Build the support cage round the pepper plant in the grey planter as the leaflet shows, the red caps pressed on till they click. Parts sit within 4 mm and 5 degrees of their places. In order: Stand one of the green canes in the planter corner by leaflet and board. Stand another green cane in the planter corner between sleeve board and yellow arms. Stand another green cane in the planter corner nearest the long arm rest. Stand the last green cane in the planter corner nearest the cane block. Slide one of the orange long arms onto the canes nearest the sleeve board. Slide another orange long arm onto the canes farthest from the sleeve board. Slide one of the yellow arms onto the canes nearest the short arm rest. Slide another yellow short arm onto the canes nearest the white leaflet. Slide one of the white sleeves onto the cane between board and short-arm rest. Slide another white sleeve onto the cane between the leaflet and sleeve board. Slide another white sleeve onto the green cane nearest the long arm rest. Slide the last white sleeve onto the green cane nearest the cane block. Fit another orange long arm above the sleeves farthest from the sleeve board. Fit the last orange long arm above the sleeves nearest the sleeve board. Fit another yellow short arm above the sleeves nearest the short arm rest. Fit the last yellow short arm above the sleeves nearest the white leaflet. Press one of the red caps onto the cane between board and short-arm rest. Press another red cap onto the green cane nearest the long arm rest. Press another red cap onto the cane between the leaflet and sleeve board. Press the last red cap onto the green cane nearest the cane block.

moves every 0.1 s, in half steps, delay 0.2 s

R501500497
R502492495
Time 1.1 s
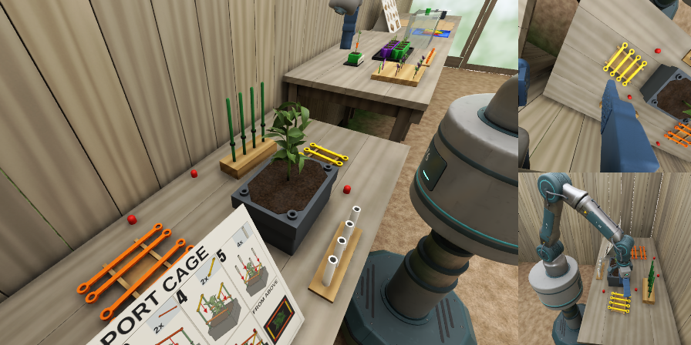C539 R562547461499600500465500406090e609427400

R501478491500498500500
R500472466500492500500
R498476435500484500500
R497486404500476500500
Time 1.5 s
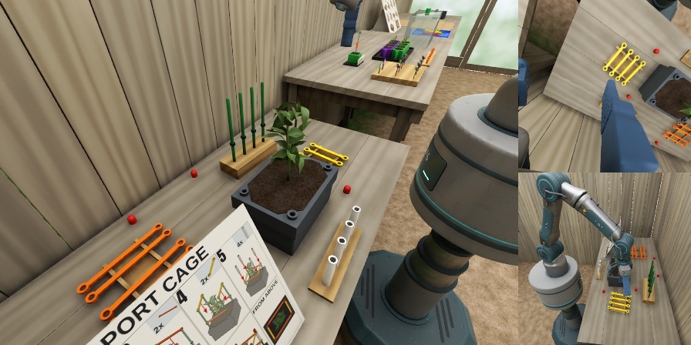C539 R562544460500600500466500406090e609427399

R496498384500470500500
R495506373500468500500
R496508371498468500500
R496510371498468500500
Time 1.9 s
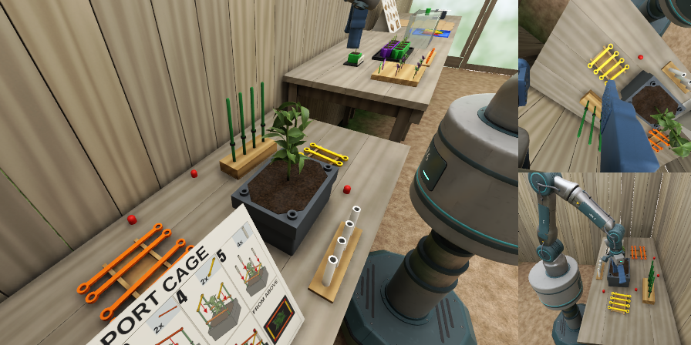C539 R561542439500600501484501401090e614422387

R496512372498468500500
R497514372498468500500
R497514374498468500500
R496514373498468500500
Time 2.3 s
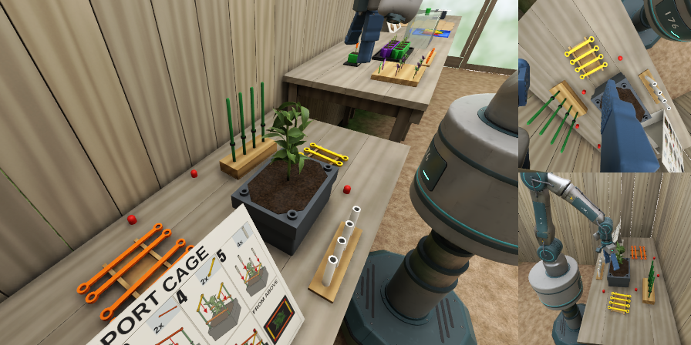C539 R560544412500600501508501400090e620419375

R494514371496468499500
R496514372496468501500
R494516373496468501500
R495516373497468501500
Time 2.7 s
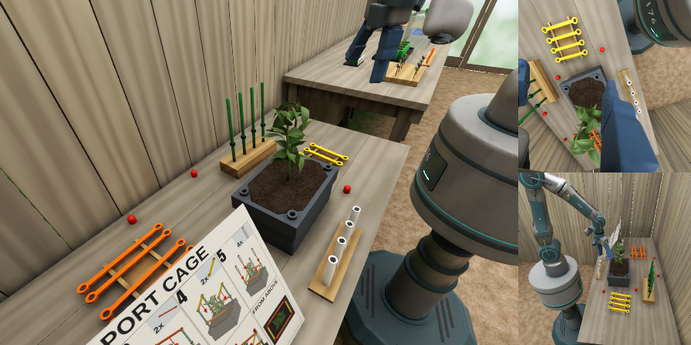C539 R558547386500600502531502405090e625418368

R494514373498470499500
R495514377496472498500
R494514383496476500500
R495510404494482501500
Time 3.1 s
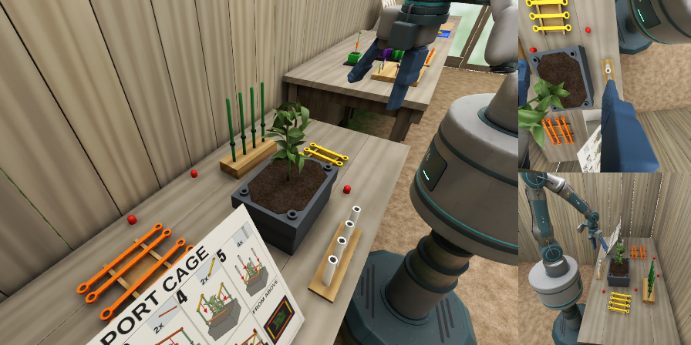C539 R557550359500600502552502414090e624418365

R497506432497490500500
R498504459497496500500
R500502477
R500500490
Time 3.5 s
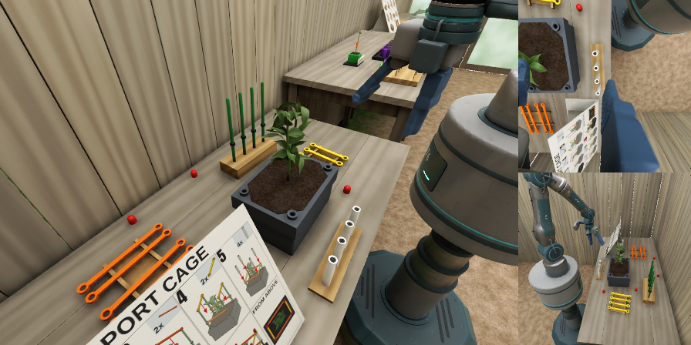C539 R556552341500600502561502421090e619419360

hold
hold
R499500502500500500460
R491500511500500500460
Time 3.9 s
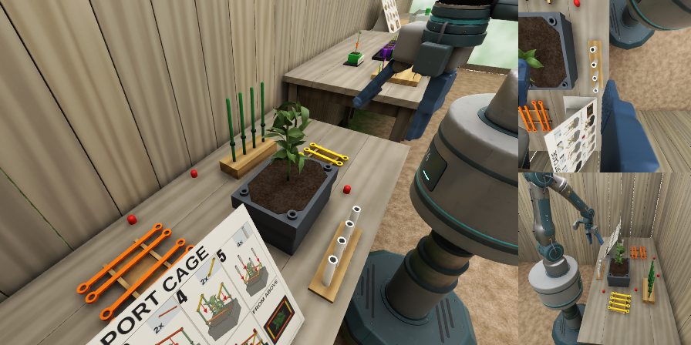C539 R556552339500600501561501421090e618419360

R478498526500498500460
R458490548498496499460
R438480569500492500467
R425472584500488500500
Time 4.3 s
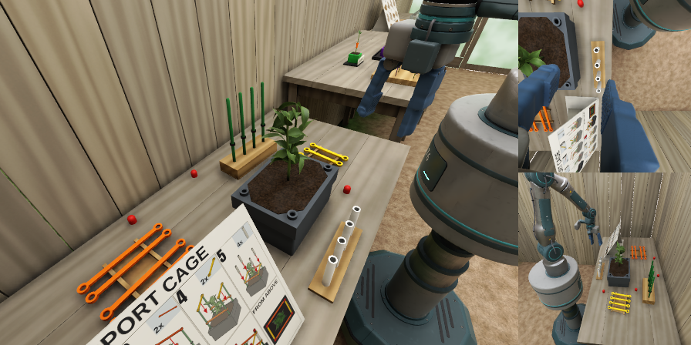C539 R553551343500600500562500421050e617419360

R419472592502486501500
R415476595502486501500
R414482595501484501500
R414488595501482501500
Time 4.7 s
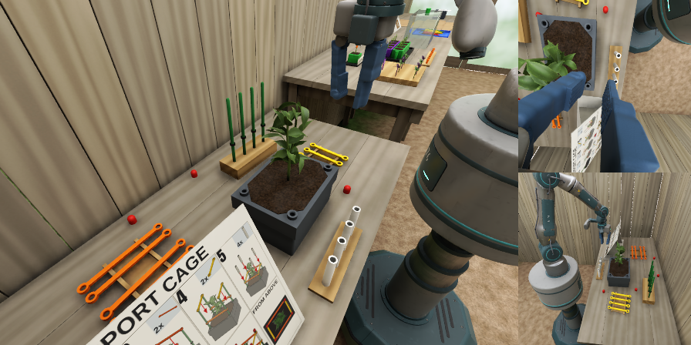C539 R537546361500600499568499427028e610421364

R413494597501482501500
R411500595501482501500
R410506595501482502500
R411514594503482500500
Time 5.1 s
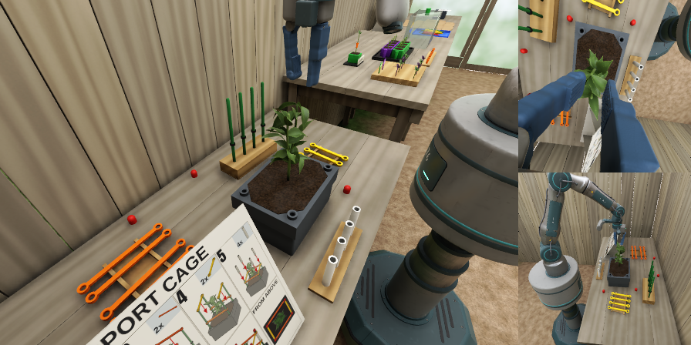C539 R518543381500600499577499436028e597425370

R412524593503482500500
R415532591501482502500
R415538589501482502500
R416544589502482503500
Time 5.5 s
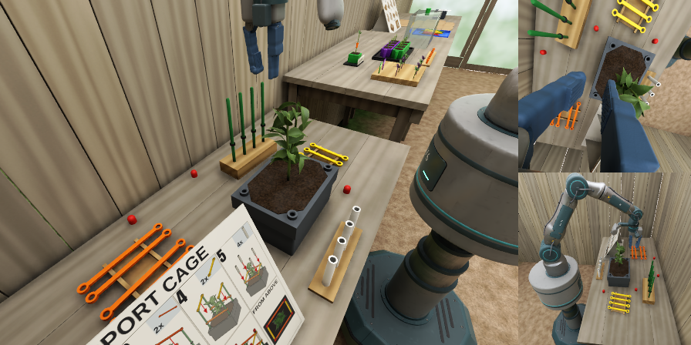C539 R499547401501600499585499447028e580435379

R417548585502482503500
R422552581501484502500
R430554571503484501500
R451550548
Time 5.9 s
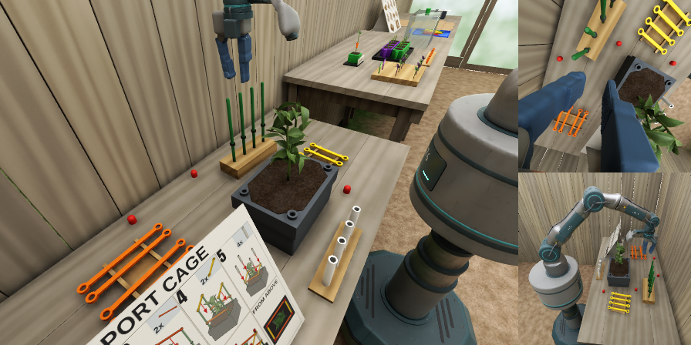C539 R481556419501600499591499459028e564451390

R473542524502494504500
R490528508
R499516503
R501506497
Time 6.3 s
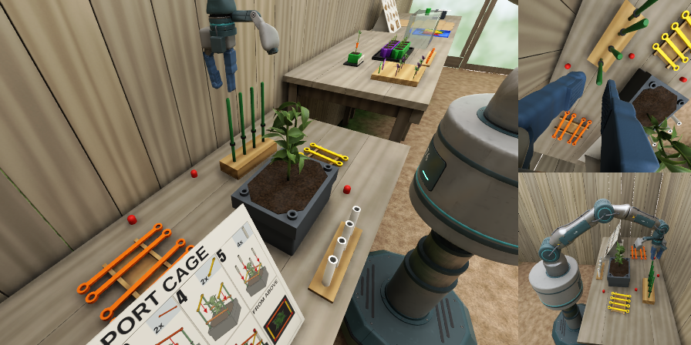C539 R472565428501600499594499465028e554466397

R501502497
hold
hold
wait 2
R504500499
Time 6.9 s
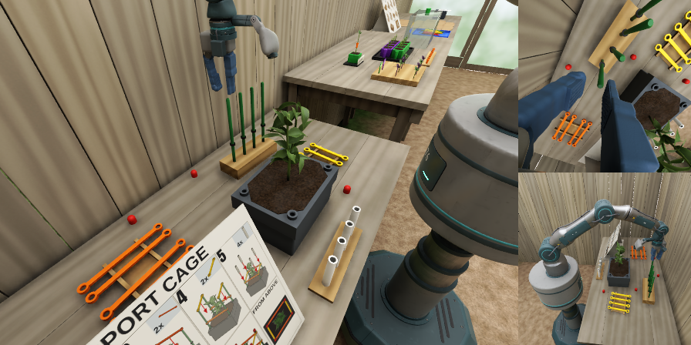C539 R472567429500600499594500465028e554467397

hold
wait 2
R500506496
R502514493502500499500
R502522493
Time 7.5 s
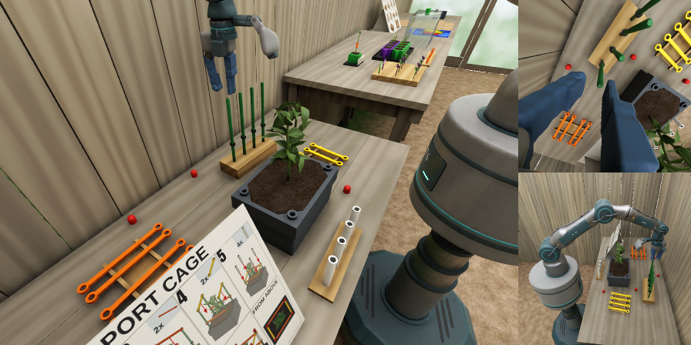C539 R472567428500600499594500465028e554467397

R502526493
R500536496
R499546498
R498550501
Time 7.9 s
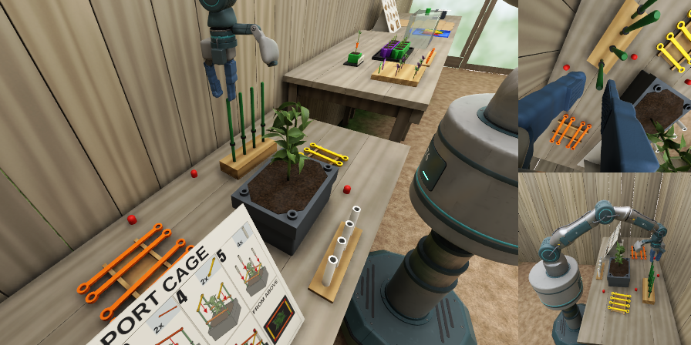C539 R472572427500600500594500465028e553468397

R500546500
R500534500
R502522499
hold
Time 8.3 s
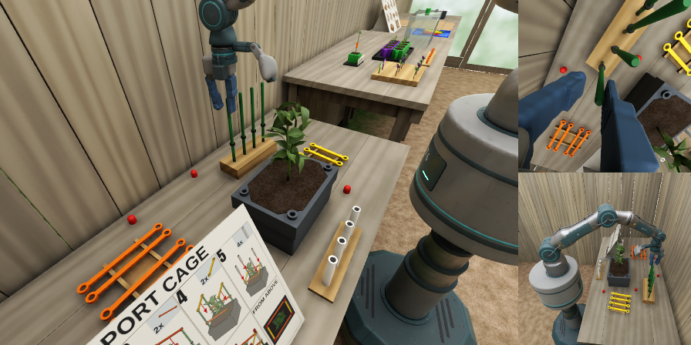C539 R471582427500600500594500465028e550473398

hold
R502500499
R502500499500500500472
hold
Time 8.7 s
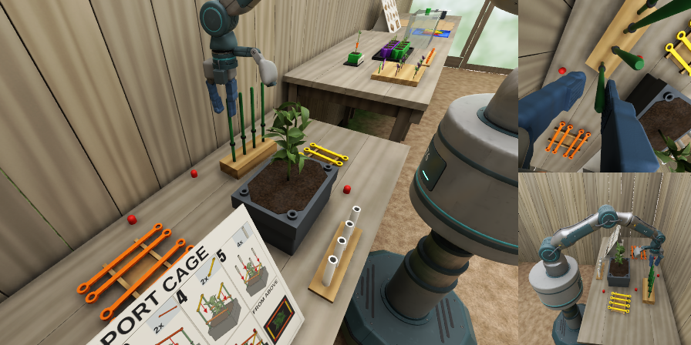C539 R471584427500600500594500465028e549475398

hold
hold
hold
hold
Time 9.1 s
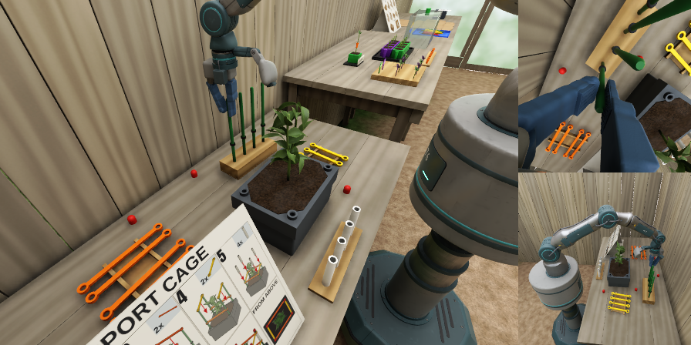C539 R471584427500600500594500465009e549475398

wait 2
R502486499
R502470499
R504452499
R504440499
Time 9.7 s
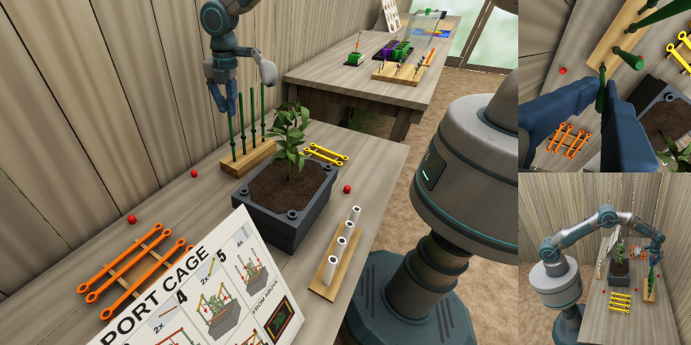C539 R471583427500600500594500465009e550474398

R504434494
R505436483499498498500
R505438451500492500500
R508440418500486500500
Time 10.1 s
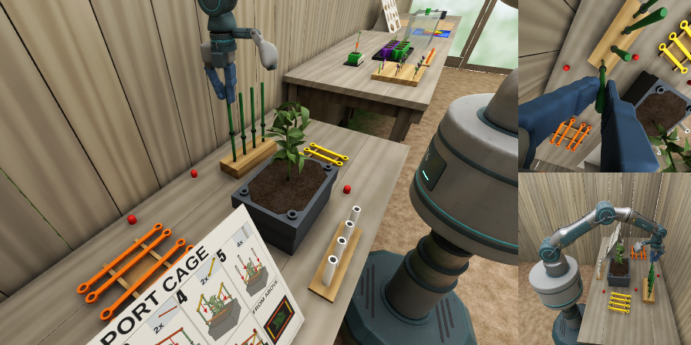C539 R471571427500600500594500465009e552468397

R513446396500482500500
R515454386499480498500
R518456383499478498500
R517458381498478500500
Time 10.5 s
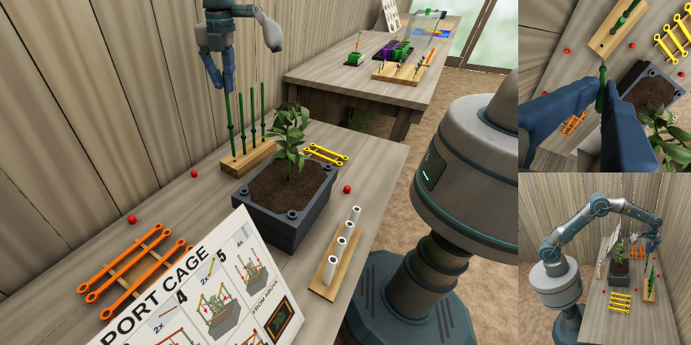C539 R473559412500600501597500474009e557458388

R520460382498480500500
R523464381498480500500
R527468382500478498500
R536470383500478498500
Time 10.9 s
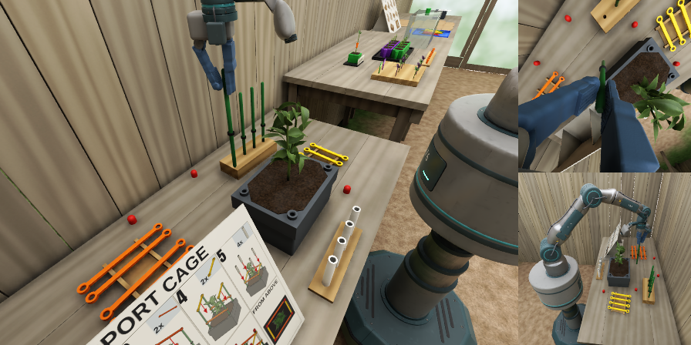C539 R476550387500600501599500489009e562448375

R549474388498478500500
R565478395498478500500
R581484408498478500500
R594490420498480498500
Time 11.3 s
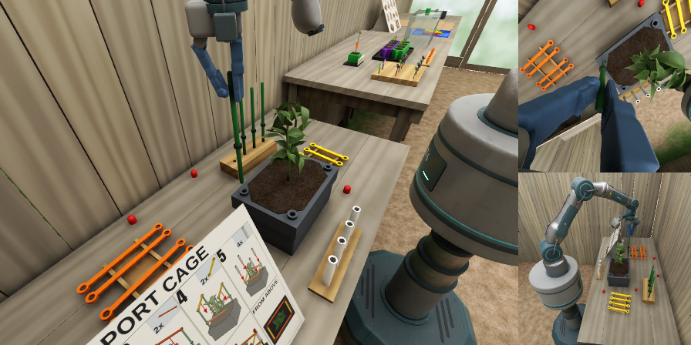C539 R484544362500600501600500505009e570441364

R601496439498482498500
R597502456498486498500
R573514474498490500500
R544522487498494500500
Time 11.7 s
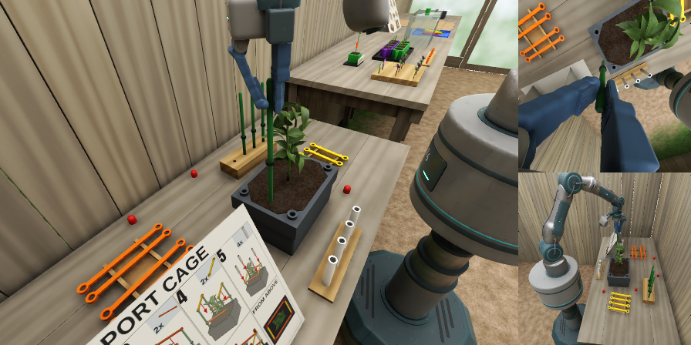C539 R502542345500600501598500520009e584432357

R519520497
R506512500
hold
hold
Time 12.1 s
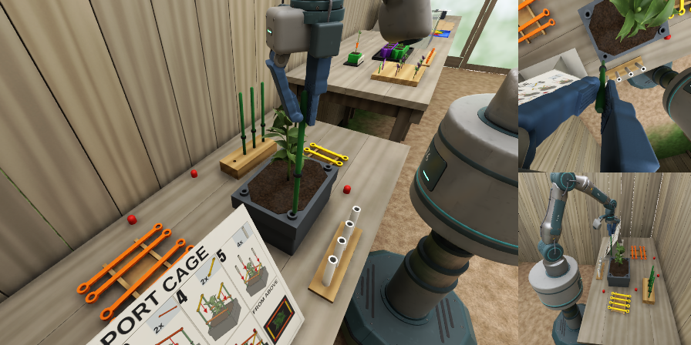C539 R512545341500600500597500525009e589429356

hold
R504500501
R503502503
R502506509502500500500
R500510515
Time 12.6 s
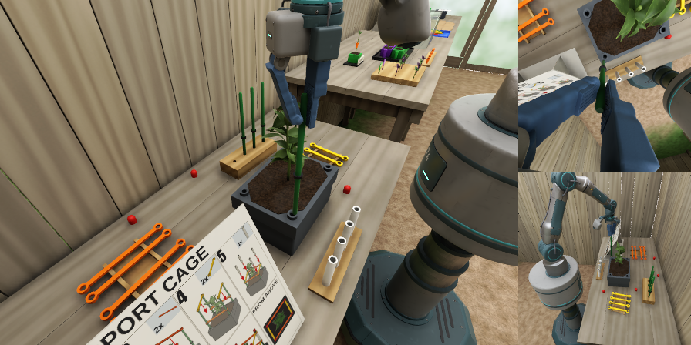C539 R512546341500600500597500525009e589429356

R502514517
R502518517
R501520511
R503522505
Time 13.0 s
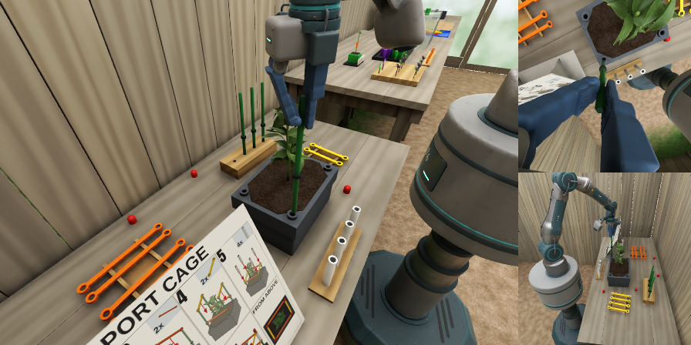C539 R512548343500600500597500525009e588429357

R504528501
R504540501
R502550500502500500500
R502554500
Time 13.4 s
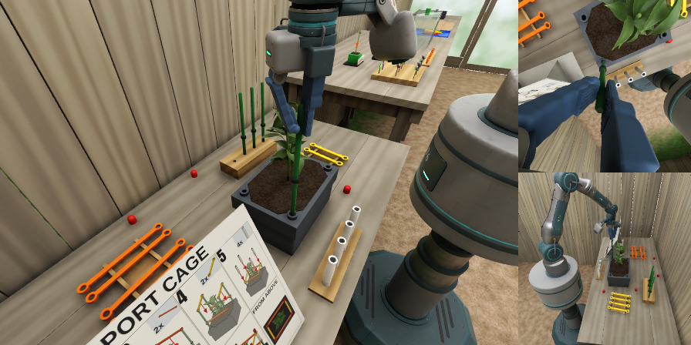C539 R512553345500600500597500525009e586431357

R504540501
R504524501
R504508501
R502504501
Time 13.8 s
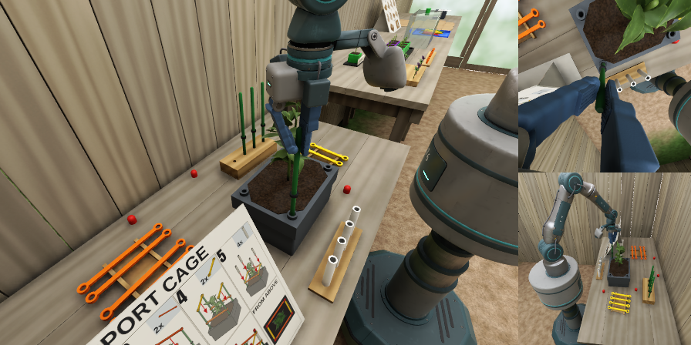C539 R512563345500600501597500525009e580434356

hold
hold
R504504501500500500519
hold
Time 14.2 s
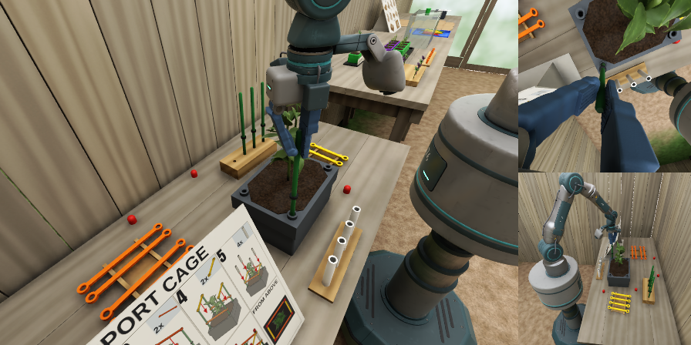C539 R512564345500600501597500525009e579434356

hold
hold
hold
hold
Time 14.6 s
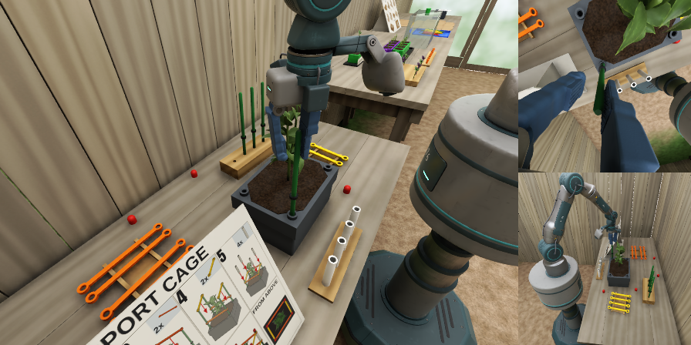C539 R512565345500600501597500525028e579435356

R502498500
R504488501
R506474501
R508456502
R504442501
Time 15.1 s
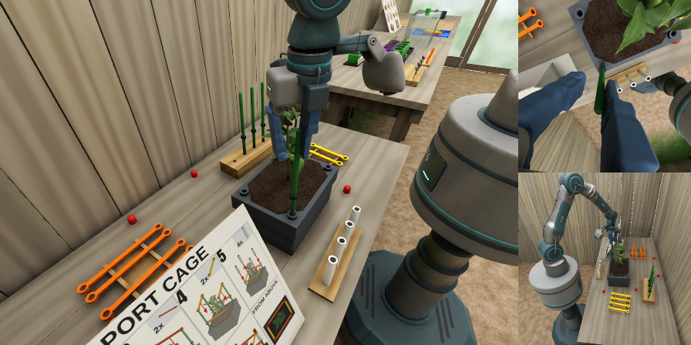C539 R512564345500600501597500525028e580434356

R502436501
R498438506
R491448527500506500500
R482462553500514500500
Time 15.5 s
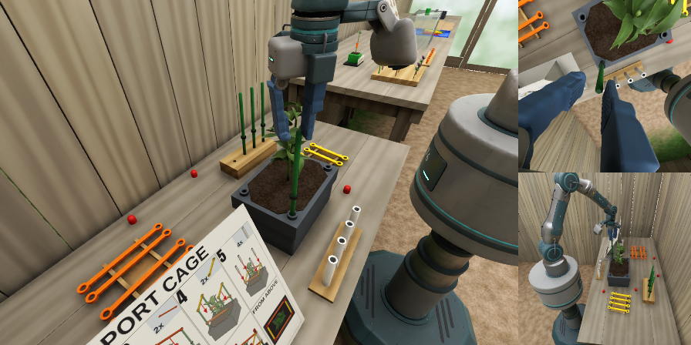C539 R513553345500600501597500525028e587430357

R471476584500520500500
R466488605500526500500
R460498617500528500500
R460506618502528500500
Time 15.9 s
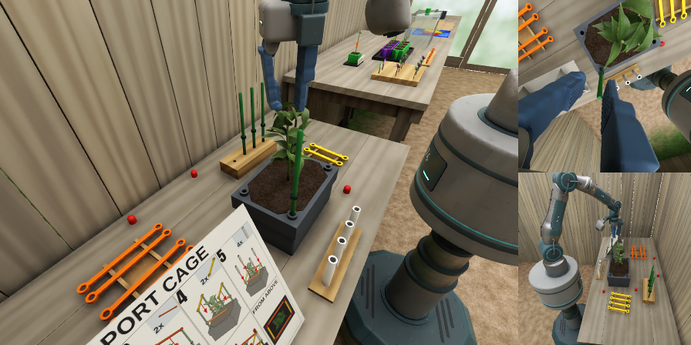C539 R509544355500600501599500517028e588429362

R461512618502528500500
R463518616502530502500
R463524618502530502500
R463526616502528502500
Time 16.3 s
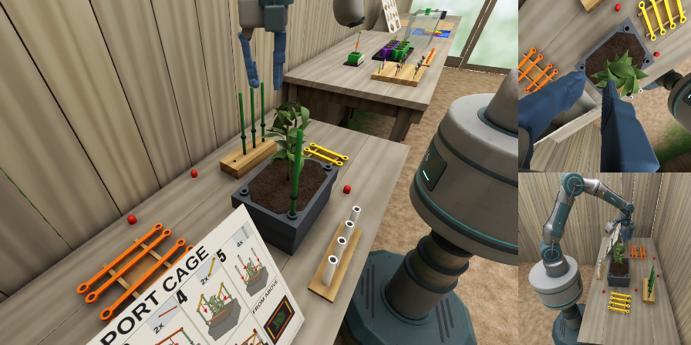C539 R500544380501600500600499496028e581433371

R463530615500528502500
R464532614500528502500
R464536615502528501500
R464538612503526501500
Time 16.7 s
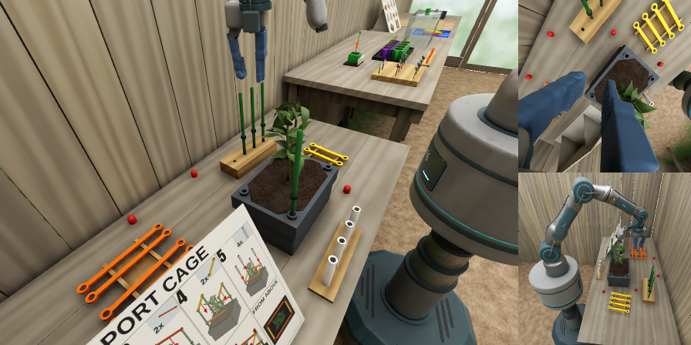C539 R492550405500600500597500475028e572441383

R468542602503524501500
R473546588501522502500
R480544561501516502500
R488538533501508502500
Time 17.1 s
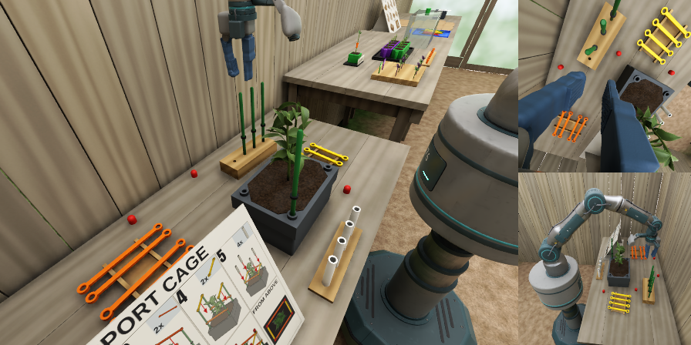C539 R484557429500600500590500457028e563453395

R496524509
R501512502
R502506499
hold
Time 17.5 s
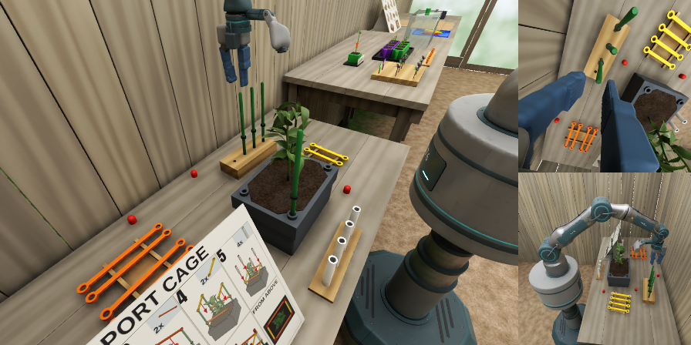C539 R481565438500600500587500450028e559461401

hold
hold
R501510497
R501524497
R499540498502502499500
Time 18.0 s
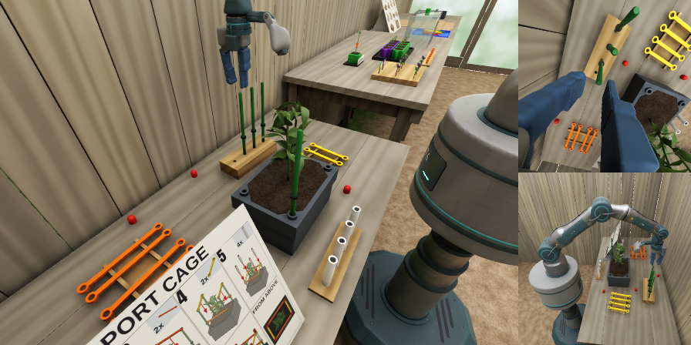C539 R481566438500600500587500450028e559461401

R497550499
R497560499500500500500
R498558501
R500544500
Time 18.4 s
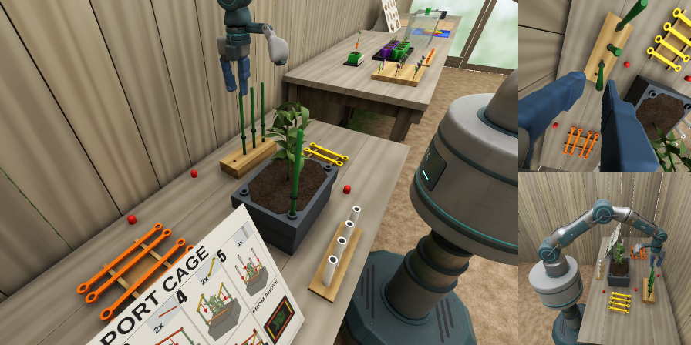C539 R481573437500600501586500449028e557465402

R500528500
hold
R502504499
hold
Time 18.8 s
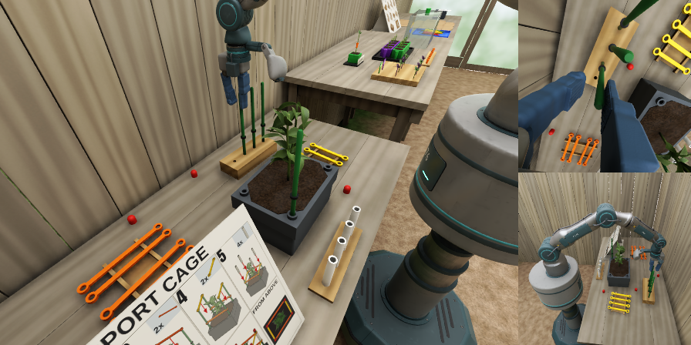C539 R480583438500600500586500449028e554471403

R502500499500500500472
hold
hold
hold
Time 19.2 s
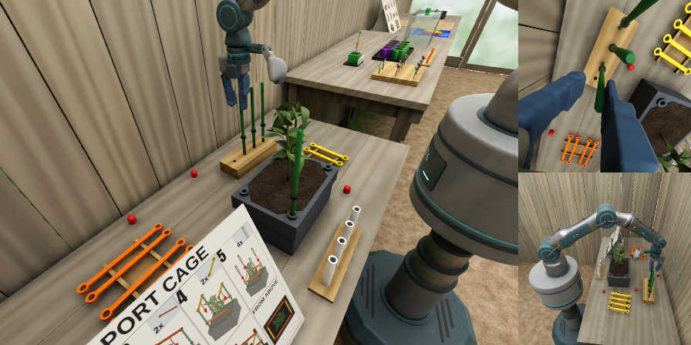C539 R480584438500600500586500449028e554471403

hold
hold
hold
hold
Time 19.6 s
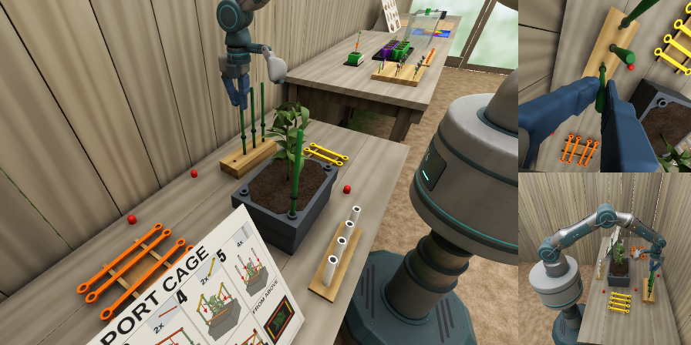C539 R480584438500600501586501449009e554471403

R503484498
R503466498
R502448499
R503440498
R509430492
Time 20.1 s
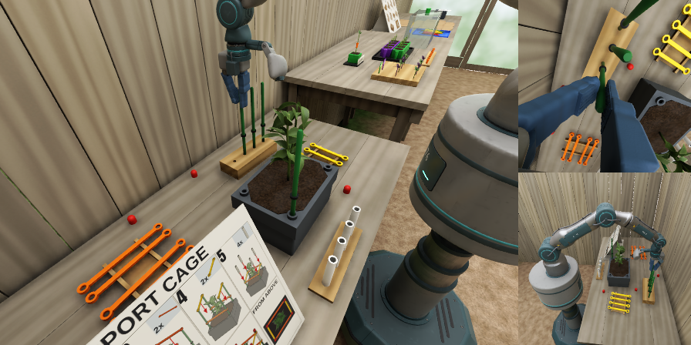C539 R480580438500600501586501449009e555469403

R520428483500496500500
R542426461500490500500
R567428439499486498500
R583430426499484498500
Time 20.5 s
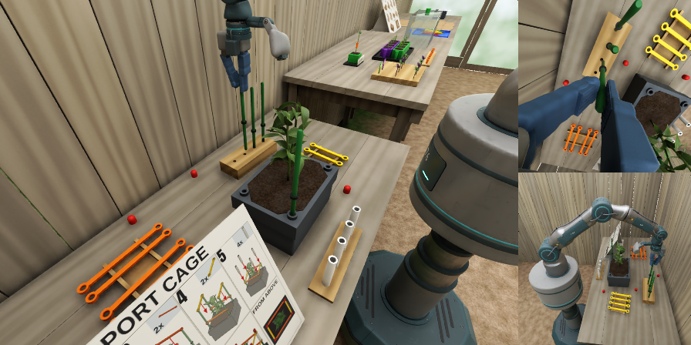C539 R482567436500600501587501450009e559461400

R590438421499482498500
R593446419499482498500
R593452417499482498500
R595458414499480498500
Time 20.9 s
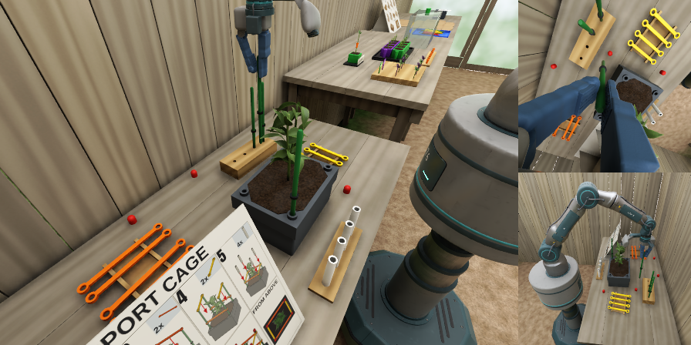C539 R498552422499600501592501461009e574441390

R599466413499480498500
R600476411497480497500
R598486410497482497500
R595494412500482498500
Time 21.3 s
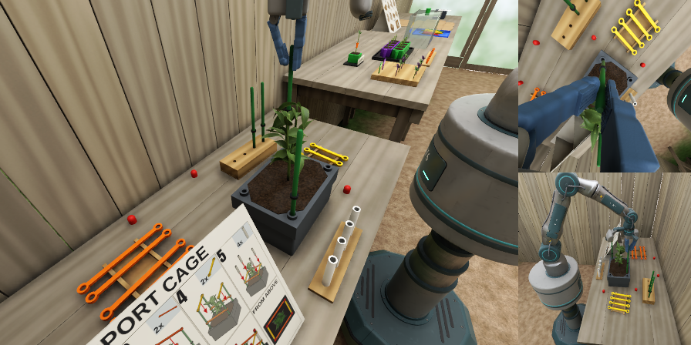C539 R517543404499600501597501474009e593427379

R586502422500484498500
R566516443498488498500
R540524464498492498500
R518522484
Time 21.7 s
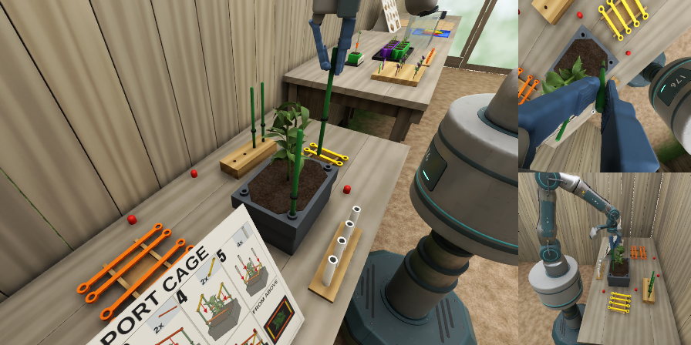C539 R537542387500600501599501487009e611421370

R507514493
hold
hold
hold
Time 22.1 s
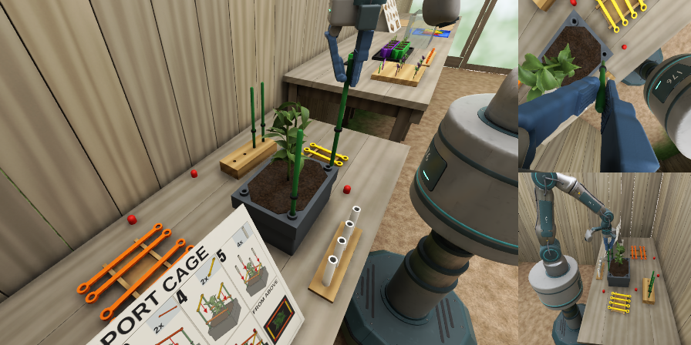C539 R542546382500600500599500490009e612420369

R501506512
R502512522
R503514528500500502500
R502514524
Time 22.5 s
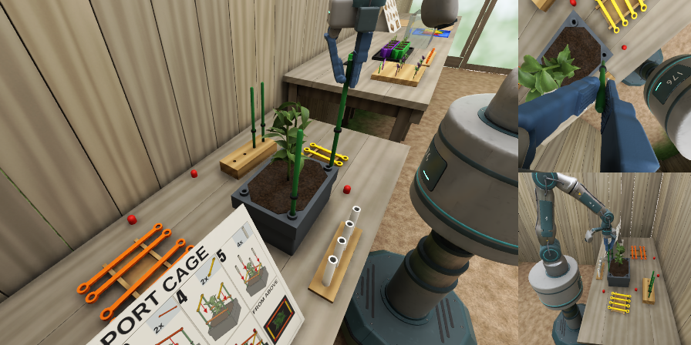C539 R542547383500600500600500490009e612420370

R502514516
R503514506
R502516500502500500500
R502522498
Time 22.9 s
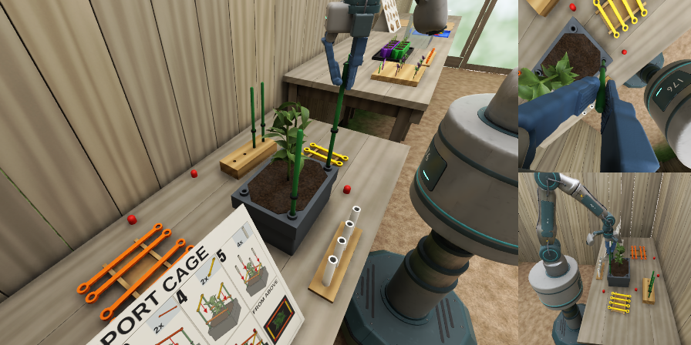C539 R542550388500600500600500490009e609421371

R502536498
R502546500
R502548500
R502544500
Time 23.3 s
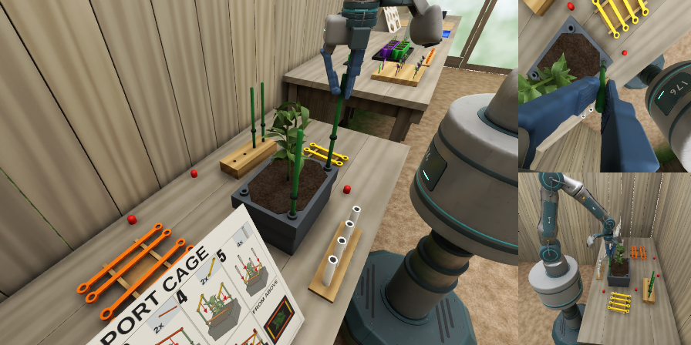C539 R542556387500600501600500490009e606422372

R502532500
R502518500
R502506500
R502504500
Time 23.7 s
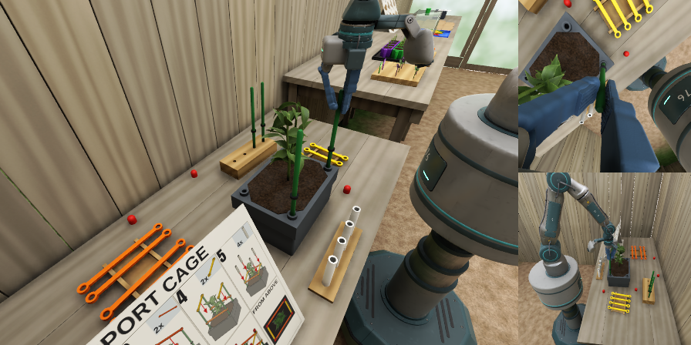C539 R542564388500600501600500490009e598425374

hold
hold
R502504500500500500519
hold
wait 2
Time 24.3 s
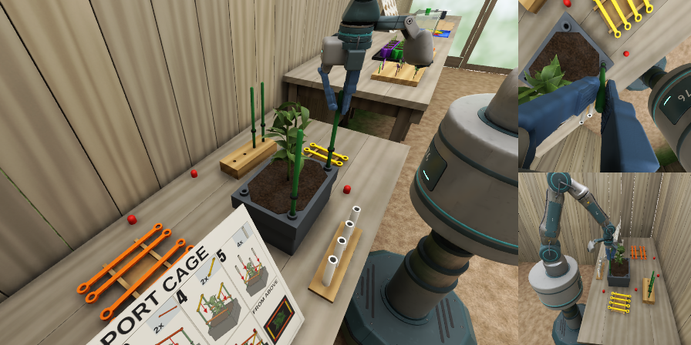C539 R542564388500600501600500490015e598425374

R504492500
R506482499
R506466497
R506450497
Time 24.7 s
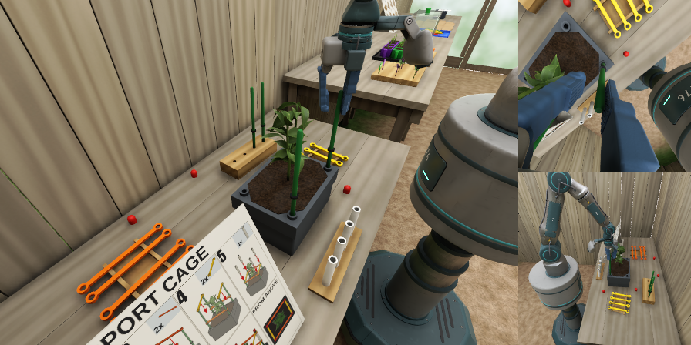C539 R542564388500600501600500490028e598425374

R502440500
R502438500
R495448509500502500500
R480460522500506500500
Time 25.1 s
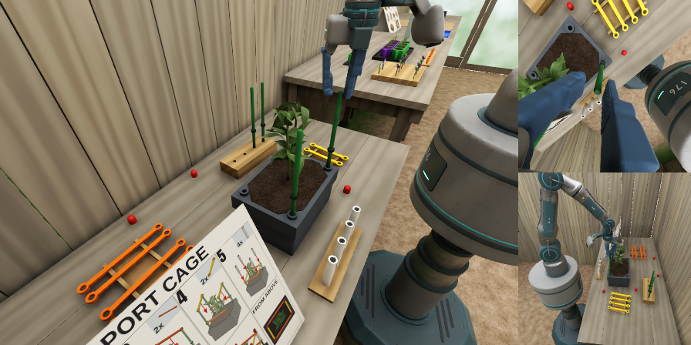C539 R543553387500600501600500490028e606422372

R460478544500512500500
R442494567500520500500
R429508583500524500500
R423516590500526500500
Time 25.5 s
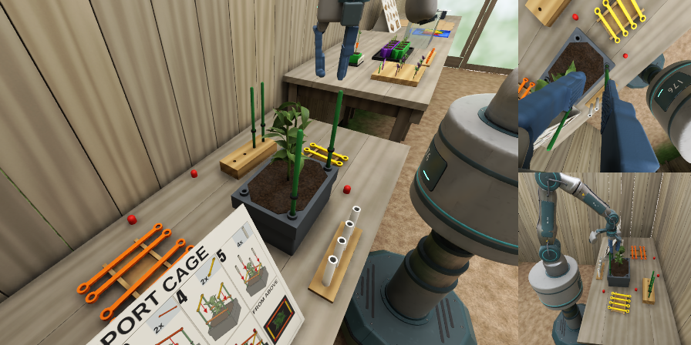C539 R537545394500600501599500484028e609421373

R423522590500526502500
R422524589501526502500
R422526588501526502500
R421528589501526502500
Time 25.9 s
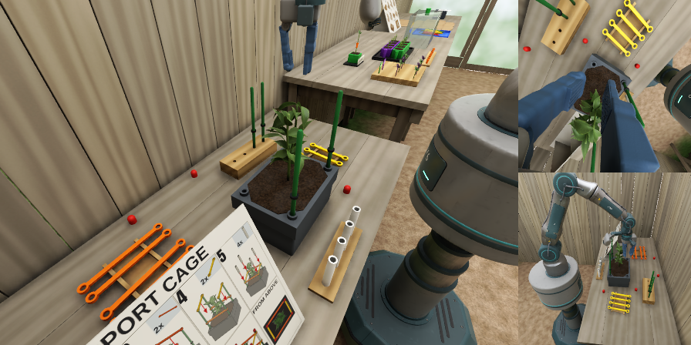C539 R520549413500600500594500466028e593428382

R422530588502526504500
R423534587502526504500
R428538583503524501500
R434542575503522501500
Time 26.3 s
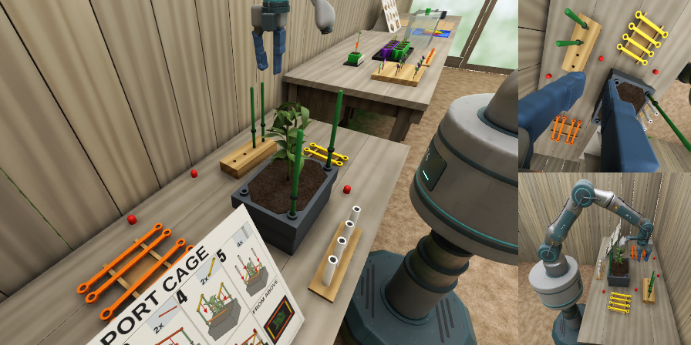C539 R503554432500600499586500448028e578440394

R449540556502518503500
R470536533502510503500
R486528514501504502500
R495518504501502502500
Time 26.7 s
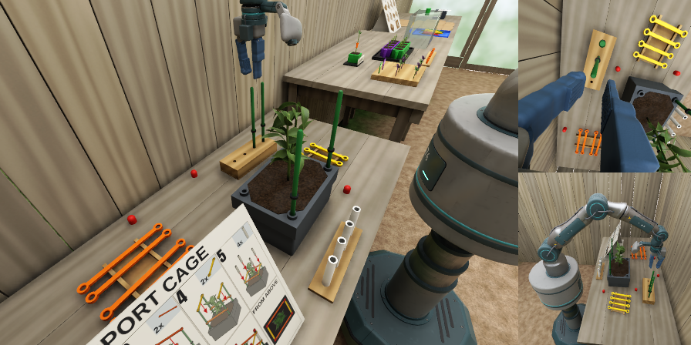C539 R491563446500600500577500436028e566456404

R500510500
hold
hold
hold
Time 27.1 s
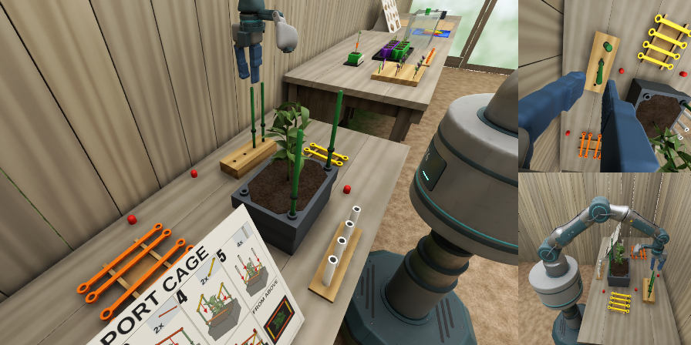C539 R490566448500600500576500435028e563459406

R500510500
R500524500
R500540500
R498548501
R498558501
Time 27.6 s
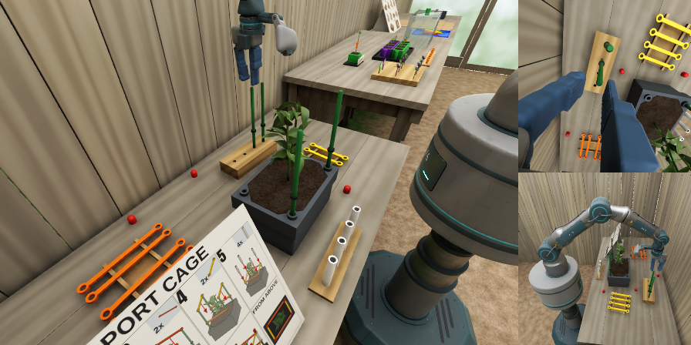C539 R489569448500600500576500436028e563460406

R498556501
R500544500
R500526500
R502512499
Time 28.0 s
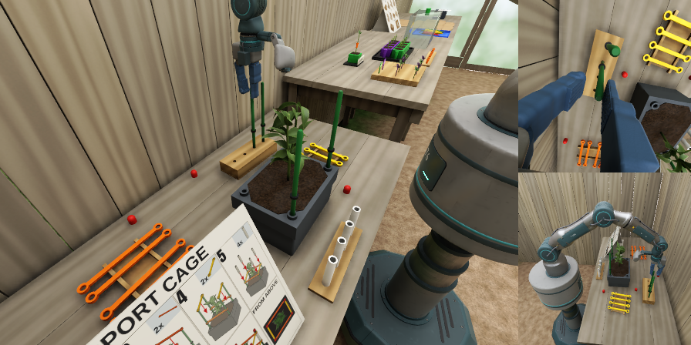C539 R489580448500600500576500436028e559466408

hold
hold
R502498499500500500472
hold
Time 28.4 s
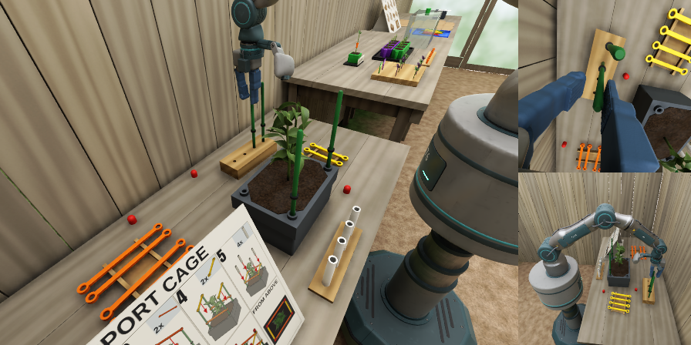C539 R489584448500600500576500436028e558468409

R502500499
hold
hold
hold
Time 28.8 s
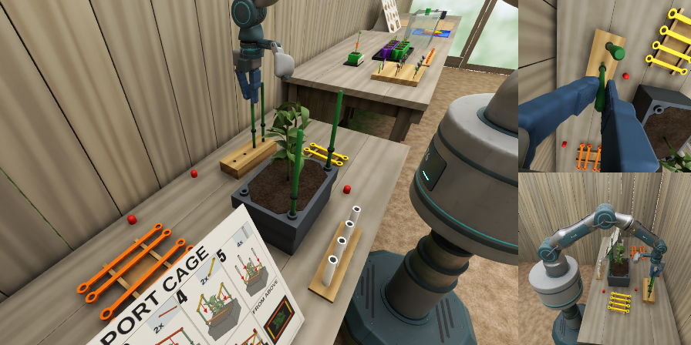C539 R488583448500600500576500436010e558468409

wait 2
R502486499
R502472499
R502454499
R503444497
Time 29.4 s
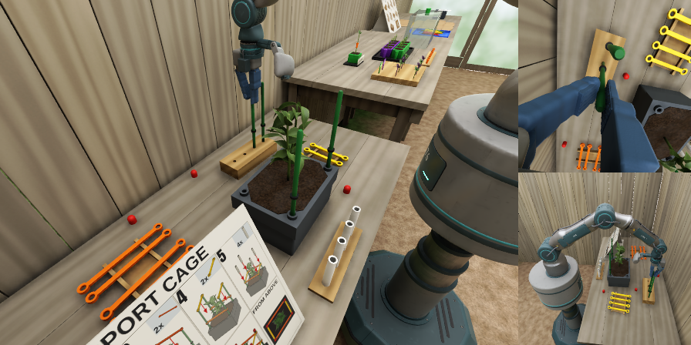C539 R488583448500600500576500436009e559468409

R502436496
R501436486500504500500
R496440459500510500500
R491444426500514500500
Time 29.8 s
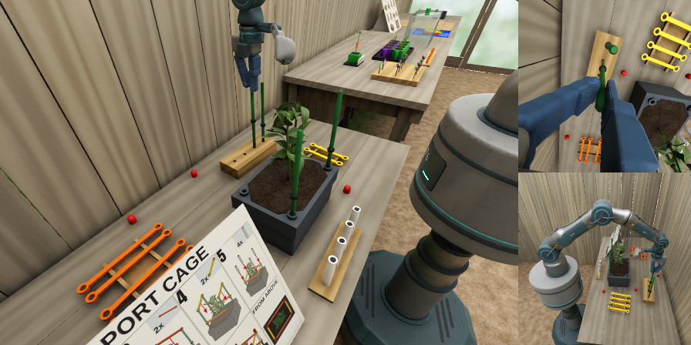C539 R489572448500600500576500436009e561462407

R489448402500518500500
R488452389500522500500
R487458384499524499500
R486462383499524499500
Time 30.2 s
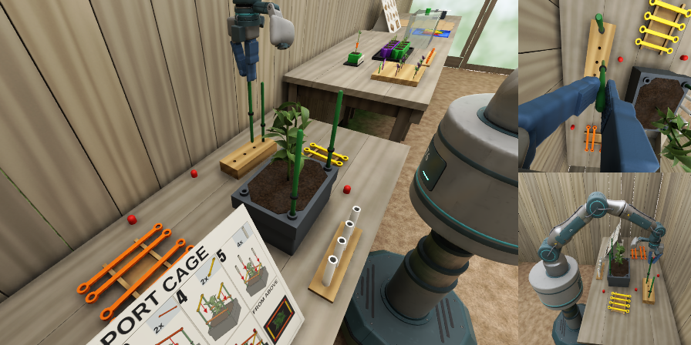C539 R487560434500600501570501428009e564454398

R486466383499524502500
R487466383499522502500
R487466383498522499500
R488468382498524499500
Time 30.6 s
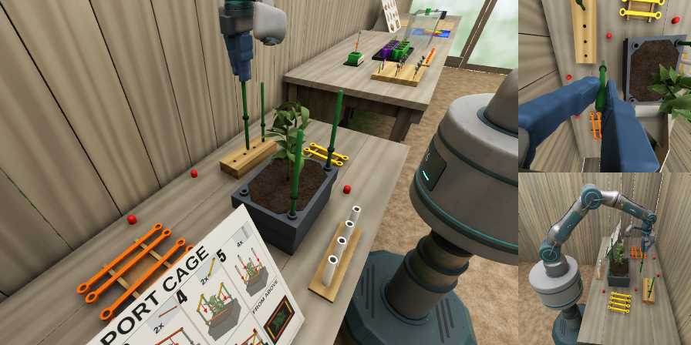C539 R484551410500600501555501417009e566447385

R486472382499524502500
R487476382499524502500
R488482390498522499500
R488490403498520499500
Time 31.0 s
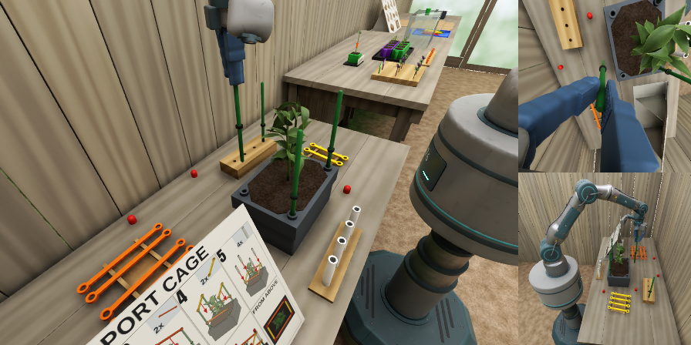C539 R481545385500600501540501408009e567444374

R494506432499514502500
R498518460499508502500
R500518484
R501512496
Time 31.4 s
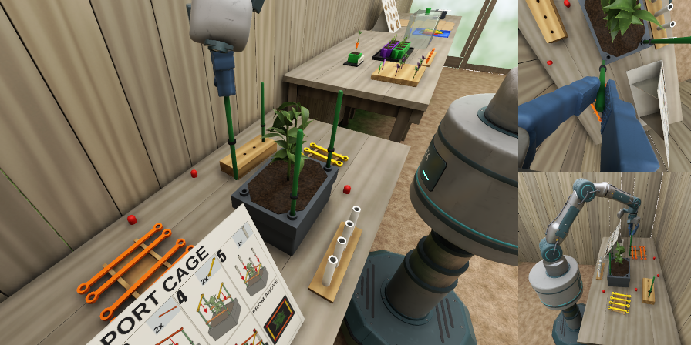C539 R478543364500600501527501404009e566444365

R502504501
hold
hold
hold
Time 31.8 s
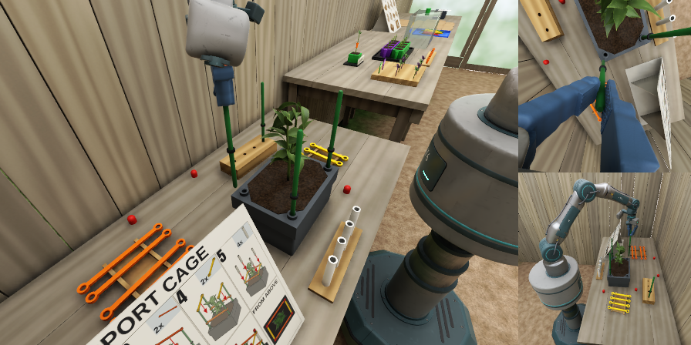C539 R478546362500600500525500403009e565445364

hold
R503500503
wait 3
R512504501
R522510502
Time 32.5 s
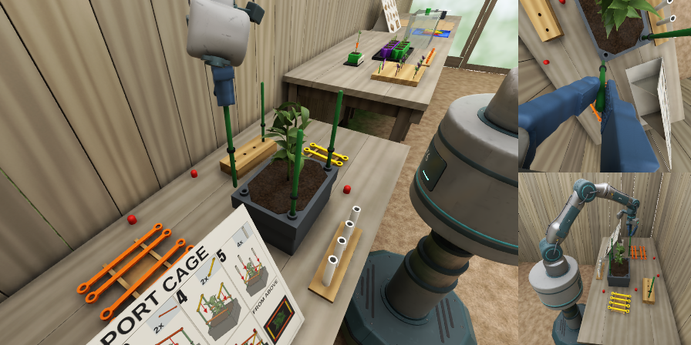C539 R478546363500600500525500403009e565445364

R526516503
R524518504501500498500
R516518502
R506520502
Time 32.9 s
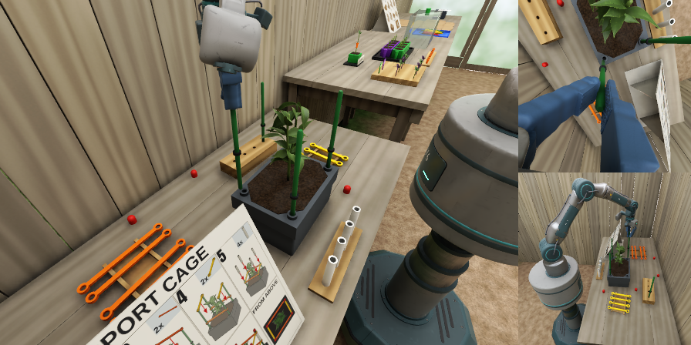C539 R482548363500600500525500403009e567443364

R502530501
R502540501
R502550499
R502552499
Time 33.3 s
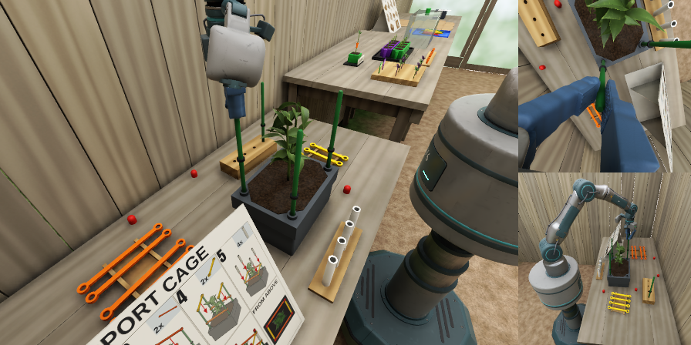C539 R483554363501600500525500403009e566444364

R502542501
R504524501
R504510501
hold
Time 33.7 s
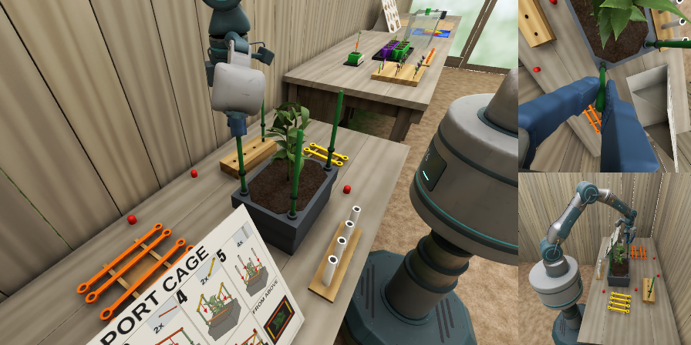C539 R482563363501600500525500403009e562448364

hold
R502506501500500500519
hold
hold
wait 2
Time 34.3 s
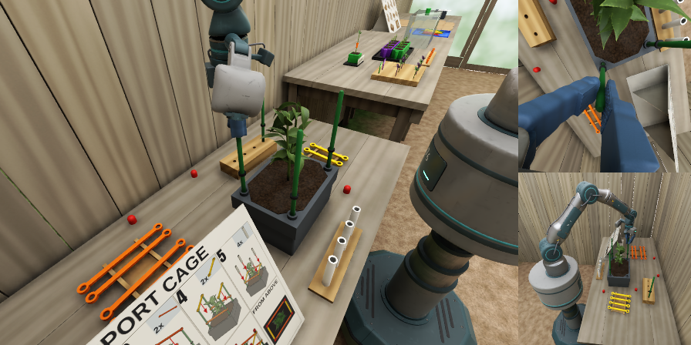C539 R482564363501600500525500403013e562449364

hold
R502492499
R503482497
R503464495
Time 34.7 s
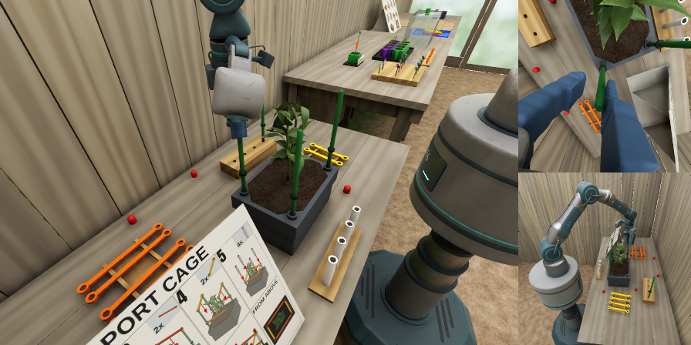C539 R482564363501600500525500403028e562449364

R503448497
R502438501
R501438502
R504446516
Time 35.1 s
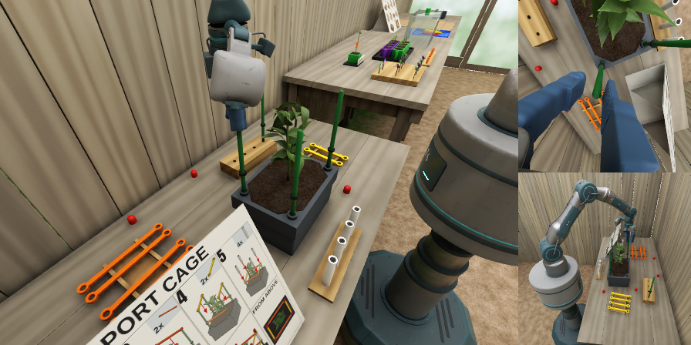C539 R483557362500600500525500403028e564446364

R509460537500502500500
R513476568
R518492596500502500500
R520506615500504500500
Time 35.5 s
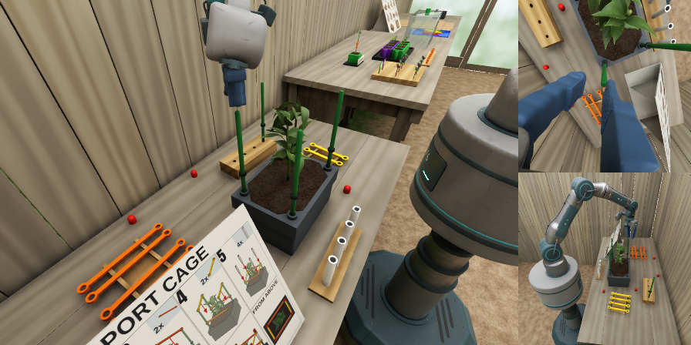C539 R483546366500600500525500403028e569442366

R521512621
R522516621500504500500
R523518621
R522520620500504500500
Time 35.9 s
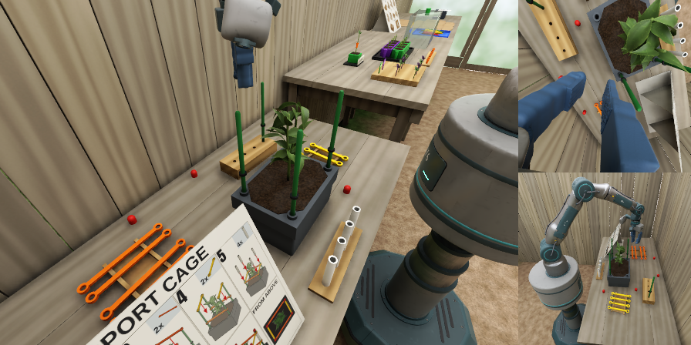C539 R487546388500600500523500403028e571441375

R521520619
R522522619502504500500
R522524619
R521526618502504500500
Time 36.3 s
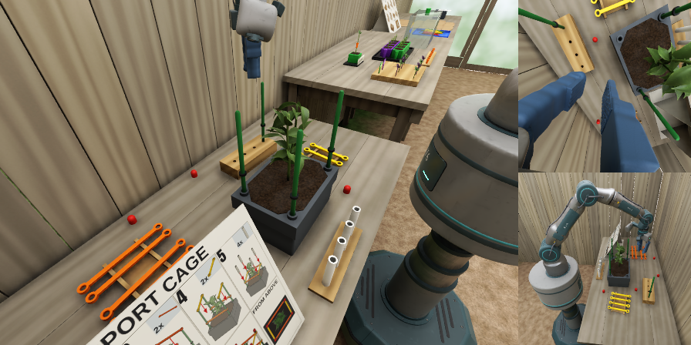C539 R491550414500600499521499402028e571444387

R522528616
R520532610502502500500
R518536601502502500500
R514538578
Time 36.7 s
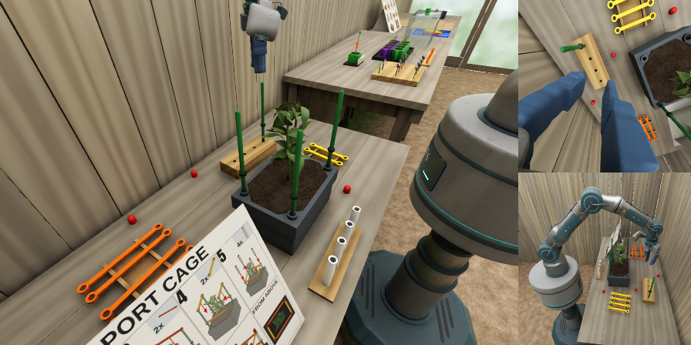C539 R495556439500600499518499402028e570449400

R508536546502502500500
R503528519
R503518505
R504508501
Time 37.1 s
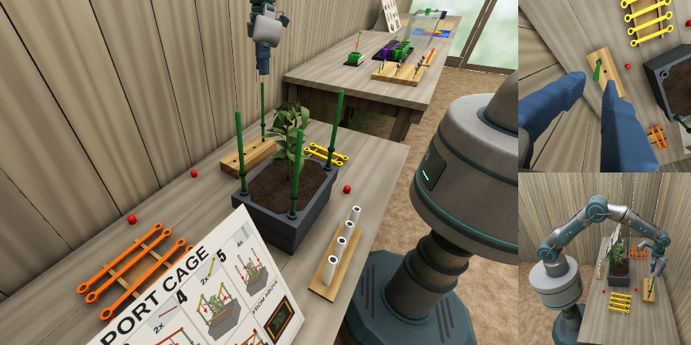C539 R498564456500600499517499401028e568457410

R502502498
hold
hold
hold
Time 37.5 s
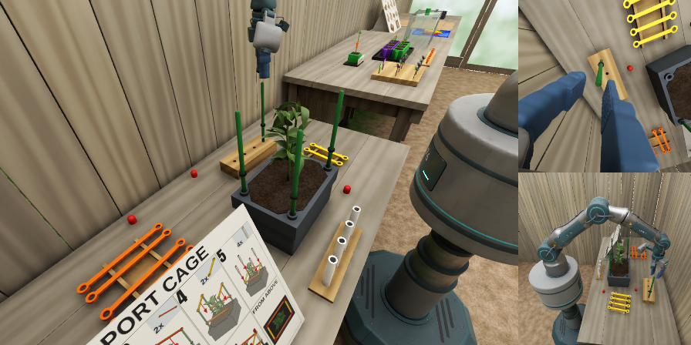C539 R498566457500600500517500401028e568458411

hold
R501500496
hold
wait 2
R500510500
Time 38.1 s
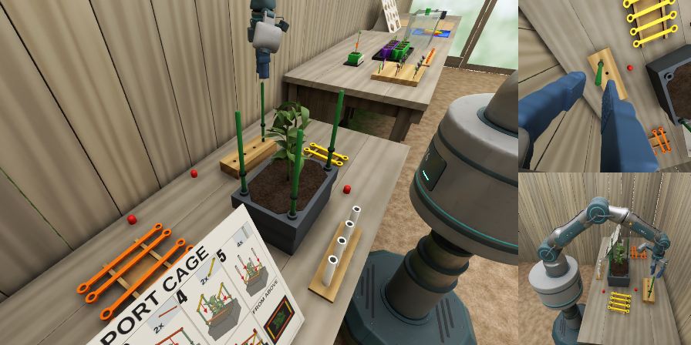C539 R498566457500600500517500401028e567458411

R498522500
R498538502
R498548502
R500556502
R502558502
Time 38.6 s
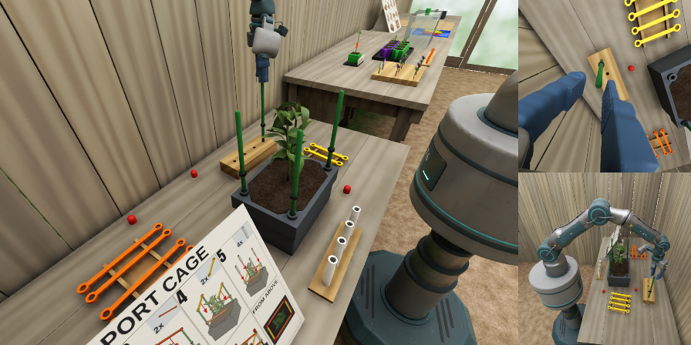C539 R497571457500600500517500401028e566460412

R502546502
R502530500
R502512498
hold
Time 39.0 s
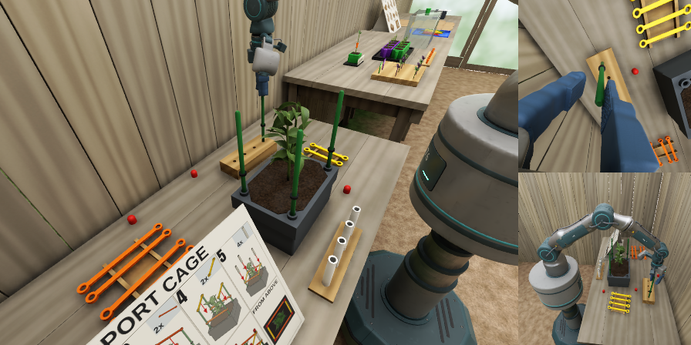C539 R497582458500600500517500401028e563466414

hold
R500500498500500502472
hold
hold
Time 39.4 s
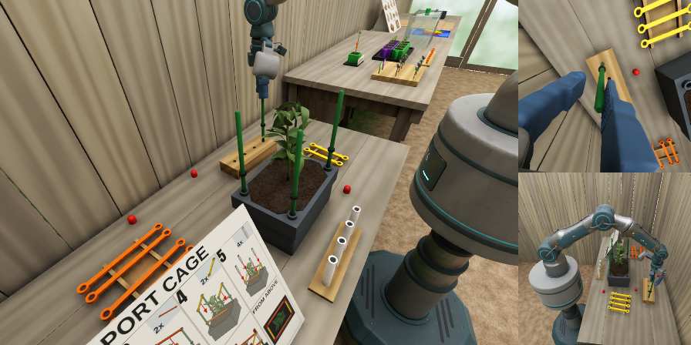C539 R497584458500600500517500401028e562467414

hold
R502498498
hold
hold
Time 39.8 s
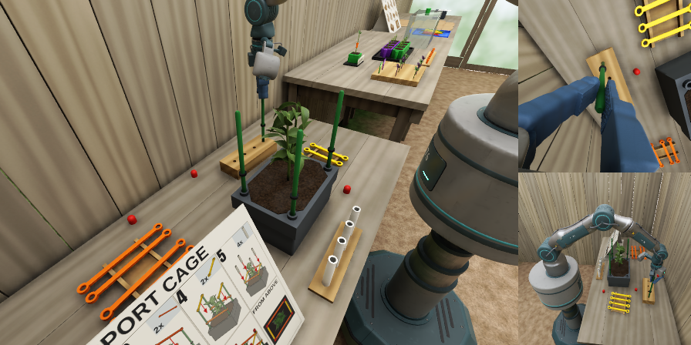C539 R497584458499600500517500401009e563467414

hold
R502484498
R502468498
R502450498
R503440496
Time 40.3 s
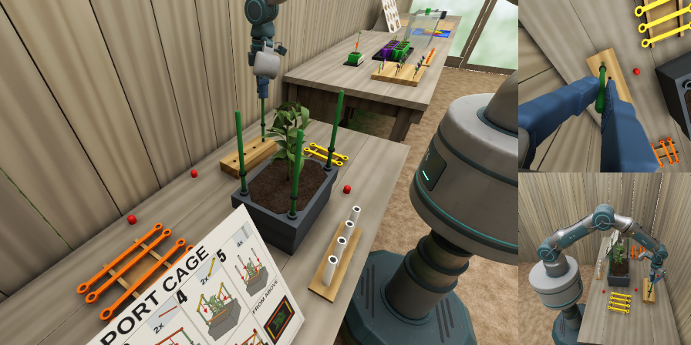C539 R497583458499600500517500401009e563466414

R504434490
R506436479500502500500
R511434449
R518432416500504498500
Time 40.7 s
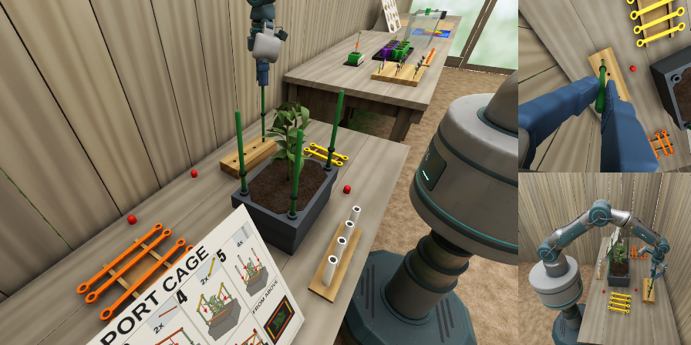C539 R497571458499600500517500401009e566460412

R523434394500506498500
R526440387
R524446384498504500500
R526448382498506500500
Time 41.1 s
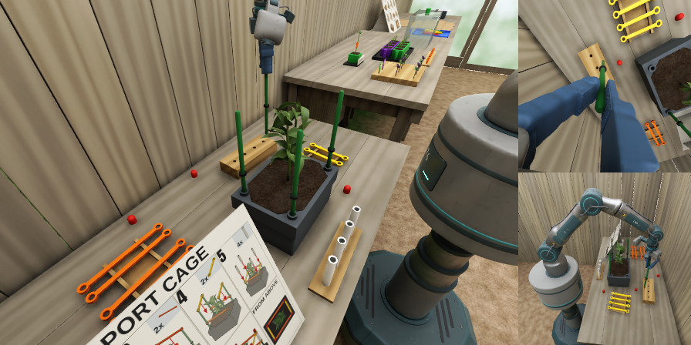C539 R500557442500600501514501401009e573447401

R525456386498506500500
R524466394498506500500
R518486419
R513502447
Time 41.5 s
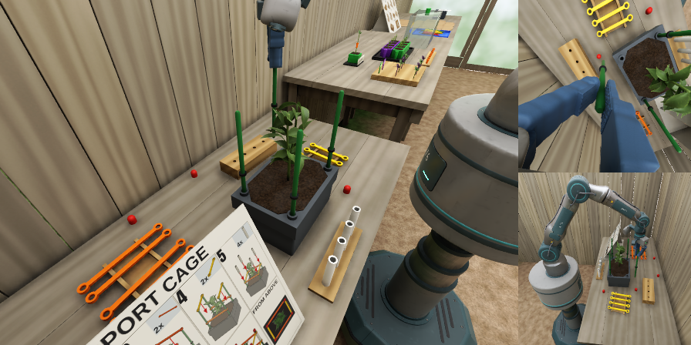C539 R505546418499600501510501400009e582435387

R506510474498502498500
R503510490
hold
hold
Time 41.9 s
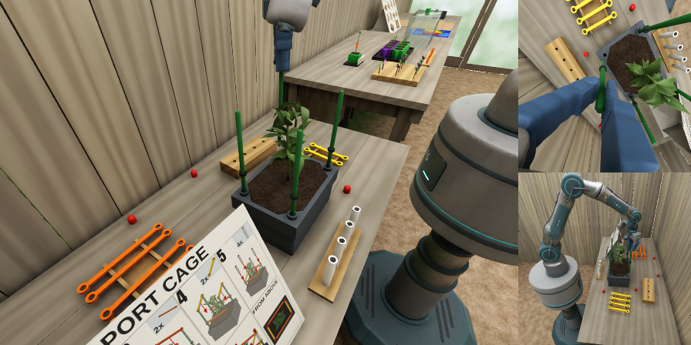C539 R508545406500600500508500400009e585432381

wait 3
R502500500
hold
hold
R510506501502500502500
R520514504
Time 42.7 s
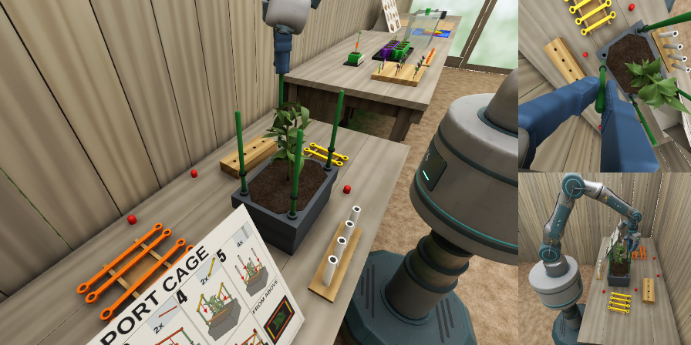C539 R508546406500600500508500400009e585432382

R526518504
R522518504
R514520501
R506522498
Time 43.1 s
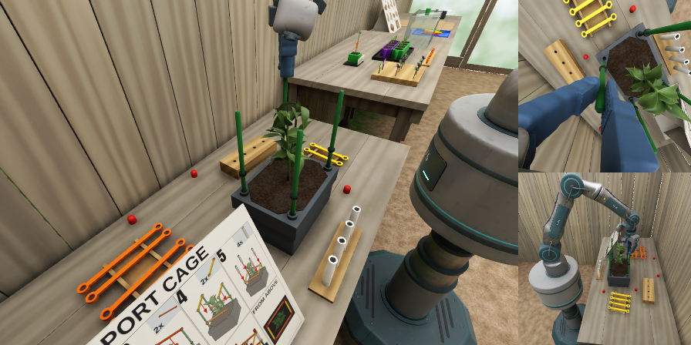C539 R512549407499600500507500400009e586431382

R502532498
R500540500
R500550500
R502552500
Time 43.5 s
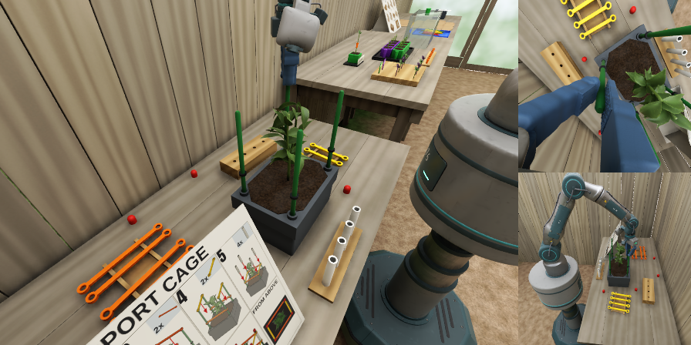C539 R513555407500600500507500400009e584432382

R502540500
R502522500
R502510500
hold
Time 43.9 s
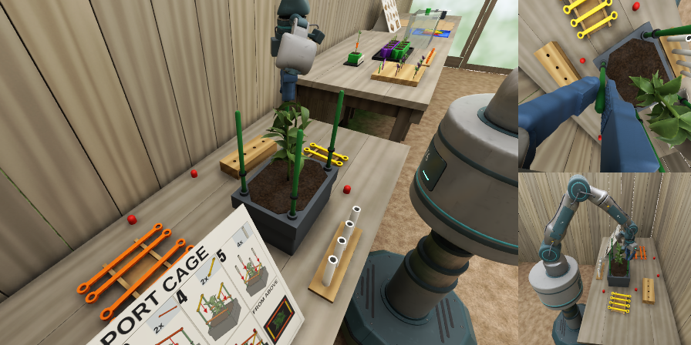C539 R512564407500600500507500400009e579436384

hold
R502506500502500500519
hold
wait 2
R502500498
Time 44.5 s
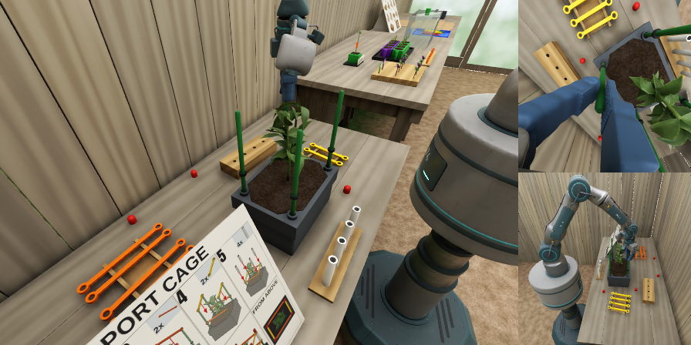C539 R512564407500600500507500400009e579436384

hold
R502492496
R502482494
R502466494
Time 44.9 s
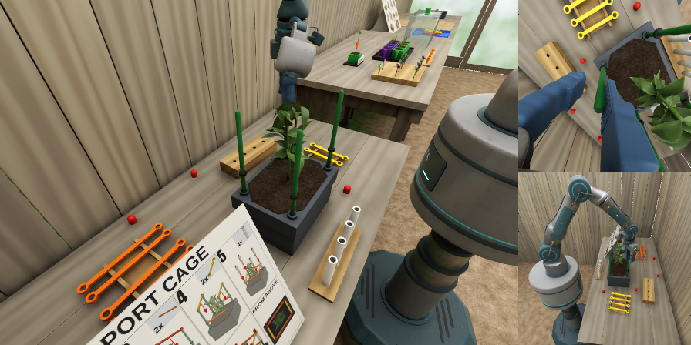C539 R512565407500600501507501400028e579437384

R502448498
R502440500
R502442500
R492450503
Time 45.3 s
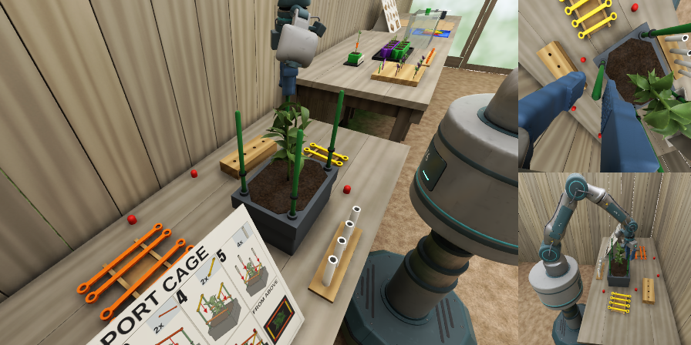C539 R512558406499600501508501400028e582434383

R473458512
R463470517
R463480517
R473486512
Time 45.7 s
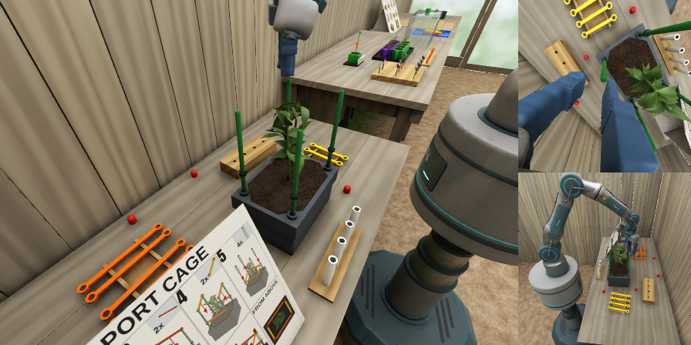C539 R510547407499600501508501400028e586432382

R483492507
R494496504
hold
R502500500
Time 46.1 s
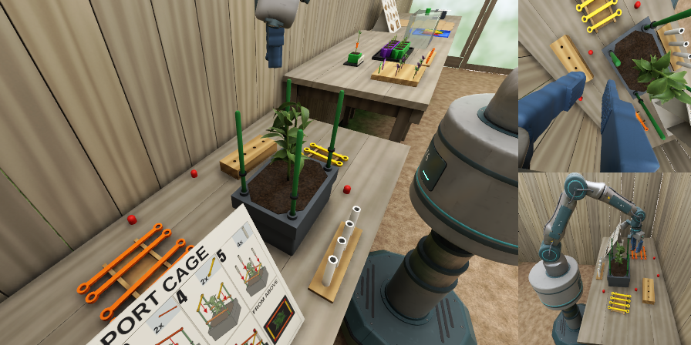C539 R503543410500600501507501400028e582434383

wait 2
B500502500
B501509500
B501518500
B501528500
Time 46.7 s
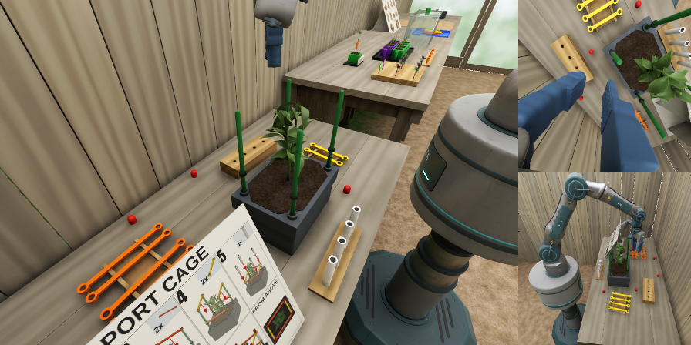C539 R503543410500600501508501400028e582434383

B502538500
B503546499
B503553499
B503559499
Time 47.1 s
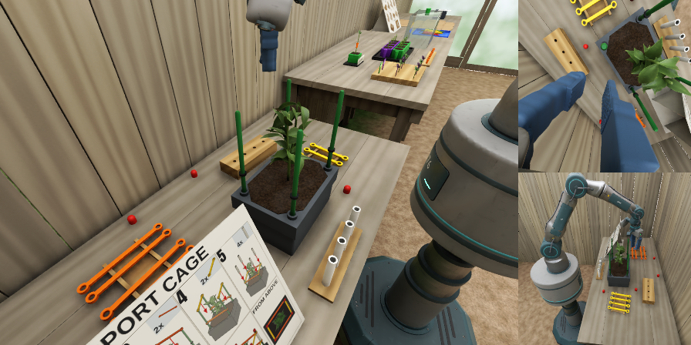C539 R499543400500600501508501400028e578434373

B504565500
B504568500
B504570500
B504570499
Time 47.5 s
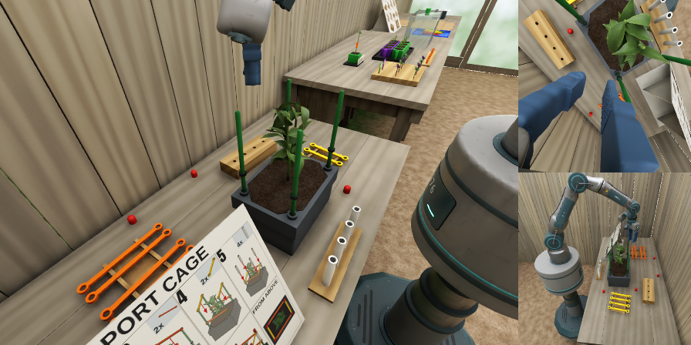C539 R489543378500600501507501400028e568434350

B504570499
B504568499
B504564500
B503559500
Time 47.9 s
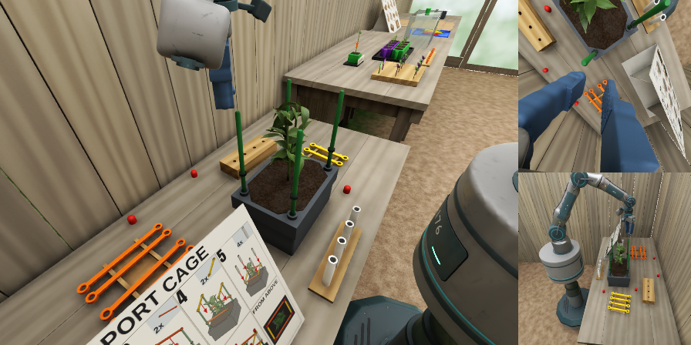C539 R477543351500600501507501400028e556434323

B503553500
B503546499
B502537499
B501528500
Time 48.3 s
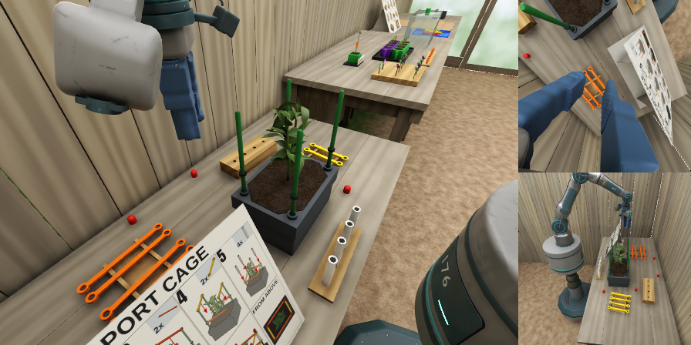C539 R467543327500600501507501400028e546434300

B501519500
B501509500
hold
hold
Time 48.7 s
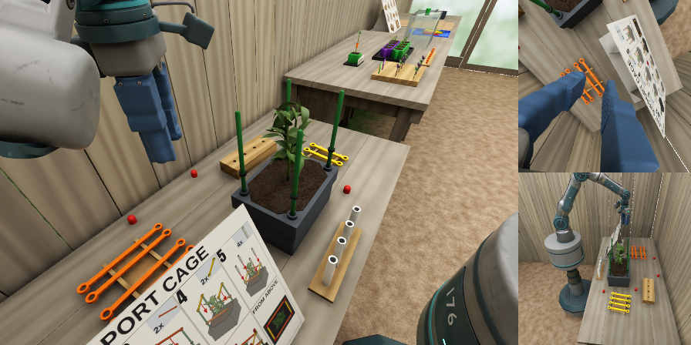C539 R462543315500600501507501400028e541434288

hold
hold
R502502500
R502512500e498512500
R502526498e500528500
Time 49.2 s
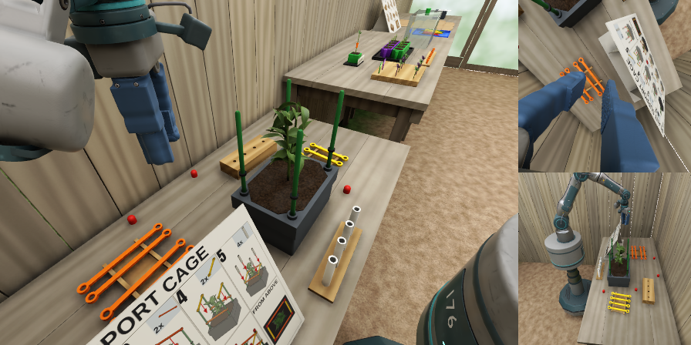C539 R462543315500600501507501400028e540434288

R502540498e500542500
R502550498e498546500
R502554500e494548502
R502550500e496546502
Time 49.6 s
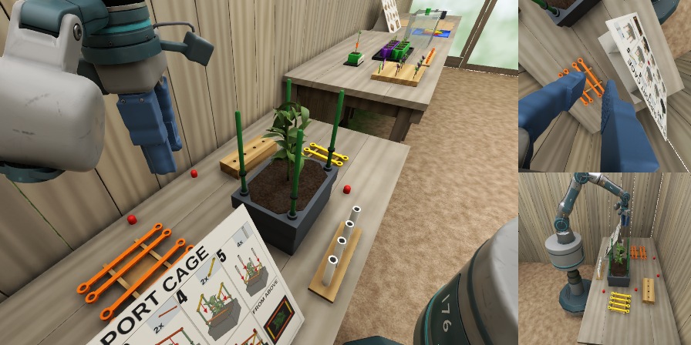C539 R462549315500600501507501400028e540439288

R502546500e498544500
R502542498e500542500
R502538498e500542500
R502538500e500542500
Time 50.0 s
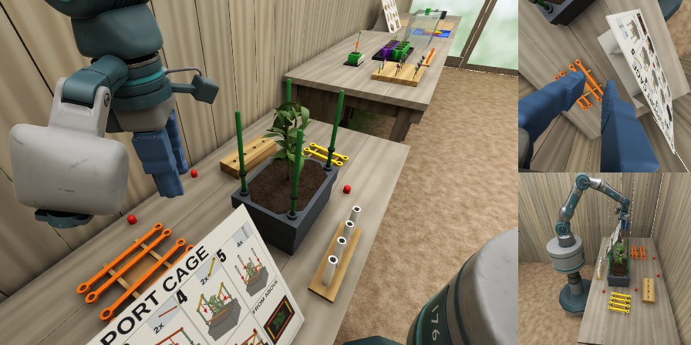C539 R462559315500600501507501400028e540449288

R502540500e500542500
R502542500e498542500
R502536498e500540500
R502524498e504534498
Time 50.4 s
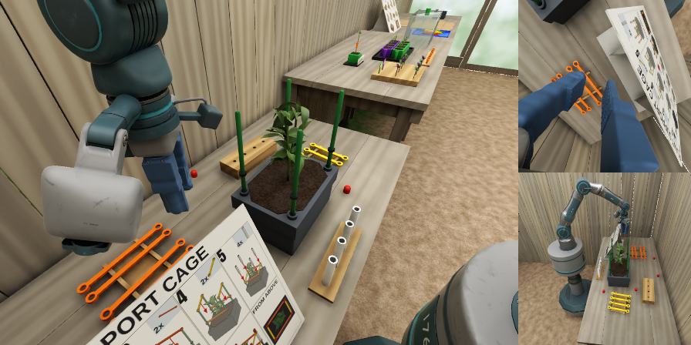C539 R462568315500600501507501400028e540458288

hold
hold
hold
hold
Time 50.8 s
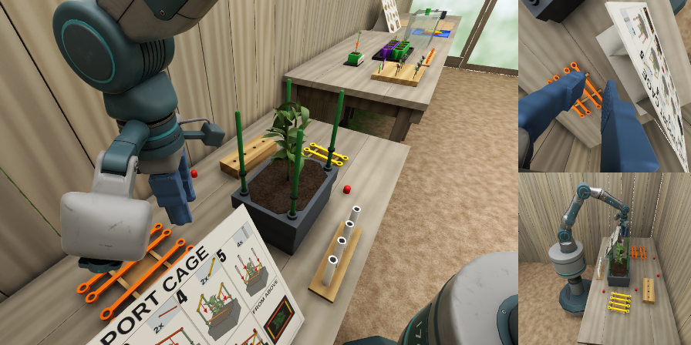C539 R462573315500600501507501400028e541464288

R502502500
R498504500500502500492
R486508497500504500500
R472518494500514500500
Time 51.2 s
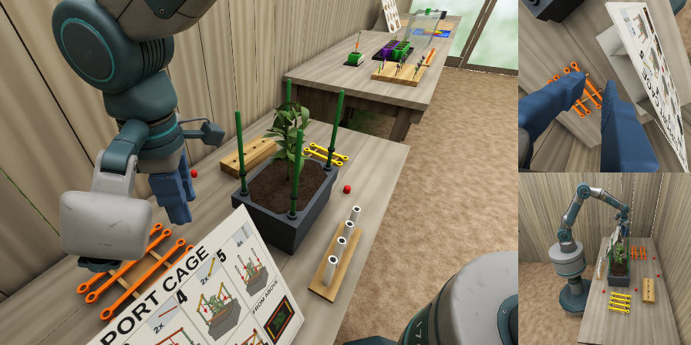C539 R462573315500600501507501400028e540464288

R458532492500534500500
R448544493500552500500
R447552491500566502500
R450554490502572502500
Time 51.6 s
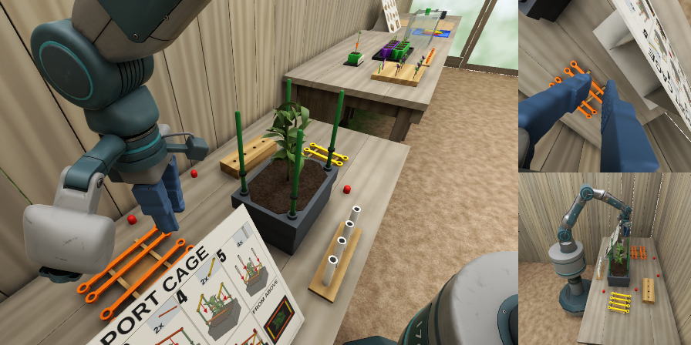C539 R454578314501600501489501401020e535468289

R453552491501576502500
R455552492501576502500
R457552492501576502500
R458552491501576502500
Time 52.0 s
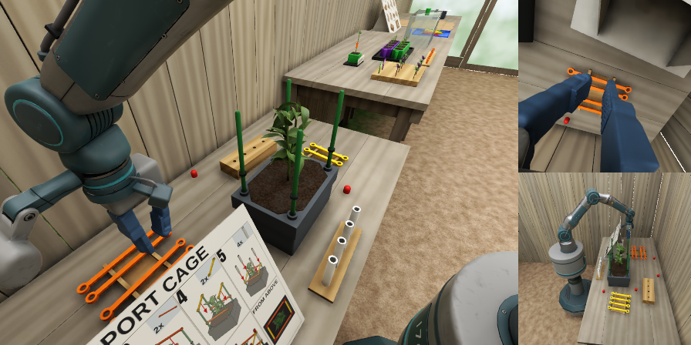C539 R443589312501600500440501420020e523478290

R458552493500578503500
R458552494501578503500
R459554494501576503500
R461556492501576502500
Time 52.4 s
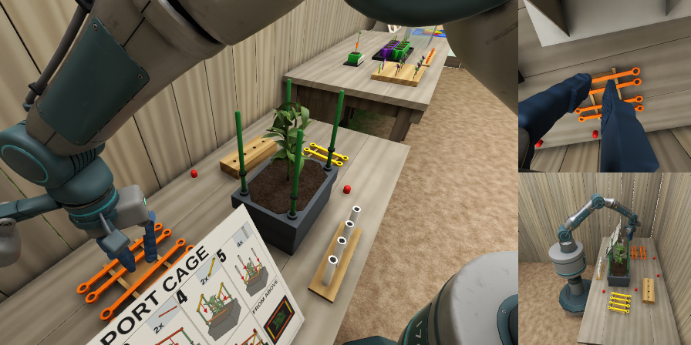C539 R434600311501600500406501465020e514488290

R461556492502576502500
R460558492502574502500
R463562493502570502500
R469560494501560502500
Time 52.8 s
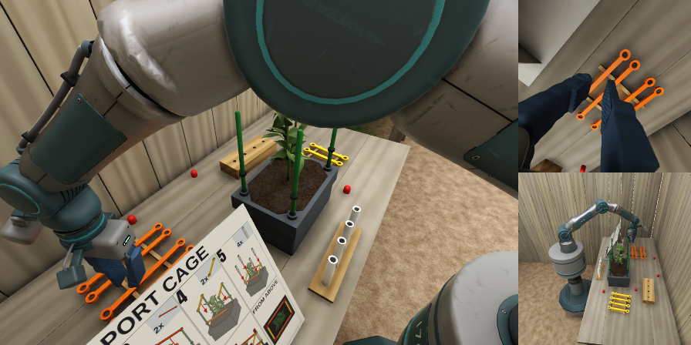C539 R425612309501600500402501521020e506500291

R481552497501542502500
R490540499501524502500
R496524498
R500512500
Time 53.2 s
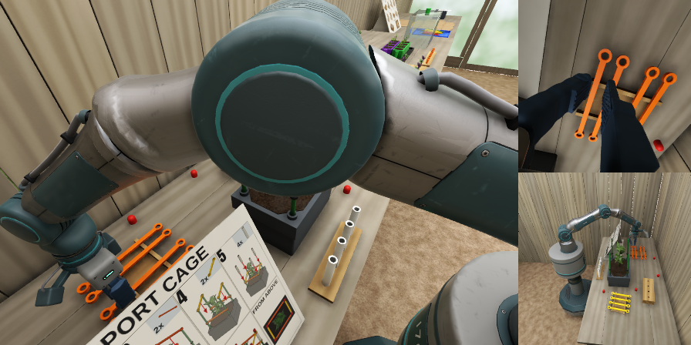C539 R419624308500600500417500556020e500513291

hold
hold
hold
R503510498
R505522497500502500500
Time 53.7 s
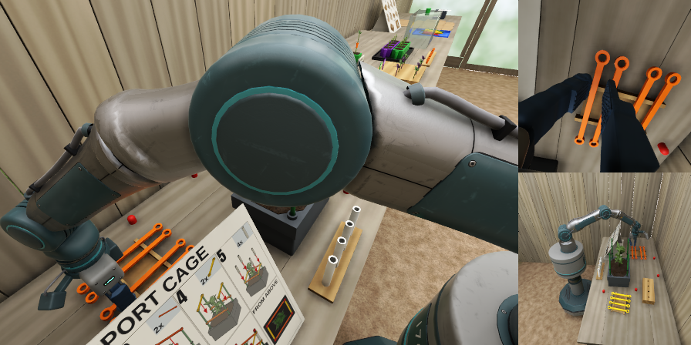C539 R419627308500600500418500558020e499516291

R507538495
R507550495
R507552495
R505544497
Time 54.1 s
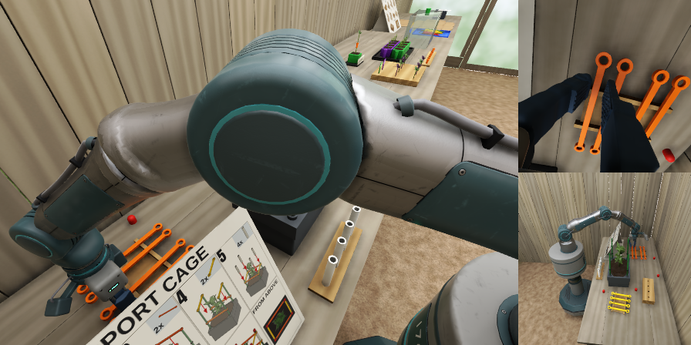C539 R420633308500600500419500559020e498518291

R503532498
R502522499
R503510500
R503510500500500500480
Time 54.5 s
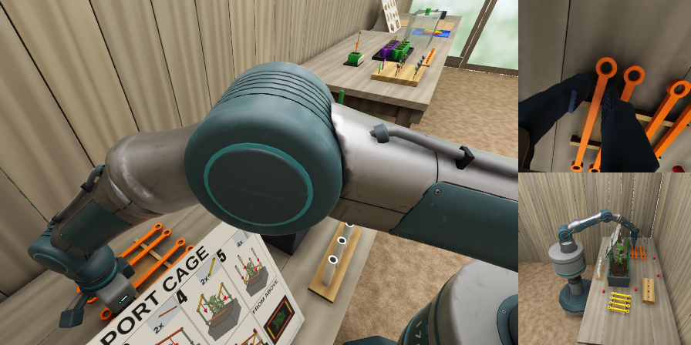C539 R420641307500600500419500558020e497523291

hold
hold
hold
hold
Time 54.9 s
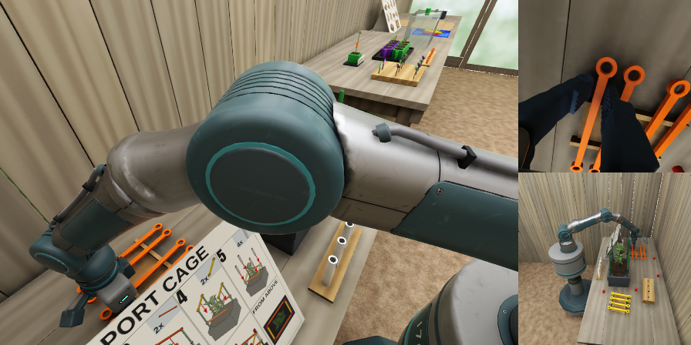C539 R420641307500600500419500558011e497523291

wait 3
R503496500
R503478500
R507448507
R516424516
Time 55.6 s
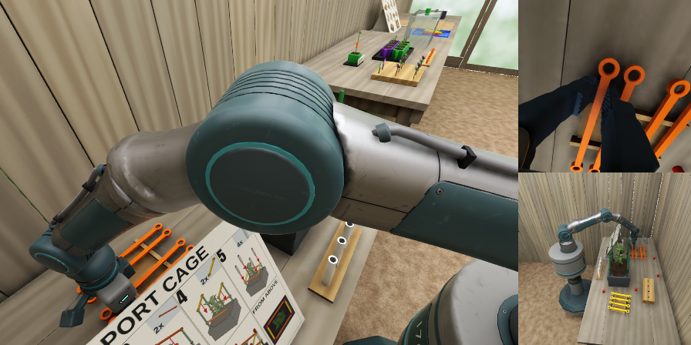C539 R420641307500600500419500558010e497523291

R530408535
R543400553
R550398563
R554398565
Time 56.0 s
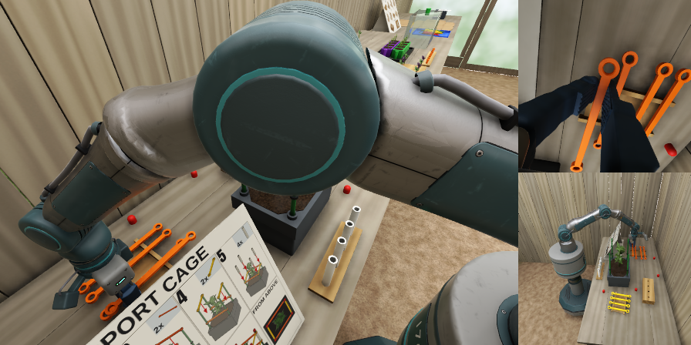C539 R423627311500600500419499558010e501511292

R555400566
R556400568
R557404570
R557404570
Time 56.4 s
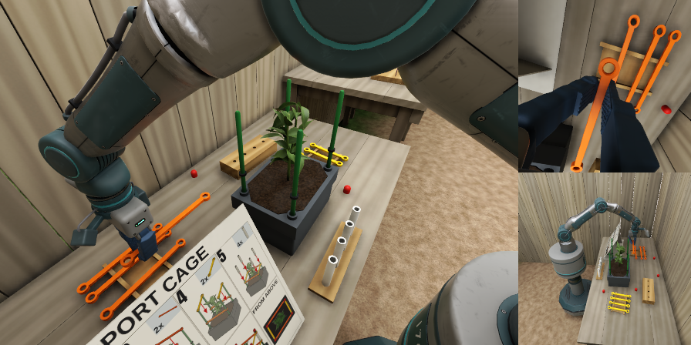C539 R434605325499600500419499558010e512494298

R557404570
R556402571
R557404570
R557406570
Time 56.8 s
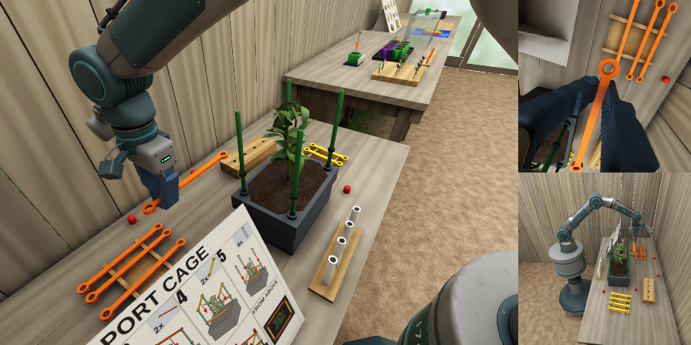C539 R446584339499600500419499558010e524482302

R559406569
R560410570
R568414572
R573422571
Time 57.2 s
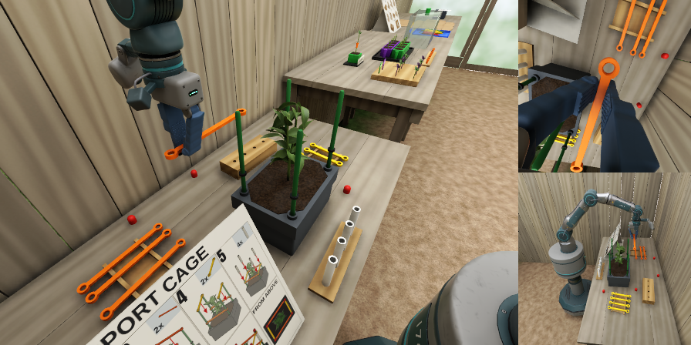C539 R458564354500600500419500558010e535474306

R579436566
R578456557
R562486542
R539510524
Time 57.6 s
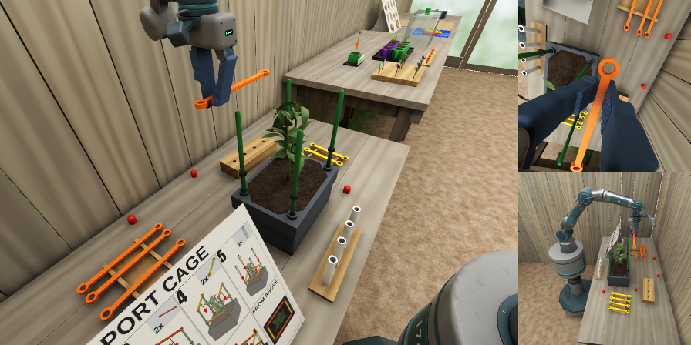C539 R473548370499600500419499558010e545469310

R519518509
R508512501
R502506499
hold
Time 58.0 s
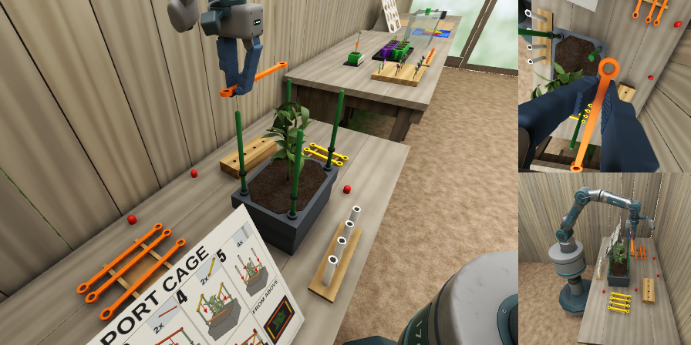C539 R482548376500600500419500558010e549467312

R500500497
hold
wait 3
R500498497
hold
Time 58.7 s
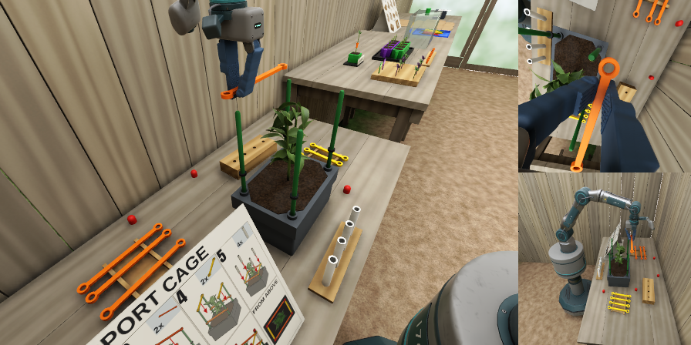C539 R482548376500600500419500558010e549467312

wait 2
R510508490
R520516483500498500500
R525522480
R523524481500498500500
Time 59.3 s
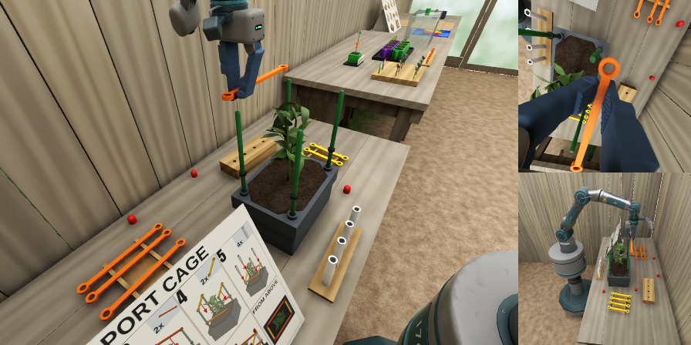C539 R483549375500600500419500558010e550467311

R515524487
R507524493
R501532497498500497500
R501542497494500492500
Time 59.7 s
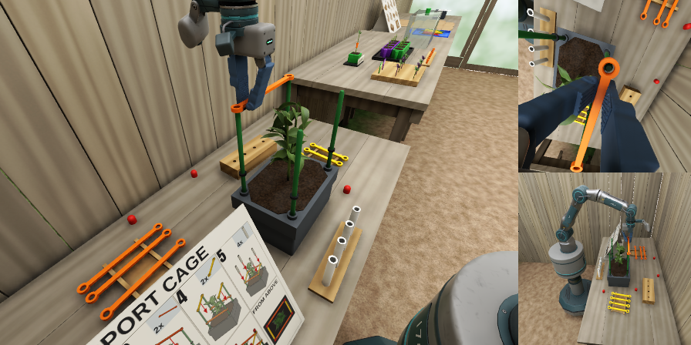C539 R487554372500600500418500557010e552464309

R505550497486500480500
R508558494480500470500
R505562497481500472500
R504562495486500478500
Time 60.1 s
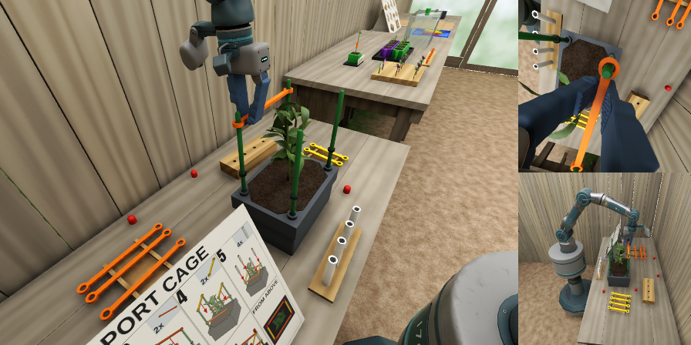C539 R487564372510599493419512557010e547469313

R504560495
R503560498
R503570498
R501594497
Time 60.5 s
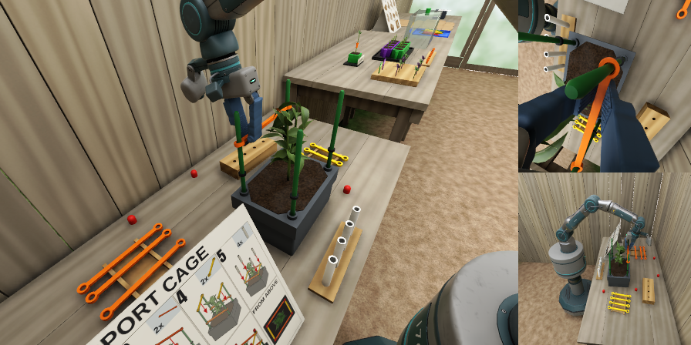C539 R487574371524596485422528555010e538481321

R499502503500500500500
hold
hold
R498500501500500509500
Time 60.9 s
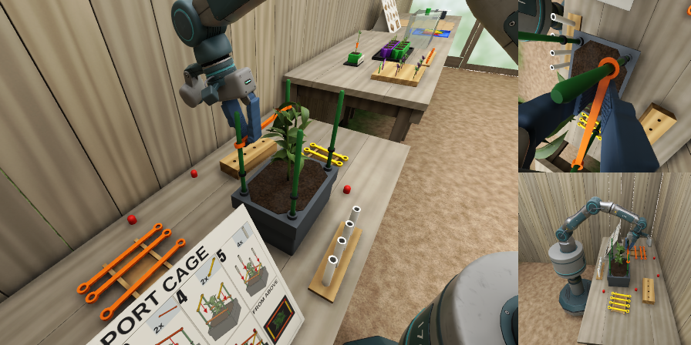C539 R488575371530594485423533555010e534485322

hold
R503498501
hold
hold
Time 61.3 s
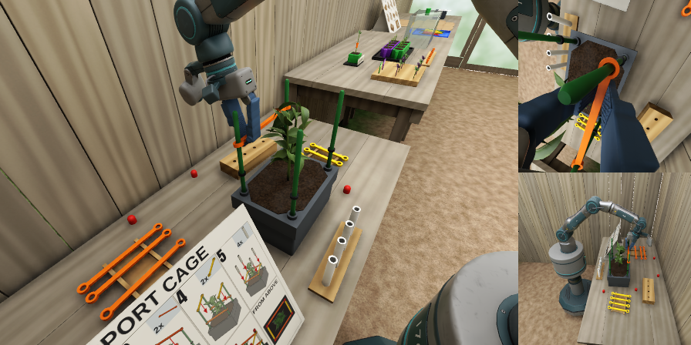C539 R487575372527595485422531555010e536483322

R502488499506500506500
R502480499509500513500
R502472499513500520500
R500470500514500524500
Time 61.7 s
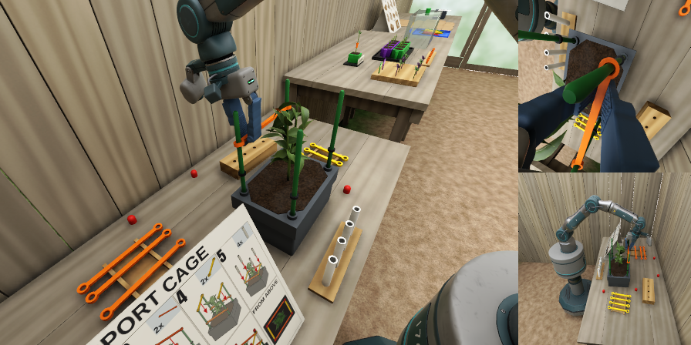C539 R487574372524596487421527556010e537481321

R498466501515500526500
R500466500515500524500
R500472500513500520500
R502478499509502513500
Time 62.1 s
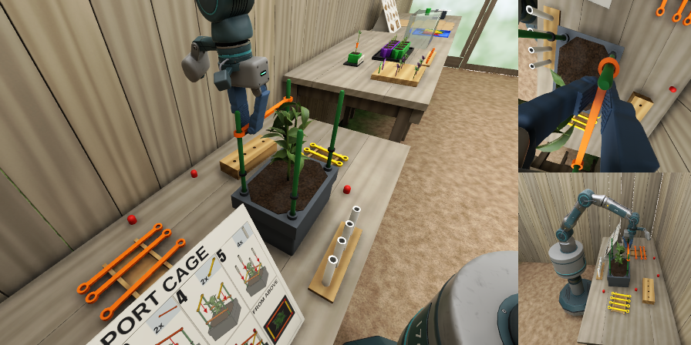C539 R487567372507600498418507557010e546471314

R502488499505500507500
hold
R502500499500500500500
hold
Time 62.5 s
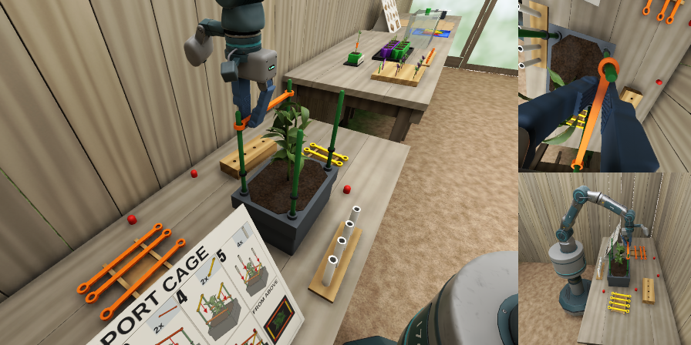C539 R487563372498600503418497558010e552465310

R502498499
R502486499
R500472497
R502454496
R502444496
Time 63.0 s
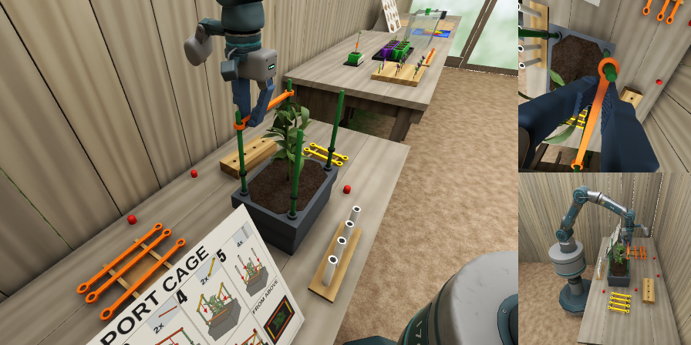C539 R487563373499600503418497558010e552465310

R506442498500494500500
R510448497500486500500
R523460498500466500500
R535472499500446500500
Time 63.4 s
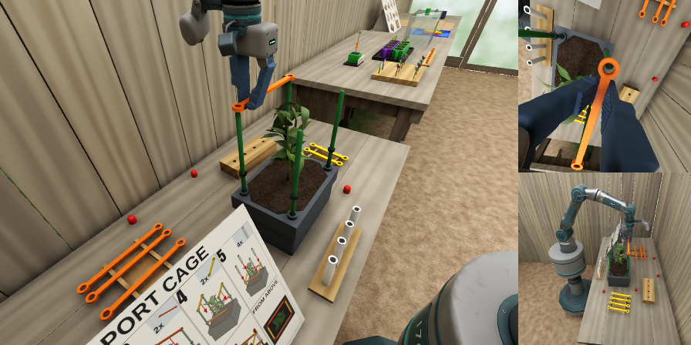C539 R487552372498600503417497556010e554463307

R543480500500434500500
R546486501497428499500
R546488503498426499500
R548492500500424498500
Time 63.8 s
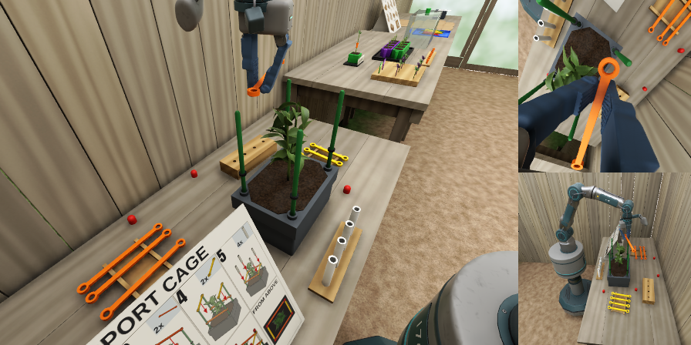C539 R494545372497600503403497524010e559460305

R548492499502424500500
R549494500500424500500
R547494503501424498500
R547496503501424498500
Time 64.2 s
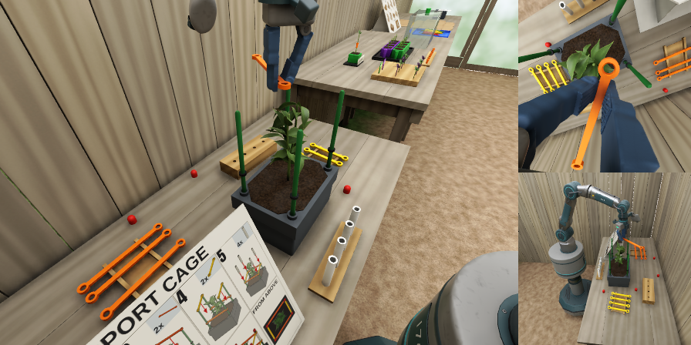C539 R503543373497600501405497469010e565457302

R548496501501426498500
R548498500500426500500
R547500500500424500500
R546500502502424499500
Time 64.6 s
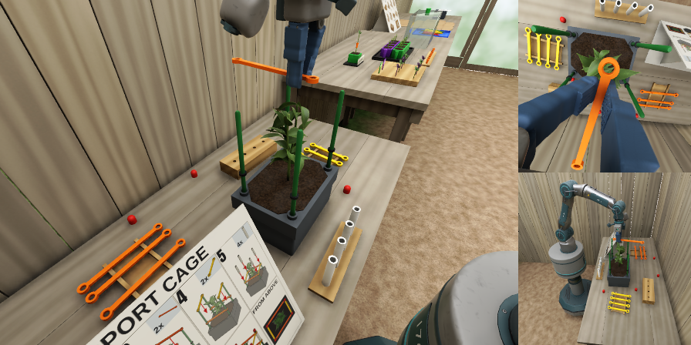C539 R513542374497600500436499423010e570455300

R547500501502424499500
R548500501500424500500
R548500499500424500500
R548504500500426500500
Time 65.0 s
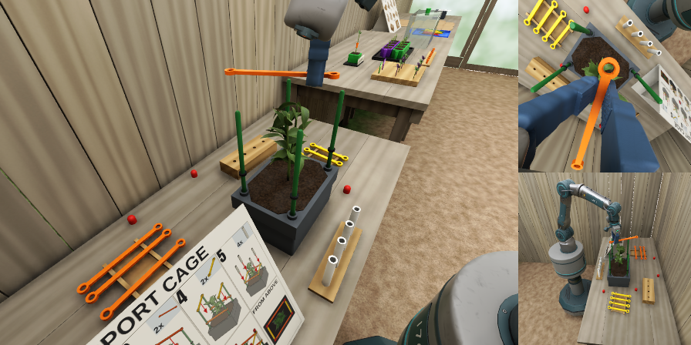C539 R523542374497600500487500401010e575453298

R546506501500426500500
R546508501500426500500
R544510500500428500500
R540516499500436500500
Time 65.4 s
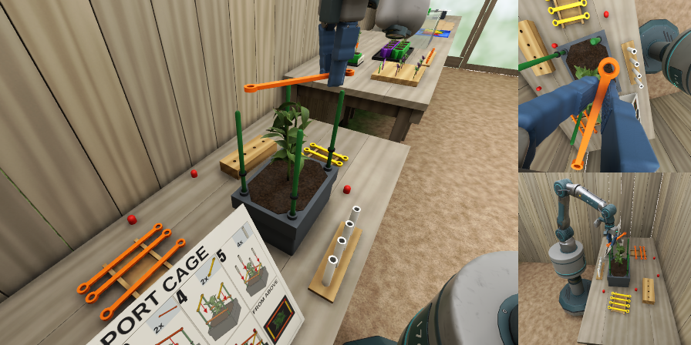C539 R533543375497600498541500409010e578452297

R530520499501454498500
R518522499501470499500
R509518498500484500500
R504512499
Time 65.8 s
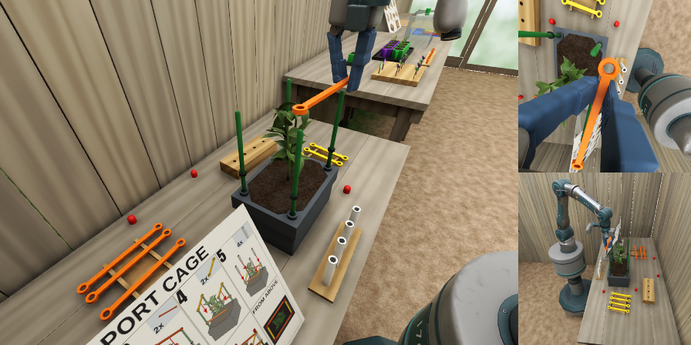C539 R541546375498600497577500436010e580452296

hold
hold
hold
R493506507502500499500
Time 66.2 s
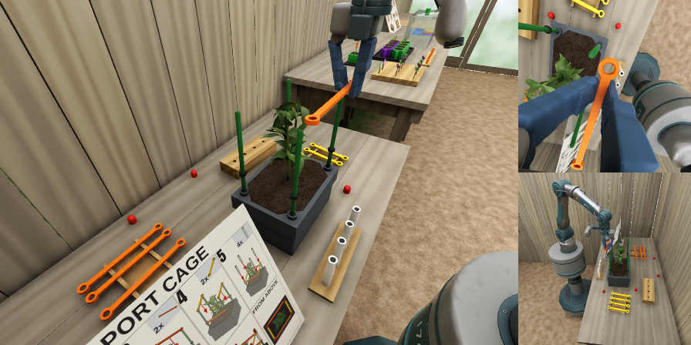C539 R542549375498600497581500442010e580452297

R486512515503498498500
R482518520503498498500
R484518519504498499500
R489520513
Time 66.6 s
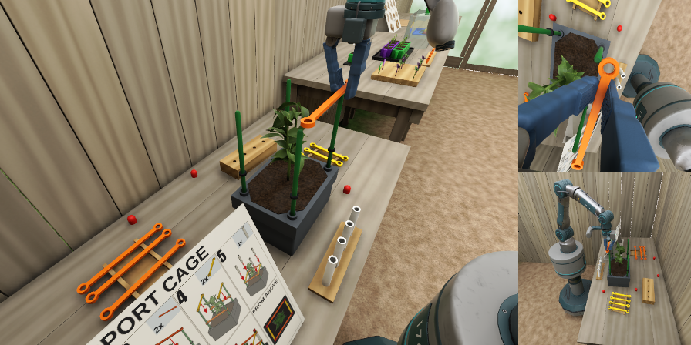C539 R540551378499600498582499442010e579453299

R497522502503500500500
R500530497504500502500
R500540497506500508500
R497552499516500523500
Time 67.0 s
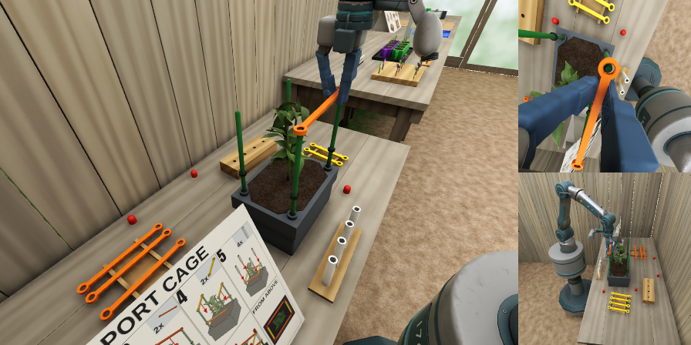C539 R538555380500600500582500443010e577454302

R496558501525500536500
R497560499525500534500
R500560500517500525500
R500560500510500513500
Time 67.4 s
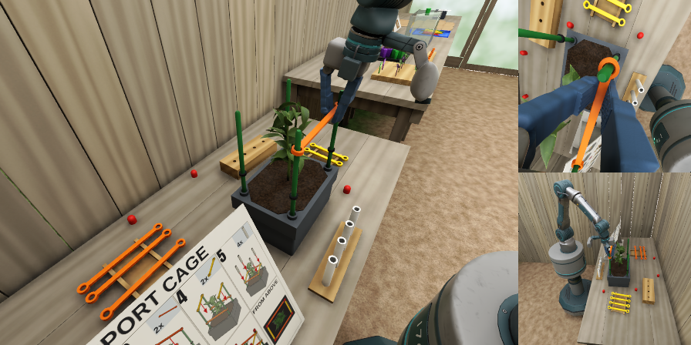C539 R537566380482597513580522444010e579453300

R502560499
R502560499
R501560497
R501558497
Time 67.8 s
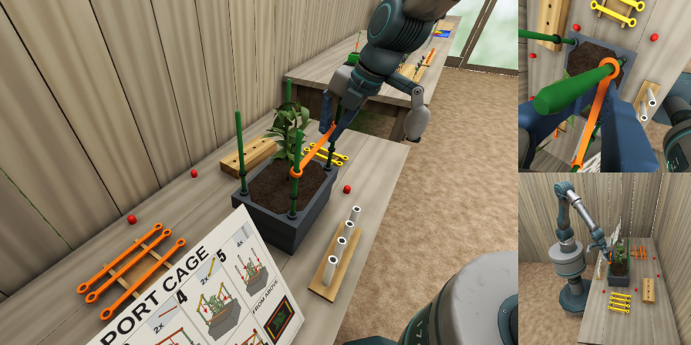C539 R536579381474595519578532446010e580454304

R501552497
R503538496
R501522497
R502510499
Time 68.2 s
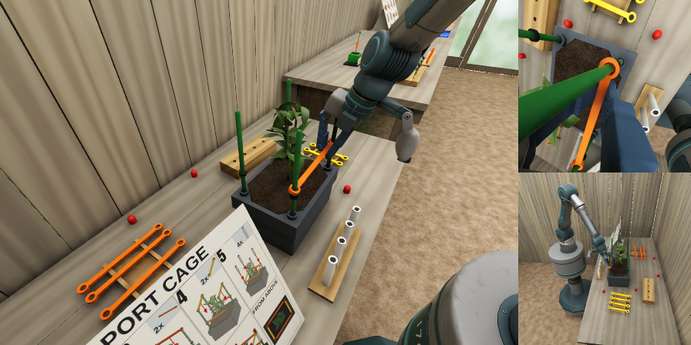C539 R536591381474595519578532446010e576458312

hold
hold
hold
hold
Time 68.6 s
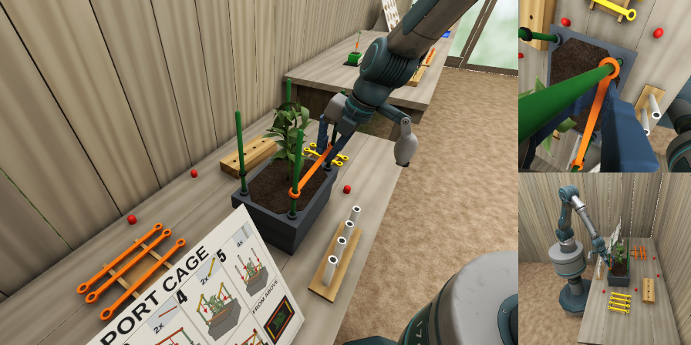C539 R537593381473595518578532446010e576459314

R501502497502500499510
hold
hold
R502500499
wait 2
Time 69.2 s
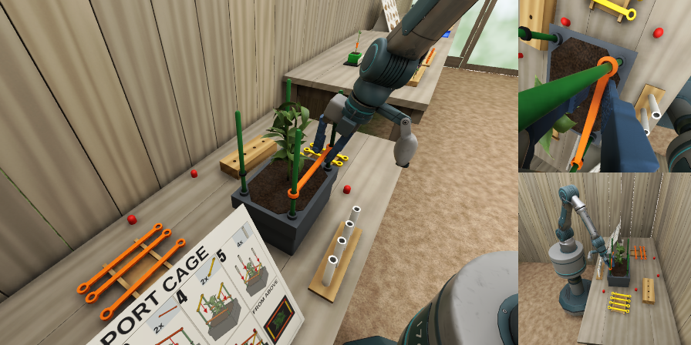C539 R537593381474595518578532446020e576459314

R503492496
R508480493
R515462490
R518448488
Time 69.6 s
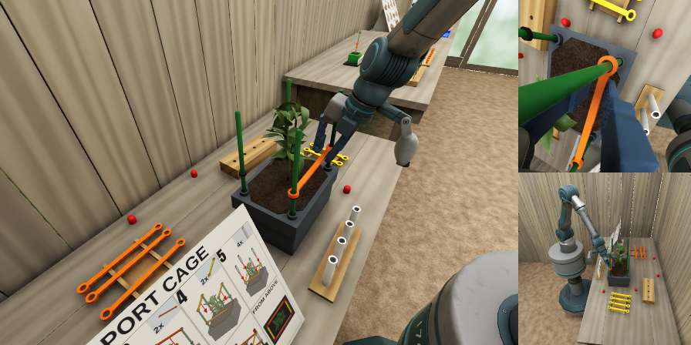C539 R537592381474595518578532446020e576459313

R519438485
R519434485
R510432481500506500500
R496430472500516500500
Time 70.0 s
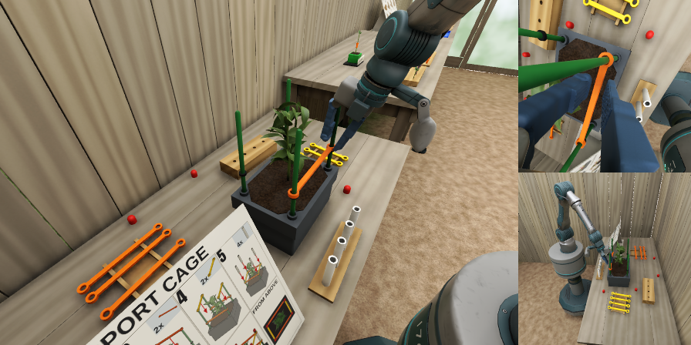C539 R540581378474595518578532446020e580454305

R475426461499530498500
R455424450499542498500
R436426445499550498500
R425432446496554498500
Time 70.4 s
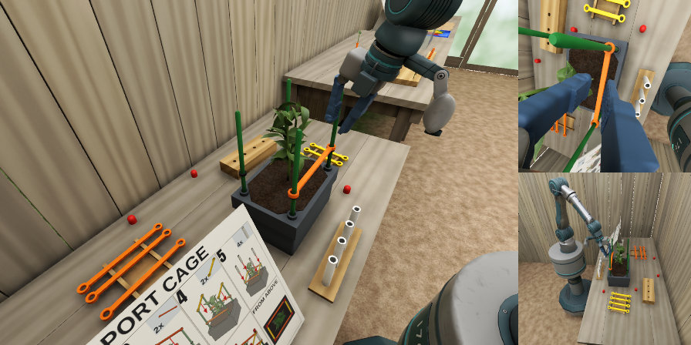C539 R538565372478595522569532434020e584450290

R417440451494556497500
R410448453492558497500
R405466455489560498500
R403486461487562500500
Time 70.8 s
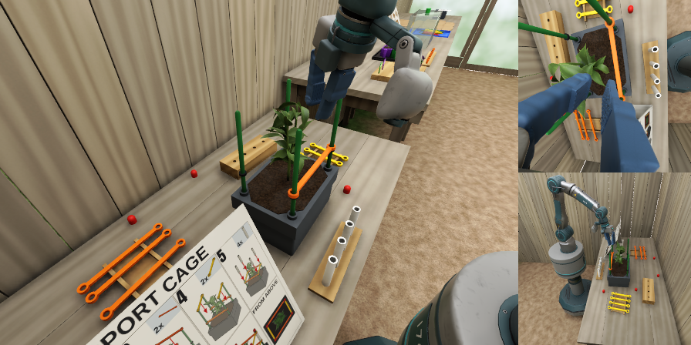C539 R522551361490596527538529412020e585448280

R406510466487566502500
R408528469487568502500
R414546474488568503500
R418556477488568505500
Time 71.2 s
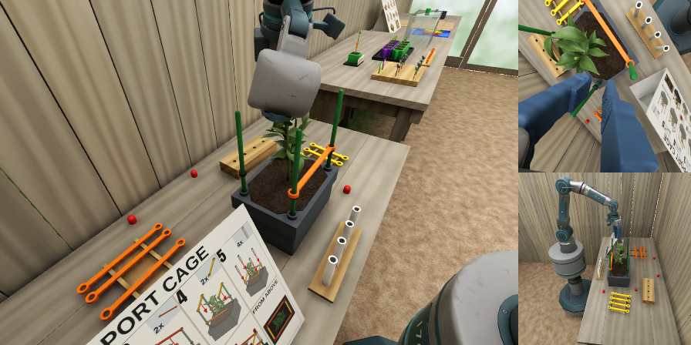C539 R502549353502598520494521402020e573451286

R423564480491568506500
R427572483492568507500
R429576486491568509500
R430580489492568510500
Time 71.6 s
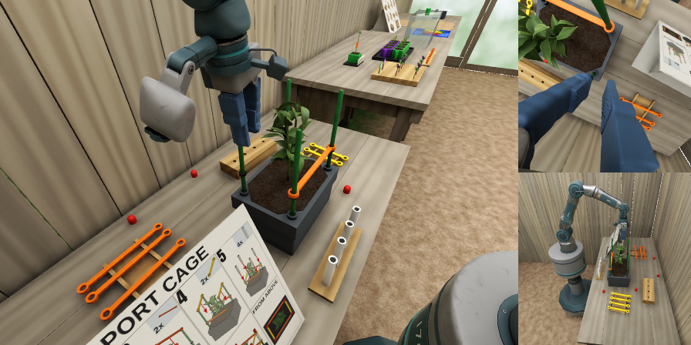C539 R484561348507599511447513416020e555458294

R431582491495566510500
R433584495496566510500
R432586497498566511500
R431588499500566509500
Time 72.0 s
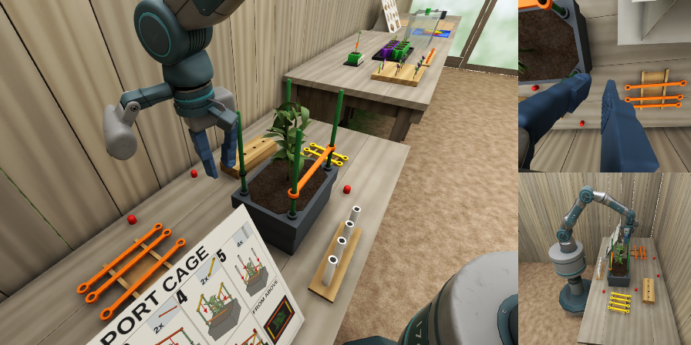C539 R469578346505600503413506451020e540468301

R430588499502564507500
R431588499501564506500
R432588501501564506500
R430590502502564504500
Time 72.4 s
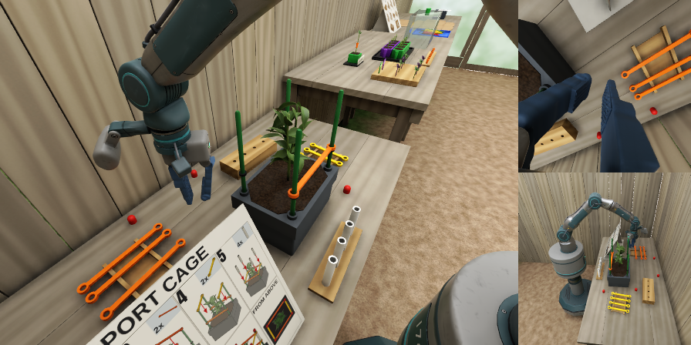C539 R454596346502600500400502497020e526481306

R434590501500560502500
R442590501501554502500
R456580502501542504500
R473562500502526504500
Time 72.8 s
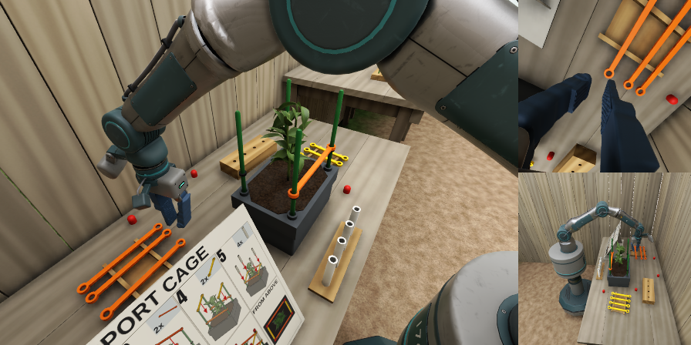C539 R440614346501600500409501541020e513500310

R488540503502514503500
R497522502
R500510500
hold
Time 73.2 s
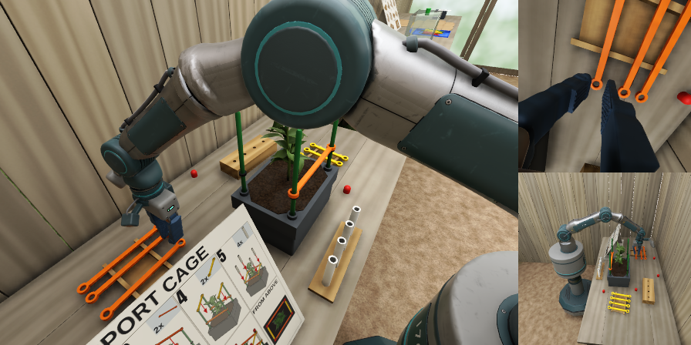C539 R434626346500600500418500557020e507512311

hold
hold
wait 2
R497510492
R493522483499500498500
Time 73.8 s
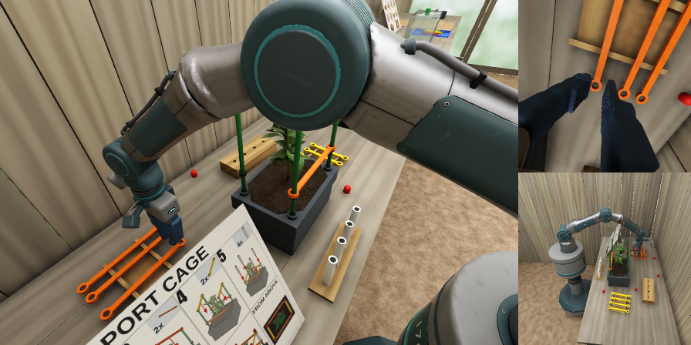C539 R434627346500600501418499557020e507513311

R493538476
R494546477
R499548484
R503544493
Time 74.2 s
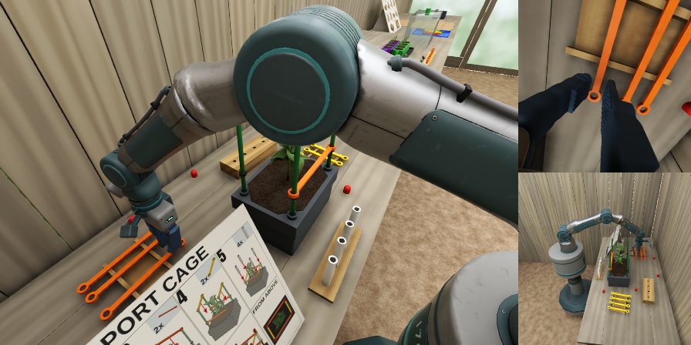C539 R433632343501600500418500557020e505516310

R503534498
R502522499
R502508499
hold
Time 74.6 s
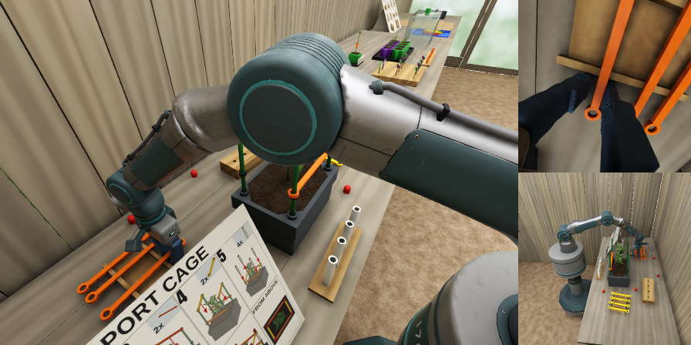C539 R433641341501600500418501557020e503522310

R502506499500500500480
hold
hold
hold
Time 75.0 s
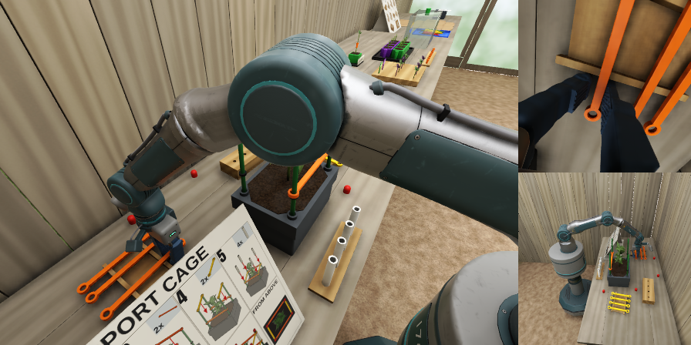C539 R433641341500600500418500557014e503522310

hold
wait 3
R502492499
R503474501
R507446507
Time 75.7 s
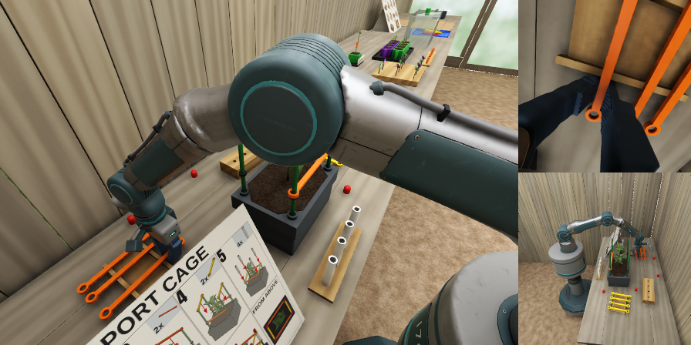C539 R433641341500600500418500557010e503522310

R515426519
R533414538
R548410557
R560410570500502500500
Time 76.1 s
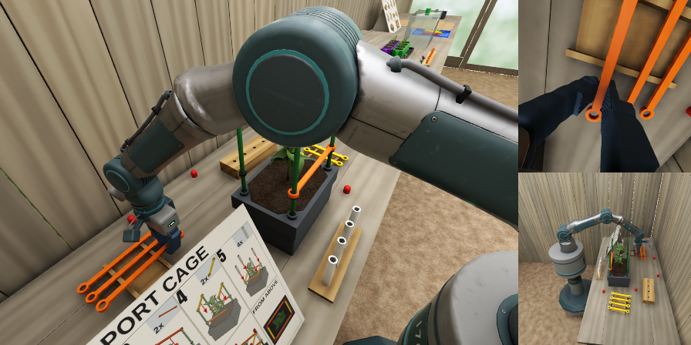C539 R434631343500600500418500557010e506515310

R562412574
R563414573499502498500
R563416573
R563418576
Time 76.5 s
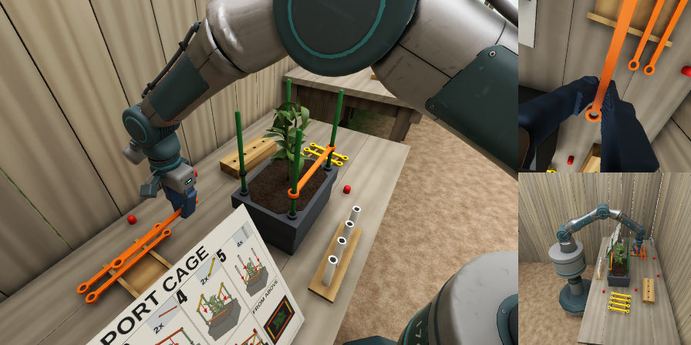C539 R445612357499600500418499557010e516500315

R563418576
R564418575500498500500
R566418574
R567418573502498499500
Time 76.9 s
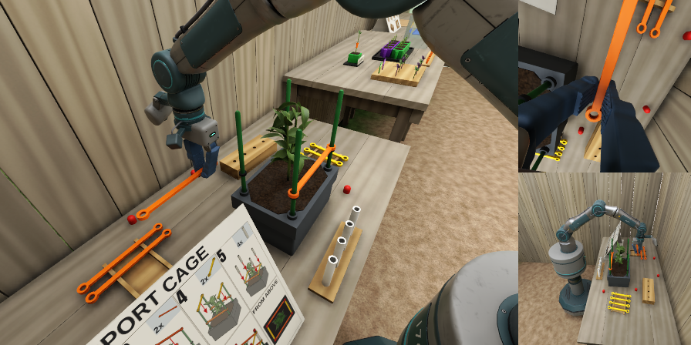C539 R458595373500600500418500558010e527491321

R570418571502496499500
R572416567500496500500
R574418564500496500500
R575418561
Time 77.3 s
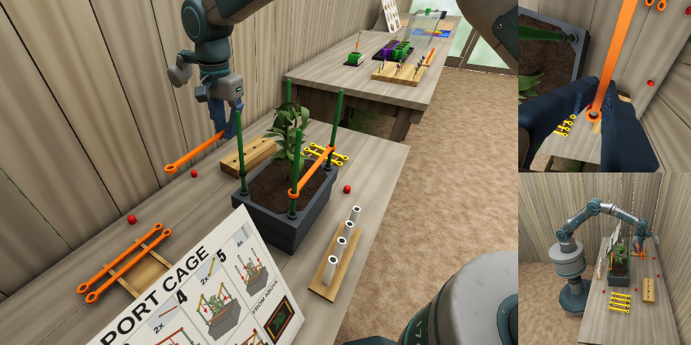C539 R473577389500600500417500556010e537485325

R578420562
R582422562
R584426558499502498500
R583438552499506498500
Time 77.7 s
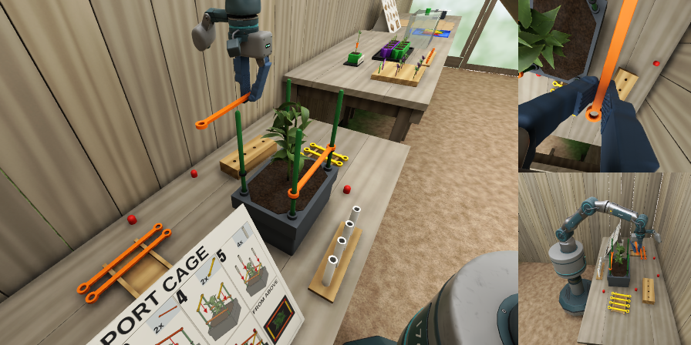C539 R489559403500600500416500554010e547481329

R574454545502508499500
R555482533
R536506517500502500500
R516516506
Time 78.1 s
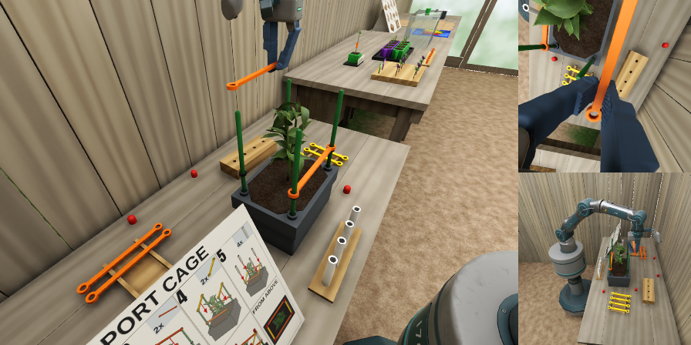C539 R506546415500600500418500557010e554480334

R506512501
R502504496502502499500
R502502496
R500498497500500500500
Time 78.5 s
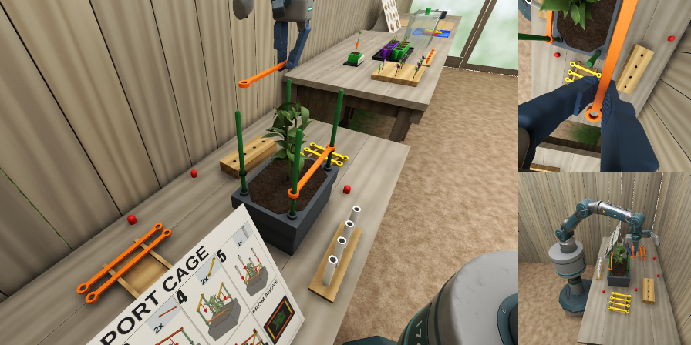C539 R510548417500600500418500558010e556480335

hold
hold
R500504486
R497510475
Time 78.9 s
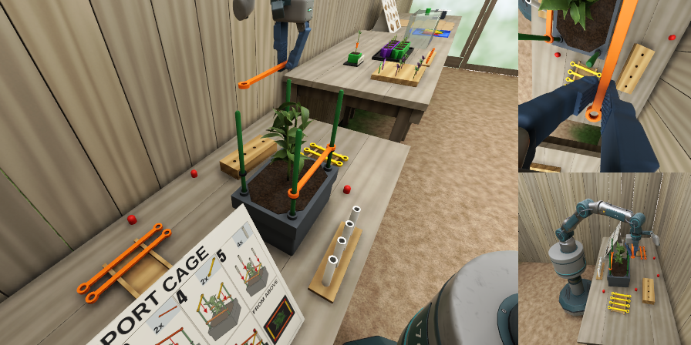C539 R510548417500600500419500558010e556480335

R492512461
R490512451
R489510446
R490510448500498500500
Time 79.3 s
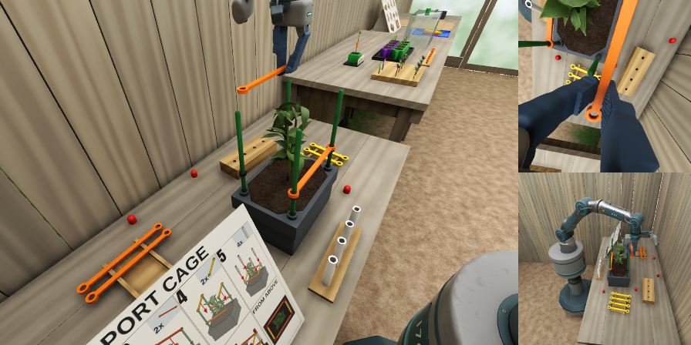C539 R509550413500600500419500558010e557477332

R492512457
R495512469
R499514484
R500516493
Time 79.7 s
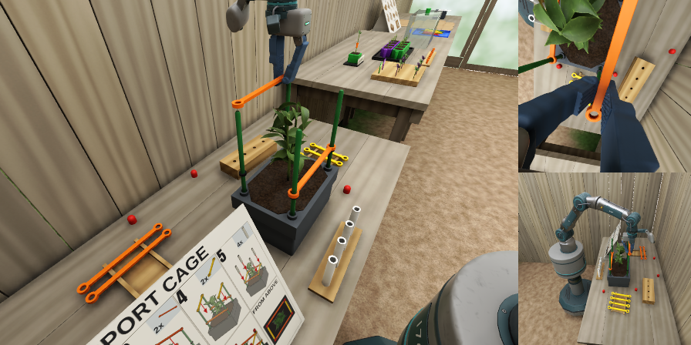C539 R507553403500600500418500557010e557472325

R501526497
R502536499497500495500
R505550497487500482500
R505558494480500470500
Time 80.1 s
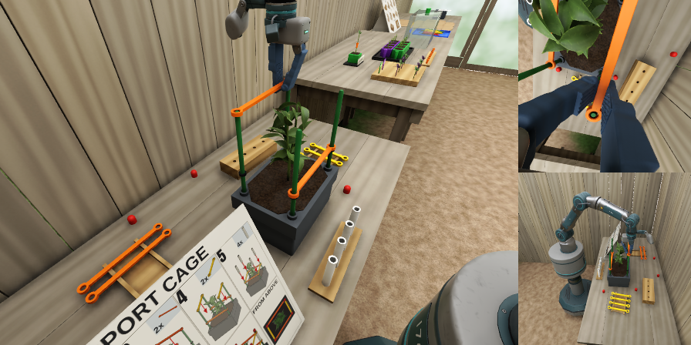C539 R506557401500600500418500557010e557471325

R506564494481500472500
R507562496486500478500
R505560497
R502560496498500497500
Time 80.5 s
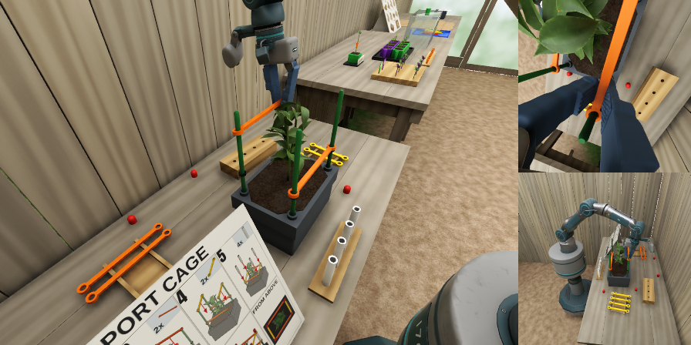C539 R507569401517598488420521556010e549483333

R501560497
R501560497
R501558497
R501552497
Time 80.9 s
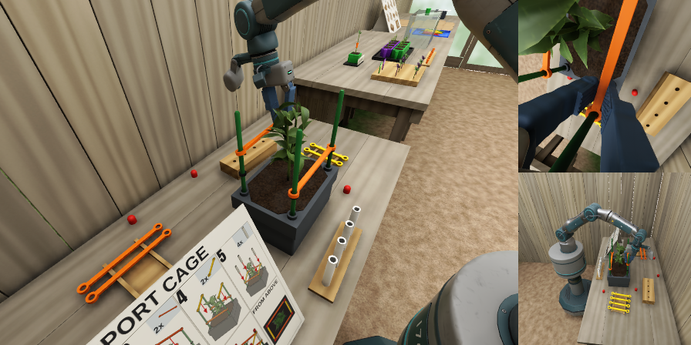C539 R508582401522596485421527555010e545490338

R501538497
R501522497
hold
hold
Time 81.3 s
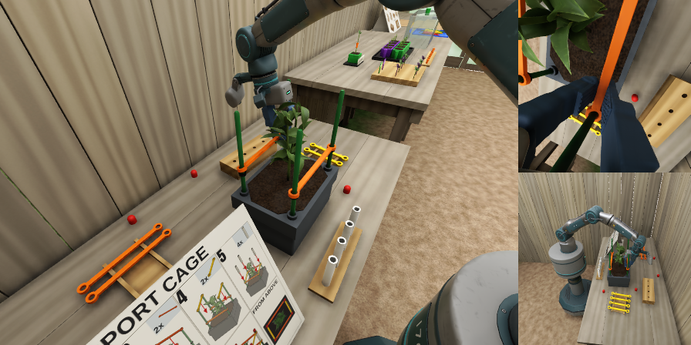C539 R508593401522596485421527555010e544494340

hold
R502502496500500500510
hold
hold
hold
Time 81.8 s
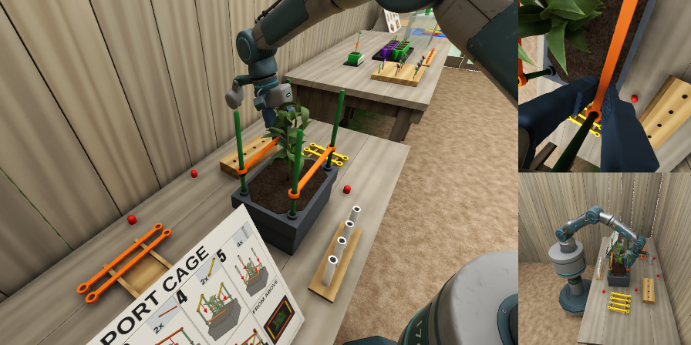C539 R507594401522596485421526555010e544494340

R498490501
R493478504
R490460506
R488444507
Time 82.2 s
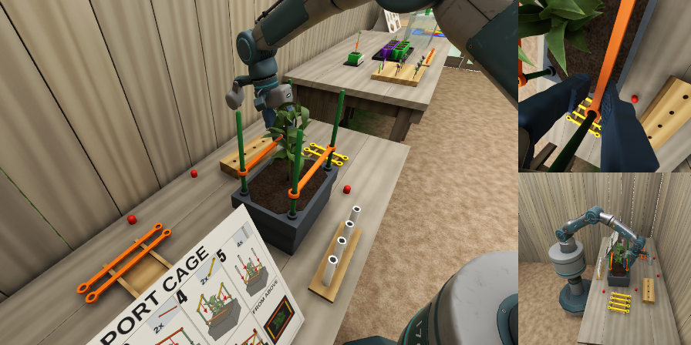C539 R507593401522596485421527555020e544494340

R486436508
R486436508
R484448512500504500500
R480464518500512500500
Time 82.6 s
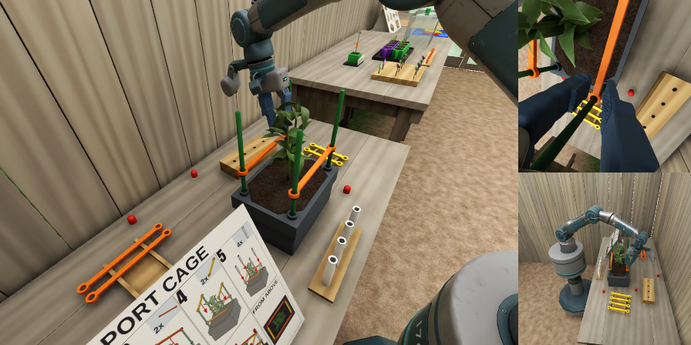C539 R505583403522596485421526555020e543493339

R479490536500524500500
R481510557504536502500
R498534570506548505500
R522550575510556510500
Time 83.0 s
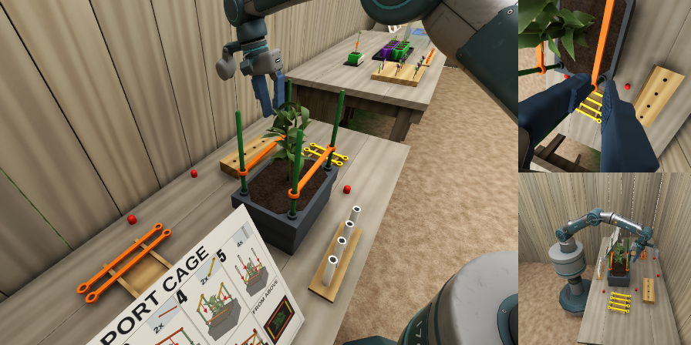C539 R500575408520596483426526562020e542500342

R550562569514562508500
R565564554517566508500
R572566536517568506500
R578566525518568503500
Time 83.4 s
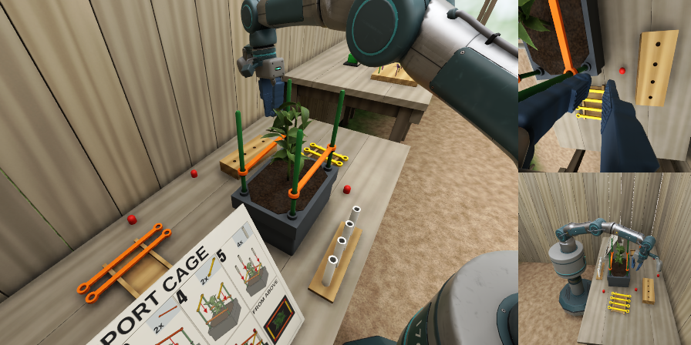C539 R504584423509598484455519587020e546512352

R582566519516566500500
R587564514514564500500
R588566508512564498500
R589570505510564497500
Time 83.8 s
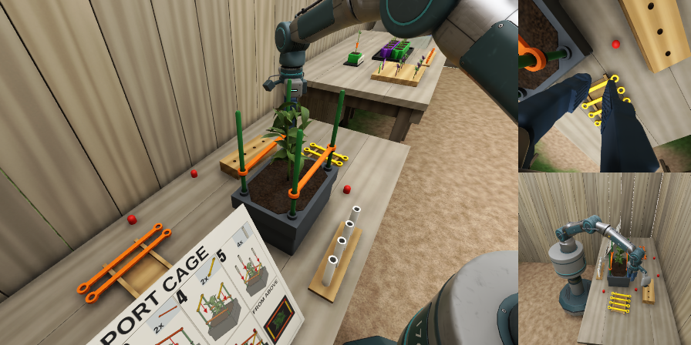C539 R520599430500600493503507600020e556503353

R586570505507562496500
R581570504503556497500
R564564502502544499500
R542554501500530500500
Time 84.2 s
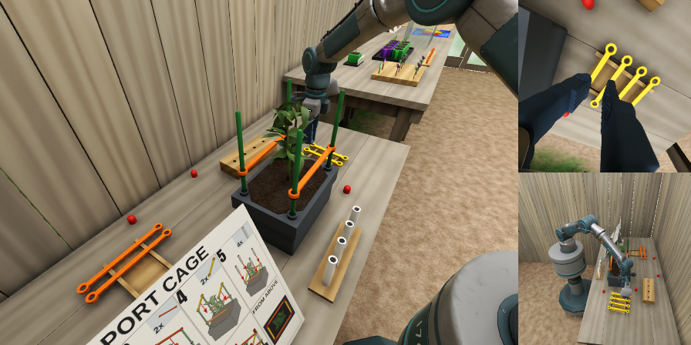C539 R538613432500600500548500588020e565501355

R522536498500516500500
R509520498
R503508497
hold
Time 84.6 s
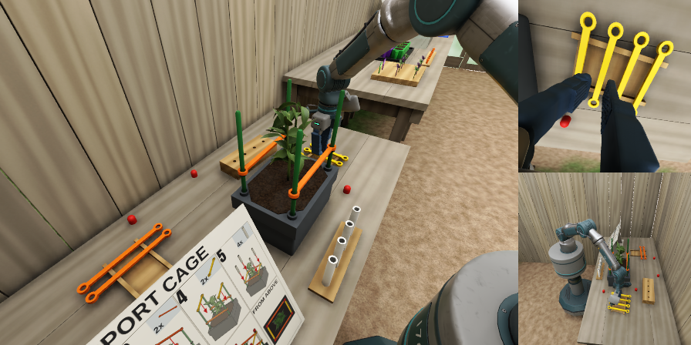C539 R548625433500600500568501573020e569505359

hold
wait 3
R499498499
hold
R500500497
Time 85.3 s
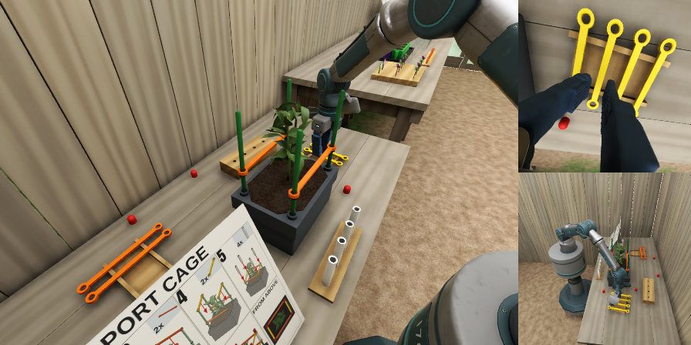C539 R548626432500600500568500573020e569506359

hold
hold
R504508496
R506518495
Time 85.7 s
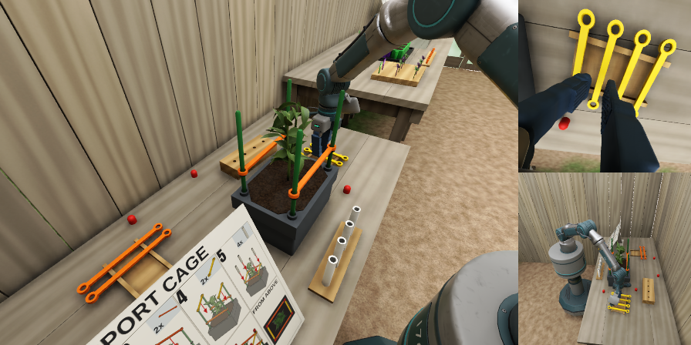C539 R548626432500600500568500573020e569506359

R509534495
R509546495501500499500
R505550493
R499542493
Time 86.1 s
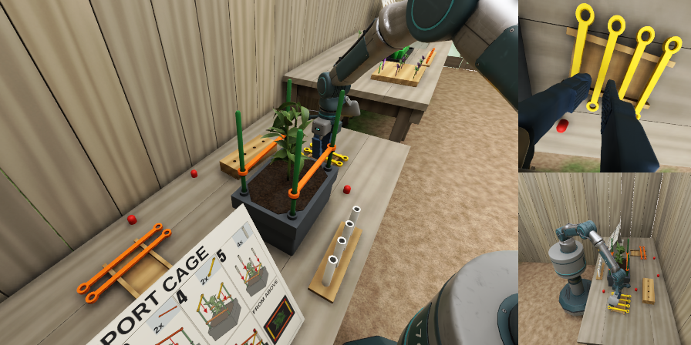C539 R549630432500600500568500573020e569508360

R499530496
R500520497
hold
R500506497500500500479
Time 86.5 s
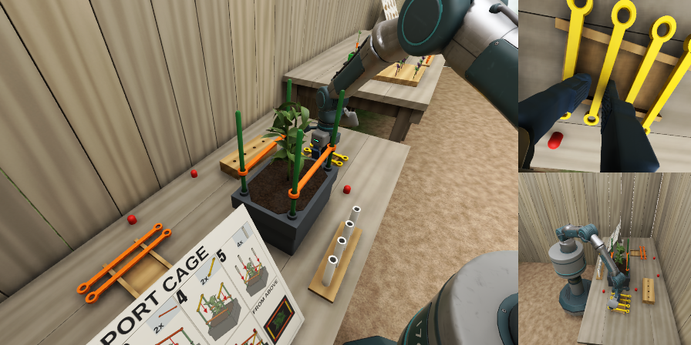C539 R549639431501600500568500573020e568513362

hold
hold
hold
hold
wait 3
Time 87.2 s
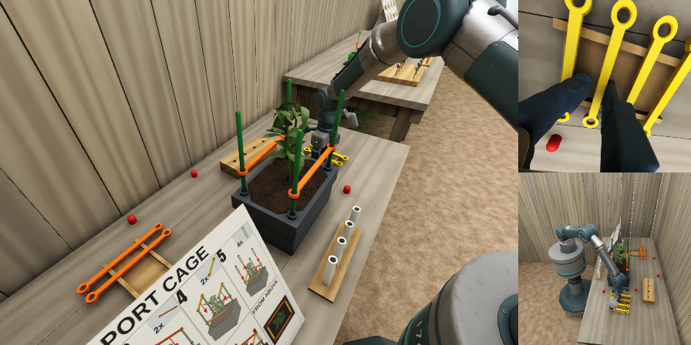C539 R549640431501600501568499573020e568514362

hold
hold
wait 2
R500492497
R500474497
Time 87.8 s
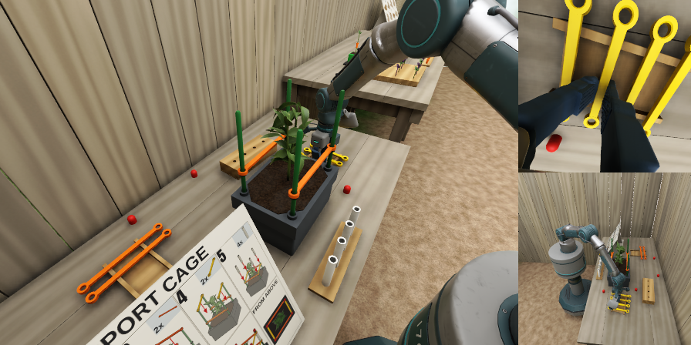C539 R549640431501600501568499573010e568514362

R499446496
R495424491
R487404482500498500500
R478390474500496500500
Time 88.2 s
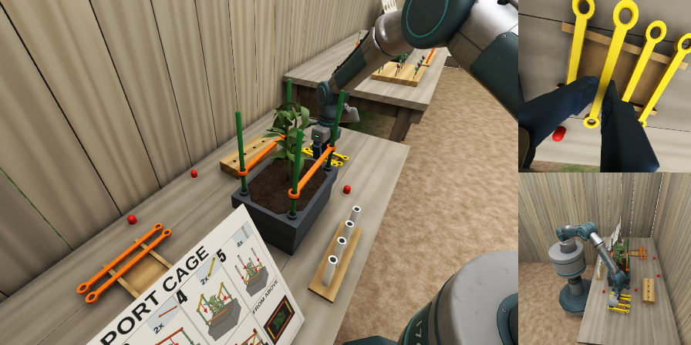C539 R549632431500600501568499573010e568510360

R474382469
R473382467497496500500
R473382467497494500500
R472384466
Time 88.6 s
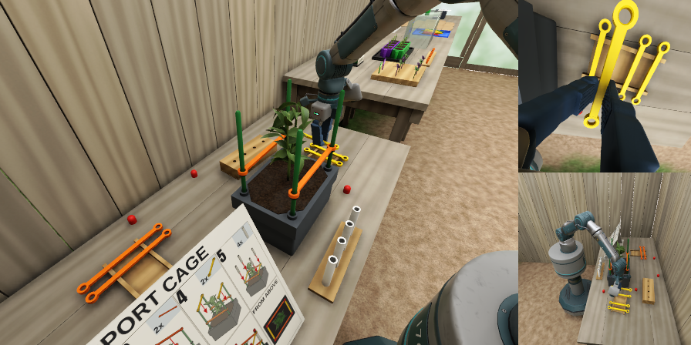C539 R544609426500600501566499575010e568494352

R470384465500496500500
R470384465498494501500
R472384466497494500500
R469386466497496500500
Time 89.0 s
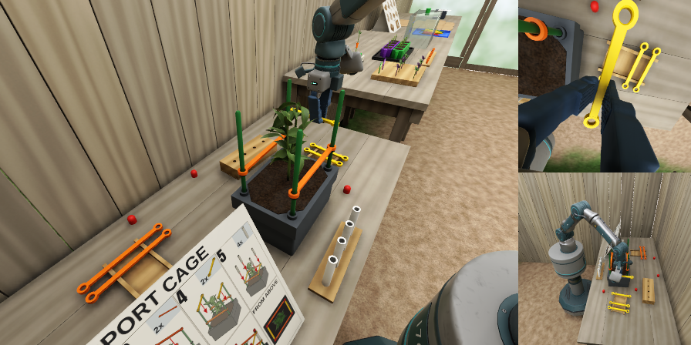C539 R538585419500600501563499577010e567480340

R469386464500496500500
R469388463500494500500
R473400465
R476420471497496500500
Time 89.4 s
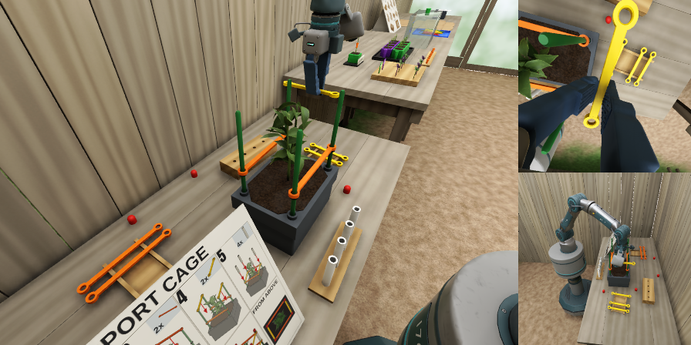C539 R531560412500600501561499580010e568470329

R483454478
R488482484500498500500
R495502489
R498506494
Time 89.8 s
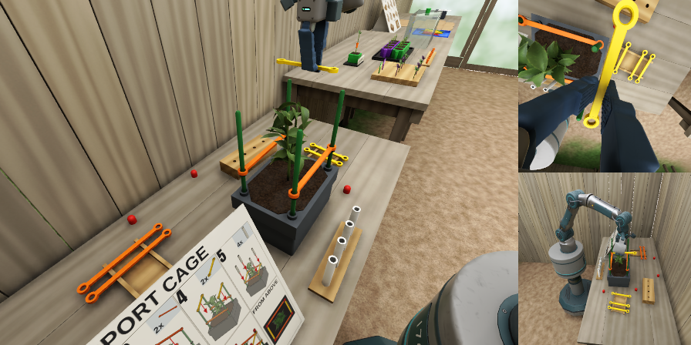C539 R527546406501600500559500581010e567466323

hold
R502502499
hold
hold
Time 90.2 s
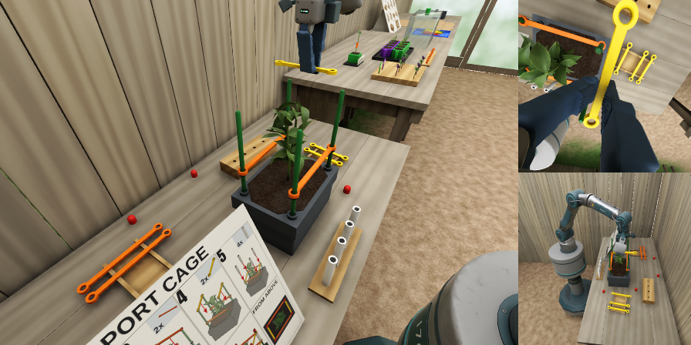C539 R526547406501600500558500581010e567466322

hold
hold
hold
R502500496
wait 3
R507504490
R514512478500498500500
R520514466
R523514459
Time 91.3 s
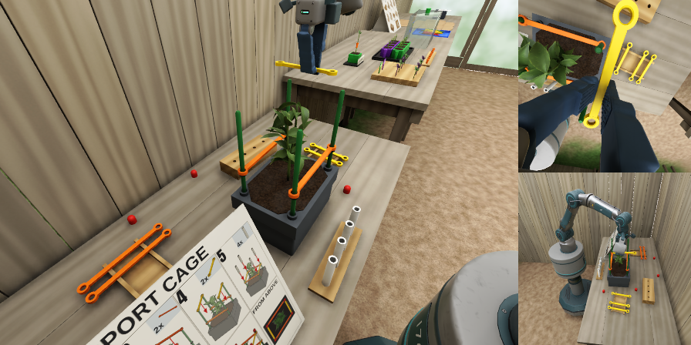C539 R526547405501600500558500581010e567465322

R521516463
R515516472
R508516484498498501500
R504518492
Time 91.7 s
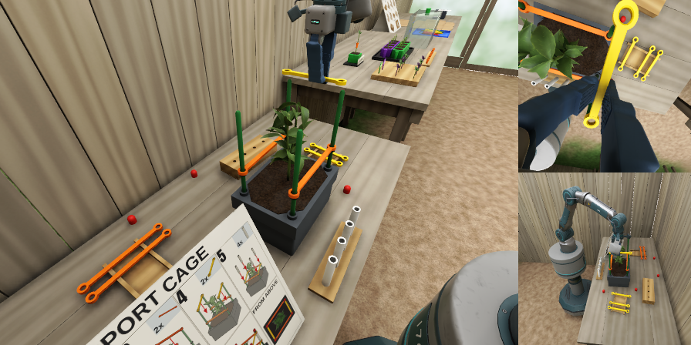C539 R531551398501600500558499582010e570461316

R503526498
R501534497497500502500
R499546496487500509500
R499556496477502516500
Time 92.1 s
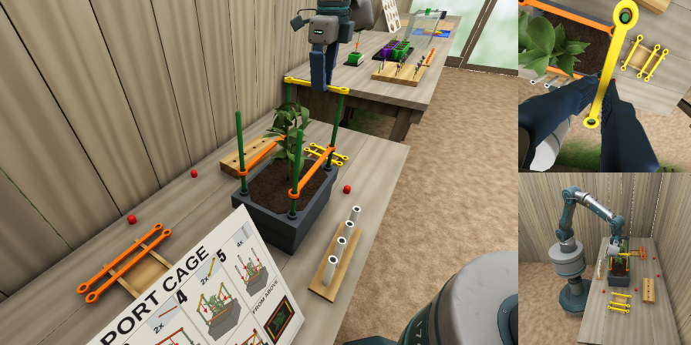C539 R532555396500600499557500582010e571461316

R499560496476502518500
R500558496481500515500
R500558496489500509500
R501560497
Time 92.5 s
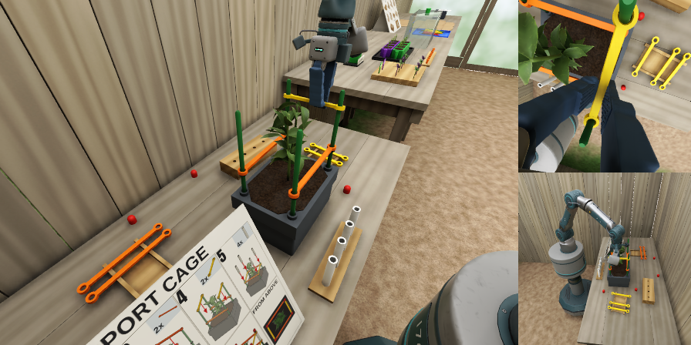C539 R531567396491599486557517581010e570466325

R502558496
R502558496
R501554497
R501550497
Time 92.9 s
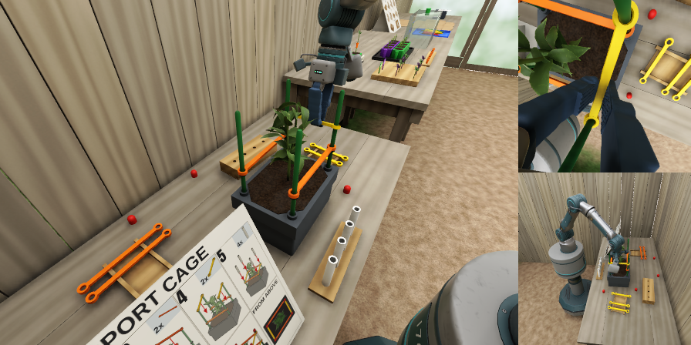C539 R531579396487597481556523580010e569471331

R501534497
R501520497
R501508497
hold
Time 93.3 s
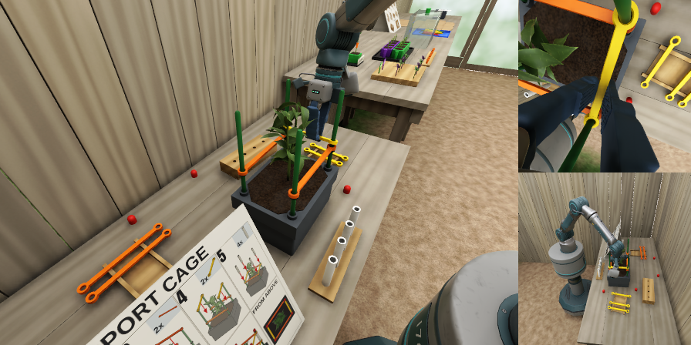C539 R531590396487597481556523580010e568475335

hold
R501502497499500498510
hold
hold
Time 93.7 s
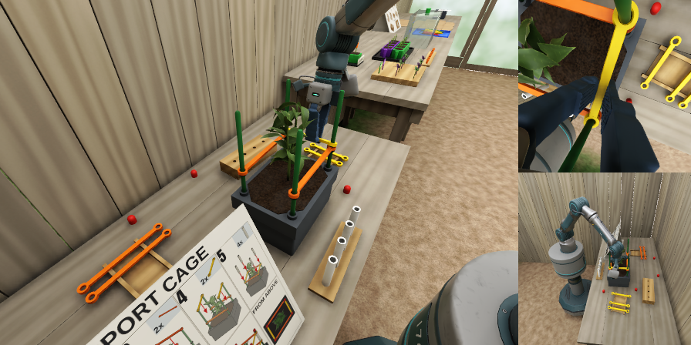C539 R531590396487597481556523580010e568475335

hold
R503496498
R505484501
R506470506
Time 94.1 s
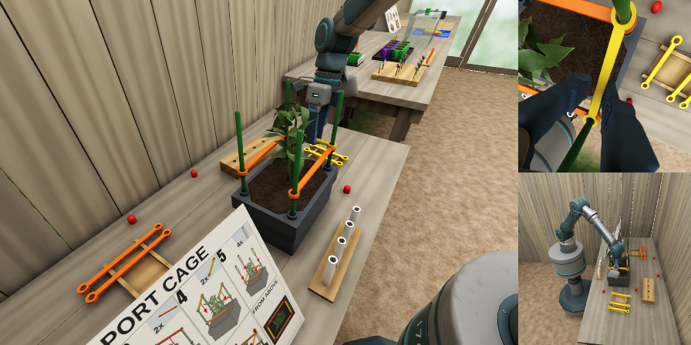C539 R531591396488597481556523580020e567475335

R508454509
R509442511
R511436510
R509440511
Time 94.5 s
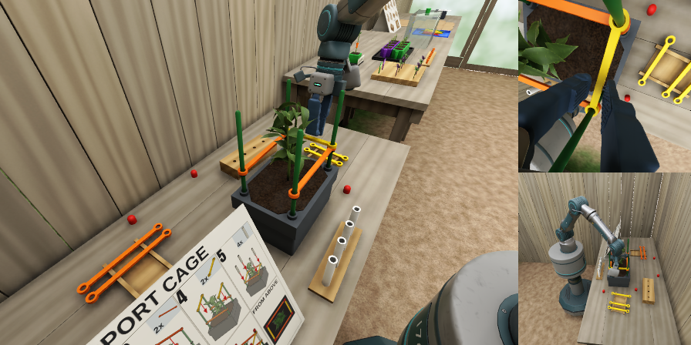C539 R532584398488597481556523580020e569474334

R513460518
R519486528502502499500
R527524547505504497500
R535556563509506495500
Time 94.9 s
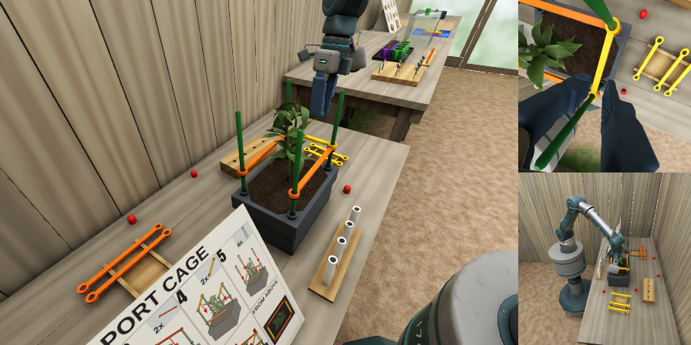C539 R534573401488597481556522580020e571472332

R540580572512508493500
R543590575515508490500
R542596573517506489500
R541596571517506490500
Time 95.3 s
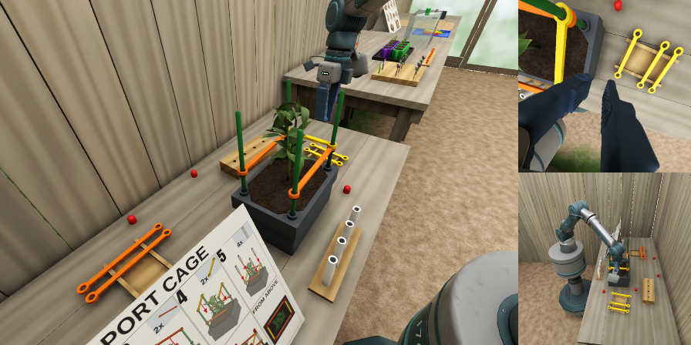C539 R542586415491599488561515578020e572479341

R540598570516508491500
R537600567512508493500
R534598560507506496500
R529590549506504498500
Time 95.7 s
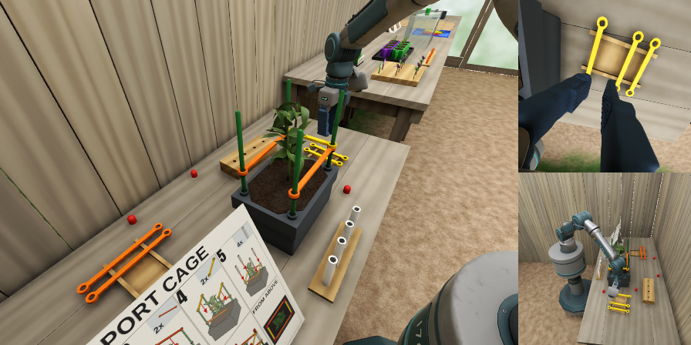C539 R550606431498600497565503576020e572492352

R519570534
R510548518501502499500
R505528506
R501514501
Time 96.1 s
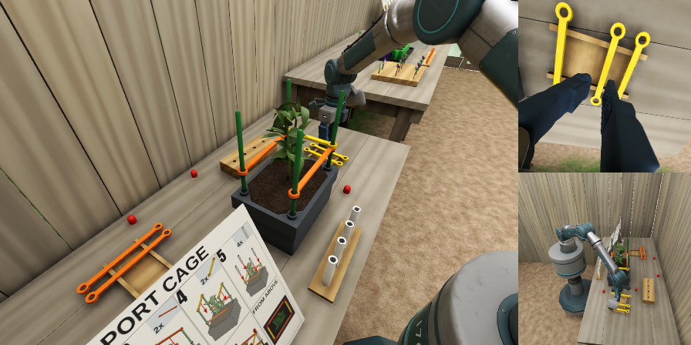C539 R555623440500600499567500574020e573509361

R501504499
hold
hold
hold
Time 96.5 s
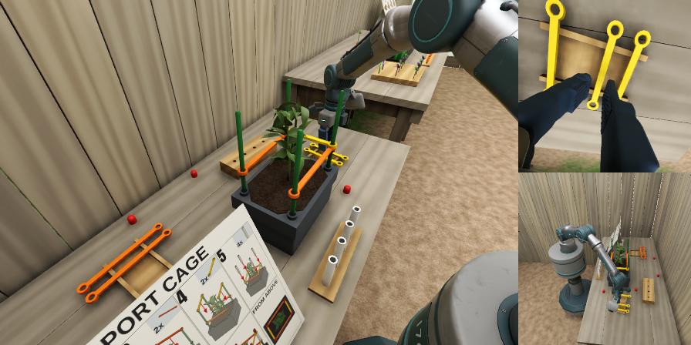C539 R555626441500600500568500574020e573512363

R502508496
R506520495
R509536492501500501500
R509546492
R505548493
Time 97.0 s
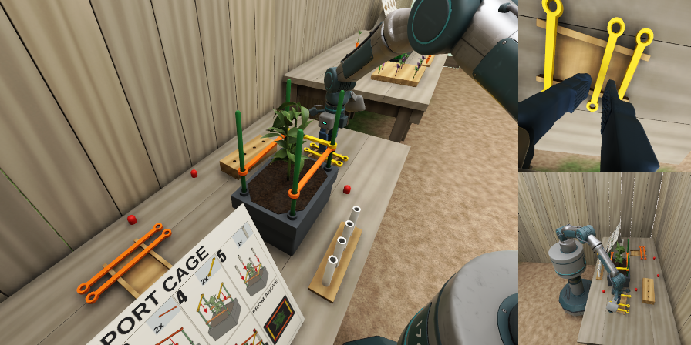C539 R556629440500600500568500574020e573513363

R499542496
R499530496
R500520497
hold
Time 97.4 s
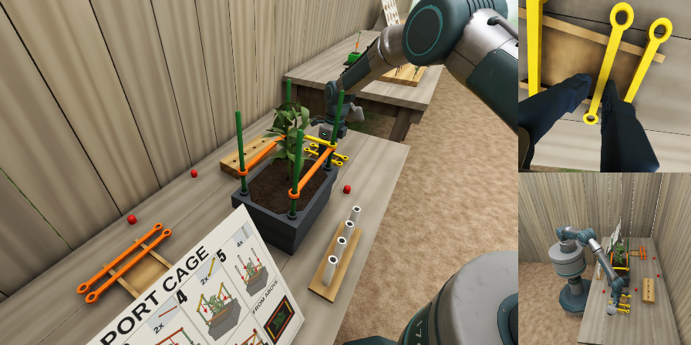C539 R557639439500600500568500574020e573518365

hold
R501506499500502500479
hold
R500506497500500500500
hold
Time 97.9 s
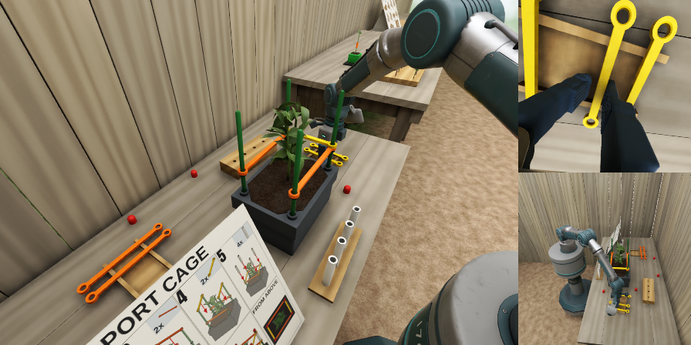C539 R557640439500600500568500573019e573519365

hold
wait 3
R501490499
R500472497500498500500
R499442493500490500500
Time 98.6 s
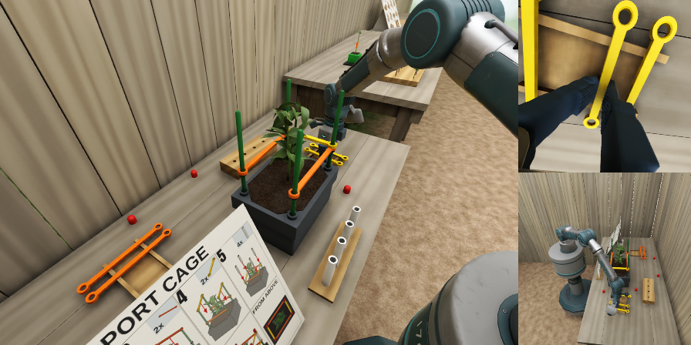C539 R557640439500600500568500573010e573519365

R495420486500476500500
R490408477500456500500
R485406468500440500500
R484410463500430500500
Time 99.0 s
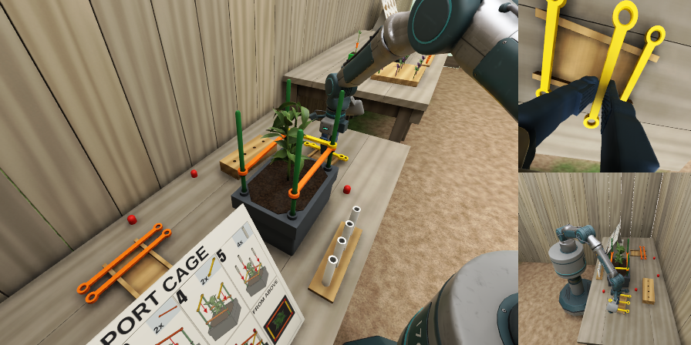C539 R556629438500600501562500579010e573511362

R484414461498426501500
R483416461498426501500
R485414460498428500500
R485414460498428500500
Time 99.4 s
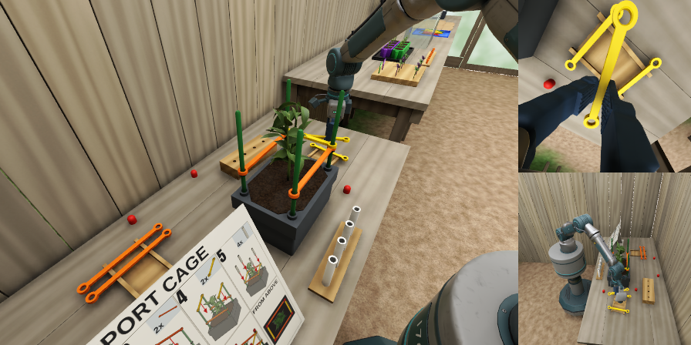C539 R553610431500600501517499599010e572495353

R482412460500426500500
R479414460500426500500
R479412460500428500500
R477414459497430501500
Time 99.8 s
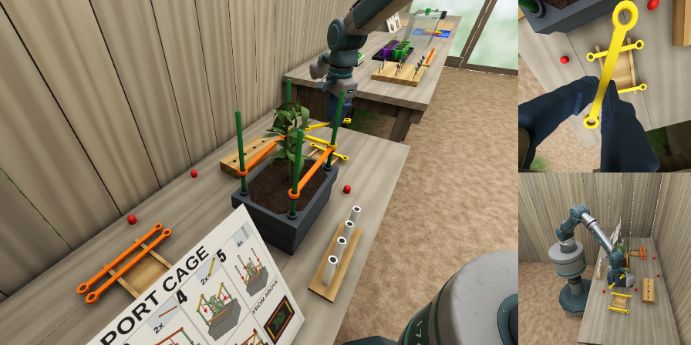C539 R549592423500600501464499593010e572482343

R471414456497430500500
R466416449497430500500
R458416444500432500500
R451422436500436500500
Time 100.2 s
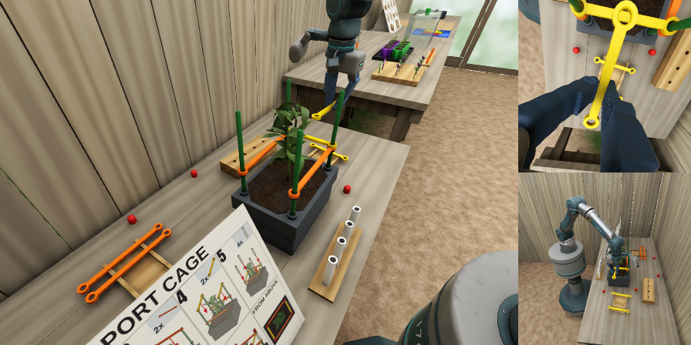C539 R544574415500600501421499562010e572472332

R445428428498438501500
R439436420498442501500
R434440414498444500500
R434450408498446500500
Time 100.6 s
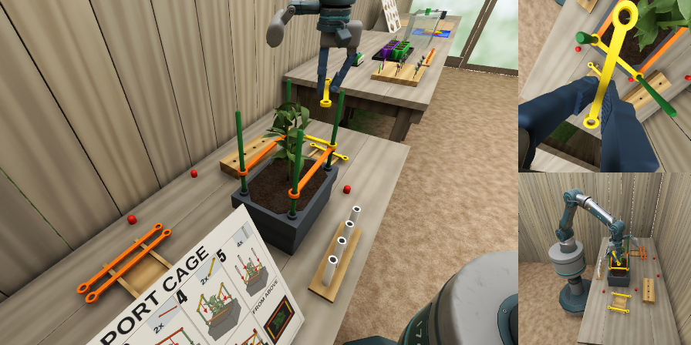C539 R533557402500600501402500518010e570463320

R435460404498446500500
R437470398498444502500
R439476397498442501500
R439482397497442501500
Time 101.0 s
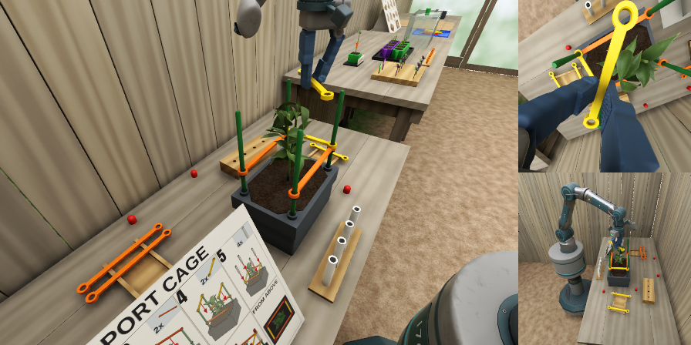C539 R519546383500600501403501477010e569457306

R439488397498444499500
R440496400499446502500
R444506413499452502500
R459518436499464501500
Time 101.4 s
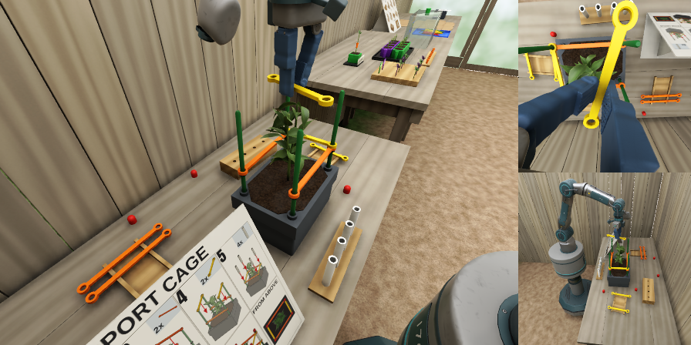C539 R506542361500600501421501438010e569454295

R474526461497478500500
R489524483
R496516495
R502506499501500502500
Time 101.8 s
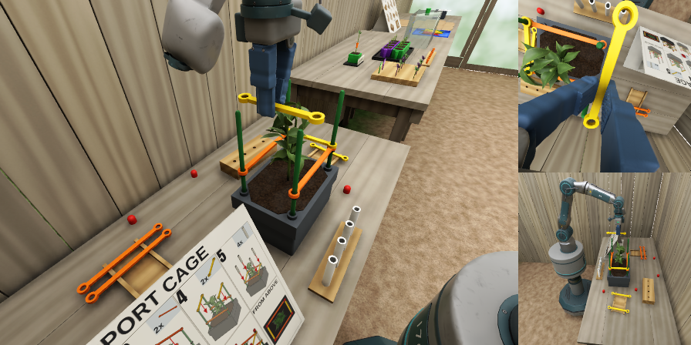C539 R497545347500600501441501419010e567453291

hold
hold
hold
hold
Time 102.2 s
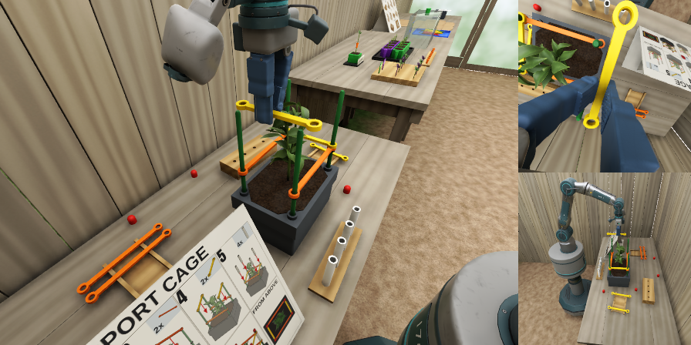C539 R496547347500600501442500419010e567453291

hold
R499506508
R496514518
R492518530
R489516537501500502500
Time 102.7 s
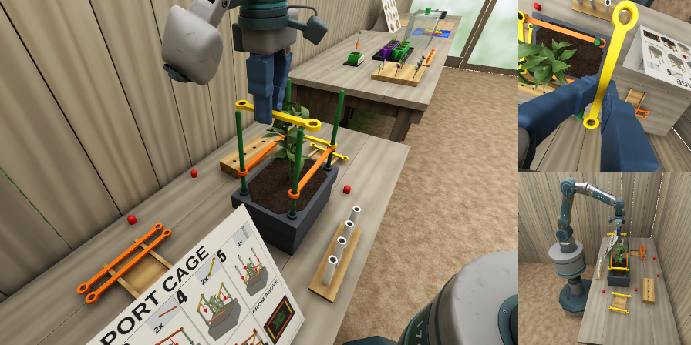C539 R496548348500600501442500419010e566453291

R490516534
R493516525
R498516511
R501518502
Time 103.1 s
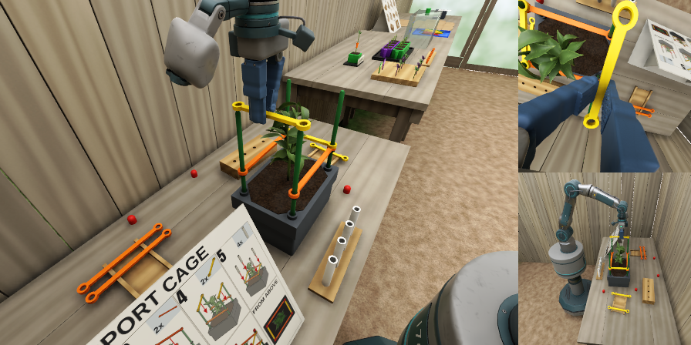C539 R493551355499600500442500419010e562456296

R502524499
R502534499502500499500
R503546498510500490500
R504556499522500482500
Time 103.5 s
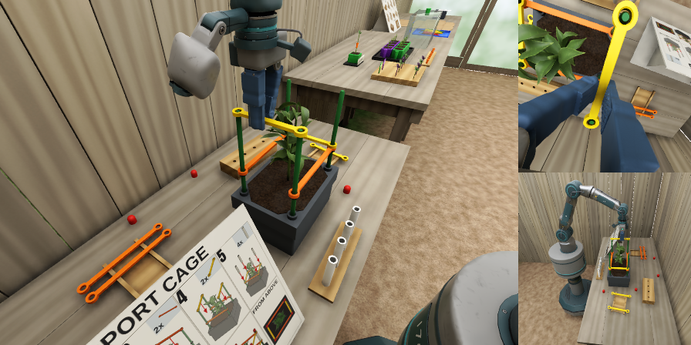C539 R493556356499600501442500419010e560457298

R503560501524500478500
R503560501519500482500
R503560501511500491500
R503560498
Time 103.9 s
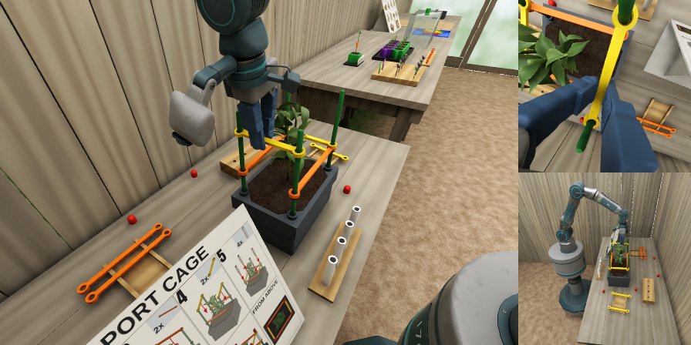C539 R493568357512598514443518420010e554460299

R502560499
R502558499
R502556499
R502550499
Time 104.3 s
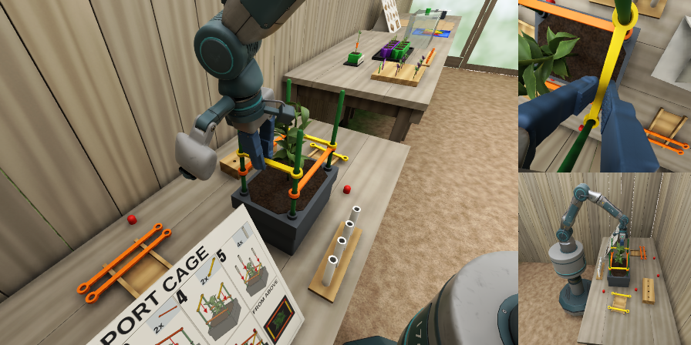C539 R494581357515597517443522421010e548463301

R501536497
R502522496
R502510499
hold
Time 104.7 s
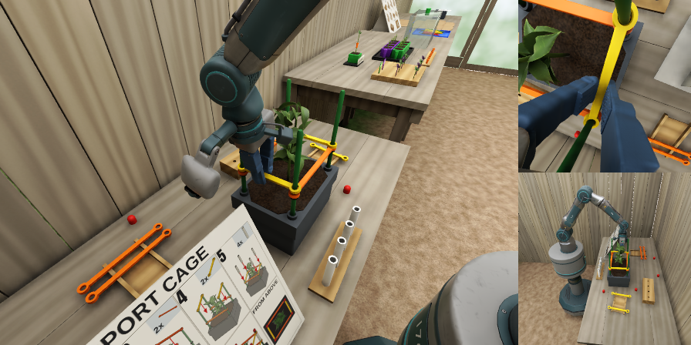C539 R493590357514597517443522421010e544467304

hold
R503504498
R503504498498500497510
hold
hold
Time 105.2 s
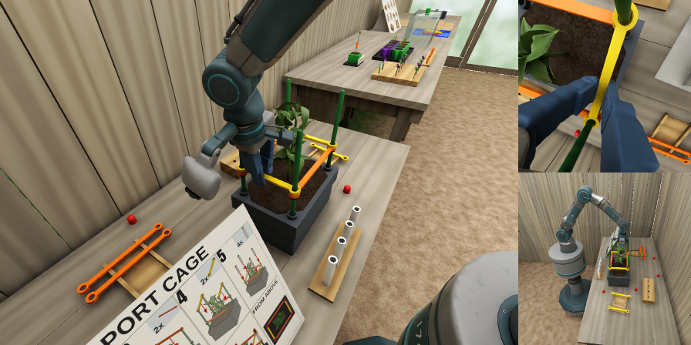C539 R493591357513598518443522421010e544467304

hold
R501496497
R499486494
R495472491
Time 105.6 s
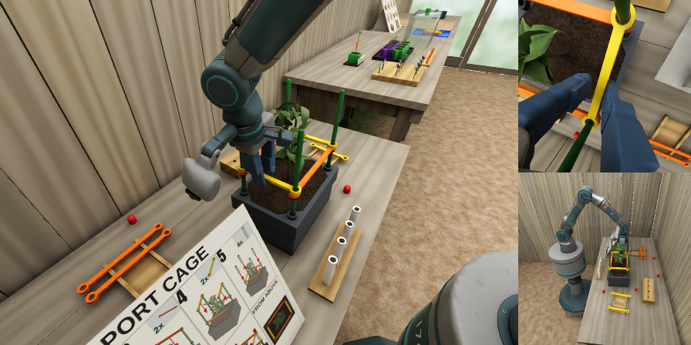C539 R494591357515597517444522421020e543467305

R494454490
R493442488
R493438488
R492440486
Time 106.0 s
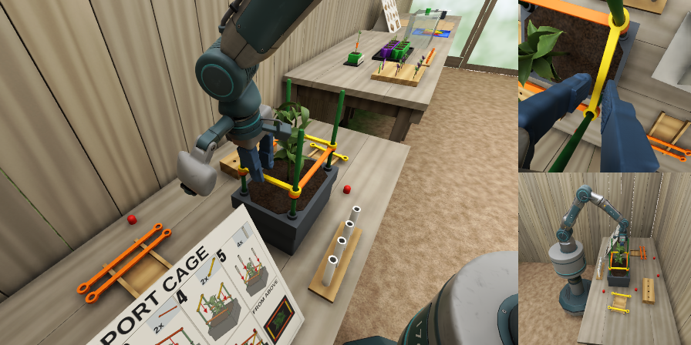C539 R492586355515597517444522420020e545465302

R494450471500502500500
R500464451500506500500
R513480422499512503500
R528494399498516504512
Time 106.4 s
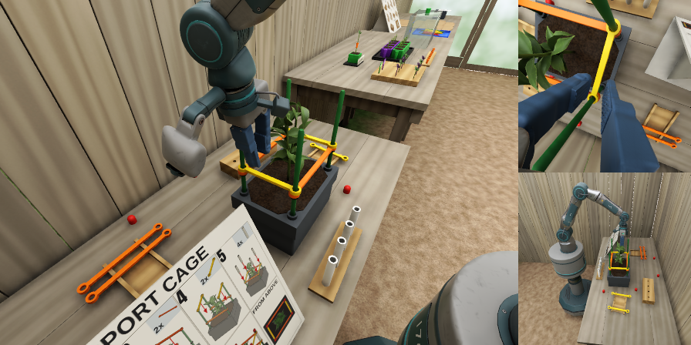C539 R491573352514598517443522421020e549461298

R552508398493518507500
R571520414489518508500
R593534447487514510500
R605544479489508512500
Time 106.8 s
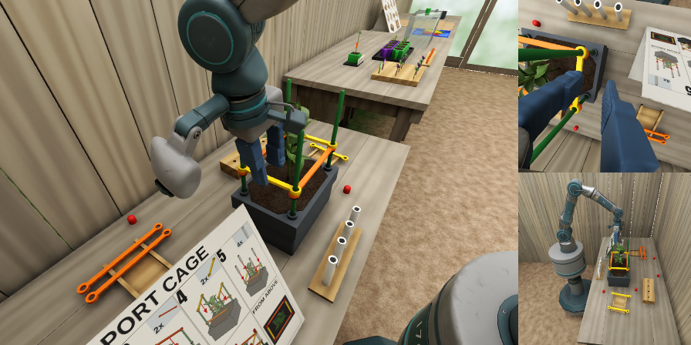C539 R496571333513598514435519427032e557456288

R607552511489500512500
R601554531490494510500
R595558548493490507500
R590560555494486505500
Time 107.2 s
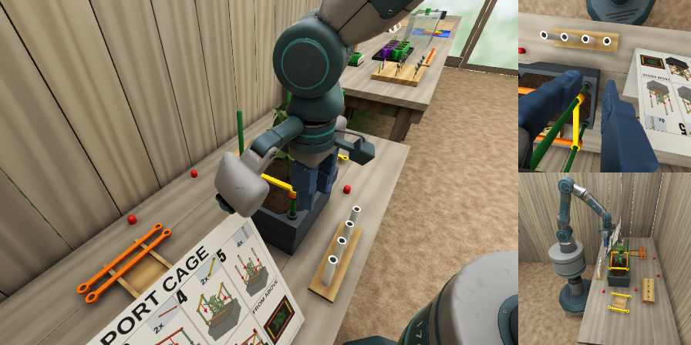C539 R517580327505600505429507430032e570451286

R588562561496484504500
R585564561498484501500
R577564558500486500500
R565560550502488499500
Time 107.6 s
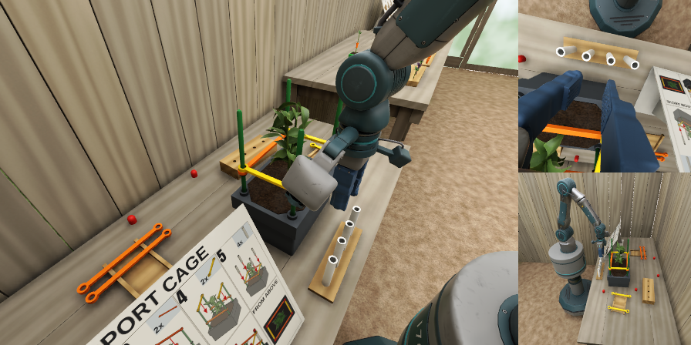C539 R536593339500600500436500423032e572453295

R546550535502492499500
R527538520500494497500
R511524509
R505514504
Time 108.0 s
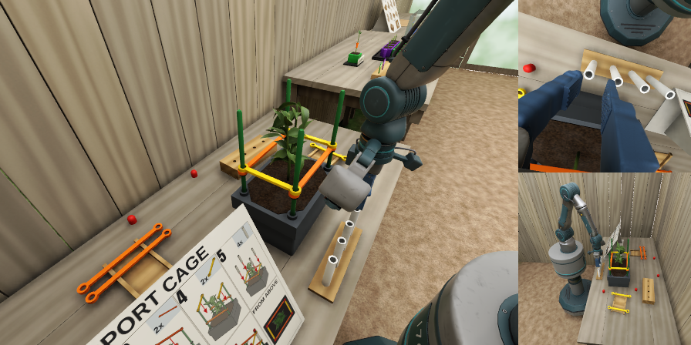C539 R549605349499600499443499418032e572458309

hold
hold
R499500498
hold
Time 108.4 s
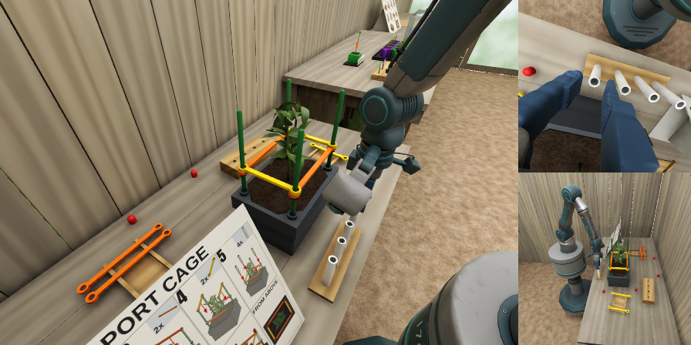C539 R551609350500600499444500417032e571460313

hold
R502500499
R503506501
R502516503501500502500
R502528503
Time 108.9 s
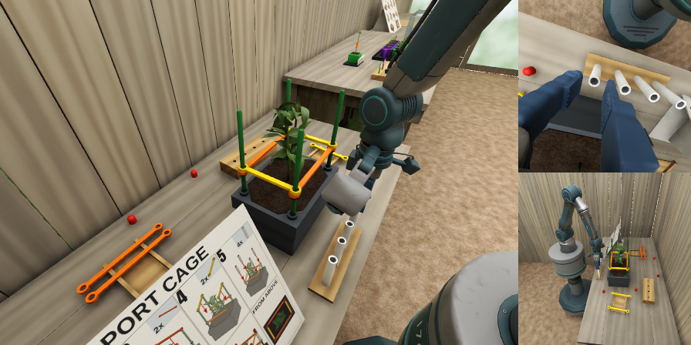C539 R551609351500600500444500417032e570460313

R503538505
R503548505
R503558505
R503554501
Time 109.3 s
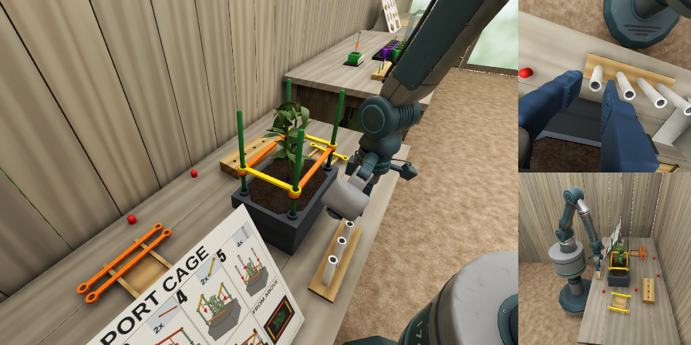C539 R551614352500600500444500417032e569463318

R502538499
R502520499
hold
hold
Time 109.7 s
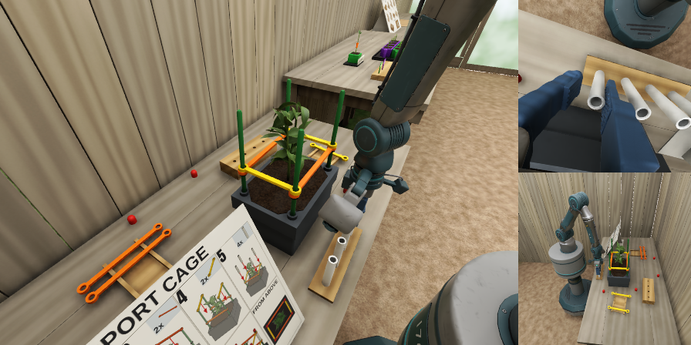C539 R552624352500600500444500417032e565470327

hold
R501500497500500500467
hold
hold
hold
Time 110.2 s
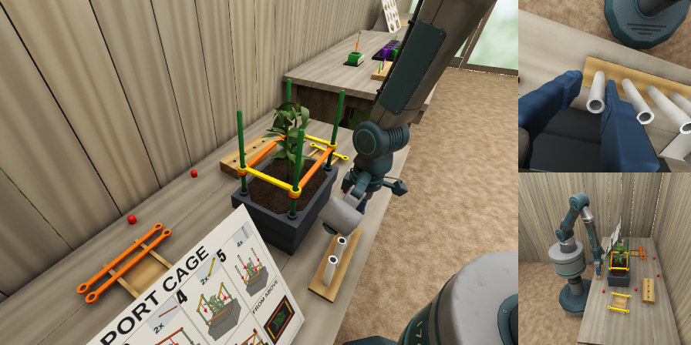C539 R552625352500600500444500417032e564471328

hold
hold
hold
hold
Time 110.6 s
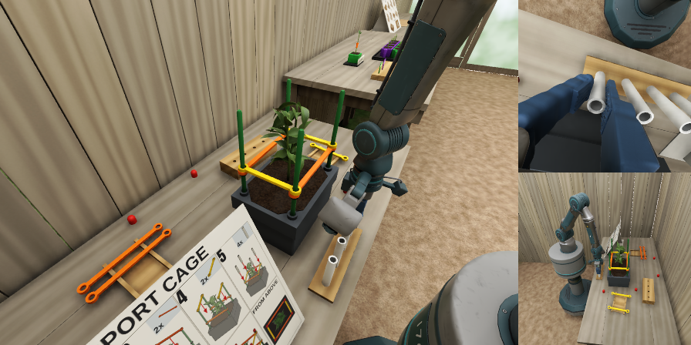C539 R552625352500600500444500417017e564471328

R502484499
R502468499
R502450499
R500438500
R496416508
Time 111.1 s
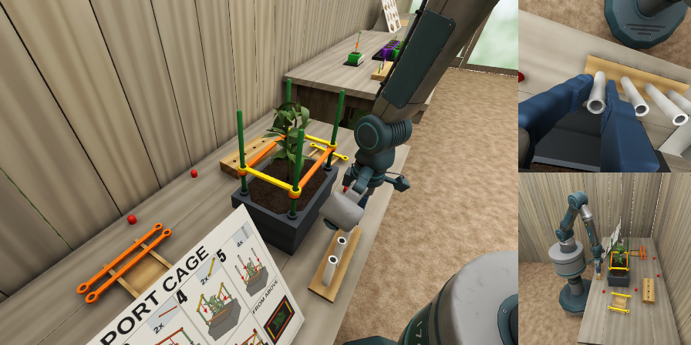C539 R552621352500600500444500417017e565468325

R488398515502498499500
R482386524
R479380531
R477378534
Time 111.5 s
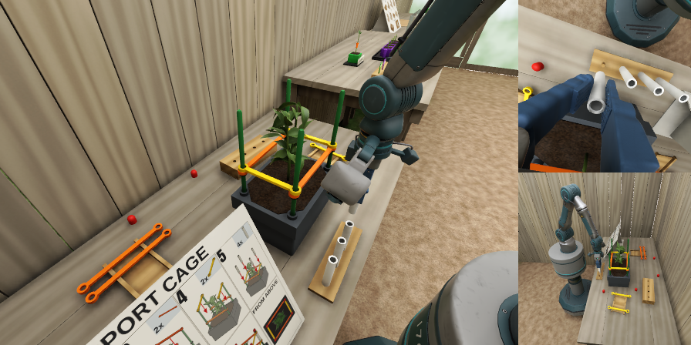C539 R550602355500600501445501417017e572459312

R475376535
R475378538
R475378538
R473380539
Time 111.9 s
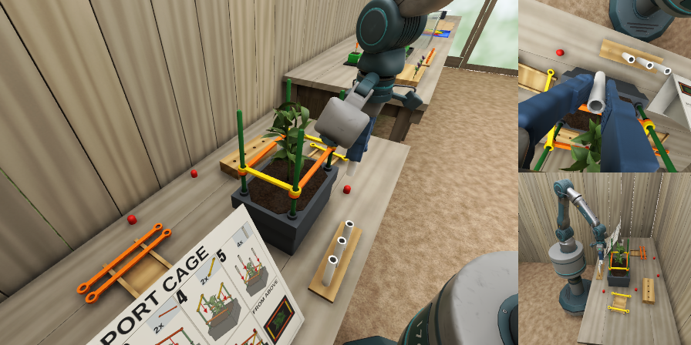C539 R545576362500600501445501417017e579452298

R473380542500502500500
R474382548500504500500
R477386556
R483402565500502500500
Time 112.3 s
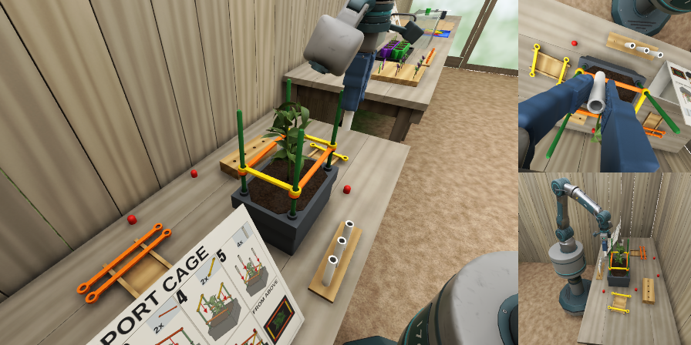C539 R540550371500600501444501417017e581451293

R489424568500502500500
R495462559500502500500
R498494543
R501512522
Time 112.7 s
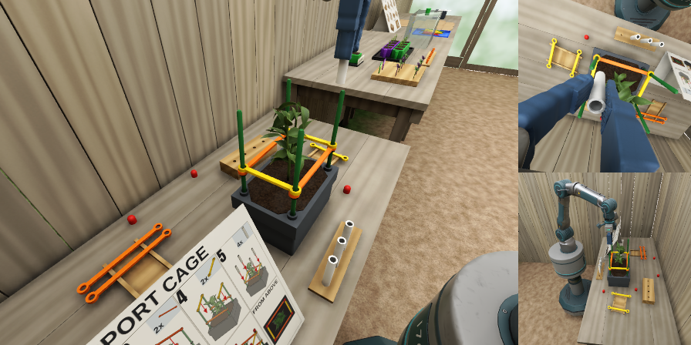C539 R536531384500600501442500418017e578453299

R502512506
R503506500
hold
hold
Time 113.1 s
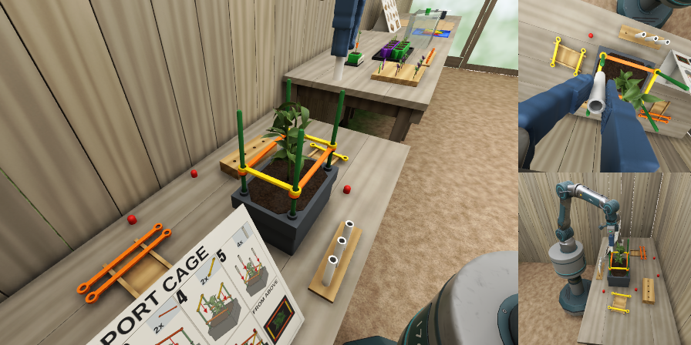C539 R536532388500600500442500418017e577455304

R500500497
hold
R507508493
R516514488
R521518485
R520520486
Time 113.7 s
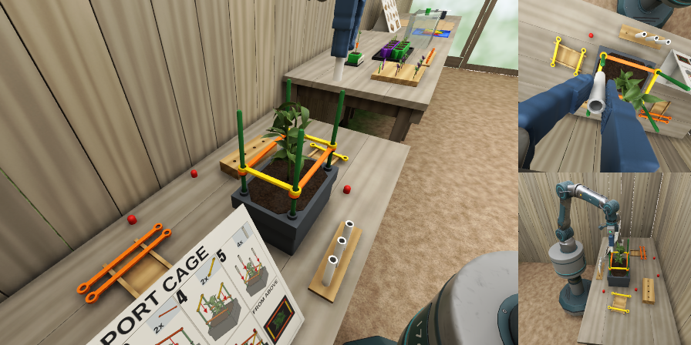C539 R537533388500600501442500418017e577454304

R511524492
R504524495
R500530497
R500538497
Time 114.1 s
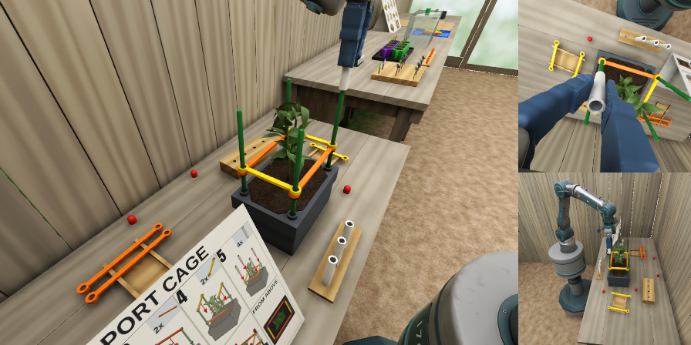C539 R540537386500600501442500418017e579454302

R502554499
R502566496
R502572496
R500570497500500500500
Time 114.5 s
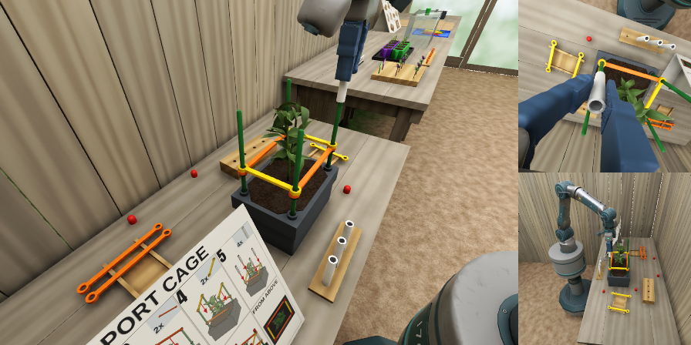C539 R540546386500600500442500418017e578454304

R502572499
R502570499
R500564497
R500554497
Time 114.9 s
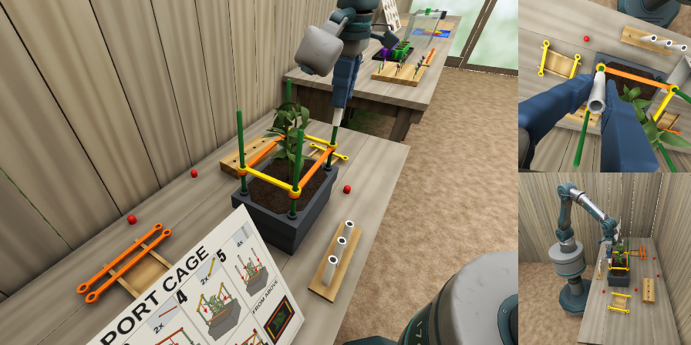C539 R540561386500600500442500418017e575457308

R500538497
R503522498
R502508499
hold
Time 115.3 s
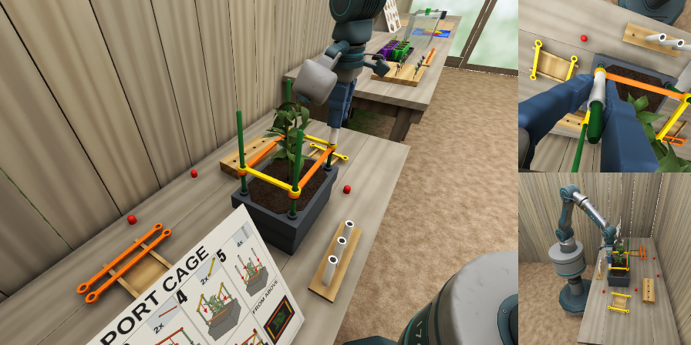C539 R540573386500600500442500418017e573459313

R500504497
hold
R502504496498500501515
hold
hold
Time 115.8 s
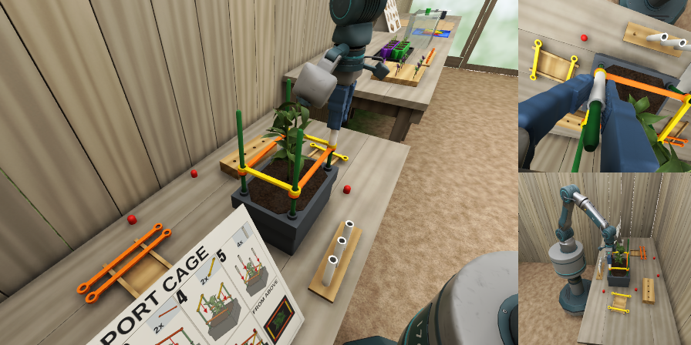C539 R540574386500600501442500418017e573459313

hold
R500496497
R499486496
R498470494
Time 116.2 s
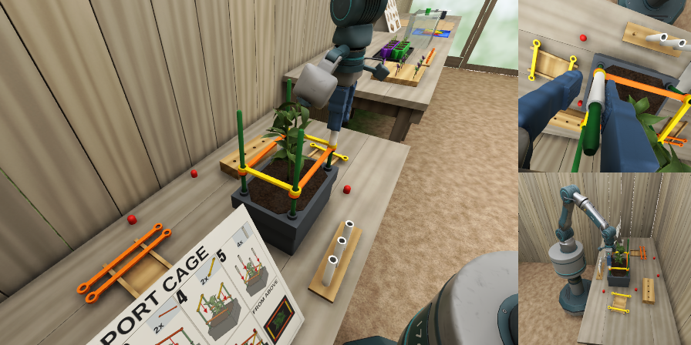C539 R540574386500600500442500418032e573459314

R498450494
R500436497
R502430499
R502430499
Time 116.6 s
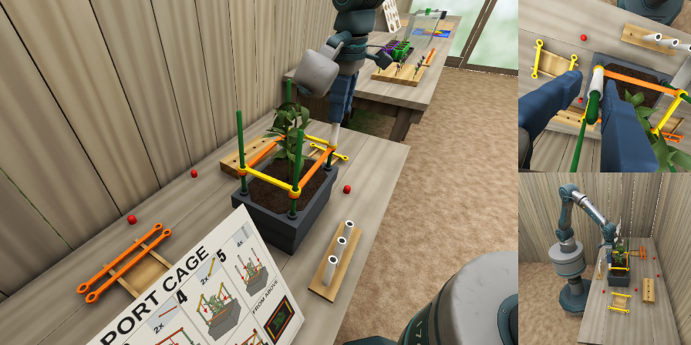C539 R539566385500600500442500418032e574458311

R500432497
R503438493500502500500
R511460477500506500500
R520488456500510500500
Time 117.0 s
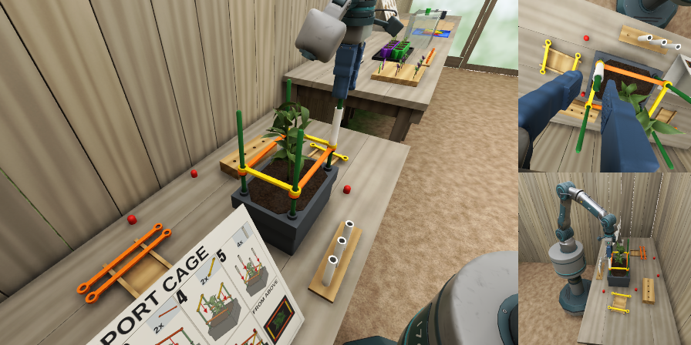C539 R539552385499600500442500418032e577455305

R525528432500512500500
R522560415500510500500
R515586411
R506598414500500500500
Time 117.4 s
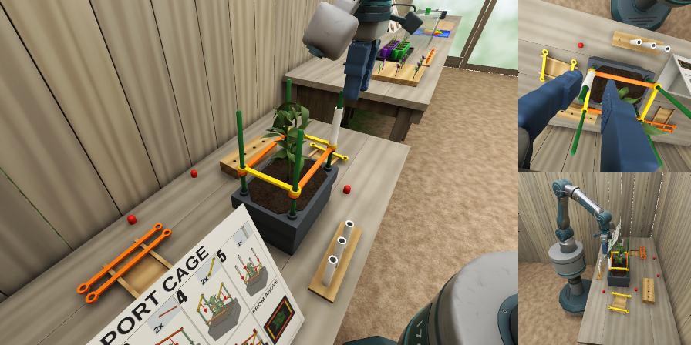C539 R543553375499600500436500423032e580452298

R500606419500494500500
R498608423500492500500
R495610427500492500500
R494612431498492501500
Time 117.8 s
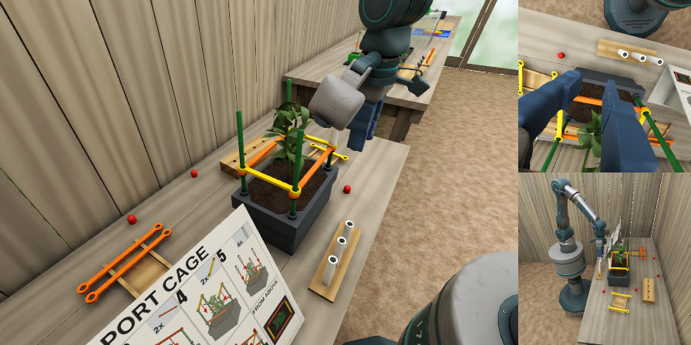C539 R544574357500600501438500422032e581451292

R496610435498492501500
R496602444500492500500
R496580461
R500556478
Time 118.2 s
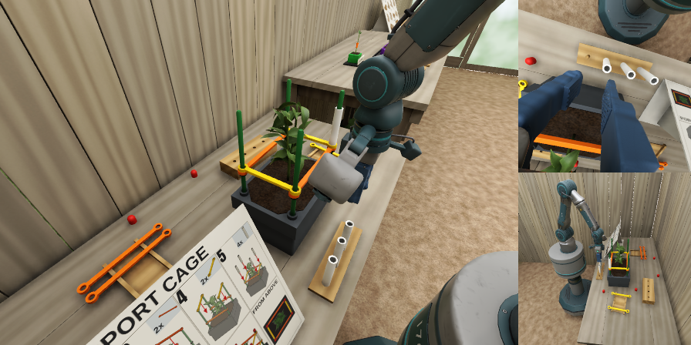C539 R543598343500600500442500419032e574454299

R502532489499500503500
R501516494
hold
hold
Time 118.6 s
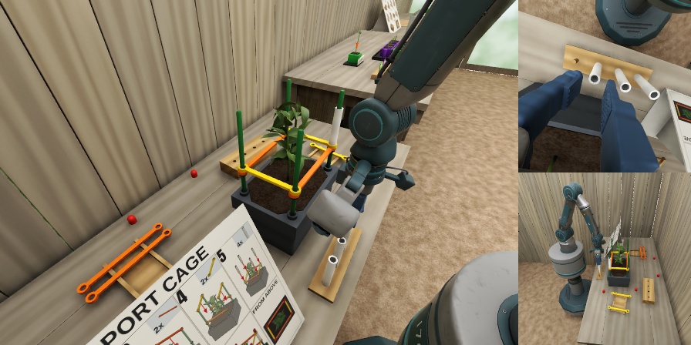C539 R543608339500600500443500418032e566458307

hold
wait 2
R501500502
hold
hold
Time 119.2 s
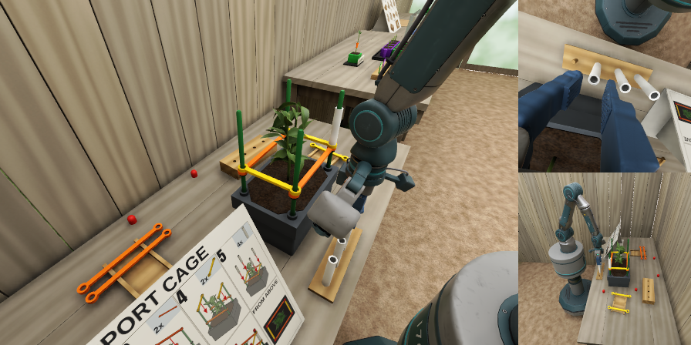C539 R543609339500600500443500418032e566458307

hold
R503512501
R506524501500498500500
R507536503
R507544503
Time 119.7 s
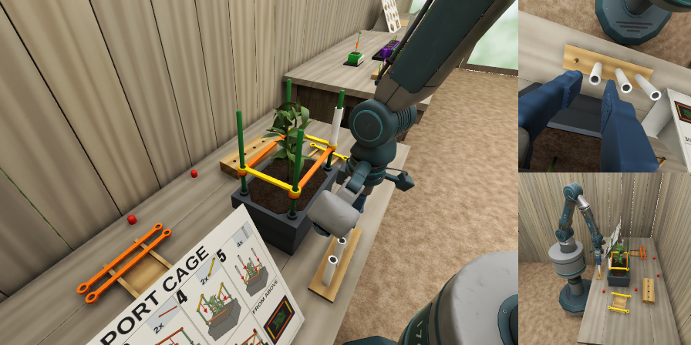C539 R543609340499600500443500418032e566459308

R504554502
R504556502
R503546501
R502528499
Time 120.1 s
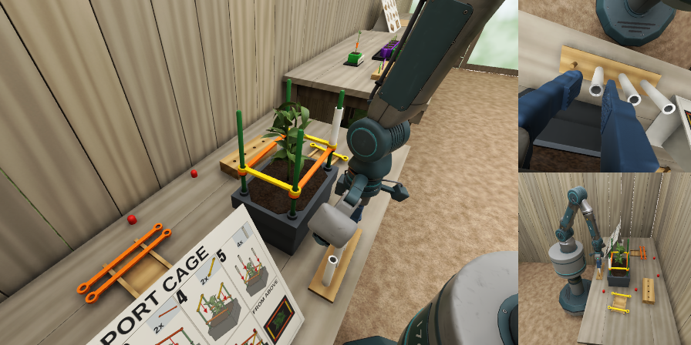C539 R544619340500600500444500417032e561464316

R502514499
hold
hold
R502498499500500500467
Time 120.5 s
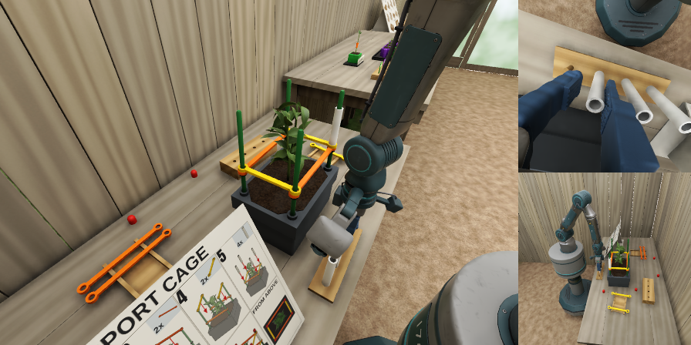C539 R544626341500600500444500417032e557470322

hold
R501500497
hold
hold
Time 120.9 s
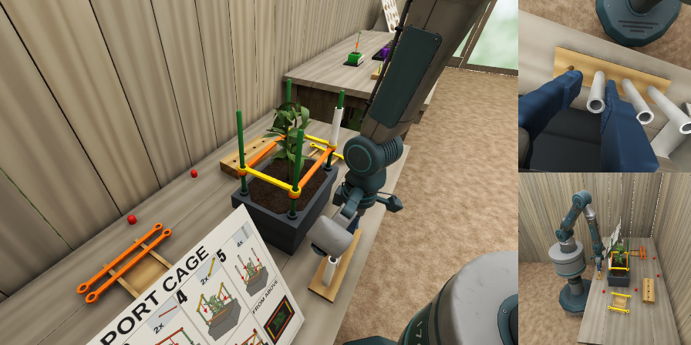C539 R544625341500600500444500417026e557469322

hold
hold
hold
R502486499
R502468499
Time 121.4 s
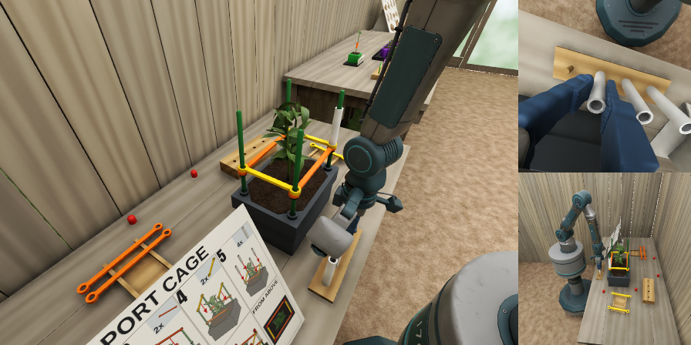C539 R544625341500600500444500417017e557469322

R502450499
R500438500
R491416504
R480398506
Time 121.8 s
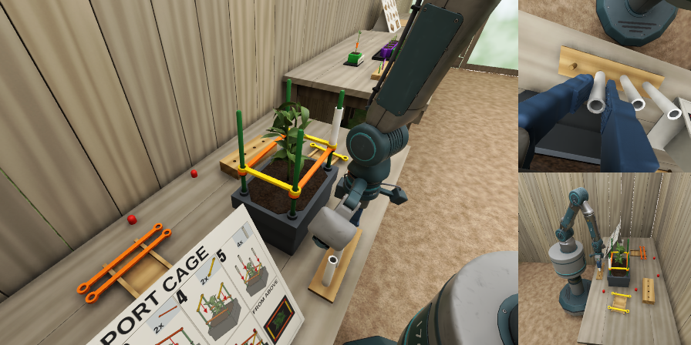C539 R544618341500600500444500417017e561465317

R472386509
R466380511
R461378514499502498500
R458378514
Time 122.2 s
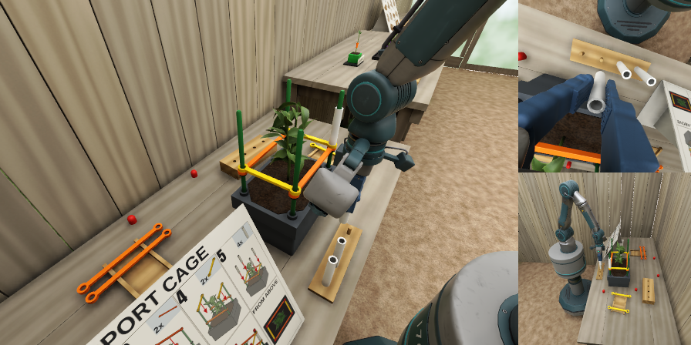C539 R539596342500600500444500417017e570455301

R459378514500502500500
R457378515500502500500
R454378515
R453380513
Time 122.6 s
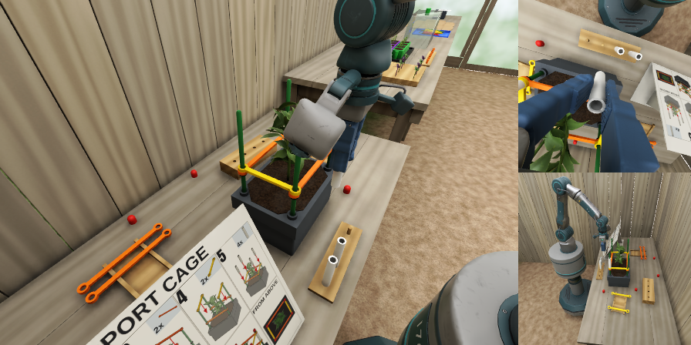C539 R531570345500600501443500418017e579450287

R448382509
R441388507500502500500
R433404498
R428424492
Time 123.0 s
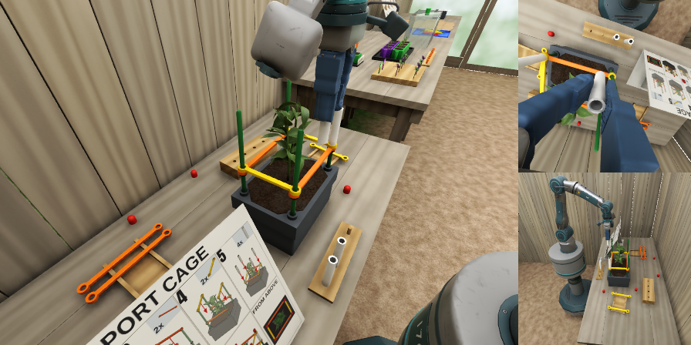C539 R520544348500600500442500418017e581449283

R440462488
R459494490
R478512493
R492510496
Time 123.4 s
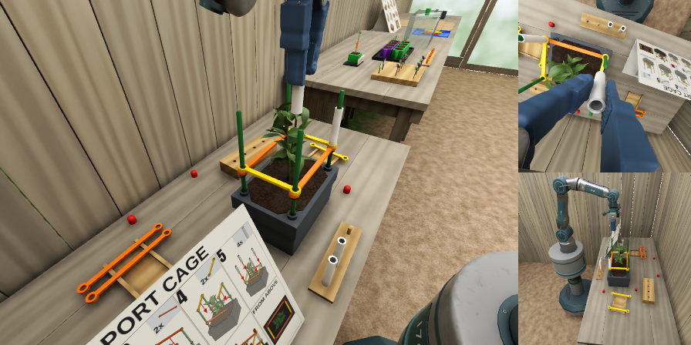C539 R507531346501600500442501419017e577450284

R499506498
hold
R502502499
hold
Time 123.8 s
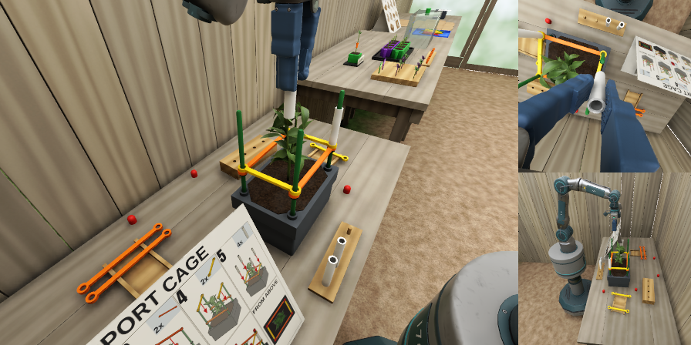C539 R505533346500600500442500419017e575450285

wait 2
R513506494
R524512488
R528516485
R525518487
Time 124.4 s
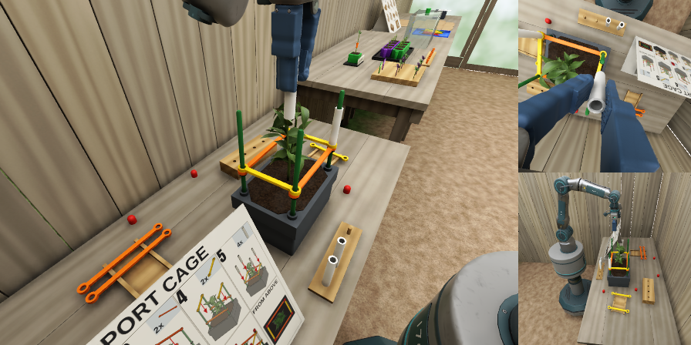C539 R506533345500600500442500419017e576450285

R516520491
R508520497
R503526498
R502536499
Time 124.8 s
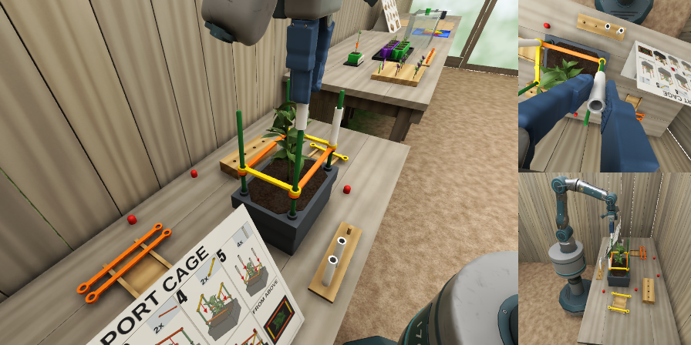C539 R510537343500600500442500419017e579449283

R500552497
R502566499
R502572499
R502572499
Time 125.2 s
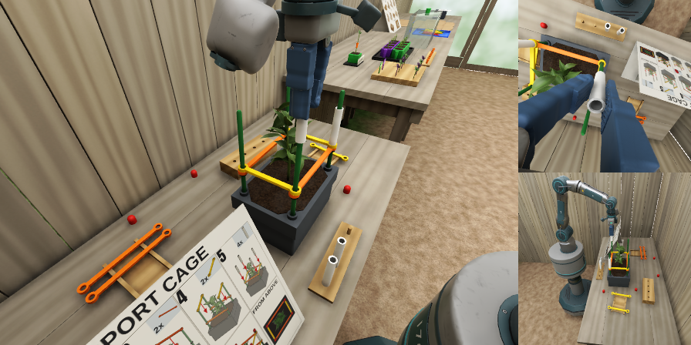C539 R510545343500600500442500419017e577450284

R500574497
R500572497
R502566499
R502556499
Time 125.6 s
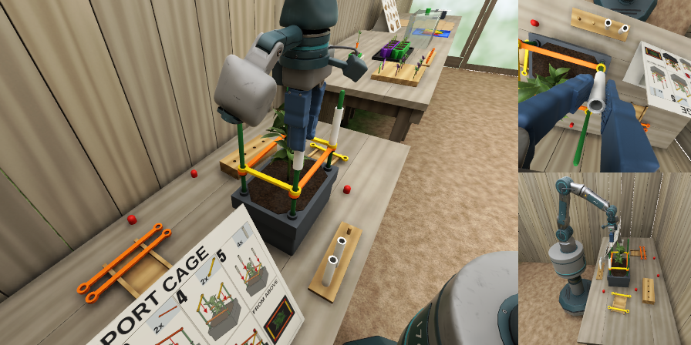C539 R510561343500600500442500419017e572451288

R502540499
R503522498
R503508498
R502502499
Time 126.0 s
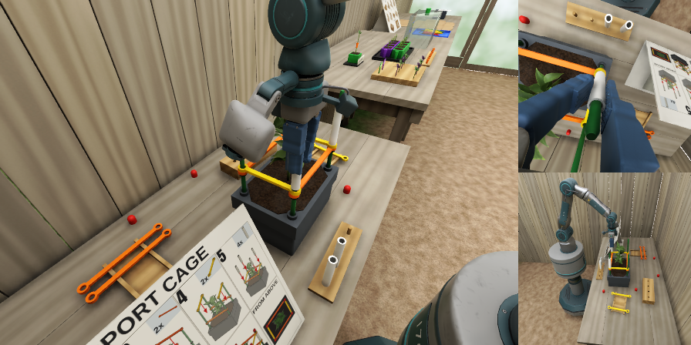C539 R510573343500600500442500419017e567453292

hold
hold
R502502499500500500515
hold
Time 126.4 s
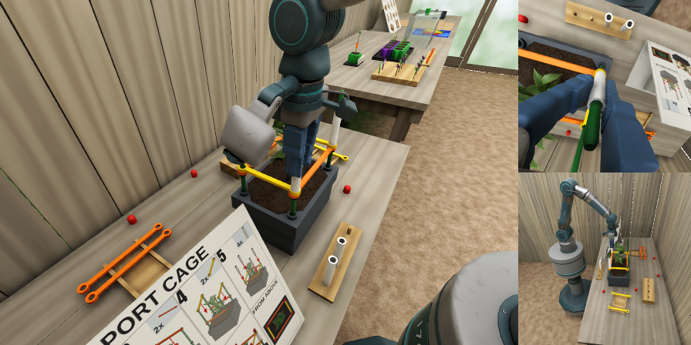C539 R510574343500600500442500419017e567453293

hold
hold
R502496499
R499486496
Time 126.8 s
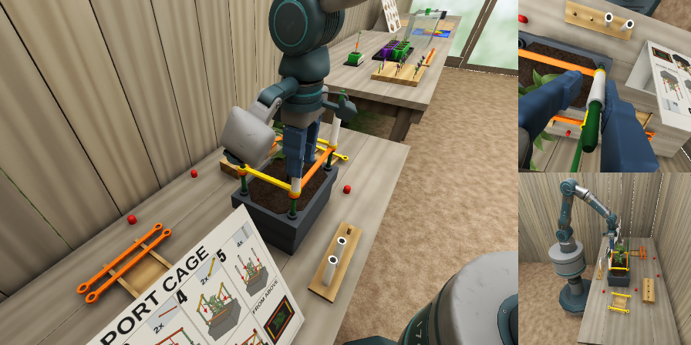C539 R510574343500600500442500419032e567453293

R498474494
R501456494
R500442497
R502432499
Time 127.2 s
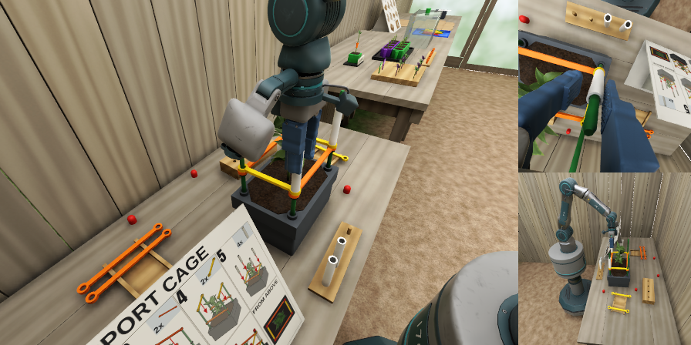C539 R510570342500600500442500419032e568453291

R502432499
R502434499
R502440496
R507460490500504500500
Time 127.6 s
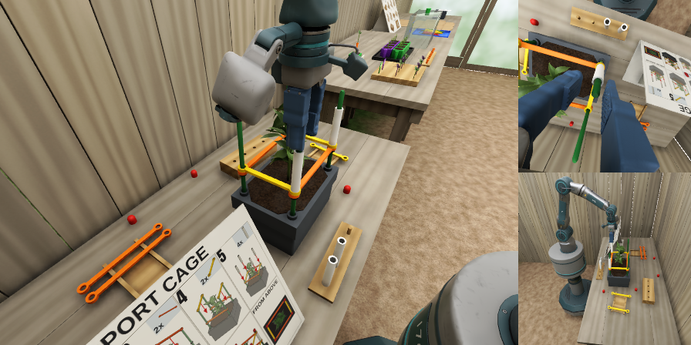C539 R510556342500600500442500419032e573451287

R513490481500512500500
R523528471500522500500
R536560465500532500500
R547586468500542500500
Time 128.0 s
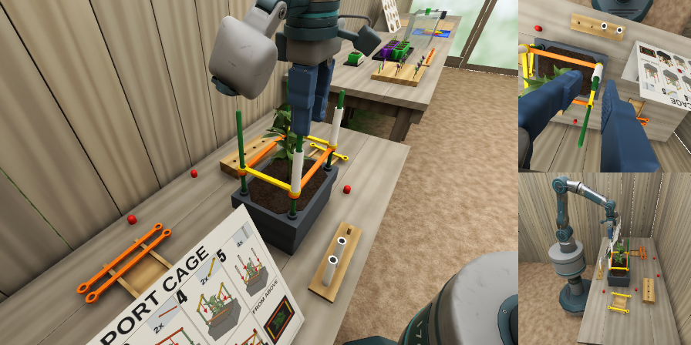C539 R512550340500600501437500422032e577449283

R550600477500548500500
R550608482500550500500
R549610486500548500500
R551610488500546500500
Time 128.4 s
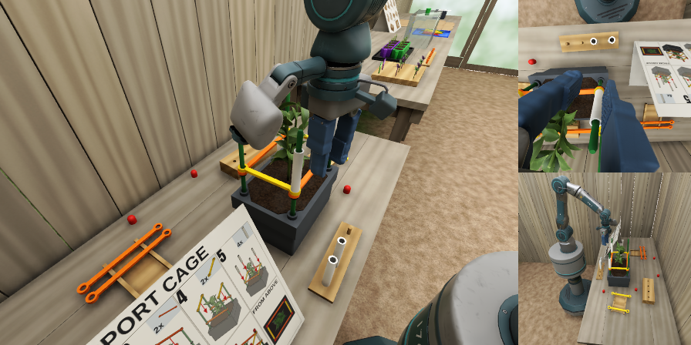C539 R521569334500600500416500446032e578449283

R547610489500544500500
R540608489502538501500
R530600490502530501500
R520576492502520500500
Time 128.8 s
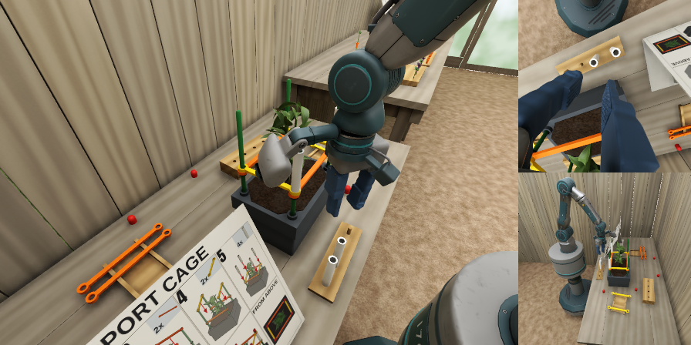C539 R531593332500600499403500477032e572452291

R511552494502510500500
R504528497
R502514498500500500500
R500506498
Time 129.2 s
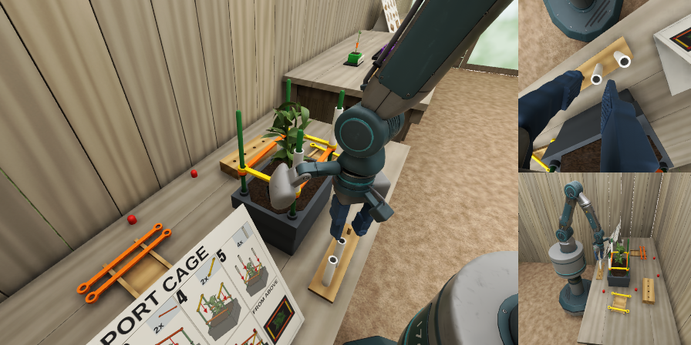C539 R534607331500600500401500490032e563457301

hold
hold
hold
R502510500
R504522500
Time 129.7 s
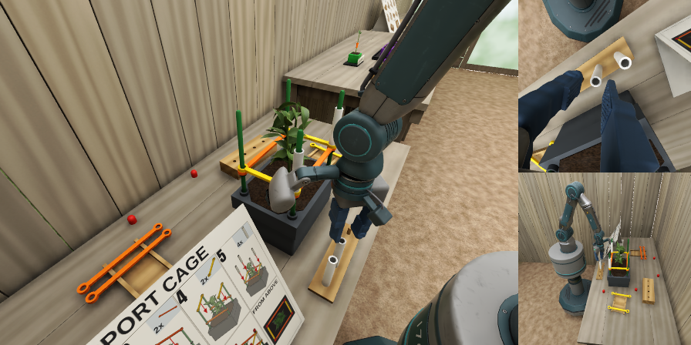C539 R534609330500600500401500489032e561458303

R506538501
R506548499
R506556499
R506554501
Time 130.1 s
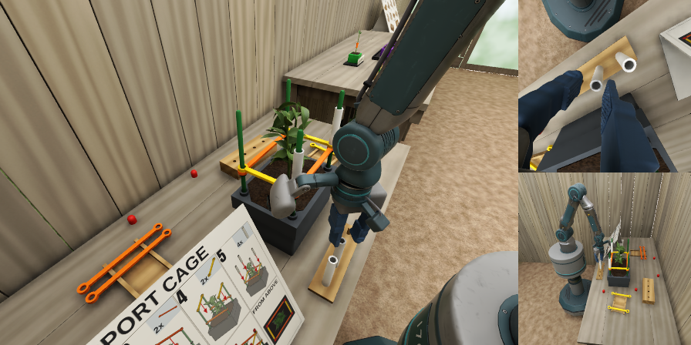C539 R535614331500600500401500489032e558461306

R504542500
R502526498
hold
hold
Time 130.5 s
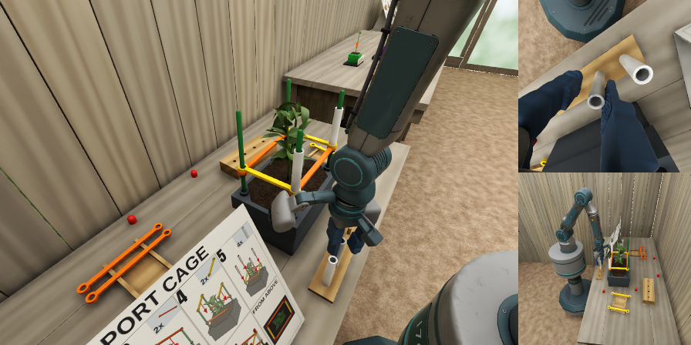C539 R535624331500600500401500489032e551468314

R502500500
R502502500500500500467
hold
R500500498
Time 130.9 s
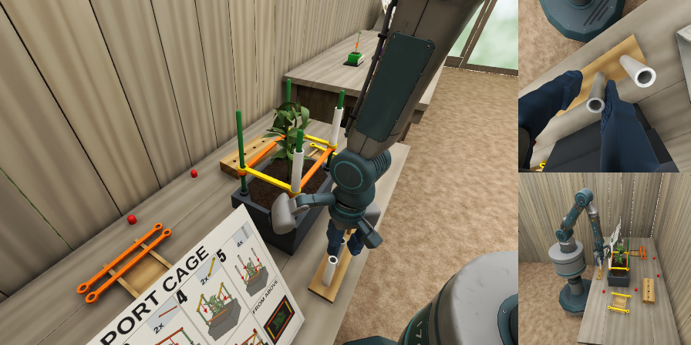C539 R535625331500600500401500489032e550469315

hold
hold
hold
hold
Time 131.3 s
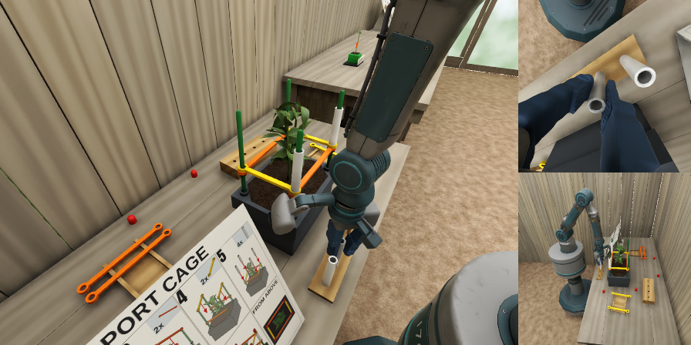C539 R535625331500600500401500489017e550469316

hold
R502484498
R502468498
R502452498
R500440500
R493418507
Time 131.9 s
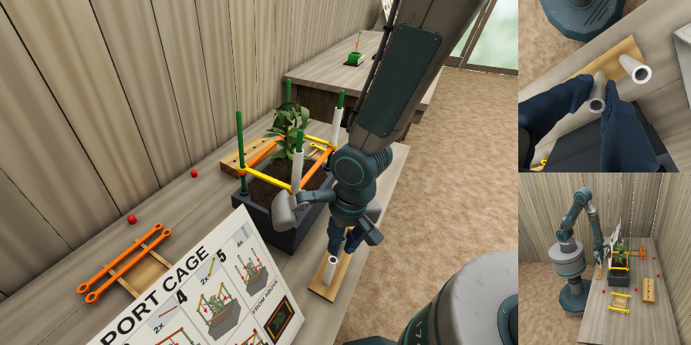C539 R535622331500600500401500489017e552466313

R488400515
R483388522500498500500
R481382530
R478380534500502500500
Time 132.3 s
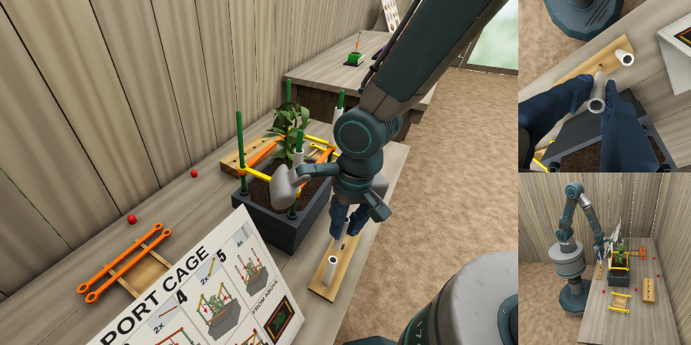C539 R534605332500600500401500489017e564457301

R478378534500504498500
R476378536500506498500
R474380538500506500500
R468382537500506500500
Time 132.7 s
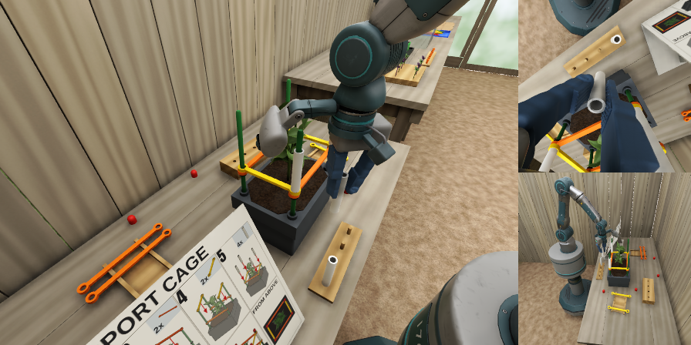C539 R529580339500600501400500490017e576451288

R461384537500508500500
R451388539500508500500
R440396539500508500500
R424408541500510500500
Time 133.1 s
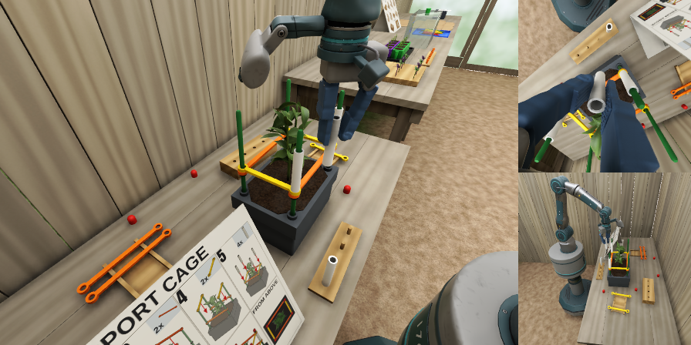C539 R523554347500600501400500495017e580449284

R413422546500510500500
R402442552500510500500
R395462558500510500500
R394482558500508502500
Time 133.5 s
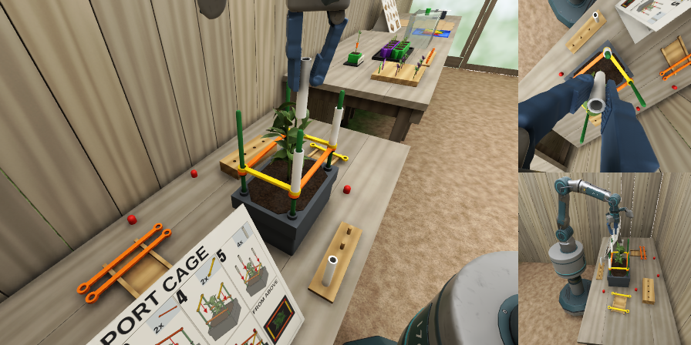C539 R508534355500600500400500502017e573451290

R401496553500506502500
R428512537502504502500
R457524521
R483522509
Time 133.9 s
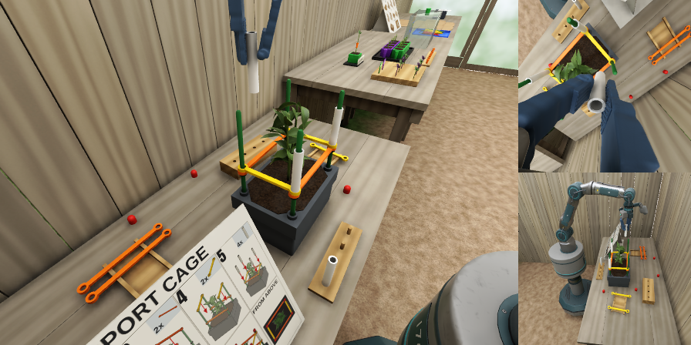C539 R487528367501600500400501508017e556461304

R494516502500502502500
hold
R500504498500500500500
hold
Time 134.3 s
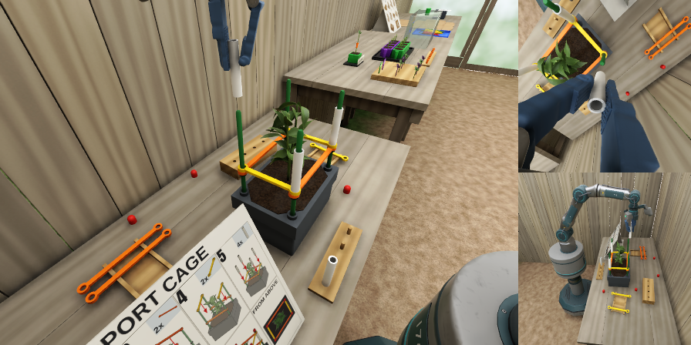C539 R481532370500600500400500509017e551464307

hold
R503506490
R504514480
R504518476
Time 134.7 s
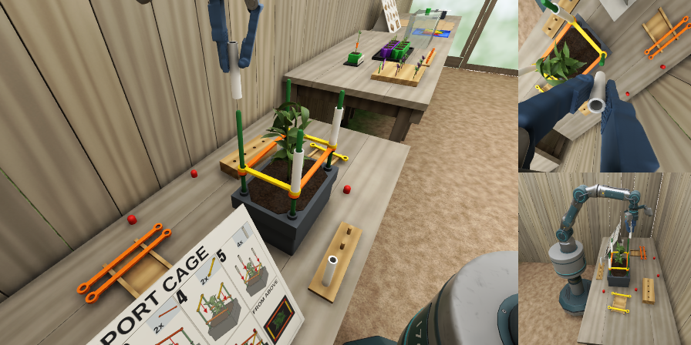C539 R480533370500600500400500509017e551464307

R504518478
R503520486
R501522492
R500530498
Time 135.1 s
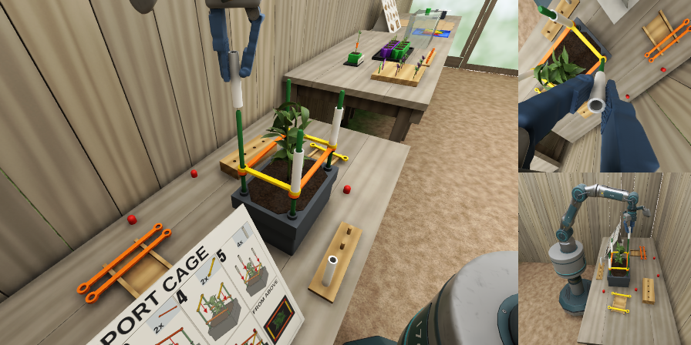C539 R481536366500600500400500509017e552463305

R502538498
R502554498
R502564498
R502572498
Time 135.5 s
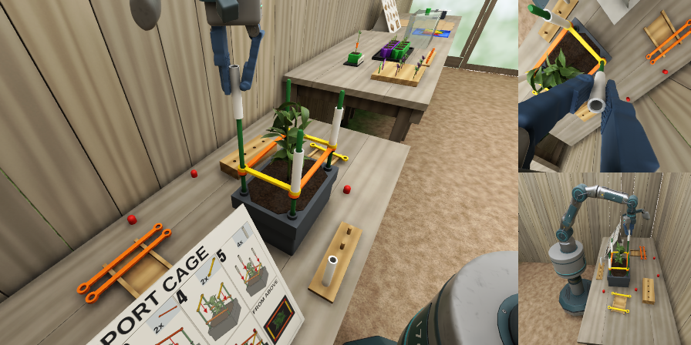C539 R481542365500600500400500509017e552463305

R502572498
R502572498
R502570500
R502564500
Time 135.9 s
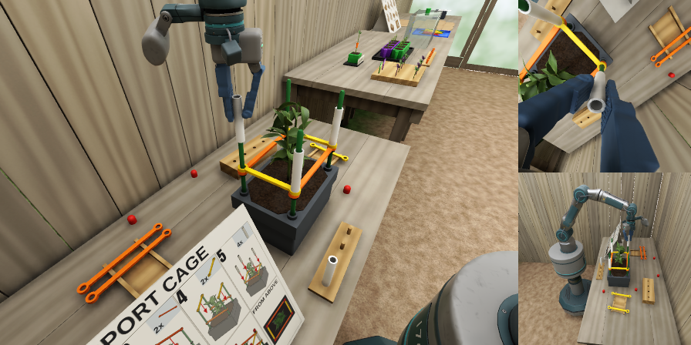C539 R481557365500600500400500509017e549465307

R504556498
R502536498
R502522498
hold
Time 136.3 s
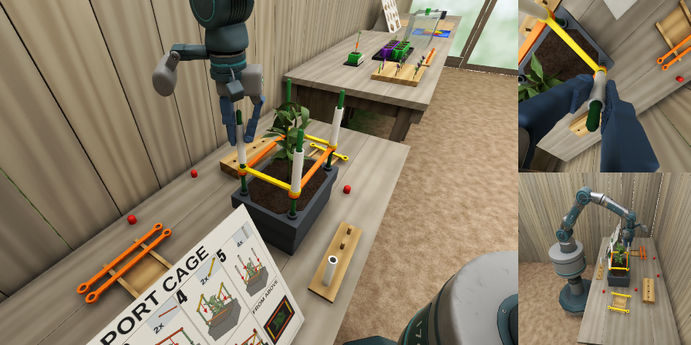C539 R481571366500600500400500509017e546468310

R502504498
hold
hold
hold
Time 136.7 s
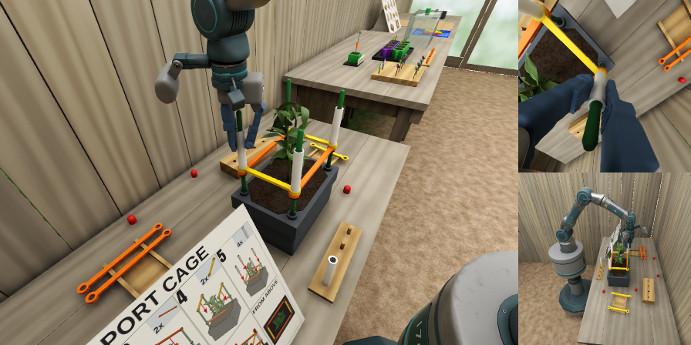C539 R481573365500600501400500510017e546468310

R502504498498500500515
hold
hold
hold
hold
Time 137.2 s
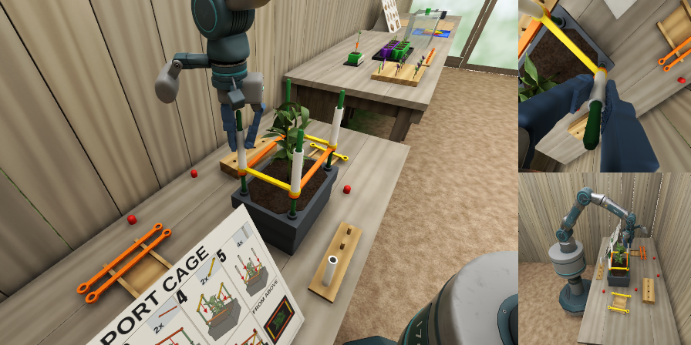C539 R481574365500600500400500510020e546469310

R500490500
R496478500
R496460498
R500444498
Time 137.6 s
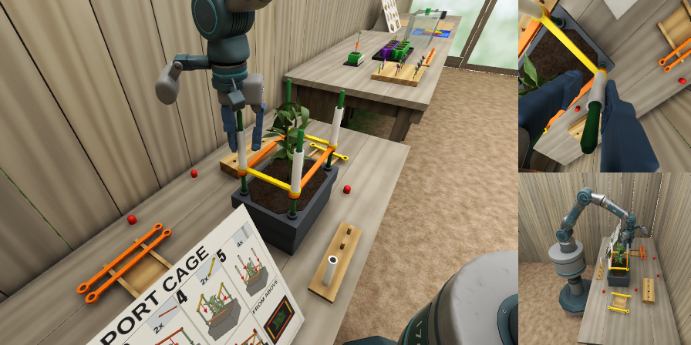C539 R481573365500600500400500510032e546469310

R502434498
R502432500
R500434498
R502436498
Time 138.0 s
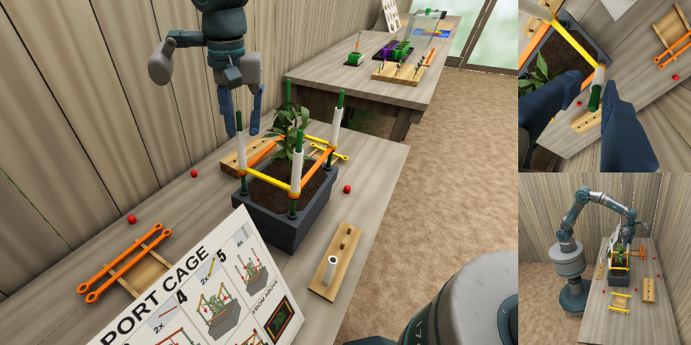C539 R480563366500600500400500509032e548466308

R505446489500504500500
R510464477500508500500
R517488454500518500500
R528510428502528500500
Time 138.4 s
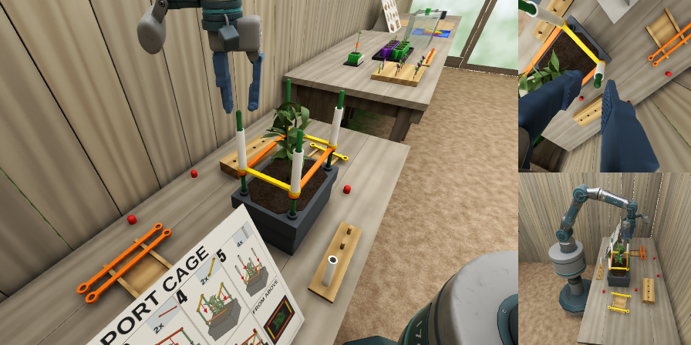C539 R480549365500600500401500510032e551464306

R540532410502534500500
R550546405500532500500
R561560411499526498500
R569568420499520498500
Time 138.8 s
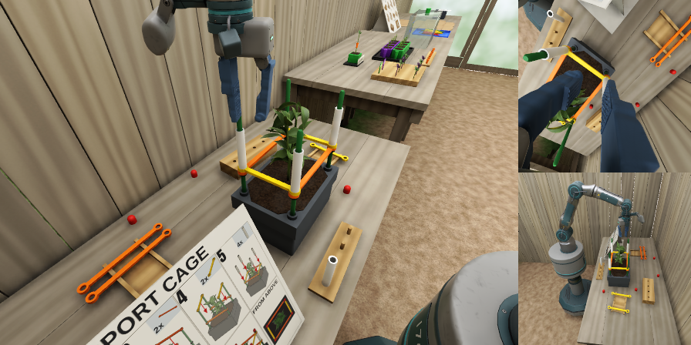C539 R486551352500600501404499528032e558458297

R573574429498512501500
R575578438498506501500
R576584446
R574590455
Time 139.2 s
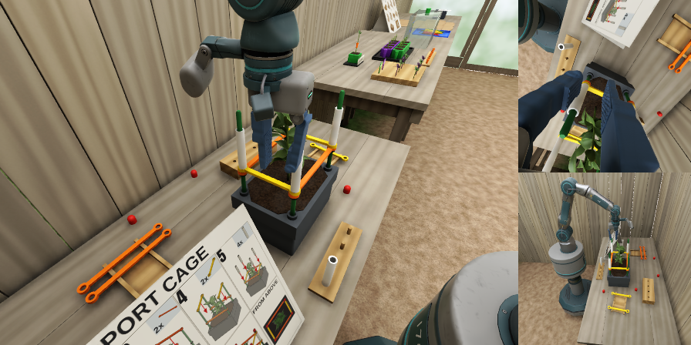C539 R499565335500600501410499543032e566453288

R571596463499498498500
R567600470499496498500
R559600476500496500500
R551594483500496500500
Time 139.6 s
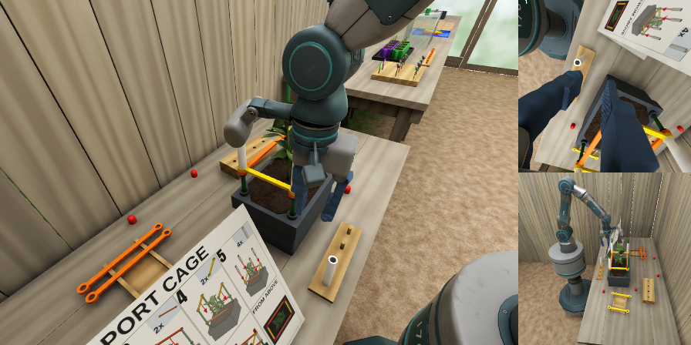C539 R515584325500600500410500543032e568452287

R538576487
R523554492
R511532495
R505518498
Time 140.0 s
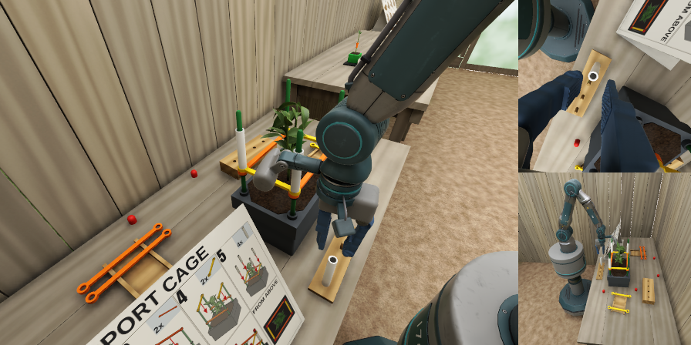C539 R525604321500600500409500541032e560456294

hold
hold
hold
R502512499
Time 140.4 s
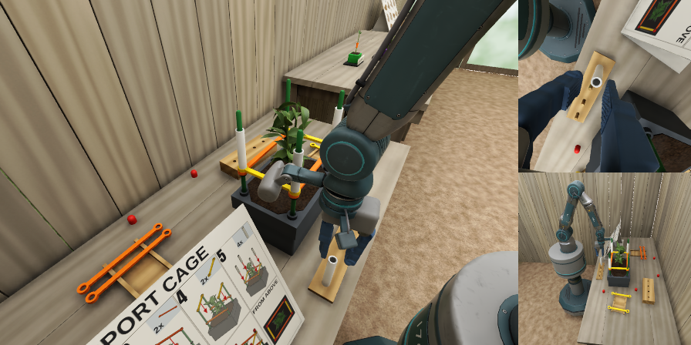C539 R527608321500600500409500541032e557458297

R503524501
R504538500
R504548500501498502500
R506556499
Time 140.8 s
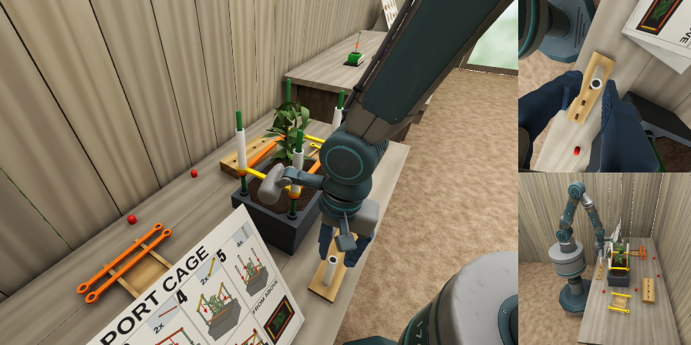C539 R527611321500600500409500541032e555459299

R505554498
R504542498
R502526499
R502512499
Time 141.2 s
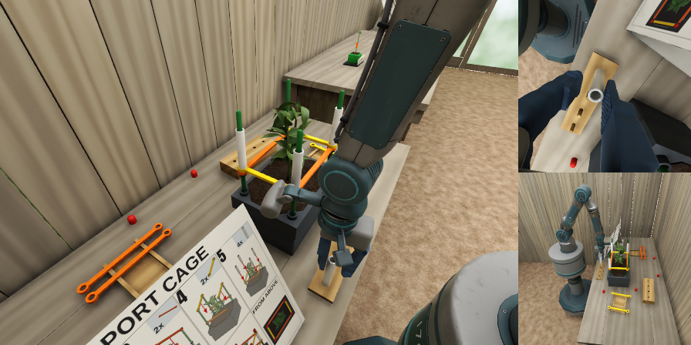C539 R527622321500600500408500540032e547466306

hold
hold
R500498500500500500468
hold
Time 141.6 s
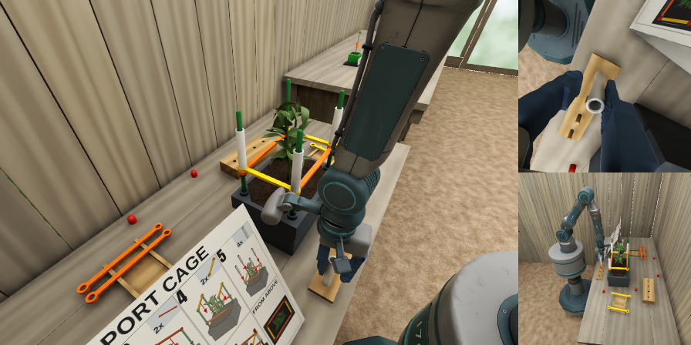C539 R528625321500600500409500540032e544469308

hold
hold
hold
hold
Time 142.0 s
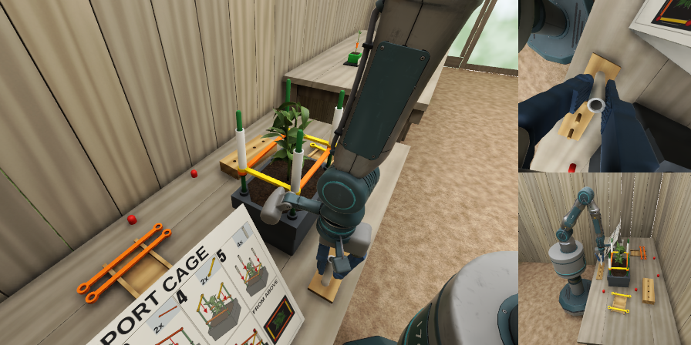C539 R527625321500600500409500540018e544469308

hold
hold
R502486499
R502470499
R501454497
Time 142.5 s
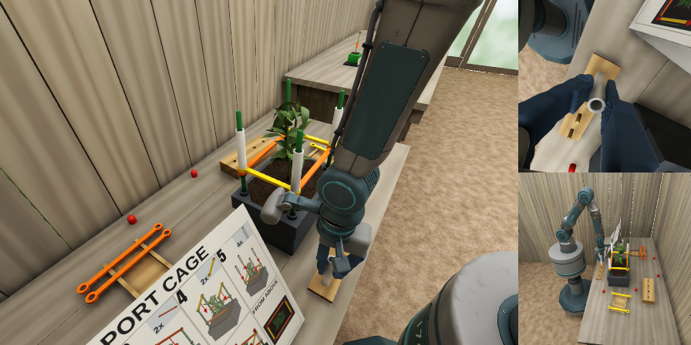C539 R528625321500600500409500540017e544469308

R500440500
R500422509500492500500
R499406522500484500500
R496396538500480500500
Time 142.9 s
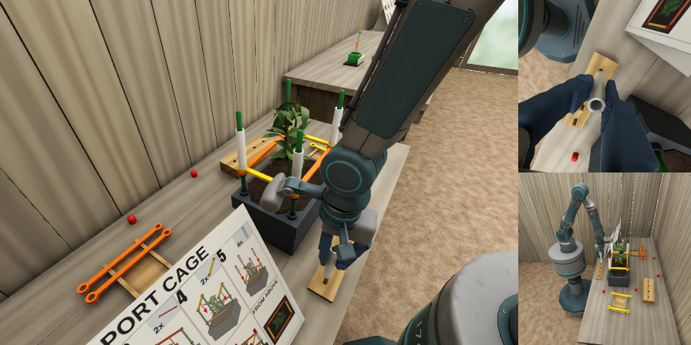C539 R527614321500600500408500540017e551462302

R494392553500478500500
R495396567499484498500
R499400577499492498500
R501408586
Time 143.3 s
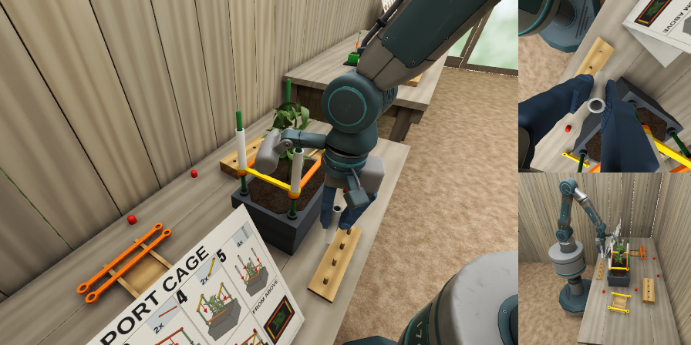C539 R526592330499600500403499526017e568453292

R503412590502504500500
R504414594502508500500
R506416596500508500500
R505418596500508500500
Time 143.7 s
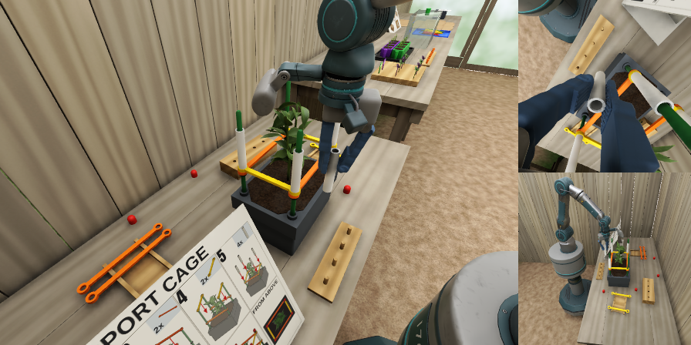C539 R527572348500600500403500526017e575451290

R500418596502510499500
R496418597502510499500
R490422598502510499500
R482428601502508499500
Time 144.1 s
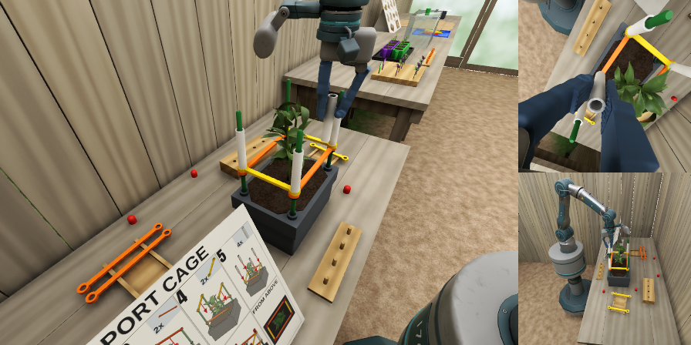C539 R527553368499600500405500532017e576452295

R473434603502508499500
R465440605500508500500
R462448605500508500500
R459458601503508501500
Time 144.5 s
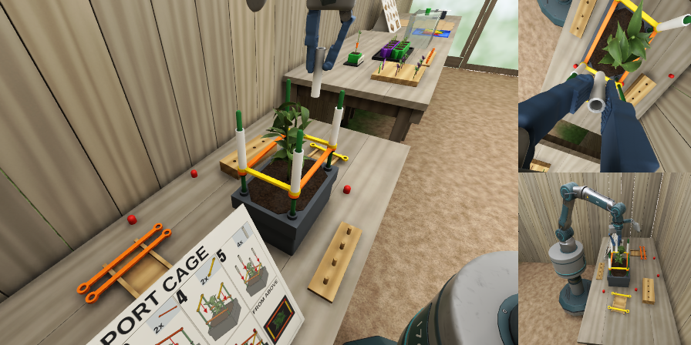C539 R523538390500600500407500538017e571457307

R462472590503506501500
R471494563
R482514539500502500500
R490518518
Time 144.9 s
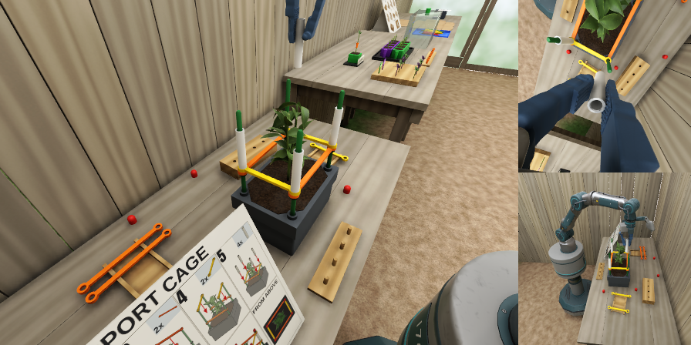C539 R515529410500600500409500542017e562470326

R496514506
R499506498
hold
hold
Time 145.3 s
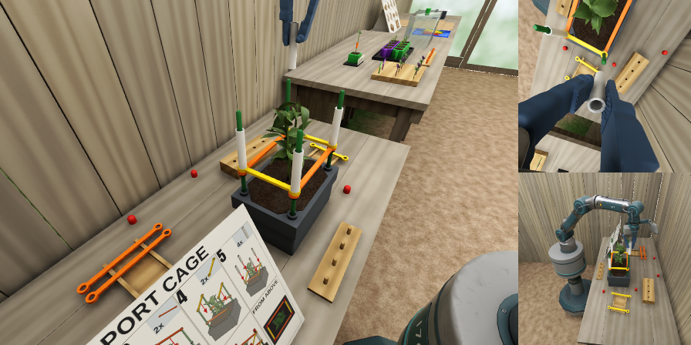C539 R513532414500600500409500543017e559476332

hold
hold
hold
R502500495
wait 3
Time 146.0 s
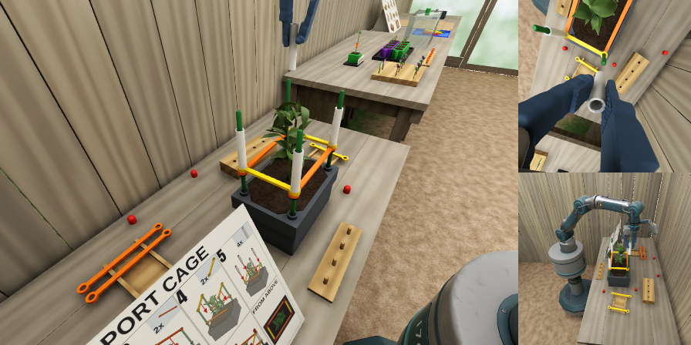C539 R513533413500600500409500542017e559476331

R497506488
R493512479
R490516474503500501500
R489518476
R495520485
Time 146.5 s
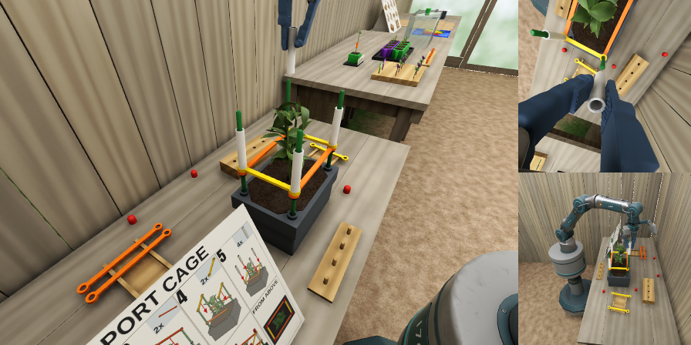C539 R512534411500600500409500542017e559474330

R499522494
R501528497
R501536497
R501550497
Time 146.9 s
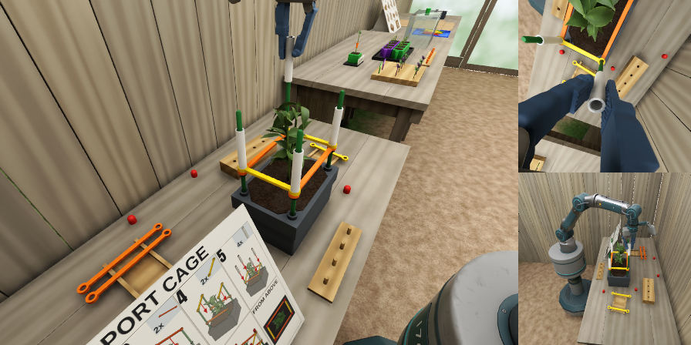C539 R510539409500600501410499543017e559472327

R503564496
R503572496
R501572497
R501572497
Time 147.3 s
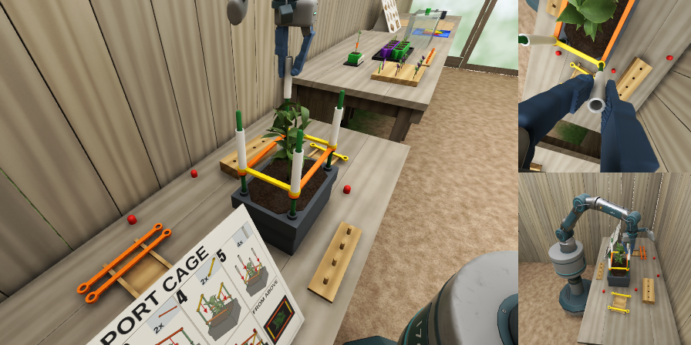C539 R510551409500600501410500543017e559473328

R501572497
R502564499
R502554499
R503538496
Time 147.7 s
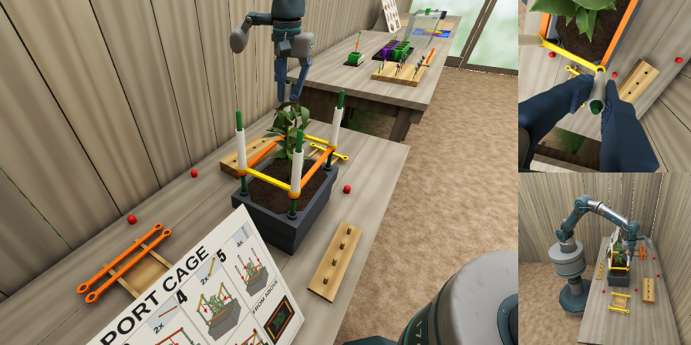C539 R510567409500600501410500543017e557475330

R501522497
hold
R501504497
hold
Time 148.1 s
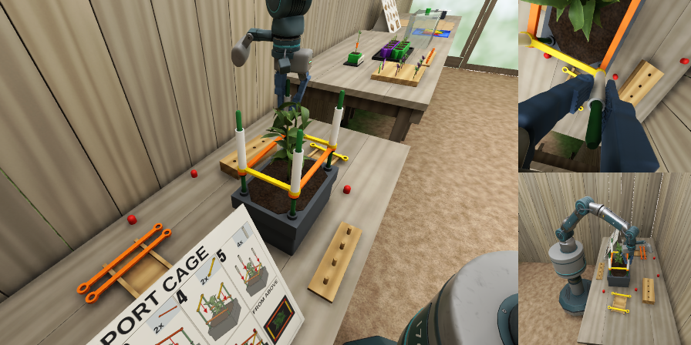C539 R510573409500600501410499543017e556477332

hold
R501504497500500500515
hold
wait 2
R501492497
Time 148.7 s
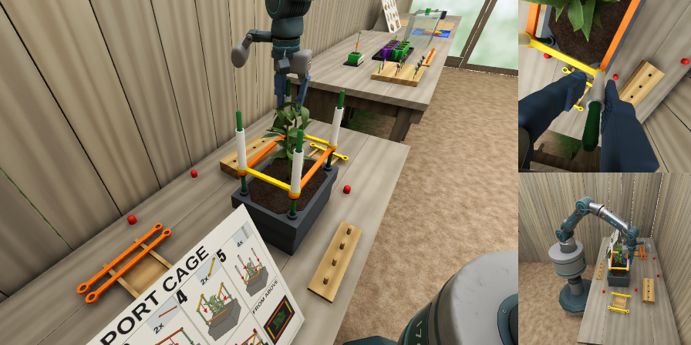C539 R510574409500600500410500543032e556478332

R497480499
R496462500
R497446499
R501434497
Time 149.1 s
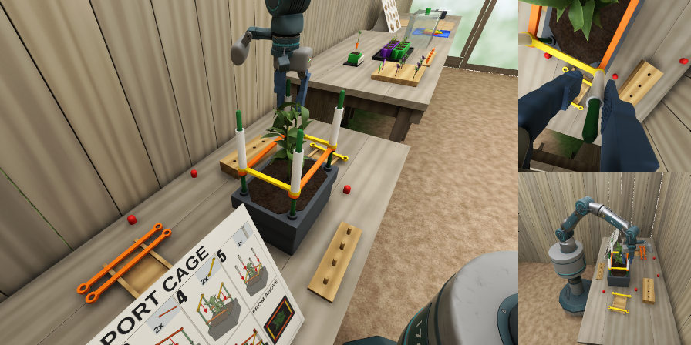C539 R510571409500600500410500543032e556477332

R503432496
R501434497
R501438497
R497448488
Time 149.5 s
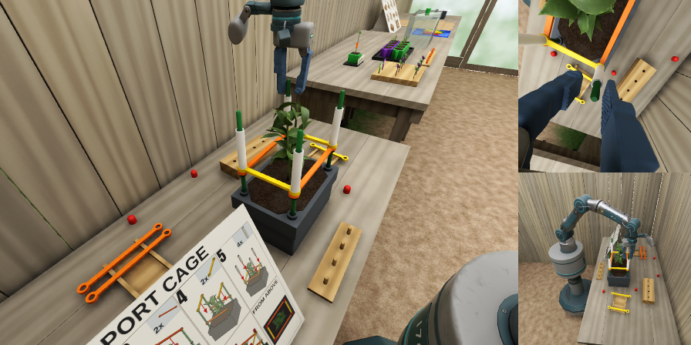C539 R510558409500600501410499543032e557475330

R494460472
R485470450
R476476425
R475482423
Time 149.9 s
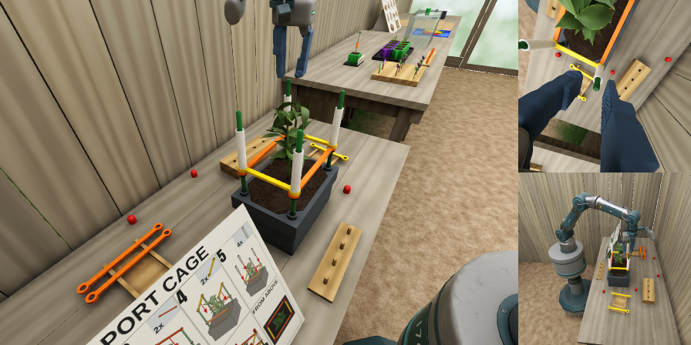C539 R509548406500600501410499543032e558472327

R482486438
R490492460
R495494476
hold
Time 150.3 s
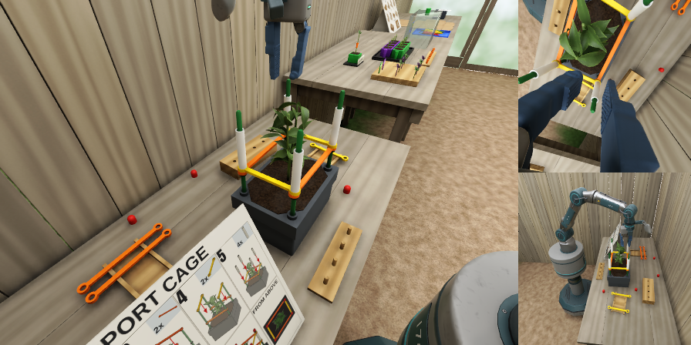C539 R504544392500600501410499543032e559465317

R500500496
hold
R501500497
hold
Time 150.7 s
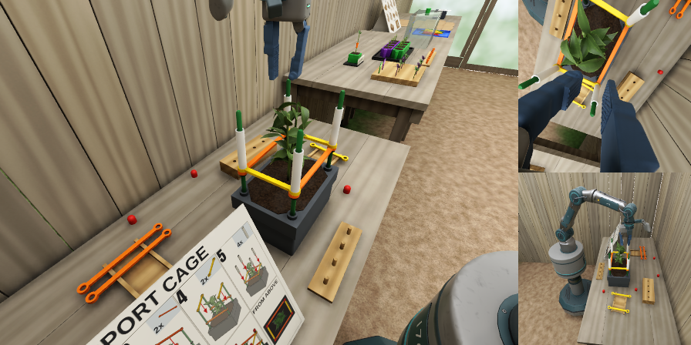C539 R503544390500600501410499543032e559464315

R501496497
R501486497e498486501
R501470497e498470501
R501456497e500458500
R501448497e500458500
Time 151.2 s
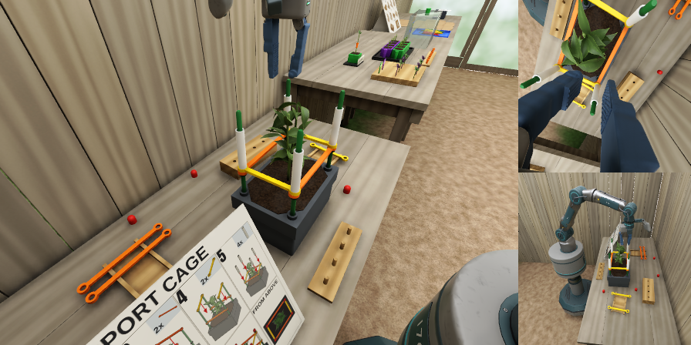C539 R503542390500600501410500543032e559463315

R502448499e500458500
R504454498e498458501
R503460496e498458501
R501462497e498460501
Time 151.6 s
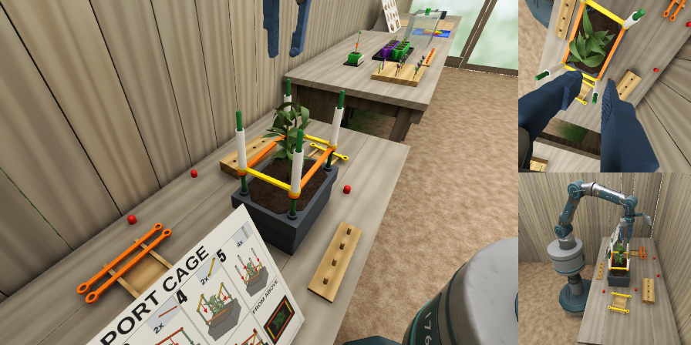C539 R503531390500600501410499543032e559454315

R501458497e498460501
R501458497e498460501
R501458497e498460501
R501462497e498460501
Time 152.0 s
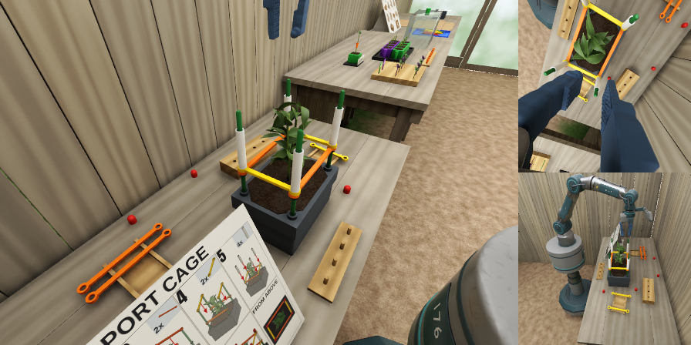C539 R503522390500600501410500543032e559446315

R501464497e498460501
R503474496e499462503
hold
R502498499
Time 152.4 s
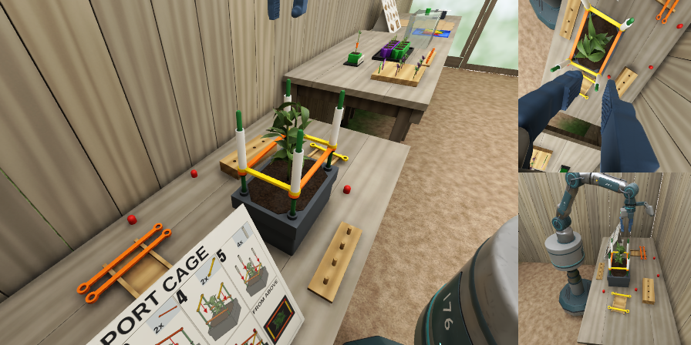C539 R503514390500600501410499543032e559437315

hold
hold
hold
B501500500
B507495500
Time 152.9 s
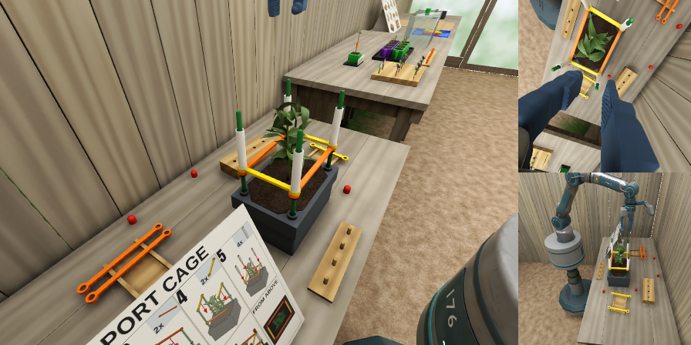C539 R503514390500600500410500543032e559434315

B519488500
B532479500
B542474500
B548470500
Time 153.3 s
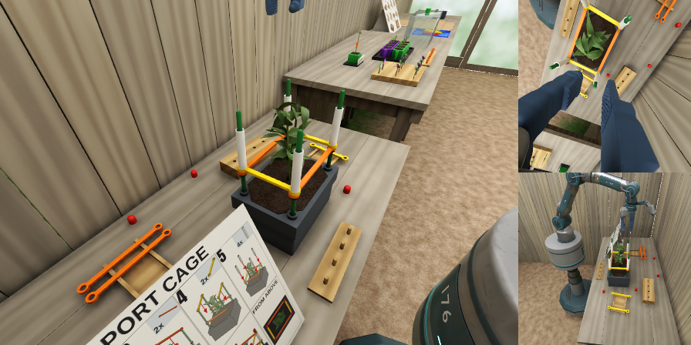C539 R501513393499600501410499543032e557434318

R501500497 B548470500
B543473500
B533479500
B521487500
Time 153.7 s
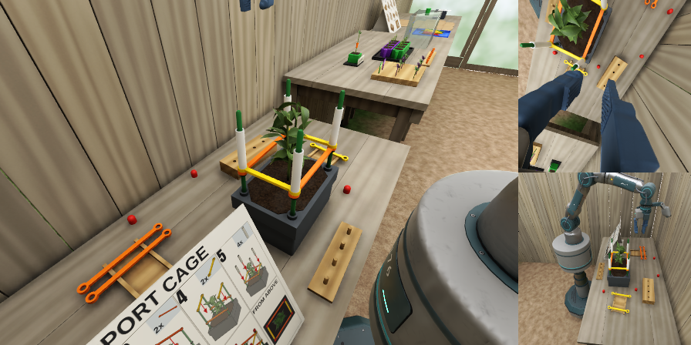C539 R487514411500600501410500543032e543434336

hold
hold
hold
hold
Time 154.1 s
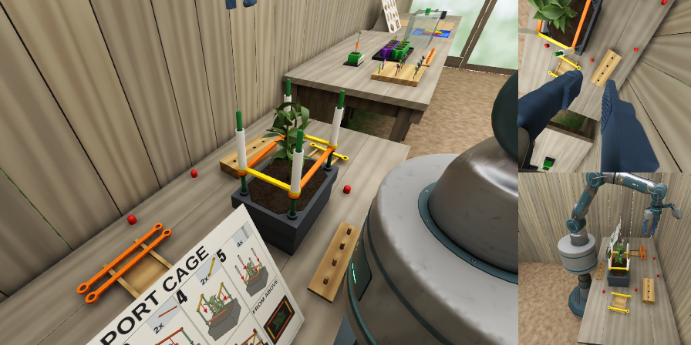C539 R480514421500600500410500543032e536434345

hold
hold
hold
R492506488500498500488
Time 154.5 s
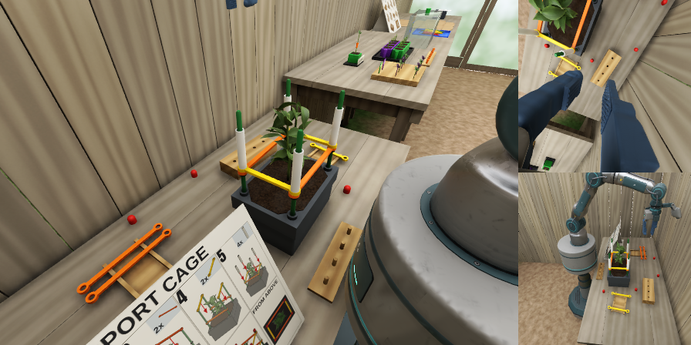C539 R480514420500600501410500543032e536434345

R482518475500492500500
R466538460500476500500
R456556449500460500500
R452572445500446500500
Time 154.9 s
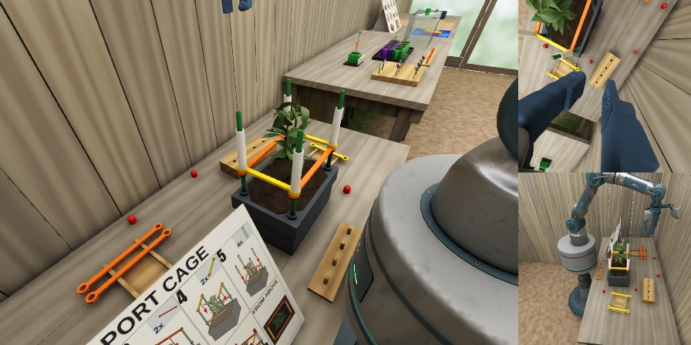C539 R478517417500600500408500538020e536434344

R452580445500438500500
R453582447500434502500
R454582446498432502500
R454582446498432502500
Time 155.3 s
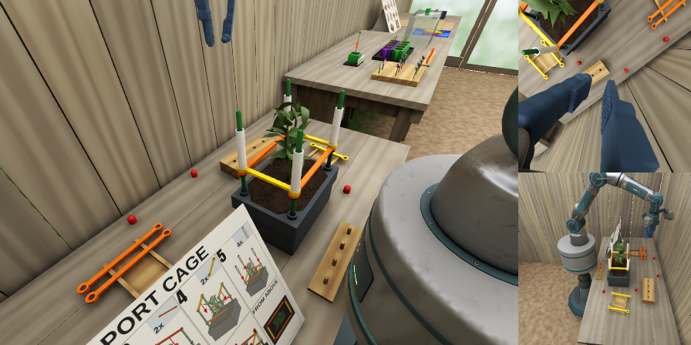C539 R467532406500600501400500498020e530436342

R452582447500434500500
R453582446500434500500
R455582446499432502500
R455582449499432502500
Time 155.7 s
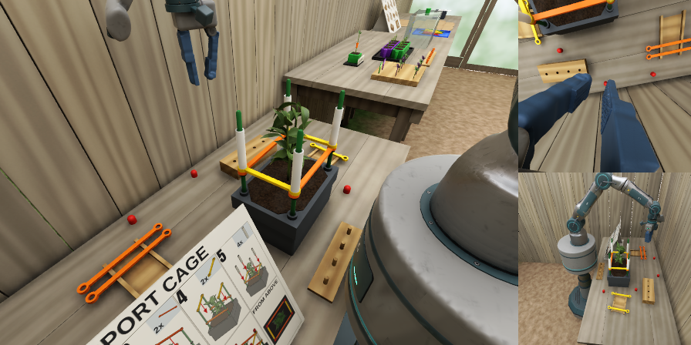C539 R457550395500600501413501451020e522440342

R454580449499432502500
R453582448499432501500
R455582449500432500500
R455582449500434500500
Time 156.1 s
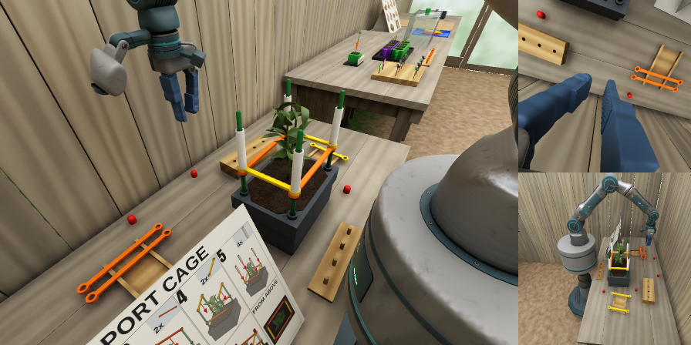C539 R446567384500600500448500414020e511447341

R454582449498434501500
R455582449499432502500
R454584449500432502500
R455584449500434502500
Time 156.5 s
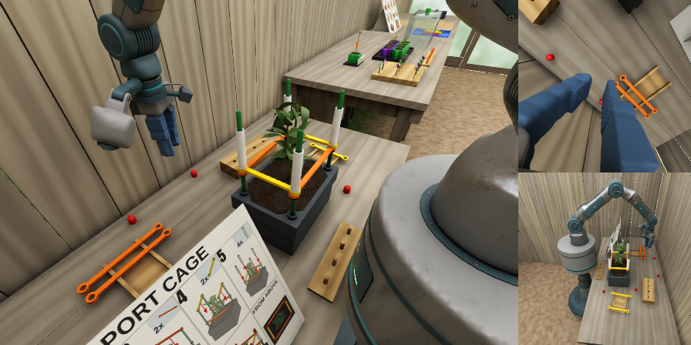C539 R436585374501600500496500400020e500457340

R455584451500434500500
R456584450499432502500
R455584451499432502500
R460584454499438502500
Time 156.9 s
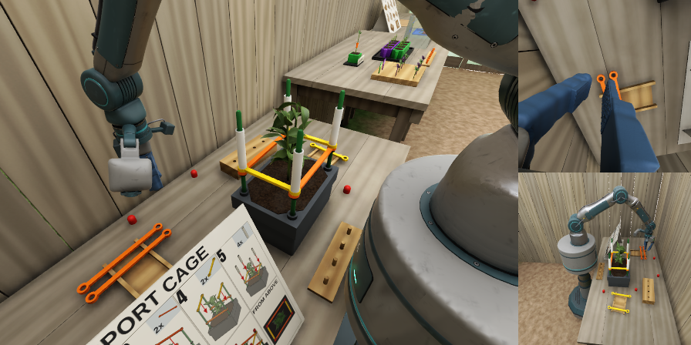C539 R426603363501600501544500410020e489470337

R463580459499446502500
R475568471499464501500
R487550485500480500500
R496530495501492502500
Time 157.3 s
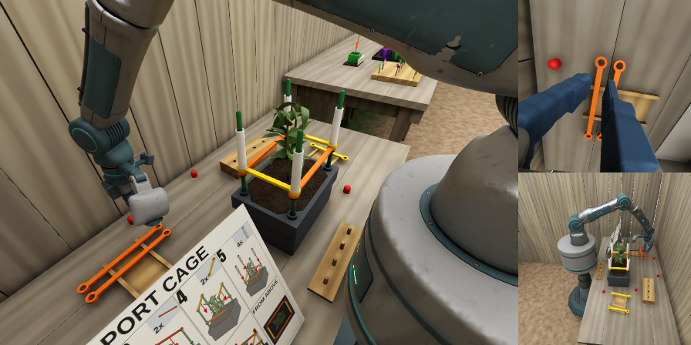C539 R418621354501600500578500437020e480486333

R500516497
hold
hold
hold
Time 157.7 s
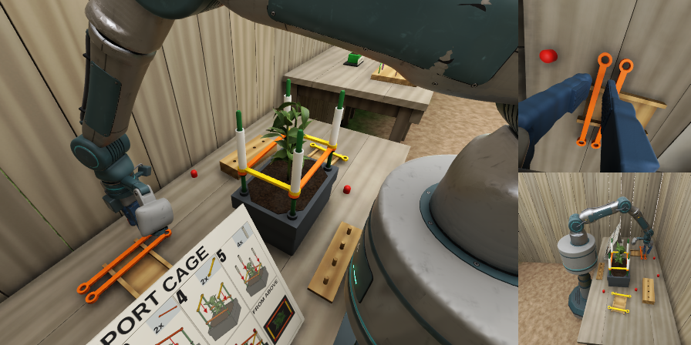C539 R416627353500600501581500442020e477492332

hold
hold
R501500502
R502500503
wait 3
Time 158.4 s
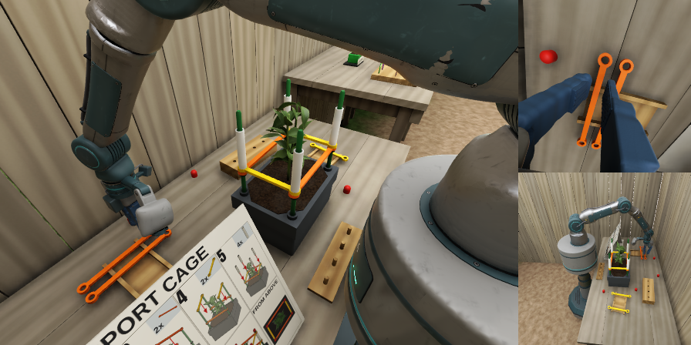C539 R416627353500600501581500442020e477493332

R500508497
R500518497
R500534497
R500544497498498501500
R499548498
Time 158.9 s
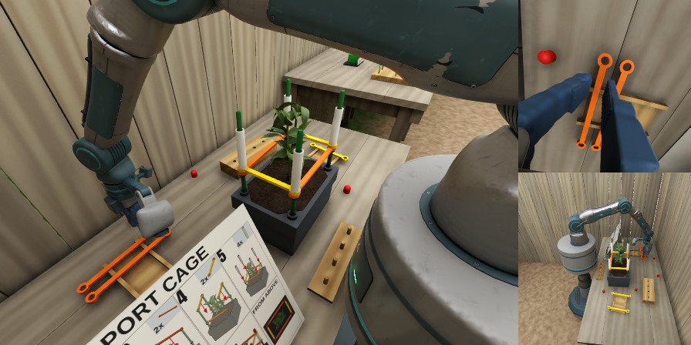C539 R416629353500600500581500442020e477494332

R498542501
R498530501
R502520499
R500508500
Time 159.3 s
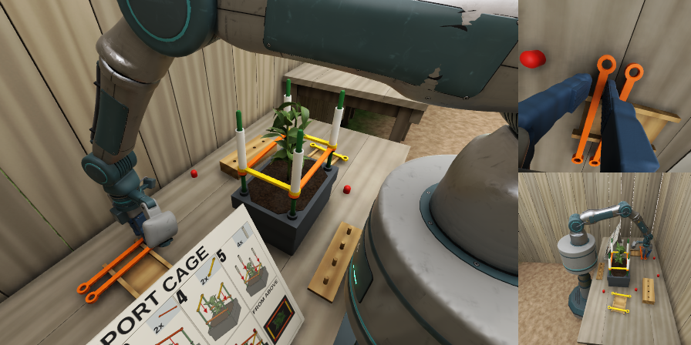C539 R416638353500600500582500442020e475502333

hold
hold
R502500499500500500480
hold
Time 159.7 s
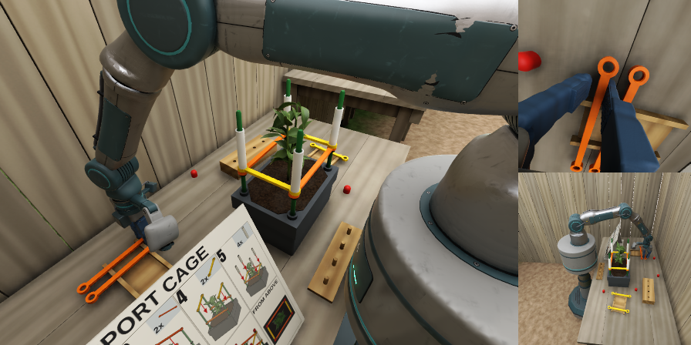C539 R416640353500600500582500442020e475505333

hold
hold
hold
hold
hold
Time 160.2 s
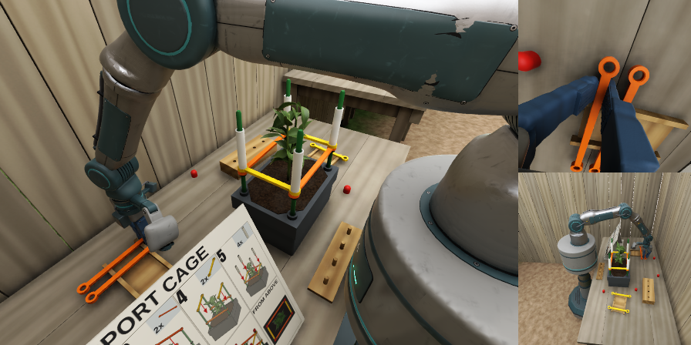C539 R416641353500600500582500442011e475505333

hold
R503486500
R503468500
R510444503500502500500
R523426508
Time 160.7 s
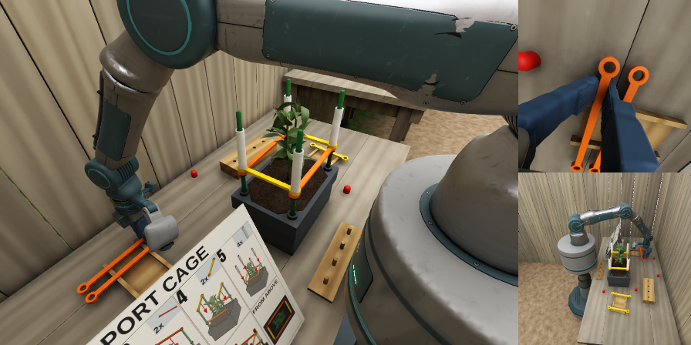C539 R416640353500600500582500442010e475504333

R545412522500502500500
R568408533500504500500
R581410538499506498500
R586412539499506498500
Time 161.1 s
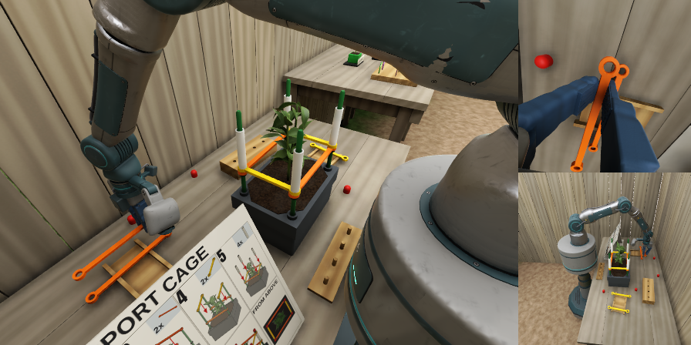C539 R421625355499600500581501442010e479489334

R587414540
R588414539500504497500
R587414541500506497500
R587414543
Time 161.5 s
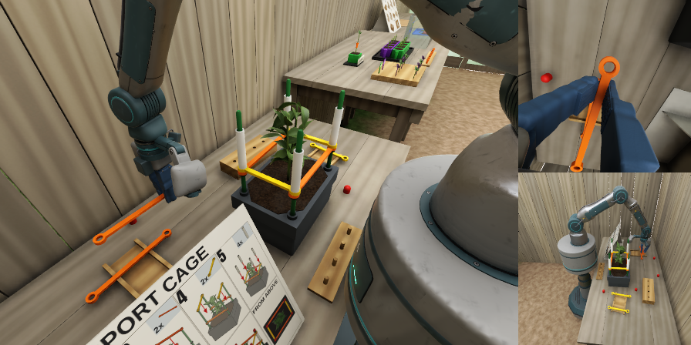C539 R438606363499600500579501439010e491467338

R588416542499504498500
R588418542
R590418543500502497500
R590418545
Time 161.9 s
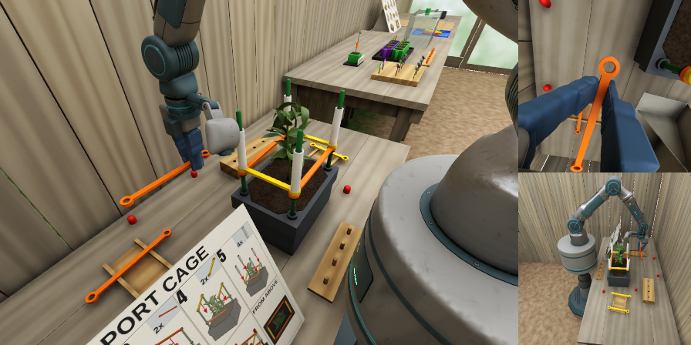C539 R456588372499600500577501436010e507450340

R590418545
R590420547
R590420547
R591422546499498498500
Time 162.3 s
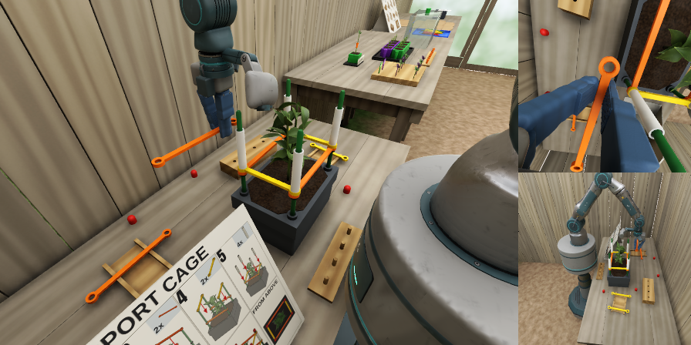C539 R475571381499600500576500435010e524437340

R594424543499496498500
R597428541502494499500
R595440533502492499500
R588458524500490497500
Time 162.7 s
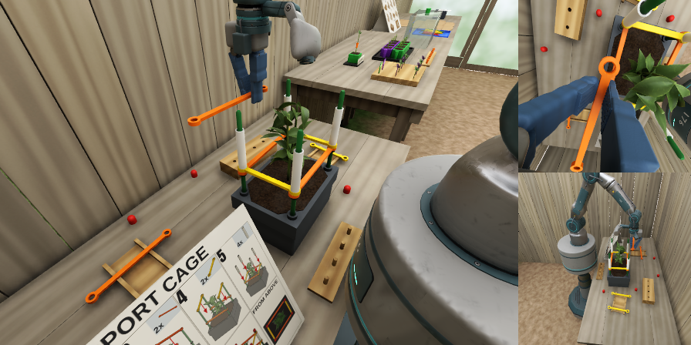C539 R494555391499600499577500437010e540429336

R564486514500492497500
R539508509
R518516504
R507514500500498500500
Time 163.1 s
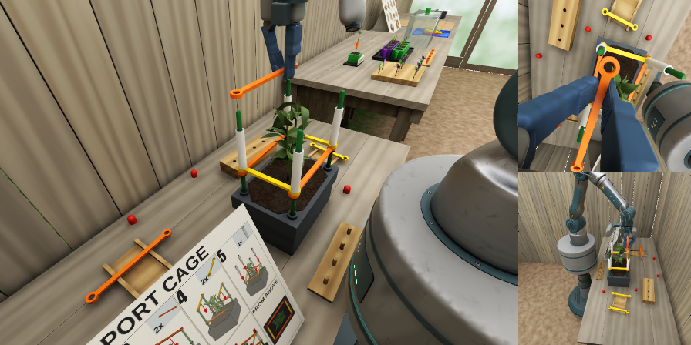C539 R511546396499600500581500441010e551425332

hold
R502502499500500500500
hold
hold
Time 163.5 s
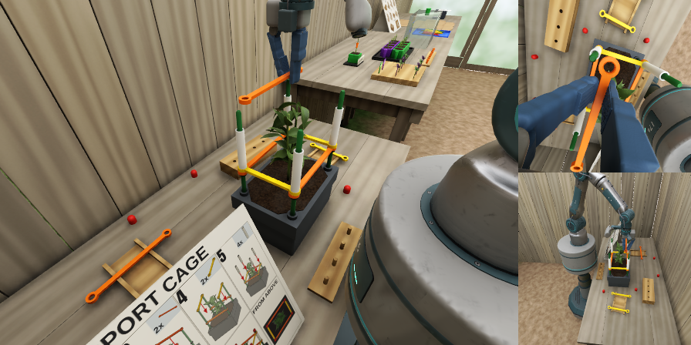C539 R513549397500600500582500442010e551425333

hold
hold
R500500497
hold
R502500496
R502500496
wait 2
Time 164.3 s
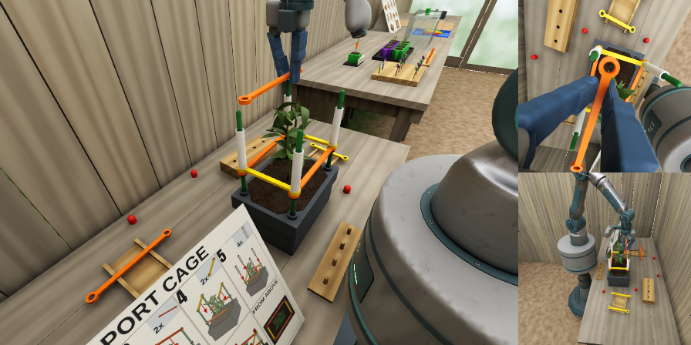C539 R513549397500600500581500442010e550425334

R492506506
R484514512500498500500
R479520515
R482520513
R490522507501500502500
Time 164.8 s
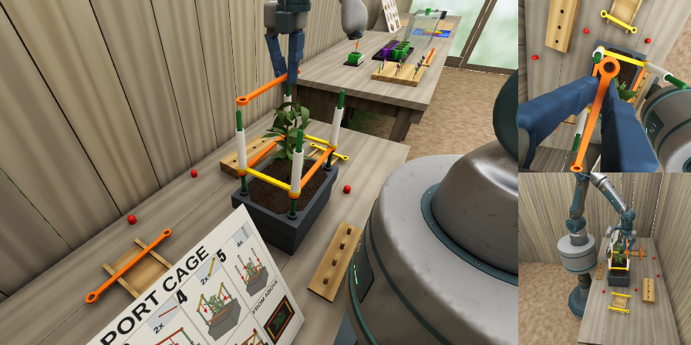C539 R511550398500600499582500442010e549426336

R497522500
R500526497
R500530497
R502540499
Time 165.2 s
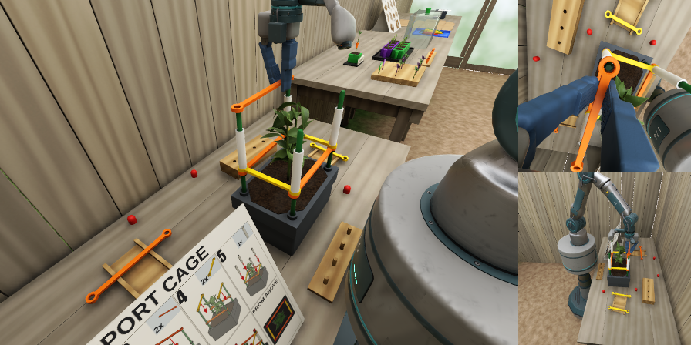C539 R509555400500600500582500443010e546428339

R502542499
R502534499
R502520496
R502508496
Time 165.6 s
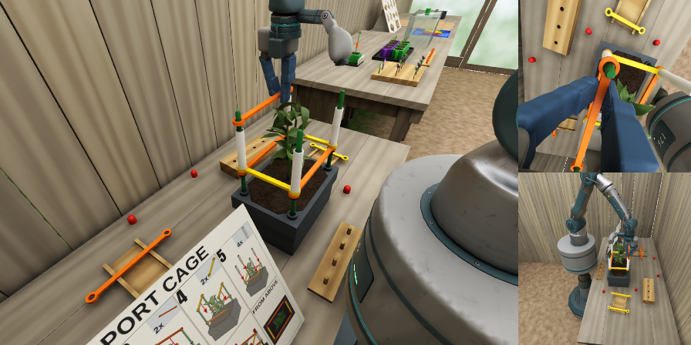C539 R509563400500600500582500443010e543431344

hold
hold
R500502497500500500510
hold
hold
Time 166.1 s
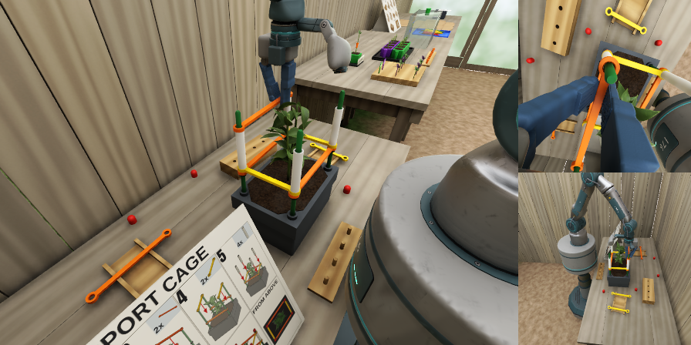C539 R509565400500600500582500443010e543432345

R503502498
R503498498
R505484497
R504468495
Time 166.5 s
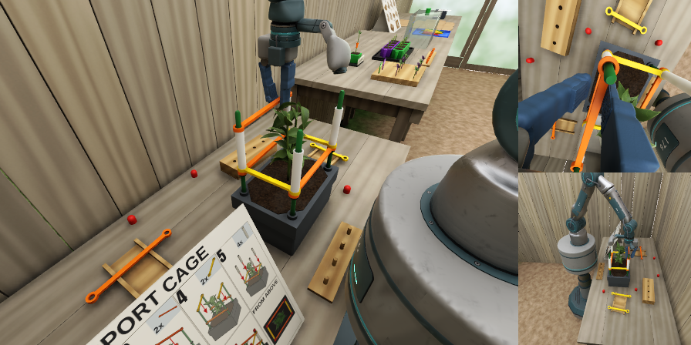C539 R509565400500600500582500443021e543432345

R499454496
R487450495
R458464488
R427486480
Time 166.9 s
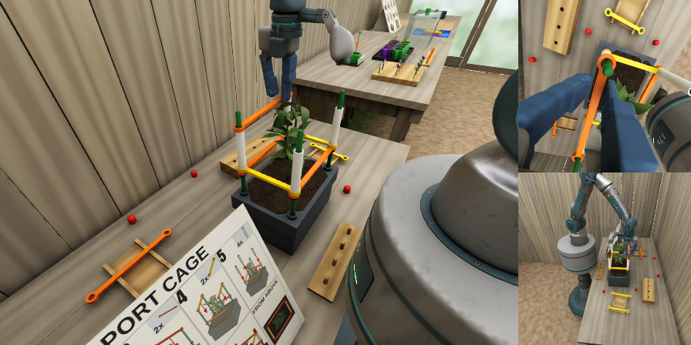C539 R509560400500600500582500443021e545430342

R404516467
R393540455500502500500
R398558445
R404568438
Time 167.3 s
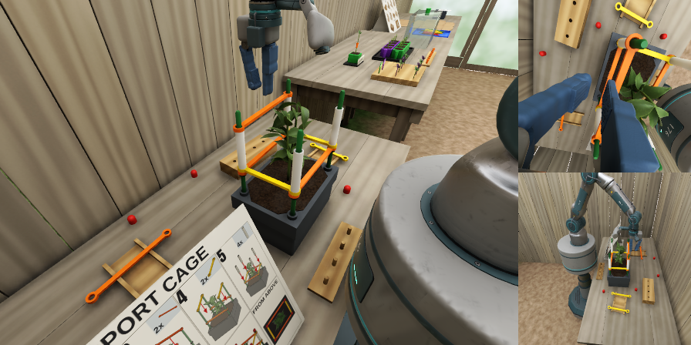C539 R495556396500600500582500443021e539430339

R412574435
R414578436
R417582436
R417582436
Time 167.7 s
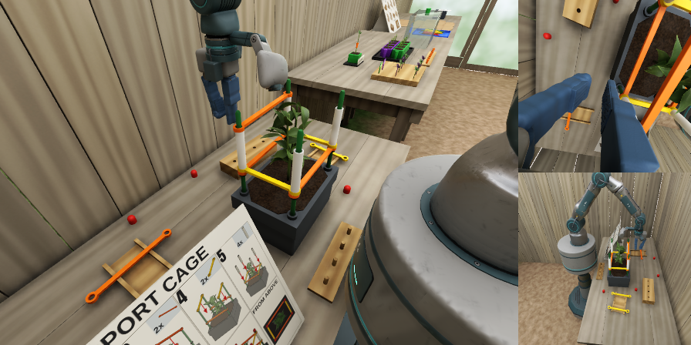C539 R474570384501600500581499442021e524438340

R419584435
R418584438
R418586438
R420586440501500502500
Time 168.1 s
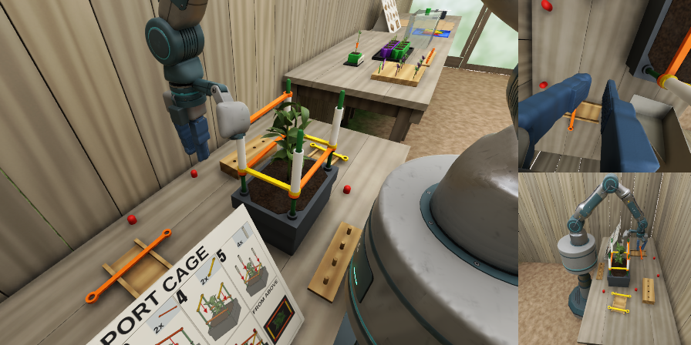C539 R456587370501600500581499442021e507449339

R419588442
R422588443
R427588447
R436586452
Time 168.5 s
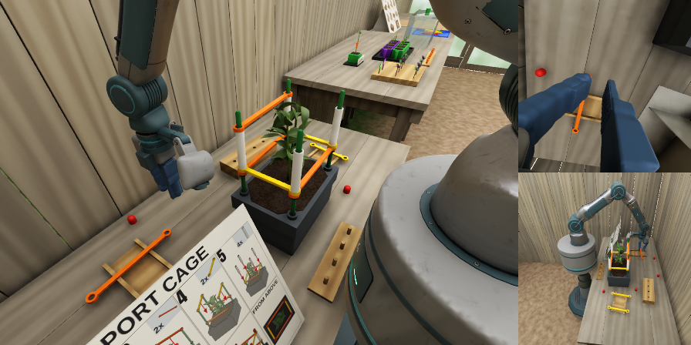C539 R439605358501600500581499442021e491465335

R457572467
R477554482
R492532496
R497518500
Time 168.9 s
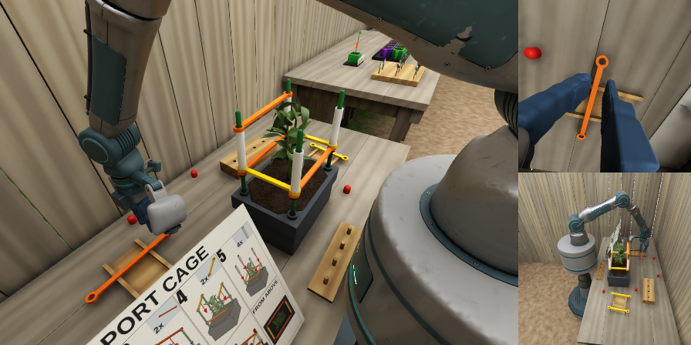C539 R425622348501600500581499442021e480483330

hold
R503502500
hold
hold
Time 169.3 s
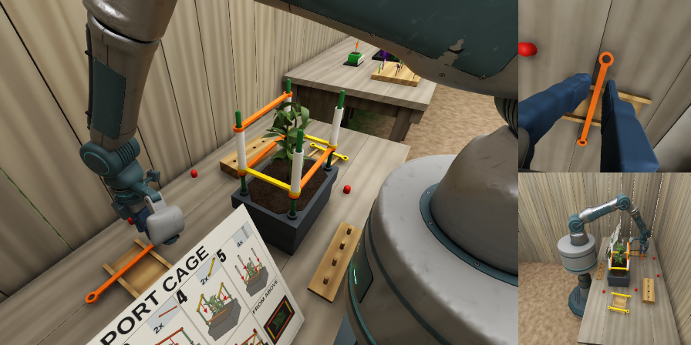C539 R424626347500600500581500442021e478487330

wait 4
R501500502
hold
hold
hold
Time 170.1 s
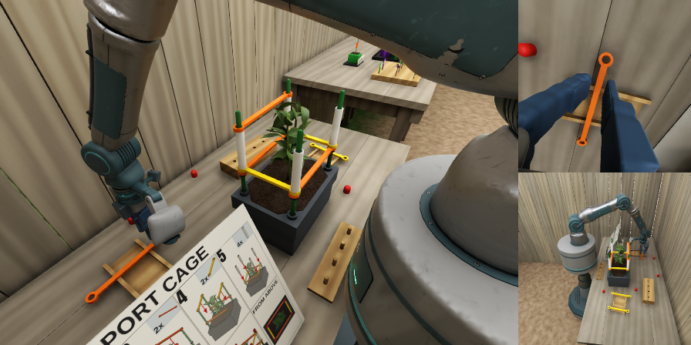C539 R424626348500600500581500442021e478487330

R503508498
R503518498
R502534496
R502546496
R502550499
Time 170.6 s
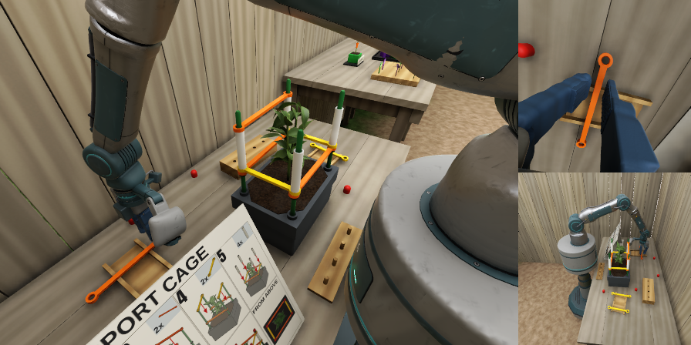C539 R424628347500600500581500442021e478488330

R498542501
R498530501
R500520500
hold
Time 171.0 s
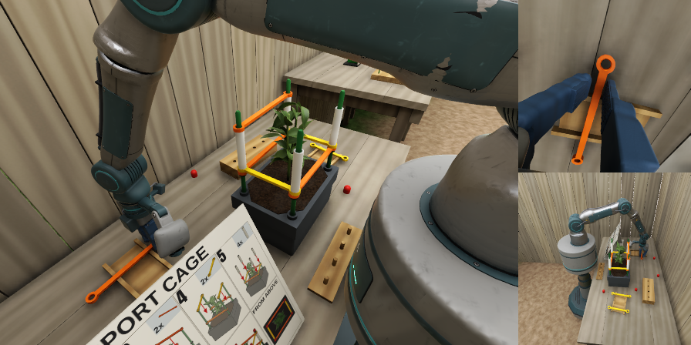C539 R424638347500600500581500442021e476496330

R503502500
R503500500498500501479
hold
hold
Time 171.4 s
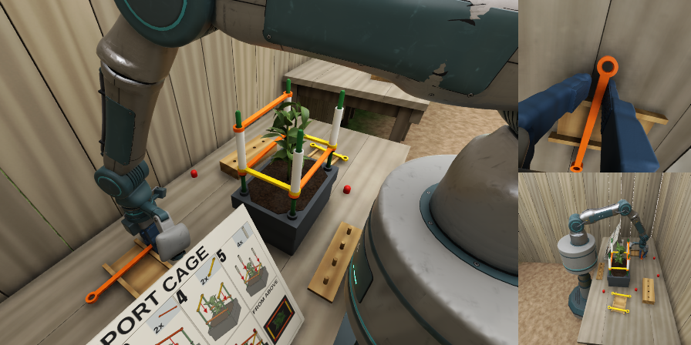C539 R424641347500600500581500442021e475499331

hold
hold
hold
hold
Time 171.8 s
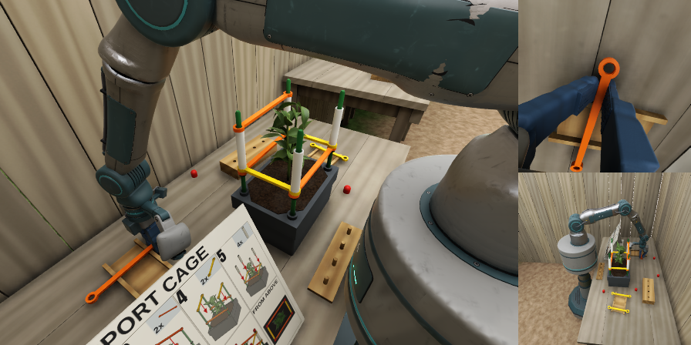C539 R424641347500600499581500442011e475499331

hold
R502484499
R502464499
R510438500
R523420501500502500500
R544400503500504500500
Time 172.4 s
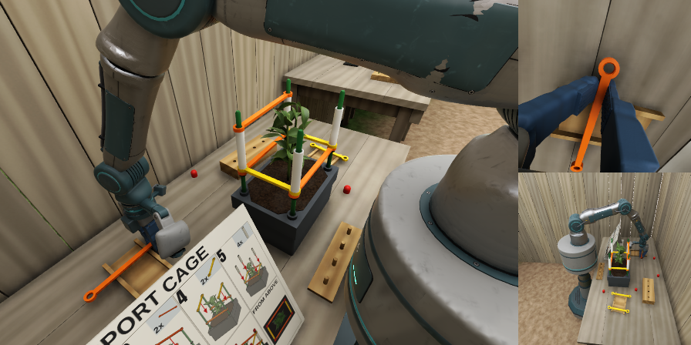C539 R424637347500600500581500442010e476495331

R564392503502506499500
R577390501500508497500
R582394499499508498500
R583396499499508498500
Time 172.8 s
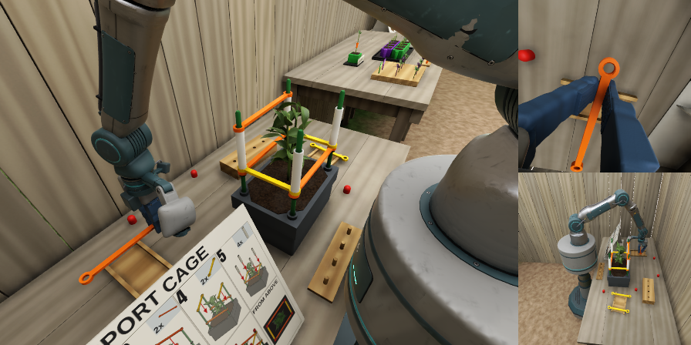C539 R432617348499600500580501440010e483475330

R587396500499506498500
R590398496500506497500
R593402496500506497500
R594404496500506497500
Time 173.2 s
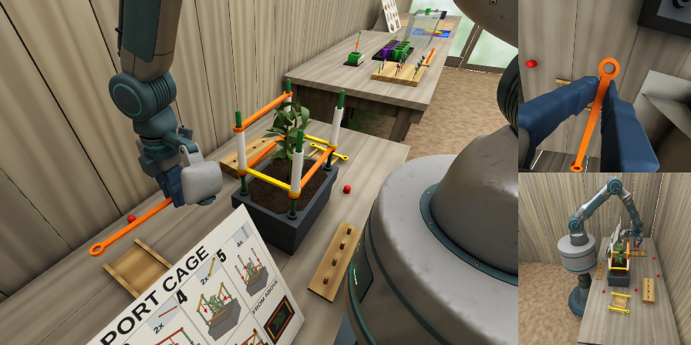C539 R449595348498600500577501436010e499452328

R595406497499506498500
R596408500
R599410505
R600410511
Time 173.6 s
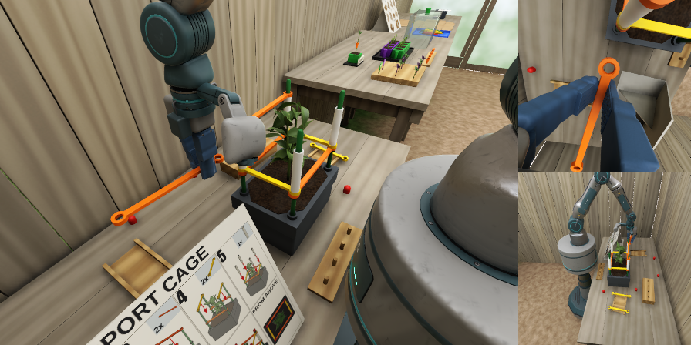C539 R469575347498600500574501432010e520434324

R602414520
R606424530500496497500
R609436539500494497500
R613452549500494497500
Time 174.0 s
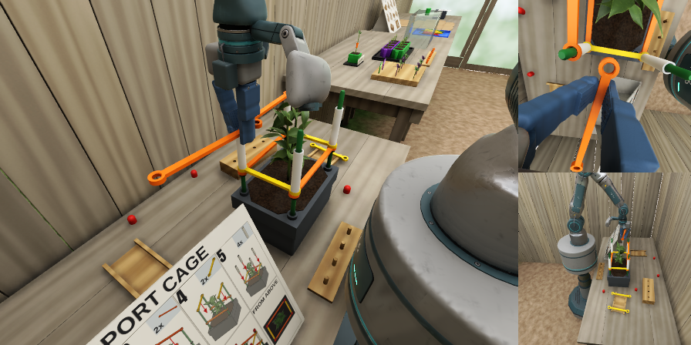C539 R490556350498600500573501432010e545422316

R617468557500492497500
R619480562500492497500
R616488565502492496500
R611498565502492496500
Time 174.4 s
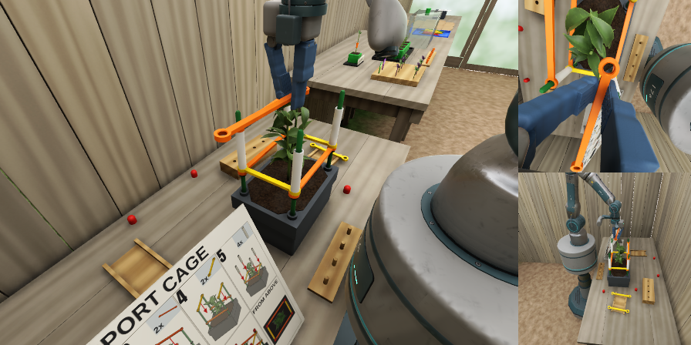C539 R513545359498600499577501436010e562418308

R601506561500492497500
R575518546500494497500
R544526527
R521524512
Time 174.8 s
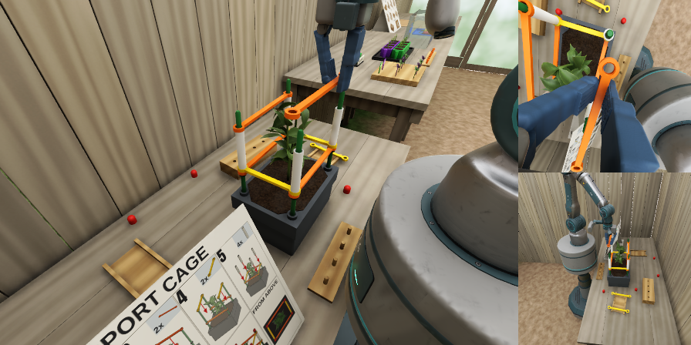C539 R536544373498600499581501441010e566418309

R508516504
hold
R500502500
hold
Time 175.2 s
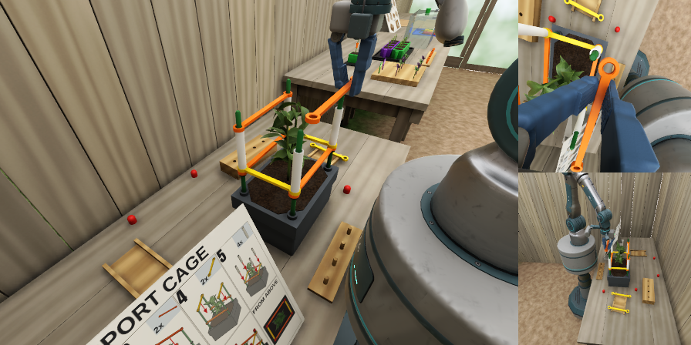C539 R542549376500600499581500442010e565418313

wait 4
R499502498
hold
hold
hold
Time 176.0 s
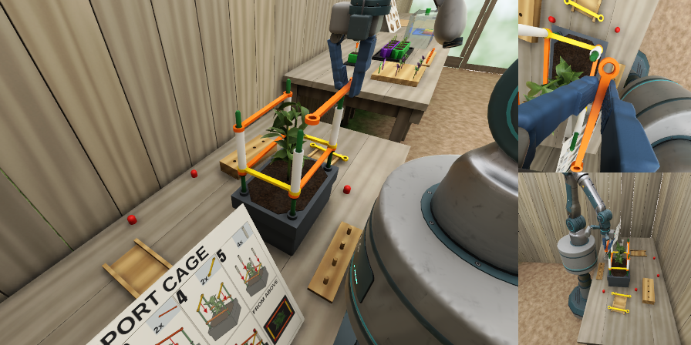C539 R542549377500600500581500442010e565418314

R494506505500498500500
R485514510
R482520516
R483522514501498502500
R491522509
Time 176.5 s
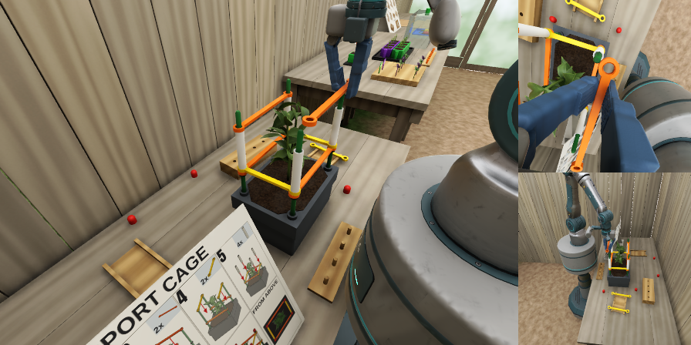C539 R540550378500600500582500442010e564419316

R497522502
R502526499
R501532497
R501540497
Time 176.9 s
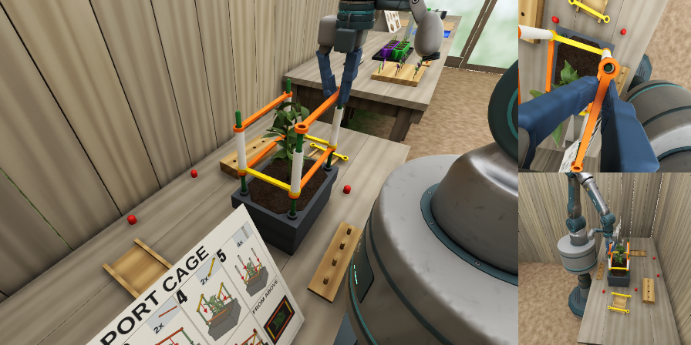C539 R538555380499600500582500443010e561420322

R501542497
R502534499
R502520499
R502508499
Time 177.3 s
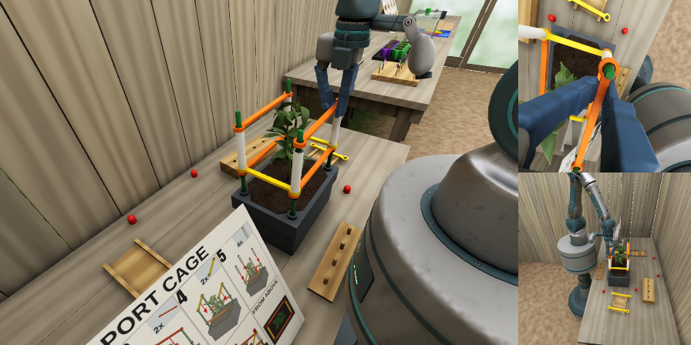C539 R538563380499600500582500443010e559422329

hold
hold
R501502497500500500510
hold
hold
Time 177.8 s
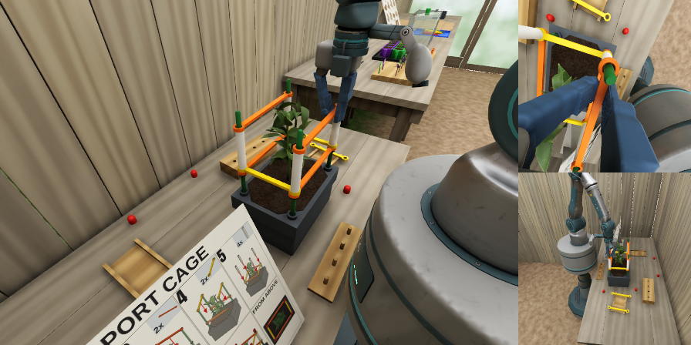C539 R538565380499600500582501443010e558423331

hold
R503492498
R503478498
R503462498500502500500
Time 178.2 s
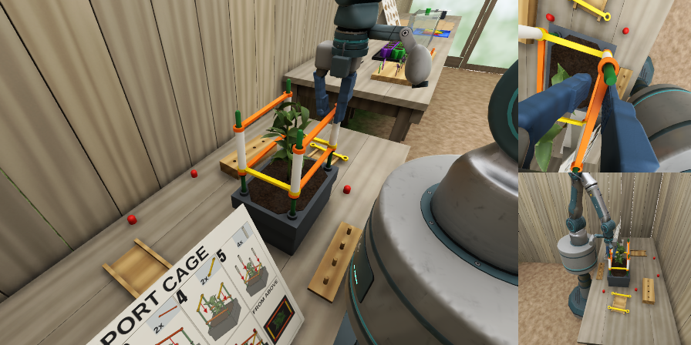C539 R538565380499600500582500443021e558423331

R498452501500504500500
R487458509500514500500
R471474521500530500500
R465494539500546500500
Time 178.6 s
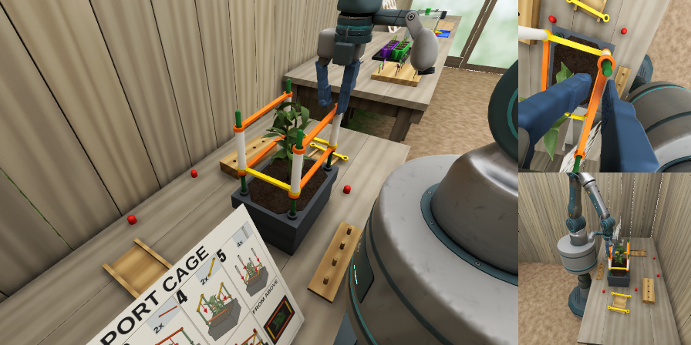C539 R538558380499600500581500442021e560421325

R468514557500560500500
R482530571500568500500
R502540578500572500500
R521548582502572501500
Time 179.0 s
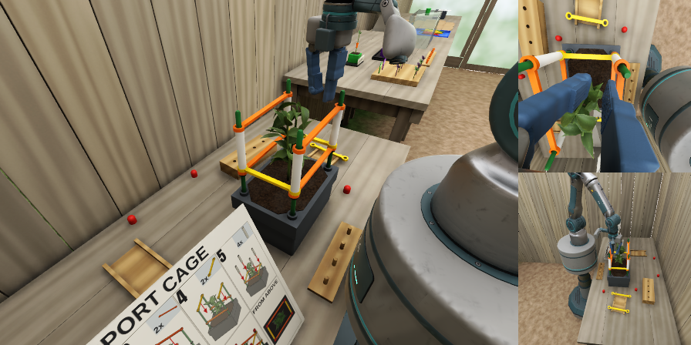C539 R531556388500600500559500419021e557422329

R531556581502570501500
R539562579502566500500
R544570577502564500500
R547578577502558500500
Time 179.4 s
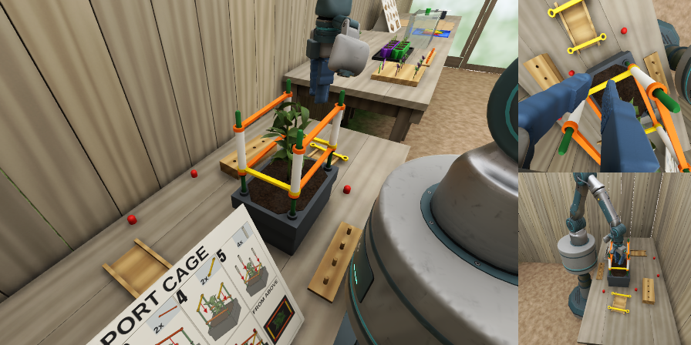C539 R534566405500600500511500401021e554430347

R550586574502550500500
R550594570502544500500
R550600566502538499500
R548604562504534498500
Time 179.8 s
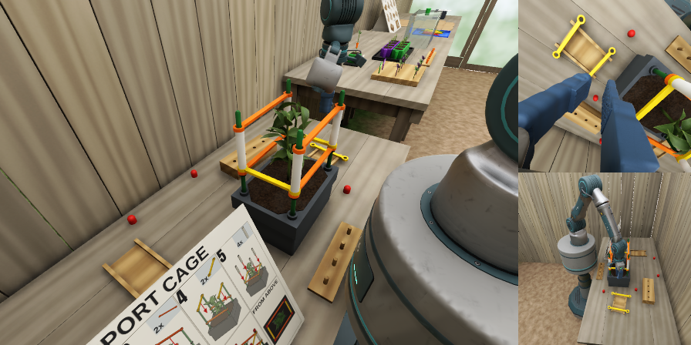C539 R543582422499600499468499405021e556443366

R545606558504532498500
R542606552503528501500
R541604547503524501500
R534590535503518500500
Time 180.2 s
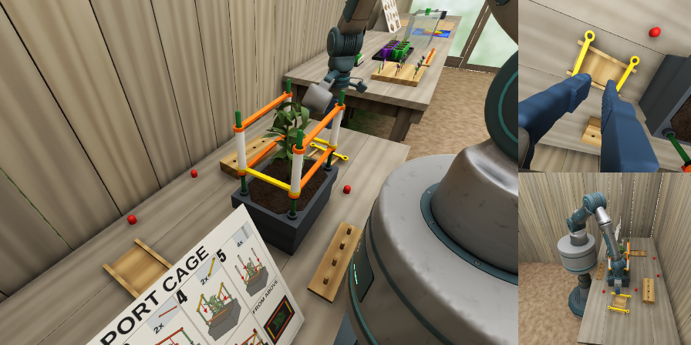C539 R553604436500600499444499417021e560462383

R521568522503510500500
R509542510503504500500
R504522502
R501510499501500499500
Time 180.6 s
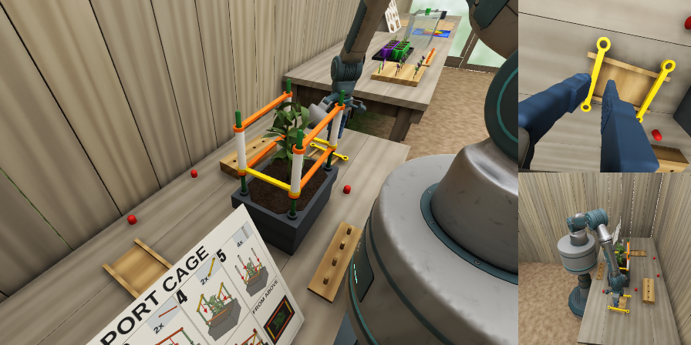C539 R560623444499600499433499426021e564479393

hold
hold
hold
hold
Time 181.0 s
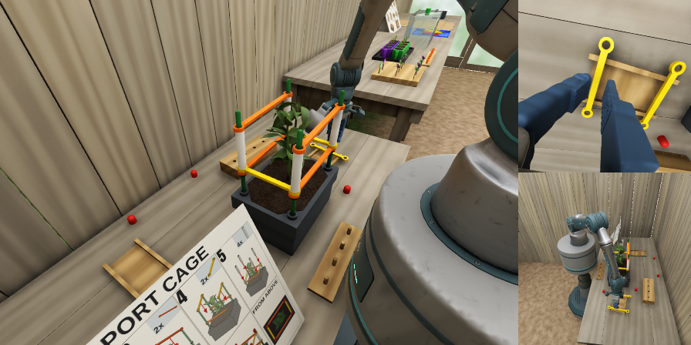C539 R560626445500600500432500426021e564482394

R503508500
R504520502
R503536503
R503548503
R503550503
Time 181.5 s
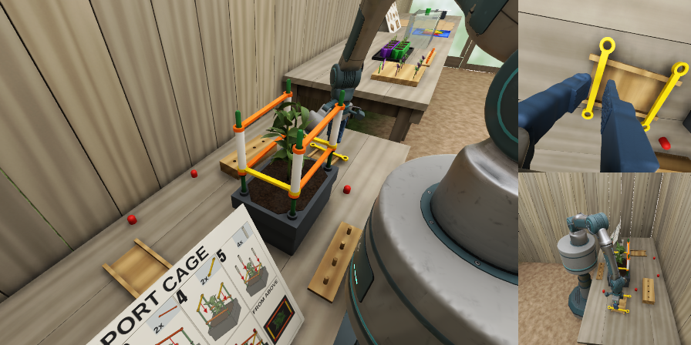C539 R560628445500600500432500426021e564483395

R504542502
R503530500
R501520499
hold
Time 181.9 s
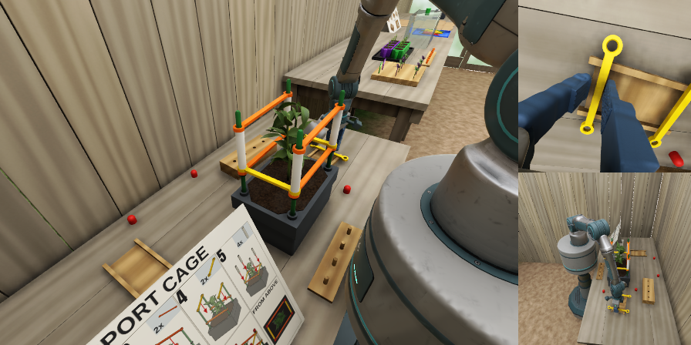C539 R561638446500600500432500426021e564492398

R501504499500502500479
hold
hold
hold
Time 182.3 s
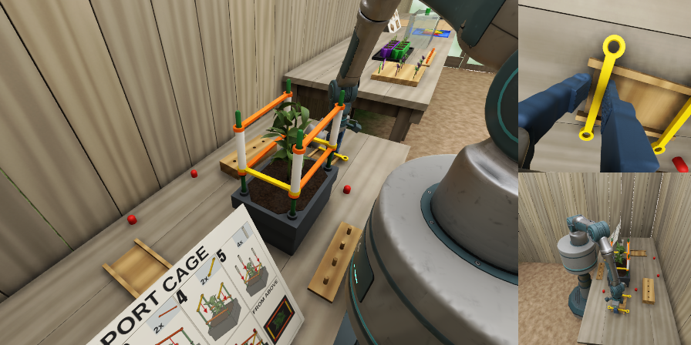C539 R561640446500600500432500427021e564494398

hold
hold
R501490499
R500472497
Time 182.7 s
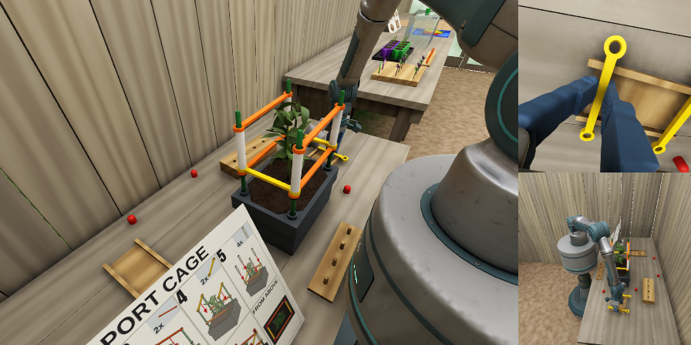C539 R561640446500600500432500427010e564494398

R499446493
R496426481500498500500
R491406467500496500500
R486394450500496500500
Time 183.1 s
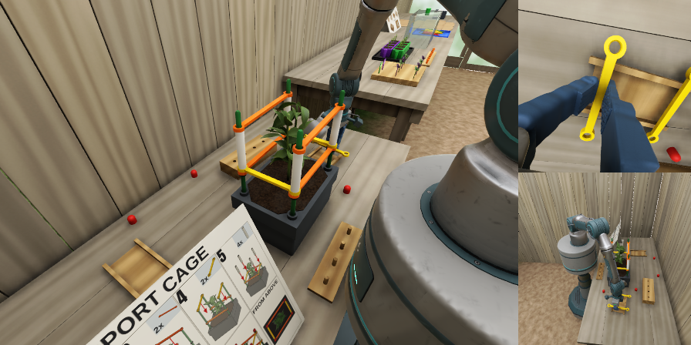C539 R561632445500600500432500427010e564489397

R483390440500494500500
R481390437
R478392437497496500500
R474392438497496500500
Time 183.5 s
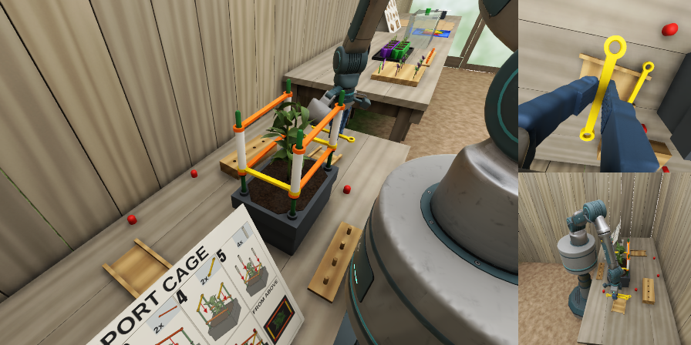C539 R558610435500600502435501424010e563467387

R470394439497496500500
R466394437
R464394437497496500500
R461396436498494501500
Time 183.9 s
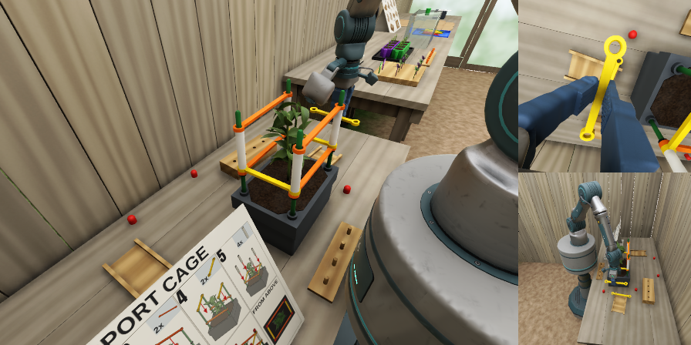C539 R552588422500600501436501423010e560447371

R459398436498494501500
R458400434498494501500
R455402431497494500500
R453408430
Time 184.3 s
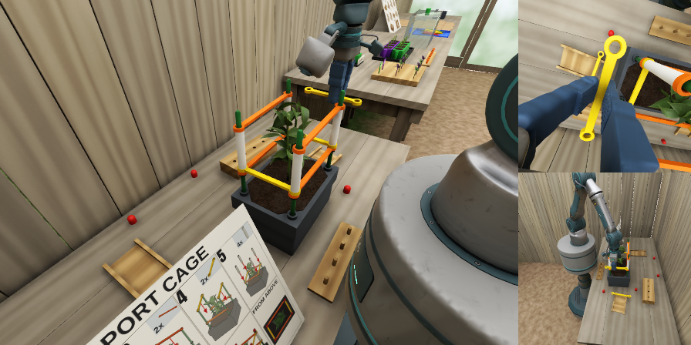C539 R544566409500600501439501421010e559432351

R452422431498496501500
R453442435
R462474451
R475500468
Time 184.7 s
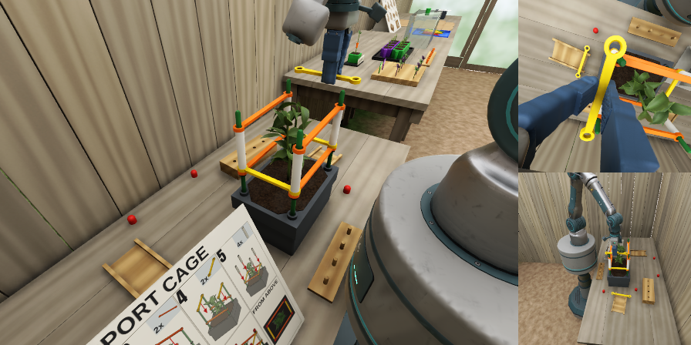C539 R534548395500600501442501419010e559422330

R488514484
R495512493500500500500
hold
hold
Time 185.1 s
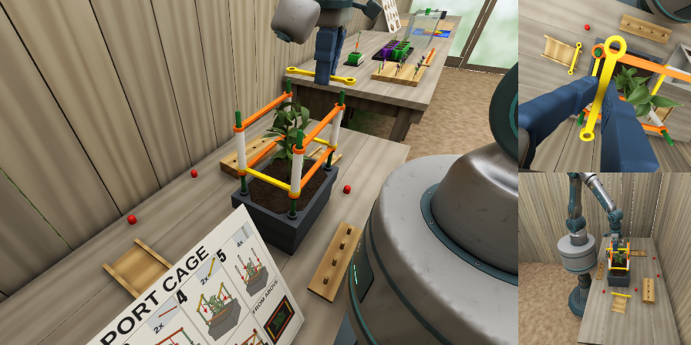C539 R529548389500600500442500419010e559421324

hold
R500506510
R501514522
R500518527
R500518524500502500500
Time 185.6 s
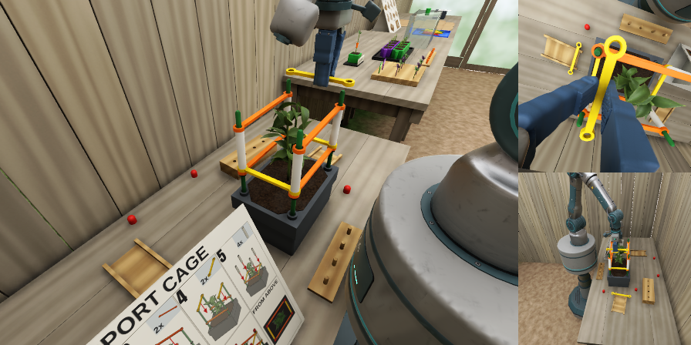C539 R529548390500600501442500419010e558421326

R500520514
R501520504
R502522499
R502526496
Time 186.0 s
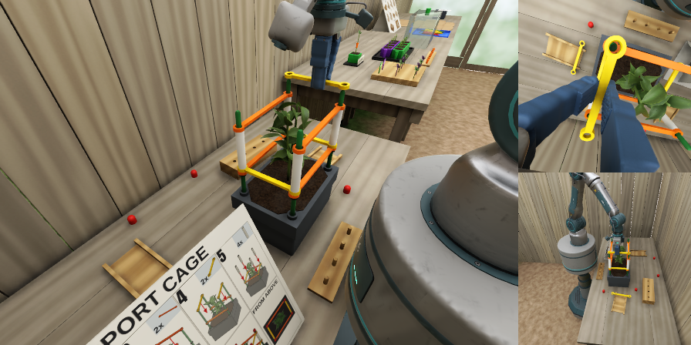C539 R529552395500600500441500419010e556423332

R500532497
R500536497
R502530499
R502520499
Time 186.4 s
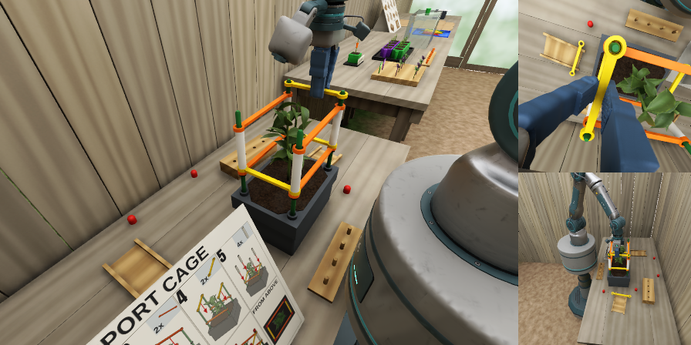C539 R529558395500600500441500419010e555425336

hold
hold
hold
R502504496500500500510
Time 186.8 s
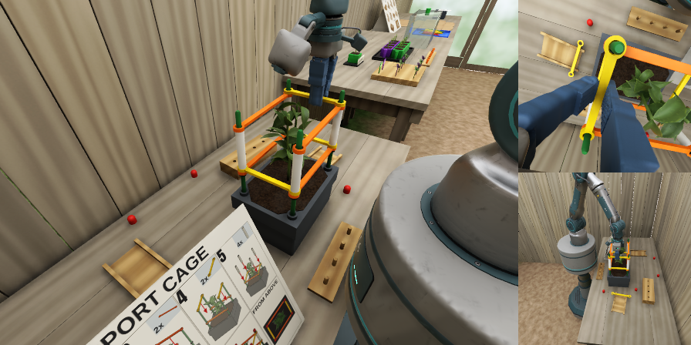C539 R529562395500600500441500419010e553426338

hold
hold
hold
R499492498
R498478497
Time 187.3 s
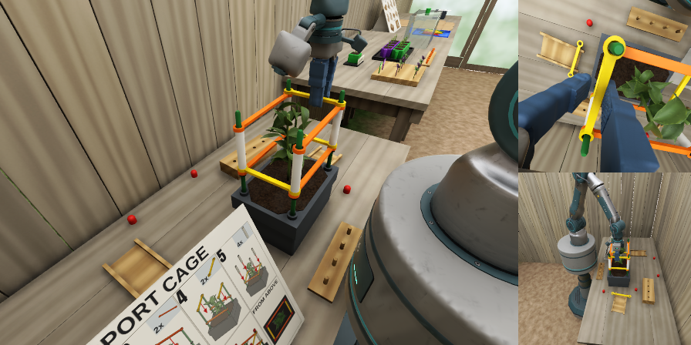C539 R529563395500600500441500419020e553426339

R500462497
R504452499500504500500
R509456509500518500500
R515472524500536500500
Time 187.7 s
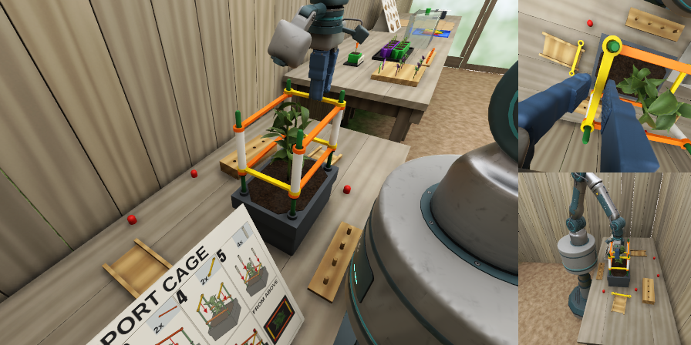C539 R529557395500600500441500419020e555425336

R522494536500554500500
R524514540500568500500
R525526539500574500500
R523532538501574498500
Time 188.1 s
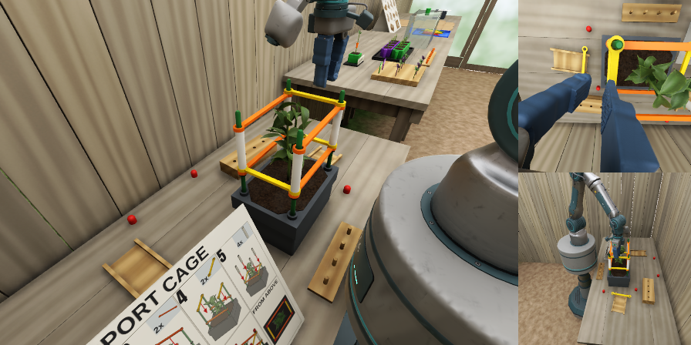C539 R532553401500600500419500441020e557424335

R520538533501574498500
R516544530502576499500
R514548526502576500500
R514552524502574500500
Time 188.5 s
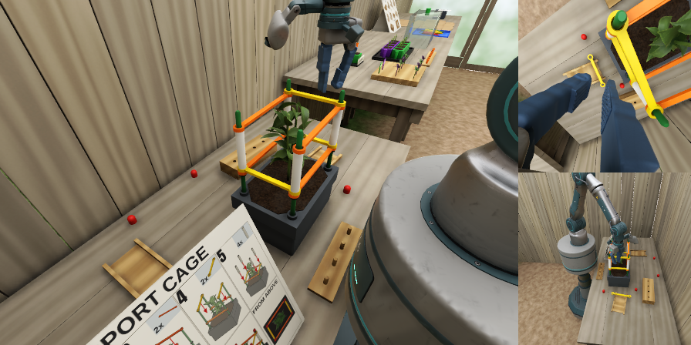C539 R536560409500600499400500492020e556428344

R513554524502574500500
R512556522502574499500
R509556520502574499500
R508558521502574499500
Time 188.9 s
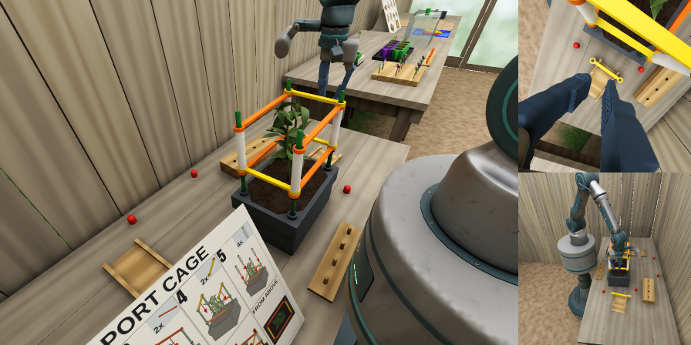C539 R539571415500600499411500546020e555434354

R509560521502576499500
R511562518501576499500
R506562516503574500500
R504564513503574499500
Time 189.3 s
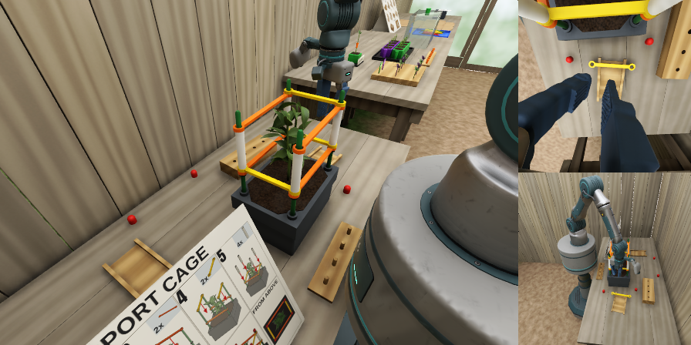C539 R541584419500600499449500586020e554442365

R502568511501574498500
R502572509500572500500
R500576506502572500500
R498578506502572500500
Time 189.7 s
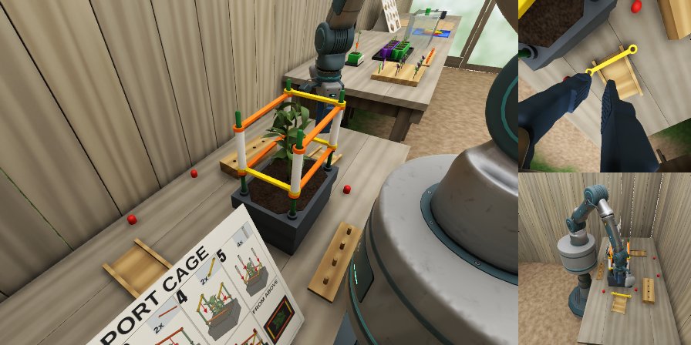C539 R542598423500600499502501600020e553452374

R498578502502570500500
R499578503502564499500
R498570501502548499500
R497554499502530499500
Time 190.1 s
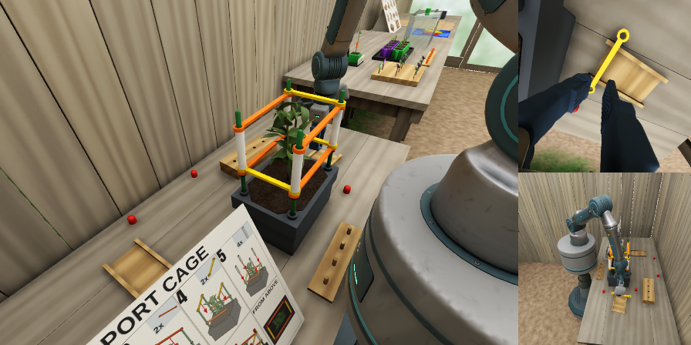C539 R541615424500600500552500586020e551464383

R499534498500516500500
R500520497
R501508499
hold
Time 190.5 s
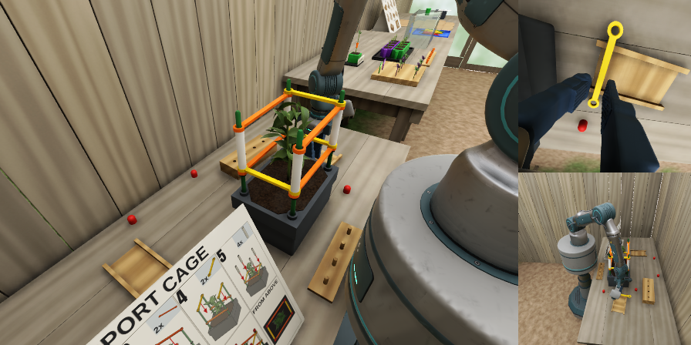C539 R541625425500600500568500573020e549474389

R501500499
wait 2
R504508496
R507520493
R509536492501500499500
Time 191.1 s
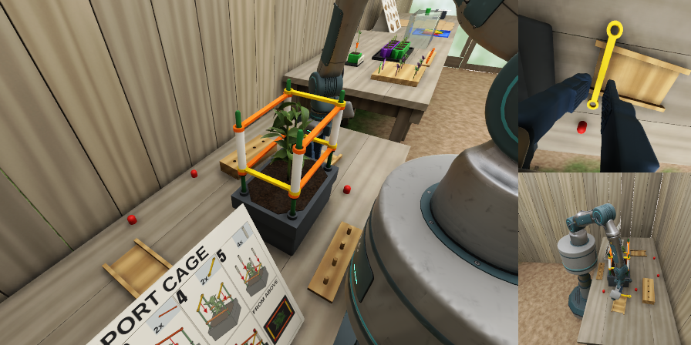C539 R541626425500600500568500573020e549475389

R509548492
R505550493
R502542496
R499530496
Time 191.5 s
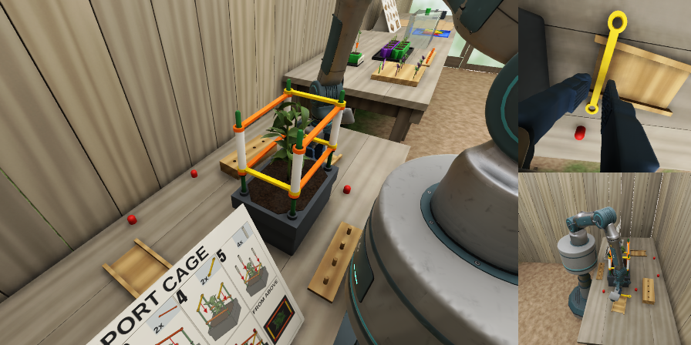C539 R542633424501600500568500573020e549480392

R500520497
R500510500
hold
R500506500500500500479
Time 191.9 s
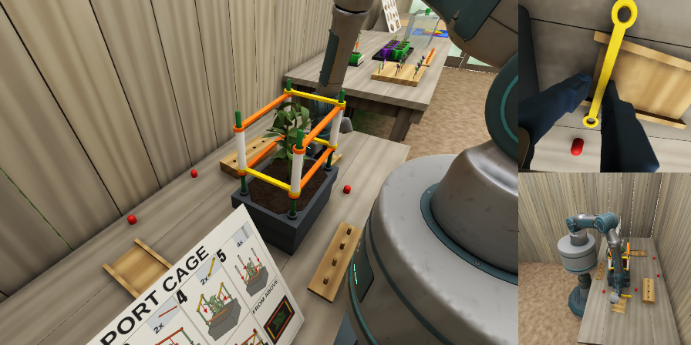C539 R542640423501600500568500573020e549486394

hold
hold
hold
hold
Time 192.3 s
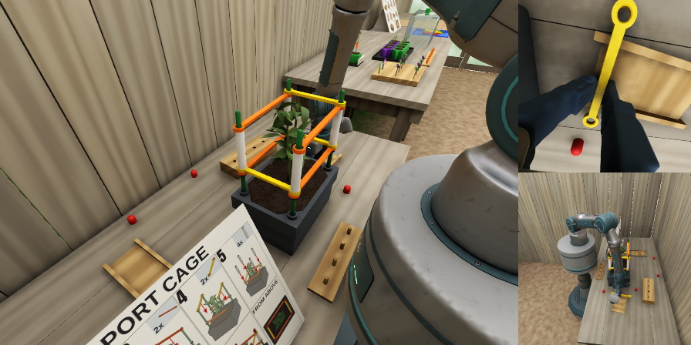C539 R542640423501600500568500573011e549486394

hold
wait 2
R501492499
R500472500
R494442500501490501500
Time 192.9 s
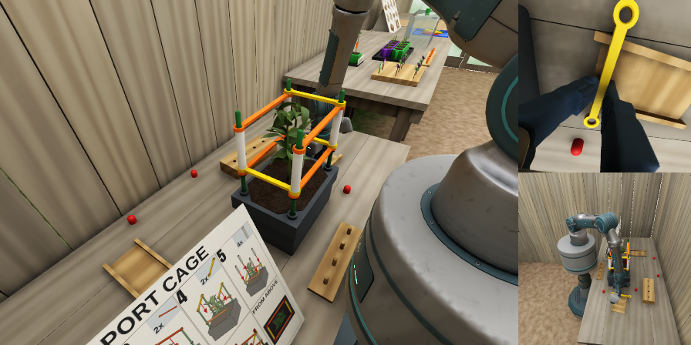C539 R542640423501600500568500573010e549486394

R486420502500478500500
R474406507500460500500
R465402510500442500500
R460400512498432501500
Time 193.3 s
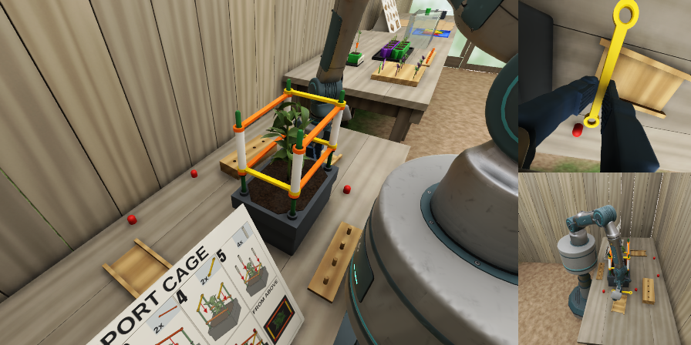C539 R540627424500600501559499581010e549477390

R457404512498430501500
R456406513498432501500
R456408513500432500500
R453406511500432500500
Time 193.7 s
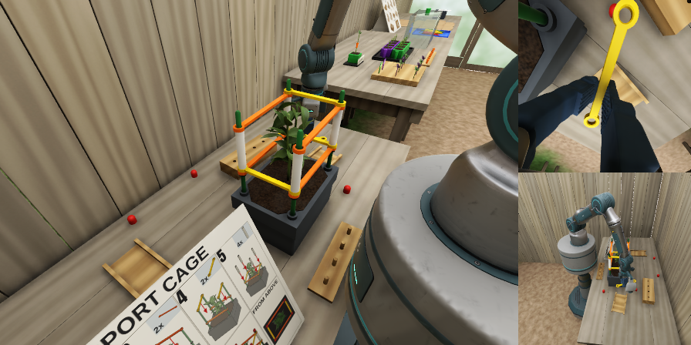C539 R531606427500600500514499599010e546462381

R450406507500432500500
R445406502500432502500
R440406496497434501500
R437408488498436499500
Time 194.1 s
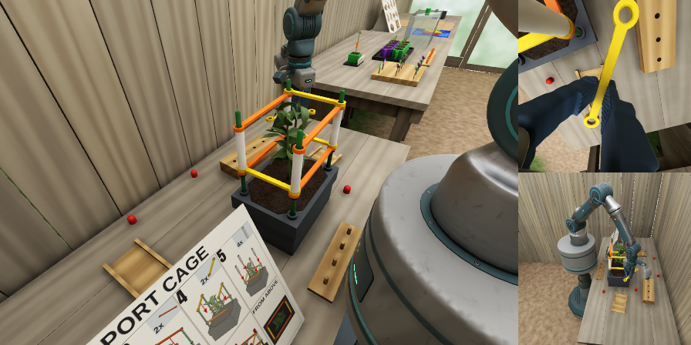C539 R521586429501600501464499593010e543452371

R434410477500438500500
R436414461499438502500
R443420444499436501500
R454434424498436501500
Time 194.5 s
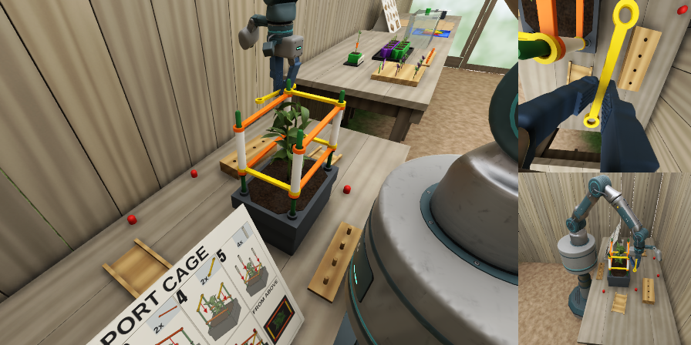C539 R507567426501600501425500566010e540444361

R467444406498438501500
R479454393498438501500
R488462387498438501500
R495472385498440500500
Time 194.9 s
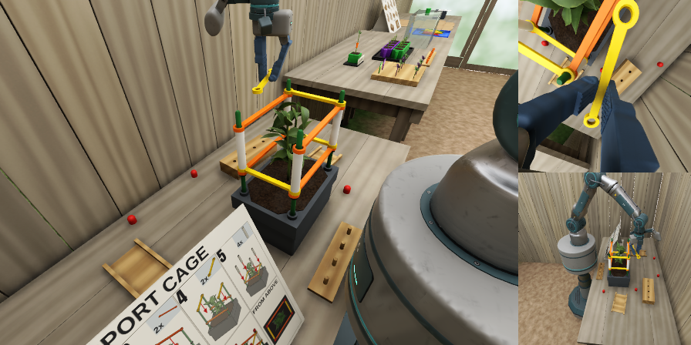C539 R498553409500600501403500525010e540434347

R498476384498440500500
R499480384496438500500
R500480383496436499500
R503484385498436499500
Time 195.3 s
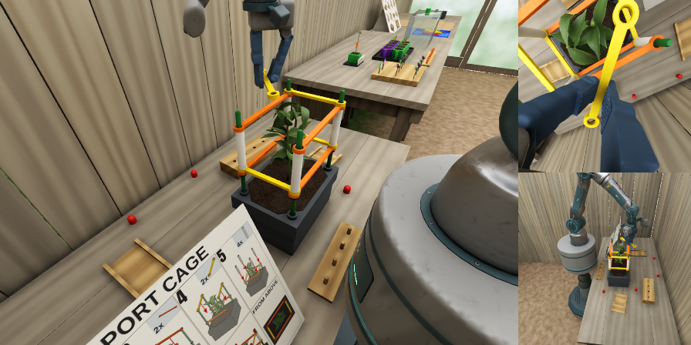C539 R496547385500600502402500479010e544425330

R505486385498438499500
R505492390498440499500
R506500398496444499500
R505516423497460500500
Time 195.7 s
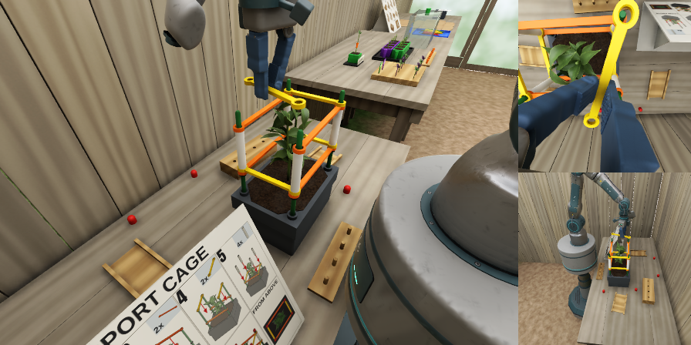C539 R496543361500600502422501437010e552420315

R503526455497476500500
R501524479
R503516493
hold
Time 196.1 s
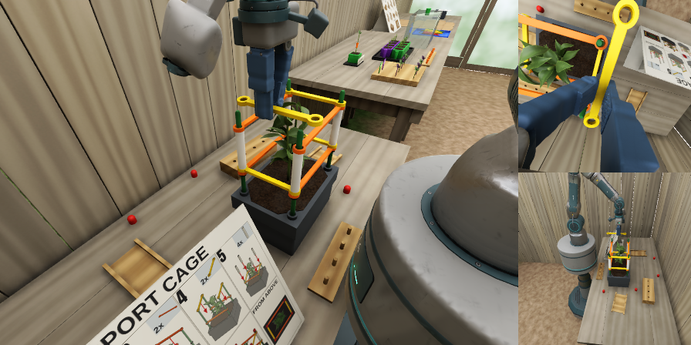C539 R496546347500600501442501419010e556419309

hold
R502500499
hold
R500502500500498500500
R497506510
R494510519501500502500
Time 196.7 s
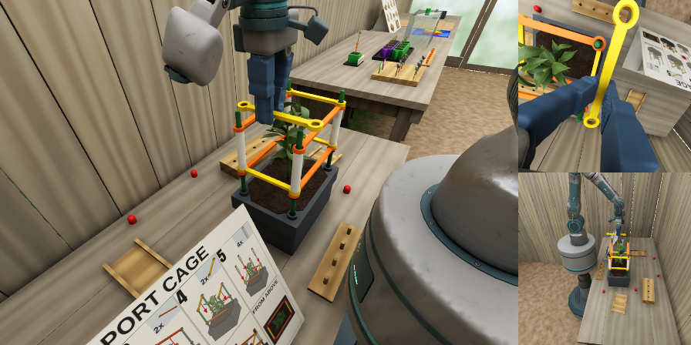C539 R497548347500600500441501419010e555419310

R489514530
R487516534502500503500
R486516532
R490514524
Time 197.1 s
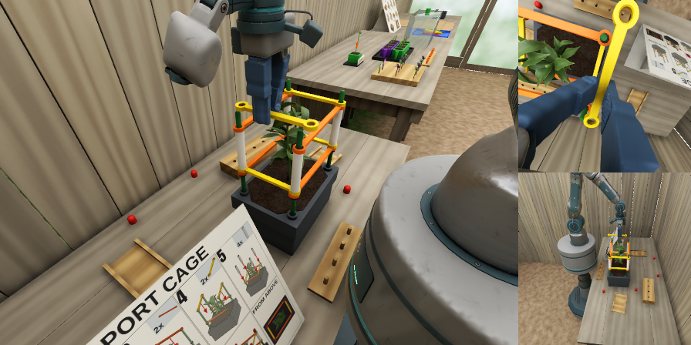C539 R495549351500600501442500419010e552420312

R496514512
R501516504
R502520499
R502526499
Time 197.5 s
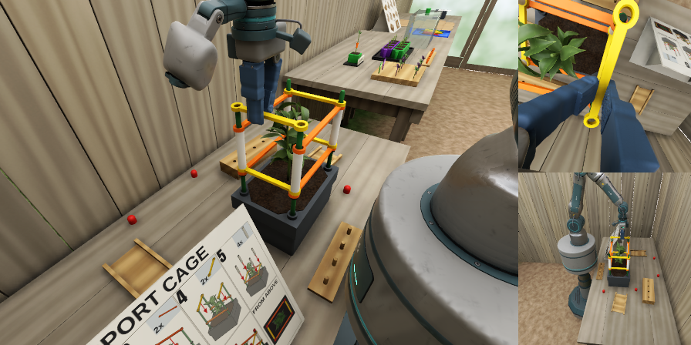C539 R493553356499600501442500418010e547421317

R502532499
R502536499
R502530499
R503520498
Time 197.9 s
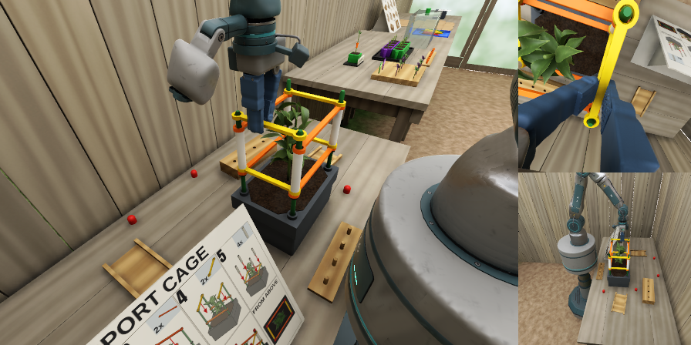C539 R492558356499600501442501419010e544423319

hold
hold
R502504499
hold
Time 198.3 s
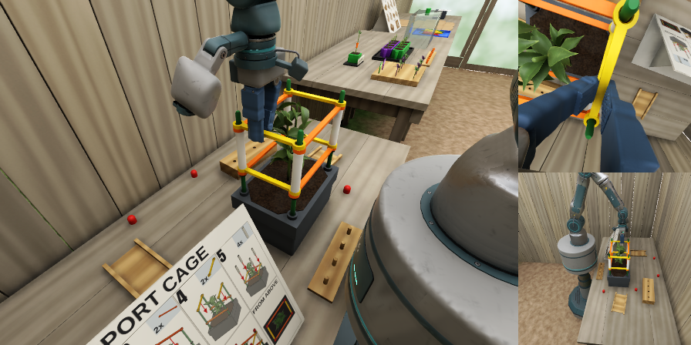C539 R493562356499600501442500418010e541424321

R502504499498500501510
hold
R502504499500500500500
hold
R502496499
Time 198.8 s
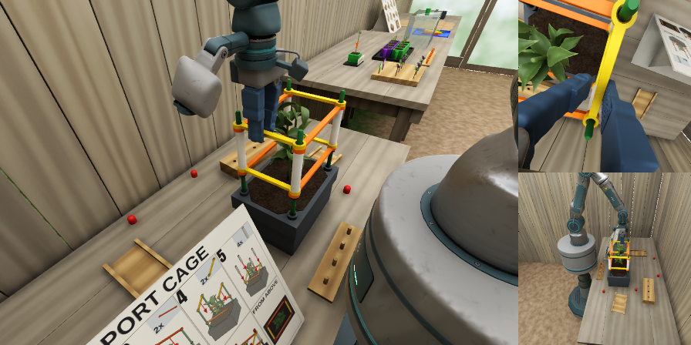C539 R492563356498600501442500418020e541424321

R500484497
R502468496
R508452497
R516442501500502500500
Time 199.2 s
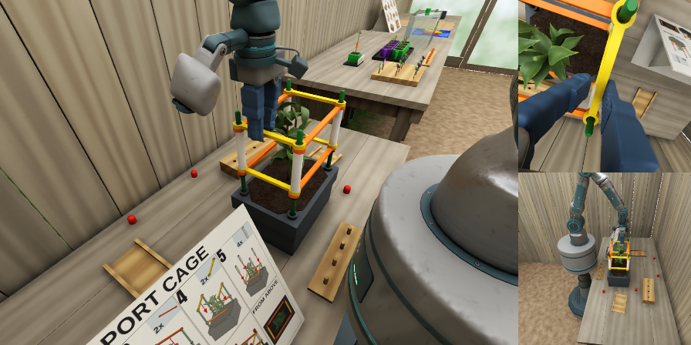C539 R492561356499600501442500418020e541424321

R540446508500506500500
R568456516500510500513
R599474524500516500500
R617490528500520500500
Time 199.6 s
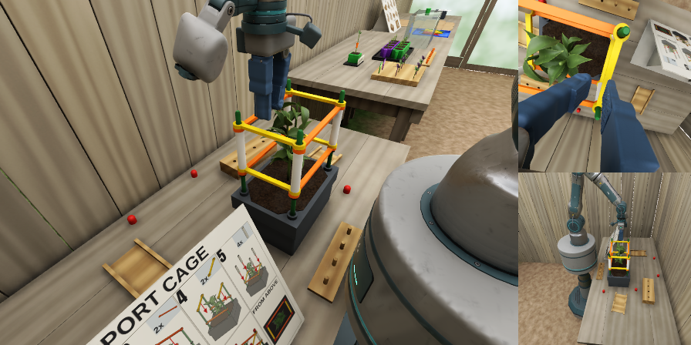C539 R498549357498600501440500420020e551420315

R628510532499520498500
R625524535500518497500
R619538543
R612548548500500497500
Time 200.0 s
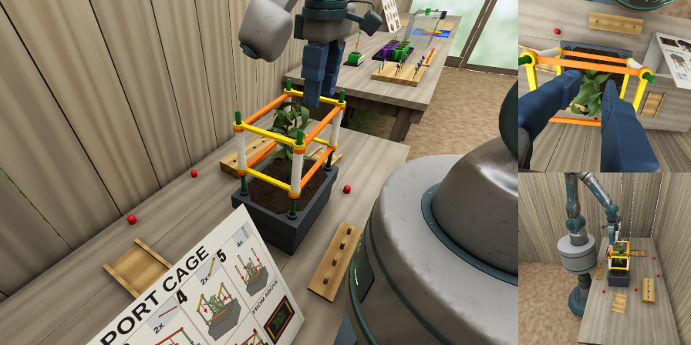C539 R522548364497600500430498429033e563418309

R604562553500486497500
R594576552501472496500
R583588548501460496500
R570598545502452496500
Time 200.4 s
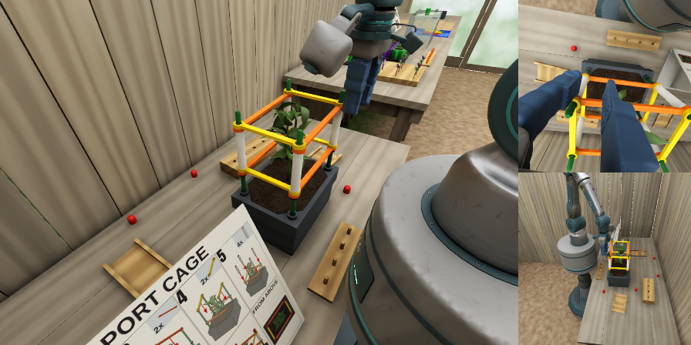C539 R545559374498600500433498426033e564419318

R556606543502448499500
R544612542502446499500
R533616537502446499500
R526618535504446499500
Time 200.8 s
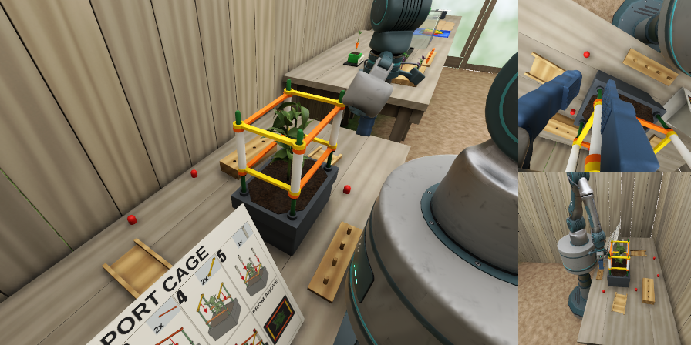C539 R559580384498600499462499408033e564427343

R518622531502444500500
R512622525502444500500
R509620516502446498500
R508610506502452498500
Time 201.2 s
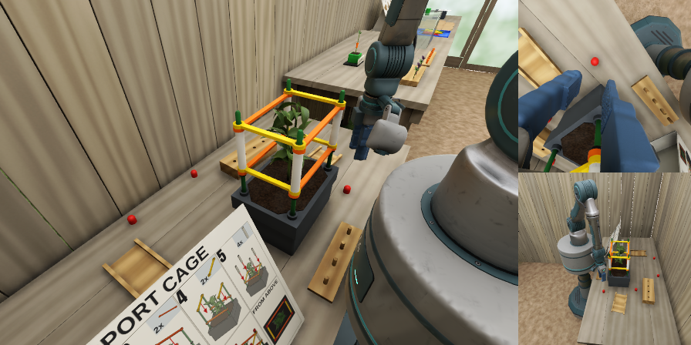C539 R564604392499600499501499400033e565445370

R504586501502466500500
R502558500502482500500
R500534500502492501500
R500518500
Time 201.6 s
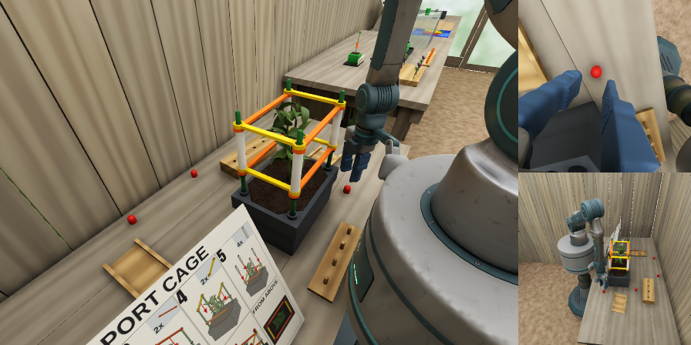C539 R565625393500600499531500405033e565465386

R501506498
hold
hold
R503508499
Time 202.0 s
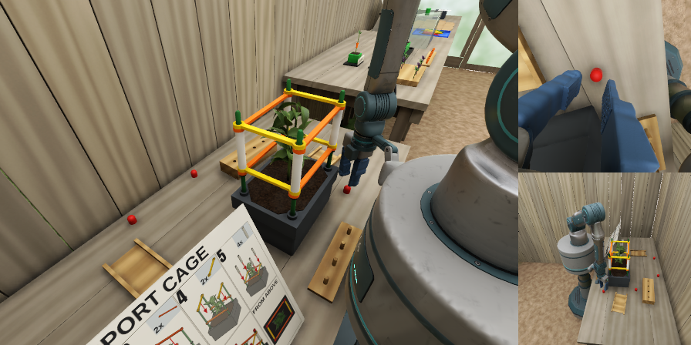C539 R565628394500600500533500406033e565470389

R504518501
R503532503
R503540503
R501544503
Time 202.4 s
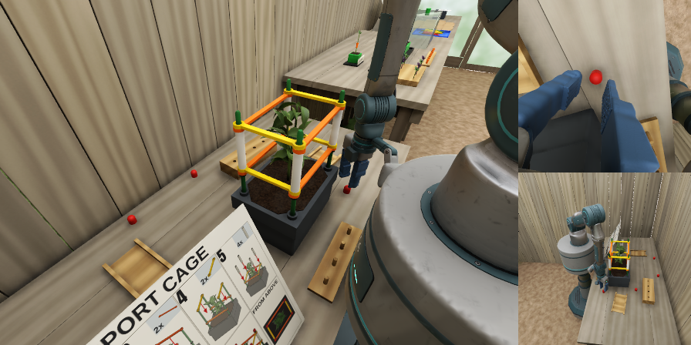C539 R565631394500600500533500405033e566472390

R499540502
R499530502
R500518500
R501508498
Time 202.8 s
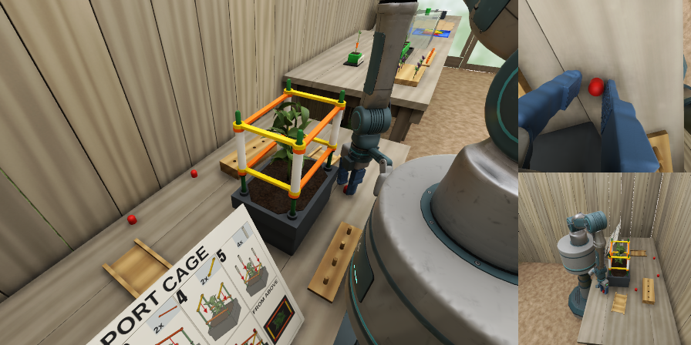C539 R565640395500600500533500405033e566480394

hold
hold
R501504498500500500466
hold
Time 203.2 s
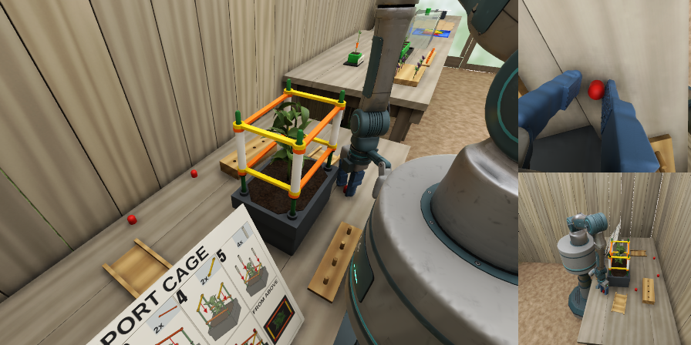C539 R565641395500600500532500405033e566482395

hold
hold
hold
hold
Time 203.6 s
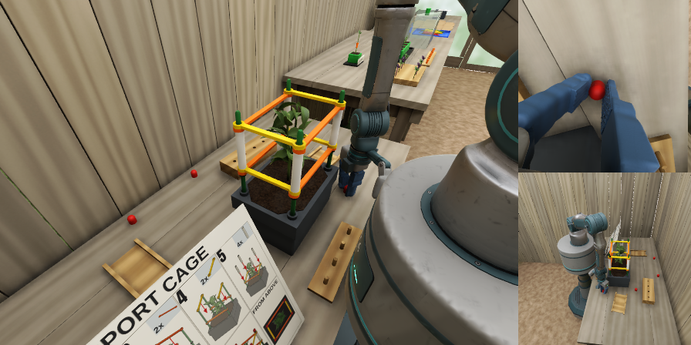C539 R565641395500600500532500405020e565482395

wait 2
R501488498
R501470498
R499438496500502500500
R496412494
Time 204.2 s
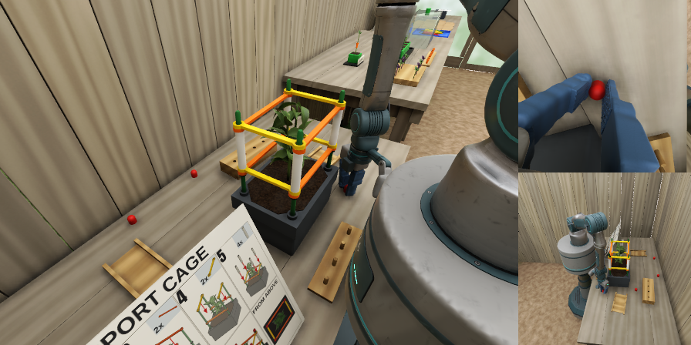C539 R565639395500600500532500405020e566482394

R492390493500504500500
R491378490500506500500
R491374489500506500500
R491374489498504499500
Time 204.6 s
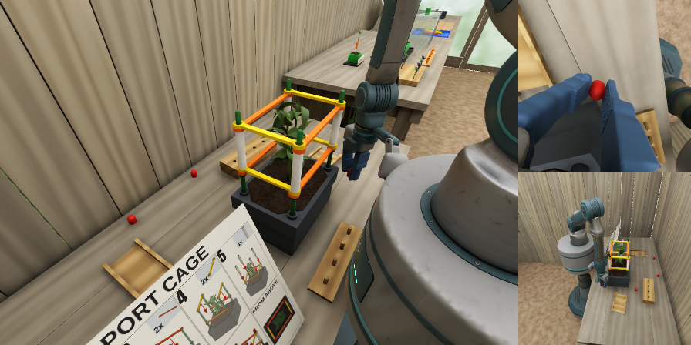C539 R564620394500600501530501405020e565465386

R487376488498504499500
R485374487500504500500
R484374485500504500500
R484376483498504501500
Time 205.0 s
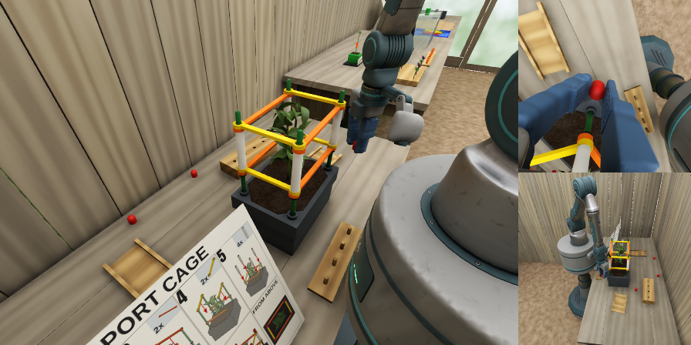C539 R562593392500600501527500404020e564441365

R480378482498504501500
R473378483
R462380480500502500500
R450390479
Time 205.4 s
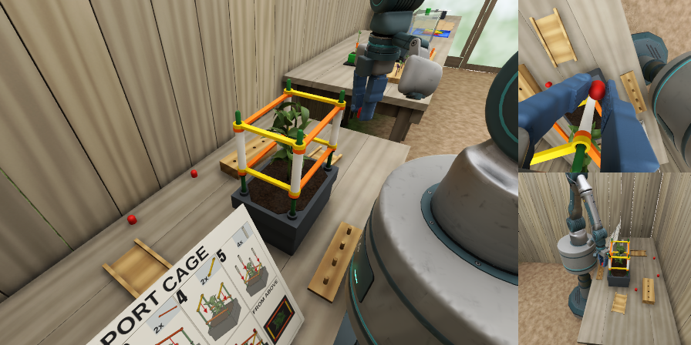C539 R558567389500600500524500403020e565425339

R432412481
R421440485498498501500
R434476490
R456504495500498502500
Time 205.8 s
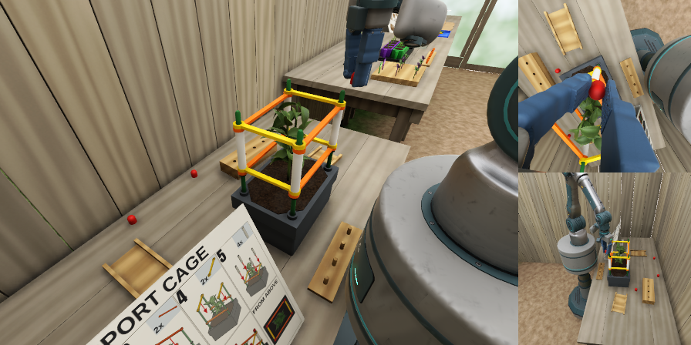C539 R546545385500600501523501403020e565419318

R478516499
R492512498
R499506498
R500502498
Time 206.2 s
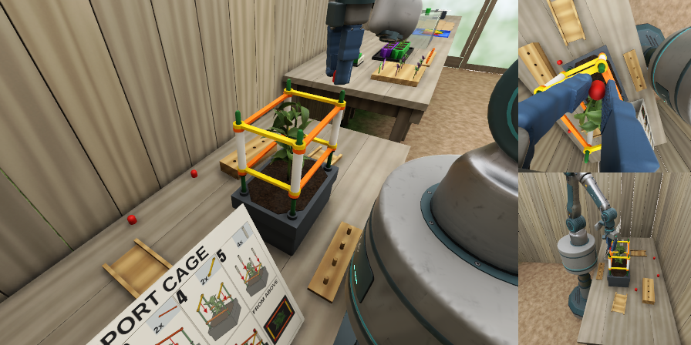C539 R538546384500600500525500403020e563419317

hold
hold
R510506501
R519514505
R525518506
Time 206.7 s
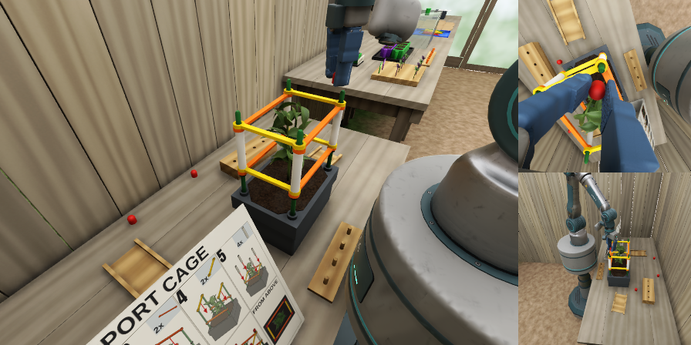C539 R538546384500600500525500403020e563419318

R523518506
R516520502500498498500
R506522500
R501522498
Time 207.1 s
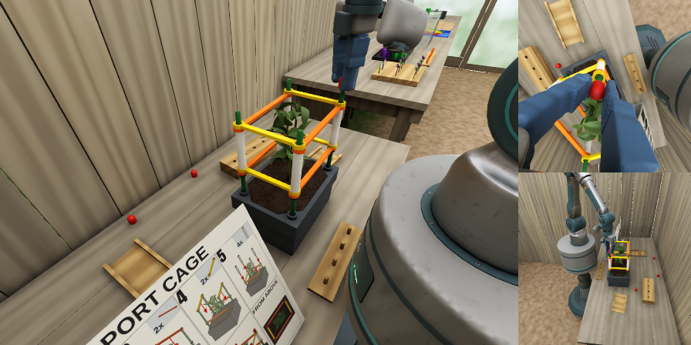C539 R542550385499600500525500403020e563420320

R501522498
R501520498
R501516498
R501518498
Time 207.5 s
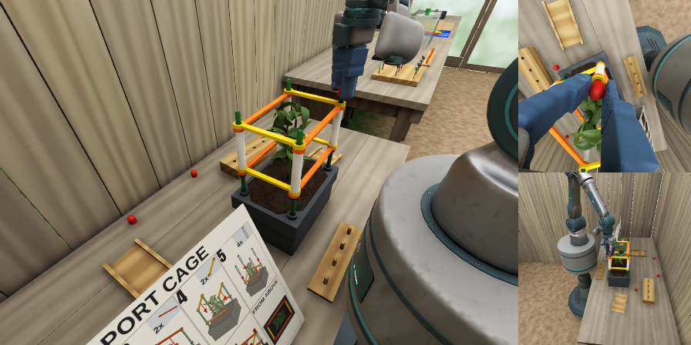C539 R542554385500600500525500403020e562421324

R502524499
R503530497
R501534496
hold
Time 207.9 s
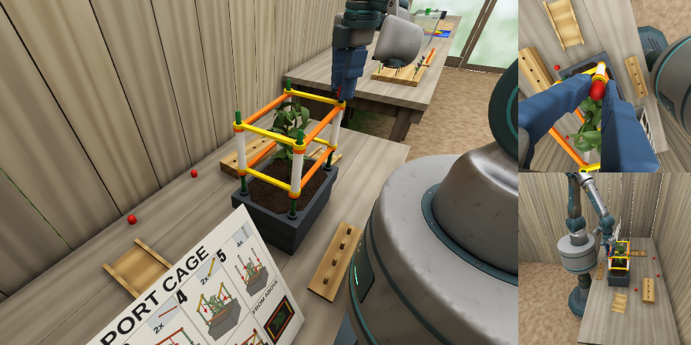C539 R542555386500600501526501403020e562421325

hold
hold
R503518495
R503512495
R502504494
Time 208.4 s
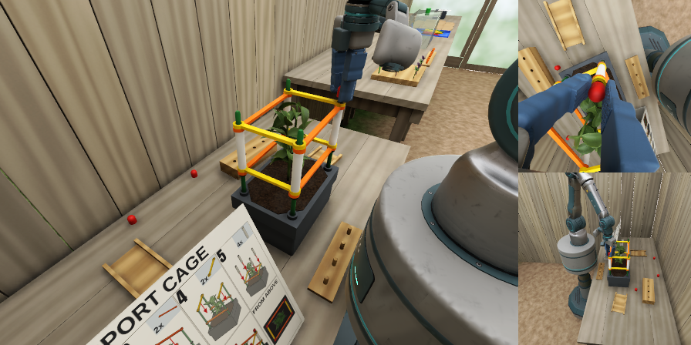C539 R542556386500600502525502403020e562421326

R501498496
R501494496
R503488497
R503488497
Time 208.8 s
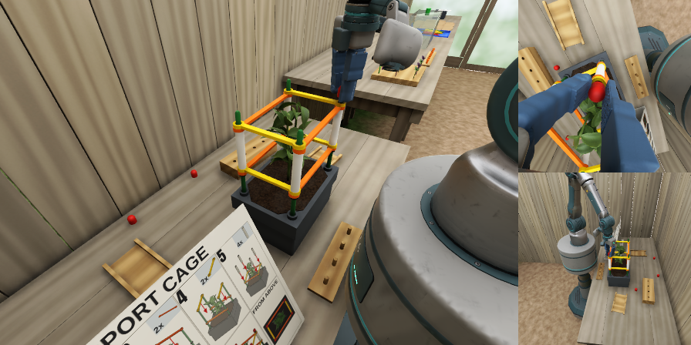C539 R542556386500600501525501403020e562421325

R501490498
R501494498
hold
hold
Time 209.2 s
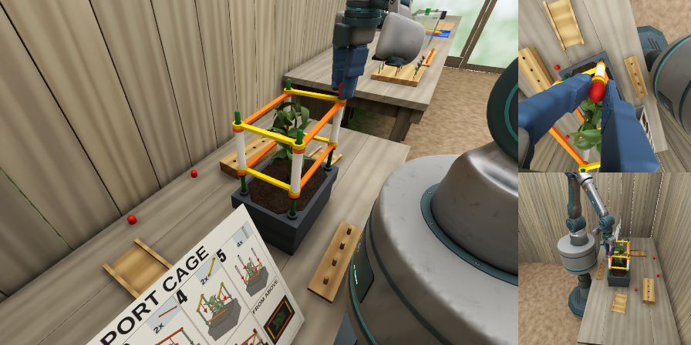C539 R542554385500600501525501403020e562420324

hold
R501508498
R501514498
R501514498
R503508497498500499514
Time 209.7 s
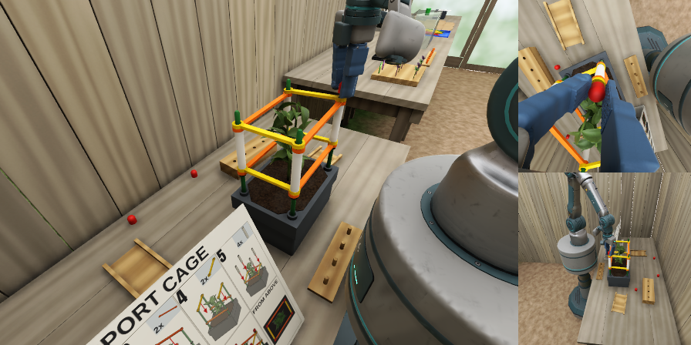C539 R542554386500600501525501403020e562420324

hold
hold
hold
R501498498
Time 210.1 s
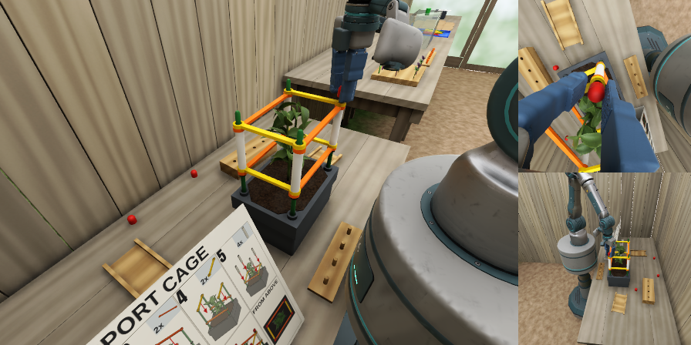C539 R543556385500600500525500403034e562421325

R501488496
R502472494
R501454496
R494442498500502500500
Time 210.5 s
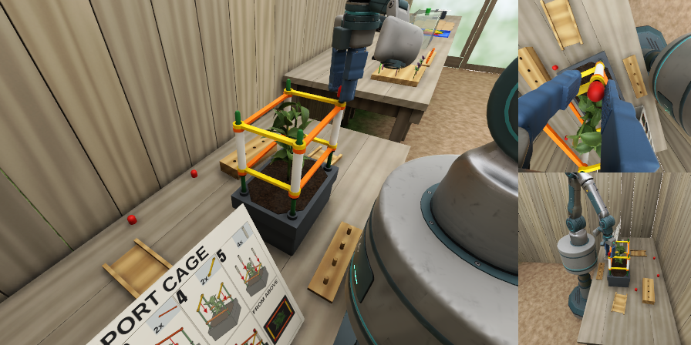C539 R543555385500600500525500403034e562421325

R474450506500504500500
R447468515500508500500
R415492526500514502500
R390510532500516502500
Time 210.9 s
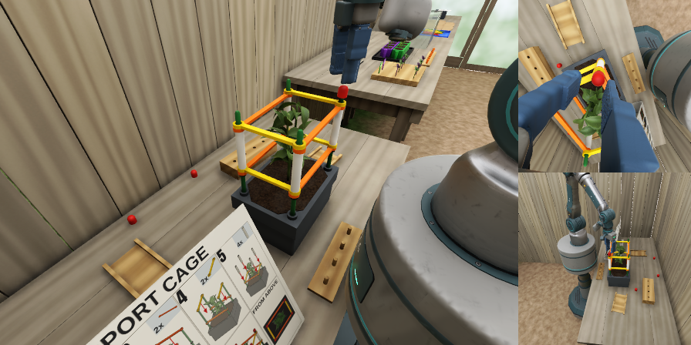C539 R540544385500600500524500403034e564419317

R379524535499518504500
R377532535499520508500
R383544533501522510500
R387556532501522510500
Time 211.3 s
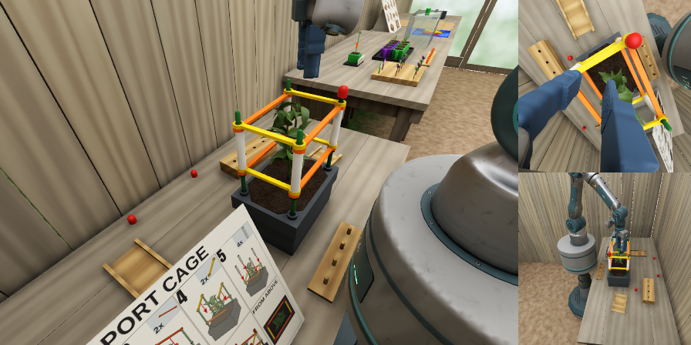C539 R519545392500600500513500401034e555422327

R392570531501522512500
R400582529502522512500
R405588527502522512500
R408592527503522512500
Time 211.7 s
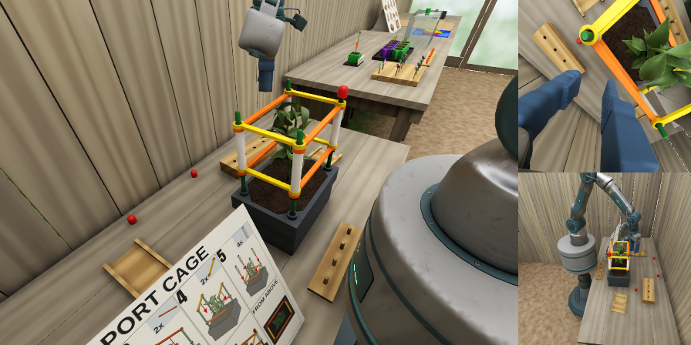C539 R495556399494600500497500400034e541430341

R410594526503522510500
R413594526504520510500
R413596525504520509500
R415596524504520509500
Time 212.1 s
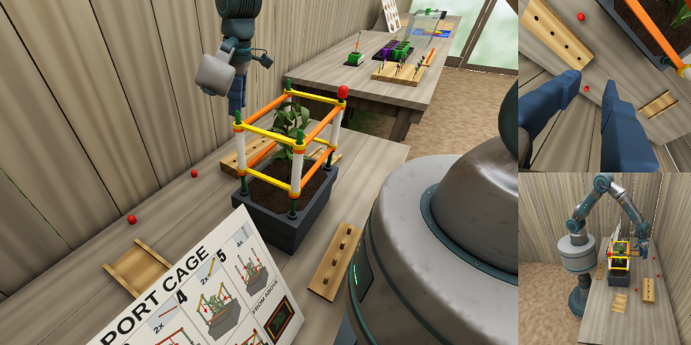C539 R475575405488599502481500402034e526444353

R416598525504520507500
R416598526504520505500
R416600526502518506500
R419600524501518504500
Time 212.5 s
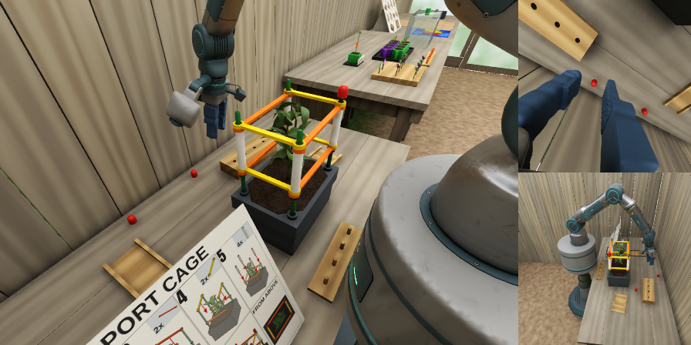C539 R456595410484599506466500406034e511462361

R427598523503518503500
R435592522504514503500
R456572516502510504500
R475552509
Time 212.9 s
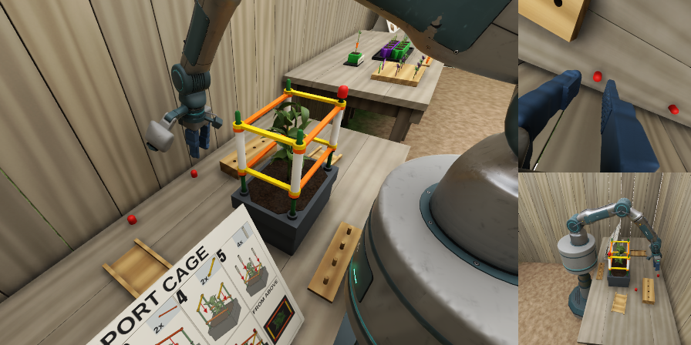C539 R439615416484598508454500411034e499486365

R490530506
R497518502
hold
hold
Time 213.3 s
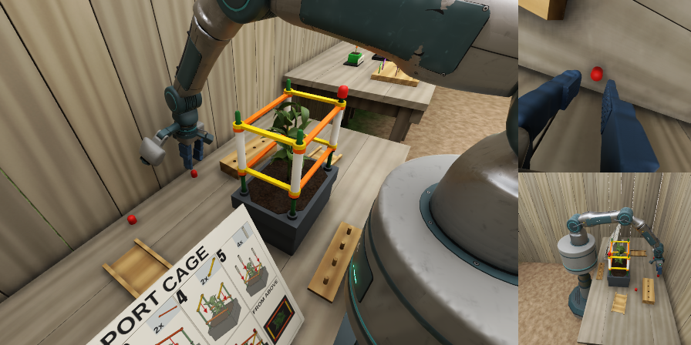C539 R432627418484598509450500413034e495500366

hold
R502500499
R502502499
R500508500
R499516503500502500500
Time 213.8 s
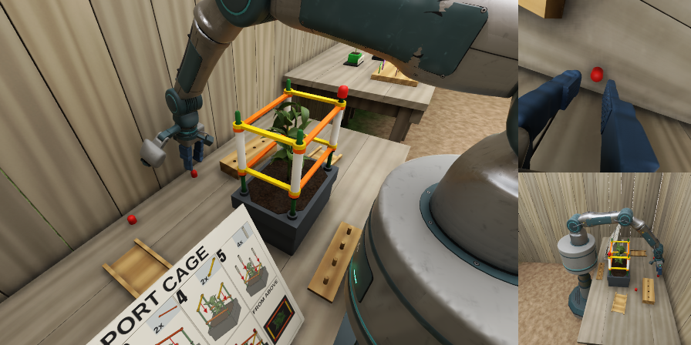C539 R432628418483598509450500413034e495501366

R496528505
R494538506
R494542506502500499500
R497538506
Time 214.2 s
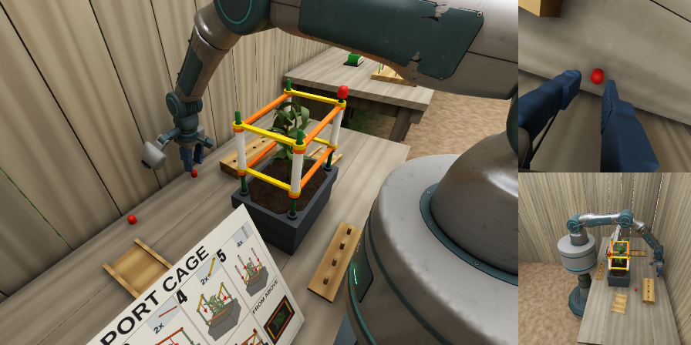C539 R431632419484598509449500414034e495505367

R498528504
R501518502
R500508500
hold
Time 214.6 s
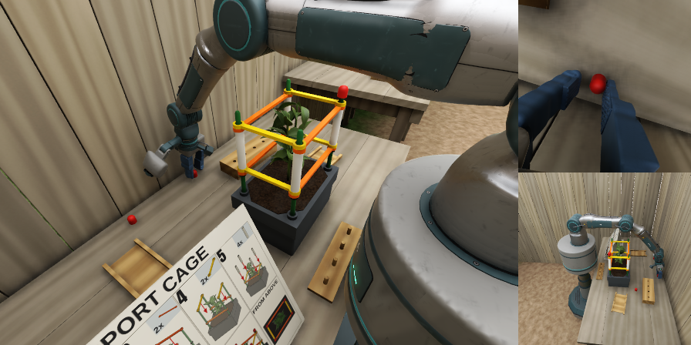C539 R430640421484598510449501414034e494514367

hold
R502506499501500502466
hold
hold
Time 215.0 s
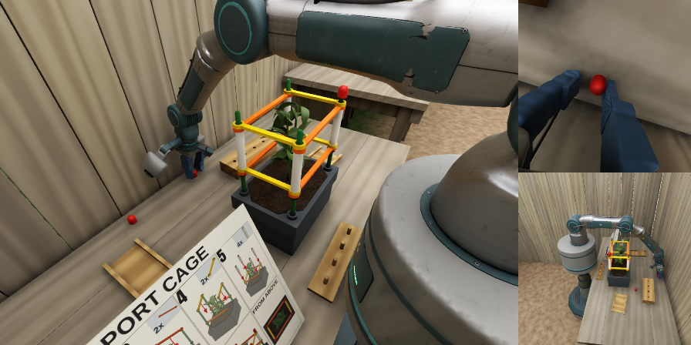C539 R430640421484598510449500414034e494514367

R502506499500500500500
hold
hold
hold
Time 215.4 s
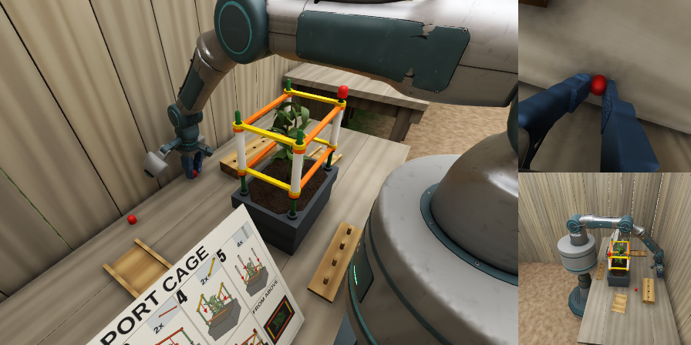C539 R430640421484598510449500414020e494514367

hold
R502492496
R506474494
R516440484
R526414473500502500500
R536400458
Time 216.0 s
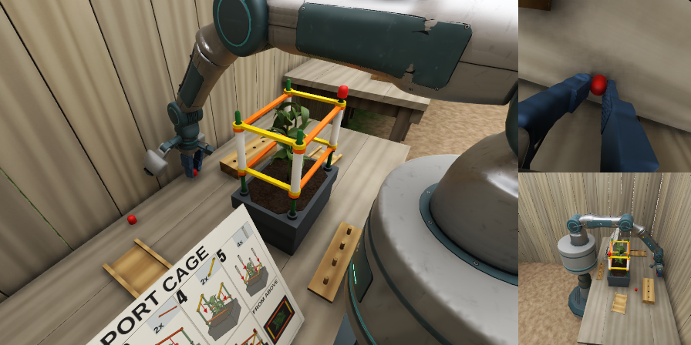C539 R431636420484598510449500414020e494511367

R544396449499502498500
R548394444499502498500
R549394441499504498500
R547396439
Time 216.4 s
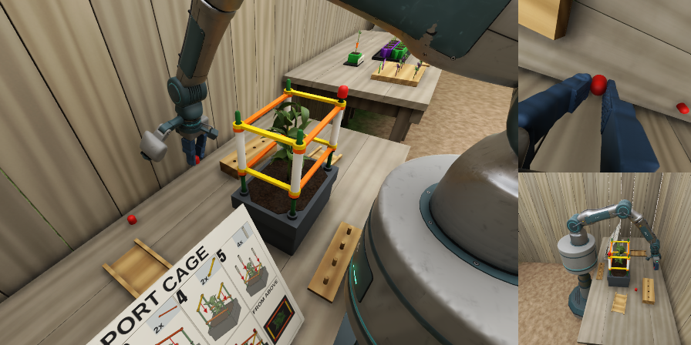C539 R439616411483598511448501414020e497486363

R548394440499502498500
R549396439499502498500
R549396439496504498500
R549398439
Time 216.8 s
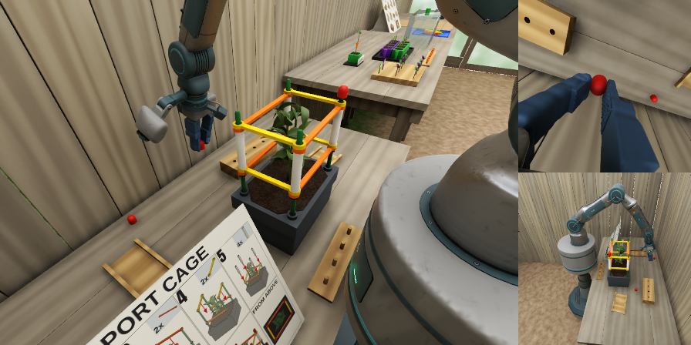C539 R448594399483598512446501416020e506462354

R549396440499502498500
R551396438499502498500
R550398438499504498500
R550400438
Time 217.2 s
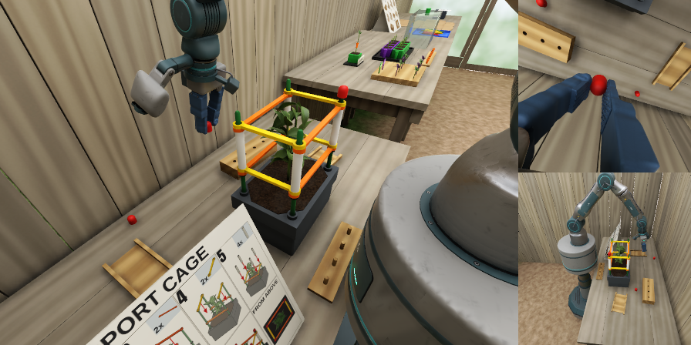C539 R459572387484598511445500417020e518442341

R551402439499502498500
R548412443499502498500
R543428449499504498500
R532460461
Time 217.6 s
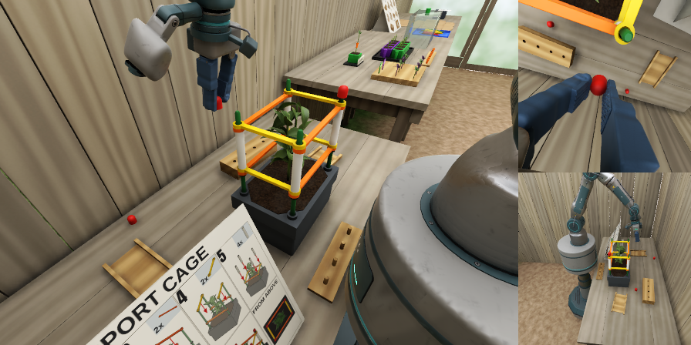C539 R469551374484598512443500418020e535427326

R520490473
R511508487
R505508494
hold
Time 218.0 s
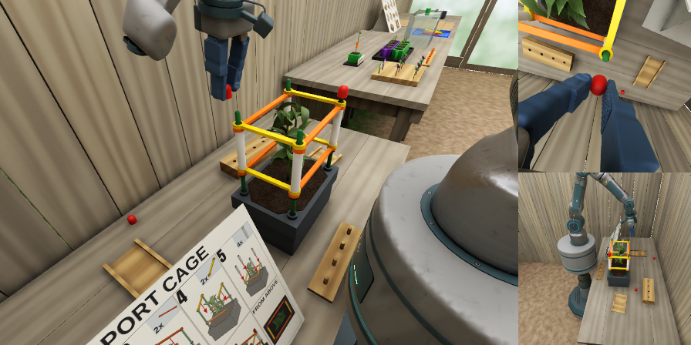C539 R475545367485598512442500419020e545422318

R502502499
hold
hold
R510504493
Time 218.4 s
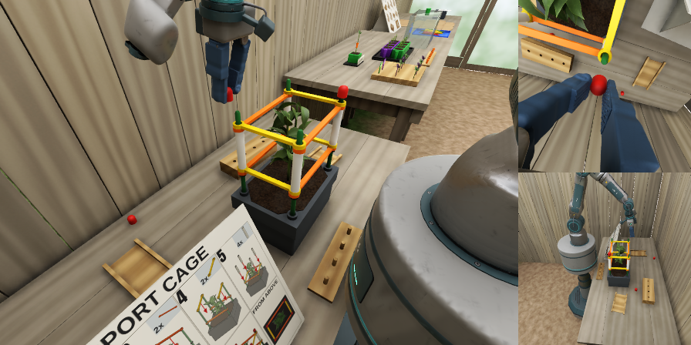C539 R475546367485598511442500419020e544422318

R520510486
R524516483
R523518484
R515518490
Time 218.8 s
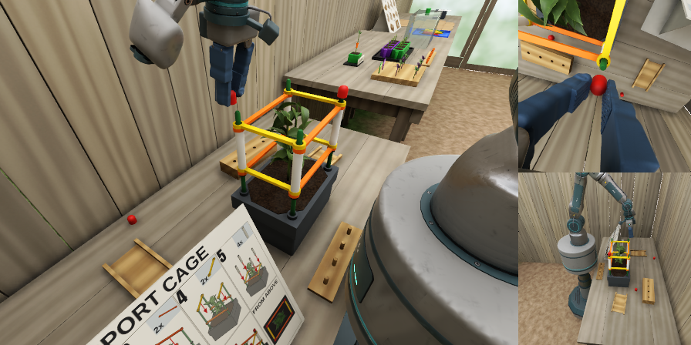C539 R477547365485598511442500419020e545422317

R507518495
R502520499
R502522499
R502520499
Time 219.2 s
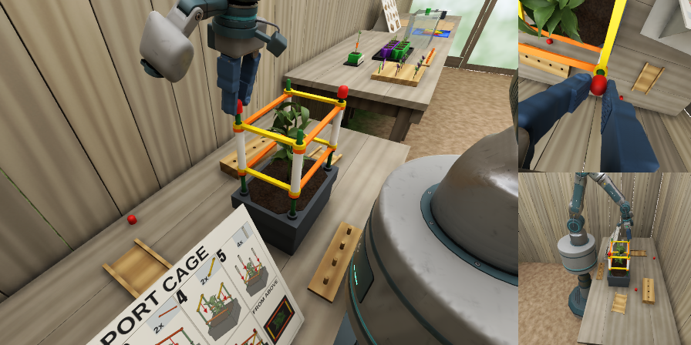C539 R480551364485598511442500419020e545422317

R502518499
R502518499
R502524499
R502530499498500501500
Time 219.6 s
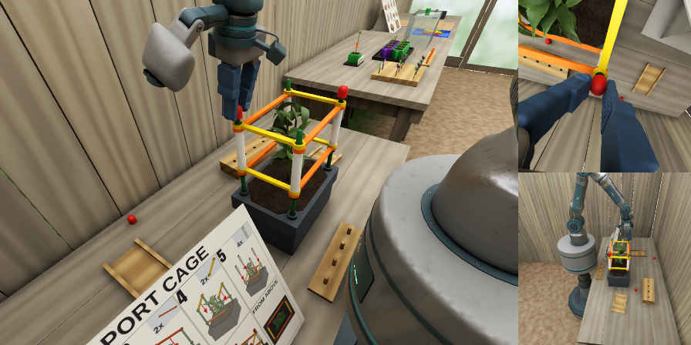C539 R479553364485598512442501419020e543423319

R502532499
hold
hold
R505524497
R505514497
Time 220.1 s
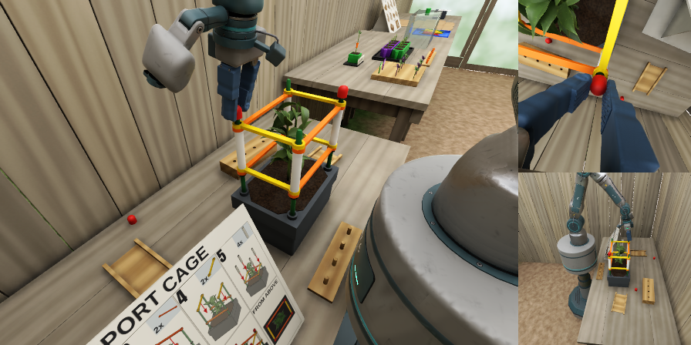C539 R479554364484598512442501419020e543423319

R505506497
R503498498
R503492498
R502486499
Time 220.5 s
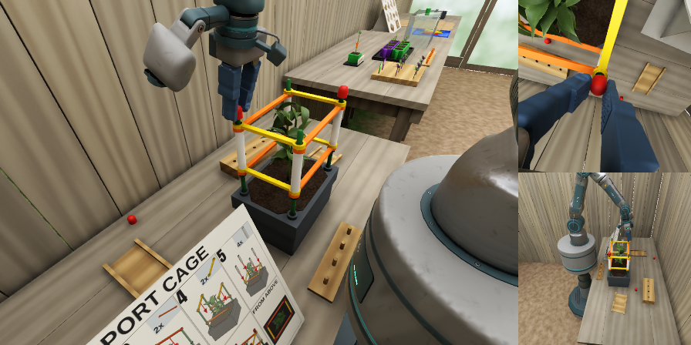C539 R479554364484598511442500419020e543423319

R502486499
R502490499
hold
hold
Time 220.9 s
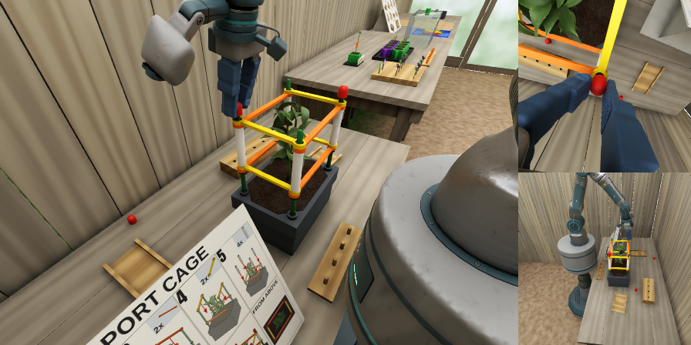C539 R479552364484598511442500419020e545422318

hold
hold
hold
R504498499
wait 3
R502508499
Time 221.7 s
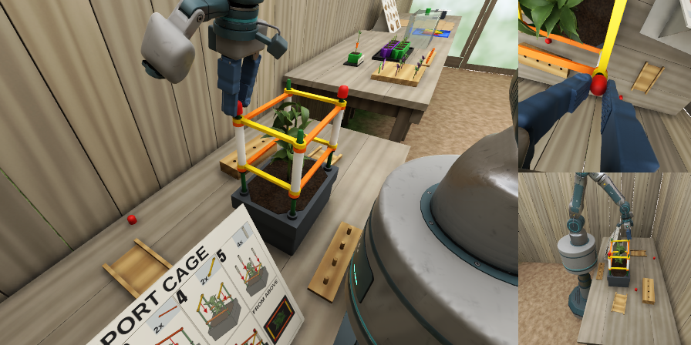C539 R480551364484598511442500419020e545422318

R503514498
R503514498
R503506500502500499514
R503502500
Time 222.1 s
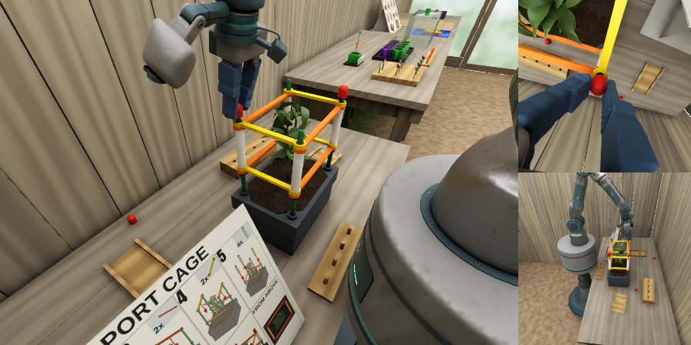C539 R480553364484598511442500419020e544422318

hold
hold
R502498499
R501488494
R501474492
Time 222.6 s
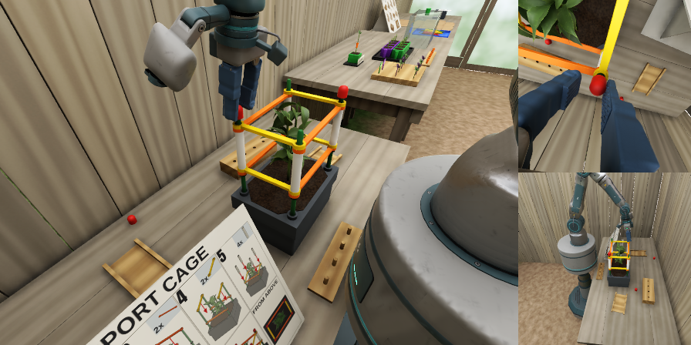C539 R480554364484598512442500419034e544423319

R503456490
R503448493500498500500
R480464499498494501500
R450492506497492500500
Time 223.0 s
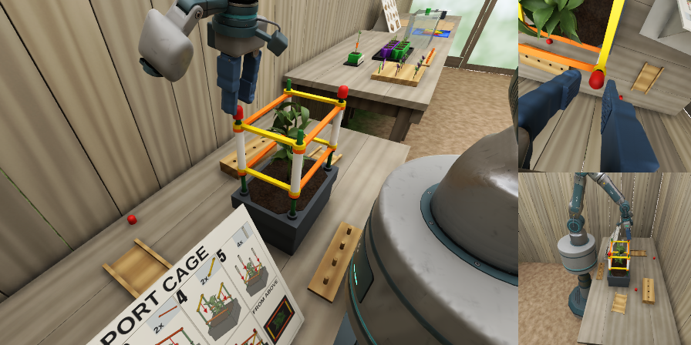C539 R480548363484598512442500419034e547421316

R419528509499490498500
R405556508500492500500
R400578507501494502500
R404588505
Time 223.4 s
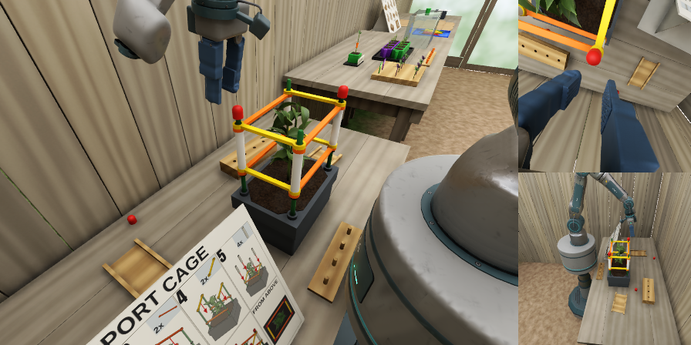C539 R470546364484598510446500416034e542423318

R408594502
R410594502
R410596502
R410596502
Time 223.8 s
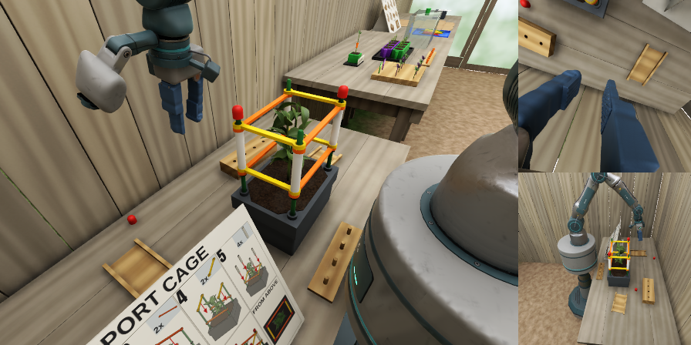C539 R449563365484598510448500414034e520435327

R410598502
R412598501
R413598503
R413598503
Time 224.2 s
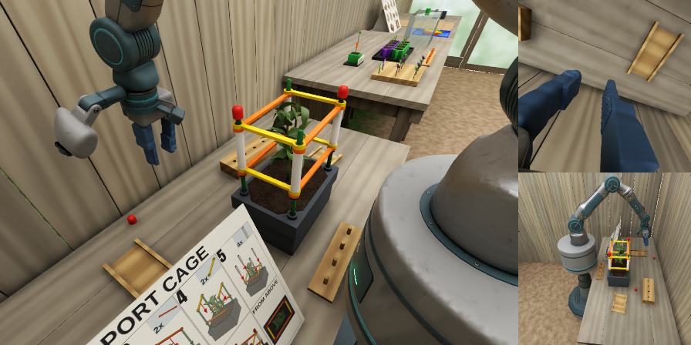C539 R430583365484598510448500414034e500452332

R414600504
R415602502
R422598502
R432592503
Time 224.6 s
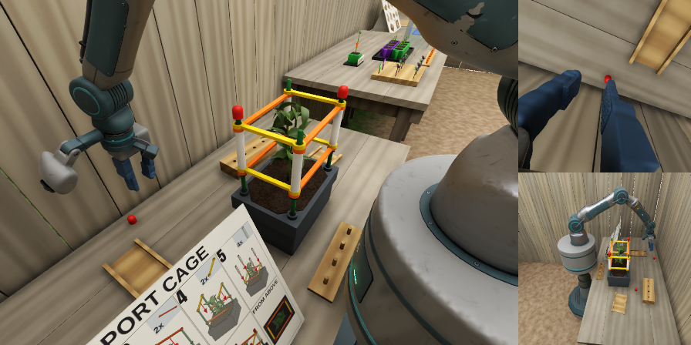C539 R411604366485598510448500414034e485475334

R454574504
R473554505
R486530504
R496516500
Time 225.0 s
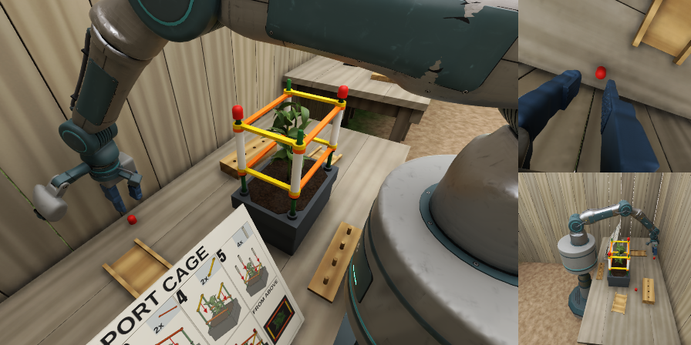C539 R397623367485598510448500414034e476500335

R500506500
hold
hold
hold
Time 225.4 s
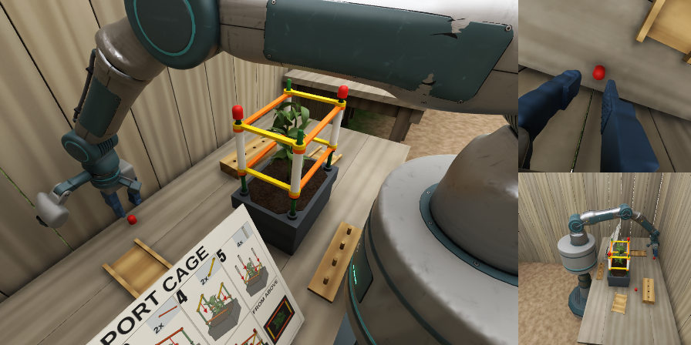C539 R395628367484598510448500414034e475506335

R500506500
R499516498
R497532499
R497540502
R499544505
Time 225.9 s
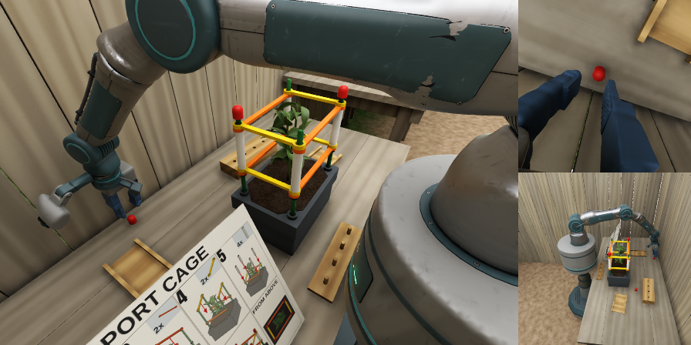C539 R395629367484598510448500414034e475507335

R497538507
R498528504
R499518503
R500508500
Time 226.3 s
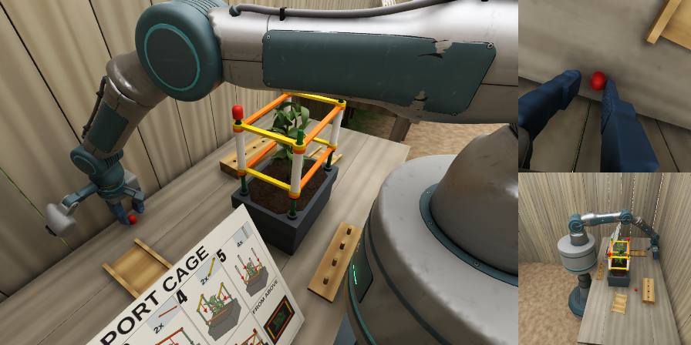C539 R394638368484598510448500414034e475517336

hold
hold
R500504500500500500466
hold
hold
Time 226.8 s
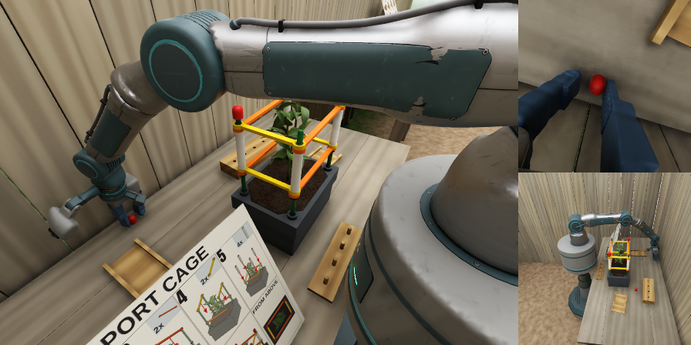C539 R393640368484598510448500414034e475519336

hold
hold
hold
R503490498
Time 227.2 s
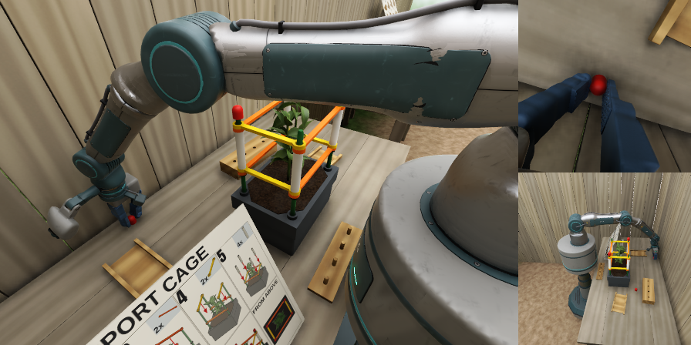C539 R393640368484598509448500414020e475520336

R508474498
R524444493503508501500
R544424488502516499500
R565412483500528500500
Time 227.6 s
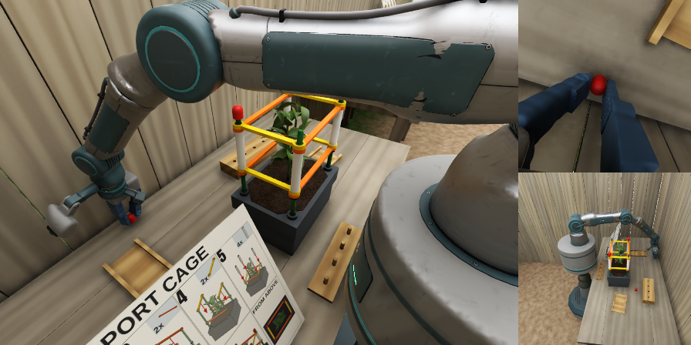C539 R395636368484598510448500415020e475516336

R583414483499536498500
R592414482499540498500
R593416482500542497500
R593416482500542497500
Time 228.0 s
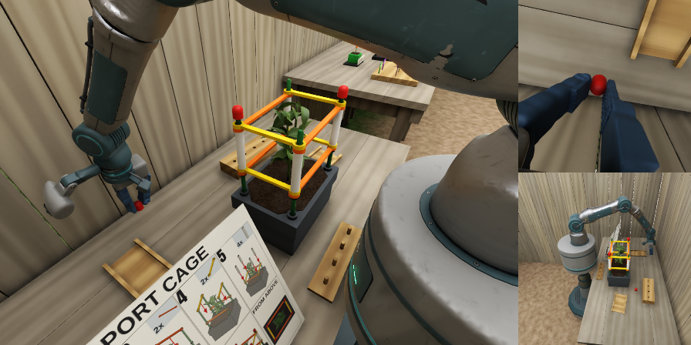C539 R409619365485598514431500428020e478490334

R591416482500542497500
R593418483500542497500
R595418483499542497500
R595418481499542497500
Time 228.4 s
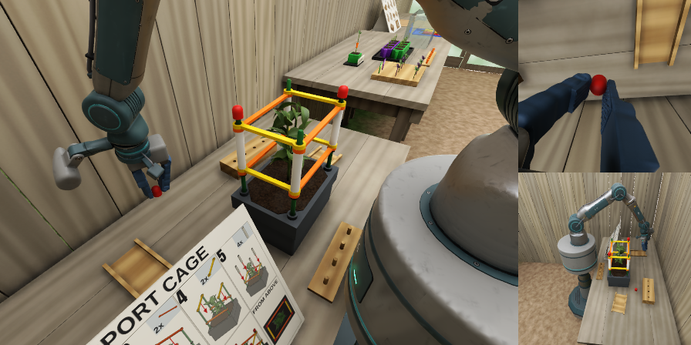C539 R428601361490598517412499452020e488466330

R595418481501542498500
R594420482501544498500
R593418482500544498500
R594418483499542496500
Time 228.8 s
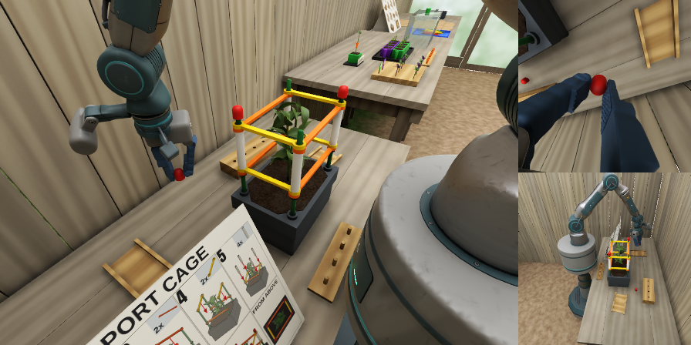C539 R447584357495598519402499480020e502448325

R596418483500542496500
R598422485500542498500
R599424485500540498500
R603428489500540498500
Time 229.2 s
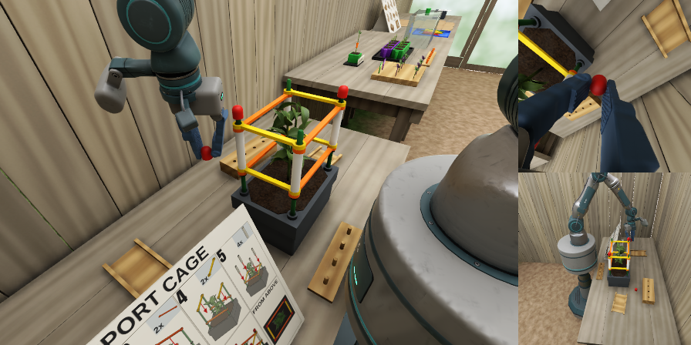C539 R467567353501598519401499511020e520433320

R607432493500538498500
R610434497499536498500
R611438499499532498500
R606450501500530496500
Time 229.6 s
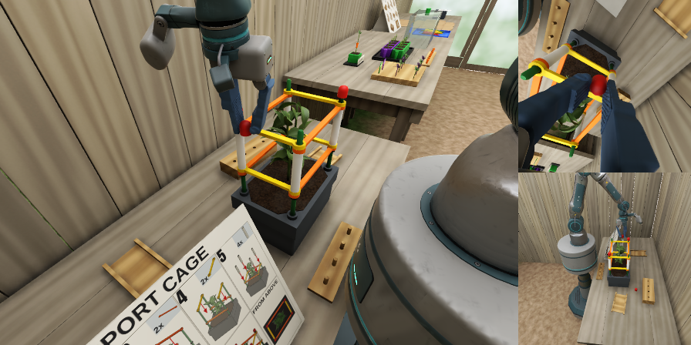C539 R488552352506598518407499538020e541422313

R596464503500526496500
R569488504501518497500
R544508503501510497500
R520516501501506497500
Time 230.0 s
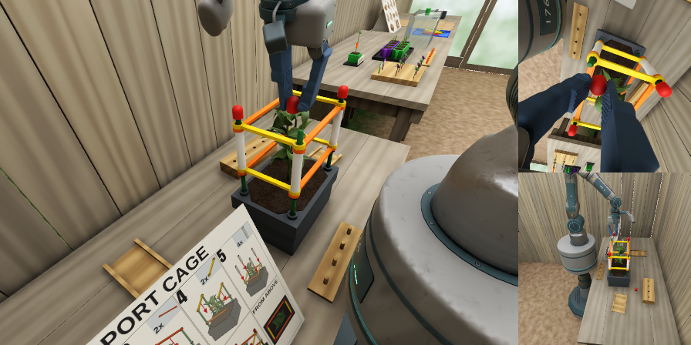C539 R509543352510598516417499555020e562418305

R507512500
hold
hold
hold
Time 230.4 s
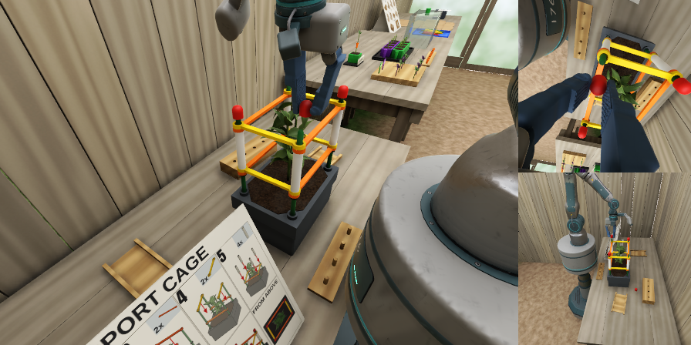C539 R513545352511598516419500558020e563418304

R496506491
R492514481
R489518478
R491518480
R495520486
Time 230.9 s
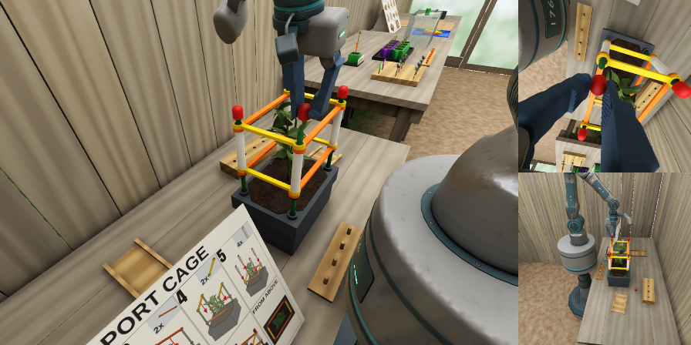C539 R512547350512598516419500558020e562418305

R499520496
R502522499
R502522499
R502520499
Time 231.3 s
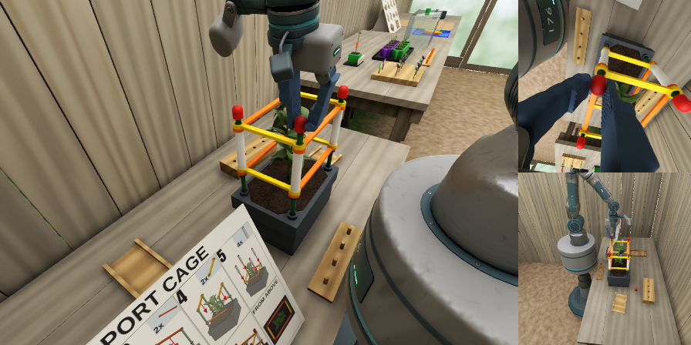C539 R510551348512598516419500558020e559418306

R500516500
R503518500
R503524500
R506528501
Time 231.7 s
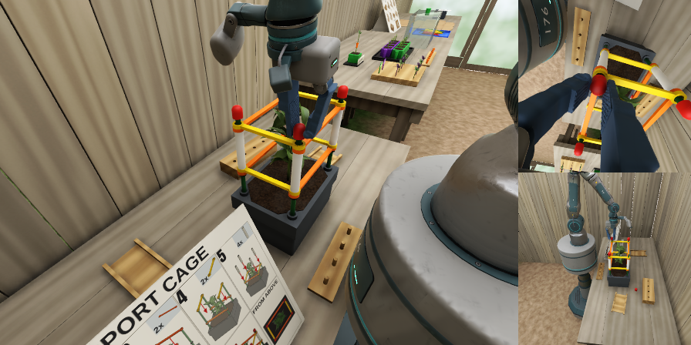C539 R510554348511598516419500558020e556419308

R506532501
hold
hold
hold
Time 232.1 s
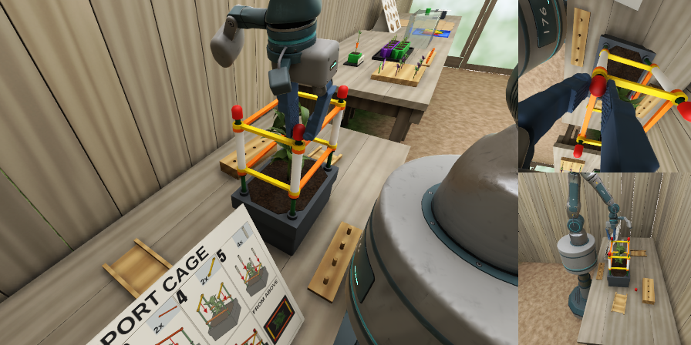C539 R510555348511598515419500559021e555419309

hold
R504516499
R504510499
R504504499
R503500498
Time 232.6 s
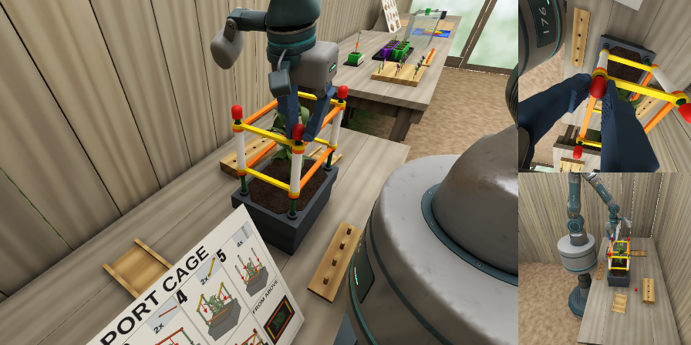C539 R510555348511598515419500558020e554419309

R503494498
R502488499
R503488500
R503492500
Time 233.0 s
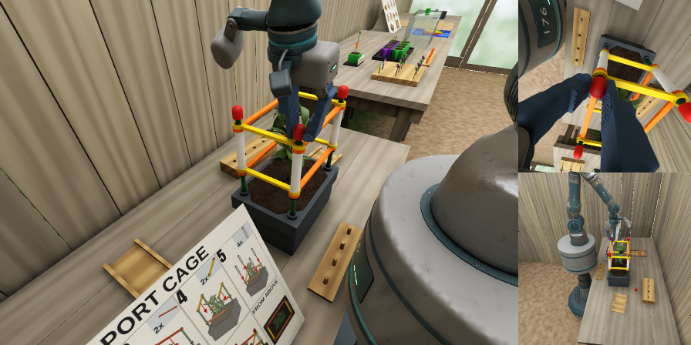C539 R510555348511598516419500558020e555419308

R502496499500500500500
hold
hold
hold
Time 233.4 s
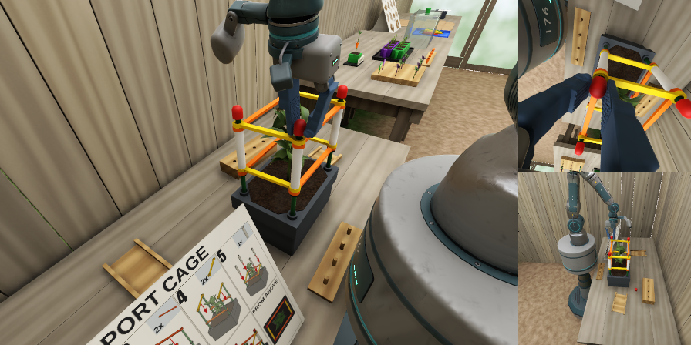C539 R510553348511598516419500558020e557418307

R502506499
R502514499
R502514499
R502508499500500500514
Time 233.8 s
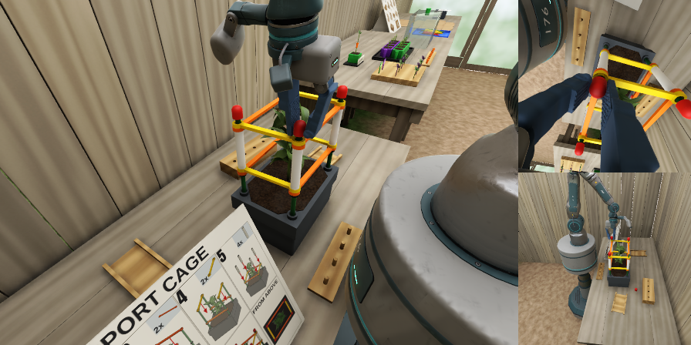C539 R510554348511598516419500558020e556418308

hold
hold
hold
R500498500
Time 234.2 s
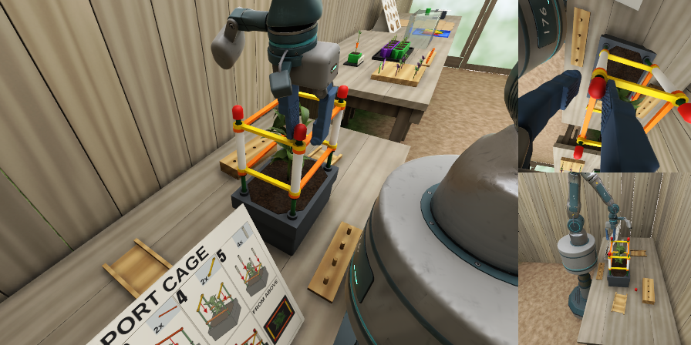C539 R510555347511598516419500558034e555419308

R497488500
R494476499
R495460496
R492448496
R485454510500504500500
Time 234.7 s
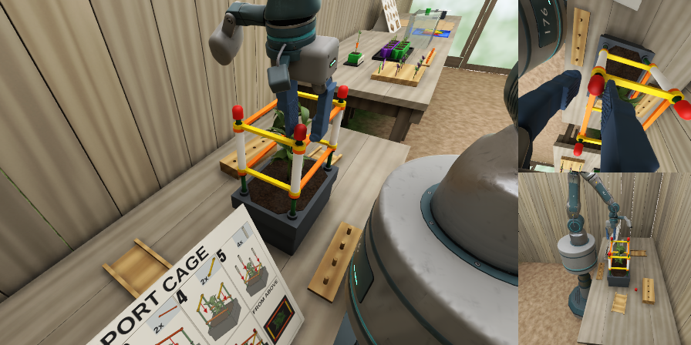C539 R509553348511598516419500558034e557418307

R477468533500508500500
R464490566500516500500
R455508589500520500500
R448522604500522500500
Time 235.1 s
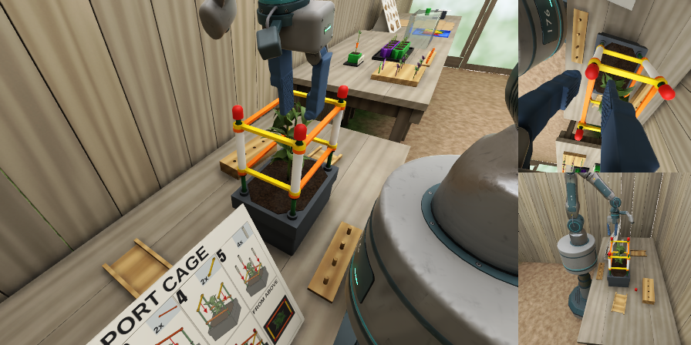C539 R506543350511598515420500561034e560418306

R449526609500524500500
R450530610503524500500
R452536610503524500500
R456544608501524501500
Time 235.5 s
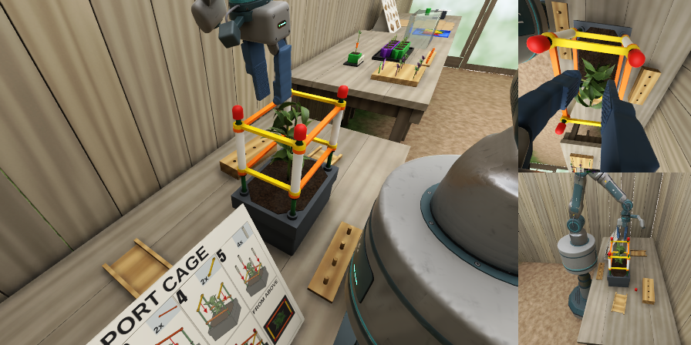C539 R496546371514598512431501573034e544423319

R463552606503526503500
R476566599504524501500
R489582589503524499500
R503596576502522501500
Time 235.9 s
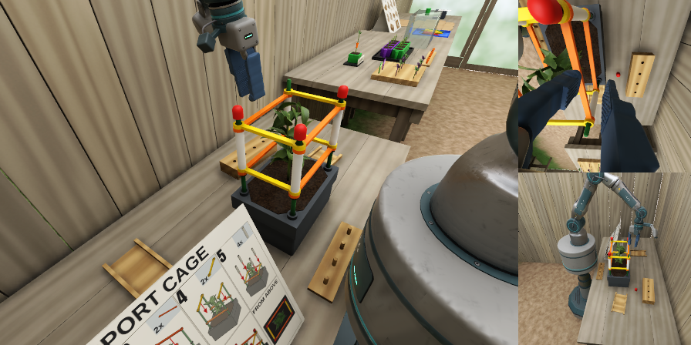C539 R486555394516598509446501584034e530433337

R517606566504522502500
R525610557504520502500
R528612551502518501500
R528612548502518501500
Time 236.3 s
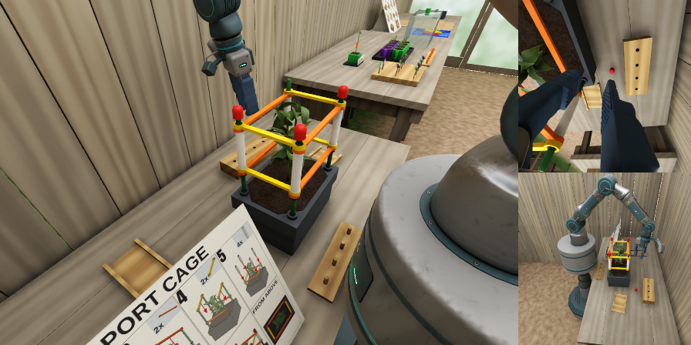C539 R486574411518598507461501592034e521448354

R531614545502518501500
R534614545502518501500
R536614541502516501500
R535608533504512501500
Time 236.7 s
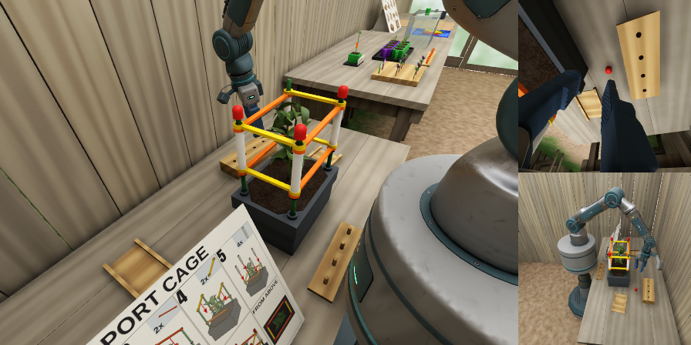C539 R491597422519598504474501596034e518465369

R533598526504510501500
R526574515
R515552507
R508528501502500500500
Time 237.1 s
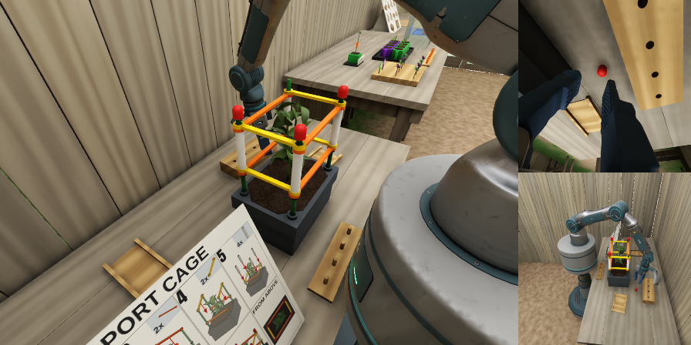C539 R499620430519598503484500599034e518482380

R504514501
R502504500
hold
hold
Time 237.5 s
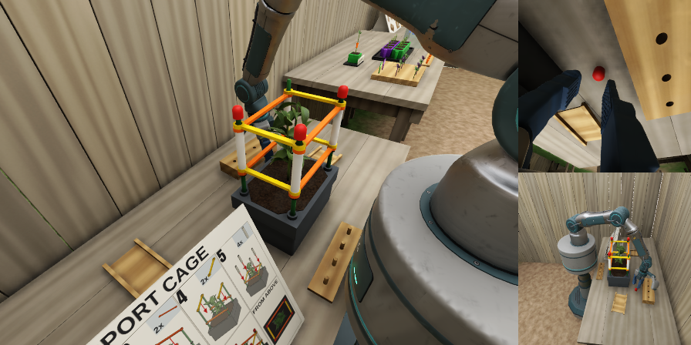C539 R501628432519598503485500599034e518488382

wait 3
R499498496
hold
hold
R502500498
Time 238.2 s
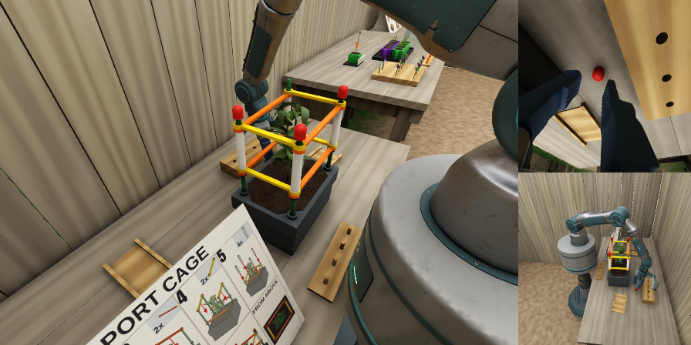C539 R501628432519598503485500599034e518488382

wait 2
R502508498
R504518501
R508530501500502500500
R510538500
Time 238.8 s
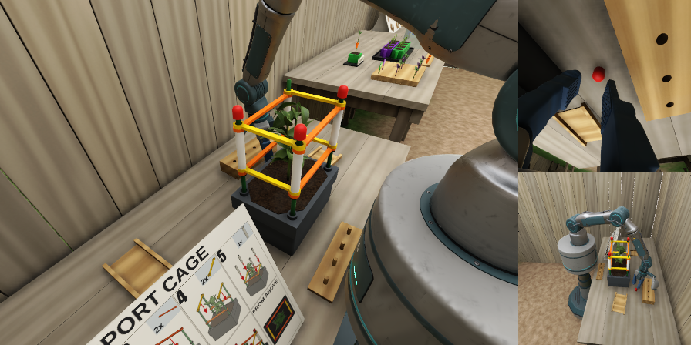C539 R501628431519598503485500599034e518489382

R510542498
R509540495
R505528497
R505518497
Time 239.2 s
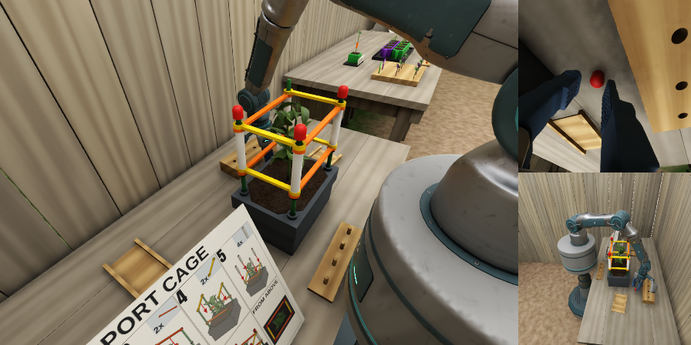C539 R502636432519598503486500599034e518495384

R502508498
hold
R502504498500500500466
hold
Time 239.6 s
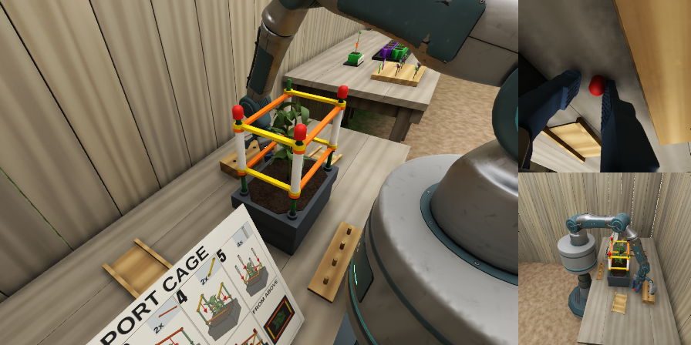C539 R503640432519598503485500599034e518498385

hold
hold
hold
hold
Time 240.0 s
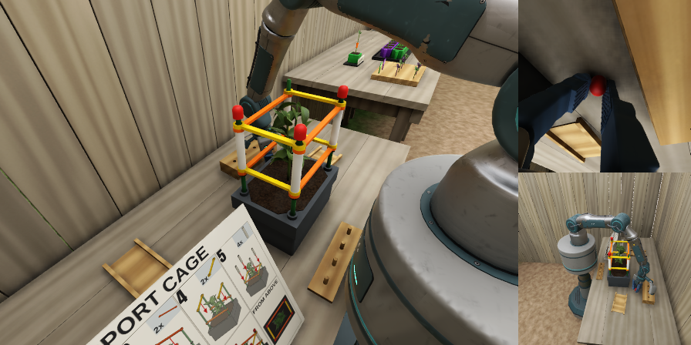C539 R503640432519598503485500599021e518498385

R498490498
R496472497
R496438497
R498410498
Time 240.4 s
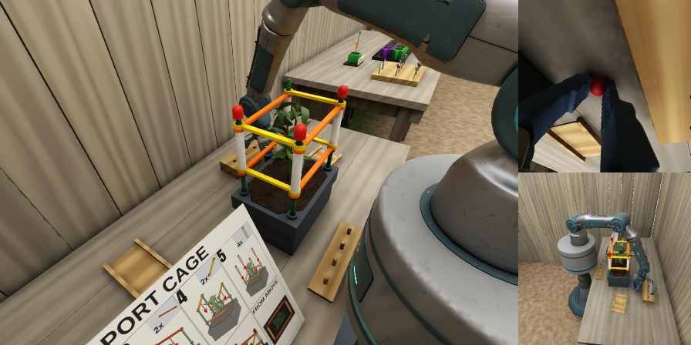C539 R503639432519598503486500599020e518498385

R504388499498502500500
R508380499498504500500
R514376500498504500500
R514374498498504500500
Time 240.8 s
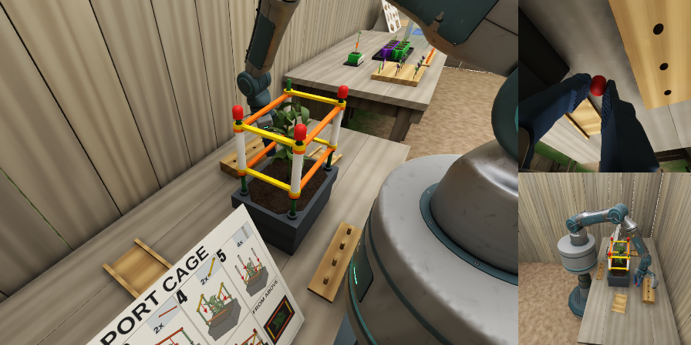C539 R503619431519598503486500599020e520483381

R516374498498506500500
R518376498500506498500
R519376494500506498500
R519376490500506498500
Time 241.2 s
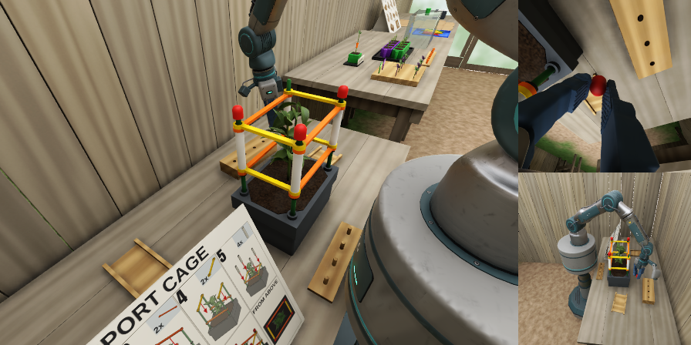C539 R506593432518598502490500599020e527464374

R522376484498506500500
R524380478498504500500
R526384466
R531392452500502498500
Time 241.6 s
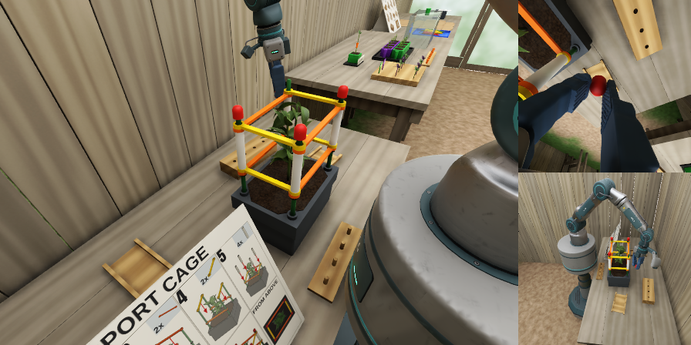C539 R510566429518598501494500600020e534448364

R534412436500500498500
R534436430
R526472439498496500500
R517500459
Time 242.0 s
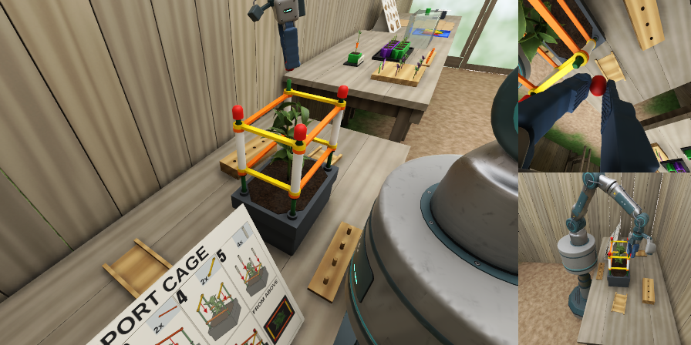C539 R516546419519598502494499600020e543434349

R510512479
R505510492
hold
hold
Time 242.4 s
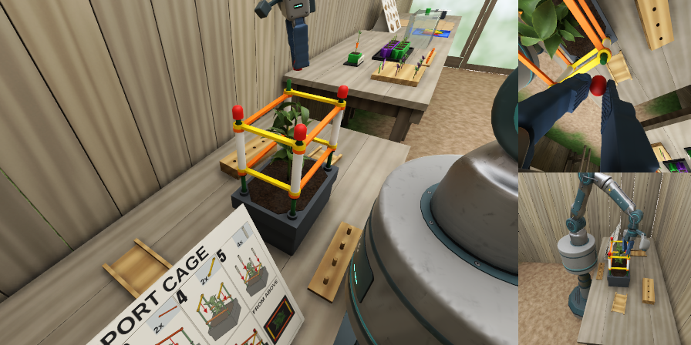C539 R519545411519598501493500600020e546430342

hold
R490506495
R480512494
R476518494500500498500
R478518496
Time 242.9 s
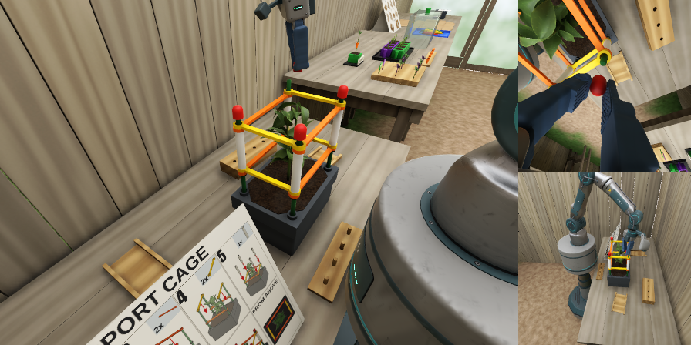C539 R519546411518598501493500600020e546430343

R486518497
R496518498
R502520496502500502500
R502522498
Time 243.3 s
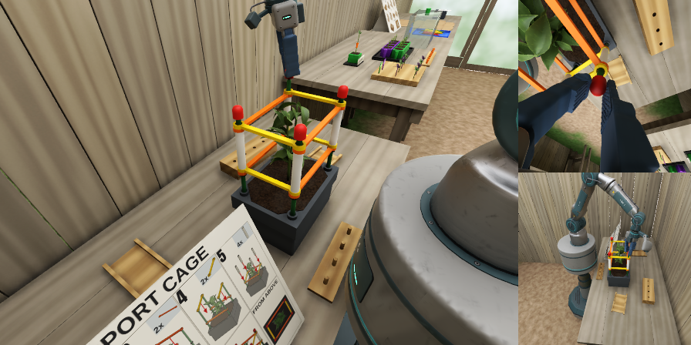C539 R514550411520598501493500600020e542432345

R502520498
R502518498
R504518496
R504524496
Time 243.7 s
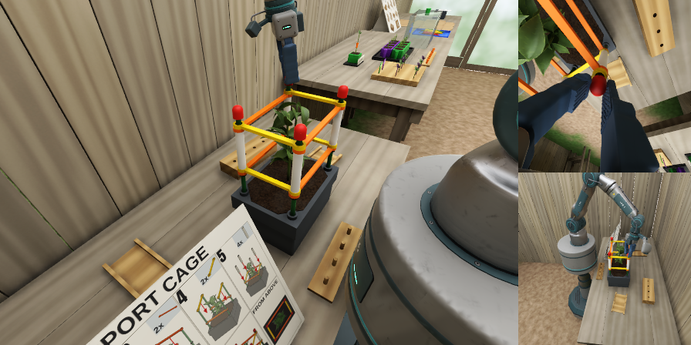C539 R514553411519598502493500600020e541433346

R504530496
R504532496
R504534496
R506534496500500498500
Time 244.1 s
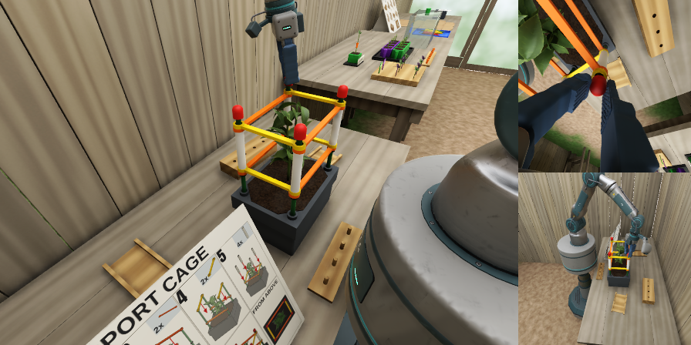C539 R514554411518598502493500600020e541433347

hold
hold
R504518496
R502512496
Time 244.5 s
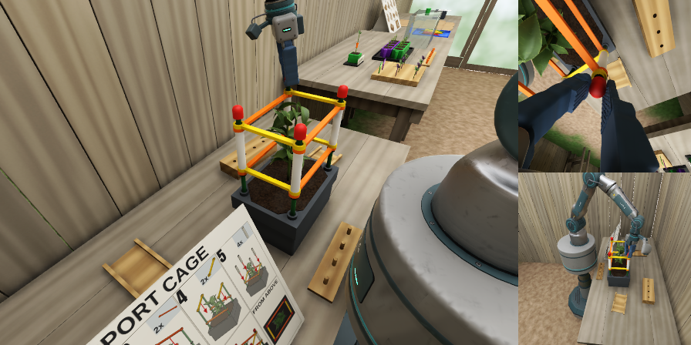C539 R514555411519598502492500600020e541434347

R502504496
R502498496
R502492496
R502488496
R500486496
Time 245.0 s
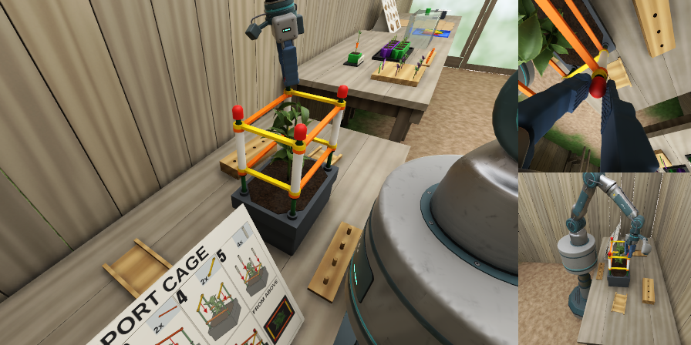C539 R514555411519598502493500600020e541433347

R500490498
R502494498
hold
hold
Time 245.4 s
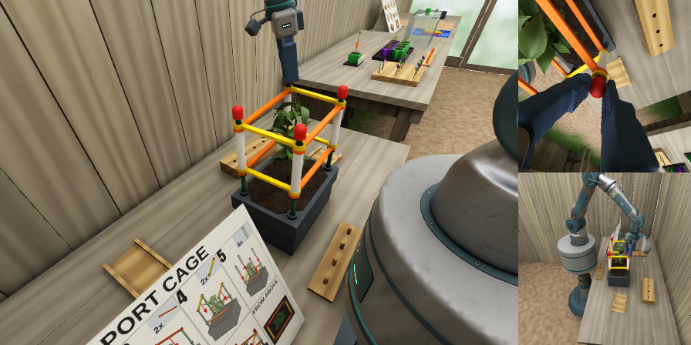C539 R514552411519598502493500600020e542433346

hold
R500508498
R500514498
R502514498
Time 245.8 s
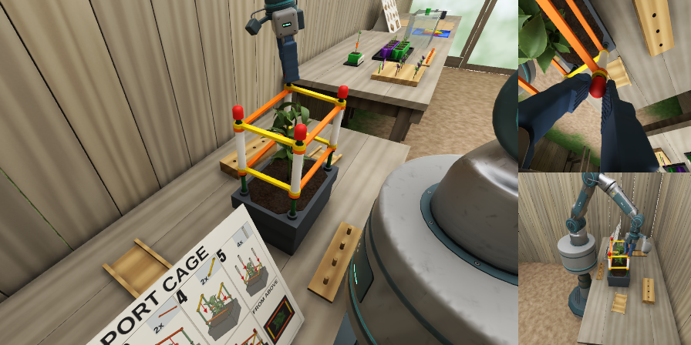C539 R514552411519598502493500600020e542432345

R502506496500500500513
hold
hold
hold
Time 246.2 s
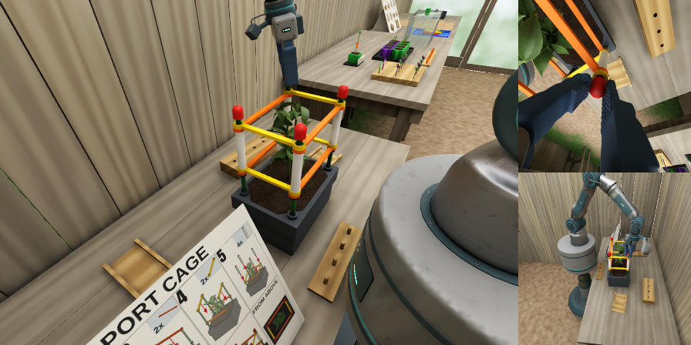C539 R514555411519598502493500600020e541433347

hold
hold
hold
R502500498
R502498498
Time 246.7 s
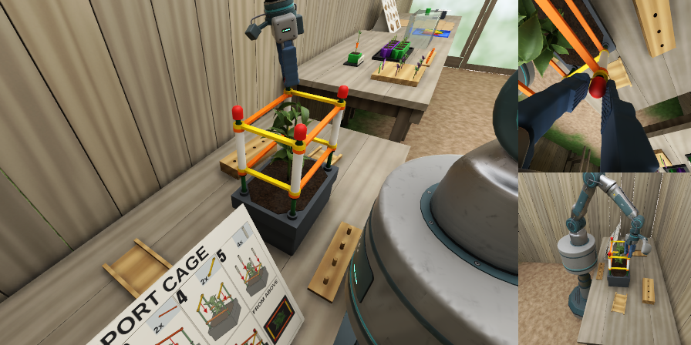C539 R514555411519598502493500600030e541433347

R500488500
R496474504
R492456501
R489446491
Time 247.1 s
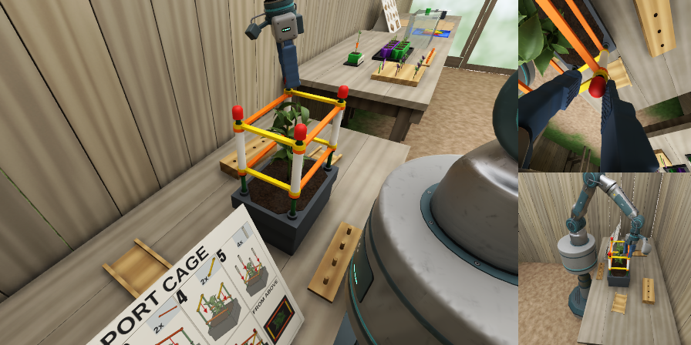C539 R514554411519598502493500600033e541433346

R483442465500500504500
R475444436499500510540
R469446407499500518540
R466450393498500524540
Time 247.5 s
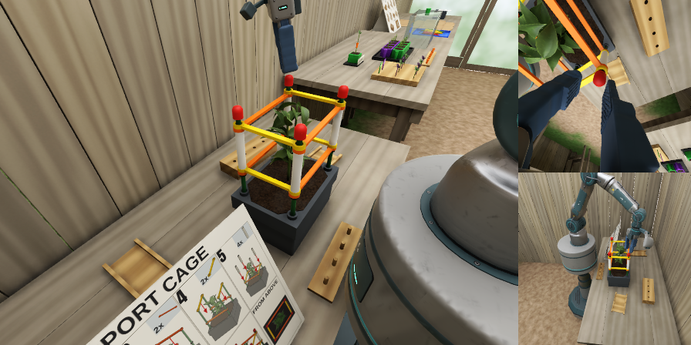C539 R511543409518598502493500600033e543430341

R466452391498500522540
R469458399497500516522
R476468422497500508500
R486478447
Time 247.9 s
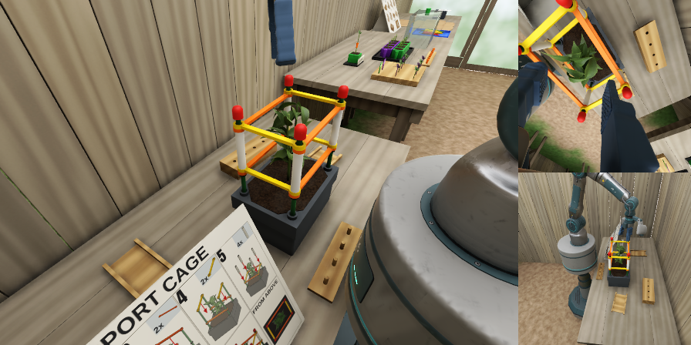C539 R504532388504600502492499600078e552421323

R492488469
R497494484
hold
hold
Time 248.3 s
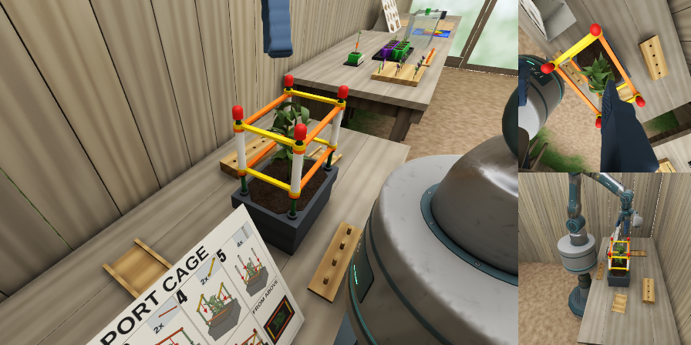C539 R500527376501600501492499600090e557419314

hold
hold
hold
hold
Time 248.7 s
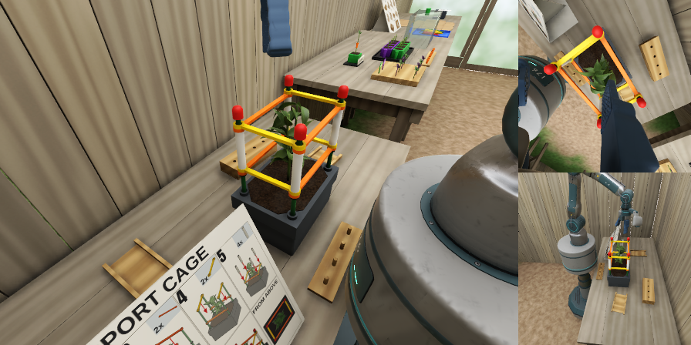C539 R500527375501600500492500600090e557419314

R502502500
hold
hold
hold
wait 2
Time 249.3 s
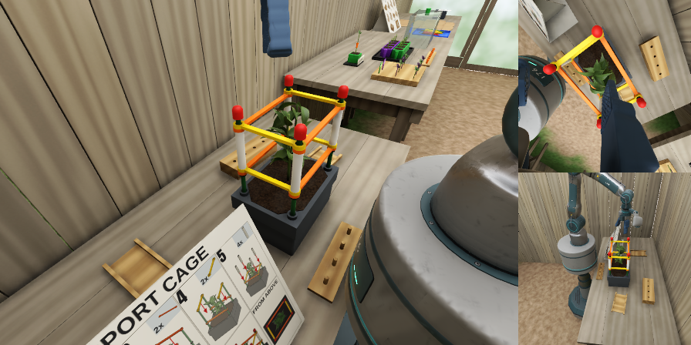C539 R500527376501600500493500600090e557419314

hold
hold
hold
hold
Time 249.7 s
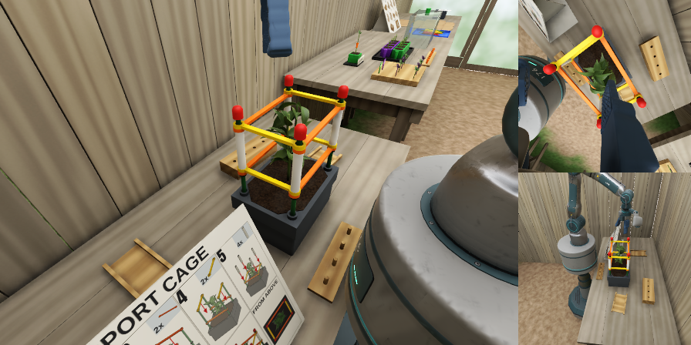C539 R500527376501600500492500600090e557419314

hold
hold
hold
hold
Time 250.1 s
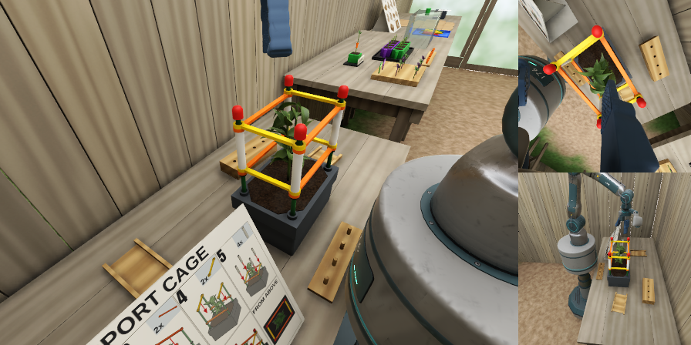C539 R500527376501600500492500600090e557419314

done
